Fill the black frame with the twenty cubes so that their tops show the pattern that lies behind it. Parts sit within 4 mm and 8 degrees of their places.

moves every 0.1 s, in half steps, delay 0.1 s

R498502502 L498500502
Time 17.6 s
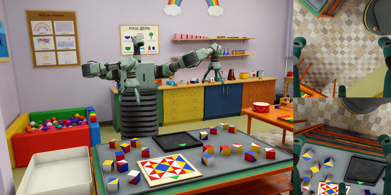C512 R476577592500600500600500501142t500418647i571541647m429541647e407528606 L626560660500600500400500498142t500582647i571459647m429459647e573515618

B502501504
B506505513
B513510527
B519515541
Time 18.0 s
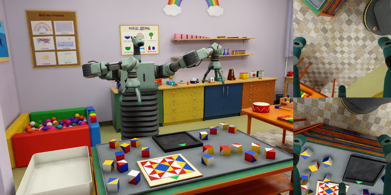C512 R481577591500600500600500505142t500418647i571541647m429541647e413528601 L628559664501600500400501495142t500582647i571459647m429459647e578516619

B525519553
B529524563
B532527571
B534529576
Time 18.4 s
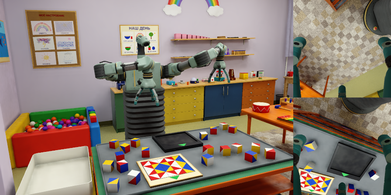C512 R511578580500600501598500522142t500418647i571541647m429541647e442528580 L644559678500600501403500478142t500582647i571459647m429459647e601516626

B535530579
B535530579
B533529576
B531526570
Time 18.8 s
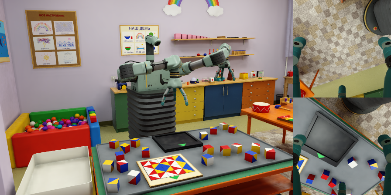C512 R552577577500600500590500543142t500418647i571541647m429541647e484528561 L659560702500600500410500456142t500582647i571459647m429459647e629515642

R494500504 B528523563
B524519553
B519515540
B513510527
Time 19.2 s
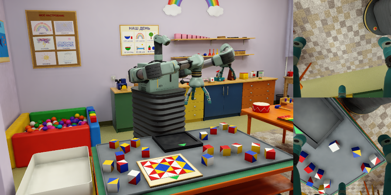C512 R580577580499600500582500557142t500418647i571541647m429541647e514528554 L666560720500600500418500443142t500582647i571459647m429459647e646515656

B506505513
hold
hold
hold
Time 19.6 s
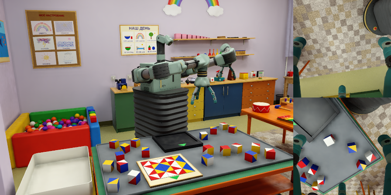C512 R583577581500600500581500559142t500418647i571541647m429541647e519528553 L666559723500600500419500441142t500582647i571459647m429459647e648515658

hold
hold
R500504500t500507500i494497500m506497500 L500502500
R496506498498500500500t500512500i490494500m510494500
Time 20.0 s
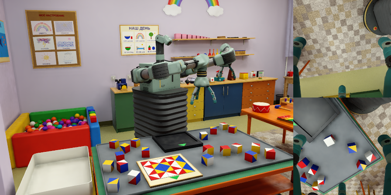C512 R584577581500600500581500559142t500420647i569540647m431540647e519528553 L667560723500600500419500441142t500582647i571459647m429459647e648516658

R494512496494500500500t500511500i490494500m510494500
R494518494492500500500t500509499i491495499m509495499
R496522494492502500500t500506500i491495500m509495500
R498522492492502498500t500505500i490495500m510495500
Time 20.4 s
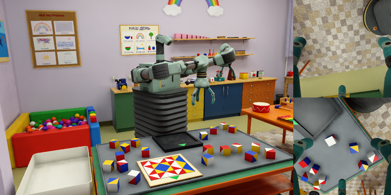C512 R583580580500600496581503558113t500434647i555532647m445532647e520529553 L667559723500600500419500441142t500582647i571459647m429459647e648515658

R500522492492502498500t500505500i490494500m510494500
R500522492490500499500t500507500i490494500m510494500
R498524492490500499500t500508500i490494500m510494500
R498526492490500499500t500508500i490494500m510494500
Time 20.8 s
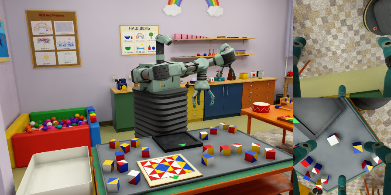C512 R584584578500600491581505558092t500441647i545526647m455526647e520530553 L667559723500600500419500441142t500582647i571459647m429459647e648515658

R498526492492502498500t500508500i490494500m510494500
R498526492492502500500t500508500i490494500m510494500
R498528492492500500500t500509500i496497500m504497500
R498530492492500500500t500511500i496498500m504498500
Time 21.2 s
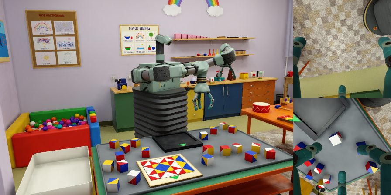C512 R584588576501599485582508557069t500451647i534520647m466520647e521532553 L667559723500600500419500441142t500582647i571459647m429459647e648515658

R498530492490500499500t500512500
R498530494490500499500t500503500i493496499m507496499
R498530494490500497500t500509498i484491495m516491495
R498534492492502498500t500503499i497498499m503498499
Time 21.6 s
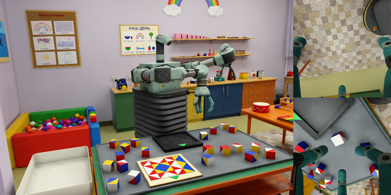C512 R584594575501598480582511556053t500460647i527516646m472516646e522534553 L667559723500600500419500441142t500582647i571459647m429459647e648515658

R498534492492502500500t500503500i505503501m495503501
R498536492492502500500t500499501
R498536492490500499500
R498536492490500497500i502501500m498501500
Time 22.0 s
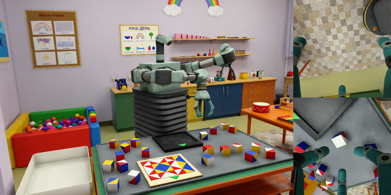C512 R585600573501597475583513555057t500463647i532518647m468518647e523537553 L667559723500600500419500441142t500582647i571459647m429459647e648515658

R498530492492500498500
R498526492492500500500
R498522492492500500500
R498524494492502500500
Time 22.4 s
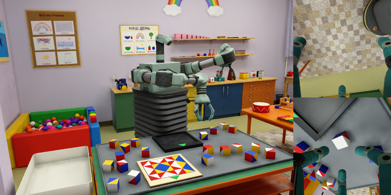C512 R585605571502595469583516554058t500463647i532519646m468519646e524540554 L667559723500600500419500441142t500582647i571459647m429459647e648515658

R498530494492502498500
R498536496
R496530498
hold
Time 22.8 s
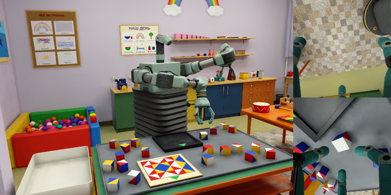C512 R585611570502594466583517553058t500463647i532519646m468519646e525543554 L667559723500600500419500441142t500582647i571459647m429459647e648515658

hold
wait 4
R496502502
hold
hold
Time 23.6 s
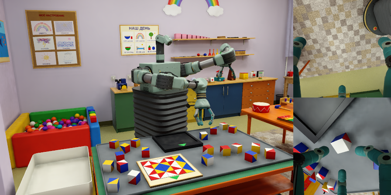C512 R585611570502594466583517553058t500463647i532519646m468519646e524543554 L667559723500600500419500441142t500582647i571459647m429459647e648515658

R496502500
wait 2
R492502498
R488504493498502500500
R490526493
R494550496
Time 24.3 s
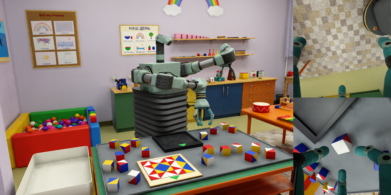C512 R584611570502594466584517552058t500463647i532519646m468519646e523544554 L667559723500600500419500441142t500582647i571459647m429459647e648515658

R496568500
R496568500
R498558500
R496544500
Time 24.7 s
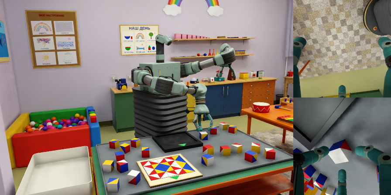C512 R583622569502594465584518552058t500463647i532519646m468519646e524553554 L667559723500600500419500441142t500582647i571459647m429459647e648515658

R498526500
hold
hold
Rt500504500i497498500m503498500
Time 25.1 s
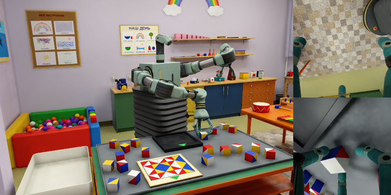C512 R583627569502594465584518552058t500463647i532519646m468519646e524555555 L667559723500600500419500441142t500582647i571459647m429459647e648515658

Rt500505500i496498500m504498500
Rt500505500i496498500m504498500
Rt500505500i496498500m504498500
Rt500505500i496498500m504498500
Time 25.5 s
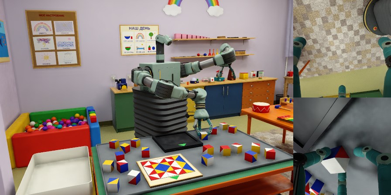C512 R583627569502594465584517552049t500468647i528517646m472517646e524555555 L667559723500600500419500441142t500582647i571459647m429459647e648515658

Rt500503500i496498500m504498500
Rt500502499i497498499m503497499
Rt500505498i494496498m507495497
Rt500508497i492495497m510493496
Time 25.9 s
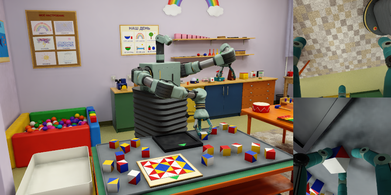C512 R583627569502594465584517552043t500470647i524514646m474516647e524555555 L667559723500600500419500441142t500582647i571459647m429459647e648515658

Ri493496497
Rt500510497i494497498m509491497
hold
Rm508490497
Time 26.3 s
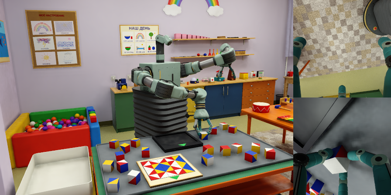C512 R583627569502594465584517552035t500472646i516510643m476517646e524555555 L667559723500600500419500441142t500582647i571459647m429459647e648515658

Rt500508498i500499500
R496498500502500500500t500507498i502501501m506491497
R490476499506500502500t500506498i503502501m505491497
R478448497514498505500t500505498i504502501m503492498
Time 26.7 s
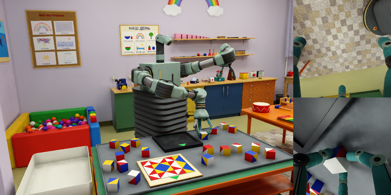C512 R583626569502594466584517552035t500472646i516509643m476517646e523554554 L667559723500600500419500441142t500582647i571459647m429459647e648515658

R452420494530496510500t500504499i504502502m502492499
R425408488549494513500
R401404485563492517500t500507498i499500500m506491497
R391408482573492518500i498499499m507492497
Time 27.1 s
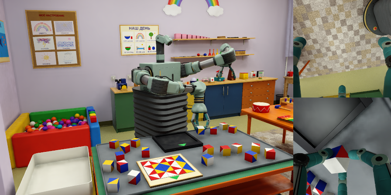C512 R574612568496599486581511557039t500471647i520511645m474515647e509546548 L667559723500600500419500441142t500582647i571459647m429459647e648515658

R387432482577490518500t500507498i499499499m507493497
R389460482577490516500t500506498m506493497
R389488484577490516500i501501500
R389502486577492514500i501501501m505493498
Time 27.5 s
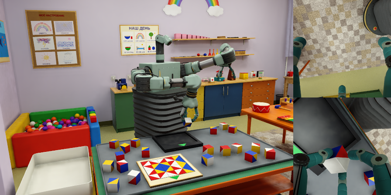C512 R551600566483591537577489563038t500471647i519511644m474516646e490544545 L667559723500600500419500441142t500582647i571459647m429459647e648515658

R387516486577492514500
R387528486577492512500m506493498
R387536486577492512500i499500499
R393538486574494510500
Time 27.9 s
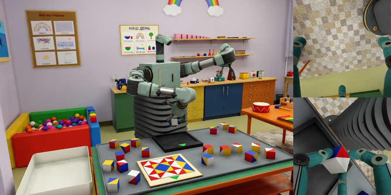C512 R533603564475566571576468556039t500471646i520511645m474516647e482549545 L667559723500600500419500441142t500582647i571459647m429459647e648515658

R414538490560496507500i500500499m505493498
R440534495542498504500i501500500
R468524500m506492497
R486512503508500500500t500506498i499499500m507492497
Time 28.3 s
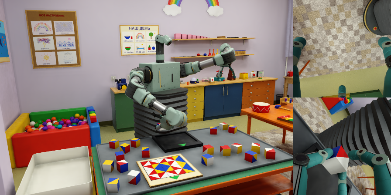C512 R519608563472536589578454543038t500471646i519511644m474516647e484554545 L667559723500600500419500441142t500582647i571459647m429459647e648515658

hold
hold
hold
R498502502
hold
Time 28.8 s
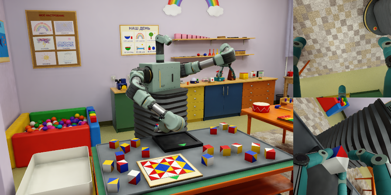C512 R518609563472534590578453542037t500471646i518510644m474516647e484554545 L667559723500600500419500441142t500582647i571459647m429459647e648515658

R498514502506498500500i501501500m506493497
R500534502516498503500
R500552502520498505500t500505499i501501501
R500554502t500506498m506492497
R498548502t500507498i499499500m507491497
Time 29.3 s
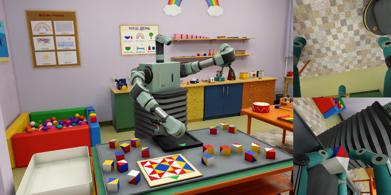C512 R518615562470526592578451539038t500471647i519511644m474516646e494560547 L667559723500600500419500441142t500582647i571459647m429459647e648515658

R494538506m507492497 L498502502
R492528506
R492518506t500506498m506493498
R496512504t500503499m503496499
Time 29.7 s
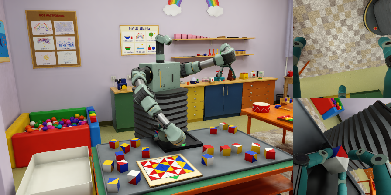C512 R517621563470525592578451539037t500471647i518511644m474516646e496564548 L667559723500600500419500441142t500582647i571459647m429459647e648515658

Rt500499500m500499500
Rt500498500i502501500m499501500
Rt500497500i503502500m497501500
Rt500497500i505503501m496502500
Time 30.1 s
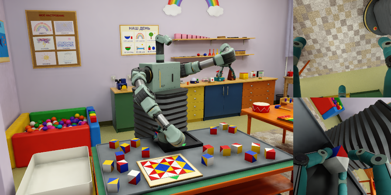C512 R517622563470525592578451539040t500469647i519511644m473517647e496564548 L667559723500600500419500441142t500582647i571459647m429459647e648515658

Rt500496500i508504501m496502500
Ri508504502m498501500
Ri507504502m499500500
Rm500499500
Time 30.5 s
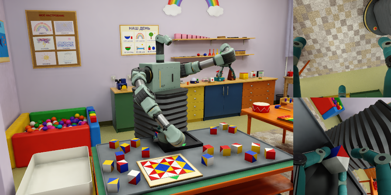C512 R517622563470525592578451539051t500465647i527515646m470518647e496564548 L667559723500600500419500441142t500582647i571459647m429459647e648515658

hold
hold
Ri501501500
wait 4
R498500506
hold
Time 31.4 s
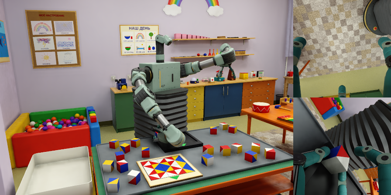C512 R517622563470525592578451539054t500465647i530518647m470518647e496564548 L667559723500600500419500441142t500582647i571459647m429459647e648515658

R498502506
hold
hold
hold
R498474504
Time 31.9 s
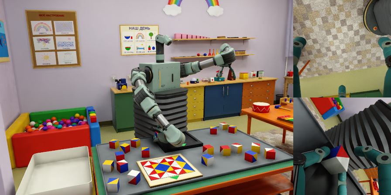C512 R517622563470525592578451539054t500465647i530518647m470518647e495564548 L667559723500600500419500441142t500582647i571459647m429459647e648515658

R496448502500500498500t500498500i502501500m498501500
R488430493497500490500
R475432481493498478500
R454446460484492457500
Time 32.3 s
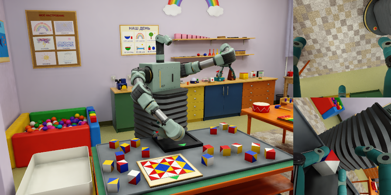C512 R516612562471528591575448540058t500463647i532518647m468518647e488556546 L667559723500600500419500441142t500582647i571459647m429459647e648515658

R433460438477488437500
R418470424472482422500
R412472417468476418500
R412476417464470420500
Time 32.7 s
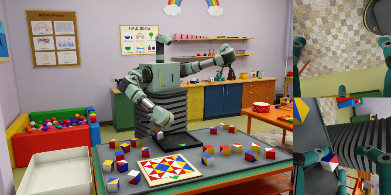C512 R501605546482557580536428559058t500463647i532519647m468519647e470544546 L667559723500600500419500441142t500582647i571459647m429459647e648515658

R412482417462466422500
R412494417460462426500
R412504417456460428500
R412512419453456432500
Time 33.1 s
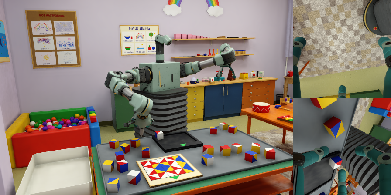C512 R488604532496577563493437577058t500463647i532518647m468519647e451539551 L667559723500600500419500441142t500582647i571459647m429459647e648515658

R412518419451454435500
R412524419447450441500
R412526419445450443500
R414524420443448449500
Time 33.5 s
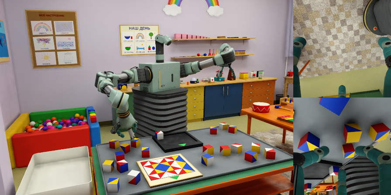C512 R472608516515591537450474583058t500463647i532518647m468519647e437541558 L666559723500600500419500441142t500582647i571459647m429459647e648515658

R416520424442450455500
R433518438450460467500
R452518457463472478500
R475514479479484489500
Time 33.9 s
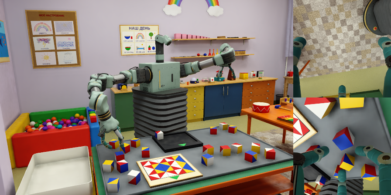C512 R460612503530594514428513568058t500463647i532518647m468519647e429543563 L666559723500600500419500441142t500582647i571459647m429459647e648516658

hold
hold
hold
hold
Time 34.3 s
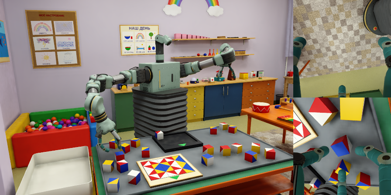C512 R458613502532594512426517565058t500463647i532518647m468519647e429544563 L666559723500600500419500441142t500582647i571459647m429459647e648516658

hold
hold
R504500502
hold
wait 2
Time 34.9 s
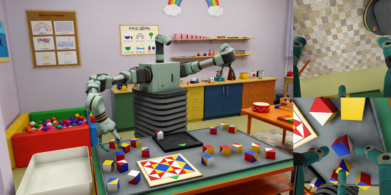C512 R459613502532594512426517565058t500463647i532518647m468519647e429544563 L666559723500600500419500441142t500582647i571459647m429459647e648516658

R502522502500498498500
R502544502
R502560502
R502560502
R500550502
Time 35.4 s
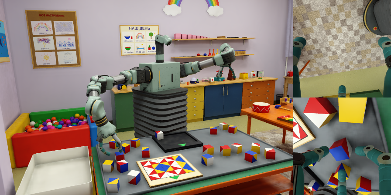C512 R459620501533594512426517565058t500463647i532518647m468519647e431547562 L666559723500600500419500441142t500582647i571459647m429459647e648516658

R500538502
R500522502
hold
hold
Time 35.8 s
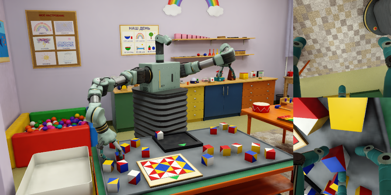C512 R459627501533594512426517565058t500463647i532518647m468519647e432549561 L666559723500600500419500441142t500582647i571459647m429459647e648516658

Rt500505500i496498500m504498500
hold
Rt500506500i496497500m504497500
Rt500506500i496497500m504497500
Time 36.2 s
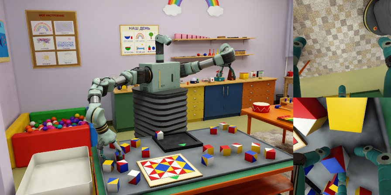C512 R459627501533594512426517565051t500467647i529517647m471517647e432549561 L666559723500600500419500441142t500582647i571459647m429459647e648516658

Rt500504500i496497500m504497500
Rt500503499i496498499m504498499
Rt500506498i493496498m508495497
Rt500509496i491495496m511493495
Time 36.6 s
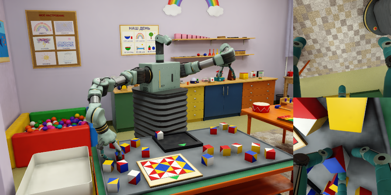C512 R459626501533594512426517565044t500470647i525514646m473516647e432549561 L666559723500600500419500441142t500582647i571459647m429459647e648516658

Rt500508497
Rt500510497i494497497m510491496
Ri496498499m508489497
Ri498499500
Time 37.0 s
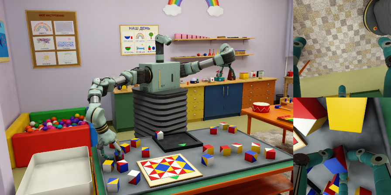C512 R459627501533594512426517565035t500472646i516509642m476517646e432549561 L666559723500600500419500441142t500582647i571459647m429459647e648516658

Rt500508498
Rt500507498i502501501m506489497
R502496504t500505499i504503502m503491499
R508474508504504502500t500504499i506504502m501492499
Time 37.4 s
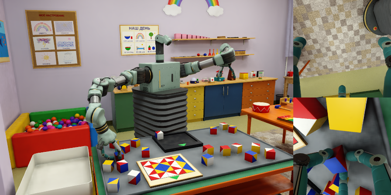C512 R459626501533594512426517565034t500472647i516509643m476517646e432549561 L666559723500600500419500441142t500582647i571459647m429459647e648516658

R519448519512510507500t500503499i506503502m501494499
R548422543527522517500t500503499i505503502m501496499
R579410566541536528500
R602408583550548541500t500504498i499500500m504495498
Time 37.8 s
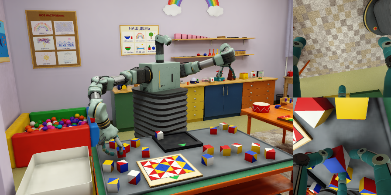C512 R464617506528594519431506572041t500471647i522513645m473516647e431544561 L666559723500600501419500441142t500582647i571459647m429459647e648516658

R611416592556552549500t500505498i498499499m506494498e558456465
R615436596555554555500i497498499m506493498e576464454
R617456598553554559500t500507498i496497498m509492497e589472452
R617476600551552563500t500508498i495497498m509491496e599486453
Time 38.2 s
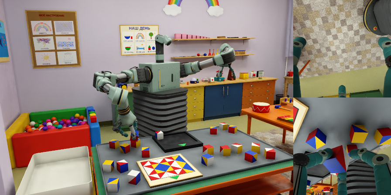C512 R483602523510590543463463585039t500471646i521512645m474516647e442538555 L667559723500600500419500441142t500582647i571459647m429459647e648515658

R615488600547548566500i497498499e609498453
R615498598544546570500t500507498m507492497e618506458
R615508598540544572500t500506498i502501501m505492498
R613520598538540576500t500505498i503502501m503493498
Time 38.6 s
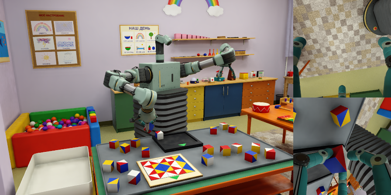C512 R504600541492574567511434574036t500471647i517510644m475516646e462539548 L667559723500600500419500441142t500582647i571459647m429459647e648516658

R613528600534536580500t500504499i504502502m502494499
R611534598532530582500i504502501m502495499
R605536594528526580500i502501501m504495499
R584536576521518565500m505495498
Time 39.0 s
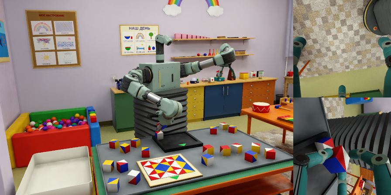C512 R524604559476549584558438553040t500471647i521512645m473515647e486549545 L667559723500600500419500441142t500582647i571459647m429459647e648515658

R559534555514512547500i499500500
R530524532507506524500
R509512514504504508500
hold
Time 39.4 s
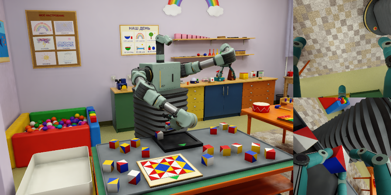C512 R535609569471534589577453543040t500471647i521512645m473516647e497556546 L667559723500600500419500441142t500582647i571459647m429459647e648515658

hold
Ri501500500m504495499
Rt500504499
hold
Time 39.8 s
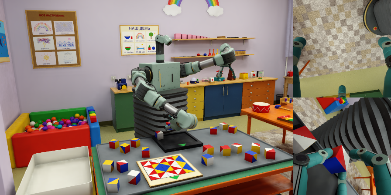C512 R534609569471534590577453543040t500471647i521512645m473516647e497556546 L667559723500600500419500441142t500582647i571459647m429459647e648515658

R496502500m504495498
Ri501501500
Rm503496498
hold
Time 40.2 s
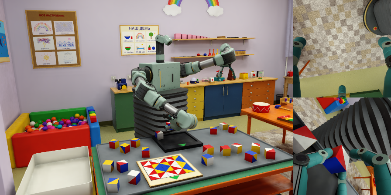C512 R534609568472534590577453543041t500471647i522513645m473516647e497556546 L667559723500600500419500441142t500582647i571459647m429459647e648515658

Rt500505498i499499499m505494498
Rt500506498i497498499m507493497
Ri496498499m508493497
R496514502502500500500t500507498i496498499m510492497
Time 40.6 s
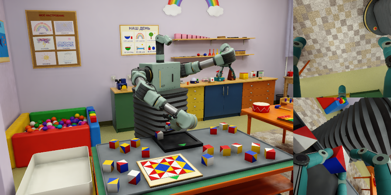C512 R534609568471534590577453543040t500471647i521512645m473516647e497556546 L667559723500600500419500441142t500582647i571459647m429459647e648515658

R494534498508500500500m509492497
R494552498510500503500m507492497
R496556500t500506498i501500500m505492497
R498548504t500505499i502501501m503493498
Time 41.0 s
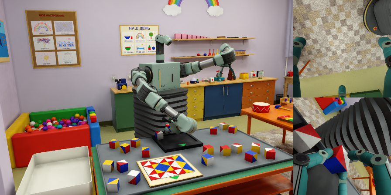C512 R534614568471530591578452540037t500471647i518510644m475516647e502561548 L667559723500600500419500441142t500582647i571459647m429459647e648515658

R496538506t500504499i503502501m502494499
R496528508i503502501
R496518506m503495499
R498512504t500502499i501500500m502498499
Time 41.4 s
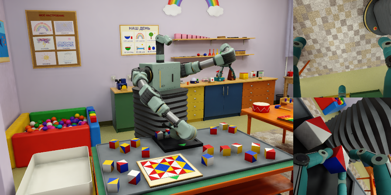C512 R534621568471529591578452540040t500471647i521512645m473515647e504565549 L667559723500600500419500441142t500582647i571459647m429459647e648515658

Rt500499500i499499500m501500500
Rt500498500i500500499m499501500
Rt500497500i501501500m497501500
Rt500496500i503502500m496501500
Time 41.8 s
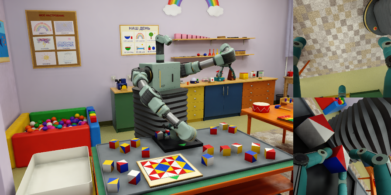C512 R534622568471530591578452540042t500469647i521512645m472517647e504565550 L667559723500600500419500441142t500582647i571459647m429459647e648515658

Rt500496500i507504501m495502500
R496500504i507504502m498501500
Ri506504502
Ri504502501m501499500
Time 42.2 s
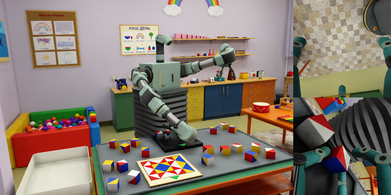C512 R533622568471530591578452540053t500465647i528516646m469518647e504565550 L667559723500600500419500441142t500582647i571459647m429459647e648515658

hold
R500496506497500512500
R503488512490500532500i501501500
R505480518483500551500
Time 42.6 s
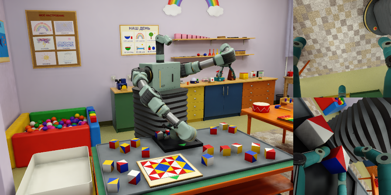C512 R534621569469529591581458541054t500465647i530517647m470517647e505565550 L667559723500600500419500441142t500582647i571459647m429459647e648515658

R505478520481500561500
R495482514483500551500
R480490505490500530500
R466498496
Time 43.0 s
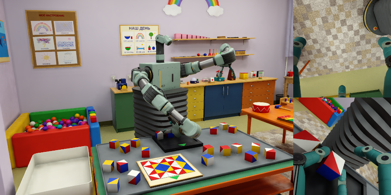C512 R534618571460527588589490544054t500465647i530518647m470517647e507562550 L667560723500600500419500441142t500582647i571459647m429459647e648515658

R460500492500500502500
R468502492
R476500495
R486502499
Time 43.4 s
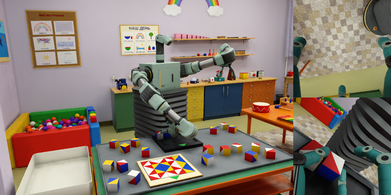C512 R528617569460527588589491544054t500465647i530518647m470518647e504561548 L667559723500600500419500441142t500582647i571459647m429459647e648515658

hold
Rm500500499
hold
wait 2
R500474502
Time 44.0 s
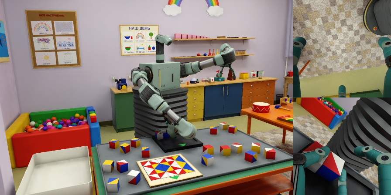C512 R527617569460527588589491544054t500465647i530518647m470518646e503560548 L667559723500600500419500441142t500582647i571459647m429459647e648515658

R500450498498500498500t500498500i502501500m498500500
R483436477491498490500
R460444452483496481500
R438458421473494471500
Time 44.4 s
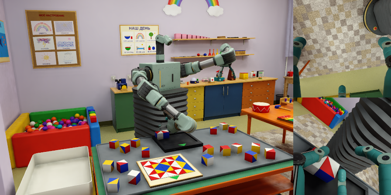C512 R525608565461533586588488545057t500463647i532518647m468518646e497552546 L667559723500600500419500441142t500582647i571459647m429459647e648515658

R423474400468492464500
R414486389462490462500
R412490387460488462500
R414494387460484464500
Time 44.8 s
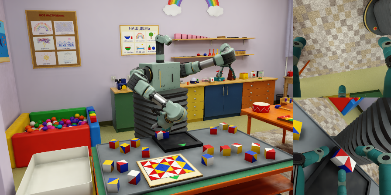C512 R511605545467559573582479554058t500463647i532519647m468518646e482540545 L667559723500600500419500441142t500582647i571459647m429459647e648515658

R414498387460484464500
R414504389460482466500
R414510389458482468500
R414516389458480468500
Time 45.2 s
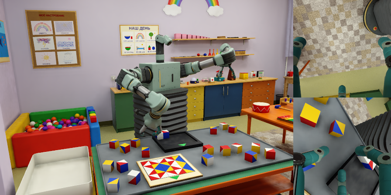C512 R496606524476582552570477567058t500463647i532519647m468518646e469536546 L667559723500600500419500441142t500582647i571459647m429459647e648515658

R414520389457480470500
R414524389457480472500
R414528389455480474500
R416528390455478474500
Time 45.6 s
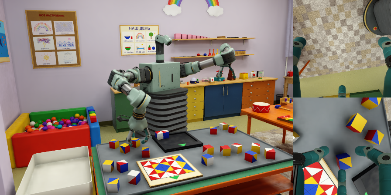C512 R481610502488596526557485581058t500463647i532519647m468518646e458538549 L666559723500600500419500441142t500582647i571459647m429459647e648515658

R419528396455480476500
R436526417463482482500
R453526444473488489500
R477518471484494493500
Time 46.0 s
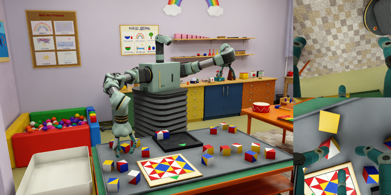C512 R468615485499600503546498589058t500463647i532519647m468518646e452543550 L666559723500600500419500441142t500582647i571459647m429459647e648515658

hold
R500502500
hold
hold
hold
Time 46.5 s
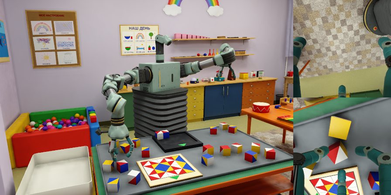C512 R467616483500600500546500589058t500463647i532519647m468518646e451544551 L666559723500600500419500441142t500582647i571459647m429459647e648515658

hold
R504500504
hold
R504500504
R502500504
hold
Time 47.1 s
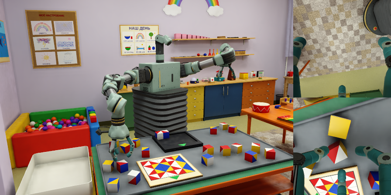C512 R468616483500600500546500589058t500463647i532519647m468518646e451544551 L666559723500600500419500441142t500582647i571459647m429459647e648515658

hold
hold
R498524504500498500500
R496544504
R496554504
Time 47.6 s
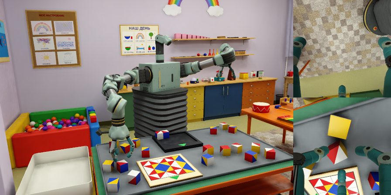C512 R467619483500600500545500589058t500463647i532519647m468518646e452545551 L666559723500600500419500441142t500582647i571459647m429459647e648515658

R498544502
R500526502
hold
hold
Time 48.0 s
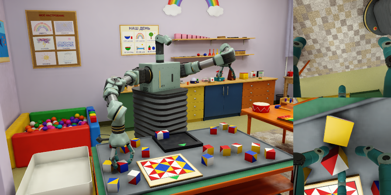C512 R467625483500600500545500589058t500463647i532519647m468518646e453549550 L666559723500600500419500441142t500582647i571459647m429459647e648515658

R500500504t500505500i496498500m503499501
Rt500506500i496497500m504498501
Rt500506500i496497500m504498500
Rt500505500i496497500m505497500
Rt500501500i498499500m502499500
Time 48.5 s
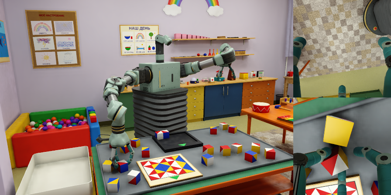C512 R467625483500600500545500589048t500469647i528516647m471516647e453549550 L666559723500600500419500441142t500582647i571459647m429459647e648515658

Rt500504499i495498499m506497499
Rt500508497i492496497m509495496
Rt500510496i490494496m512493495
Rt500509497m509492496
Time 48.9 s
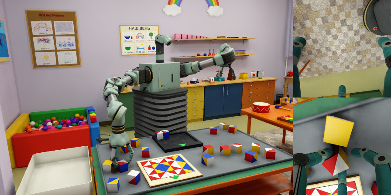C512 R467625483500600500545500589040t500471646i522513645m475517646e453549550 L666559723500600500419500441142t500582647i571459647m429459647e648515658

Rt500510497i495497498m508490496
Rm507489497
Rt500508498m507488497
Ri500500501m506488497
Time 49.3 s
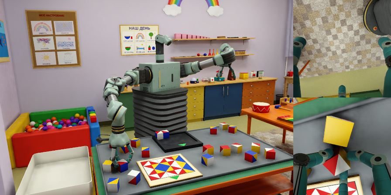C512 R467625483500600500545500589034t500473646i516509642m476518646e453549550 L666559723500600500419500441142t500582647i571459647m429459647e648515658

Rt500506498i502501501m505489497
R500496504500498500500t500505498i504502502m503491498
R506474508500492500500t500504499i505503502m502493499
R511448519500482500500m502494499
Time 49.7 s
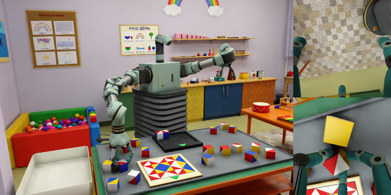C512 R467625483500600500545500590037t500471647i518510644m474516646e452548550 L666559723500600500419500441142t500582647i571459647m429459647e648515658

R530422540500456500500m504494499
R547412564500428500500m505494498
R562424581500406500500
R568444590500398500500
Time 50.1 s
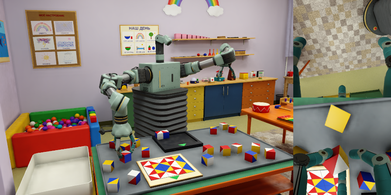C512 R473611491500600500515500599040t500471647i521512645m473516647e442539555 L666559723500600500419500441142t500582647i571459647m429459647e648515658

R571468592500394500500
R571480592502392500500
R569490594502392500500
R571492594502392500500
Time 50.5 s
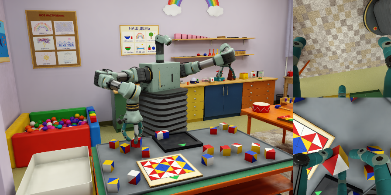C512 R486605507500600500450500587040t500471647i521512645m473516647e437536558 L666559723500600500419500441142t500582647i571459647m429459647e648516658

R569498594502392498500
R571502592502392498500e514486493
R569506592500392498500e523482489
R571510592500392500500
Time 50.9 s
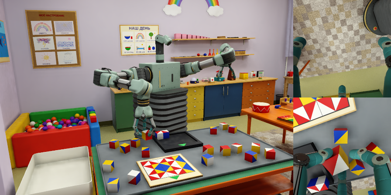C512 R499604524500600500406500535040t500471647i521512645m473516647e438534557 L666559723500600500419500441142t500582647i571459647m429459647e648515658

R569516592500394500500
R569518592502394500500
R570518590502394500500
R566518585502398498500
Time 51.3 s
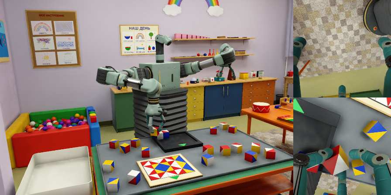C512 R512607540499600500405499469040t500471647i521512645m473516647e446532554 L667559723500600500419500441142t500582647i571459647m429459647e648516658

R552518571502418498500
R535518552500442498500
R519512527500470500500
R505506512500488500500
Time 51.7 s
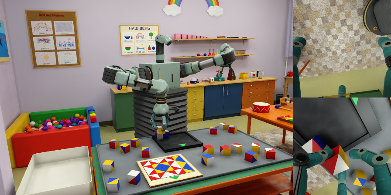C512 R521610552500600500431500427040t500471647i521512645m473516647e453532551 L667559723500600500419500441142t500582647i571459647m429459647e648516658

R500502502
hold
hold
hold
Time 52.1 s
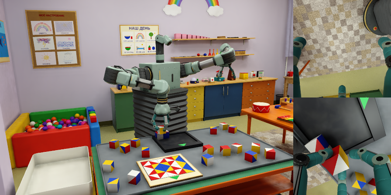C512 R521610553500600500433500426040t500471647i521512645m473516647e454532550 L667559723500600500419500441142t500582647i571459647m429459647e648515658

hold
R498502500
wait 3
R500520500500502500500
R502540498
R502552498
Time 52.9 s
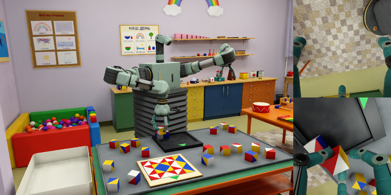C512 R521613552500600500432500426040t500471647i521512645m473516647e454533550 L667559723500600500419500441142t500582647i571459647m429459647e648516658

R500550500500502500500
R496540504
R494532506
R494524506500500500500
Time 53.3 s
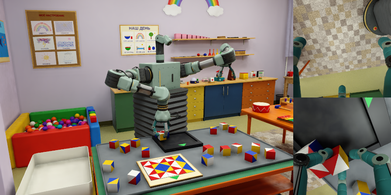C512 R521621552500600500432500427040t500471647i521512645m473516647e456538549 L667559723500600500419500441142t500582647i571459647m429459647e648516658

R494516504t500504499m503495499
R496510502t500501500m501498500
R498504502t500499500m499500500
Rt500498500i502501500m498501500
Rt500497500i504502500m497502500
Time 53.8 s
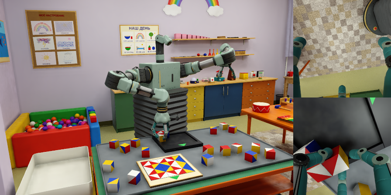C512 R521623553499600501432500427042t500469647i521512645m472516647e456539549 L667559723500600500419500441142t500582647i571459647m429459647e648516658

Rt500496500i505503500m496502500
Rt500496500i506504501
Ri505503501m499500499
Ri504503501
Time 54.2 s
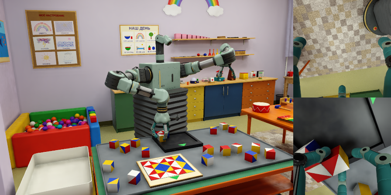C512 R521623553499600501432500427052t500465647i527516646m469518647e456539549 L667559723500600500419500441142t500582647i571459647m429459647e648516658

hold
hold
hold
R500476500i501500500e504474500
R504452496500506498500t500498499i503501500m498501500e498466504
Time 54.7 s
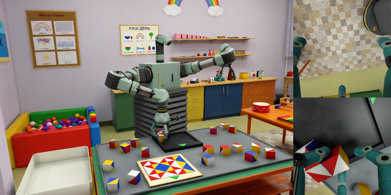C512 R521622553499600501432500427054t500465647i529517646m469517646e456538549 L667559723500600500419500441142t500582647i571459647m429459647e648516658

R527440481502522494500
R550452463504542492500
R579458440509566488500
R598466423513582485500
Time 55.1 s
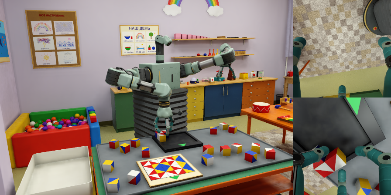C512 R529612547504600502417505444058t500463646i532518646m468518646e459534549 L666559723500600500419500441142t500582647i571459647m429459647e648516658

R608476415515590483500
R611484414517592483500
R610494416521592485500
R610504418525592487500
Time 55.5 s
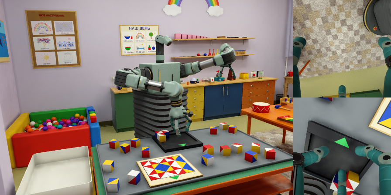C512 R550608531517598508401517500058t500463646i532518646m468518646e473537546 L667559723500600500419500441142t500582647i571459647m429459647e648516658

R610514418527590487500
R604520421527584489500
R583522436522568491500
R558522455516548493500
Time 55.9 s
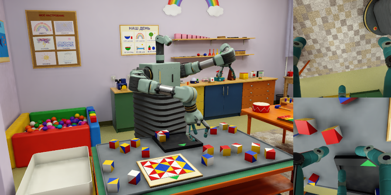C512 R569611517528595513417518552058t500463646i532518646m468518646e492545545 L667559723500600500419500441142t500582647i571459647m429459647e648516658

R529514475508526496500
hold
R498502500
hold
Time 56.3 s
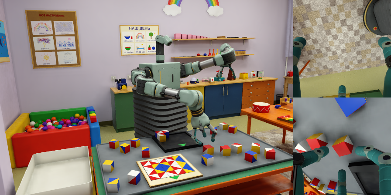C512 R573612514531594513424517562058t500463646i532518646m468518646e497547546 L667559723500600500419500441142t500582647i571459647m429459647e648515658

hold
R498524502498500498500
R496546502
R496564502
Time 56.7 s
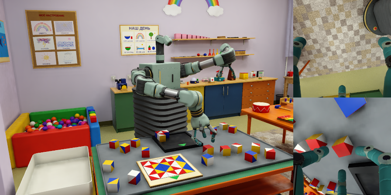C512 R573616514532594513424518562058t500463646i532518646m468518646e496549546 L667559723500600500419500441142t500582647i571459647m429459647e648515658

R496562502
R498552502
R498540504
R498522502
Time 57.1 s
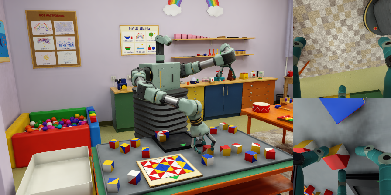C512 R573626514532594513424518562058t500463646i532518646m468518646e498555546 L667559723500600500419500441142t500582647i571459647m429459647e648515658

hold
R498502502
Rt500503500i497498500m503498500
Rt500509500i496498500m504498500
Rt500504500
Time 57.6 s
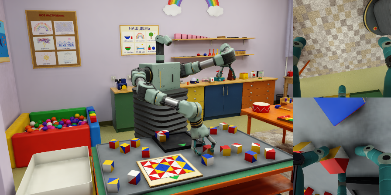C512 R573627514532594512424518562053t500466646i530517646m470517646e498556547 L667559723500600500419500441142t500582647i571459647m429459647e648515658

Rt500504500i496498500m504498500
Rt500503500i496498500m504498500
hold
Rt500501500i499500500m501499500
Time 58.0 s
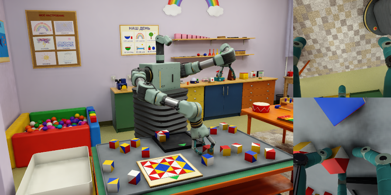C512 R573627514532594512424518562045t500470646i526515646m473516647e498556547 L667559723500600500419500441142t500582647i571459647m429459647e648515658

Rt500503499i496498499m505496498
Rt500506498i492495497m509494497
Rt500508497i491495496m510493496
Rt500509497i492495497m510492496
hold
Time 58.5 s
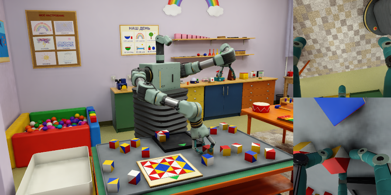C512 R573627514532594512424518562037t500471646i518511643m476516646e498556547 L667559723500600500419500441142t500582647i571459647m429459647e648515658

Rt500509498m508491497
Rm508490497
hold
Rt500508498i501501501m507490497
Rt500507498i502501502m505491498
Rt500506498i503502502m504491498
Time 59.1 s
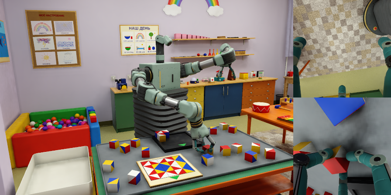C512 R573627514532594512424518562035t500471647i516509643m476517646e498556546 L667559723500600500419500441142t500582647i571459647m429459647e648515658

Rt500505498i504502501m502492498
Rt500504499i504503501m501493499
Rt500503499i504502501m501494499
Rt500505498i501501500m504493498
Rt500507498i498499499m507492497
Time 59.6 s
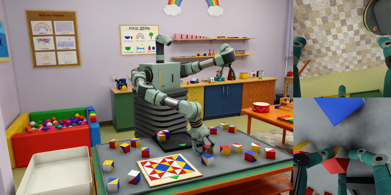C512 R573627514532594512424518562039t500471647i520512645m474516646e498556547 L667559723500600500419500441142t500582647i571459647m429459647e648515658

Rt500508497i496497498m509491496
Rt500509497i495497498m510491496
R496488506502502502500
R491462510506506504500m509490496
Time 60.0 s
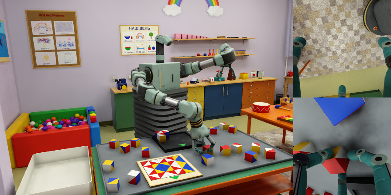C512 R573627514532594512424518562036t500472646i516509643m474516646e498556546 L667559723500600500419500441142t500582647i571459647m429459647e648515658

R485434525517516511500i500500501
R476414545535532522500t500507498i501501501m507490497
R469408566548544535500i502501501m506490497
R462412576554552545500t500506498m505491497
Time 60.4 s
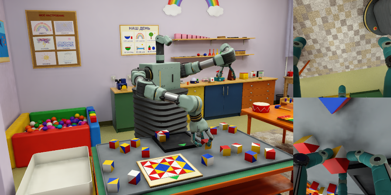C512 R569613521524594525435497576035t500471646i516510643m475516646e497547546 L667559723500600500419500441142t500582647i571459647m429459647e648515658

R460428584555554551500i502501501m504492498
R458450584553556557500t500505498i502501501
R458470586551554561500
R458484584549552567500t500506498
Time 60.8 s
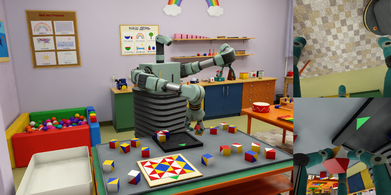C512 R562602534508588547466458584037t500471646i518510644m474515646e500540546 L667559723500600500419500441142t500582647i571459647m429459647e648515658

R458494586546548570500t500507498i499500499m506492497
R458504586542546574500t500508498i498499499m508491497
R456516586538542576500
R456526586536538578500
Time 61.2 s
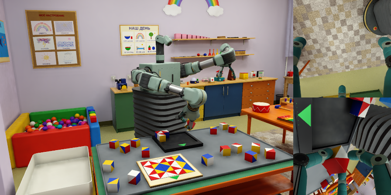C512 R555601550490571570517432572037t500471646i517510644m474515646e503543547 L667559723500600500419500441142t500582647i571459647m429459647e648515658

R456532584534534580500t500507498m507491497
R458536584532528582500t500506498i501500500m506492497
R462536574526522573500i502501500m505493497
R471536559519514557500t500505498i503501501m505493498
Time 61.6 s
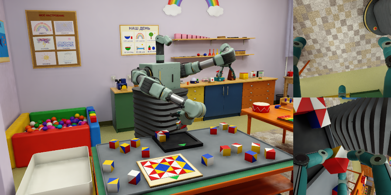C512 R547606565476546586563440550036t500471646i517510644m474515647e505552547 L667559723500600500419500441142t500582647i571459647m429459647e648515658

R480528537510508537500
Rt500507498i500500501m506492497
Rt500508498i497499499m509491496
R498502502
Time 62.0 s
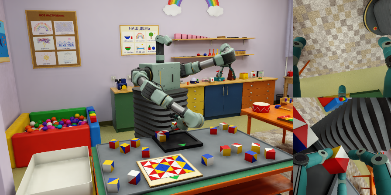C512 R544609571472535589577453543038t500471646i518510644m474515646e505556548 L667559723500600500419500441142t500582647i571459647m429459647e648515658

hold
Ri500499500m507491497
R496510502502500500500t500506498i502501501m506492498
R496528500506498500500m505493498
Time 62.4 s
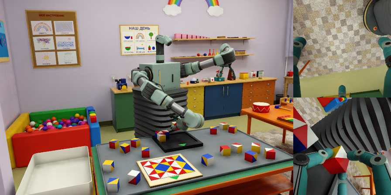C512 R544610571472535589577453543036t500471646i517510643m474515646e506556548 L667559723500600500419500441142t500582647i571459647m429459647e648515658

R496542500506498502500t500505498i502502501
R498550500i502501501m505493498
R498544504
R496538506i501500500
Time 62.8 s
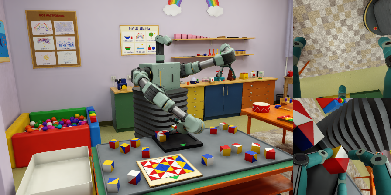C512 R544617571471532590577453542038t500471646i519511645m473515647e511562551 L667559723500600500419500441142t500582647i571459647m429459647e648516658

R494528506t500506498i499499499m507492497
R494520506t500507498
R496512504t500503499i499500500m504496499
R498506504t500499500i501501501m500500501
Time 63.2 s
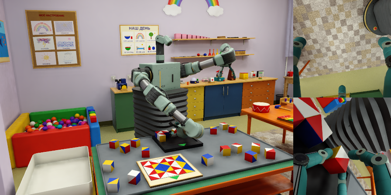C512 R543622572471532590577453542038t500471646i518510644m474515647e511565551 L667559723500600500419500441142t500582647i571459647m429459647e648515658

Rt500498500i502501501m498501500
Rt500497500i504502501m497501500
Rt500497500i504502500m496501499
Rt500496500i504502500m496502500
Rt500498500i507504501m498501500
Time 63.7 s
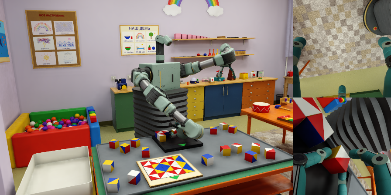C512 R543622572471532590577453542045t500467646i522513645m471517647e512565551 L667559723500600500419500441142t500582647i571459647m429459647e648515658

Ri507504501
R498496506497500512500
R501488510490500532500
R505480516483500551500i502501501
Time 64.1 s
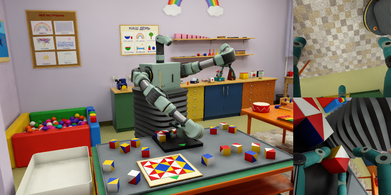C512 R543621572469531590579456542053t500465646i529516646m469518647e513564552 L667559723500600500419500441142t500582647i571459647m429459647e648515658

R505478518481500561500
R495484514483500551500
R480492503490500530500
R466498496
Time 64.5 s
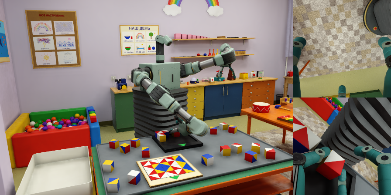C512 R544618574459529586588489545054t500465646i530517647m469518647e517561553 L667560723500600500419500441142t500582647i571459647m429459647e648515658

R460500492
R466502494
R476502497
R486502499
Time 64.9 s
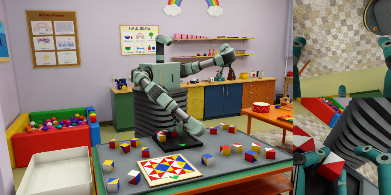C512 R538618572459529586589491545054t500465646i530517647m469518647e513560551 L667559723500600500419500441142t500582647i571459647m429459647e648515658

Rm501499500
hold
hold
hold
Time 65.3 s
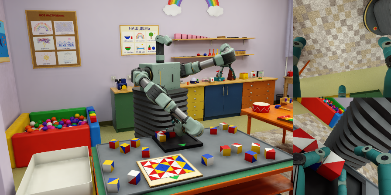C512 R537618572459529586589491545053t500465646i530517647m470518647e512560551 L667559723500600500419500441142t500582647i571459647m429459647e648515658

R510474507496500498500t500498500i502501500m498501500
R528448509490498491500e500446494
R563430515475496481500t500498500e504428492
R595434523459494470500
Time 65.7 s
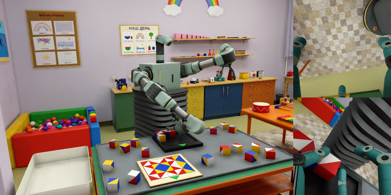C512 R541612573459533585588490546056t500464646i532518647m469518647e512553549 L667559723500600500419500441142t500582647i571459647m429459647e648515658

R621454528448494461500
R633472531442492457500
R639492531438490455500
R638504533436488457500
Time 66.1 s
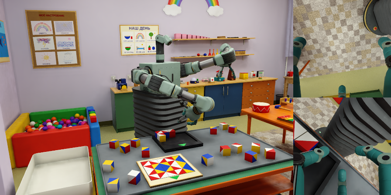C512 R566605578469571563581486556058t500463646i532518647m468518647e518543551 L667559723500600500419500441142t500582647i571459647m429459647e648515658

R638516533436486457500
R636526533436486459500
R637532531438484461500
R629536531440484465500
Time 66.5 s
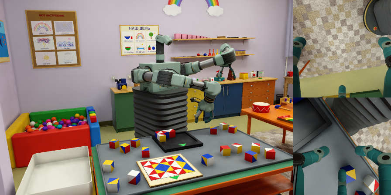C512 R589609582484594531574490567058t500463646i532518647m468519647e532538558 L667559723500600500419500441142t500582647i571459647m429459647e648515658

R603536525449488471500
R571536518463492480500
R536526508479496489500
hold
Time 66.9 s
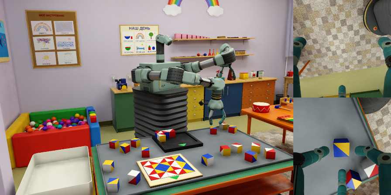C512 R608615586498600502567499574058t500463646i532518647m468519647e543538567 L667560723500600500419500441142t500582647i571459647m429459647e648515658

hold
hold
hold
hold
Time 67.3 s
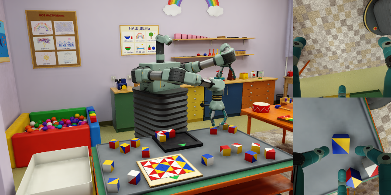C512 R609616586500600500567500574058t500463646i532518647m468519647e544538567 L667559723500600500419500441142t500582647i571459647m429459647e648515658

hold
R496502500
R496502498
hold
hold
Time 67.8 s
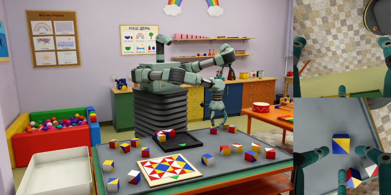C512 R609616585500600500567500574058t500463646i532518647m468519647e543538567 L667559723500600500419500441142t500582647i571459647m429459647e648515658

hold
R496524500
R496546498
R496558498
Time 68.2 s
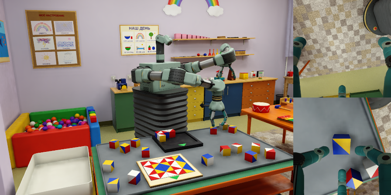C512 R608619585499600500567500574058t500463646i532518647m468519647e544540567 L667559723500600500419500441142t500582647i571459647m429459647e648515658

R496546498
R496528500
hold
hold
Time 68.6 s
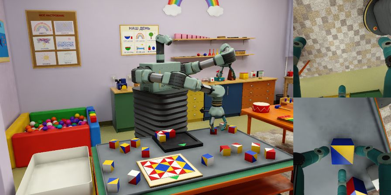C512 R608625585500600500567500574058t500463646i532518647m468519647e544544567 L667559723500600500419500441142t500582647i571459647m429459647e648515658

Rt500504500i496498500m504498500
Rt500505500i495498500m505497500
Ri495497500
Rt500505500i495497500m505497500
Rt500501500i499499499m501499499
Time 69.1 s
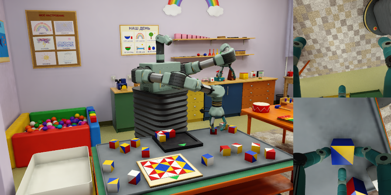C512 R608625585500600500567500574048t500468646i528516647m472516647e544544567 L667559723500600500419500441142t500582647i571459647m429459647e648515658

Rt500504499i495497498m505497498
Rt500506498i491494497m509495497
Rt500508497i489493496m510494496
hold
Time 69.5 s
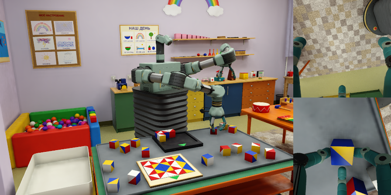C512 R608625585500600500567500574039t500470646i524516646m479512645e544544567 L667559723500600500419500441142t500582647i571459647m429459647e648515658

Rt500509497i492491496m505497498
Ri493490497
Rt500509498
Ri494489497
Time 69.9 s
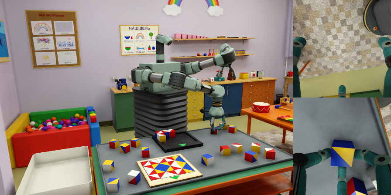C512 R608625585500600500567500574033t500471646i523517646m485508642e544544567 L667559723500600500419500441142t500582647i571459647m429459647e648515658

hold
R496496500t500507498i494489497m499501501
R490474497t500506498i495490497m498501501
R476448493500496500500i496491498m497502502
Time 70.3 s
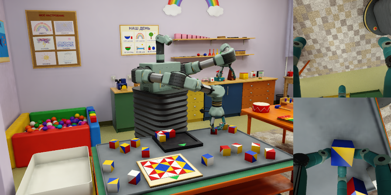C512 R608625585500600500567500574034t500471646i524516646m485508642e544543567 L667559723500600500419500441142t500582647i571459647m429459647e648515658

R445422479500490500500t500505498i497491498
R412412465500482500500i497492498m497502501
R386420452500478498500
R377438448500476500500m499500500
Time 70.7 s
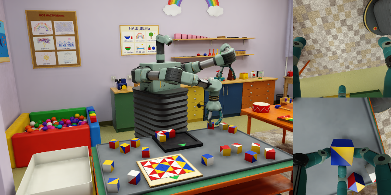C512 R595609579500600500560500580037t500470646i525515647m482511644e530531558 L667559723500600500419500441142t500582647i571459647m429459647e648515658

R373464447500476500500t500508498i493491497m502499499
R373480447500474502500t500509497i491490496m504498498
R373496447500474502500
R373502447500474502500m502499499
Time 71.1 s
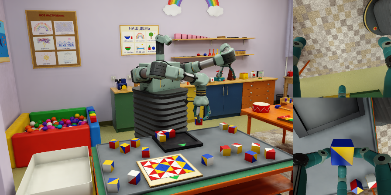C512 R575604570501600500548500588035t500471646i525515647m484509643e508526549 L667559723500600500419500441142t500582647i571459647m429459647e648515658

R373512447500474502500i492490496
R373518447500474500500t500507498m499500501
R375522448500476500500
R378524452500478500500i493491497e380504502
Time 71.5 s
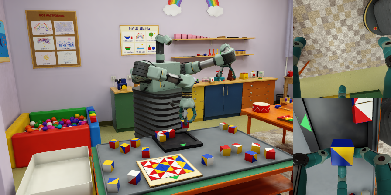C512 R553606560501600500533500594035t500471646i525515646m484509643e484526546 L667559723500600500419500441142t500582647i571459647m429459647e648515658

R402522461500482502500e410498507
R431520472500486502500t500507498i494491497
R465516486500492502500m499501500
Rt500506498i495491497
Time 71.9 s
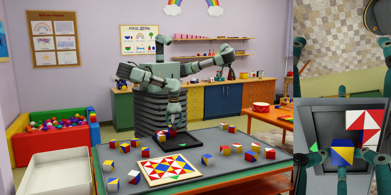C512 R536610553500600500522500597035t500470646i525515647m484509643e470527547 L666559723500600500419500441142t500582647i571459647m429459647e648516658

hold
hold
R498500502t500507498i494491497
Rt500508498i492491497m501499500
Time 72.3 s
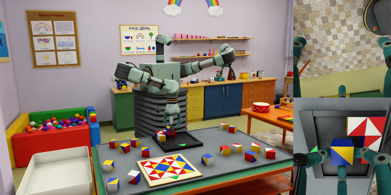C512 R535610553500600500522500598036t500470646i526515647m483510643e470527547 L667559723500600500419500441142t500582647i571459647m429459647e648516658

Rm502499499
hold
R500500502i493491497m501500500
Rt500507498i494492497m499501501
Rt500506498i495492497m498501501
Rt500505498i496493497m497501501
Ri496493498m497501501
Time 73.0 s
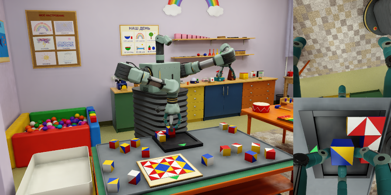C512 R535610553500600500522500598037t500470646i526515647m483510644e470527547 L667559723500600500419500441142t500582647i571459647m429459647e648516658

hold
R498512500500500498500t500507498i492492497m502499500
R496532500500498496500t500508498i490491496m504498499
R496546500t500509497m504498498
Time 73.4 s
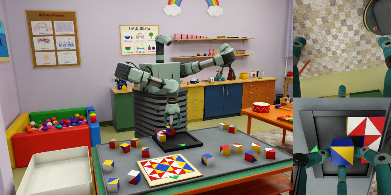C512 R535611553500600500522500598037t500470646i526515647m482510644e469528547 L667559723500600500419500441142t500582647i571459647m429459647e648516658

R496552502i491490496m502499499
R496546500t500507498i494491497m499501500
R496538502t500506498i495492497m498501501
R496528500t500505499i496492498m497502502
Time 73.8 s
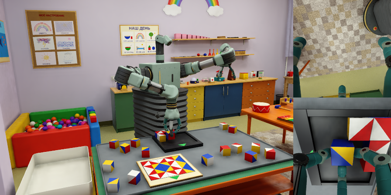C512 R535620553501600500521500598035t500471646i525515647m484509643e470534546 L667559723500600500419500441142t500582647i571459647m429459647e648516658

R496520502m498501501
R496512502t500503499i498496499m499500500
Rt500501500i499500500m501499499
Rt500499500i501501500m500500499
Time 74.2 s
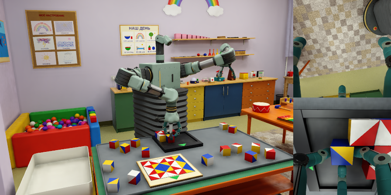C512 R535623553502600500521500598037t500470647i526515647m482510644e470535546 L667559723500600500419500441142t500582647i571459647m429459647e648515658

Rt500497500i502502500m499501500
Rt500496500i503502500m497502500
Rt500495499i504502499m492505501
R498502500t500498500i503501500m490506502
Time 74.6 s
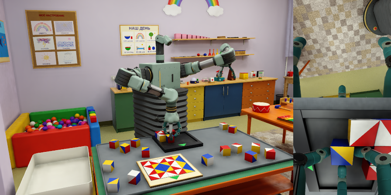C512 R535623553501600500521500598045t500466647i529518647m480511644e470535546 L667559723500600500419500441142t500582647i571459647m429459647e648516658

Rm491505502
R498500498512500505500m494504502
R502494496531500512500
R506490494551500517500m498501501
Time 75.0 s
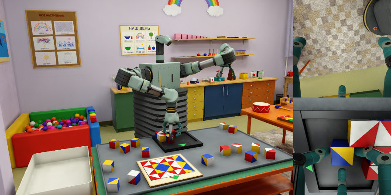C512 R534623552498600507521493598053t500465647i531518647m471517646e471535546 L667559723500600500419500441142t500582647i571459647m429459647e648516658

R508488492561500519500
R504490504551500515500
R497494522532500508500
R488498535
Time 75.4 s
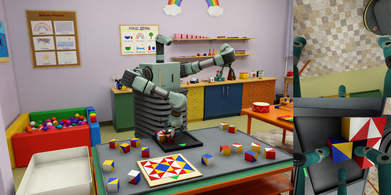C512 R535620553489592538523465591054t500465647i531518647m470517647e479537545 L667559723500600500419500441142t500582647i571459647m429459647e648516658

R486500539
R486502533
R491502524
hold
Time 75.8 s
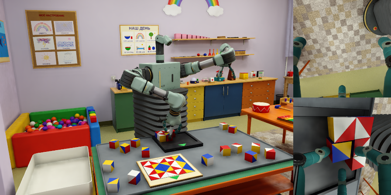C512 R533620560489592539523464591054t500465647i531518647m470517647e476538545 L666559723500600500419500441142t500582647i571459647m429459647e648515658

hold
R498502502
hold
hold
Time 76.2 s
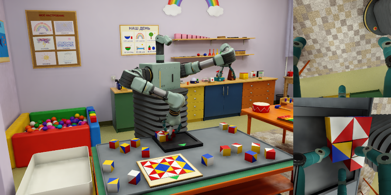C512 R533620560489592539523464591054t500465647i531518647m470517647e476538545 L667559723500600500419500441142t500582647i571459647m429459647e648516658

hold
R497476490498502500500t500498500i501500500m498501500
R491450474494506502500
R475440443486518507500e482448507
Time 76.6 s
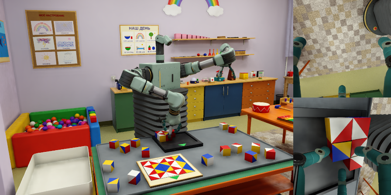C512 R533616558489592538524466591056t500464647i531518647m469518647e475535545 L667559723500600500419500441142t500582647i571459647m429459647e648516658

R458452416477528511500e476450509
R445466393473536513500
R440476383469540512500
R436482379467542512500
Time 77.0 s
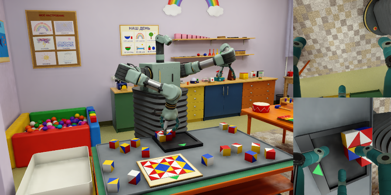C512 R525609540489596526544482588057t500463647i531518647m469518647e468528547 L667559723500600500419500441142t500582647i571459647m429459647e648515658

R436486377467544512500e474496507
R438488377468544508500e478502505
R438492379468544506500e482508503
R438496379466544504500
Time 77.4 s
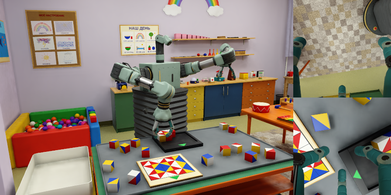C512 R513606517489599509568501573057t500463647i531518647m468518647e463528548 L667559723500600500419500441142t500582647i571459647m429459647e648515658

R438502379466544504500
R438508379466544502500
R438512379466544498500
R438516377466544496500
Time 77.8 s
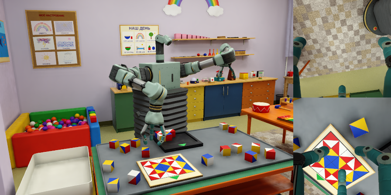C512 R502607493488599492585515550057t500463647i531518647m468518647e463531548 L667559723500600500419500441142t500582647i571459647m429459647e648515658

R438518377466544494500
R440520379466542492500
R442520387466540492500
R455518410472532493500
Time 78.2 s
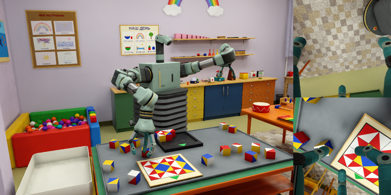C512 R491610470487596476596518522057t500463647i531518647m468518647e467538546 L667559723500600500419500441142t500582647i571459647m429459647e648515658

R467516436480522495500
R486512467488512495500
hold
hold
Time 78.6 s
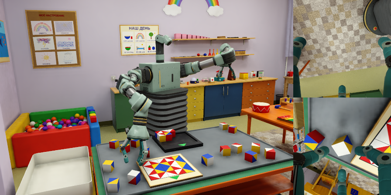C512 R487612461487594469598517509057t500463647i531518647m468518647e472543545 L667559723500600500419500441142t500582647i571459647m429459647e648515658

R500500504
hold
R500504504
R500522504498502502500
R500544504498504502500
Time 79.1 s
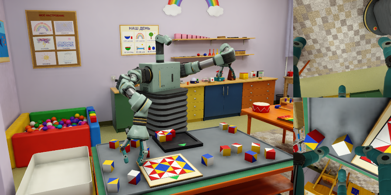C512 R487613461487594468598517509057t500463647i531518647m468518647e472544546 L667559723500600500419500441142t500582647i571459647m429459647e648515658

R498560504
R498562504500502500500
R498552504
R500538504
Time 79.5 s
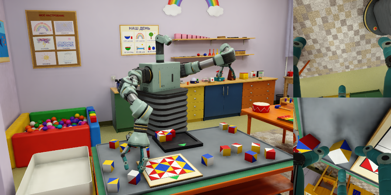C512 R487623461486594468598518507057t500463647i531518647m468518647e475551545 L667559723500600500419500441142t500582647i571459647m429459647e648515658

R500522504
hold
hold
Rt500504500i496498500m504498500
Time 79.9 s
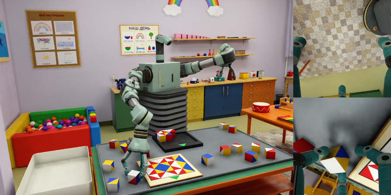C512 R487627461486594468598518507057t500463647i531518647m468518647e476553546 L667559723500600500419500441142t500582647i571459647m429459647e648515658

Rt500505500i495497500
Rt500505500m504498500
Rt500505500i495497500m504497500
Rt500502499i497499499m502499499
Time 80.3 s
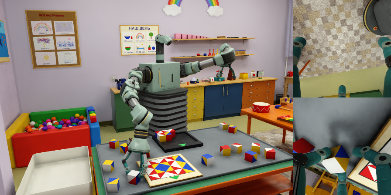C512 R487627461486594468598518507045t500469647i526515647m473516647e476553546 L667559723500600500419500441142t500582647i571459647m429459647e648515658

Rt500505499i493496498m507496498
Rt500508497i490494496m510494496
Rt500509497i491494496m510493496
Rt500509497i493496497m510492496
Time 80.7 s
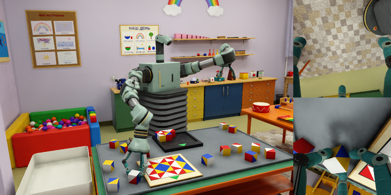C512 R487627461486594468598518507036t500471646i517510644m476517646e476553546 L667559723500600500419500441142t500582647i571459647m429459647e648515658

Rm508490497
Ri498499500
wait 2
Rt500507498i501501500m505489497
Ri502501501m504490498
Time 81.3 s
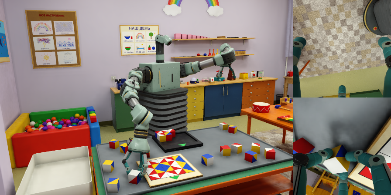C512 R487627461486594468598517507033t500471646i514508643m477517646e476553546 L667559723500600500419500441142t500582647i571459647m429459647e648515658

R500500506t500506499i503502501m503490498
hold
R500500506i502501501
Rt500506498m503492498
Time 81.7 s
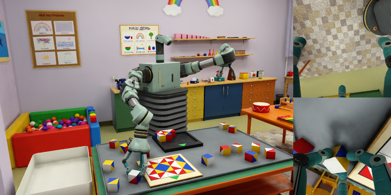C512 R487627461486594468598517507036t500470647i517510644m475515646e476552546 L667559723500600500419500441142t500582647i571459647m429459647e648515658

Ri502501501m503493498
Rt500505499i502501501
R500496506i502501501m503494499
R503474512500496504500m504494498
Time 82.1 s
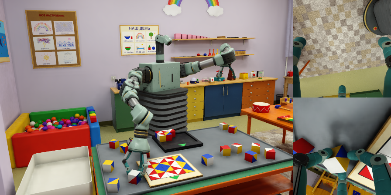C512 R487627462486594468598518507038t500470647i518510645m474515646e475552546 L667559723500600500419500441142t500582647i571459647m429459647e648515658

R511448525501488510500t500505498
R530428550505472522500i501501500m504495498
R544420574510458537500t500504499m503496499
R561424597516446549500t500504499
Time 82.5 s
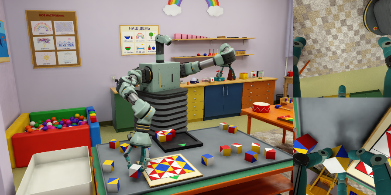C512 R490617467481593468595526518039t500470647i519511645m474515647e469541546 L666559723500600500419500441142t500582647i571459647m429459647e648515658

R568432612521438557500t500506498i498499499m506493497e524428501
R576446622527432563500m507493497e548444498
R578460624531432566500e570456498
R580472624537432566500
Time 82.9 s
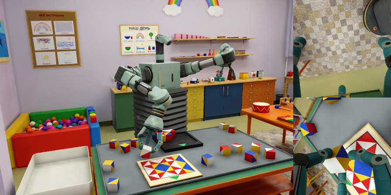C512 R503604489458585468560552560037t500471646i518511644m474515646e474529546 L667559723500600500419500441142t500582647i571459647m429459647e648515658

R580480626541436566500e620462502
R580488626547438566500i499499500e634470509
R580494626549442567500e643480517
R578502626553446565500e651498524
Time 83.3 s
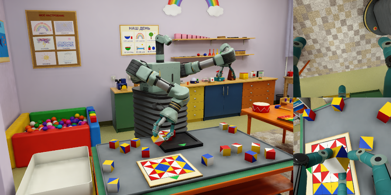C512 R515601509441574468515549586037t500471646i517510644m474516646e495523548 L667559723500600500419500441142t500582647i571459647m429459647e648515658

R578510626557450565500e658508536
R576518624561454565500e662520548
R576526622563456563500i501501501m505493498e659536558
R574532622567460562500t500505499e653548570
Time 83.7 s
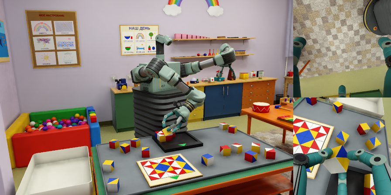C512 R529602532423556469471513595036t500471646i517510644m474516646e524526555 L667559723500600500419500441142t500582647i571459647m429459647e648515658

R572536622569466562500i502501500e648556586
R561534605559474553500t500504499m504494498
R546532578546482538500i502501500
R526524545529490522500m503495499
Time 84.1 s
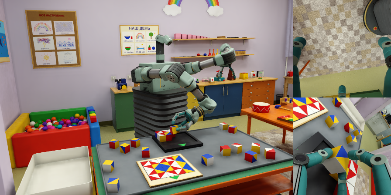C512 R542607552412537471457464583038t500470647i518511644m474515646e547536570 L667560723500600500419500441142t500582647i571459647m429459647e648515658

R509516520m504494498
Rt500506498i499499500m505493498
R496502502500500500500m506493498
hold
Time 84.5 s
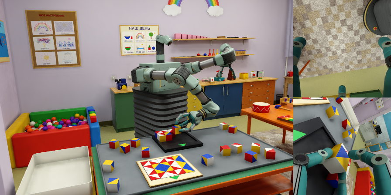C512 R544610556410534471458453578038t500471647i519511645m474515647e550538573 L667559723500600500419500441142t500582647i571459647m429459647e648515658

hold
R498514500502500502500t500505499m506494498e500520498
R498534498504498508500t500504499i501501500m505494498e504548502 Le498498496
R498550498e504562504
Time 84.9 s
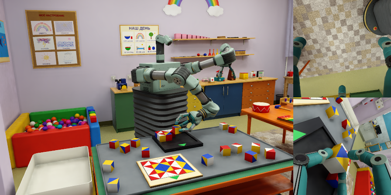C512 R544611557410533471458452577038t500471647i518510644m474515647e550542572 L667559723500600500419500441142t500582647i571459647m429459647e648515658

R496554498502498506500m504495498e506560508
R496544498t500504499i501501501
R492536500
R492526500
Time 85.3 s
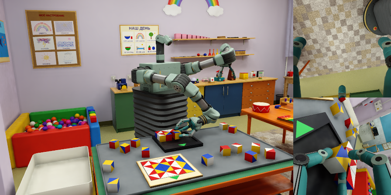C512 R544619556409530471459450576039t500470647i519511645m474515647e550551573 L667559723500600500419500441142t500582647i571459647m429459647e648515658

R492518500
R494512498t500502499m502498499
Rt500499500m499500500
R496504500t500498500i501501500m498500500
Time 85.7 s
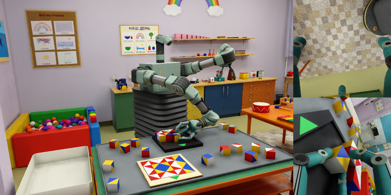C512 R544622556409530471459450576039t500471647i520512645m474516646e550553573 L667559723500600500419500441142t500582647i571459647m429459647e648515658

Rt500497500i503502500m497500500
Rt500496500i504502500m496501500
Rt500496500i508504500m496502500
Ri507504501m498501500
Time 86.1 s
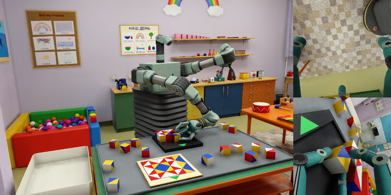C512 R544623556409530471459450576046t500467647i523513645m471517647e550553573 L667559723500600500419500441142t500582647i571459647m429459647e648515658

Rt500499500i506503501
hold
hold
R496496498514500505500i501501500
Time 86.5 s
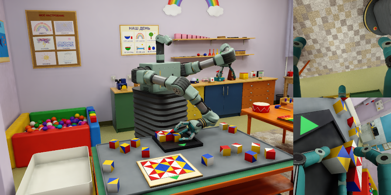C512 R544622556409530471459450576054t500465647i529517646m469518647e550553573 L667559723500600500419500441142t500582647i571459647m429459647e648515658

R492488492536500510500
R489480487553502517500
R487478485561502519500
R486484499549500515500e489508487
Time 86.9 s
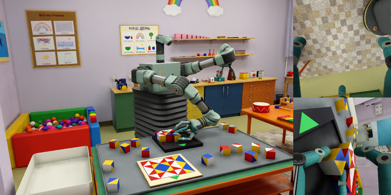C512 R542619554406529480465428560054t500465647i530518646m469518647e549553572 L667559723500600500419500441142t500582647i571459647m429459647e648515658

R485492519528500507500
R484498535510500503500
R484502539
R486502531
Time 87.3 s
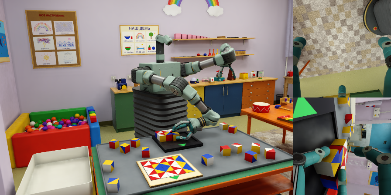C512 R540618558405528483468420550054t500465647i530518646m469518647e546553570 L667559723500600500419500441142t500582647i571459647m429459647e648515658

R491502522
R493502512
hold
hold
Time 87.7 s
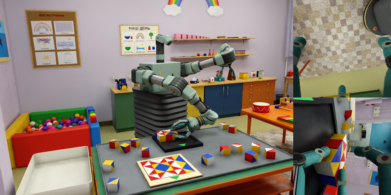C512 R539618561405527483468420550055t500464647i530518646m469518647e545552569 L667559723500600500419500441142t500582647i571459647m429459647e648515658

hold
R490476497504500498500t500499499i502501500m499501500
R477452489510500497500e483440479
R445430475525500487500t500499499
R412430463539500480500
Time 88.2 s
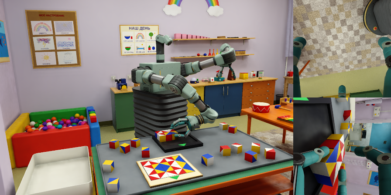C512 R537613560406529484466418547057t500463646i531518646m469518647e541544565 L667560723500600500419500441142t500582647i571459647m429459647e648515658

R386444452553500473500t500500501
R375466448560498469500
R371482445562496467500e309458436
R371490447560494465500e308468456
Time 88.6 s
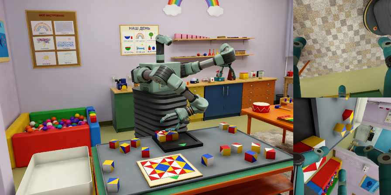C512 R518604552413548496452414519058t500463647i532519646m468519647e510531549 L667559723500600500419500441142t500582647i571459647m429459647e648515658

R371498447560492463500e313478474
R371508447558492461500e324482493
R369518445556490461500e335496506
R369528445554488459500e349518514
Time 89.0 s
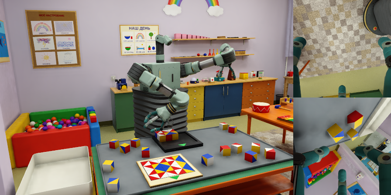C512 R495604542426566514433428485057t500463647i532519646m468519647e476529546 L667559723500600500419500441142t500582647i571459647m429459647e648515658

R371532445552486459500e361532523
R377534448550486459500e385536526
R400534459540488466500e425532520
R429530472527490475500e457530512
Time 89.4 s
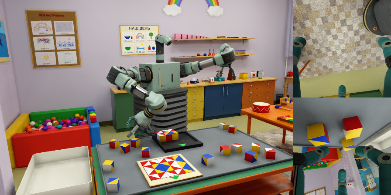C512 R472610532443575533419456460057t500463647i532519646m468519647e453535550 L666559723500600500419500441142t500582647i571459647m429459647e648515658

R465522486515494487500
R486510495
hold
hold
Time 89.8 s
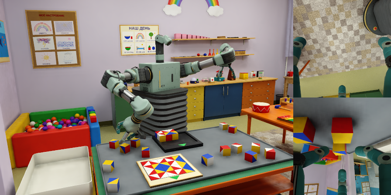C512 R466613530448576539417468454057t500463647i532519646m468519647e451538551 L667559723500600500419500441142t500582647i571459647m429459647e648515658

hold
hold
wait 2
R502502500
hold
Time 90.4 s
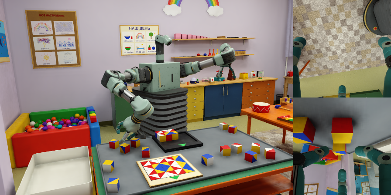C512 R466613530448576538418467454057t500463647i532519646m468519647e451538551 L667559723500600500419500441142t500582647i571459647m429459647e648515658

hold
hold
R498526502500502500500
R500548502
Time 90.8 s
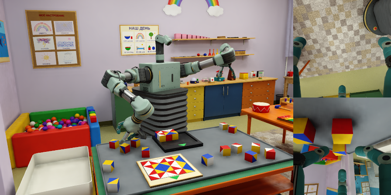C512 R466614529448577538417467454057t500463647i532519646m468519647e451538551 L667559723500600500419500441142t500582647i571459647m429459647e648515658

R500558502
R500548502500500498500
R498528502
hold
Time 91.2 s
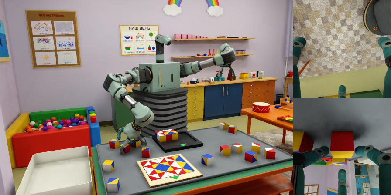C512 R466623529449576539417468454057t500463647i532519646m468519647e453544550 L667559723500600500419500441142t500582647i571459647m429459647e648515658

hold
R500502502t500505500i497498500m504498500
Rt500506500i496497500m504497500
R500502502t500506500m504497500
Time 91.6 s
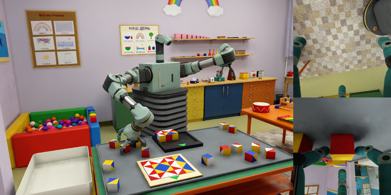C512 R466623529449577539417468455052t500467647i530517646m471517647e453544550 L667559723500600500419500441142t500582647i571459647m429459647e648515658

Rt500505500i496498500m504497500
Ri496498500m504498500
Rt500503499i498499499m502499499
Rt500505498i494496498m505497498
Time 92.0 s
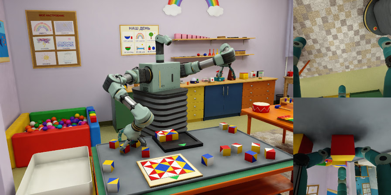C512 R466623529449577539417468454044t500470647i527516647m475515647e453544550 L667559723500600500419500441142t500582647i571459647m429459647e648515658

Rt500509496i490493496m509495496
hold
Rt500509497i490491496m507496497
Rt500508498i491490496m504498499
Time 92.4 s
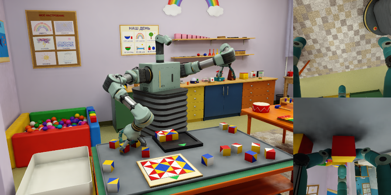C512 R466623529449577539417468454035t500473646i525518646m483510643e453544550 L667559723500600500419500441142t500582647i571459647m429459647e648515658

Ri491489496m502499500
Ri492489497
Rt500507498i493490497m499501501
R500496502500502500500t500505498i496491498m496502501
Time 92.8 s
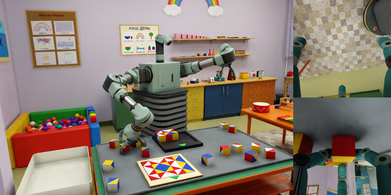C512 R466623529449577539417468454034t500472646i525517646m485509643e453544550 L667559723500600500419500441142t500582647i571459647m429459647e648515658

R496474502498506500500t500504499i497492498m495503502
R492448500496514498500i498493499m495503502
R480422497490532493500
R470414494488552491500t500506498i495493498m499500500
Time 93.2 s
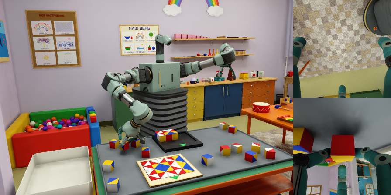C512 R465615529454578541413468463040t500471647i527516647m480512645e449539552 L667559723500600500419500441142t500582647i571459647m429459647e648515658

R460432492488570491500m501499499
R458462492492578492500
R456490492498582494500
R456502490504582496500i493493497m501499500
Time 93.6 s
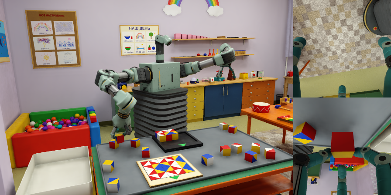C512 R459606528480583552404472508039t500472647i527516647m480511644e439538557 L666559723500600500419500441142t500582647i571459647m429459647e648515658

R456508490510580501500
R458510492514574501500t500506498
R466512494514560503500m501500500
R476512497510542503500
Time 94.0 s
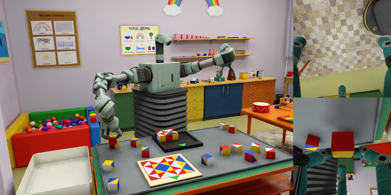C512 R452608526508578562418470549038t500472646i526516646m481511644e438542557 L666559723500600500419500441142t500582647i571459647m429459647e648515658

R490508499506522502500
hold
Rt500505499i495493498m499501501
hold
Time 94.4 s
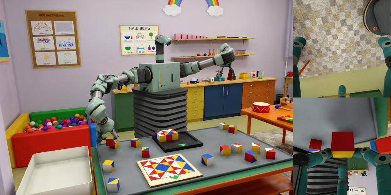C512 R451609525513577563424468556038t500472647i526516647m481511644e440544556 L666559723500600500419500441142t500582647i571459647m429459647e648515658

R500500504
Ri496494498m499501500
Rt500504498i497495498m498501500
R500500504t500503499i498496499m497501501
R500500506m497501501
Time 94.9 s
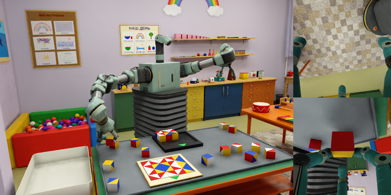C512 R450608525513577563423468556040t500471647i527516646m480512645e439544556 L666559723500600500419500441142t500582647i571459647m429459647e648515658

Rt500505499i494494498m501499500
Rt500507498i491493497m504498498
Rt500508498i491492497m505497498
Rt500507498i492493497m503498499
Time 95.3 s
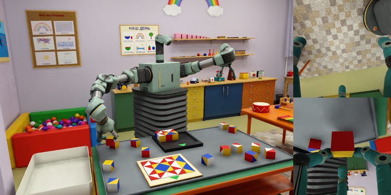C512 R450608526513577563423468556038t500472647i526516646m480511645e439544557 L666559723500600500419500441142t500582647i571459647m429459647e648515658

Rt500506498i494493497m500500501
R502510502502500498500t500504498i496494498m497502501
R504528500t500503499i498495499m496502501
R504548498504500496500i498496499m496502501
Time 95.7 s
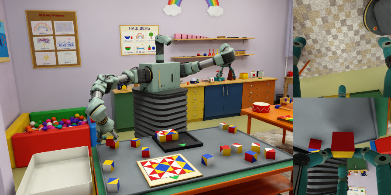C512 R450610526514576563423468555039t500471647i526516646m480511645e441545556 L666559723500600500419500441142t500582647i571459647m429459647e648515658

R504562500t500505499i497495499m499501500
R502560502t500507498i494493497m502499499
R500546502i493492497m504498499
R500526502t500503499i496496499m501499500
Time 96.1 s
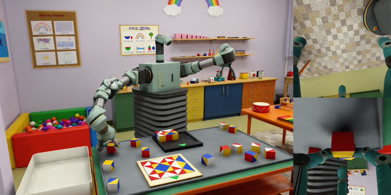C512 R451620525515575565423468555039t500472647i526516646m480511645e446553553 L666559723500600500419500441142t500582647i571459647m429459647e648515658

R500512504t500499500i501500500m498501501
Rt500498500i502501500m496502501
Rt500497500i503501500m495503501
Rt500496500i504502500m495503500
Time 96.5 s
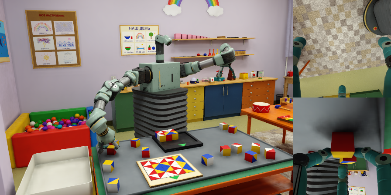C512 R451622525515575564423468555043t500469647i528517647m478513645e447554553 L666559723500600500419500441142t500582647i571459647m429459647e648515658

Rt500495500i504502500m494504500
Ri501500500m494503501
Rt500498500
Rm497502501
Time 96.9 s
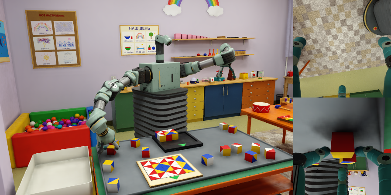C512 R451622525515575564423468555054t500465647i530518647m471517646e447554553 L666559723500600500419500441142t500582647i571459647m429459647e648515658

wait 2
R502474502498500506500t500498500i502501500m498501500
R502450502495500514500m498501500
R504438502490500534500
R506448504485500551500i501500500
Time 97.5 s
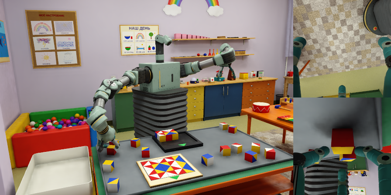C512 R451616525511577563425465555057t500463647i532519647m469518647e442547555 L666559723500600501419500441142t500582647i571459647m429459647e648515658

R510464503481500567500
R512476503478502575500
R512488501476502577500
R510494501472500577500
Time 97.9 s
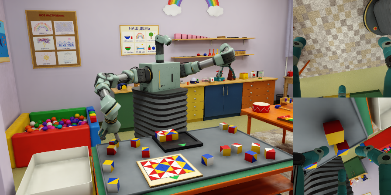C512 R451610525477582553444444561058t500463647i532519647m468518647e441540556 L666559723500600500419500441142t500582647i571459647m429459647e648515658

R508500500470500575500
R508504502470500575500
R508508502468500574500
R508512502466496574500
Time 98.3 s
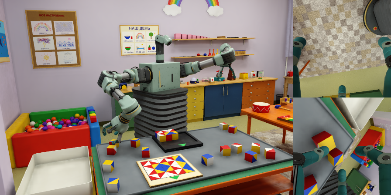C512 R452609524441570539473437573058t500463647i532519647m468518647e450538551 L666559723500600500419500441142t500582647i571459647m429459647e648515658

R508514502466494572500
R508514502466494568500
R506512502473496555500
R502510502480496537500
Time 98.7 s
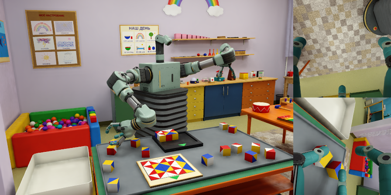C512 R453611523411541523499449586058t500463647i532519647m468518647e465542547 L667559723500600500419500441142t500582647i571459647m429459647e648515658

R500508502489498519500
hold
hold
hold
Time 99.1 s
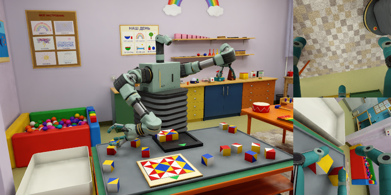C512 R453611523408534520502453588058t500463647i532519647m468518647e469544546 L667559723500600500419500441142t500582647i571459647m429459647e648515658

hold
hold
hold
R498502500
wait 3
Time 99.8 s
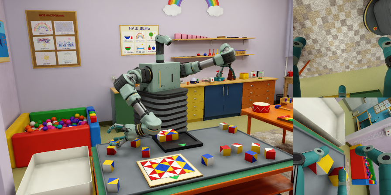C512 R453612523408534520502453588058t500463647i532519647m468518647e469544546 L667559723500600500419500441142t500582647i571459647m429459647e648515658

R500532502500498500500
R500560502
R500572502
R498560500500498498500
R498536502
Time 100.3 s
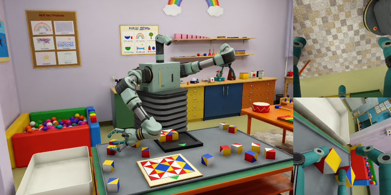C512 R453622523408534519501453588058t500463647i532519647m468518647e471553546 L667559723500600500419500441142t500582647i571459647m429459647e648515658

R498516502
hold
Rt500505500i496498500m504498500
Rt500506500
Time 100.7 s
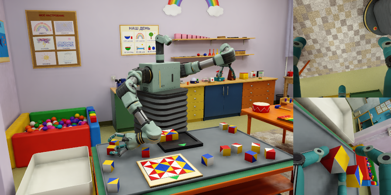C512 R453624523408534519501453588058t500463647i532519647m468518647e471554546 L667559723500600500419500441142t500582647i571459647m429459647e648515658

Rt500506500i496497500m504497500
Rt500506500i496497500m504497500
Ri496497500m504498500
Rt500503499i497499499m503498499
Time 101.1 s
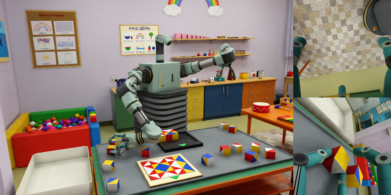C512 R453624523408535519500453588046t500470647i527515647m472516647e471554546 L667559723500600500419500441142t500582647i571459647m429459647e648515658

Rt500505497i494497497m507495497
Rt500508497i492496497m510493496
Rt500508497i493496497
Rm509492497
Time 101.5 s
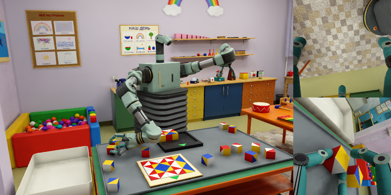C512 R453624523408535519500453588039t500471646i520512644m475517646e471554546 L667559723500600500419500441142t500582647i571459647m429459647e648515658

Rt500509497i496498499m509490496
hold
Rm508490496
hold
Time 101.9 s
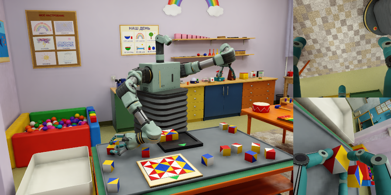C512 R453624523408535519500453588034t500472646i516509643m476517646e471554546 L667559723500600500419500441142t500582647i571459647m429459647e648515658

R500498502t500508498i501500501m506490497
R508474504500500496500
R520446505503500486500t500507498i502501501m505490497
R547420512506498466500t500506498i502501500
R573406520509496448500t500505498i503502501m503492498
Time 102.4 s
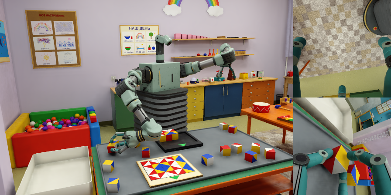C512 R455618523410539519498452588036t500472646i517510644m475516646e468545546 L667559723500600500419500441142t500582647i571459647m429459647e648515658

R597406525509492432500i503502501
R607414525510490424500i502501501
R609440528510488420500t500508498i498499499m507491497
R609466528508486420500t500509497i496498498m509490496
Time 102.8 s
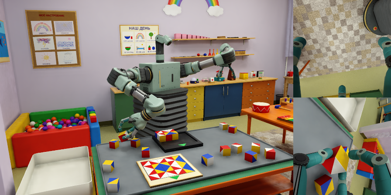C512 R473602527433572518473453584038t500471646i520511644m474515646e455532550 L667559723500600500419500441142t500582647i571459647m429459647e648515658

R609492528504484422500
R609508526502482422500
R609522526500482420500
R609532528498482420500t500508498i501500501m508490497
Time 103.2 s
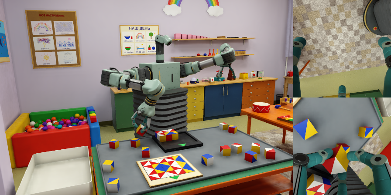C512 R494601532473595515444472578035t500471646i516509643m474515646e446538553 L667559723500600500419500441142t500582647i571459647m429459647e648515658

R607540527494482420500
R603544527492482423500
R583544522493486438500t500507498i501501501m506491497
R559540517494492456500t500506498i502502501m505492498
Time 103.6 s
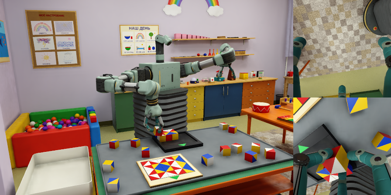C512 R517608537522597511429509570036t500471647i517510644m474515646e438547557 L666559723500600500419500441142t500582647i571459647m429459647e648515658

R532530510497496476500t500505498i503502501m503493498
R514518505t500504499i504502501m503494498
Ri504502501m503495498
R500504502500500498500t500505498i501501500m505494498
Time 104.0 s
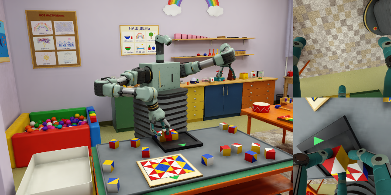C512 R521611538532594510429517568040t500471647i521512645m474515646e437550558 L667559723500600500419500441142t500582647i571459647m429459647e648515658

R498502502t500507498i498499499m507492497
Rt500508498i496498499m508492497
R498504502t500509497i495497498m510491496
R498520500498500506500
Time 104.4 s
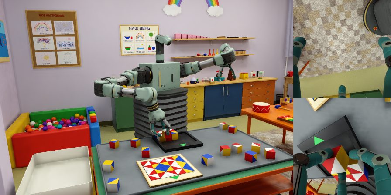C512 R521612538533594510429517568038t500471647i519511644m474516646e436550558 L667559723500600500419500441142t500582647i571459647m429459647e648515658

R498538500497498510500t500507498i499499500m507491497
R498550500t500506498i502501501m505491497
R498550500t500505499i504502502m504492498
R496542502t500504499i504502501m503493498
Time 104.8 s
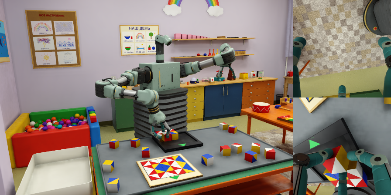C512 R521618538529595510428515567036t500472647i517510644m474516646e439552557 L667559723500600500419500441142t500582647i571459647m429459647e648515658

R494532502498500500500
R494522502t500504499i503502501m503494499
R496516500t500503499i501501500m502496499
Rt500501500i499500500m501499500
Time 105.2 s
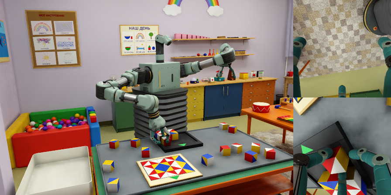C512 R520624538528595509428515567040t500471647i521512645m473516647e439554557 L667559723500600500419500441142t500582647i571459647m429459647e648515658

Rt500499500i499499500m500501500
Rt500498500i501500500m499501500
Rt500496500i503501500m498501500
Rt500495500i504502500m496502500
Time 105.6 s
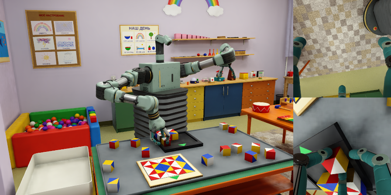C512 R520624537529595509428515567043t500469647i522512645m472517647e439554557 L667559723500600500419500441142t500582647i571459647m429459647e648515658

Ri507504501
Rm498500500
Ri505503502m500499500
Ri503502501
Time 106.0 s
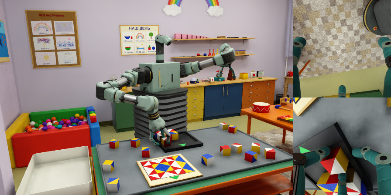C512 R520624537529595509428515567053t500465647i528516646m469518647e439554557 L667559723500600500419500441142t500582647i571459647m429459647e648515658

R500500502504500502500
R500498500522500507500i501501500
R502494498543500514500
R502490496559500519500
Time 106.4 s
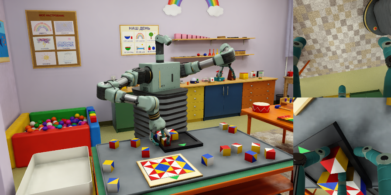C512 R520624537525595520427504569054t500465647i530517647m469518647e443554555 L666559723500600500419500441142t500582647i571459647m429459647e648515658

R504490500559500519500
R499492514541500512500
R492496530
R486498539
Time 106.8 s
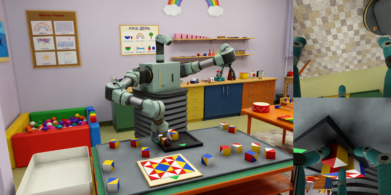C512 R520622540517587546428479566054t500465647i530517647m469518647e453555551 L667559722500600501419500441142t500582647i571459647m429459647e648515658

R486500537
R491502528
R495502516t500501499
R498502508
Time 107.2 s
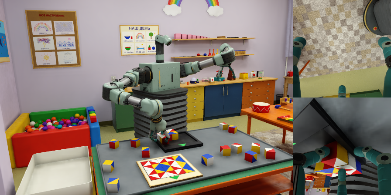C512 R518622545517587546428479566054t500465647i530517647m469518647e449555553 L666559723500600500419500441142t500582647i571459647m429459647e648515658

hold
hold
hold
R508476496t500498500i502501500m499501500
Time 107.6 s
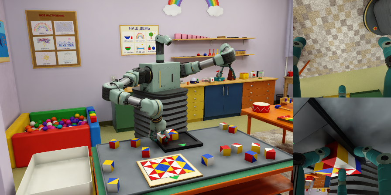C512 R518622545517587546428479566054t500465646i530517647m469518647e449555553 L667559723500600500419500441142t500582647i571459647m429459647e648515658

R523450485496502500500
R558436471490506497500
R586442462486508497500
R610456456482510495500
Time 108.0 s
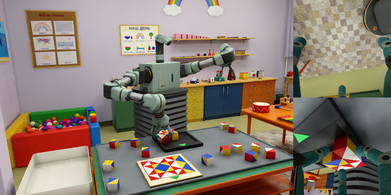C512 R527612541519589541430483569057t500463646i532518647m469518647e454552550 L666559723500600500419500441142t500582647i571459647m429459647e648515658

R623468450480510495500
R627480448480512495500
R627486448480512495500e615488480
R625494448480512493500e617490486
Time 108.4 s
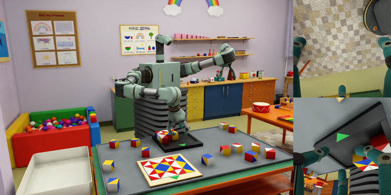C512 R553607530524593528435494576057t500463646i532518647m469518647e473550546 L667559723500600500419500441142t500582647i571459647m429459647e648515658

R625500448478512493500
R627508448478512493500
R627516448478512493500
R625520448478512491500
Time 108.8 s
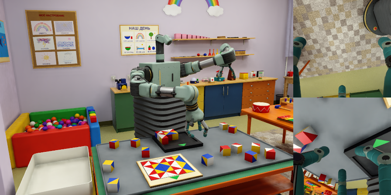C512 R573608521529594516440505580057t500463646i532518647m469518647e494550545 L667559723500600500419500441142t500582647i571459647m429459647e648515658

R617524450480512491500
R594522461484510493500
R565522473488508495500
R533516486
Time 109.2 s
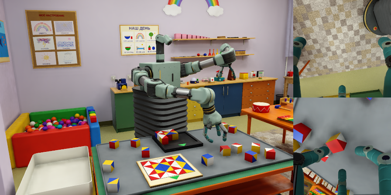C512 R592612513533594505445515582057t500463646i532518647m469518647e514552550 L667560723500600500419500441142t500582647i571459647m429459647e648515658

R508508494496502498500
R496502500
hold
hold
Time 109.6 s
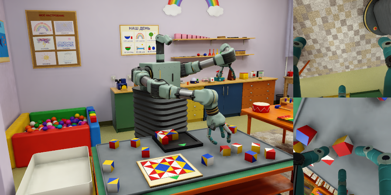C512 R594613512534594503446517583057t500463646i532518647m469518647e516552551 L667559723500600500419500441142t500582647i571459647m429459647e648515658

hold
hold
hold
hold
hold
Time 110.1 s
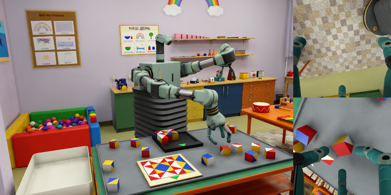C512 R594613512534594503446517583057t500463646i532518647m469518647e516553551 L667559723500600500419500441142t500582647i571459647m429459647e648515658

R494522504
R494544504498500500500
R494564504
R496562502
R496552502
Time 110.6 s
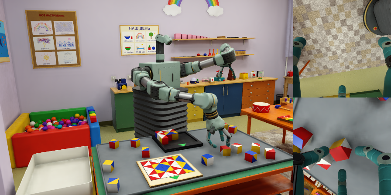C512 R593620512534594503446517582057t500463646i532518647m469518647e516558552 L667559723500600500419500441142t500582647i571459647m429459647e648515658

R498538502
R498522502
hold
hold
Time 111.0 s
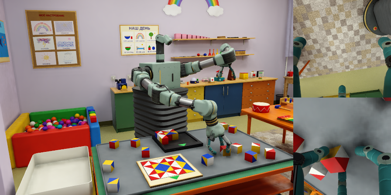C512 R594627512534594503446517582057t500463646i532518647m469518647e518561553 L667559723500600500419500441142t500582647i571459647m429459647e648515658

Rt500503501i496498500m504497500
Rt500504501m505497500
Rt500505500i496497500
Rt500506500i496497500m505497500
Rt500503499i498499499m503498499
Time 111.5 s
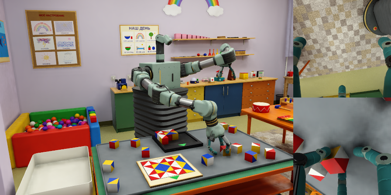C512 R594627512534594502446517582048t500468647i528516647m473516647e518561553 L667559723500600500419500441142t500582647i571459647m429459647e648515658

Rt500505498i494497498m507496497
Rt500508497i491495497m510494496
Rt500509497i491495497m511493496
Rt500509497i493496497m509491496
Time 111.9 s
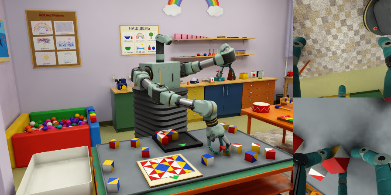C512 R594627512534594502446517582039t500470646i521512645m477516646e518561553 L667559723500600500419500441142t500582647i571459647m429459647e648515658

Rt500509498
Ri498499500m507489497
hold
hold
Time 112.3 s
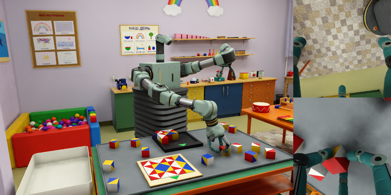C512 R594627512534594502446517582034t500471647i516509643m477517646e518561553 L667559723500600500419500441142t500582647i571459647m429459647e648515658

Rt500507498i501501501m505489497
R496496504t500505498i504502501m502491498
R491476510500500504500t500504499i505503502m501492499
R485448521497500512500t500504499i505503502m501494499
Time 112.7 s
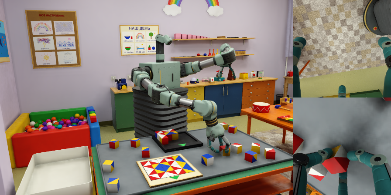C512 R593626512533594503446517582037t500470647i519511644m476515646e517560553 L667559723500600500419500441142t500582647i571459647m429459647e648515658

R469420549490496530500i502501501m503493499
R452406578485494549500t500506498m505493498
R437402599483492565500i499499499
R430408609482492573500m506493497
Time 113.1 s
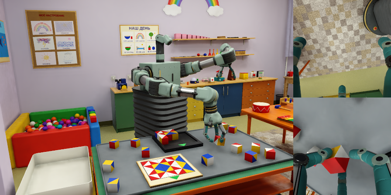C512 R586610524509600496440509580039t500470647i521512645m474515647e514544550 L667559723500600500419500441142t500582647i571459647m429459647e648515658

R426432612482492577500
R426460612482492579500t500506498i499500500m507492497
R424488612484492579500t500507498i498499500m507492497
R426502612486492579500i498499499
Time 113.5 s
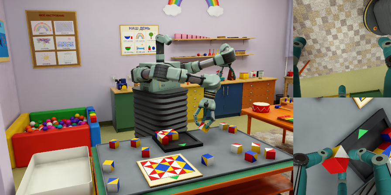C512 R571601543463591483437489577038t500470647i519511644m475515647e525528556 L667560723500600500419500441142t500582647i571459647m429459647e648515658

R424518612488494579500
R426526612488494579500
R426536610490496578500i501500500m506492497
R428538606490496574500i501501501
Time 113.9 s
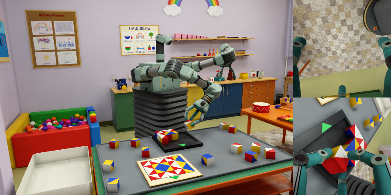C512 R557604563425562474445465576037t500470647i518510643m475515647e543529568 L667559723500600500419500441142t500582647i571459647m429459647e648515658

R442538585493498560500t500506498
R457536562494498544500
R476524533497500524500
hold
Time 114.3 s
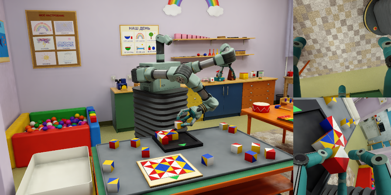C512 R548609575411535471457454577038t500470647i519511644m475515647e554538578 L667559723500600500419500441142t500582647i571459647m429459647e648515657

R496504502
hold
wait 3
R496502500
hold
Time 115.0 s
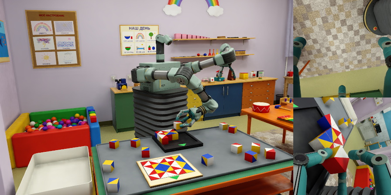C512 R548609575410534471457453578038t500470647i519511644m475515647e555539578 L667559723500600500419500441142t500582647i571459647m429459647e648515657

hold
R498520500498500502500
R498538500496500504500
R498552500496500504500e509550512
R496548500
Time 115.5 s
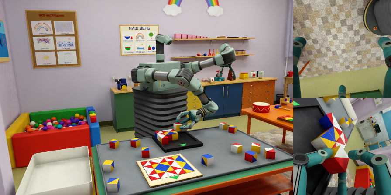C512 R548614575410532471458454578038t500470647i519511644m475515647e556544580 L667559723500600500419500441142t500582647i571459647m429459647e648515657

R494542504
R492534504
R492524504
R494516502t500505499m504494498
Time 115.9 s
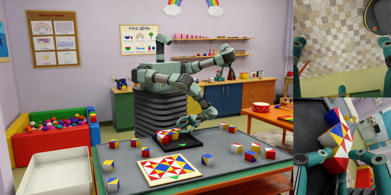C512 R547621575410532471459454579038t500470647i519511644m475515647e556550580 L667559723500600500419500441142t500582647i571459647m429459647e648515657

R496508502t500502500m501498500
Rt500499500i501500500m499500500
Rt500498500i502501500m498501500
Rt500496500i504502500m497501500
Rt500496500i504503501m496502500
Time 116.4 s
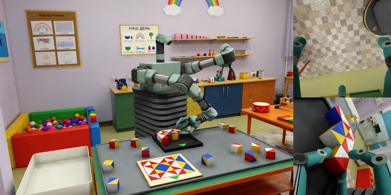C512 R547622576410532471458454579042t500467647i521512644m473516647e556551580 L667559723500600500419500441142t500582647i571459647m429459647e648515657

Ri507504502
Rt500499500i507504502
Ri506503501
hold
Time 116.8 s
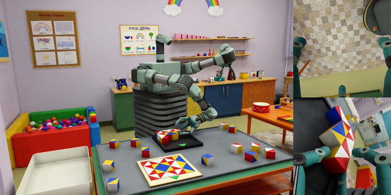C512 R547622576410532471458454579052t500465647i528516646m470518647e556551580 L667559723500600500419500441142t500582647i571459647m429459647e648515657

Ri502501500
hold
Ri501501500
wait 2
R506476504502500496500t500498499i502501500m498501499
R520448509507498490500
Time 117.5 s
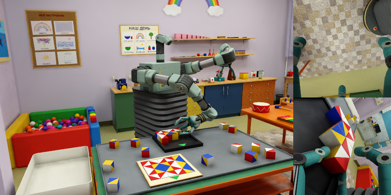C512 R547621576410532471458454578054t500465647i530518646m470518647e556550580 L667559723500600500419500441142t500582647i571459647m429459647e648515657

R553428523517496479500
R584428538528492465500m499500500
R612442550536488456500
R623458552539486450500
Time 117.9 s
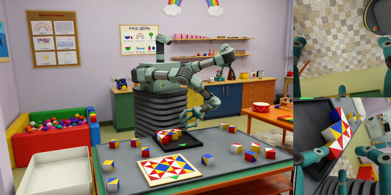C512 R562609582419552473446452569058t500463646i532518646m468519646e556536580 L667559723500600500419500441142t500582647i571459647m429459647e648515658

R627476553539484450500e507480512
R629486553537482448500
R627498555535480446500
R627506555533478446500
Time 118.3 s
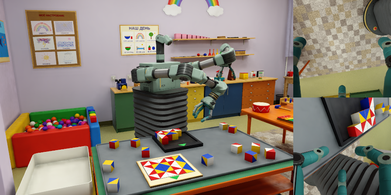C512 R586606592443580481425459551058t500463646i532518646m468519646e557534582 L667559723500600500419500441142t500582647i571459647m429459647e648515657

R627518555531476444500
R627526555529474443500
R625532552527474443500
R620534550523476445500
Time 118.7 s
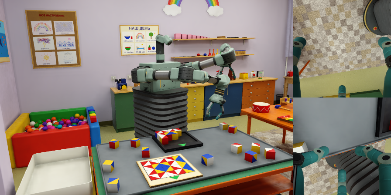C512 R611610602476597492407480531058t500463646i532518646m468519646e559540584 L667559723500600500419500441142t500582647i571459647m429459647e648515657

R596536541516480455500
R567534529512486467500e505548510
R533524516507492480500e502534504
R512514507
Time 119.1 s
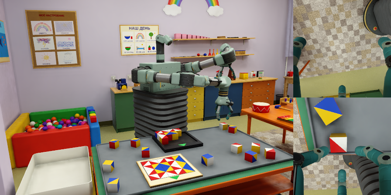C512 R626615608499600500402499520058t500463646i532518646m468519646e560548586 L667560723500600500419500441142t500582647i571459647m429459647e648515657

hold
hold
hold
R494526498
R494548496
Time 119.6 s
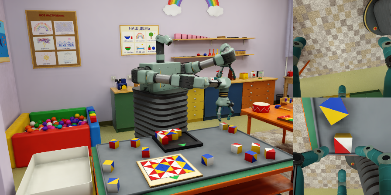C512 R627616608500600500402500520058t500463646i532518646m468519646e560549585 L667559723500600500419500441142t500582647i571459647m429459647e648515657

R494558496498502500500
R496546498
R496526502
R496512502500500500500
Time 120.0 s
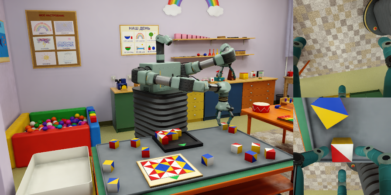C512 R626625608500600499402500521058t500463646i532518646m468519646e560555586 L667559723500600500419500441142t500582647i571459647m429459647e648515657

hold
Rt500503500i497498500m503498500
Rt500509500i496498500m504498500
Ri496498500
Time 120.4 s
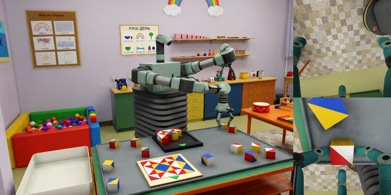C512 R626625608500600499402500521055t500464646i531518646m469518646e560555586 L667559723500600500419500441142t500582647i571459647m429459647e648515657

Rt500504500i496498500m504498500
Rt500502500i496498500m504498500
Rt500499500i501500500
Rt500501500i498498500m501499500
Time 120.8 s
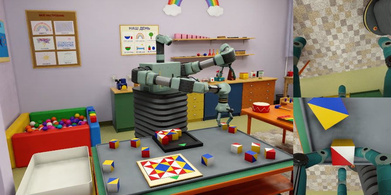C512 R626625608500600499402500521045t500470646i527517647m474515646e560555586 L667559723500600500419500441142t500582647i571459647m429459647e648515657

Rt500505499i494496498m504497499
Rt500509497i489493496m508495496
Rt500509497m509495496
Rt500510497i490491496m507496497
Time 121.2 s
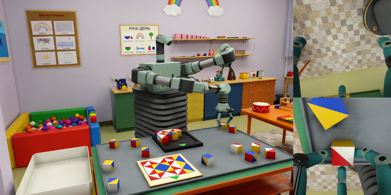C512 R626625608500600499402500521039t500472646i524517646m479512644e560555586 L667559723500600500419500441142t500582647i571459647m429459647e648515657

Ri492490497
Rt500508498m502499500
Ri493489497
Rt500507498m499500501
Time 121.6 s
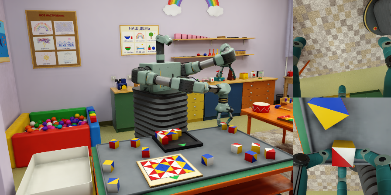C512 R626625608500600499402500521034t500473646i524518646m484509642e560555586 L667559723500600500419500441142t500582647i571459647m429459647e648515657

Rt500506498i495489497m498501501
R496496500t500504499i497491498m496503502
R488474495500506500500i498492499m496503502
R477446487500518500500t500504499i498493499m496502502
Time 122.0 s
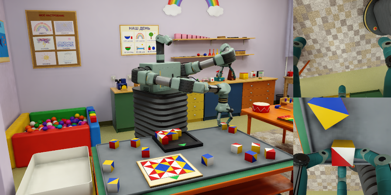C512 R626625608500600499402500521037t500471647i525516646m482511644e560554586 L667559723500600500419500441142t500582647i571459647m429459647e648515657

R448422463500544500500
R421412442500570500500
R396426423500592500500m499501500e411468401
R386446418500602500500i497495498
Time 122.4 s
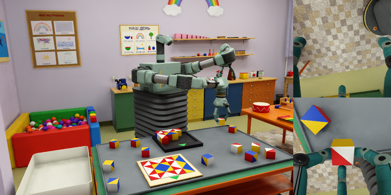C512 R617611600500600499413500549040t500471647i527516647m479512645e549546572 L667560723500600500419500441142t500582647i571459647m429459647e648515657

R382470416500606500500t500504499
R382482416500606500500i496495498
R382488414500606500500t500506498i494493497m502499499
R382490414500606500500t500507498i493493497m503498499
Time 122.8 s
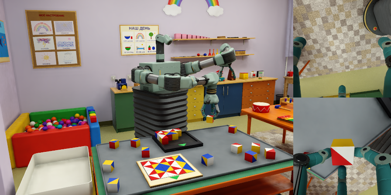C512 R596605585500600499462501592041t500471647i527516647m478513645e528547556 L667559723500600500419500441142t500582647i571459647m429459647e648515658

R380496414502606500500
R382498414502606500500i493492497
R382504414500606500500
R382506416500606502500t500506498i494493498
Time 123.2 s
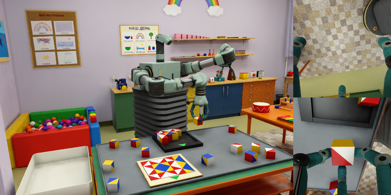C512 R575604569501600500527500596038t500472647i526516646m481511644e504551547 L667559723500600500419500441142t500582647i571459647m429459647e648515658

R382510416500606502500t500505498i495493498m499501500
R382512414500606500500
R382516414500606500500i496494498m498501500
R382518414500604500500i495493498m499500500e385528510
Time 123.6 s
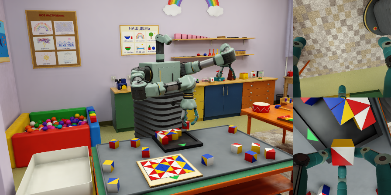C512 R554606553500600500581500558039t500472646i526516646m480511644e481556546 L667559723500600500419500441142t500582647i571459647m429459647e648515658

R384518416500604500500t500507498i493492497m502499499e395522515
R390518420500598500500t500508498i491491497m504498499e409518517
R411516435500580500500
R436514455500558500500t500508497
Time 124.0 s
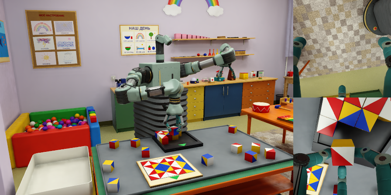C512 R533609537501600500600499498037t500472646i526516647m482510644e462560549 L667559723500600500419500441142t500582647i571459647m429459647e648515658

R467510478500530502500t500507497i494491497m499500500
R486506491498512502500t500505498i496493498m497502501
R498502500t500503499i498494499m495503502
hold
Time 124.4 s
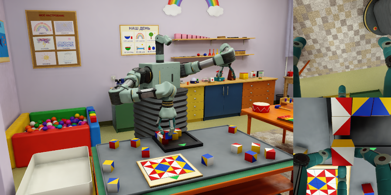C512 R527610533500600499598500478038t500472646i526516647m481511644e459560550 L667559723500600500419500441142t500582647i571459647m429459647e648515658

Rt500506498i495493497m499500500
Ri493492497m502499499
hold
R500500502t500507498i492492497m503498499
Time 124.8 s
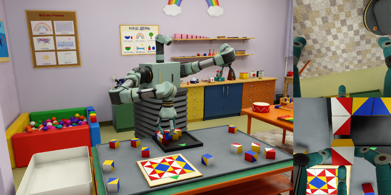C512 R527610533500600499598500479039t500472646i527516647m480511644e459560550 L667559723500600500419500441142t500582647i571459647m429459647e648515658

R502500502t500508497
hold
Rt500507498
hold
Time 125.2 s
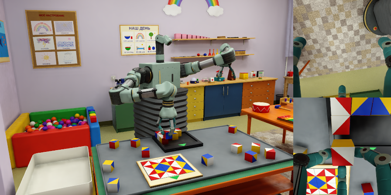C512 R528610533500600499598500479037t500472646i526516647m482510644e460560550 L667559723500600500419500441142t500582647i571459647m429459647e648515658

Rt500506498i494492497m499501500
hold
R498512504502500498500t500505499i495492498m498501501
R496532506502502498500
R494548508t500506498i494492497m500500501
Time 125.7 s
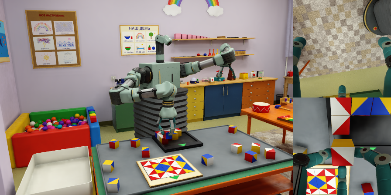C512 R528611533500600500598500479038t500471647i526516647m481511644e459562550 L667559723500600500419500441142t500582647i571459647m429459647e648515658

R493554510
R493546510t500506498i495493498m499501500
R496538506t500505498i496494498
R496528502m498501500
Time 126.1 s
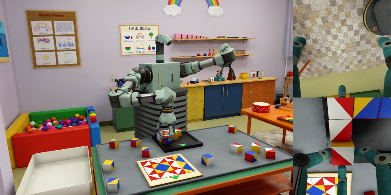C512 R527620534500600500598500478038t500472646i526516647m481511645e458566552 L667559723500600500419500441142t500582647i571459647m429459647e648515658

R496520500
R496512500t500502499i498497499
Rt500500501i499500500m501500500
Rt500498500i501501500m499500500
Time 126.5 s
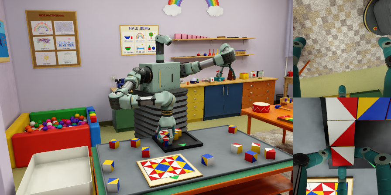C512 R526623534500600500598500478040t500471646i527516647m479512645e458567552 L667559723500600500419500441142t500582647i571459647m429459647e648515658

Rt500497500i502501500m498501500
Rt500496500i503501500m496502500
Rt500496500i504501500m494504501
Rt500497500i502501500m494504501
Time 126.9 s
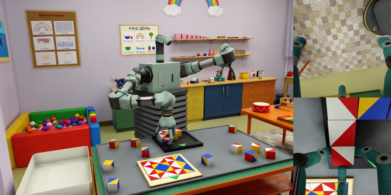C512 R526623534500600500598500478047t500467647i530518647m476514645e458567552 L667559723500600500419500441142t500582647i571459647m429459647e648515658

Ri501500500m494503501
Rm496502501
hold
hold
hold
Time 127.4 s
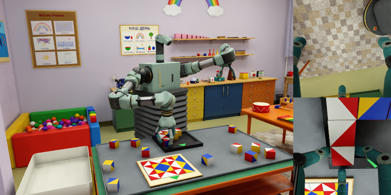C512 R526623534500600500598500478053t500465647i531518647m470517646e458567552 L667559723500600500419500441142t500582647i571459647m429459647e648515658

R498476500m499501500
R492452496500502498500t500498500i501500500m498502500
R473444481500508498500
R448458463500514500500t500498500m498501500
R419474440500522500500
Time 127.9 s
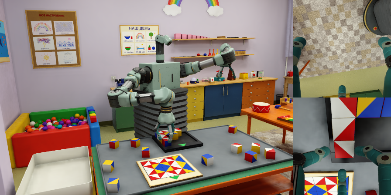C512 R524615532501600500597499475056t500464647i531518647m469518646e454563552 L667559723500600500419500441142t500582647i571459647m429459647e648515658

R402484423500526500500
R392498416500530500500
R396510419500530502500
R415520436500524502500
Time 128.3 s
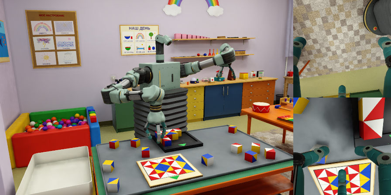C512 R506613518501600500591499459057t500463647i532518647m468519646e445559555 L666559723500600500419500441142t500582647i571459647m429459647e648515658

R440520455498516502500
R469514478498508500500
R486506491
hold
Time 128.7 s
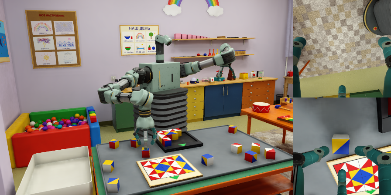C512 R496616510501600500587499451057t500463647i532518647m468519646e442559556 L667559723500600500419500441142t500582647i571459647m429459647e648515658

hold
hold
R500526504
R500546506500502502500
R500556506
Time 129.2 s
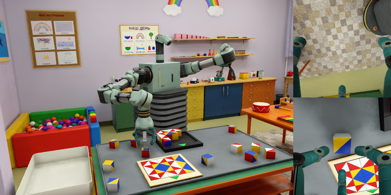C512 R496618510501600500587499451057t500463647i532518647m468519646e443561557 L667559723500600500419500441142t500582647i571459647m429459647e648515658

R500544502
R498528502
hold
hold
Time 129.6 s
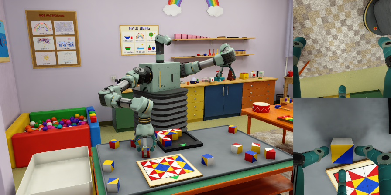C512 R496625510500600500586500450057t500463647i532518647m468519646e443564557 L667559723500600500419500441142t500582647i571459647m429459647e648515658

R500500502t500504500i496498500m503498500
Rt500505500i495497500m504498500
Rt500505500m504498500
Rt500505500i495497500m504498500
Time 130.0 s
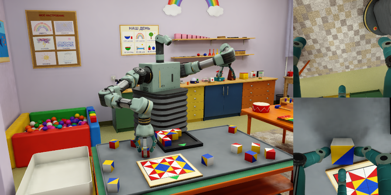C512 R496625510500600500586500450049t500468647i528516647m471517646e443564557 L667559723500600500419500441142t500582647i571459647m429459647e648515658

Rt500504500m504498500
Rt500499500i499500500m504498500
Rt500503499i496497498m502498499
Rt500506498i492494497m506497498
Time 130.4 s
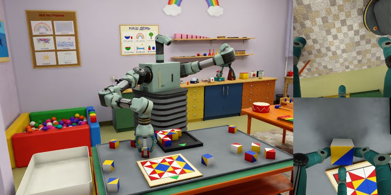C512 R496625510500600500586500450044t500468647i526516647m475515646e443563557 L667559723500600500419500441142t500582647i571459647m429459647e648515658

Rt500510497i489492495m509495496
hold
Rt500510497i490491496
Ri492489496
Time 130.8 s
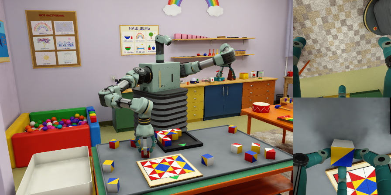C512 R496625510500600500586500450035t500471646i522517646m483510643e443564557 L667559723500600500419500441142t500582647i571459647m429459647e648515658

Rm501499500
hold
R500496504500498500500t500508498i494488497m499500501
R506474506500492500500i495488497
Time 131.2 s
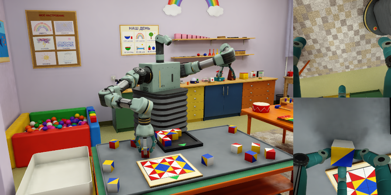C512 R496625510500600500587500450034t500471646i522517646m484509643e443563557 L667559723500600500419500441142t500582647i571459647m429459647e648515658

R515448513500482500500i495489497m498501501
R537422530500456500500t500507498i495490498
R558412547500428500500t500506498i496491498m497502501
R575424562500406500500i497492498m497502501
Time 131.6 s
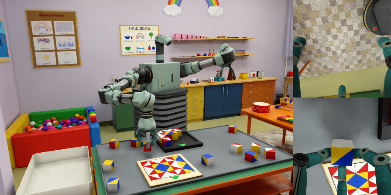C512 R502613515500600500596500472037t500470647i525515647m482510644e444558555 L666559723500600500419500441142t500582647i571459647m429459647e648515658

R583444566500396500500t500505498m497502501
R585470570500392500500
R585488568500390500500t500507498i494492497m501500500
R585504568502390500500t500508497i491491496m503498499
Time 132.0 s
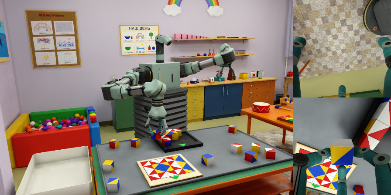C512 R519606528500600499589501546039t500470646i525515647m480512644e451554551 L667559723500600500419500441142t500582647i571459647m429459647e648515658

R585512568502390500500t500510497i490490495m505497498
R585516568502392500500
R581520566500396500500i491489496m502499500
R565520553500416500500t500508497i492489496m500500501
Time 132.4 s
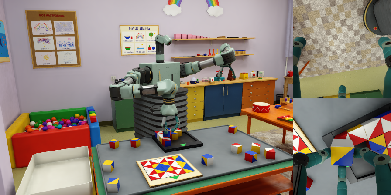C512 R533608539499600500547500588035t500471646i524515646m484509643e463554548 L667559723500600500419500441142t500582647i571459647m429459647e648515658

R544520538500440500500t500508498i493490497m498501501
R523514521500468498500t500507498i494490497
Rt500506498i495491497m497501500
Ri496491498m497501501
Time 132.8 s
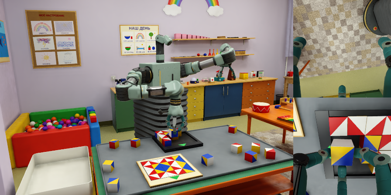C512 R539611544500600500521500598037t500470646i525515647m482510644e468555547 L667559723500600500419500441142t500582647i571459647m429459647e648515658

Ri496492498m498501501
Ri494491497
Rt500508498i492491497m501500500
Rt500507498
R496510500
R494526498502500500500i493492497
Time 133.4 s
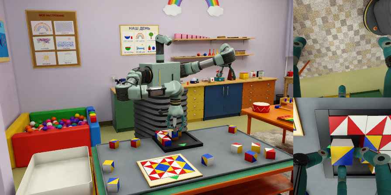C512 R539611544500600500522500598038t500470646i525515647m481511645e468555547 L667559723500600500419500441142t500582647i571459647m429459647e648515658

R494542498t500506498i494492497m499500500
R494548498i495493497m499501500
R496546500t500505499m498501501
R496538500500500498500
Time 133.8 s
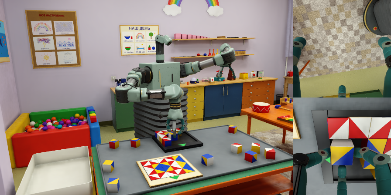C512 R538618543500600501522499598039t500470646i525515647m480511645e468559548 L667559723500600500419500441142t500582647i571459647m429459647e648515658

R496528502t500506498i494492497m500500499
R496518500t500507498m501499499
R496512500500500500500t500504499i497496499m501500500
Rt500499500i500500501m499500501
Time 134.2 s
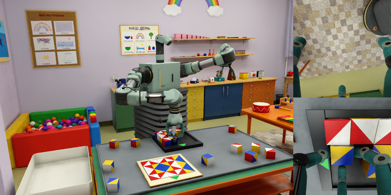C512 R538622543501600501522499598039t500470647i525515647m480511644e467562548 L667559723500600500419500441142t500582647i571459647m429459647e648515658

Rt500498500i501501500m498501501
Rt500497500i502501499m497502500
Rt500496500i503501499m496503500
Rt500496500i504502500m493504501
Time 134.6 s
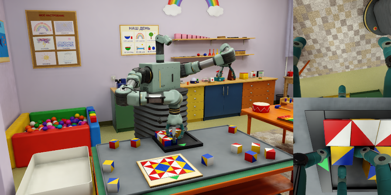C512 R538623543500600501522499598043t500468647i527517647m478513645e467562548 L667559723500600500419500441142t500582647i571459647m429459647e648515658

Rt500498500i503501500m493504501
hold
R500498500512500505500
R502494498533500512500m498501501
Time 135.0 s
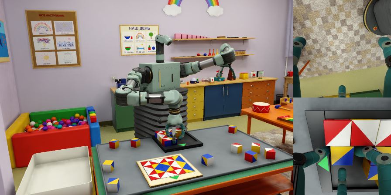C512 R538623543500600501522499598053t500465647i530518647m471517646e467562548 L667559723500600500419500441142t500582647i571459647m429459647e648515658

R504490494553500517500
R506490492561500517500
R504490502551500515500
R497494520530500508500
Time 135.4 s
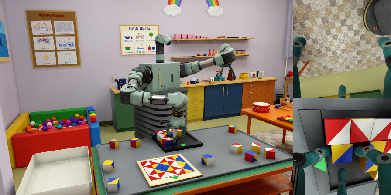C512 R538621543491594532523471593054t500465647i530518647m470517647e478559546 L667559723500600500419500441142t500582647i571459647m429459647e648515658

R490498536
R486500539
R486500533
R491502522
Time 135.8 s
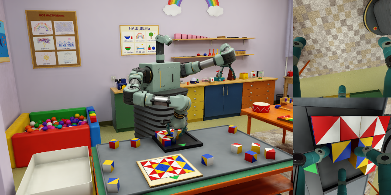C512 R537620548488591540524463590054t500465647i530518647m470517647e476560547 L667559723500600500419500441142t500582647i571459647m429459647e648515658

R495504512
hold
hold
hold
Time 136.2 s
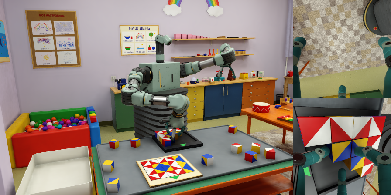C512 R536620550488591540524464590054t500465647i530518647m470517647e476561547 L667559723500600500419500441142t500582647i571459647m429459647e648515658

hold
hold
R498476498
R495452490498502500500t500498500i502501500m498501500
R473444475494510502500
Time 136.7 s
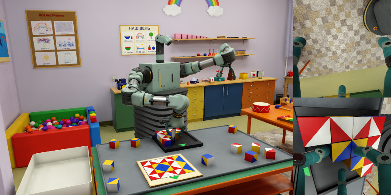C512 R536618550488591540524463590054t500465647i530518647m470517647e475558546 L667559723500600500419500441142t500582647i571459647m429459647e648515658

R446458459492518506500
R415474440486526507500
R398480425484532509500
R386486416480536509500
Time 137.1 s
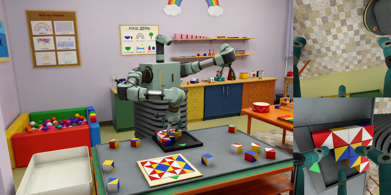C512 R524610539490594534538472588058t500463647i532519647m468518647e464552547 L667559723500600500419500441142t500582647i571459647m429459647e648515658

R384486416480536507500
R384492416480536507500
R386494416482538505500
R386500416482538505500
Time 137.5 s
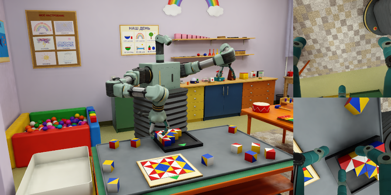C512 R503608523493597524559484579058t500463647i532519647m468518647e450548551 L666559723500600500419500441142t500582647i571459647m429459647e648515658

R386504416482538505500
R386510416480538505500
R386514416480538503500
R386520416480538501500
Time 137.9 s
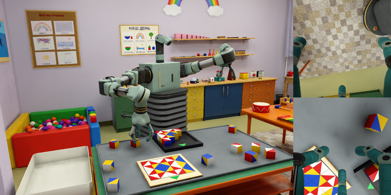C512 R483609507496599514577494564058t500463647i532519647m468518647e442548555 L667559723500600500419500441142t500582647i571459647m429459647e648515658

R386522416482538499500
R388522418482538499500
R392522422482538499500
R413520437486530499500
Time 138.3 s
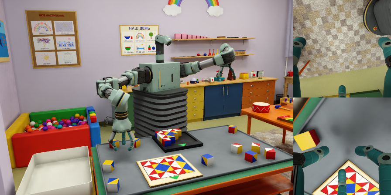C512 R464612493499600506589498546058t500463647i532519647m468518647e441550556 L666559723500600500419500441142t500582647i571459647m429459647e648515658

R440520457490522499500
R471514478
hold
hold
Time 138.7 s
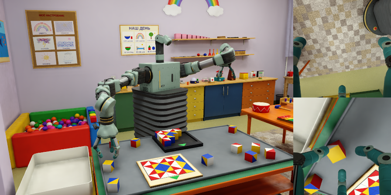C512 R454616485500600501594500535058t500463647i532519647m468518647e444551554 L666559723500600500419500441142t500582647i571459647m429459647e648515658

R502500502498500500500
hold
hold
R502500504
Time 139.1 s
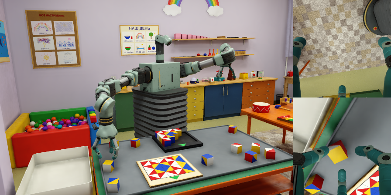C512 R454616485500600500594500535058t500463647i532519647m468518647e443551555 L666559723500600500419500441142t500582647i571459647m429459647e648515658

hold
R502512504
R502536504500502500500
R504552502500504500500
R502552502
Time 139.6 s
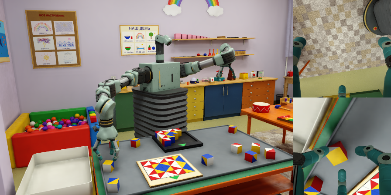C512 R454621485500600500594500534058t500463647i532519647m468518647e444554554 L666559723500600500419500441142t500582647i571459647m429459647e648515658

R500536502
R500518504
hold
hold
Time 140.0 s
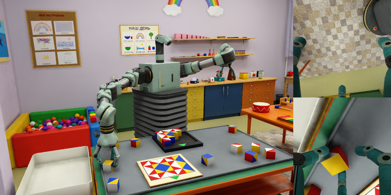C512 R454625485500600500594500533058t500463647i532519647m468518647e445556554 L666559723500600500419500441142t500582647i571459647m429459647e648515658

Rt500506500i496497500m505497500
hold
Rt500506500i496497500m505497500
Rt500505500i496498500m505497500
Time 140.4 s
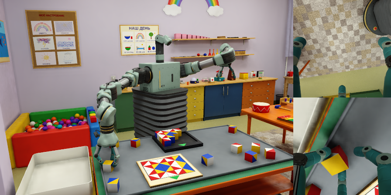C512 R454625485500600500594500533048t500468647i529516647m472516647e445556554 L666559723500600500419500441142t500582647i571459647m429459647e648515658

Rt500501500i499500500m501499500
Rt500504499i495498499m505497498
Rt500507497i492496497m509494496
Rt500509496i490494496m511493495
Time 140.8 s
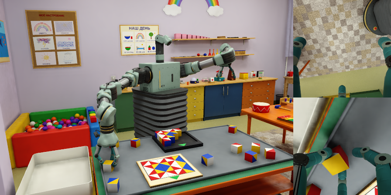C512 R454625485500600500594500533042t500470647i524514646m475516646e445556554 L666559723500600500419500441142t500582647i571459647m429459647e648515658

Rt500509497
Rt500509497i495497498m509490496
Rm508489497
Ri499499500m507488497
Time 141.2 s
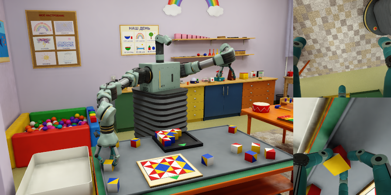C512 R454625485500600500594500533034t500472646i516509643m477517646e445556554 L666559723500600500419500441142t500582647i571459647m429459647e648515658

hold
hold
hold
Rt500507498i501501501m506489497
hold
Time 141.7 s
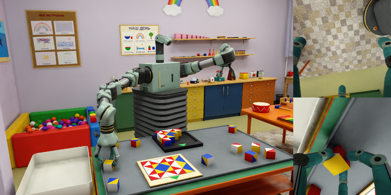C512 R454625485500600500594500533034t500472646i516509643m476517646e445556554 L666559723500600500419500441142t500582647i571459647m429459647e648515658

R502498504i502501501m505489497
Rt500507498m505490497
Rt500506498m505491497
Ri502501501m505491498
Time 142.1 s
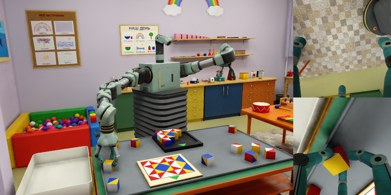C512 R455625485500600500594500533036t500471646i518510644m475516646e445556554 L666559723500600500419500441142t500582647i571459647m429459647e648515658

hold
R500496504i501501500m505491497
R500474504
R500448504
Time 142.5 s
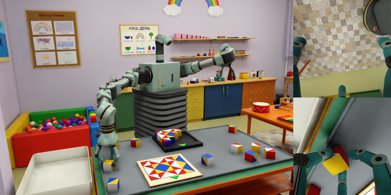C512 R455624485500600500594500533038t500471646i519511644m474515647e445555554 L666559723500600500419500441142t500582647i571459647m429459647e648515658

R500426502
R500420504t500509497i498499499m508490496
R504440504500498500500i497498499m509489496
R509468510500494500500
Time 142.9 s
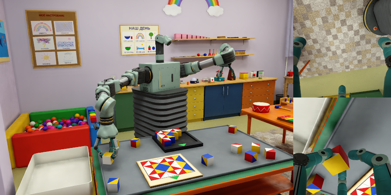C512 R454612485500600500594500533037t500471646i518511644m475515646e442549555 L666559723500600500419500441142t500582647i571459647m429459647e648515658

R535488530500476500500
R561492551500454500500
R592490577500432500500t500508498i501501500m507490496
R609486592500420500500i502501501m507491497
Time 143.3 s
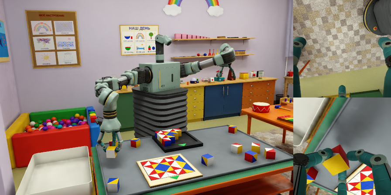C512 R462609490500600500587500550035t500471646i516509643m475515646e437548558 L666559723500600501419500441142t500582647i571459647m429459647e648515658

R619484598500414500500t500507498m506491497
R623484600502412498500i502501501
R623486598502410498500m505492497
R623490598502410498500t500506498
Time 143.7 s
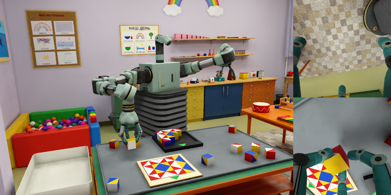C512 R483606508500600499549501587037t500471647i518510644m475515647e435547559 L666559723500600500419500441142t500582647i571459647m429459647e648515658

R621492598500410500500i501501500
R621494598500412500500
R621494598500412500500t500507498m506491497e564492465
R621498598502412500500t500508498i499499500m507491497e578492462
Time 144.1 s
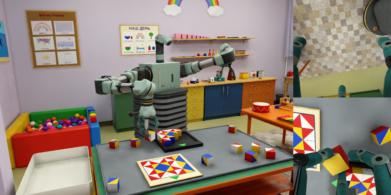C512 R505604525500600499494501600038t500471647i519511644m474515646e443547555 L667559723500600500419500441142t500582647i571459647m429459647e648515658

R621500598502412500500t500509497i498498499m508490496e590490461
R621504598502412500500m509490496
R619506598502412498500t500508498i499499500m508490497
R619510598502412498500t500507498m507491497
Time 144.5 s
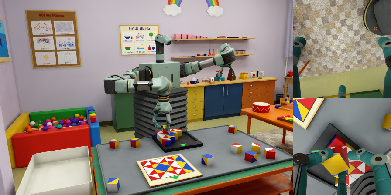C512 R527604543499600500442500581036t500471646i518510643m474515646e460546548 L667559723500600500419500441142t500582647i571459647m429459647e648515658

R617512598500412498500i501501501
R619514598500412500500t500506498m506492497
R619514596500412500500i503502501m505493498
R619516596500412500500t500505499i503502501m504494498
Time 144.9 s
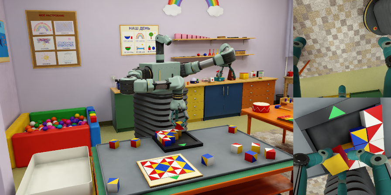C512 R549606561499600500407500538037t500471647i518510644m474515647e485546545 L667559723500600500419500441142t500582647i571459647m429459647e648515658

R617516594500414498500t500504499i503502501
R611516592502418498500
R588514575502434498500t500505498
R561514553500452498500
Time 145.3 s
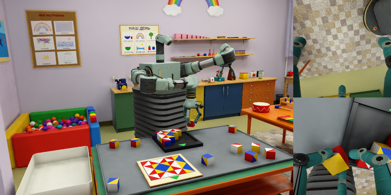C512 R571609578499600500401499485040t500470647i521512645m474515647e510545548 L667559723500600500419500441142t500582647i571459647m429459647e648515658

R531510528500474498500t500506498i499500500m505493498
Rt500507498i498499499m507492497
Ri496498498m508491496
Rt500508498
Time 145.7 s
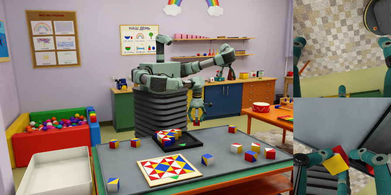C512 R577610583500600500405500469038t500471647i519511644m474515647e515545550 L667559723500600500419500441142t500582647i571459647m429459647e648515658

Rt500507498
Ri500499500m507492497
hold
R496502498i501501501
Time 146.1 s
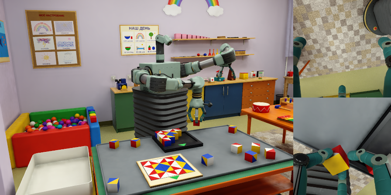C512 R577610583500600500405500469037t500471647i518510643m475515646e515545550 L667559723500600500419500441142t500582647i571459647m429459647e648515658

R494502498i501501501m506492498
R494502498t500506498
Ri501501500m505492498
Ri502501500m505493497
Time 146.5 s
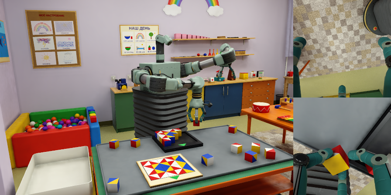C512 R577610583500600500405500469038t500471647i519511644m474515647e515546550 L667559723500600500419500441142t500582647i571459647m429459647e648515658

Rt500505499m504493498
Ri502501501
R496514500t500507498i499500500m506492497
R496538498
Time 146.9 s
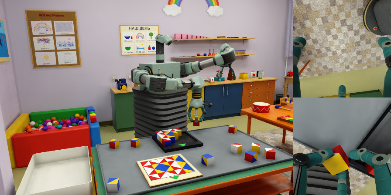C512 R577611583500600500405500469040t500470647i521512645m474515647e515546550 L667559723500600500419500441142t500582647i571459647m429459647e648515658

R496560498t500506498
R496570498i500499500m506493498
R498562500500500500500i501500500m505493498
R498546500
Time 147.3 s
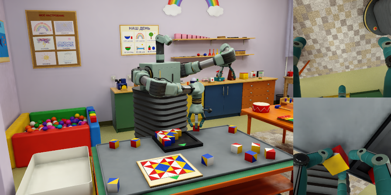C512 R576623582500600500405500469039t500471647i520511644m474515647e515553550 L667559723500600500419500441142t500582647i571459647m429459647e648515658

R498528500t500503499m503497499
Rt500499500i499500500m501500500
Rt500498500i501501500m499501500
Rt500497500i502502500m497501500
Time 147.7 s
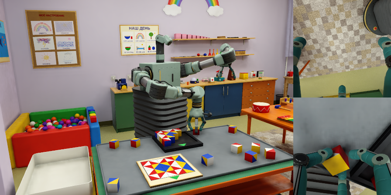C512 R576625582500600500405500469041t500469647i520512644m473516647e515555551 L667559723500600500419500441142t500582647i571459647m429459647e648515658

Rt500496500i504502500m496501500
Rt500496500i506504501m496502500
Ri507504502m498501500
Ri506503502
Ri504502501
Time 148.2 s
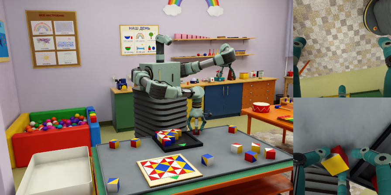C512 R577625582500600500405500469052t500465647i527516646m469518647e515555551 L667559723500600500419500441142t500582647i571459647m429459647e648515658

hold
hold
hold
R496476500500502500500i501500500 Lt500492500i493504500m507504500
R492448496500504500500 Lt500488500i489506500m511506500
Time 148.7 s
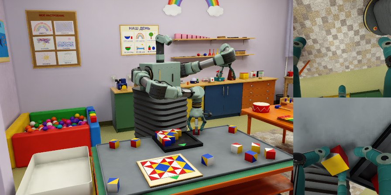C512 R576625582500600500405500469054t500465647i530517646m469518647e515555551 L667559723500600500419500441142t500580647i570460647m430460647e648515658

R473420481500512500500 Lt500489500i490506500m510506500
R450410461500522500500 Lt500491500i491505500m509505500
R423414438500534500500 Lt500494500i490506500m510506500
R406422423500542500500e387456476 Lt500495500i490506500m510506500
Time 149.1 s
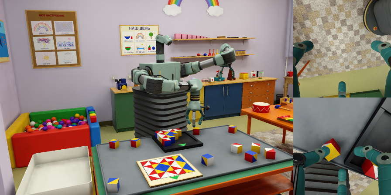C512 R569609576500600500402500481054t500465647i530517646m469518647e505544547 L667560723500600500419500441115t500567647i556467647m444467647e648515658

R394430414500546500500 Lt500495500i491505500m509505500
R394430414500546500500 Lt500493500i490506500m510506500
R396430415500546502500 Lt500492500i490506500m510506500
R396434415500546502500 Lt500492500i490506500m510506500
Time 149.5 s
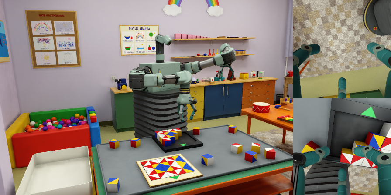C512 R551596560500600500401500510054t500465647i530517646m469518647e482538545 L667559723500600500419500441092t500559647i544474647m456474647e648515658

R396440415500548502500 Lt500492500i490506500m510506500
R394444414500548500500 Lt500492500i490505500m510505500
R394450414500548500500 Lt500491500i495503500m505503500
R394454412500546500500 Lt500490500i496502500m504502500
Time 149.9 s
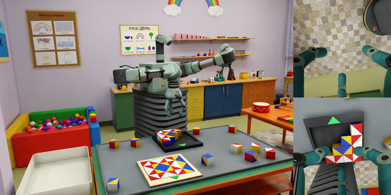C512 R532585544500600501408500539054t500465647i530517646m469518647e461532548 L667559723500600500419500441069t500549647i534480647m466480647e648515658

R396460415500546502500 Lt500488500
R396464415498546502500 Lt500495499i490506498m510506498
R398466417498548502500 Lt500497500i499501500m501501500
R402470421498546502500 Lt500498500
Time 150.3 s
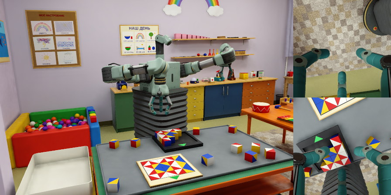C512 R513578528500600500424500565054t500465647i530517646m469518647e448530553 L667559723500600500419500441054t500540647i528484646m472484646e648515658

R421476436500536500500
R444486455500524500500 Lt500498500
R471494476500512500500
R488498493498506502500
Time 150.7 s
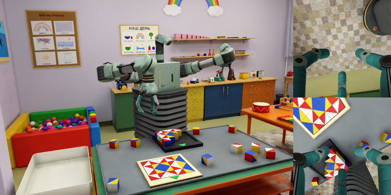C512 R501574518501600501437500577054t500465647i530517646m469518647e443529556 L666559723500600500419500441057t500537647i531482647m469482647e648515658

R498500502
hold
hold
hold
hold
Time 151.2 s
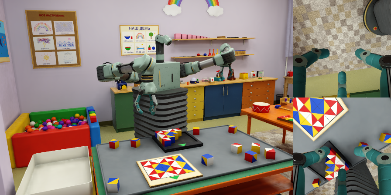C512 R501574518500600500437500578054t500465647i530517646m469518647e443529556 L667559723500600500419500441057t500537647i532482647m468482647e648515658

L498502504
R502502504 L498504504
hold
L498504504
hold
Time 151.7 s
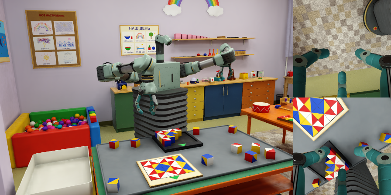C512 R502574518500600500437500578054t500465647i530517646m469518647e443529556 L666560723500600500419500441057t500537647i532482647m468482647e648515658

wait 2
L506482504514498495500
L514458505533496490500
L522426499555496481500
L527406487569496476500
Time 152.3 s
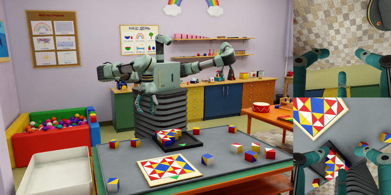C512 R502574518500600500437500578054t500465647i530517646m469518647e443529556 L669550724507597523421520442057t500537647i532482647m468482647e647521652

L528398469576498472500
L524398453574500470500
L519402437574504470500
L514408421572506468500
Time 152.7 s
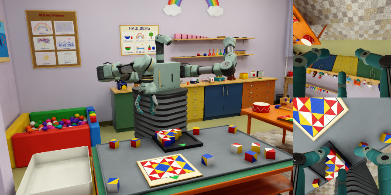C512 R502574518500600500437500578054t500465647i530517646m469518647e443529556 L674533717522577560427554457057t500537647i532482647m468482647e641540641

L505416400574508468500e456620462
L498424388572510466500e457616474
L488434379570512466500e459614486
L480446379566512465500e466610502
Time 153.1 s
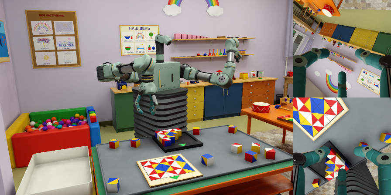C512 R501574518500600500437500578054t500465647i530517646m469518647e443529556 L674517698538537585440580492057t500537647i532482647m468482647e634562636

L468458372568510463500e465612514
L459468368568510463500e471610527
L447478369568510461500e474604537
L436486375566508461500
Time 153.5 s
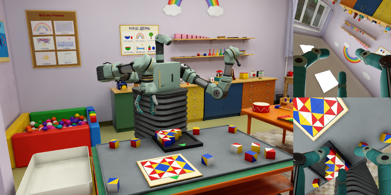C512 R501574518500600500437500578054t500465647i530517646m469518647e443529556 L668508673548489587461586532057t500537647i532482647m468482647e628582640

L426494382566504459500
L418502390564500457500
L411508397562496455500
L407514405560492453500
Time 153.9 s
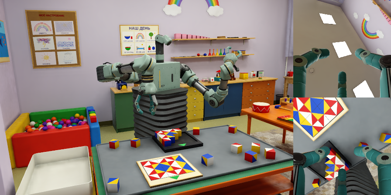C512 R501574518500600500437500578054t500465647i530517646m469518647e443529556 L653507651540444572483573566057t500537647i532482647m468482647e627597651

L404520411558486453500
L400526417557482451500
L398536421555478447500
L396546423553474443500e533506562
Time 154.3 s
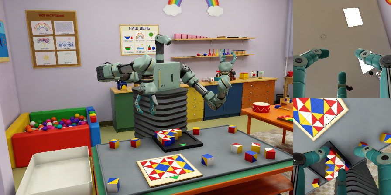C512 R501574518500600500437500578054t500465647i530517646m469518647e443529556 L631511632508411545495544590058t500537647i532482647m468482647e630603663

L400556427549470440500
L405566429543466440500
L411578431537462436500
L415590432531460434500
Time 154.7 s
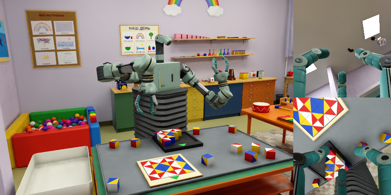C512 R501574518500600500437500578054t500465647i530517646m469518647e443529556 L615522619473406520490523597058t500537647i532482647m468482647e636603673

L425600436526462431500
L435606439520464431500
L449610443513466433500
L457614448507470434500
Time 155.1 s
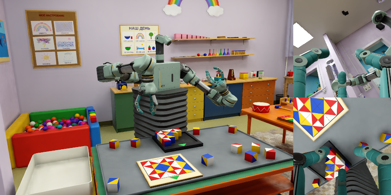C512 R501574518500600500437500578054t500465647i530517646m469518647e443529556 L601542606434425497476517596058t500537647i532482647m468482647e642597678

L465622450503474434500
L466628450499478432500
L470632452496484430500
L472630457491492431500
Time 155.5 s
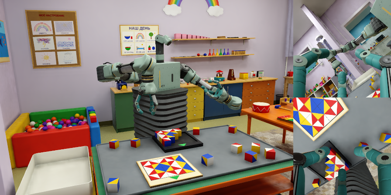C512 R501574518500600500437500578054t500465647i530517646m469518647e443529556 L594565596411458485471528592058t500537647i532482647m468482647e645592676

L474628461489502433500
L470628464487510435500
L466628466485520435500
L459626472483530435500
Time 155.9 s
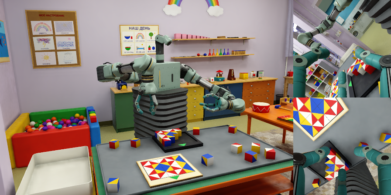C512 R501574518500600500437500578054t500465647i530517646m469518647e443529556 L588590589400496491490543590058t500537647i532482647m468482647e644586665

L457612476485536441500
L459594484489538447500
L466566490492532462500
L476542497495524474500
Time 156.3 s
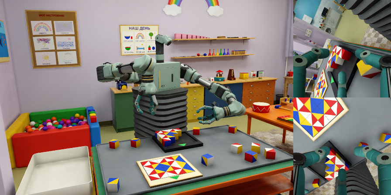C512 R501574518500600500437500578054t500465647i530517646m469518647e443529556 L581609585405528513525548584058t500537647i532482647m468482647e638579648

L488522499497514486500
hold
hold
hold
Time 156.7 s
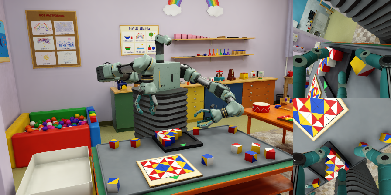C512 R501574518500600500437500578054t500465647i530517646m469518647e443529556 L580612585408534518533547582058t500537647i532482647m468482647e635577644

hold
hold
hold
L500500504
L500500506
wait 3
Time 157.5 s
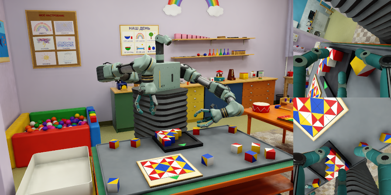C512 R501574518500600500437500578054t500465647i530517646m469518647e443529556 L580612585408534518533547582058t500537647i532482647m468482647e636577644

L500528504500502500500
L500556506500504500500
L500568506
L502556504
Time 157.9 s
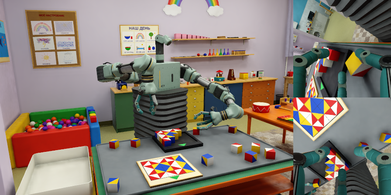C512 R501574518500600500437500578054t500465647i530517646m469518647e443529556 L580619586408534520535547581058t500537647i532482647m468482647e632580642

L500534504
L500516504
hold
Lt500495500i496502500m504502500
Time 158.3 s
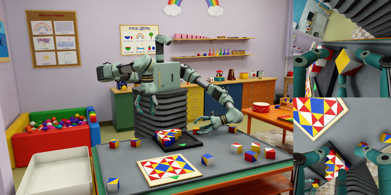C512 R501574518500600500437500578054t500465647i530517646m469518647e443529556 L580623586408534520535547581057t500537647i532482647m468482647e631581641

Li495503500m505503500
Lt500494500i495503500m505503500
Lt500494500i495503500m505503500
Lt500497499i496502499m504502499
Lt500494498i492504497m508505497
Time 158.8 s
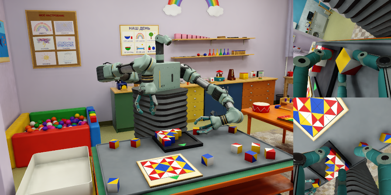C512 R501574518500600500437500578054t500465647i530517646m469518647e443529556 L580623586408534520535547581044t500530647i525486647m473484647e631581641

Lt500492497i490506496m512508495
hold
Lt500490497i494504498m510509496
Lm507510497
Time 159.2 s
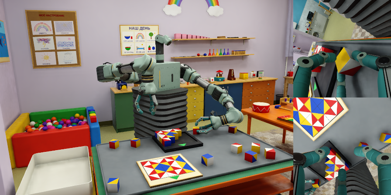C512 R501574518500600500437500578054t500465647i530517646m469518647e443529556 L580623586408534520535547581035t500530646i516491643m478484646e631581641

Lt500491498i499500500m506510497
Lt500493498i502499501m504510498
L500496504498500500500t500496499i505497502m502508498
L498474502492502500500t500497499i506497502m501507499
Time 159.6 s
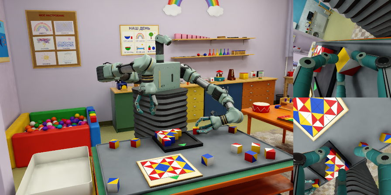C512 R501574518500600500437500578054t500465647i530517646m469518647e443529556 L580623586408534520535547581035t500529647i515491643m476484647e631581642

L494446498482506499500t500497499i505497502m501505499
L487420489458514494500
L479412483434524491500t500495499i500499500m505506498
L471420476415534488500t500494498i498501499m506507497
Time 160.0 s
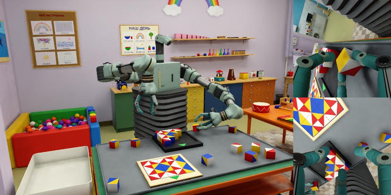C512 R501574518500600500437500578054t500465647i530517646m469518647e443529556 L578613584410539518540558571040t500530647i521488645m474485647e635575643

L469440472407542485500i497502499m507507497
L467462470405548483500
L467480470407552481500t500494498e485470471
L467494470411556481500e481472471
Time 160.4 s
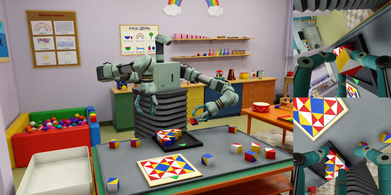C512 R501574518500600500437500578054t500465647i530517646m469518647e443529556 L573603578419557513559579515038t500530646i518490644m475485647e636567639

L465502472413560480500e479474471
L467506472417564476500i501499500m505507498
L465510472419566474500
L467514470423570472500
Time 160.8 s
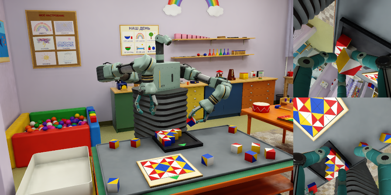C512 R501574518500600500437500578054t500465647i530517646m469518647e443529556 L567604572434575506560557444038t500530646i518489644m475485647e632563634

L465516470427574472500
L467518472432578468500
L465518472436580467500i499501499m506508497
L467516472440582465500t500494498
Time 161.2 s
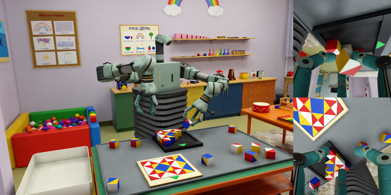C512 R501574518500600500437500578054t500465647i530517646m469518647e443529556 L562607566449586499535519408038t500530646i519489644m475485647e626557628

L467514472446580465500i499501500
L475514479459566472500t500493498i499501500m507509497
L481514487473546479500i498501500
L492510496487524487500
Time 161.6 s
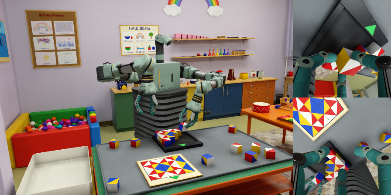C512 R501574518500600500437500578054t500465647i530517646m469518647e443529556 L557610561464593491489487402037t500529646i518490644m475485647e619552622

Li499500500m506509497
L500502502498502500500t500494498i501499500m505508497
Li502499501m504508498
Lt500495499i503499501m504507498
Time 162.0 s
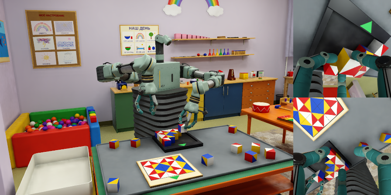C512 R501574518500600500437500578054t500465647i530517646m469518647e443529556 L556611560467594490481483403036t500530646i517490644m475485646e619551622

L502504504i502499501
L502520504498496496500
L504538504498494494500
L502550504498496494500
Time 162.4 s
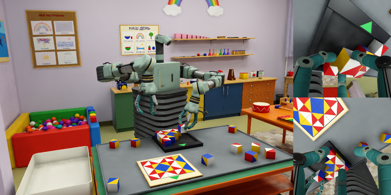C512 R501574518500600500437500578054t500465647i530517646m469518647e443529556 L556613560469594489482483403038t500530647i519489645m474485647e618553622

L500550502i501499500m504506498
L498542502
L496532502t500496498
L496522502
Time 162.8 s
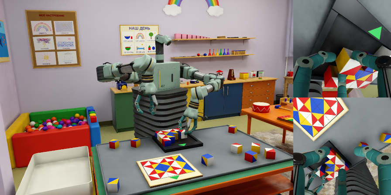C512 R501574518500600500437500578054t500465647i530517646m469518647e443529556 L556621560470595488483483403039t500530647i520489645m474485647e617557622

L498516502t500496499m503504499
Lt500499500m501501500
Lt500501500m499500500
Lt500502500i502499500m498499500
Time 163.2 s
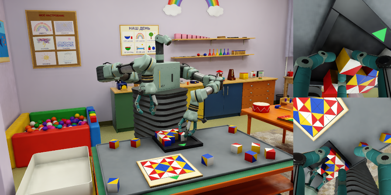C512 R501574518500600500437500578054t500465647i530517646m469518647e443529556 L556624560470595488483483403040t500531647i520489645m474484647e617558622

Lt500503500i503498500m497499500
Lt500504500i505497500m496498500
Li507496501
Li507496502m498499500
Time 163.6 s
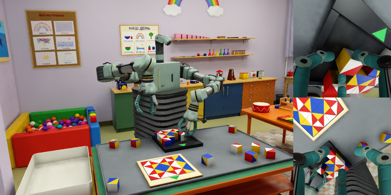C512 R501574518500600500437500578054t500465647i530517646m469518647e443529556 L556624560470595488483483403048t500534647i523486645m471483647e617558622

L500500504504500500500
L502496500524500505500i503498501
L502492498543500512500i502499500
L500490496549500517500
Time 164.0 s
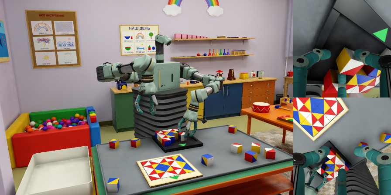C512 R501574518500600500437500578054t500465647i530517646m469518647e443529556 L556624560469595496483491402054t500535647i529483647m470482647e612557619

L496492498545500516500
L498492502539500514500
L495494514528500509500
L492496530
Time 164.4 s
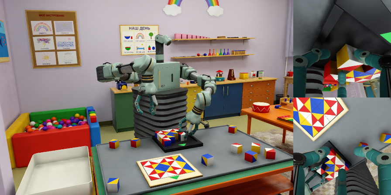C512 R501574518500600500437500578054t500465647i530517646m469518647e443529556 L555622560460589523483517403054t500536647i530483646m470482647e598557613

L490500540t500499500
L492500540
L492502530
L495502522
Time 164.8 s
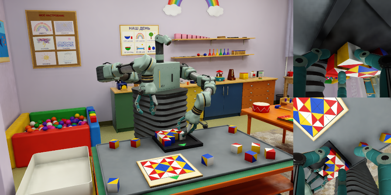C512 R502574518500600500437500578054t500465647i530517646m469518647e443529556 L554621565459588525483520404054t500535647i530483646m470482647e604557616

hold
hold
L500500504
hold
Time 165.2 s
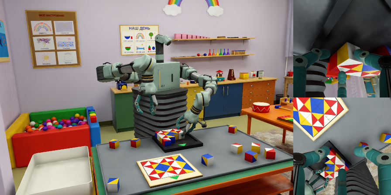C512 R501574518500600500437500578054t500465647i530517646m469518647e443529556 L553621567459588525483520404054t500535647i530483646m470482647e605557616

hold
hold
L512474503498504500500t500502500i502499500m498499500
L528450503494508500500
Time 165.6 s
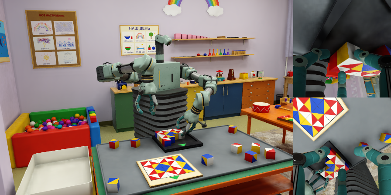C512 R501574518500600500437500578054t500465647i530517646m469518647e443529556 L553620567459588526482520404055t500535647i530482646m469482647e606557616

L566436511486520497500
L599444523478532495500
L630458533472542493500
L642470537470548490500
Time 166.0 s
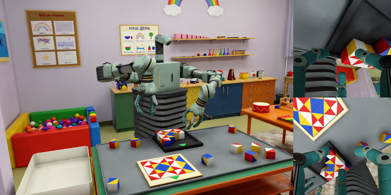C512 R501574518500600500437500578054t500465647i530517646m469518647e443529556 L569610570466591521466509406058t500537647i532482647m468481647e618547621

L646482540471550488500
L646490538473552487500
L646500538475552487500
L646506536475554485500
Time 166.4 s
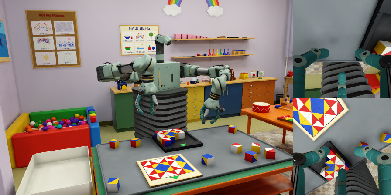C512 R501574518500600500437500578054t500465647i530517646m469518647e443529556 L596608576478597513438497421058t500537647i532482647m468481647e634539633

L646516538477554485500
L646524538479554483500
L644528537483554483500
L638528535485552481500
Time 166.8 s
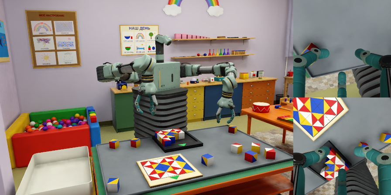C512 R501574518500600500437500578054t500465647i530517646m469518647e443529556 L627612583493600504413496451058t500537647i532482647m468481647e645537646

L613528530489542483500
L579526522491530488500
L539518512
L516510507498506498500
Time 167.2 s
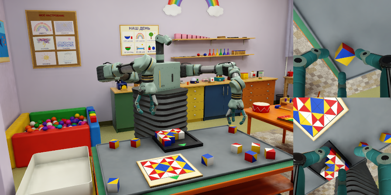C512 R501574518500600500437500578054t500465647i530517646m469518647e443529556 L640616586500600500406500467058t500537647i532482647m468481647e650538653

hold
hold
hold
L498524504500502500500e498520496
L496544504
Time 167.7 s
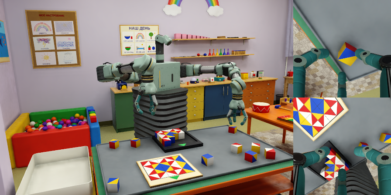C512 R501574518500600500437500578054t500465647i530517646m469518647e443529556 L640616586500600500406500467058t500537647i532482647m468481647e650538653

L498554504500502500500
L500544502
L500528502
hold
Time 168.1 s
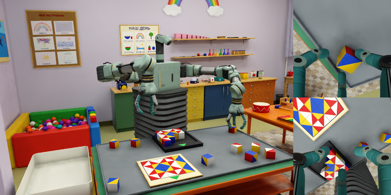C512 R501574518500600500437500578054t500465647i530517646m469518647e443529556 L640624586500600500405500468058t500537647i532482647m468481647e650544653

hold
Lt500496500i497502500m504503500
Lt500495500i496502500m505503500
Lt500495500i496502500
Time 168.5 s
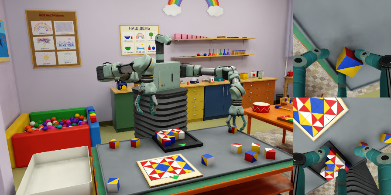C512 R501574518500600500437500578054t500465647i530517646m469518647e443529556 L640625586500600500405500468053t500534647i530483647m470483647e650544653

Lt500495500i496502500m505503500
Lt500496500i496502500
Lt500498500i498501500m503502499
Lt500496498i495503498m506504497
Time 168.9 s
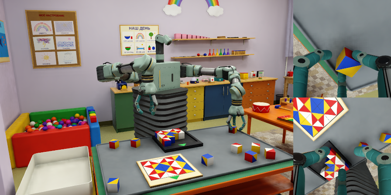C512 R501574518500600500437500578054t500465647i530517646m469518647e443529556 L640625586500600500405500468045t500530647i526485646m474484647e650544653

Lt500492497i492505497m510507496
Lt500491497i491505497m510507496
Lt500490497i493504497m510509496
Lm509510496
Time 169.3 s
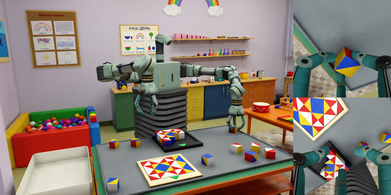C512 R501574518500600500437500578054t500465647i530517646m469518647e443529556 L640625586500600500405500468036t500529646i518490643m477483646e650544653

Li498501499m508511496
Lt500492498i500500501m507511497
Lm506511497
L498496502t500493498i501499501m505511497
L490474501498498500500t500494498i502499501m504510497
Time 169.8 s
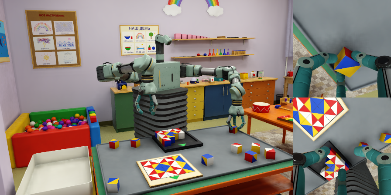C512 R501574518500600500437500578054t500465647i530517646m469518647e443529556 L640625586500600500405500468035t500529646i517490643m477483646e650544653

L476448501498492500500t500495498i504498501m503509498
L442422499500480500500t500496499m502508499
L408412495500466500500i503498501m503507499
L378420492500456500500t500493498i500500501m505508497
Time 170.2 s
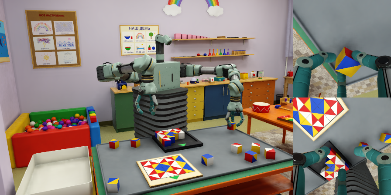C512 R502574518500600500437500578054t500465647i530517646m469518647e443529556 L634615586500600500408500461039t500530647i520489644m474485647e649537652

L368440491500450500500i498501500m508508497
L364464493502450500500i498501499
L364480493502448502500m506508497
L364496493500448502500t500494498i501500500m505507498
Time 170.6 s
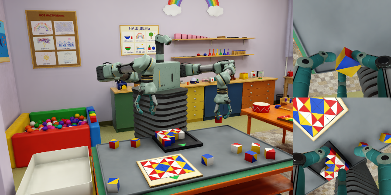C512 R501574518500600500437500578054t500465647i530517646m469518647e443529556 L610604583501600500424500435038t500530647i519489644m475485647e642533643

L362504491500448502500i502499501m504507498
L362512493500450500500t500495498
L362516491500448500500
L364522493500450502500
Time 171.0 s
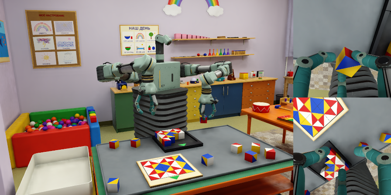C512 R501574518500600500437500578054t500465647i530517646m469518647e443529556 L585605581501600500448500415039t500530646i520489645m474485647e631536630

L370522493500452502500t500493498i499500499m506508497
L396524495500460502500i498501499m507509497
L426520496498470500500t500492498m508509496
L464514500i498501499
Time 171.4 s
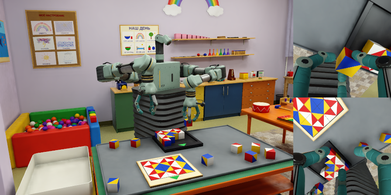C512 R501574518500600500437500578054t500465647i530517646m469518647e443529556 L563609579500600500474500403038t500530646i519489644m474485647e618542621

L486506503
Lm507509497
Lt500493498i501500500m506508497
hold
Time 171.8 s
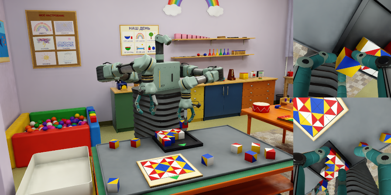C512 R502574518500600500437500578054t500465647i530517646m469518647e443529556 L559610579500600500478500402037t500530647i518490643m475485647e616542620

Li501499501
hold
L502502502
L504502502
hold
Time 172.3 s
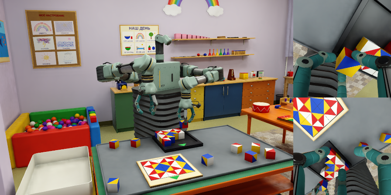C512 R501574518500600500437500578054t500465647i530517646m469518647e443529556 L560610579500600500478500402038t500530647i519489644m475485647e616542620

hold
Lt500494498i501500500m505508498
hold
hold
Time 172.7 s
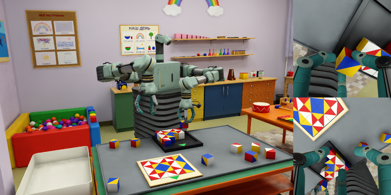C512 R501574518500600500437500578054t500465647i530517646m469518647e443529556 L560610579500600500478500402038t500530647i519489644m474485647e616542620

L500520504500498502500e500520500
L498538504498496504500m506508497e502538502
L496552502
L492546500
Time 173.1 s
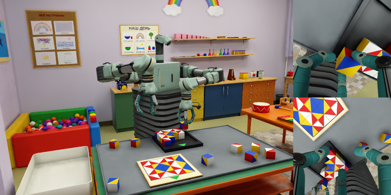C512 R501574518500600500437500578054t500465647i530517646m469518647e443529556 L560614579499600499479499402039t500529647i520489644m474485647e617548621

L494544504i499501500
L496534508t500493498m507508497
L500522506
L502516506t500495499m505506498
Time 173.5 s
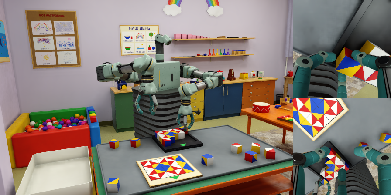C512 R501574518500600500437500578054t500465647i530517646m469518647e443529556 L558621579499600499480499402038t500529647i519489644m474485647e616552620

Lt500498500m502502500
Lt500501500i501499500m499500500
Lt500502500i503498500m498499500
Lt500503499i504498500m497498499
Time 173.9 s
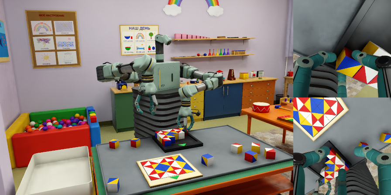C512 R501574518500600500437500578054t500465647i530517646m469518647e443529556 L559623579498600499480498402040t500531647i519489644m473484647e616553621

Lt500504500i505497501m496498500
Lt500504500i507496501
Lt500502500i507496502m498499500
hold
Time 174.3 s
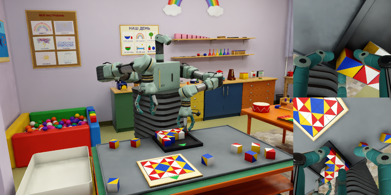C512 R501574518500600500437500578054t500465647i530517646m469518647e443529556 L559623579498600499480499402050t500535647i525486645m470482647e616553621

Li504498501
hold
hold
R495504490496514500500t500498499i502501500m499501499 L508476508500498500500
R487508475492530500500 L521448515500494500500
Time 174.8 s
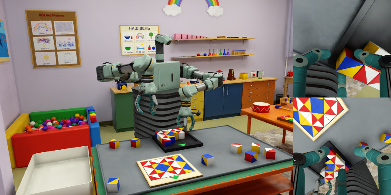C512 R501574518500600500437500578054t500464647i530517646m469518647e443529556 L559623580499600499480499402054t500535646i530483646m469482647e616552621

R472514451482558497500t500499500 L554428531500482500500
R463520432476580495500m499500500 L586426548502472500500
R456526418470594490500 L613432564502464500500
R456528412469598486500 L623436570502460500500
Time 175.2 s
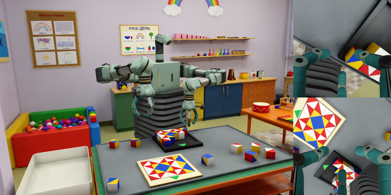C512 R496577507500599489471510595057t500463647i532518646m468518646e441532556 L569610585499600499492499400054t500535646i530483646m469482647e629543629

R454532412469598480500 L626442573502458500500
R454536412469598476500 L626444573502458500500
R452540411467598470500 L626446573502458500500
R455544410468596466500 L626448573502458498500
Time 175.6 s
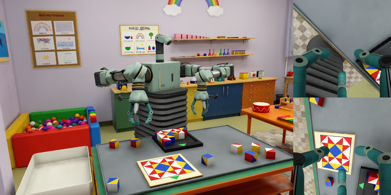C512 R488583490500596471533528590057t500463647i532518646m468518646e438539557 L592599598499600499518499402054t500535646i530483646m469482647e647537649

R454548412468594460500 L626450573502458498500
R454552412468592456500 L626452573500458498500
R452556411466590452500 L626456573502458500500
R454560412466588450500 L626458573502458500500
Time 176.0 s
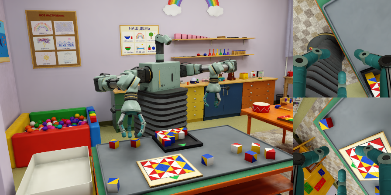C512 R479593470500587451587524542058t500463647i532518646m468518646e438546557 L618589613499600499546500411054t500535646i530483646m469482647e658531672

R455566410467586444500 L628462573502458500500
R457568410467582440500 L626466573500460498500
R456564412467578436500 L627468571500460498500
R458558416469572436500 L627470571502458498500
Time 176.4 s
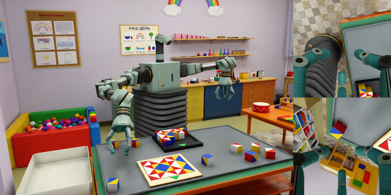C512 R471603455499577437600498496058t500463647i532518646m468518646e442556556 L638583624499600499565500424054t500535646i530483646m469482647e662529694

R467552432475556447500 L626474573502458500500
R478548453482540461500 L626476573502458500500
R489532477489522479500 L626478573500460498500
L619478568500460498500
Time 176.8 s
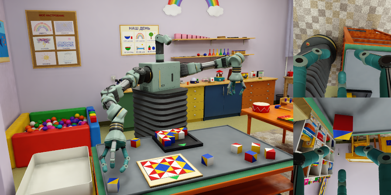C512 R465612443499568427587465466058t500463647i532518646m468518646e450564554 L662577637499600500583501444054t500535646i530483646m469482647e662528709

L595484557500468498500
L566488539500478498500
R500502502 L535496522502488498500
hold
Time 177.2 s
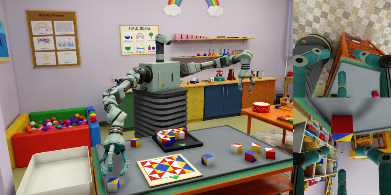C512 R465612442498567426586463465058t500463647i532518646m468518646e450564554 L678574646500600500592500461054t500535646i530483646m469482647e661527714

hold
hold
hold
hold
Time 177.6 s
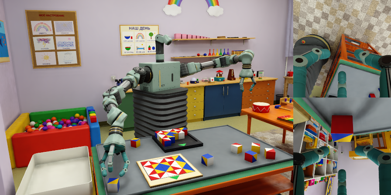C512 R465613442498567426586463465058t500463647i532518646m468518646e450564554 L679574646500600501593500462054t500535646i530483646m469482647e661527714

hold
R500500504
R500498504
hold
L498502502
R500500504
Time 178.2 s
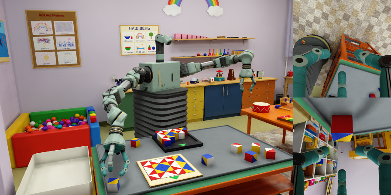C512 R465613442498567426586464465058t500463647i532518646m468518646e450564554 L679574646500600501593500462054t500535646i530483646m469482647e661527714

hold
hold
R498526502500502498500
R498550502498502498500
R500562504
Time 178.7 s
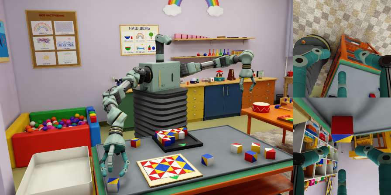C512 R465616442498567426586463464058t500463647i532518646m468518646e451566554 L679574646500600500593500462054t500535646i530483646m469482647e661527714

R500550502
R498530502500502500500
hold
R500502504
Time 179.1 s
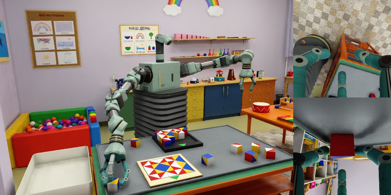C512 R465623442498567426585463464058t500463647i532518646m468518646e454570554 L679574646500600501593500462054t500535646i530483646m469482647e661527714

Rt500504500i496498500m503498500
Rt500505500m504498500
Rt500505500i496498500
Rt500505500i496498500m504498500
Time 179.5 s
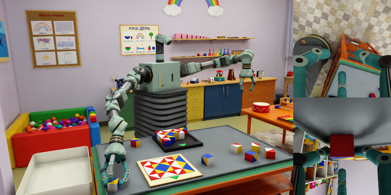C512 R465623442497567426585463463050t500468647i529516646m471516646e454570554 L679574646500600501593500462054t500535646i530483646m469482647e661527714

Rt500504500i496498500m504498500
hold
Rt500503499i497498499m502499499
Rt500506498i493495497m506497498
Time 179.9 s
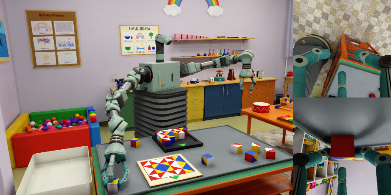C512 R465623442497567426585463463044t500470647i527516647m475515646e454570554 L679574646500600501593500462054t500535646i530483646m469482647e661527714

Rt500509497i489493496m509495497
hold
Rt500510497i490491496m506496498
Ri492490496m503498499
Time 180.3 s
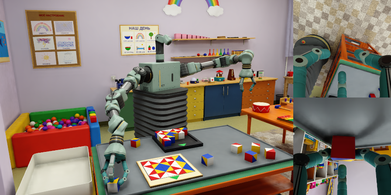C512 R465623442497567426585463463035t500472646i523517646m483510643e454570554 L679574646500600501593500462054t500535646i530483646m469482647e661527714

Rt500508498i494490497m500499500
Rt500506498i496490498m498501501
R500496504t500505499i498492499m495503502
R500474504t500504499i499493499m495503502e488478497
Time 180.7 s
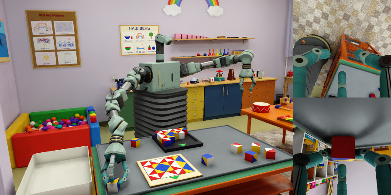C512 R465623442497567426585463463036t500472647i525517646m482510644e454569554 L679574646500600501593500462054t500535646i530483646m469482647e661527714

R500448504t500503499i499494499m495503502
R498424504i498495499
R500420504
R502438504500498502500t500505498i495495498m500500499
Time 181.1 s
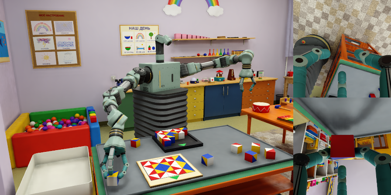C512 R465612442497567426585463463041t500471647i527516647m478513646e449563554 L679574646500600501593500462054t500535646i530483646m469482647e661528714

R505466510502494508500t500506498i494494497m502499499
R521486529505480526500i493494497
R537490550510464549500t500507498i492492497m504498499
R558486571514446571500t500508498i491491497m504498499
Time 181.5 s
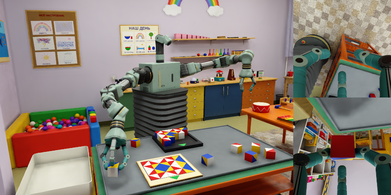C512 R468607446496568427593477472039t500471647i526516646m480512645e445560555 L679574646500600501593500462054t500535646i530483646m469482647e661528714

R568480586520434585500i492491497
R575484592523428591500t500507498i493492497
R577488594527426594500t500506498i495492497m498501500
R577494592529424592500t500504498i497494498m496502501
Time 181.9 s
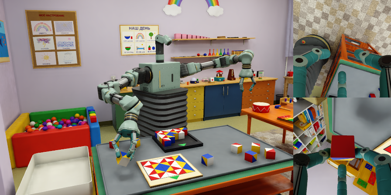C512 R481604462487572432594531515037t500471647i525516647m482510644e443554555 L679574646500600501593500462054t500535646i530483646m469482647e661528714

R575494592533422590500t500503499i498495499m495503502
R575496594536422588500e543456476
R577496594540422586500t500506499i494492498m501499500
R577496594542420584500t500508498i492491497m504498498
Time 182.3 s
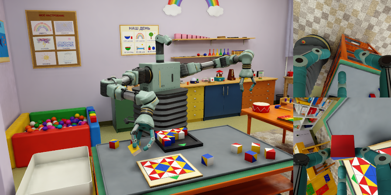C512 R494603479476576439546564562041t500471647i526516647m478513646e449547552 L679574646500600501593500462054t500535646i530483646m469482647e661528714

R577494592546420582500t500507498i492492497
R575496592548420579500t500506498i494493497m501499499e587434474
R575496592550420577500t500505498i496494498m498501501e599430477
R573498592552418575500t500504499m497502502e609434482
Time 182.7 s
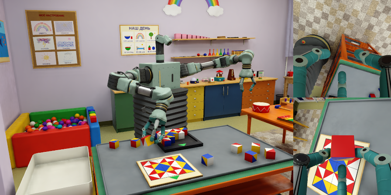C512 R508602496466577447477548585038t500472647i526516647m481511644e463536547 L679574646500600501593500462054t500535646i530483646m469482647e661528714

R573500594556418573500i497495499
R573502592558420571500i497494499
R573504592561420569500m499501500
R573506592563420565500t500503499i497495499m498501500
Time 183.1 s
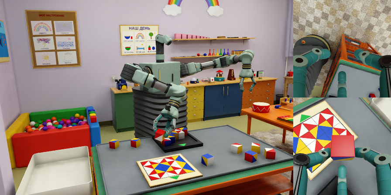C512 R521602513456577454425496566040t500471647i527516647m478513646e484527546 L679574646500600501593500462054t500535646i530483646m469482647e661527714

R573508592567420563500i497496499e623476514
R573508592569420562500m498501500e623480522
R573508592573420560500i496496498m499500500e627484531
R573506592575422558500t500504499i495495498m502499500e624486538
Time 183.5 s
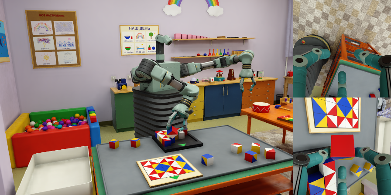C512 R535603530446575462417446511042t500471647i527516647m477514646e506523550 L679574646500600501593500462054t500535646i530483646m469482647e661528714

R573506592577424554500t500505498i493494497m503498499
R571508592579424552500t500506498i493493497m504498499
R571512592582424550500i494494498
R572516590584426546500
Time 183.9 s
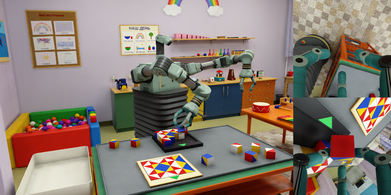C512 R548604547437571470450433446039t500471647i526516646m480512645e528522559 L679574646500600500593500462054t500535646i530483646m469482647e661528714

R568520586582432544500
R555520569568446534500i495494498m499500500
R537520550549462525500t500505498i496494498m499501500
R517514527527480511500m498501500 L496500500
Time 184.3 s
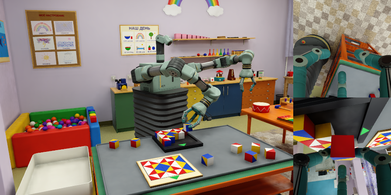C512 R559607561430567476490458410039t500471647i526516647m480512645e544526569 L679574647500600500593500462054t500535646i530483646m469482647e661528714

Rt500504499
Rt500506499i494493498m501500500
Rt500507498i492492497m503498499
R498500500m504498499
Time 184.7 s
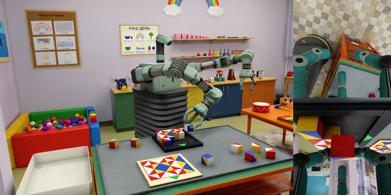C512 R560608562429567477494463407039t500471647i526516647m480512645e545527570 L679574646500600500593500462054t500535646i530483646m469482647e661528714

R498504500t500506498i494492497m501499499
R498520502500500498500i495493498m499501501e498526492
R496540502502502496500t500504499i496494498m497502501e493546484
R490550499i497494499e493550484
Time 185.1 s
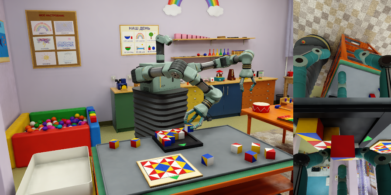C512 R560611562430568478493463407038t500471647i526516647m480512645e544531568 L679574647500600500593500462054t500535646i530483646m469482647e661528714

R488550497t500503499i497495499m497501501e495542490
R490542499
R494534502
R498522502t500504499
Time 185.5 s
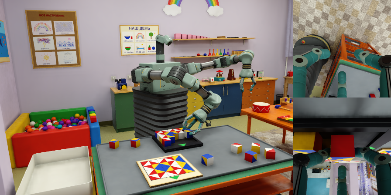C512 R559619562430568479492464407041t500471647i527516647m478512646e543538567 L679574646500600500593500462054t500535646i530483646m469482647e661527714

R500516500t500503499i497496499
Rt500501500i499499500
Rt500499500i501500500
Rt500498500i502501500m498501500
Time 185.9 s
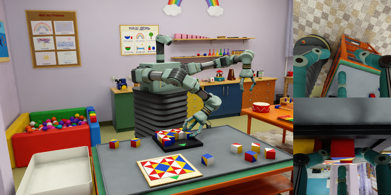C512 R559621562430568479493464407043t500469647i527517647m477513646e544539567 L679574646500600500593500462054t500535646i530483646m469482647e661527714

Rt500496500i504501500m497502500
Rt500496500i504502500m495503500
Rt500496500i503501500m494503501
Rm495503501
hold
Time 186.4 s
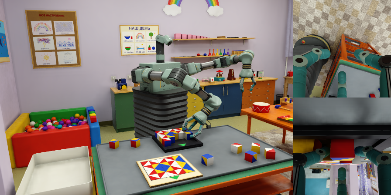C512 R559621562430568479493464407053t500465647i531518647m472516646e544539567 L679574646500600500593500462054t500535646i530483646m469482647e661527714

Ri500500499
R496500500504500500500t500500499m499501500
R498494496522500507500
R499488490543500514500e508512506
R499486486557500519500e513526511
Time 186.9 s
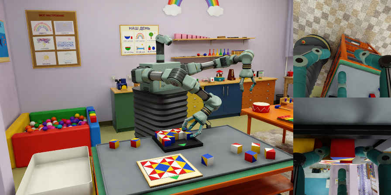C512 R559620561428568484493470405054t500465646i531518646m470517647e544540567 L679574646500600500593500462054t500535646i530483646m469482647e661528714

R497490490559500519500
R494492508541500512500
R489498525
R486498535
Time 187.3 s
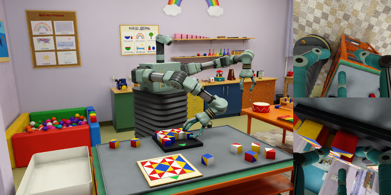C512 R559618561422562505495501400055t500465646i531518646m470517647e546543569 L679574646500600501593500462054t500535646i530483646m469482647e661528714

R484500533i499499500
R489500525
R491502518
hold
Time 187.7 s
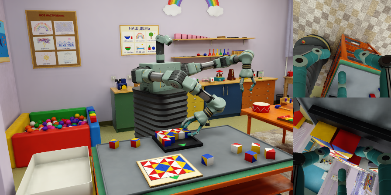C512 R557618567422562505495501400054t500465646i530518646m470517647e544542567 L679574647500600500593500462054t500535646i530483646m469482647e661528714

Ri500499501
R496502502
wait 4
R494504500i499498499
hold
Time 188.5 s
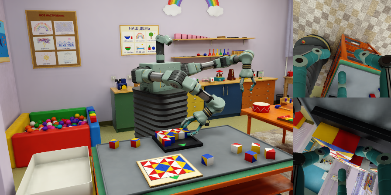C512 R557618567422562505495501400054t500465646i531518647m470517647e544542567 L679574646500600500593500462054t500535646i530483646m469482647e661528714

hold
hold
R490476491500500496500
R481448481498502492500
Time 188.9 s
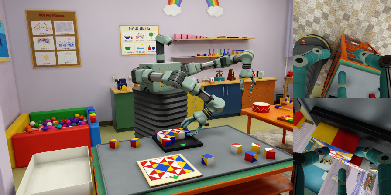C512 R556616566422563505495501400054t500465646i530517646m470517647e543542567 L679574646500600500593500462054t500535646i530483646m469482647e661528714

R456418460493506482500i500499500
R431408442489508471500i500501500
R410400427486512463500
R402402421486514459500
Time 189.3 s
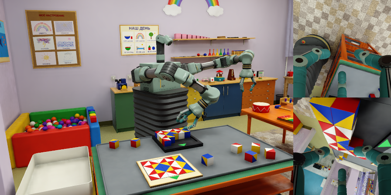C512 R547601557433574504490497401054t500465646i530517646m470517647e524525556 L679574646500600500593500462054t500535646i530483646m469482647e661528714

R400408419486516457500e312426458
R400420419486516457500
R400430421488518457500
R400440421490518457500
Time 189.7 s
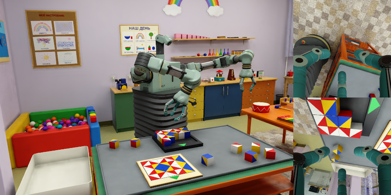C512 R529586542456590503479493403054t500465646i530517646m470517647e488513550 L679574646500600500593500462054t500535646i530483646m469482647e661528714

R400450419490518457500
R400458419490518457500
R400466419492518458500
R404470423494518460500
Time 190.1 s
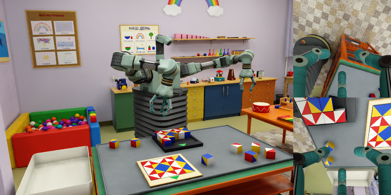C512 R510577525486599501464496407054t500465646i530517646m470517647e457515553 L679574646500600500593500462054t500535646i530483646m469482647e661528714

R423478438496516466500
R446486459497510476500
R471494480
R488498493
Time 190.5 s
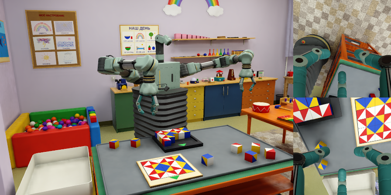C512 R501574517500600501459501409054t500465646i530517646m470517647e443519558 L679574646500600501593500462054t500535646i530483646m469482647e661528714

hold
hold
R500502502500502500500
hold
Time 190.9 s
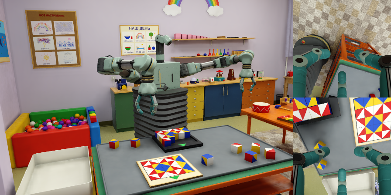C512 R502574517500600500458500409054t500465646i530517646m470517647e443519558 L679574646500600501593500462054t500535646i530483646m469482647e661528714

hold
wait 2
R500500502
R502500502
hold
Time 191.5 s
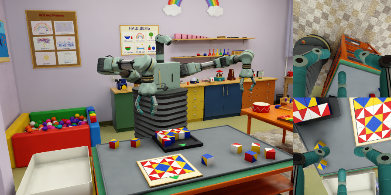C512 R502574517500600501458500409054t500465646i530517646m470517647e444519558 L679574646500600501593500462054t500535646i530483646m469482647e661528714

hold
hold
B500500499
B500499492
B499497478
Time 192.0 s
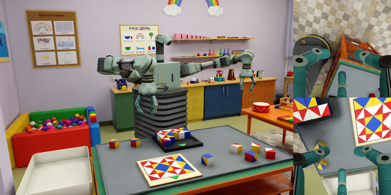C512 R501574517500600500457500410054t500465646i530517646m470517647e443519558 L679574645500600500592500462054t500535646i530483646m469482647e661528713

B499495462
B499493448
B499492437
B499491429
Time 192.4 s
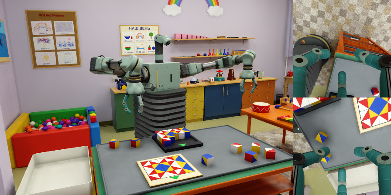C512 R477574521500600500445500416054t500465646i530517646m470517647e425519569 L671574623500600500586500449054t500535646i530483646m469482647e662528692

B499491425
B499491426
B499491431
B499492439
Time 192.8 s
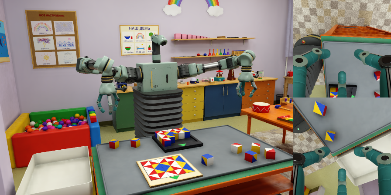C512 R442574532500600501429501429054t500465646i530517646m470517647e401519590 L653574591500600501574500432054t500535646i530483646m469482647e659528661

B499493451
B499495465
B500498481
B500499490
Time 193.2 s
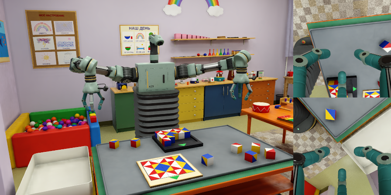C512 R424575540501600500422501438054t500465646i530517646m470517647e391519602 L640574577501600501566500425054t500535646i530483646m469482647e655528645

B501498485
B501496469
B502494452
B503492440
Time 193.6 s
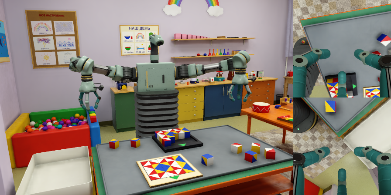C512 R411574549500600500416500446054t500465646i530517646m470517647e384519612 L629574563500600500558500418054t500535646i530483646m469482647e651528633

B503491431
B503491426
B503491425
B503491429
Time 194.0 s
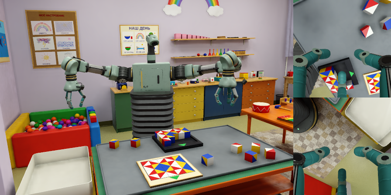C512 R386574568501600500407501462054t500465646i530517646m470517647e371519638 L603574542500600501542500409054t500535646i530483646m469482647e636528604

B503492437
B502493448
B502495461
B501497477
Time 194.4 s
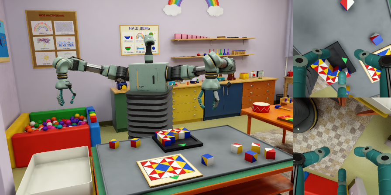C512 R368574588501600500403501477054t500465646i530517646m470517647e364519659 L579574529501600500527500404054t500535646i530483646m469482647e621528585

hold
hold
hold
hold
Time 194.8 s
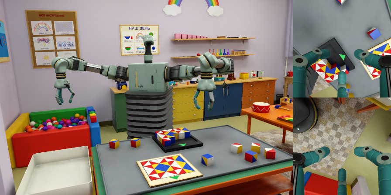C512 R367574590500600500402500478054t500465646i530517646m470517647e364519661 L577574528500600500526500403054t500535646i530483646m469482647e620528583

hold
hold
L516506501498510498500t500502500i502499500m499499500
L540514496498522496500
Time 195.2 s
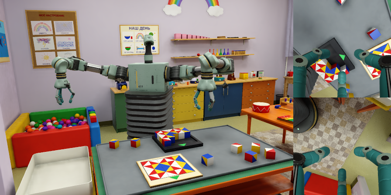C512 R367574590500600500402501478054t500465646i530517646m470517647e364519661 L577574528501600500525500403055t500536646i530483646m469482647e620528583

L577526490496540492500
L601536483497554490500i501499500m499500500
L619548480497564488500
L625556480497568486500
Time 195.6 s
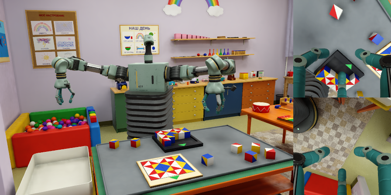C512 R367574590500600500402500478054t500465646i530517646m470517647e364519661 L594580525506600497495498400058t500537647i532482646m468482647e624530588

L627566480499570484500
L627574480499570482500
L627584480501570480500
L625590480503570480500
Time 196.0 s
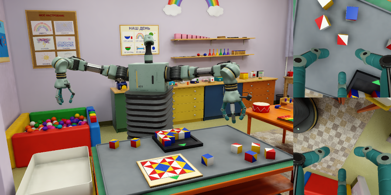C512 R367574590500600500402500478054t500465646i530517646m470517647e364519661 L620595520515599493448502415058t500537647i532482646m468482647e629535593

L625588480505568480500
L617582480505564482500
L597578485503552484500
L567572491503538488500
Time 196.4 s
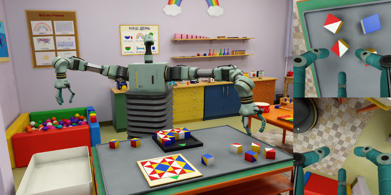C512 R367574590500600500402500478054t500465646i530517646m470517647e364519661 L639608517521597490423510437058t500537647i532482646m468482647e629540593

L534548496500522492500
L512522499
hold
hold
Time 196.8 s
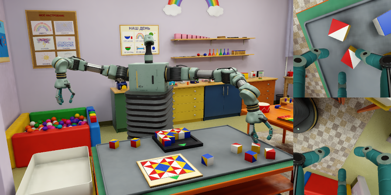C512 R367574590500600500402500478054t500465646i530517646m470517647e364519661 L644615516523596488417513445058t500537647i532482646m468482647e629542592

hold
hold
L498500502
L496500502
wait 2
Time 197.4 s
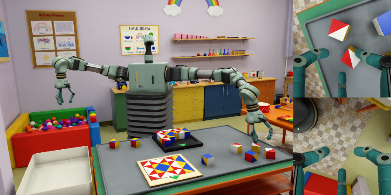C512 R367574590500600500402500478054t500465646i530517646m470517647e364519661 L644614516523596488417513445058t500537647i532482646m468482647e629542592

hold
L500524504500498502500
L500546506
L500556506
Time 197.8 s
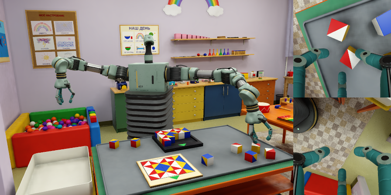C512 R367574590500600500402500478054t500465646i530517646m470517647e364519661 L643618516523597488418513445058t500537647i532482646m468482647e629544592

L500544504
L500526502500500500500
hold
hold
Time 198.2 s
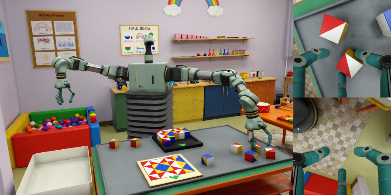C512 R367574590500600500402500478054t500465646i530517646m470517647e364519661 L643624516523597488418513444058t500537647i532482646m468482647e628546591

Lt500496500i497502500m504502500
Lt500495500i496502500m505503500
Lt500495500i496502500
Lt500495500i496502500m505503500
Lt500495500i496502500
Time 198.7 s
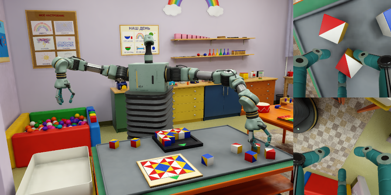C512 R367574590500600500402500478054t500465646i530517646m470517647e364519661 L643624516523597488418513444049t500532646i529483646m472484647e628546591

Lt500499500i499501500m501501500
Lt500497499i497502499m505503498
Lt500494497i493504497m509506496
Lt500491497i490506496m512508495
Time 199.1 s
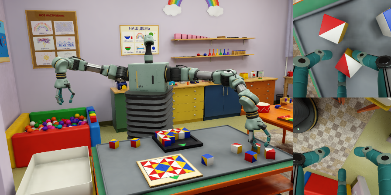C512 R367574590500600500402500478054t500465646i530517646m470517647e364519661 L643624516523597488418513444043t500530646i524486645m475484646e628546591

Lm510508496
Lt500491498m509510497
Li498501500m507511497
hold
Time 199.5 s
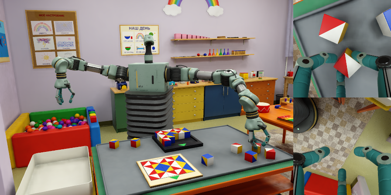C512 R367574590500600500402500478054t500465646i530517646m470517647e364519661 L643624516523597488418513444035t500529646i516491643m478483646e628546591

hold
L490474505500494502500t500494498i503498501m504510497
L473446511500484504500t500496499i504497502m502509498
L437418519497460510500i505497502m501508499
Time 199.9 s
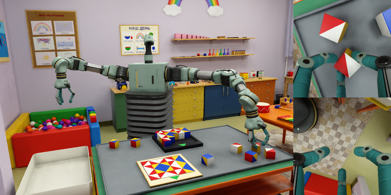C512 R367574590500600500402500478054t500465646i530517646m470517647e364519661 L642620517522597489420512441037t500530647i518489644m476484646e628544592

L400412531497434514500e504462508
L370420537497414516500t500495498i501500500m504507498e496466496
L356438541499404516500e489472487
L352462542501400516500t500494498e481484475
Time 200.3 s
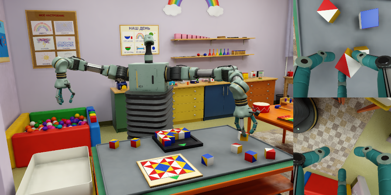C512 R367574590500600500402500478054t500465646i530517646m470517647e364519661 L621605523517599496455504411040t500530647i521488645m474485647e629539593

L350478542503398514500t500493498i498501499m507508497e474488467
L350492544505398512500t500492498i496502499m509509496e470494462
L350498544507400510500
L352502544510398507500
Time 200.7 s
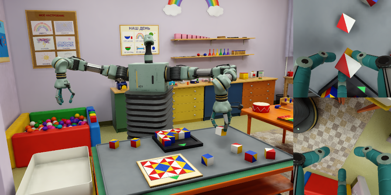C512 R367574590500600500402500478054t500465646i530517646m470517647e364519661 L593602530508599506516505401037t500530647i518490644m475485647e625538587

L352506542512398505500i500500499m507509497
L352514544514398503500t500494498i502499501m505508497
L352518544514400501500t500495498i504498501m504507498
L354522543516400497500
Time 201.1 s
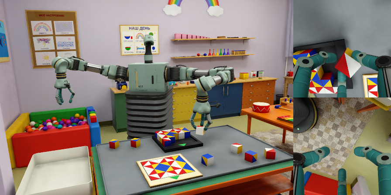C512 R367574590500600500402500478054t500465646i530517646m470517647e364519661 L566604538500599516571512431038t500530647i519489644m475485647e617541578

L360522541518404495500m504507498
L388522534516422495500t500493498i499501500m506509497
L421520524512444497500t500491498i496502499m509510496e454520468
L459514514506470498500t500491497i495503498
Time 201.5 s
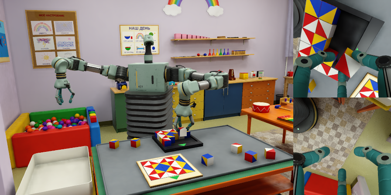C512 R367574590500600500402501478054t500465646i530517646m470517647e364519661 L544608544493597524596513475038t500530646i519489644m475485647e607547570

hold
Lt500493497i500500499m508510496
Lt500494498i502498501m506509497
Li503498501m505508497
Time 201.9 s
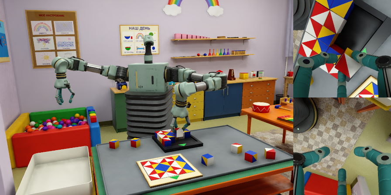C512 R367574590500600500402500478054t500465646i530517646m470517647e364519661 L542609545492597525597513480036t500530646i517490643m475485647e605547570

Lt500493498i501499501m507509497
Lt500492498i499501500m508510496
Lt500491497
L504502500i498501499
Lt500492498i499500500
Lt500493498i501500500m507510496
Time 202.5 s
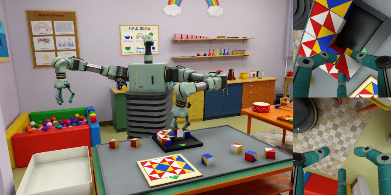C512 R367574590500600500402501478054t500465646i530517646m470517647e364519661 L542609545492597525597513480036t500529646i517490643m475485647e606547570

L502502502i502499501
Lt500494498m506509497
Li502499501m505508497
L502510502500498498500
L502528500498496496500
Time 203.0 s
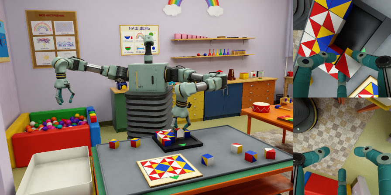C512 R367574590500600500402501478054t500465646i530517646m470517647e364519661 L542609545492597525597513480038t500530646i519489644m475485647e606547570

L500544502t500492498i499500500m506509497
L498550508
L499546510t500492497i499501499m507510496
L500536506t500493498m507509497
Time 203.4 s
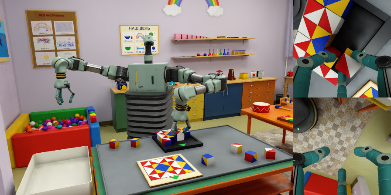C512 R367574590500600500402501478054t500465646i530517646m470517647e364519661 L542616545493597524598511482038t500530647i518489644m475485646e605551570

L502528502m506509497
L500520500i501499500
Lt500497499m503504499
Lt500499500i500500501m501500500
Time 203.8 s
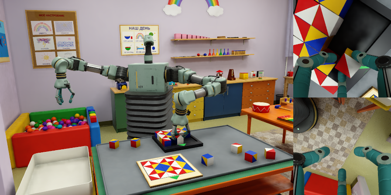C512 R367574590500600500402501478054t500465646i530517646m470517647e364519661 L542621545493597524598511482038t500530647i518489643m474485647e605554570

L502502502t500501500i501500500m499499500
Lt500503500i502499500m498499500
Lt500504500i504498500m496499500
Lt500504499
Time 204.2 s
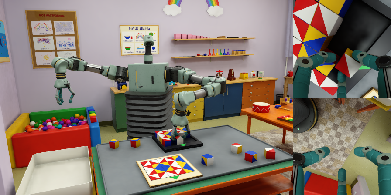C512 R367574590500600500402501478054t500465646i530517646m470517647e364519661 L542621545493597524598511482042t500532647i520489644m473483647e605554570

Lt500502500i506497501
Li506496502
Li506496502
Li505497502
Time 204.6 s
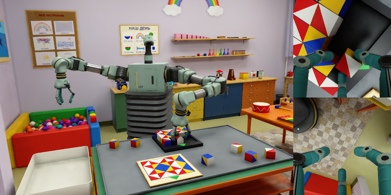C512 R367574590500600500402501478054t500465646i530517646m470517647e364519661 L542621545493597524598511482050t500535647i526485645m470483647e605554570

L504498502495500512500
L506494506488500533500
L512490509483498553500i501499500
L513490511481500561500
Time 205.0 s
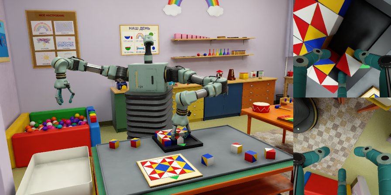C512 R367575590501600500402501478054t500465646i530517646m470517647e364519661 L542620546482596520596522481053t500535647i529483647m470483647e613556576

L504490506483500551500
L484494497490500530500i501500500
L466498490
L459502488
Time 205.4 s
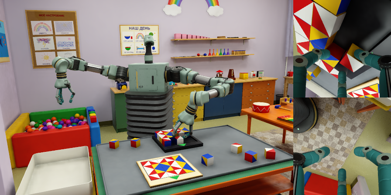C512 R367574590500600500402500478054t500465646i530517646m470517647e364519661 L540618546456589512586546478054t500535647i530483646m470483647e620558583

L466502490
L478502497
L490502499
hold
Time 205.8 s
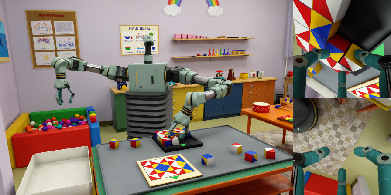C512 R367574590500600500402501478054t500465646i530517646m470517647e364519661 L535618544456589512586545478054t500535647i530483646m470483647e617559580

hold
hold
hold
Lt500500499
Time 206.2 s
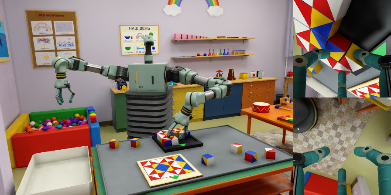C512 R367574590500600500402500478054t500465646i530517646m470517647e364519661 L535618544456589512586546478054t500535647i530483646m470483647e616559580

hold
L504496502t500502499i502499500m498499499
L514472499500496498500t500502500
L530446492502490496500m498499500
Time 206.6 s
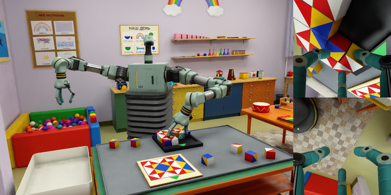C512 R367574590500600500402501478054t500465646i530517646m470517647e364519661 L535618544456589512586546479056t500536646i531482646m469482647e617558580

L562442471505478488500
L591458453507464480500
L615474436507452474500
L626482428505446472500
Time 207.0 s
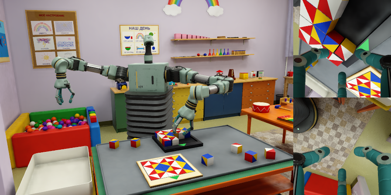C512 R367574590500600500402501478054t500465646i530517646m470517647e364519661 L547609538462592508592538494058t500537646i532482647m468482647e620552583

L630486427503444472500
L632490427501442472500e506472504
L632496427497442474500
L630500427495442474500
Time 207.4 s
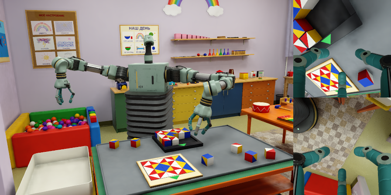C512 R367574590500600500402500478054t500465646i530517646m470517647e364519661 L571606524477597500593522528058t500537646i532482647m468482647e622548584

L630508427493442476500
L630514427491440478500
L630520427489440479500
L628524426487440481500
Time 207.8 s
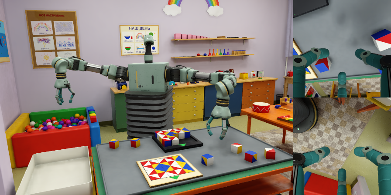C512 R367574590500600500402500478054t500465646i530517646m470517647e364519661 L596608510493599490579511561058t500537646i532482647m468482647e621548583

L628526426483442481500
L622526430483446483500
L599526445485456487500
L568522461486468491500
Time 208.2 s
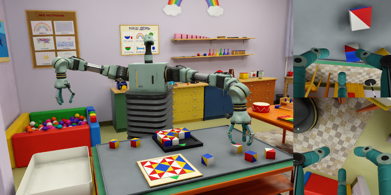C512 R367574590500600500402500478054t500465646i530517646m470517647e364519661 L619612496509598482554510584058t500537646i532482647m468482647e615550577

L535516480
L512508493496494496500
hold
hold
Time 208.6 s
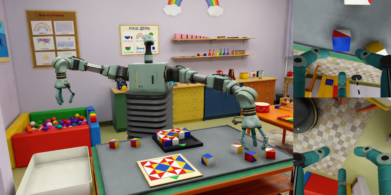C512 R367574590500600500402500478054t500465646i530517646m470517647e364519661 L626614492514597479545513588058t500537646i532482647m468482647e612552575

hold
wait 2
L498500504
hold
hold
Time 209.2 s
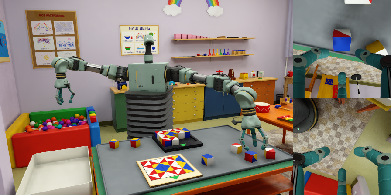C512 R367574590500600500402500478054t500465646i530517646m470517647e364519661 L626614492514597479545513588058t500537646i532482647m468482647e612552575

L498500504
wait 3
L498526504498500500500
L498548504
L498558506
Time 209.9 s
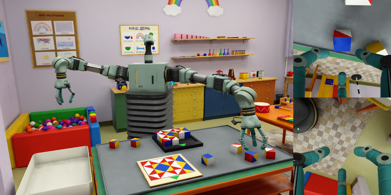C512 R367574590500600500402500478054t500465646i530517646m470517647e364519661 L626616492514597479545513588058t500537646i532482647m468482647e612554576

L498546504
L498528502
hold
hold
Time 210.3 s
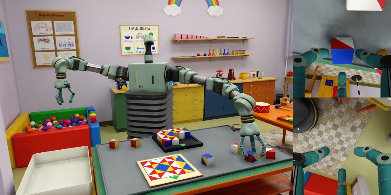C512 R367574590500600500402500478054t500465646i530517646m470517647e364519661 L625624493514597478545513588058t500537646i532482647m468482647e611557575

L500500504t500497500i496502500m504502500
Lt500491500m505503500
Lt500496500i496502500
Lt500496500i496502500m505503500
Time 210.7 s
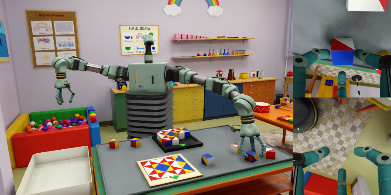C512 R367574590500600500402500478054t500465646i530517646m470517647e364519661 L625624493514597478545513588050t500532646i529483646m471483647e611557575

Lt500497500i496502500m504502500
Lt500499500i498501499m502501499
Lt500496499i495503498m505503498
Lt500493497i491506496m509505496
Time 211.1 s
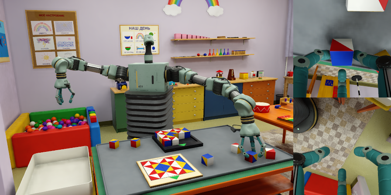C512 R367574590500600500402500478054t500465646i530517646m470517647e364519661 L625624493514597478545513588044t500531646i527484646m475486646e611557575

Lt500492497i490507496m509505496
Lt500491498i491508497m507504498
Lt500492498
Li493510497
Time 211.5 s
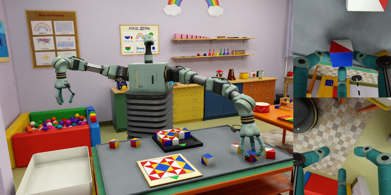C512 R367574590500600500402500478054t500465646i530517646m470517647e364519661 L625624493514597478545513588035t500529646i524483646m484491643e611557575

hold
Lt500493498i494510497m499500500
L498496504500502500500t500494498i496509498m498499501
L496474508500508500500t500495498
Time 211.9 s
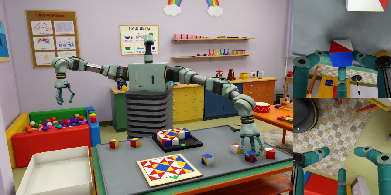C512 R367574590500600500402500478054t500465646i530517646m470517647e364519661 L625624493514597478545513588035t500529646i524484646m484491643e612557575

L487446513502518500500i496508498m498498501
L471420527508544500500
L454412542512570501500t500494498i495508498
L439424555514592501500t500492498i493509497m502501499
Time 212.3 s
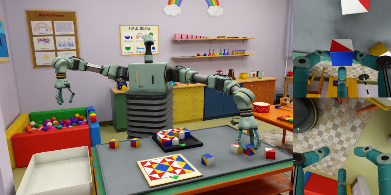C512 R367574590500600500402500478054t500465646i530517646m470517647e364519661 L621612496509597479565510575037t500529646i525484646m483490644e617550579

L433448561512602501500m503502499
L429472562510608503500i492510496
L431490561506608504500m501501499
L431502561502610506500t500493498i494509497m499500500
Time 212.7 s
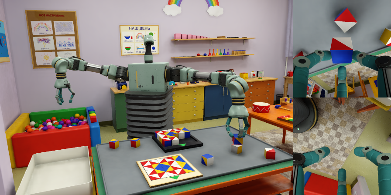C512 R367574590500600500402500478054t500465646i530517646m470517647e364519661 L608605507496599484598508520035t500529646i525484646m485491643e624546586

L431510561498608508500t500494498i495508498m497499501e523494527
L431516561493608510500t500495498i496508498m497498501
L433518557491602510500i496507498m497498501
L446518547491582510500
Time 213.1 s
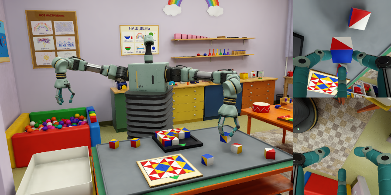C512 R367574590500600500402500478054t500465646i530517646m470517647e364519661 L595607518481598489588512455037t500530646i526485646m482490644e628546591

L462518534492558508500t500493498i494508497m501500500
L481514519496532506500t500492497i492509496m503502499
L492506508t500491497
hold
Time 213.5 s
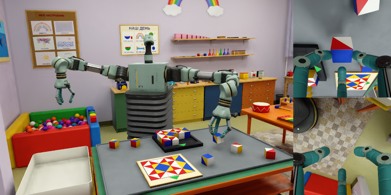C512 R367574590500600500402500478054t500465646i530517646m470517647e364519661 L589609522475596492572513432035t500529646i525485646m484491643e629547593

Li492510496
Lt500492498i493510497
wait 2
Lt500493498i494509497m499499500
L502502502t500494498i495508497m498499501
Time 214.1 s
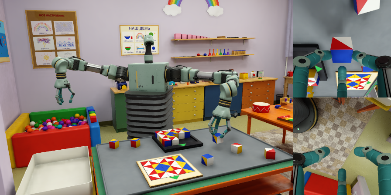C512 R367574590500600500402500478054t500465646i530517646m470517647e364519661 L590609522475596492573513432036t500529646i526485646m484491643e629547593

Lt500495498i496508498m497498501
hold
hold
Lt500493498i493508497m501501500
Lt500492497i491509496m503502499
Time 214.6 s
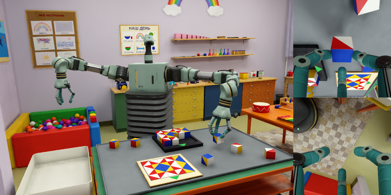C512 R367574590500600500402500478054t500465646i530517646m470517647e364519661 L590609522475596492573513432038t500529646i527485647m482490644e629547593

L500510502498498504500
L504526502497496510500
L504546502497496512500t500492498
L504558502497498510500
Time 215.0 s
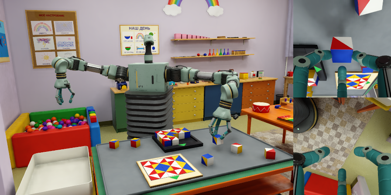C512 R367574590500600500402500478054t500465646i530517646m470517647e364519661 L590613522471595490573516434035t500529646i526485646m485491643e630548594

L502558502
L500544502t500493498i493509497m499500500
L500528502t500496499i496505499
Lt500500499i499500500m500499500
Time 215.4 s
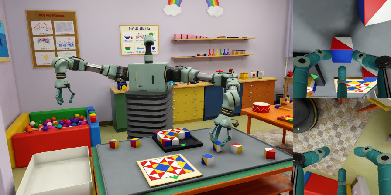C512 R367574590500600500402500478054t500465646i530517646m470517647e364519661 L590622522469594490573517434036t500529646i526485647m484491643e630551594

Lt500502500i501499500m499499500
Lt500503500i502499500m498498500
Lt500503500i504499499m496498500
Lt500504500i504498500m491495502
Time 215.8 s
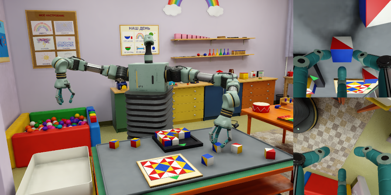C512 R367574590500600500402500478054t500465646i530517646m470517647e364519661 L590622522469594490573517434042t500533646i529483646m482489643e630551594

Li502499500m490494503
Lm491495502
Lm494496502
Lm496498501
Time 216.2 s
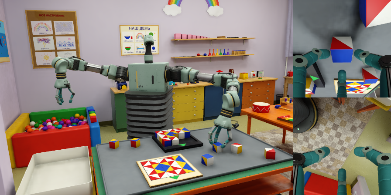C512 R367574590500600500402500478054t500465646i530517646m470517647e364519661 L590622522469594490573517434052t500535646i530482647m472484646e630551594

hold
hold
L500474502500504494500t500502500i502499500m497498500
L498452502501508488500
L496446500503518472500m498499500
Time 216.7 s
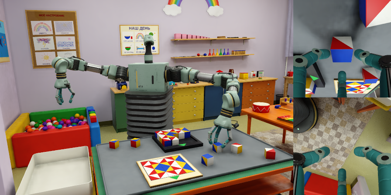C512 R367574590500600500402500478054t500465646i530517646m470517647e364519661 L590618522471595490572515432057t500537646i531482647m469482646e630550593

L494464500508528456500
L492480500513540445500
L492490500517544439500e434470423
L494494500523546437500e422466418
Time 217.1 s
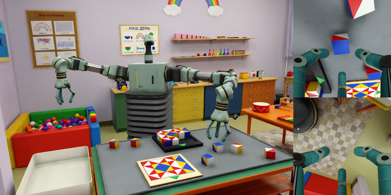C512 R367574590500600500402500478054t500465646i530517646m470517647e364519661 L590613522495600499561502420058t500537646i532481647m468482646e622546584

L494492500527544437500
L494494500531544440500
L494494502535542442500
L494496502539540442500
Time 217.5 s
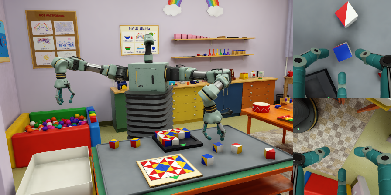C512 R367574590500600500402500478054t500465646i530517646m470517647e364519661 L590612522535593512535498406058t500537646i532481647m468482646e606540570

L494498502543538444500
L494502500547536444500
L496506500551532447500
L498510500553528449500
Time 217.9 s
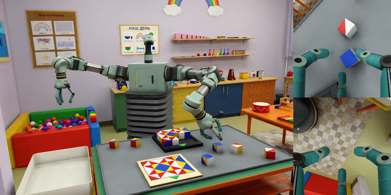C512 R367574590500600500402500478054t500465646i530517646m470517647e364519661 L590611522568569522515517403058t500537646i532481647m468482646e584539559

L498512502553524451500
L498512502544518460500
L498510502531512474500
L500506502517506487500
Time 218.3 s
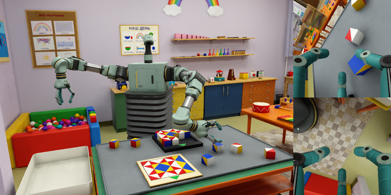C512 R367574590500600500402501478054t500465646i530517646m470517647e364519661 L590611522588539528510543410058t500537646i532481647m468482646e563547555

hold
hold
hold
hold
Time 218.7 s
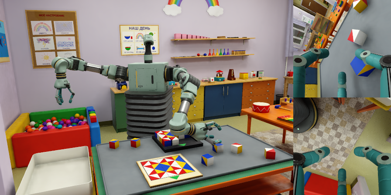C512 R367574590501600500402501478054t500465646i530517646m470517647e364519661 L590612522590534529510547412058t500537646i532481647m468482646e561548554

hold
hold
L504502502
L506502502
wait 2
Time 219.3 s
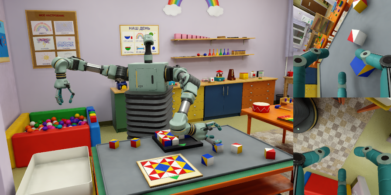C512 R367574590501600500402501478054t500465646i530517646m470517647e364519661 L590612522590534529510547412058t500537646i532481647m468482646e562548555

hold
L502532504500496500500
L500560504500492500500
L500572504
L502558502
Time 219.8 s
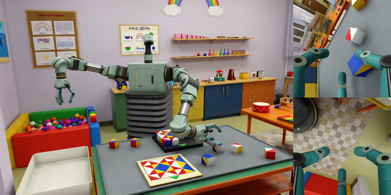C512 R367574590500600500402501478054t500465646i530517646m470517647e364519661 L590618522589534531513547413058t500537646i532481647m468482646e558557555

L502534502
hold
hold
Lt500497500i496502500m503502500
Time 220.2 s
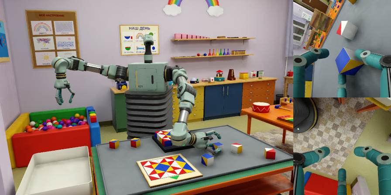C512 R367574590500600500402501478054t500465646i530517646m470517647e364519661 L590624522589534532513547413058t500537646i532481647m468482646e557561556

Lt500496500i496503500m504502500
Lt500496500i496503500m504502500
Lt500496500i496503500m504502500
Lt500496500i496502500m504502500
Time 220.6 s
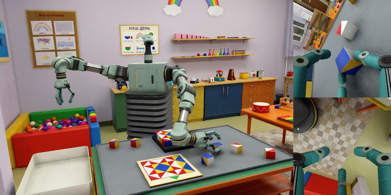C512 R367574590501600500402501478054t500465646i530517646m470517647e364519661 L590624522589534532513547413050t500533646i528484647m472484646e557561556

Lt500496500m504502500
Lt500499500m502501500
Lt500496499i495503498m506504498
Lt500493497i491505496m510507496
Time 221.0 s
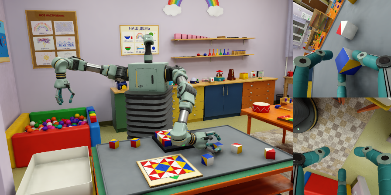C512 R367574590501600500402501478054t500465646i530517646m470517647e364519661 L590624522589534532513547413044t500531647i525486647m474484647e557561556

Lt500492497i491505496
Lt500491497i492504497m510508496
Lm508509497
Lm507510497
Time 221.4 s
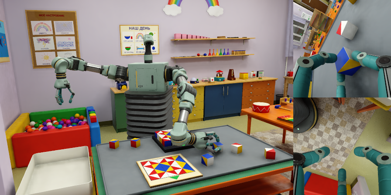C512 R367574590501600500402501478054t500465646i530517646m470517647e364519661 L590624522589534532513547413034t500529646i515491642m478483646e557561556

Li499501500
hold
hold
L498476506500500506500t500493498i501499501m505511497
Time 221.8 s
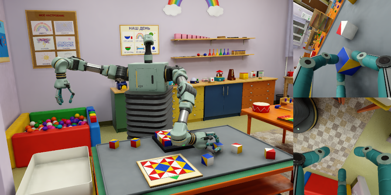C512 R367574590501600500402501478054t500465646i530517646m470517647e364519661 L590624522589534532513547413033t500529646i514492642m477483646e557561556

L491448510497500514500i502499501
L477422519491500528500m505510497e571380492
L464414530486498543500t500494498m505509497e600374505
L452418540481498557500m504509497e619380522
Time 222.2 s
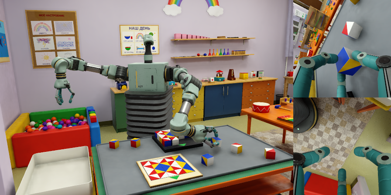C512 R367575590501600500402501478054t500465646i530517646m470517647e364519661 L586613524583548530506544411035t500530646i515491643m476485646e569543555

L444426543479500567500m505509497e632408539
L440448547476500571500t500492498m506509497
L438468547476500573500t500491498i499500500m508510497
L440488547476500575500
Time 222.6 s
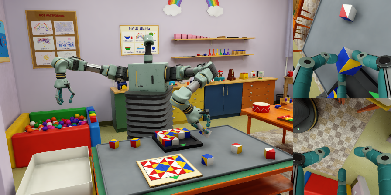C512 R367574590501600500402501478054t500465646i530517646m470517647e364519661 L574603532554582519490530405035t500530646i515491643m475485646e593531563

L440502547476500575500t500492498m507510496
L441516549476500575500t500494498i502499501m506509497
L439524549476500575500t500495499i504498502m503507498
L439530549476500575500t500496499i505498502m502506499
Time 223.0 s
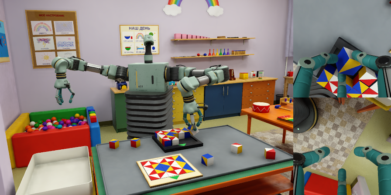C512 R367574590501600500402501478054t500465646i530517646m470517647e364519661 L562604540512599504480507402036t500530647i516490644m475485647e614540576

L442534547476500573500t500497499i504498501m502505499
L450536541481500561500m502504499
L462534532486500547500m503504498
L477526519490500530500t500495499i499500500m505505498
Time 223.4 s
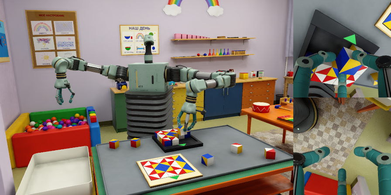C512 R367574590500600500402500478054t500465646i530517646m470517647e364519661 L551610547474596492481486403040t500531647i520489645m474485647e626548589

L490516507t500493498i497501499m507506497
Lt500492497i496502498m509507496
Lt500493498i497502499m508507497
Lt500494498i499501499m506508497
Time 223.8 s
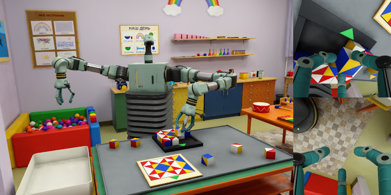C512 R367574590500600500402501478054t500465646i530517646m470517647e364519661 L549611547468594490482483403036t500529646i517490644m476484646e628550591

hold
Li501500500m505508497
hold
L500502502m505509497
hold
Li499500500
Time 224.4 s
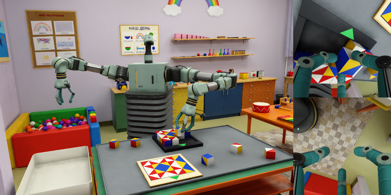C512 R367574590500600500402500478054t500465646i530517646m470517647e364519661 L549611547468594490482483403036t500530646i517490643m476484646e628550591

Lt500493498m506509497
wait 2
L502520504502498500500
L504538504502496498500
L504550504
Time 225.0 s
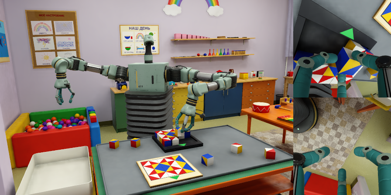C512 R367574590500600500402500478054t500465646i530517646m470517647e364519661 L549613548468594490482484403036t500530646i516490643m475485646e628551591

L500548502
L498542500
L496534500t500494498m505509498
L498524500
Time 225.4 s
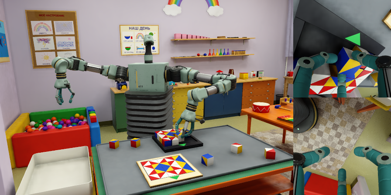C512 R367574590500600500402500478054t500465646i530517646m470517647e364519661 L549622548469594490483484403036t500530646i516490643m475485646e627553590

L498516502t500495498m504506498
Lt500498500m502502499
Lt500501500i501500500m500499500
Lt500502500i502499500m499499500
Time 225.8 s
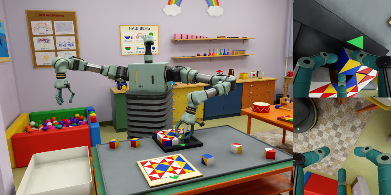C512 R367574590500600500402500478054t500465646i530517646m470517647e364519661 L549624547469594490483484403037t500530647i516490643m475484646e626554590

Lt500503500i504498501m497499500
Lt500504500i504497501m496498500
Li503498500
Lt500501500i507496501m498499500
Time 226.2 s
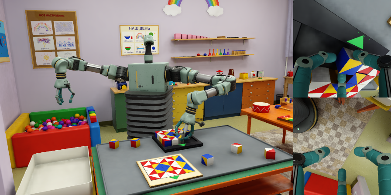C512 R367574590500600500402501478054t500465646i530517646m470517647e364519661 L549624548469594490483484403044t500534647i520488644m472483647e626554590

Li508496502m499500500
Li508496502
L500502500504500502500
L502498498522500507500i503498501
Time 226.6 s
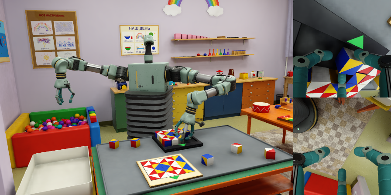C512 R367574590500600500402500478054t500465646i530517646m470517647e364519661 L549624548468594491483485403052t500535647i528484646m470482647e626554590

L502492496543500512500
L502488496559500517500
L498488498559500519500i501499500e464502460
L493492512541500516500
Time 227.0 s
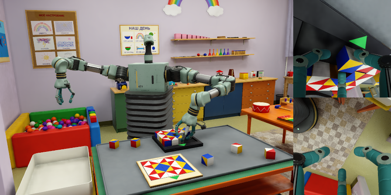C512 R367574590500600500402500478054t500465646i530517646m470517647e364519661 L549622548461591515484510402053t500535647i529483647m470482647e622555585

L491496528
L490500540
L490500540t500501500
L493502528
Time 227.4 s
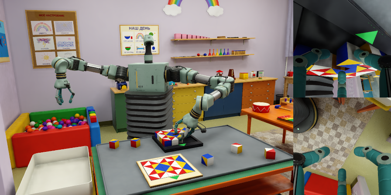C512 R367574590500600500402500478054t500465646i530517646m470517647e364519661 L547621552456586527483522404054t500535647i530482646m470482647e622555585

L495502518
hold
Lt500499500
hold
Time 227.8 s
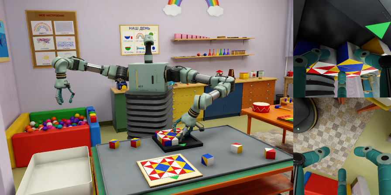C512 R367574590500600500402501478054t500465646i530517646m470517647e364519661 L546621555457586527483521404054t500536647i530482646m470482647e623555586

hold
L510474495498502498500t500502500i502499500m498499500
L525450483494504494500
L558438465487510485500
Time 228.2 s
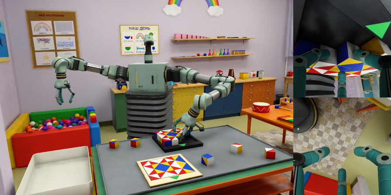C512 R367574590500600500402500478054t500465646i530517646m470517647e364519661 L547619554457586527483521404056t500536647i531482647m470482647e623553586

L591450453481518475500
L615464442478522469500
L627472436478526465500
L634480433478526463500
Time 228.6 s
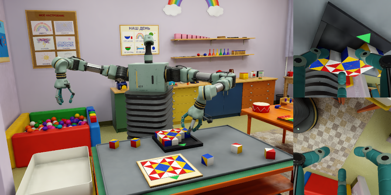C512 R367574590500600500402500478054t500465646i530517646m470517647e364519661 L564610545473594520475513404058t500537647i532481647m468481647e625547587

L634484433478528461500
L634490433478528459500
Re502496492 L634492433480528457500e492474492
L634498433482528457500e491478490
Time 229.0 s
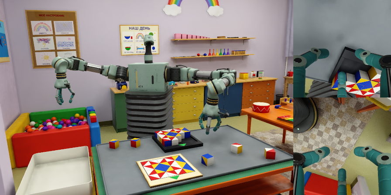C512 R367574590500600500402500478054t500465646i530517646m470517647e364519661 L589607532499600509461508408058t500537647i532481647m468481647e625543588

L632502433484528457500
L634510431486528455500
L634512431488528455500
L634518431488528453500
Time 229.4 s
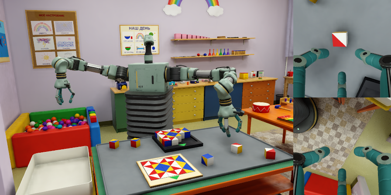C512 R367574590500600500402500478054t500465646i530517646m470517647e364519661 L614607519526597498448512415058t500537647i532481647m468481647e624541586

L634520433490528453500
L632522433492526454500
L625522436494524456500
L601522447496520462500
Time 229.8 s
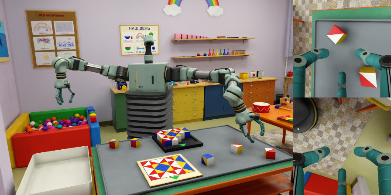C512 R367574590500600500402500478054t500465646i530517646m470517647e364519661 L639610507550586488440524423058t500537647i532481647m468481647e620544581

L572520464495514472500
L539514480497508484500
hold
hold
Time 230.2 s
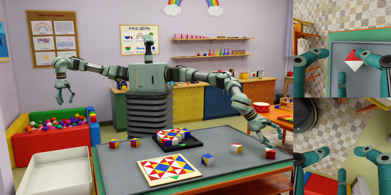C512 R367574590500600500402500478054t500465646i530517646m470517647e364519661 L652613500562577482439532428058t500537647i532481647m468481647e617548579

hold
hold
hold
hold
hold
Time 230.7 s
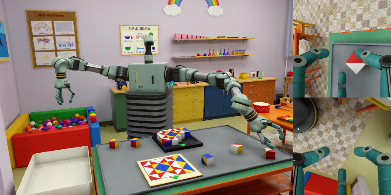C512 R367574590500600500402500478054t500465646i530517646m470517647e364519661 L652613500562576482439532428058t500537647i532481647m468481647e617548579

L498500502
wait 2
L498526506500502500500
L496548508500502502500
L495560510
L498548504
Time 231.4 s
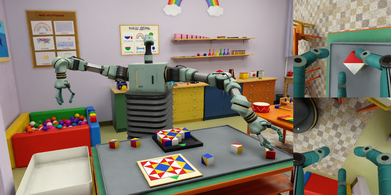C512 R367574590500600500402500478054t500465646i530517646m470517647e364519661 L651618500561577481438532428058t500537647i532481647m468481647e616551578

L498528502
L498512502
hold
Lt500496500i497502500m504503500
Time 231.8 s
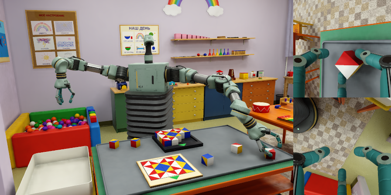C512 R367574590500600500402500478054t500465646i530517646m470517647e364519661 L651623500561577481438532428058t500537647i532481647m468481647e615553578

Lt500495500i496503500
Lt500495500m504503500
Lt500495500i496502500m504503500
Lt500495500i496502500m504502500
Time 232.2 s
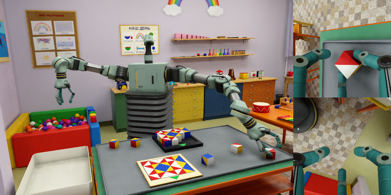C512 R367574590500600500402500478054t500465646i530517646m470517647e364519661 L651623501561577481438532428049t500532647i529484646m472484647e615553578

Lt500498499i498501499m502501499
Lt500496498i495503498m506504497
Lt500493497i492505497m510507496
Lt500492497i491505497m510507496
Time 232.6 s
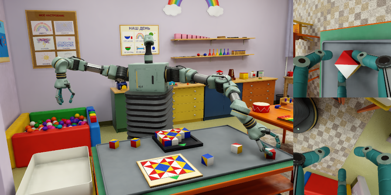C512 R367574590500600500402500478054t500465646i530517646m470517647e364519661 L651623501561577481438532428043t500530646i524486645m475484646e615553578

Lt500491498m510508497
Li496502499m508509497
Lt500491498m507510497
hold
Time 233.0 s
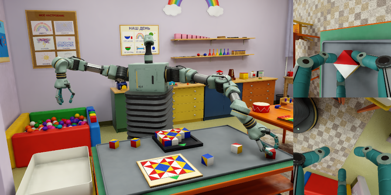C512 R367574590500600500402500478054t500465646i530517646m470517647e364519661 L651623501561577481438532428035t500529646i516491643m477483646e615553578

Lt500493498i501500501m506510497
Lt500494498i502499501m504510497
Lt500495498i503498501m503509498
Li504498501m502508498
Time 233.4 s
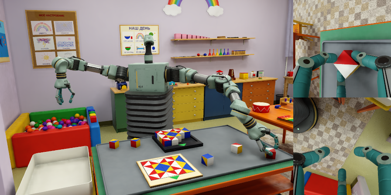C512 R367574590500600500402500478054t500465646i530517646m470517647e364519661 L651623501561577481438532428037t500529646i518490644m476484646e615553578

L500498502t500495498i503498501
Lt500493498i500499500m505508498
Lt500491497i497502498m509510496
L500500504i496503498
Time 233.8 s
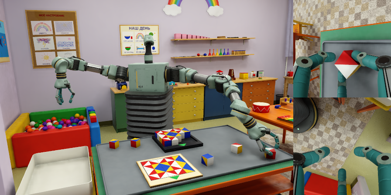C512 R367574590500600500402500478054t500465646i530517646m470517647e364519661 L651623501561577481438532428038t500529646i519489644m474485646e615553578

Li496503499m510510496
hold
L496486504500498502500
L488462507498494504500
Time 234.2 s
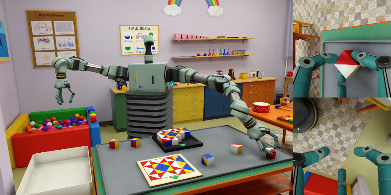C512 R367574590500600500402500478054t500465646i530517646m470517647e364519661 L651622501561577481438532428035t500529646i515491643m475485646e616552578

L463432518495480512500t500492498i502499501m507510497
L430412534491460524500t500493498i503498501m506509497
L401412549490442534500m505509497
L383428556490430538500t500494499i503498501m504508498
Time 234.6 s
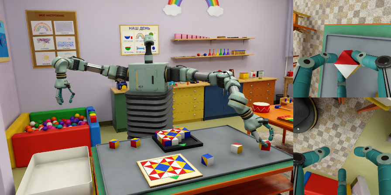C512 R367574590500600500402500478054t500465646i530517646m470517647e364519661 L638607507552585491455519413037t500529646i518490644m475485646e619544580

L375450560494422536500
L373468560496418532500t500494498
L373482562501416528500
L373492562505414524500t500495498i502499500m504506498
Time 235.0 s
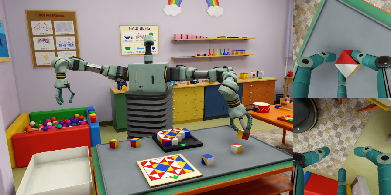C512 R367574590500600500402500478054t500465646i530517646m470517647e364519661 L617601517536593508494511401038t500529647i519489644m474485647e617539579

L373498562511412521500
L373502562515412517500t500494498i500499500m506507497
L373504562517414511500t500492497i497502499m508509496
L373508562522416507500i496503499m510510496
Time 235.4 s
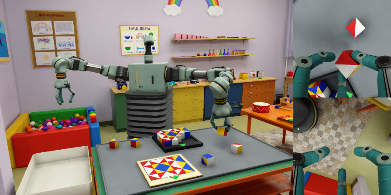C512 R367574590500600500402500478054t500465646i530517646m470517647e364519661 L594601528516594529544520413039t500529646i520488644m474485647e613541575

L373514562526416503500t500491498i496503499
L375520560532418500500
L377522560536420494500t500492498i499500500m508510496
L379524560539422490500t500493498i502499501m506509497
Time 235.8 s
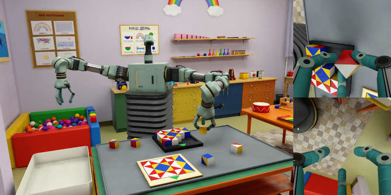C512 R367574590500600500402500478054t500465646i530517646m470517647e364519661 L570604539496587549581532451035t500529647i516491643m475485647e608549571

L393524555535434490500t500495498i504497501m504507498
L418524542528450491500t500496499i505497502m502506499
L451518526518470495500t500497499i505497502m502505499
L477512513510484497500
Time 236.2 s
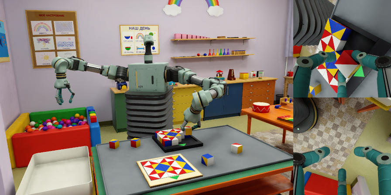C512 R367574590500600500402501478054t500465646i530517646m470517647e364519661 L553607547482577561594532487040t500530647i521488645m474485647e604559570

L494504506i501499500m504505498
Lt500495498m505505498
Li499501499
Lt500494498i498501499m507506497
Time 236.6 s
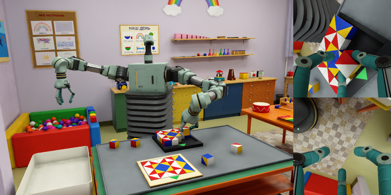C512 R367574590500600500402500478054t500465646i530517646m470517647e364519661 L552607547481576561594532490041t500530647i521487645m474485647e603559570

L502502502t500493498i496502499m508508497
Lt500492497i495503498m509509496
L504504502t500491497m509509496
Lt500492497i498501499
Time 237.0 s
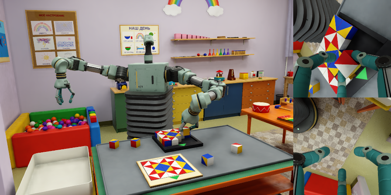C512 R367574590500600500402501478054t500465646i530517646m470517647e364519661 L552608547481577561594532490036t500529646i517490643m475484647e603559570

Lt500493498i501500500m507509497
hold
Li502499501m506509497
hold
L500504502
L502520498504498502500
L504538494506496502500
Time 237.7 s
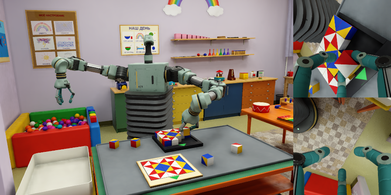C512 R367574590500600500402501478054t500465646i530517646m470517647e364519661 L553608547481576561594532490037t500529646i518490644m475484647e603560570

L504550500
L500550506
L500542508500500500500
L500534504
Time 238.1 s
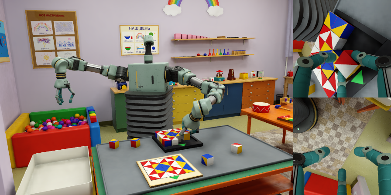C512 R367574590500600500402501478054t500465646i530517646m470517647e364519661 L553616547479574563594533492037t500529646i518489644m475484647e602564570

L502524502
L500516500t500495499m504506498
Lt500498500m501502500
Lt500501500m499500500
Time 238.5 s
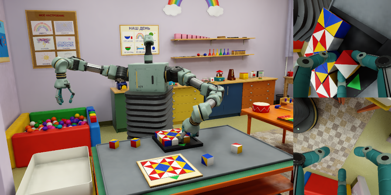C512 R367574590500600500402500478054t500465646i530517646m470517647e364519661 L553620547479574563594533492038t500530647i518489644m475484647e601566570

Lt500502500i502499500m498499500
Lt500503499i504498500m497499499
Lt500504499i505497500m497498499
Lt500504500i508495502m497499500
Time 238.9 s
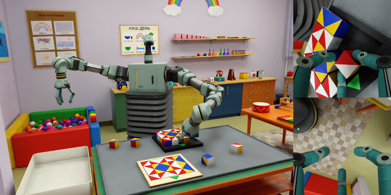C512 R367574590500600500402501478054t500465646i530517646m470517647e364519661 L553620547479574563594533492043t500532646i521488644m472483646e601566570

Lt500502500i507496502
L502502504500500504500i506496502
L506496506493500522500i504498501
L509490510488500543500
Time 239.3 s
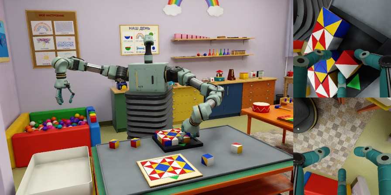C512 R367574590500600500402501478054t500465646i530517646m470517647e364519661 L553620547478574563594534492052t500535646i528484646m470482647e602566571

L513486511481500559500
L509488510481500559500i501499500
L492492504486500541500
L472496495
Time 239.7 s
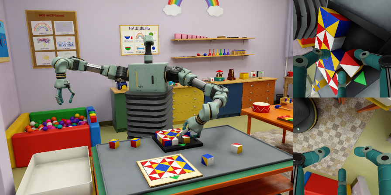C512 R367574590500600500402500478054t500465646i530517646m470517647e364519661 L554618548454569555577562487054t500535646i530483646m470482647e612569579

L460500490
L460502490
L472502495
L482500497t500500501
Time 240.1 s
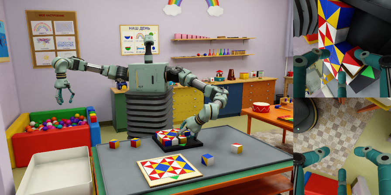C512 R367574590501600500402501478054t500465646i530517646m470517647e364519661 L547618546451568555574566486054t500535646i530482646m470482647e608571577

hold
hold
hold
hold
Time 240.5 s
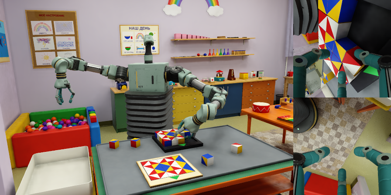C512 R367574590500600500402500478054t500465646i530517646m470517647e364519661 L546617546451568554574566486054t500535647i530482646m470482647e607571576

hold
Lt500500499
hold
hold
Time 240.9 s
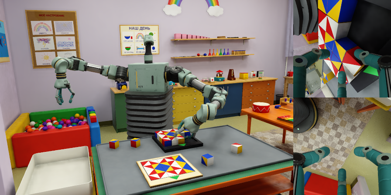C512 R367574590500600500402501478054t500465646i530517646m470517647e364519661 L546617546451568554574566486054t500535647i530482646m470482647e607571576

hold
hold
hold
L506472500500496500500t500502500i502499500m498499500
L512446497498488498500
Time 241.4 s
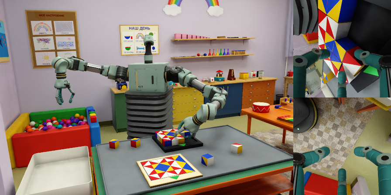C512 R367574590500600500402501478054t500465646i530517646m470517647e364519661 L546616546450568554574565486055t500536646i531482646m470482647e608571577

L523438475498468492500
L530456455499450488500m499500500
L537472436501434488500
L538480428502426492500
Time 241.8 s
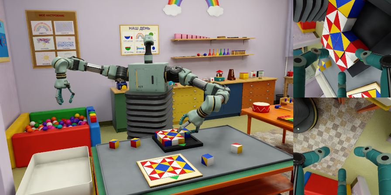C512 R367574590500600500402500478054t500465646i530517646m470517647e364519661 L550607538442571539579561506058t500537646i532481646m468481647e614567580

L540486424506422496500
L540488424508420502500
L540494424510422509500
L538498426513424515500
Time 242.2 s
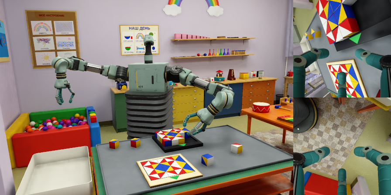C512 R367574590500600500402501478054t500465646i530517646m470517647e364519661 L557605523430570510566559546058t500537646i532481646m468482647e618568585

L538506426515426523500
L538510424517428529500
L540518424518430535500
L538522424520434539500
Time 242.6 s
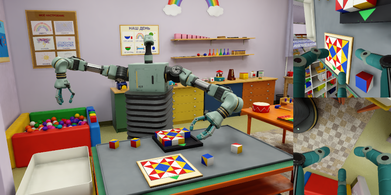C512 R367574590500600500402500478054t500465646i530517646m470517647e364519661 L564606508421558483528560575058t500537646i532481646m468482647e619573589

L538526426522438545500
L534526428522446547500
L529526441518458541500
L518524459512472531500
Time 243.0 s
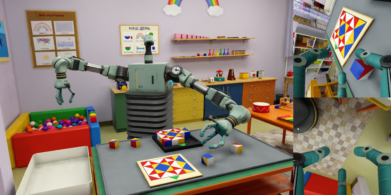C512 R367574590500600500402500478054t500465646i530517646m470517647e364519661 L570610494417539461484550585058t500537646i532481646m468482647e614581588

L509514480505484516500
hold
hold
hold
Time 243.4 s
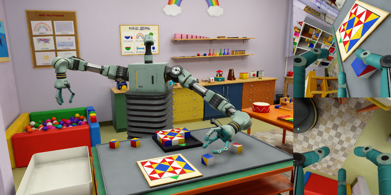C512 R367574590500600500402500478054t500465646i530517646m470517647e364519661 L571611491417534456474547585058t500537646i532481646m468482647e612584587

hold
L500502502
hold
L500510502
L500528504500502500500
L500544504
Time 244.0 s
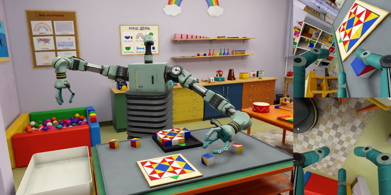C512 R367574590500600500402500478054t500465646i530517646m470517647e364519661 L572613491417534456475547585058t500537646i532481646m468482647e611584587

L500554504500502500500
L500552502
L500542502
L500526502
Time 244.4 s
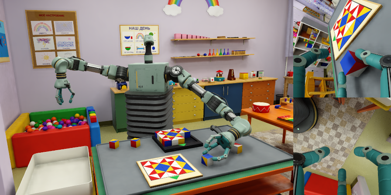C512 R367574590500600500402500478054t500465646i530517646m470517647e364519661 L572622491416534457475547585058t500537646i532481646m468482647e607586584

L500514504
hold
hold
Lt500496500i496502500m504503500
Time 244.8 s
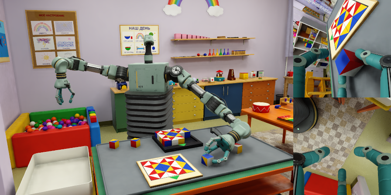C512 R367574590500600500402500478054t500465646i530517646m470517647e364519661 L572624491416534457475547585058t500537646i532481646m468482647e606587584

hold
Lt500496500i496502500m504502500
Lt500496500i496502500m505502500
Lt500496500i496502500m504502500
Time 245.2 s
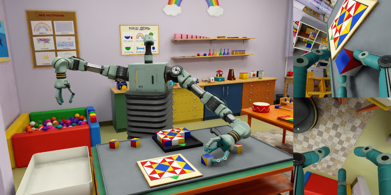C512 R367574590500600500402500478054t500465646i530517646m470517647e364519661 L572624491417534457475547585049t500532646i528484646m472484647e606587584

Lt500496500i496502500
L500500502t500499499i498502499m503502498
Lt500496499i495503498m507505497
Lt500492497i491505496m511507495
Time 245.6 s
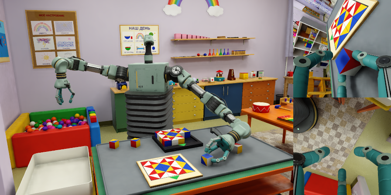C512 R367574590500600500402500478054t500465646i530517646m470517647e364519661 L572624491417534457475547585043t500531646i524486646m475485646e606587584

Lm509507497
Lt500491497i494504498m509508497
Lm507509497
Lt500491498m507510497
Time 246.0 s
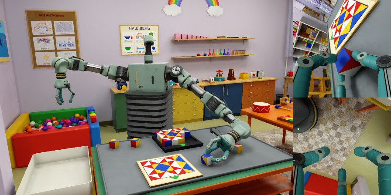C512 R367574590500600500402500478054t500465646i530517646m470517647e364519661 L572624491417534457475547585035t500530646i516491643m478484646e606587584

hold
hold
hold
L500474506494502496500t500493498i501499501m505510497
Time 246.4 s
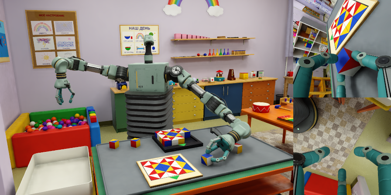C512 R367574590500600500402500478054t500465646i530517646m470517647e364519661 L572624491417534457475547585034t500529646i515491643m477484646e606587584

L499446510489508489500t500494498i502498501m504510497
L497416522469518472500t500495498i503498501
L494408534454530456500m504509498
L492418544439542445500
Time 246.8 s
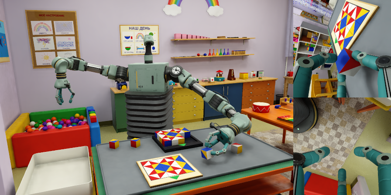C512 R367574590500600500402500478054t500465646i530517646m470517647e364519661 L571612494418540459491562578037t500530646i518490644m476485646e615582589

L490438548435550441500t500491498i498501500m507509497
L488462547435558441500t500491497i497502499m509510496
L490476548435562441500e524464509
L490488548437566445500
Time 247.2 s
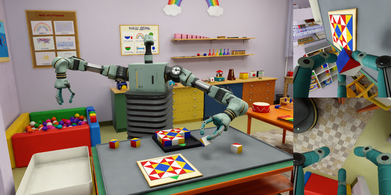C512 R367574590500600500402500478054t500465646i530517646m470517647e364519661 L569603503423555467541581541035t500530646i516491643m475485646e623574592

L490492548439568447500t500493497i501500500m508509496
L490496548441572449500t500493498m507509497
L489498550442576451500i502499501
L489502550444578455500t500492498i499500500m508510496
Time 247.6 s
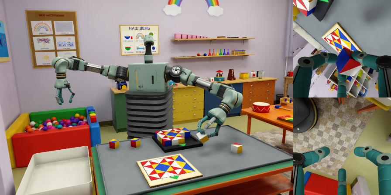C512 R367574590500600500402500478054t500465646i530517646m470517647e364519661 L568602511431569476572567485036t500530646i517491643m476485646e626568594

L490504548448582457500t500491497
L490506548450586459500
L490506548452588461500t500492498
L490506548456590466500i501500500m507510497
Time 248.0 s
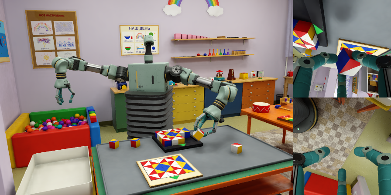C512 R367574590500600500402500478054t500465646i530517646m470517647e364519661 L566603520441580486563535431035t500530646i516491643m476485646e627564594

L490506548460592468500t500493498m506510497
L490506548463596472500m506509497
L490506548465598474500i502499501m505509497
L488506547467600478500t500494498
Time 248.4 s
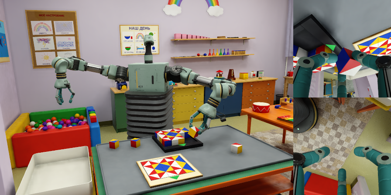C512 R367574590500600500402500478054t500465646i530517646m470517647e364519661 L564605529452588498515506401036t500530646i517491643m475485647e626561592

L488508547471602482500
L488510547475602485500
L488512547479604487500
L490512548482604491500
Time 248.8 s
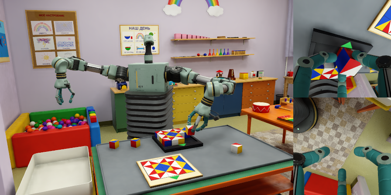C512 R367574590500600500402500478054t500465646i530517646m470517647e364519661 L563606537465593510453491412037t500530646i518490644m475486647e625559589

L490512548486606495500t500492498m506509497
L490512548488606499500
L488514547492606502500
L490514546496606504500
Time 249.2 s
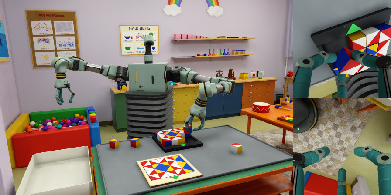C512 R367574590500600500402500478054t500465646i530517646m470517647e364519661 L561608546477595522409487461037t500530647i518490644m475486647e622557585

L490514544500600506500t500493498m505508498
L492514536502582508500t500494498i501499500
L495512528502558506500m505507498
L497508516502532504500
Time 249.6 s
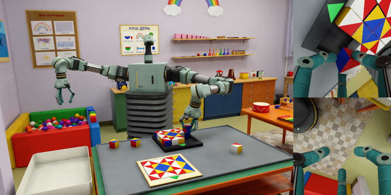C512 R367574590500600500402501478054t500465646i530517646m470517647e364519661 L560611553488594532402483513038t500530647i518489644m474485647e619556582

Lt500495498i501499500
Lt500494498
Lt500493498i499500500m506508497
Lt500492497i497502499m509509496
L502504502t500491497i496503498m510510495
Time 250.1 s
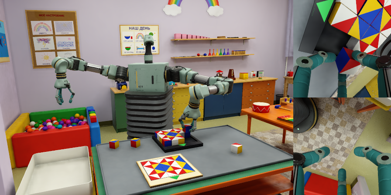C512 R367574590500600500402500478054t500465646i530517646m470517647e364519661 L559611553490594533403483519038t500530646i518489644m475485647e618556581

L502520498i497502499
L502538496502500498500t500492498i499501500m508510496
L502550496
L502548500t500493498i501499501m507510497
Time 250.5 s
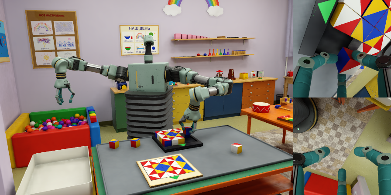C512 R367574590500600500402500478054t500465646i530517646m470517647e364519661 L560616553490594534403483519035t500530646i516491643m476485646e617558581

L502540504m506509497
L500532506t500494498i502499501m505509498
L498524506i503499501m504508498
L498516504t500496499i502499501m503506499
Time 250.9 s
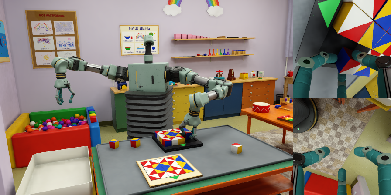C512 R367574590500600500402500478054t500465646i530517646m470517647e364519661 L560623553490594534403483519037t500530646i517490644m475485647e617561581

Lt500499500i499500500m502502499
L500504502t500501500i499500499m500500499
Lt500502500i500500499m499499500
Lt500503500i502499500m498499500
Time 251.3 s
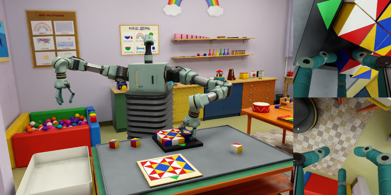C512 R367574590500600500402501478054t500465646i530517646m470517647e364519661 L559623553490594534403483519039t500531647i517490644m474484647e617561581

Lt500504500i504498501m497498500
Lt500504500i509495502m496498500
Lt500501500i510494502m497499500
hold
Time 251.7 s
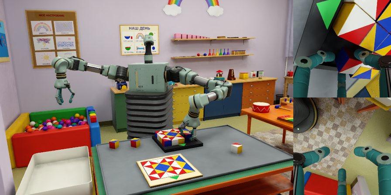C512 R367574590500600500402501478054t500465646i530517646m470517647e364519661 L559623553490594534403483519050t500535647i524486645m470482647e617561581

Li505497501
L502502502498500504500i503498501
L504498504493500524500
L506494506488500543500
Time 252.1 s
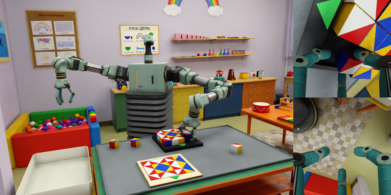C512 R367574590500600500402501478054t500465646i530517646m470517647e364519661 L559623553487594533404480519053t500535647i530483646m470482647e618561582

L508490508483500559500
L504490506481500559500
L490494499486500541500
L476498493
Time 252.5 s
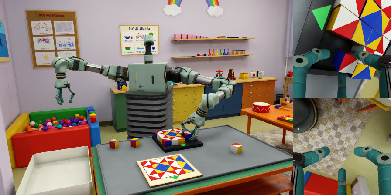C512 R367574590500600500402500478054t500465646i530517646m470517647e364519661 L559621554456587523416451523054t500535647i530483647m470482647e629560594

L466500490
L468500492
L476502497
L486502499m500501499
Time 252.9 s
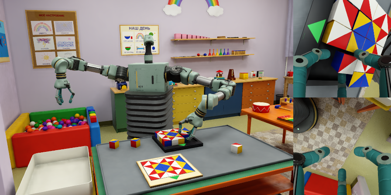C512 R367574590501600500402501478054t500465646i530517646m470517647e364519661 L553621552454586523417450523054t500535647i530483647m469482647e626562592

hold
hold
hold
hold
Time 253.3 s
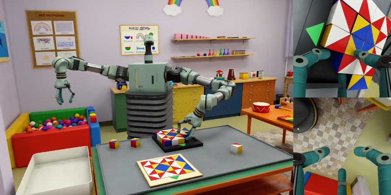C512 R367574590500600500402500478054t500465646i530517646m470517647e364519661 L552621552454586523417450523054t500535647i530483647m469483646e626563591

L502472506
L497446510500498498500t500502500i502499500m499499500
L470432504501490490500
L434446499503482482500t500502500i502499500
L390458490503470472500
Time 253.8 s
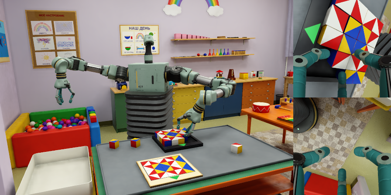C512 R367574590500600500402500478054t500465646i530517646m470517647e364519661 L550612552456587522414452520056t500536647i531482647m469482646e624560588

L362470487502462466500
L347480486500456464500
L345490486498454464500
L347504486496454464500
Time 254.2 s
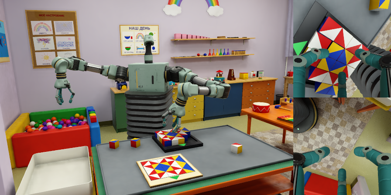C512 R367574590500600500402501478054t500465646i530517646m470517647e364519661 L526607549471595514404471498057t500537647i532481647m468482646e602562569

L347516486494454466500
L348526488492452468500
L356530489490454469500e312500460
L384532492491462476500e345502480
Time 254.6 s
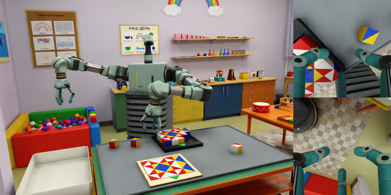C512 R367574590500600500402500478054t500465646i530517646m470517647e364519661 L498610546490599505405492470058t500537647i532481647m468482646e568561557

L418532496493474484500
L460522498
hold
L502504500
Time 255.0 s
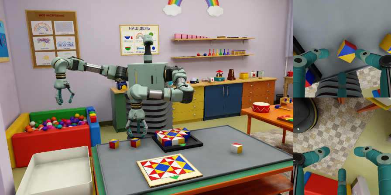C512 R367575590501600500402501478054t500465646i530517646m470517647e364519661 L484615545500600500410500456058t500537647i532481647m468482646e554562556

hold
hold
L502524500
L502546500
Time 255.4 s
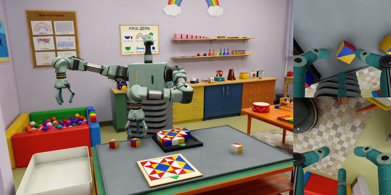C512 R367574590500600500402501478054t500465646i530517646m470517647e364519661 L484615544500600500410500457058t500537647i532481647m468482646e554563556

L504556500
L504546500
L504528500
L502514502
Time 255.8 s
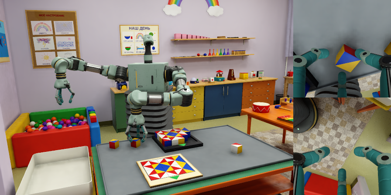C512 R367574590501600500402501478054t500465646i530517646m470517647e364519661 L484624544500600500410500457058t500537647i532481647m468482646e554568558

hold
Lt500496500i496502500m503502501
Lt500495500i496503500
Lt500495500i496503500m504502500
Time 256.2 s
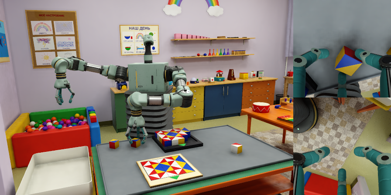C512 R367574590501600500402501478054t500465646i530517646m470517647e364519661 L484625544500600500410500457054t500535647i530482647m469482647e554568558

Lt500495500i496503500m505503500
Lt500499500i499501500m502501500
Lt500495498i494503498m506504498
Lt500492497i491505496m510506496
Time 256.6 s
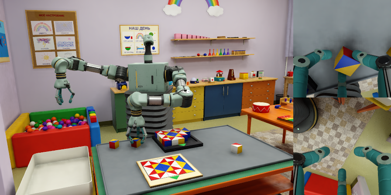C512 R367574590501600500402501478054t500465646i530517646m470517647e364519661 L484625544500600500410500457046t500531647i527485647m473484647e554568558

Lt500491497i489506496m511507496
hold
Lt500491498m508510497
hold
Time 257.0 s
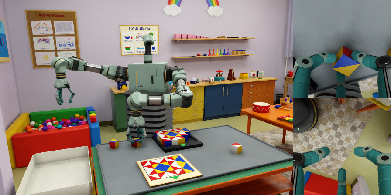C512 R367574590501600500402501478054t500465646i530517646m470517647e364519661 L484625544500600500410500457035t500529646i516491643m477483646e554568558

hold
Lt500493498i500500501m506511497
Lt500494498i502499501m504510497
Lt500496499i503498502m502509498
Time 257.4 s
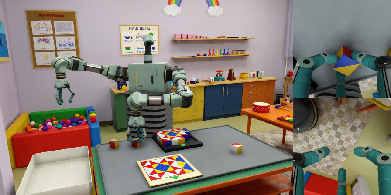C512 R367574590501600500402501478054t500465646i530517646m470517647e364519661 L484625544500600500410500457035t500529646i516491643m476483646e554568558

Lt500496499i504498502m501508499
L504500500t500497499i504498502m502507499
Li503498501m503506499
Lm503505498
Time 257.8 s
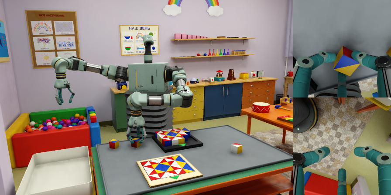C512 R367574590501600500402501478054t500465646i530517646m470517647e364519661 L484625544500600500410500457040t500530647i520489645m474485647e554568558

hold
Lt500495498i499500499m505505497
Lt500494498i497502499m507506497
Lt500492498i496503498m509507497
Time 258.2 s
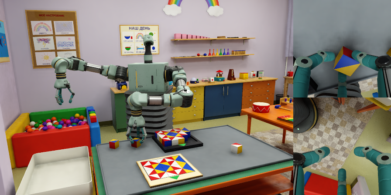C512 R367574590501600500402501478054t500465646i530517646m470517647e364519661 L484625544500600500410500457040t500530646i521488645m474485646e554568558

L508486502t500491497i495503498m510509496
L516462503500496500500t500490497i495503498m510510496
L544434506500488500500t500492497i498501499m508510496
L580414510500476500500t500493498m506510497
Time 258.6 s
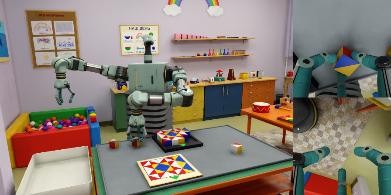C512 R367574590501600500402501478054t500465646i530517646m470517647e364519661 L486621544500600500410500456035t500529646i516491643m476484646e557565557

L615416514500466500500i502499501m505509498
L635428515500458500500t500494498i503498501m504509498e622470512
L643452515500456500500m504508498
L645474515500456500500t500495499i503498501
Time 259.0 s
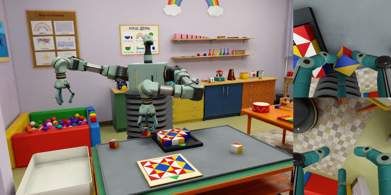C512 R367574590501600500402501478054t500465646i530517646m470517647e364519661 L506606546499600500422499437037t500529646i517490644m474485647e578559559

L643490515502456498500
L643500517502454498500i500500501
L643508517502454498500t500494498
L645516517500456500500
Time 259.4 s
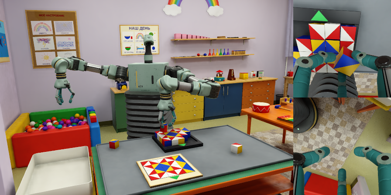C512 R367574590501600500402501478054t500465646i530517646m470517647e364519661 L532604549500600500443500418039t500530647i519489645m474485647e602558569

L643520517500456500500i501500500m504506498
L641522517500456500500t500495498i502499500
L623524514500462498500t500496499m503505499
L596524511500472498500m504505499
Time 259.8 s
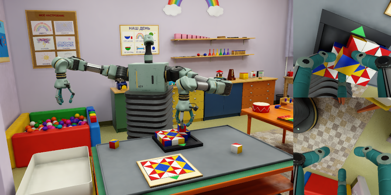C512 R367574590501600500402501478054t500465646i530517646m470517647e364519661 L558607552499600500468500405039t500529647i520489645m474485647e622557586

L558518507500482498500t500494499i499500500m506507498
L526510503t500493498i498501499m508507497
L508504502t500494498m507507497
L500502502500500500500t500495498i500501500m505506498
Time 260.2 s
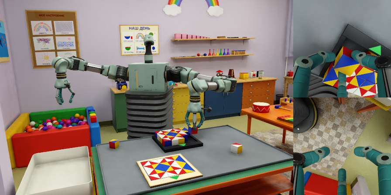C512 R367574590500600500402500478054t500465646i530517646m470517647e364519661 L568610553500600500478500402038t500529647i519489644m474484647e627556591

Lt500496499i502499501m504506498
Lm503506498
hold
hold
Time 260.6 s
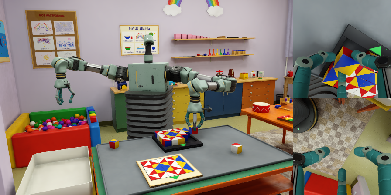C512 R367574590500600500402500478054t500465646i530517646m470517647e364519661 L568610553500600500478500402040t500529647i520488645m474485647e627556591

L498502502
hold
hold
Lm505506498
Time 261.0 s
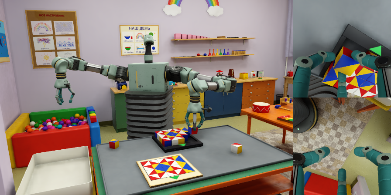C512 R367574590500600500402500478054t500465646i530517646m470517647e364519661 L568610553500600500478500402040t500529647i521488645m474485647e627556591

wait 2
L498518500500502498500
L494534498500504494500
L490548497
L490546497
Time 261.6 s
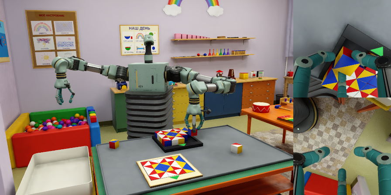C512 R367574590500600500402501478054t500465646i530517646m470517647e364519661 L566615553503600500477501403040t500529647i521488645m474485647e625558589

L494542502
L498532502
L502524502
L502516502t500496499m503504499
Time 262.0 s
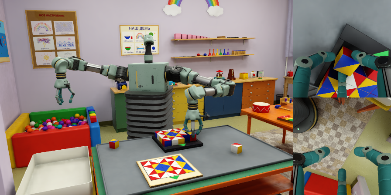C512 R367574590500600500402500478054t500465646i530517646m470517647e364519661 L566621553503600500477501403040t500529647i521488645m474485647e624561589

Lt500499500m501501500
L502504502t500501500m499500500
Lt500502500i502499500m498499500
Lt500503500i504498500m497499500
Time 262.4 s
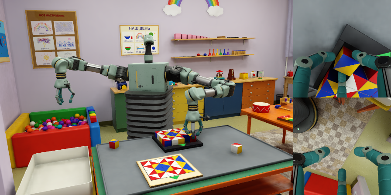C512 R367574590500600500402501478054t500465646i530517646m470517647e364519661 L566622553503600500477501403043t500531647i522488645m472484647e624562589

Lt500504500i505497500m496498500
Li507496501
Lt500502499m499499499
Li504497501
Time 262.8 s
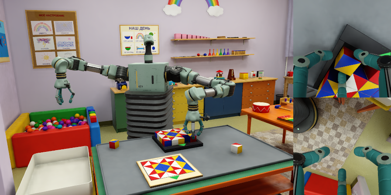C512 R367574590500600500402501478054t500465646i530517646m470517647e364519661 L566622553503600500477501403052t500535647i528484646m469482647e624562590

hold
L502502502502500500500
L506498500522500505500i501499500
L510494499543500512500
L510492495559500519500
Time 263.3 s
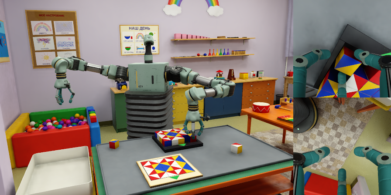C512 R367574590500600500402500478054t500465646i530517646m470517647e364519661 L567621553501600508477508403054t500535646i530483646m470482646e623561588

L508492496559500519500
L501496512541500514500
L494498530
L490500540
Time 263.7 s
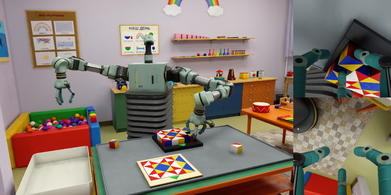C512 R367574590500600500402501478054t500465646i530517646m470517647e364519661 L567620554491592539475535410054t500535646i530482646m470482646e620562584

L490500540
L493502528
L495502518
L498502508
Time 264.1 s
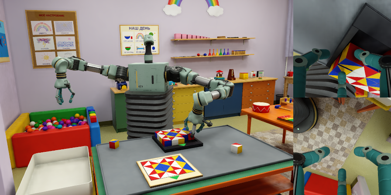C512 R367574590500600500402500478054t500465646i530517646m470517647e364519661 L566619560491592539474536410054t500535646i530482646m470482646e621562586

hold
hold
hold
hold
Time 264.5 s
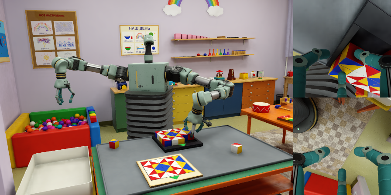C512 R367574590500600500402501478054t500465646i530517646m470517647e364519661 L565620560491592539475536410054t500535646i530482646m470482646e622562586

hold
L508474494498500500500t500501500i502499500m498499500
L521446485496498498500
L548438466490494495500
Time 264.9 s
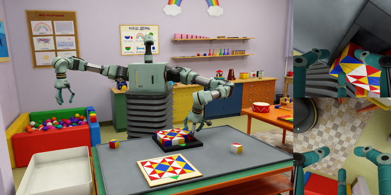C512 R367574590500600500402501478054t500465646i530517646m470517647e364519661 L567615559491592538475535410057t500536646i531482646m468481646e622560586

L573452450486490493500t500501500
L593470435480486491500
L604480427478486491500
L608490425478484491500
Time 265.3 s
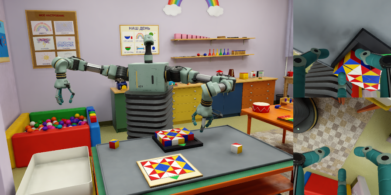C512 R367574590500600500402500478054t500465646i530517646m470517647e364519661 L582608548493596528483526405058t500537646i532481646m468481646e626553590

L610500426478484491500
L608510425476484491500
L608520427476484491500
L606526427476484491500
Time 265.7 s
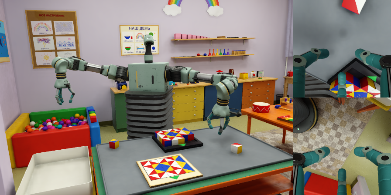C512 R367574590500600500402500478054t500465646i530517646m470517647e364519661 L602609533496599514494514401058t500537646i532481646m468481646e628552592

L602530431476486493500
L581530442480488495500
L556528461484492495500
L527520479
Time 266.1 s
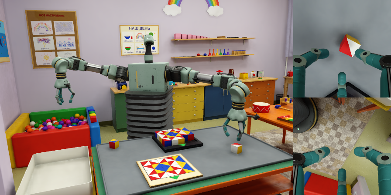C512 R367574590500600500402500478054t500465646i530517646m470517647e364519661 L618614522499600502503502400058t500537646i532481646m468481646e627553591

hold
hold
hold
hold
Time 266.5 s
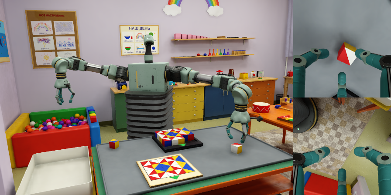C512 R367574590500600500402500478054t500465646i530517646m470517647e364519661 L619615521500600500503500400058t500537646i532481646m468481646e627554591

L500526502500498500500
L500548502500494500500
L498558502
L498548502
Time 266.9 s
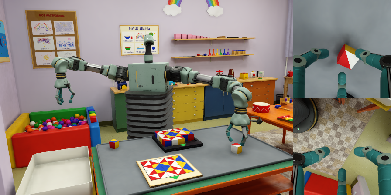C512 R367574590500600500402500478054t500465646i530517646m470517647e364519661 L619622521500600500506500400058t500537646i532481646m468481646e627556591

L498528502
hold
hold
Lt500496500i497502500m503502500
Li496502500m508505500
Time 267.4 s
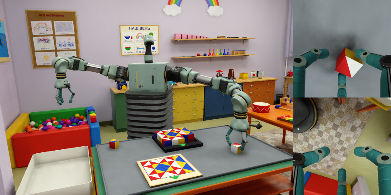C512 R367574590500600500402500478054t500465646i530517646m470517647e364519661 L619625521500600500506500400057t500536646i531482646m468481646e626558591

Lt500495500i496502500m503502500
Lt500495500i496502500m503502500
Lt500496500i496502500m503502500
Lt500496500i497502500
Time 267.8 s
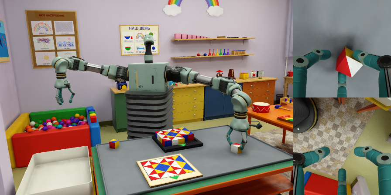C512 R367574590500600500402500478054t500465646i530517646m470517647e364519661 L619625521500600500506500400047t500531646i527484646m472484646e626558591

Lt500498499i498502499m503502499
Lt500495498i495504498m507505497
Lt500492497i491505497m510507496
hold
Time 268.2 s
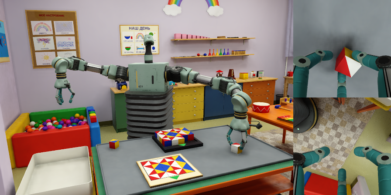C512 R367574590500600500402500478054t500465646i530517646m470517647e364519661 L619625521500600500506500400041t500530646i523487645m475484646e626558591

Lt500491498i494503498m509508497
Lm508510497
hold
Lm506511497
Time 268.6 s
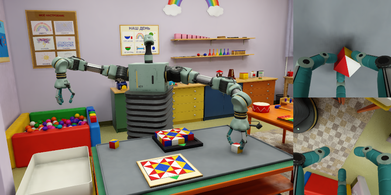C512 R367574590500600500402500478054t500465646i530517646m470517647e364519661 L619625521500600500506500400035t500528646i516491643m477483646e626558591

L498498504500502500500t500494498i502499501m504510498
L492476506500508500500t500495498i504498501m502509498
L481448511500518500500t500496499i504498502
L453420522498544500500i504498502m502507499
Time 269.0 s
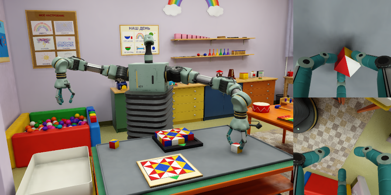C512 R367574590500600500402500478054t500465646i530517646m470517647e364519661 L618623521500600500503500400037t500529646i518489644m475484646e627556591

L424412536500570500500t500494498i500500501m505508497
L400420545500592500500t500493497i498501499m506508497
L389438548500602500500t500493498i498501499m507507497
L385464550500606500500m506507497
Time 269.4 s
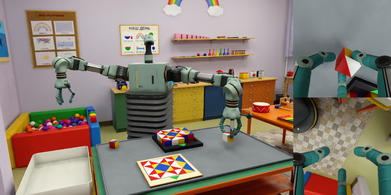C512 R367574590500600500402500478054t500465646i530517646m470517647e364519661 L604608527500600500459500409038t500529646i519489644m474485646e629550593

L385486550500608500500t500493498m507508497
L385504550502608500500i499501500
L385512550502608500500
L387520550502606500500m506508497
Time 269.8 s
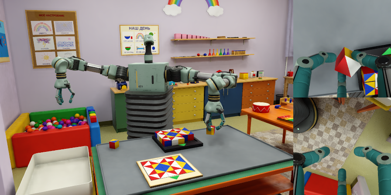C512 R367574590500600500402500478054t500465646i530517646m470517647e364519661 L583605536500600500411500455037t500529646i518490644m475485646e627550590

L393522547500600502500t500494498i501500500
L414524538500582502500i501499500m505508497
L439522527500558502500i502499500
L467516516500532500500m505507498
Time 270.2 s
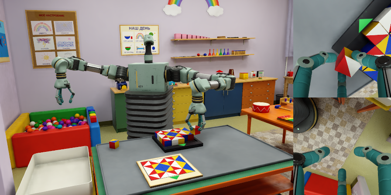C512 R367574590500600500402501478054t500465646i530517646m470517647e364519661 L565609543500600500401500512038t500529646i518490644m474485646e622552584

Li500499500m506508498
Lt500492498i498501500m507509497
Li497502499m508509496
L502500502500498502500
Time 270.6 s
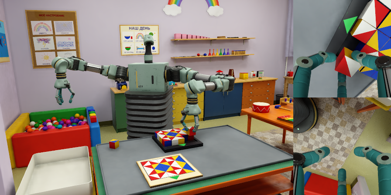C512 R367574590500600500402500478054t500465646i530517646m470517647e364519661 L562610544500600500402500522038t500529647i518489644m474485647e621553584

Lt500493498i499500500m507509497
Lt500494498i502499501m505508498
L502504500t500495498i504498501m503507498
L502520500t500496498i504498501m503506498
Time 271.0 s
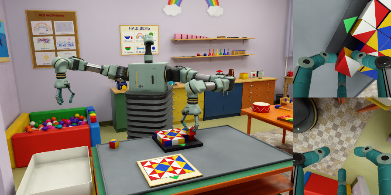C512 R367574590500600500402501478054t500465646i530517646m470517647e364519661 L562610544500600500402500521037t500529647i517490644m474485647e621553584

L502538500502498502500t500496499i503498501
L500550506t500494498i499500500m506507497
L499550510t500491497i496502498m510509496
L499542510i495503498
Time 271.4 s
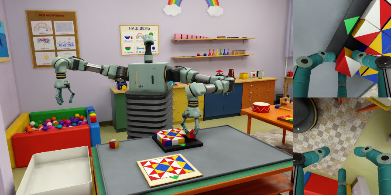C512 R367574590500600500402501478054t500465646i530517646m470517647e364519661 L562616545499600501402499520039t500530647i520488645m474485646e621556584

L500532504498500500500t500491497m510509496
L500522502m509510496
L500516500t500494498m506507497
Lt500498499i501500500m502503499
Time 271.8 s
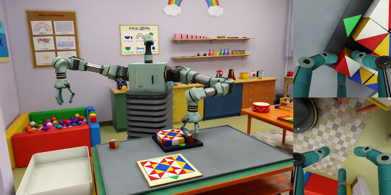C512 R367574590500600500402501478054t500465646i530517646m470517647e364519661 L562622545499600500402499520035t500529646i516491643m475484646e621558585

Lt500501500i502499500m499500500
Lt500502500i503498500m498499500
Lt500503500i504497501m497499500
Lt500504500i504497501m496498500
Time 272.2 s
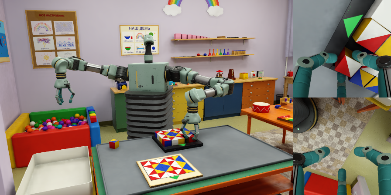C512 R367574590500600500402500478054t500465646i530517646m470517647e364519661 L562622545499600500402499520039t500531646i518490643m474483646e621558585

hold
Li507496502m498500500
L502502502500500504500i508496502
L506498500493500522500i508496502
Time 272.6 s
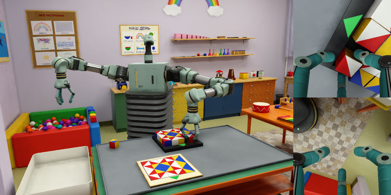C512 R367574590500600500402501478054t500465646i530517646m470517647e364519661 L562622545499600500402499520048t500535646i523486645m470482646e621558585

L510494501486500543500
L514490501481500559500i503498501
L510490501481500559500
L496492496486500541500
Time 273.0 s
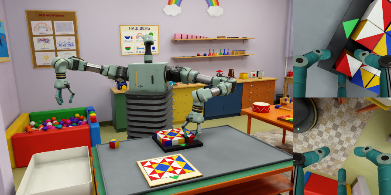C512 R367574590500600500402501478054t500465646i530517646m470517647e364519661 L563621545473596492406475522053t500535646i529483646m470482646e632556598

L478496491
L465500488498500506500
L464502490m499500500
L476502495
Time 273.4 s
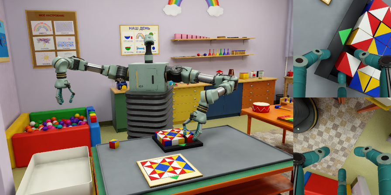C512 R367574590500600500402501478054t500465646i530517646m470517647e364519661 L559620543460591488410464523053t500535646i530483646m470482646e632557598

L486500499
hold
hold
L500502502
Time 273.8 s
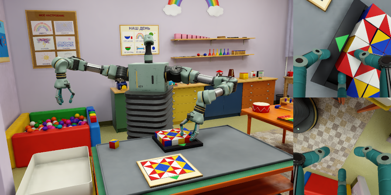C512 R367574590500600500402500478054t500465646i530517646m470517647e364519661 L556620542460591488410464523054t500535646i530483646m469482646e631557597

hold
hold
hold
L502476504
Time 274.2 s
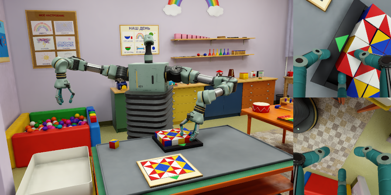C512 R367574590500600500402501478054t500465646i530517646m470517647e364519661 L556620542460591488410464523054t500535646i530483646m469482646e631557597

L500452504500502500500t500502500i502499500m499499500
L472444503498506496500
L436460501496512492500
L392474500495520486500
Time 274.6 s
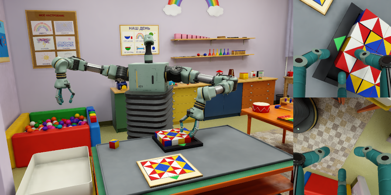C512 R367574590500600500402500478054t500465646i530517646m470517647e364519661 L554613542461591488410465525057t500536646i531482646m468481646e629557594

L366482497495526484500
L352484498495528482500
L350486498495528482500
L350488500495528482500
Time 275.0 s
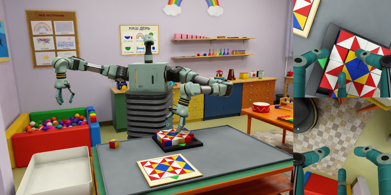C512 R367574590500600500402500478054t500465646i530517646m470517647e364519661 L530609541469595491412475540057t500537646i532482646m468481646e609561574

L352492500497530482500
L352498500499530482500
L352502498499530482500
L350508498499530482500
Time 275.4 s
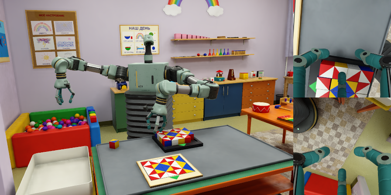C512 R367574590500600500402500478054t500465646i530517646m470517647e364519661 L503608541479598494418486556057t500537646i532482646m468481646e580558559

L352514498499530484500e323484471
L352520500499530484500
L354524501501530484500
L354522501501530484500
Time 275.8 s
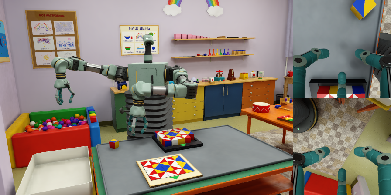C512 R367574590500600500402501478054t500465646i530517646m470517647e364519661 L476610540490599497429495571057t500537646i532482646m468481646e547555555

L362522501503528486500
L388520500501524490500
L424520500500516494500
L462514500
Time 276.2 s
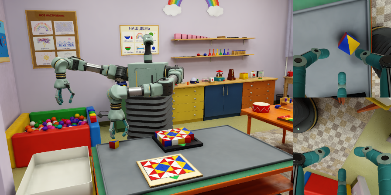C512 R367575590501600500402501478054t500465646i530517646m470517647e364519661 L452614540499600500442499582057t500537646i532482646m468481646e519552562

hold
hold
hold
L502500502500500500500
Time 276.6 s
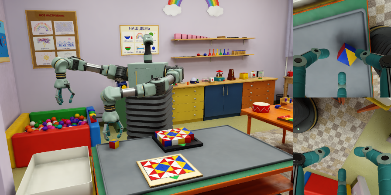C512 R367574590500600500402500478054t500465646i530517646m470517647e364519661 L449615540499600500444500583057t500537646i532482646m468481646e516552563

L502500502
hold
L504504502
L504524502498502500500
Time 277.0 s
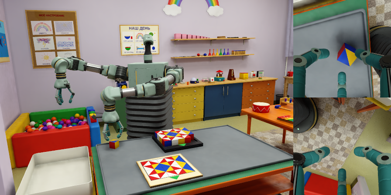C512 R367574590501600500402501478054t500465646i530517646m470517647e364519661 L448615540500600500444500583057t500537646i532482646m468481646e516552563

L506542504498504498500
L504550504
L504540502
L502524500
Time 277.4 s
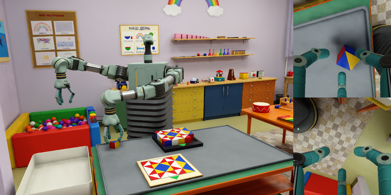C512 R367574590501600500402501478054t500465646i530517646m470517647e364519661 L449623540501600500445501584057t500537646i532482646m468481646e515556564

L504512502
hold
Lt500496500i497502500m503502500
Li496502500m504503500
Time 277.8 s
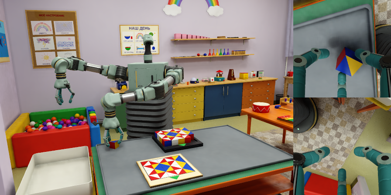C512 R367574590501600500402501478054t500465646i530517646m470517647e364519661 L449624540501600499445501584057t500537646i532482646m468481646e515557565

Lt500495500i496502500
Lt500496500i496502500m504502500
Lt500496500i496502500m504502500
Lt500499500i499501500m501501500
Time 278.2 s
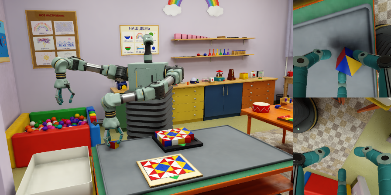C512 R367574590501600500402501478054t500465646i530517646m470517647e364519661 L449624540501600499445501584047t500531646i527484646m472484646e515557565

Lt500497499i496503499m504503499
Lt500493498i492505497m508506497
Lt500492497i491505496m510507496
hold
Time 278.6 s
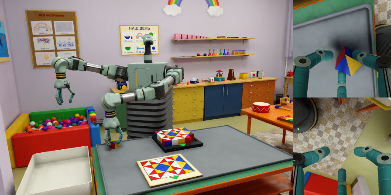C512 R367574590501600500402501478054t500465646i530517646m470517647e364519661 L449624540501600499445501584040t500529646i521488645m475484646e515557565

Lt500491497i495503498m509509496
hold
Li498501500m508510497
hold
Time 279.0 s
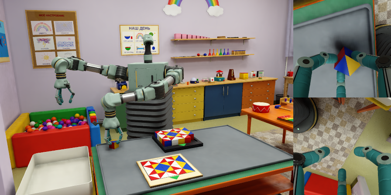C512 R367574590501600500402501478054t500465646i530517646m470517647e364519661 L449624540501600499445501584034t500528646i515491642m476483646e515557565

hold
Lt500492498m507511496
L504500502
L506498502t500493498i501500501m506511497
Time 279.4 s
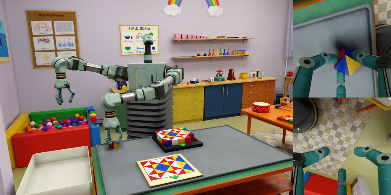C512 R367574590501600500402501478054t500465646i530517646m470517647e364519661 L449624540501600499445501584034t500529646i515491643m476483646e515557565

Li502499501m505510497
Lt500494498m504510497
Li502498501m504509498
Li502499501
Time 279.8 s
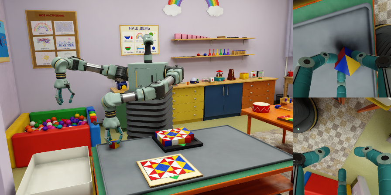C512 R367574590501600500402501478054t500465646i530517646m470517647e364519661 L449624540501600499445501584036t500529646i517490643m475484646e515557564

hold
L508488502500498500500e498496498
L516462503502492500500e512486493
L544434502504478502500e547470474
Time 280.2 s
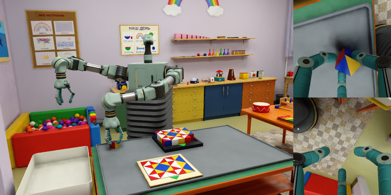C512 R367574590501600500402501478054t500465646i530517646m470517647e364519661 L450623540501600499445501583037t500529646i518490644m474485647e517557563

L580412504508458502500
L614418506510440503500
L634436507512428501500
L642458507514422499500
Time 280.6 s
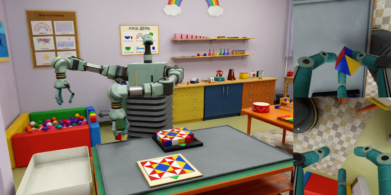C512 R367574590501600500402501478054t500465646i530517646m470517647e364519661 L467607541498600504420496560037t500529646i518490644m474485647e537551556

L644474507516420497500
L644484507516422495500e632518497
L644490507516422495500
L644492507516422493500
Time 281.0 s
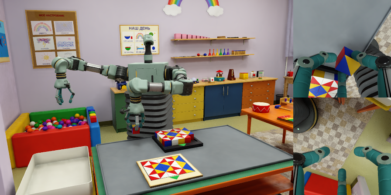C512 R367574590501600500402501478054t500465646i530517646m470517647e364519661 L490603542496599511402494521037t500529646i518490644m474485647e563553555

L644494507516422491500
L644500507519424489500
L644504507519424489500
L644508507519424487500
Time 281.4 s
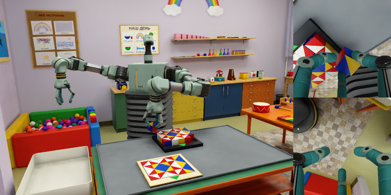C512 R367574590501600500402501478054t500465646i530517646m470517647e364519661 L515602543494598519404500471037t500529646i518490644m474485647e586556561

L644510507519424485500
L642512507519424483500e595508553
L642516507519424481500
L642518507519426481500
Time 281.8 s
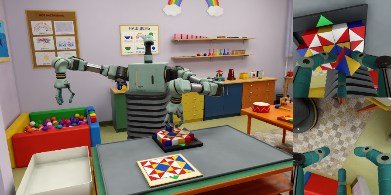C512 R367574590501600500402501478054t500465646i530517646m470517647e364519661 L544604545491596528434515427037t500529646i518490644m474485647e606558571

L640518507519428479500
L622516506517438481500
L592516505513452485500
L558514505509470490500
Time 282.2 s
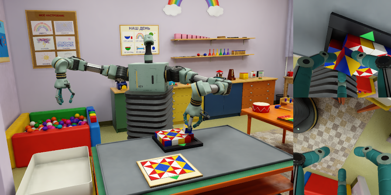C512 R367574590500600500402501478054t500465646i530517646m470517647e364519661 L565606546489593534467529410037t500529646i518490644m474485647e618556581

hold
L508504502
hold
hold
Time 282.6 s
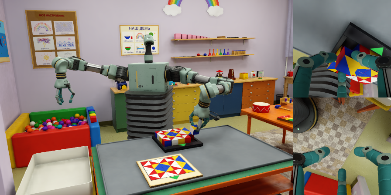C512 R367574590500600500402501478054t500465646i530517646m470517647e364519661 L570608546489593536477532408037t500529646i518490644m474485647e619556582

hold
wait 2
L496502502
hold
hold
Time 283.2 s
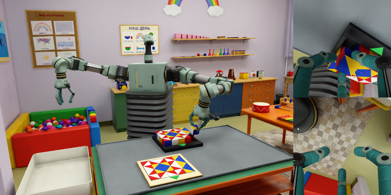C512 R367574590500600500402500478054t500465646i530517646m470517647e364519661 L570608546489593535476532408037t500529646i518490644m474485647e619556582

L500502502
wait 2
L500522504502498502500
L500542504504498502500
L496556506
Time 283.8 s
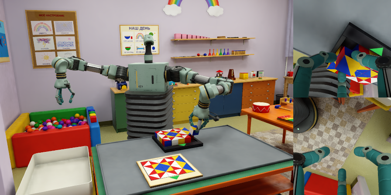C512 R367574590500600500402500478054t500465646i530517646m470517647e364519661 L570612546488592537477533409037t500529646i518490644m474485647e619558582

L492552506t500495499m506508497
L492542506
L498532504
L502522502
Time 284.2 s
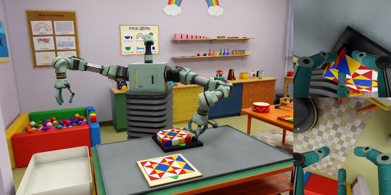C512 R367574590500600500402501478054t500465646i530517646m470517647e364519661 L569619547488592537477534409038t500530647i518490644m474485646e618562582

L502516502t500496499m504506498
Lt500498500m501502500
Lt500501500m499500500
Lt500503500i502499500m498499500
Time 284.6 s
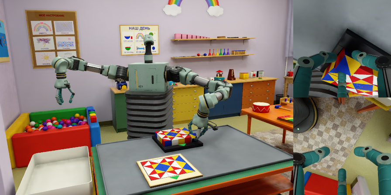C512 R367574590500600500402500478054t500465646i530517646m470517647e364519661 L569621547488592537477534409039t500530647i518490644m473484647e618563582

Lt500504500i504498500m497499500
Lt500505500i505497500m496498500
Lt500503500i508495502
Li508495502
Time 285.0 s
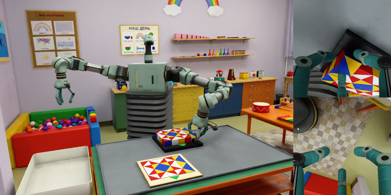C512 R367574590500600500402501478054t500465646i530517646m470517647e364519661 L569621547488592537477534409049t500535647i523487645m470482647e618563582

Li507496502
hold
hold
Li501499500
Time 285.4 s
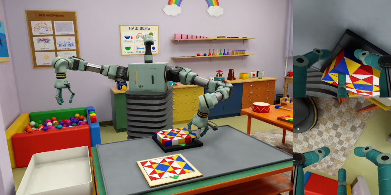C512 R367574590500600500402500478054t500465646i530517646m470517647e364519661 L569621547488592537477534409055t500535647i530483646m469482647e618563582

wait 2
L504476496498500500500
L507448488496500500500
L511420477488502497500
L516408471482504495500m501501500
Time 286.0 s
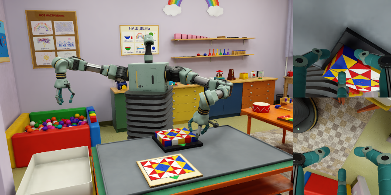C512 R367574590500600500402500478054t500465646i530517646m470517647e364519661 L570613544488593534477531408055t500535647i530483646m469482647e618559582

L520402467476506493500
L520402465472506493500
L520404463472506493500
L522404461472506493500
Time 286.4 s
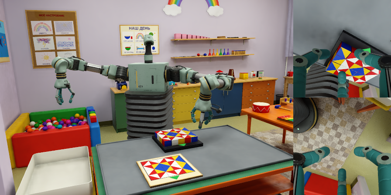C512 R367574590500600500402500478054t500465646i530517646m470517647e364519661 L573595537494598519474517405054t500535647i530483646m470482647e620549582

L522402461474504493500
L520406463474504493500
L516422471478504493500
L509444480484504495500
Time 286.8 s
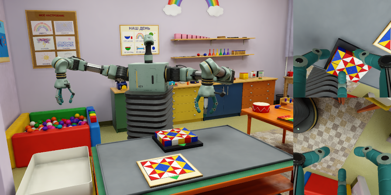C512 R367574590500600500402500478054t500465646i530517646m470517647e364519661 L577578530498600503472503404054t500535647i530483646m470483647e620540581

L505470490
hold
hold
hold
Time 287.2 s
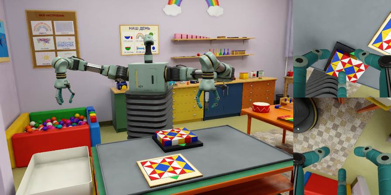C512 R367574590500600500402500478054t500465646i530517646m470517647e364519661 L578574528499600500471500404054t500535647i530483646m470483647e619538581

hold
hold
hold
hold
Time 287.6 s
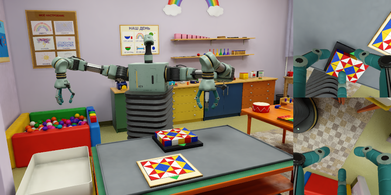C512 R367574590500600500402500478054t500465646i530517646m470517647e364519661 L578574528499600500471500404054t500535647i530483646m470483647e619538581

hold
hold
hold
hold
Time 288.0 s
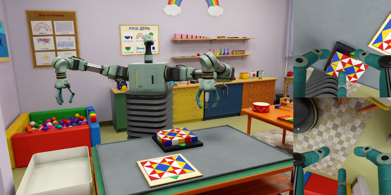C512 R367574590500600500402500478054t500465646i530517646m470517647e364519661 L578574528499600500471500404054t500535647i530483646m470483647e619538581

done
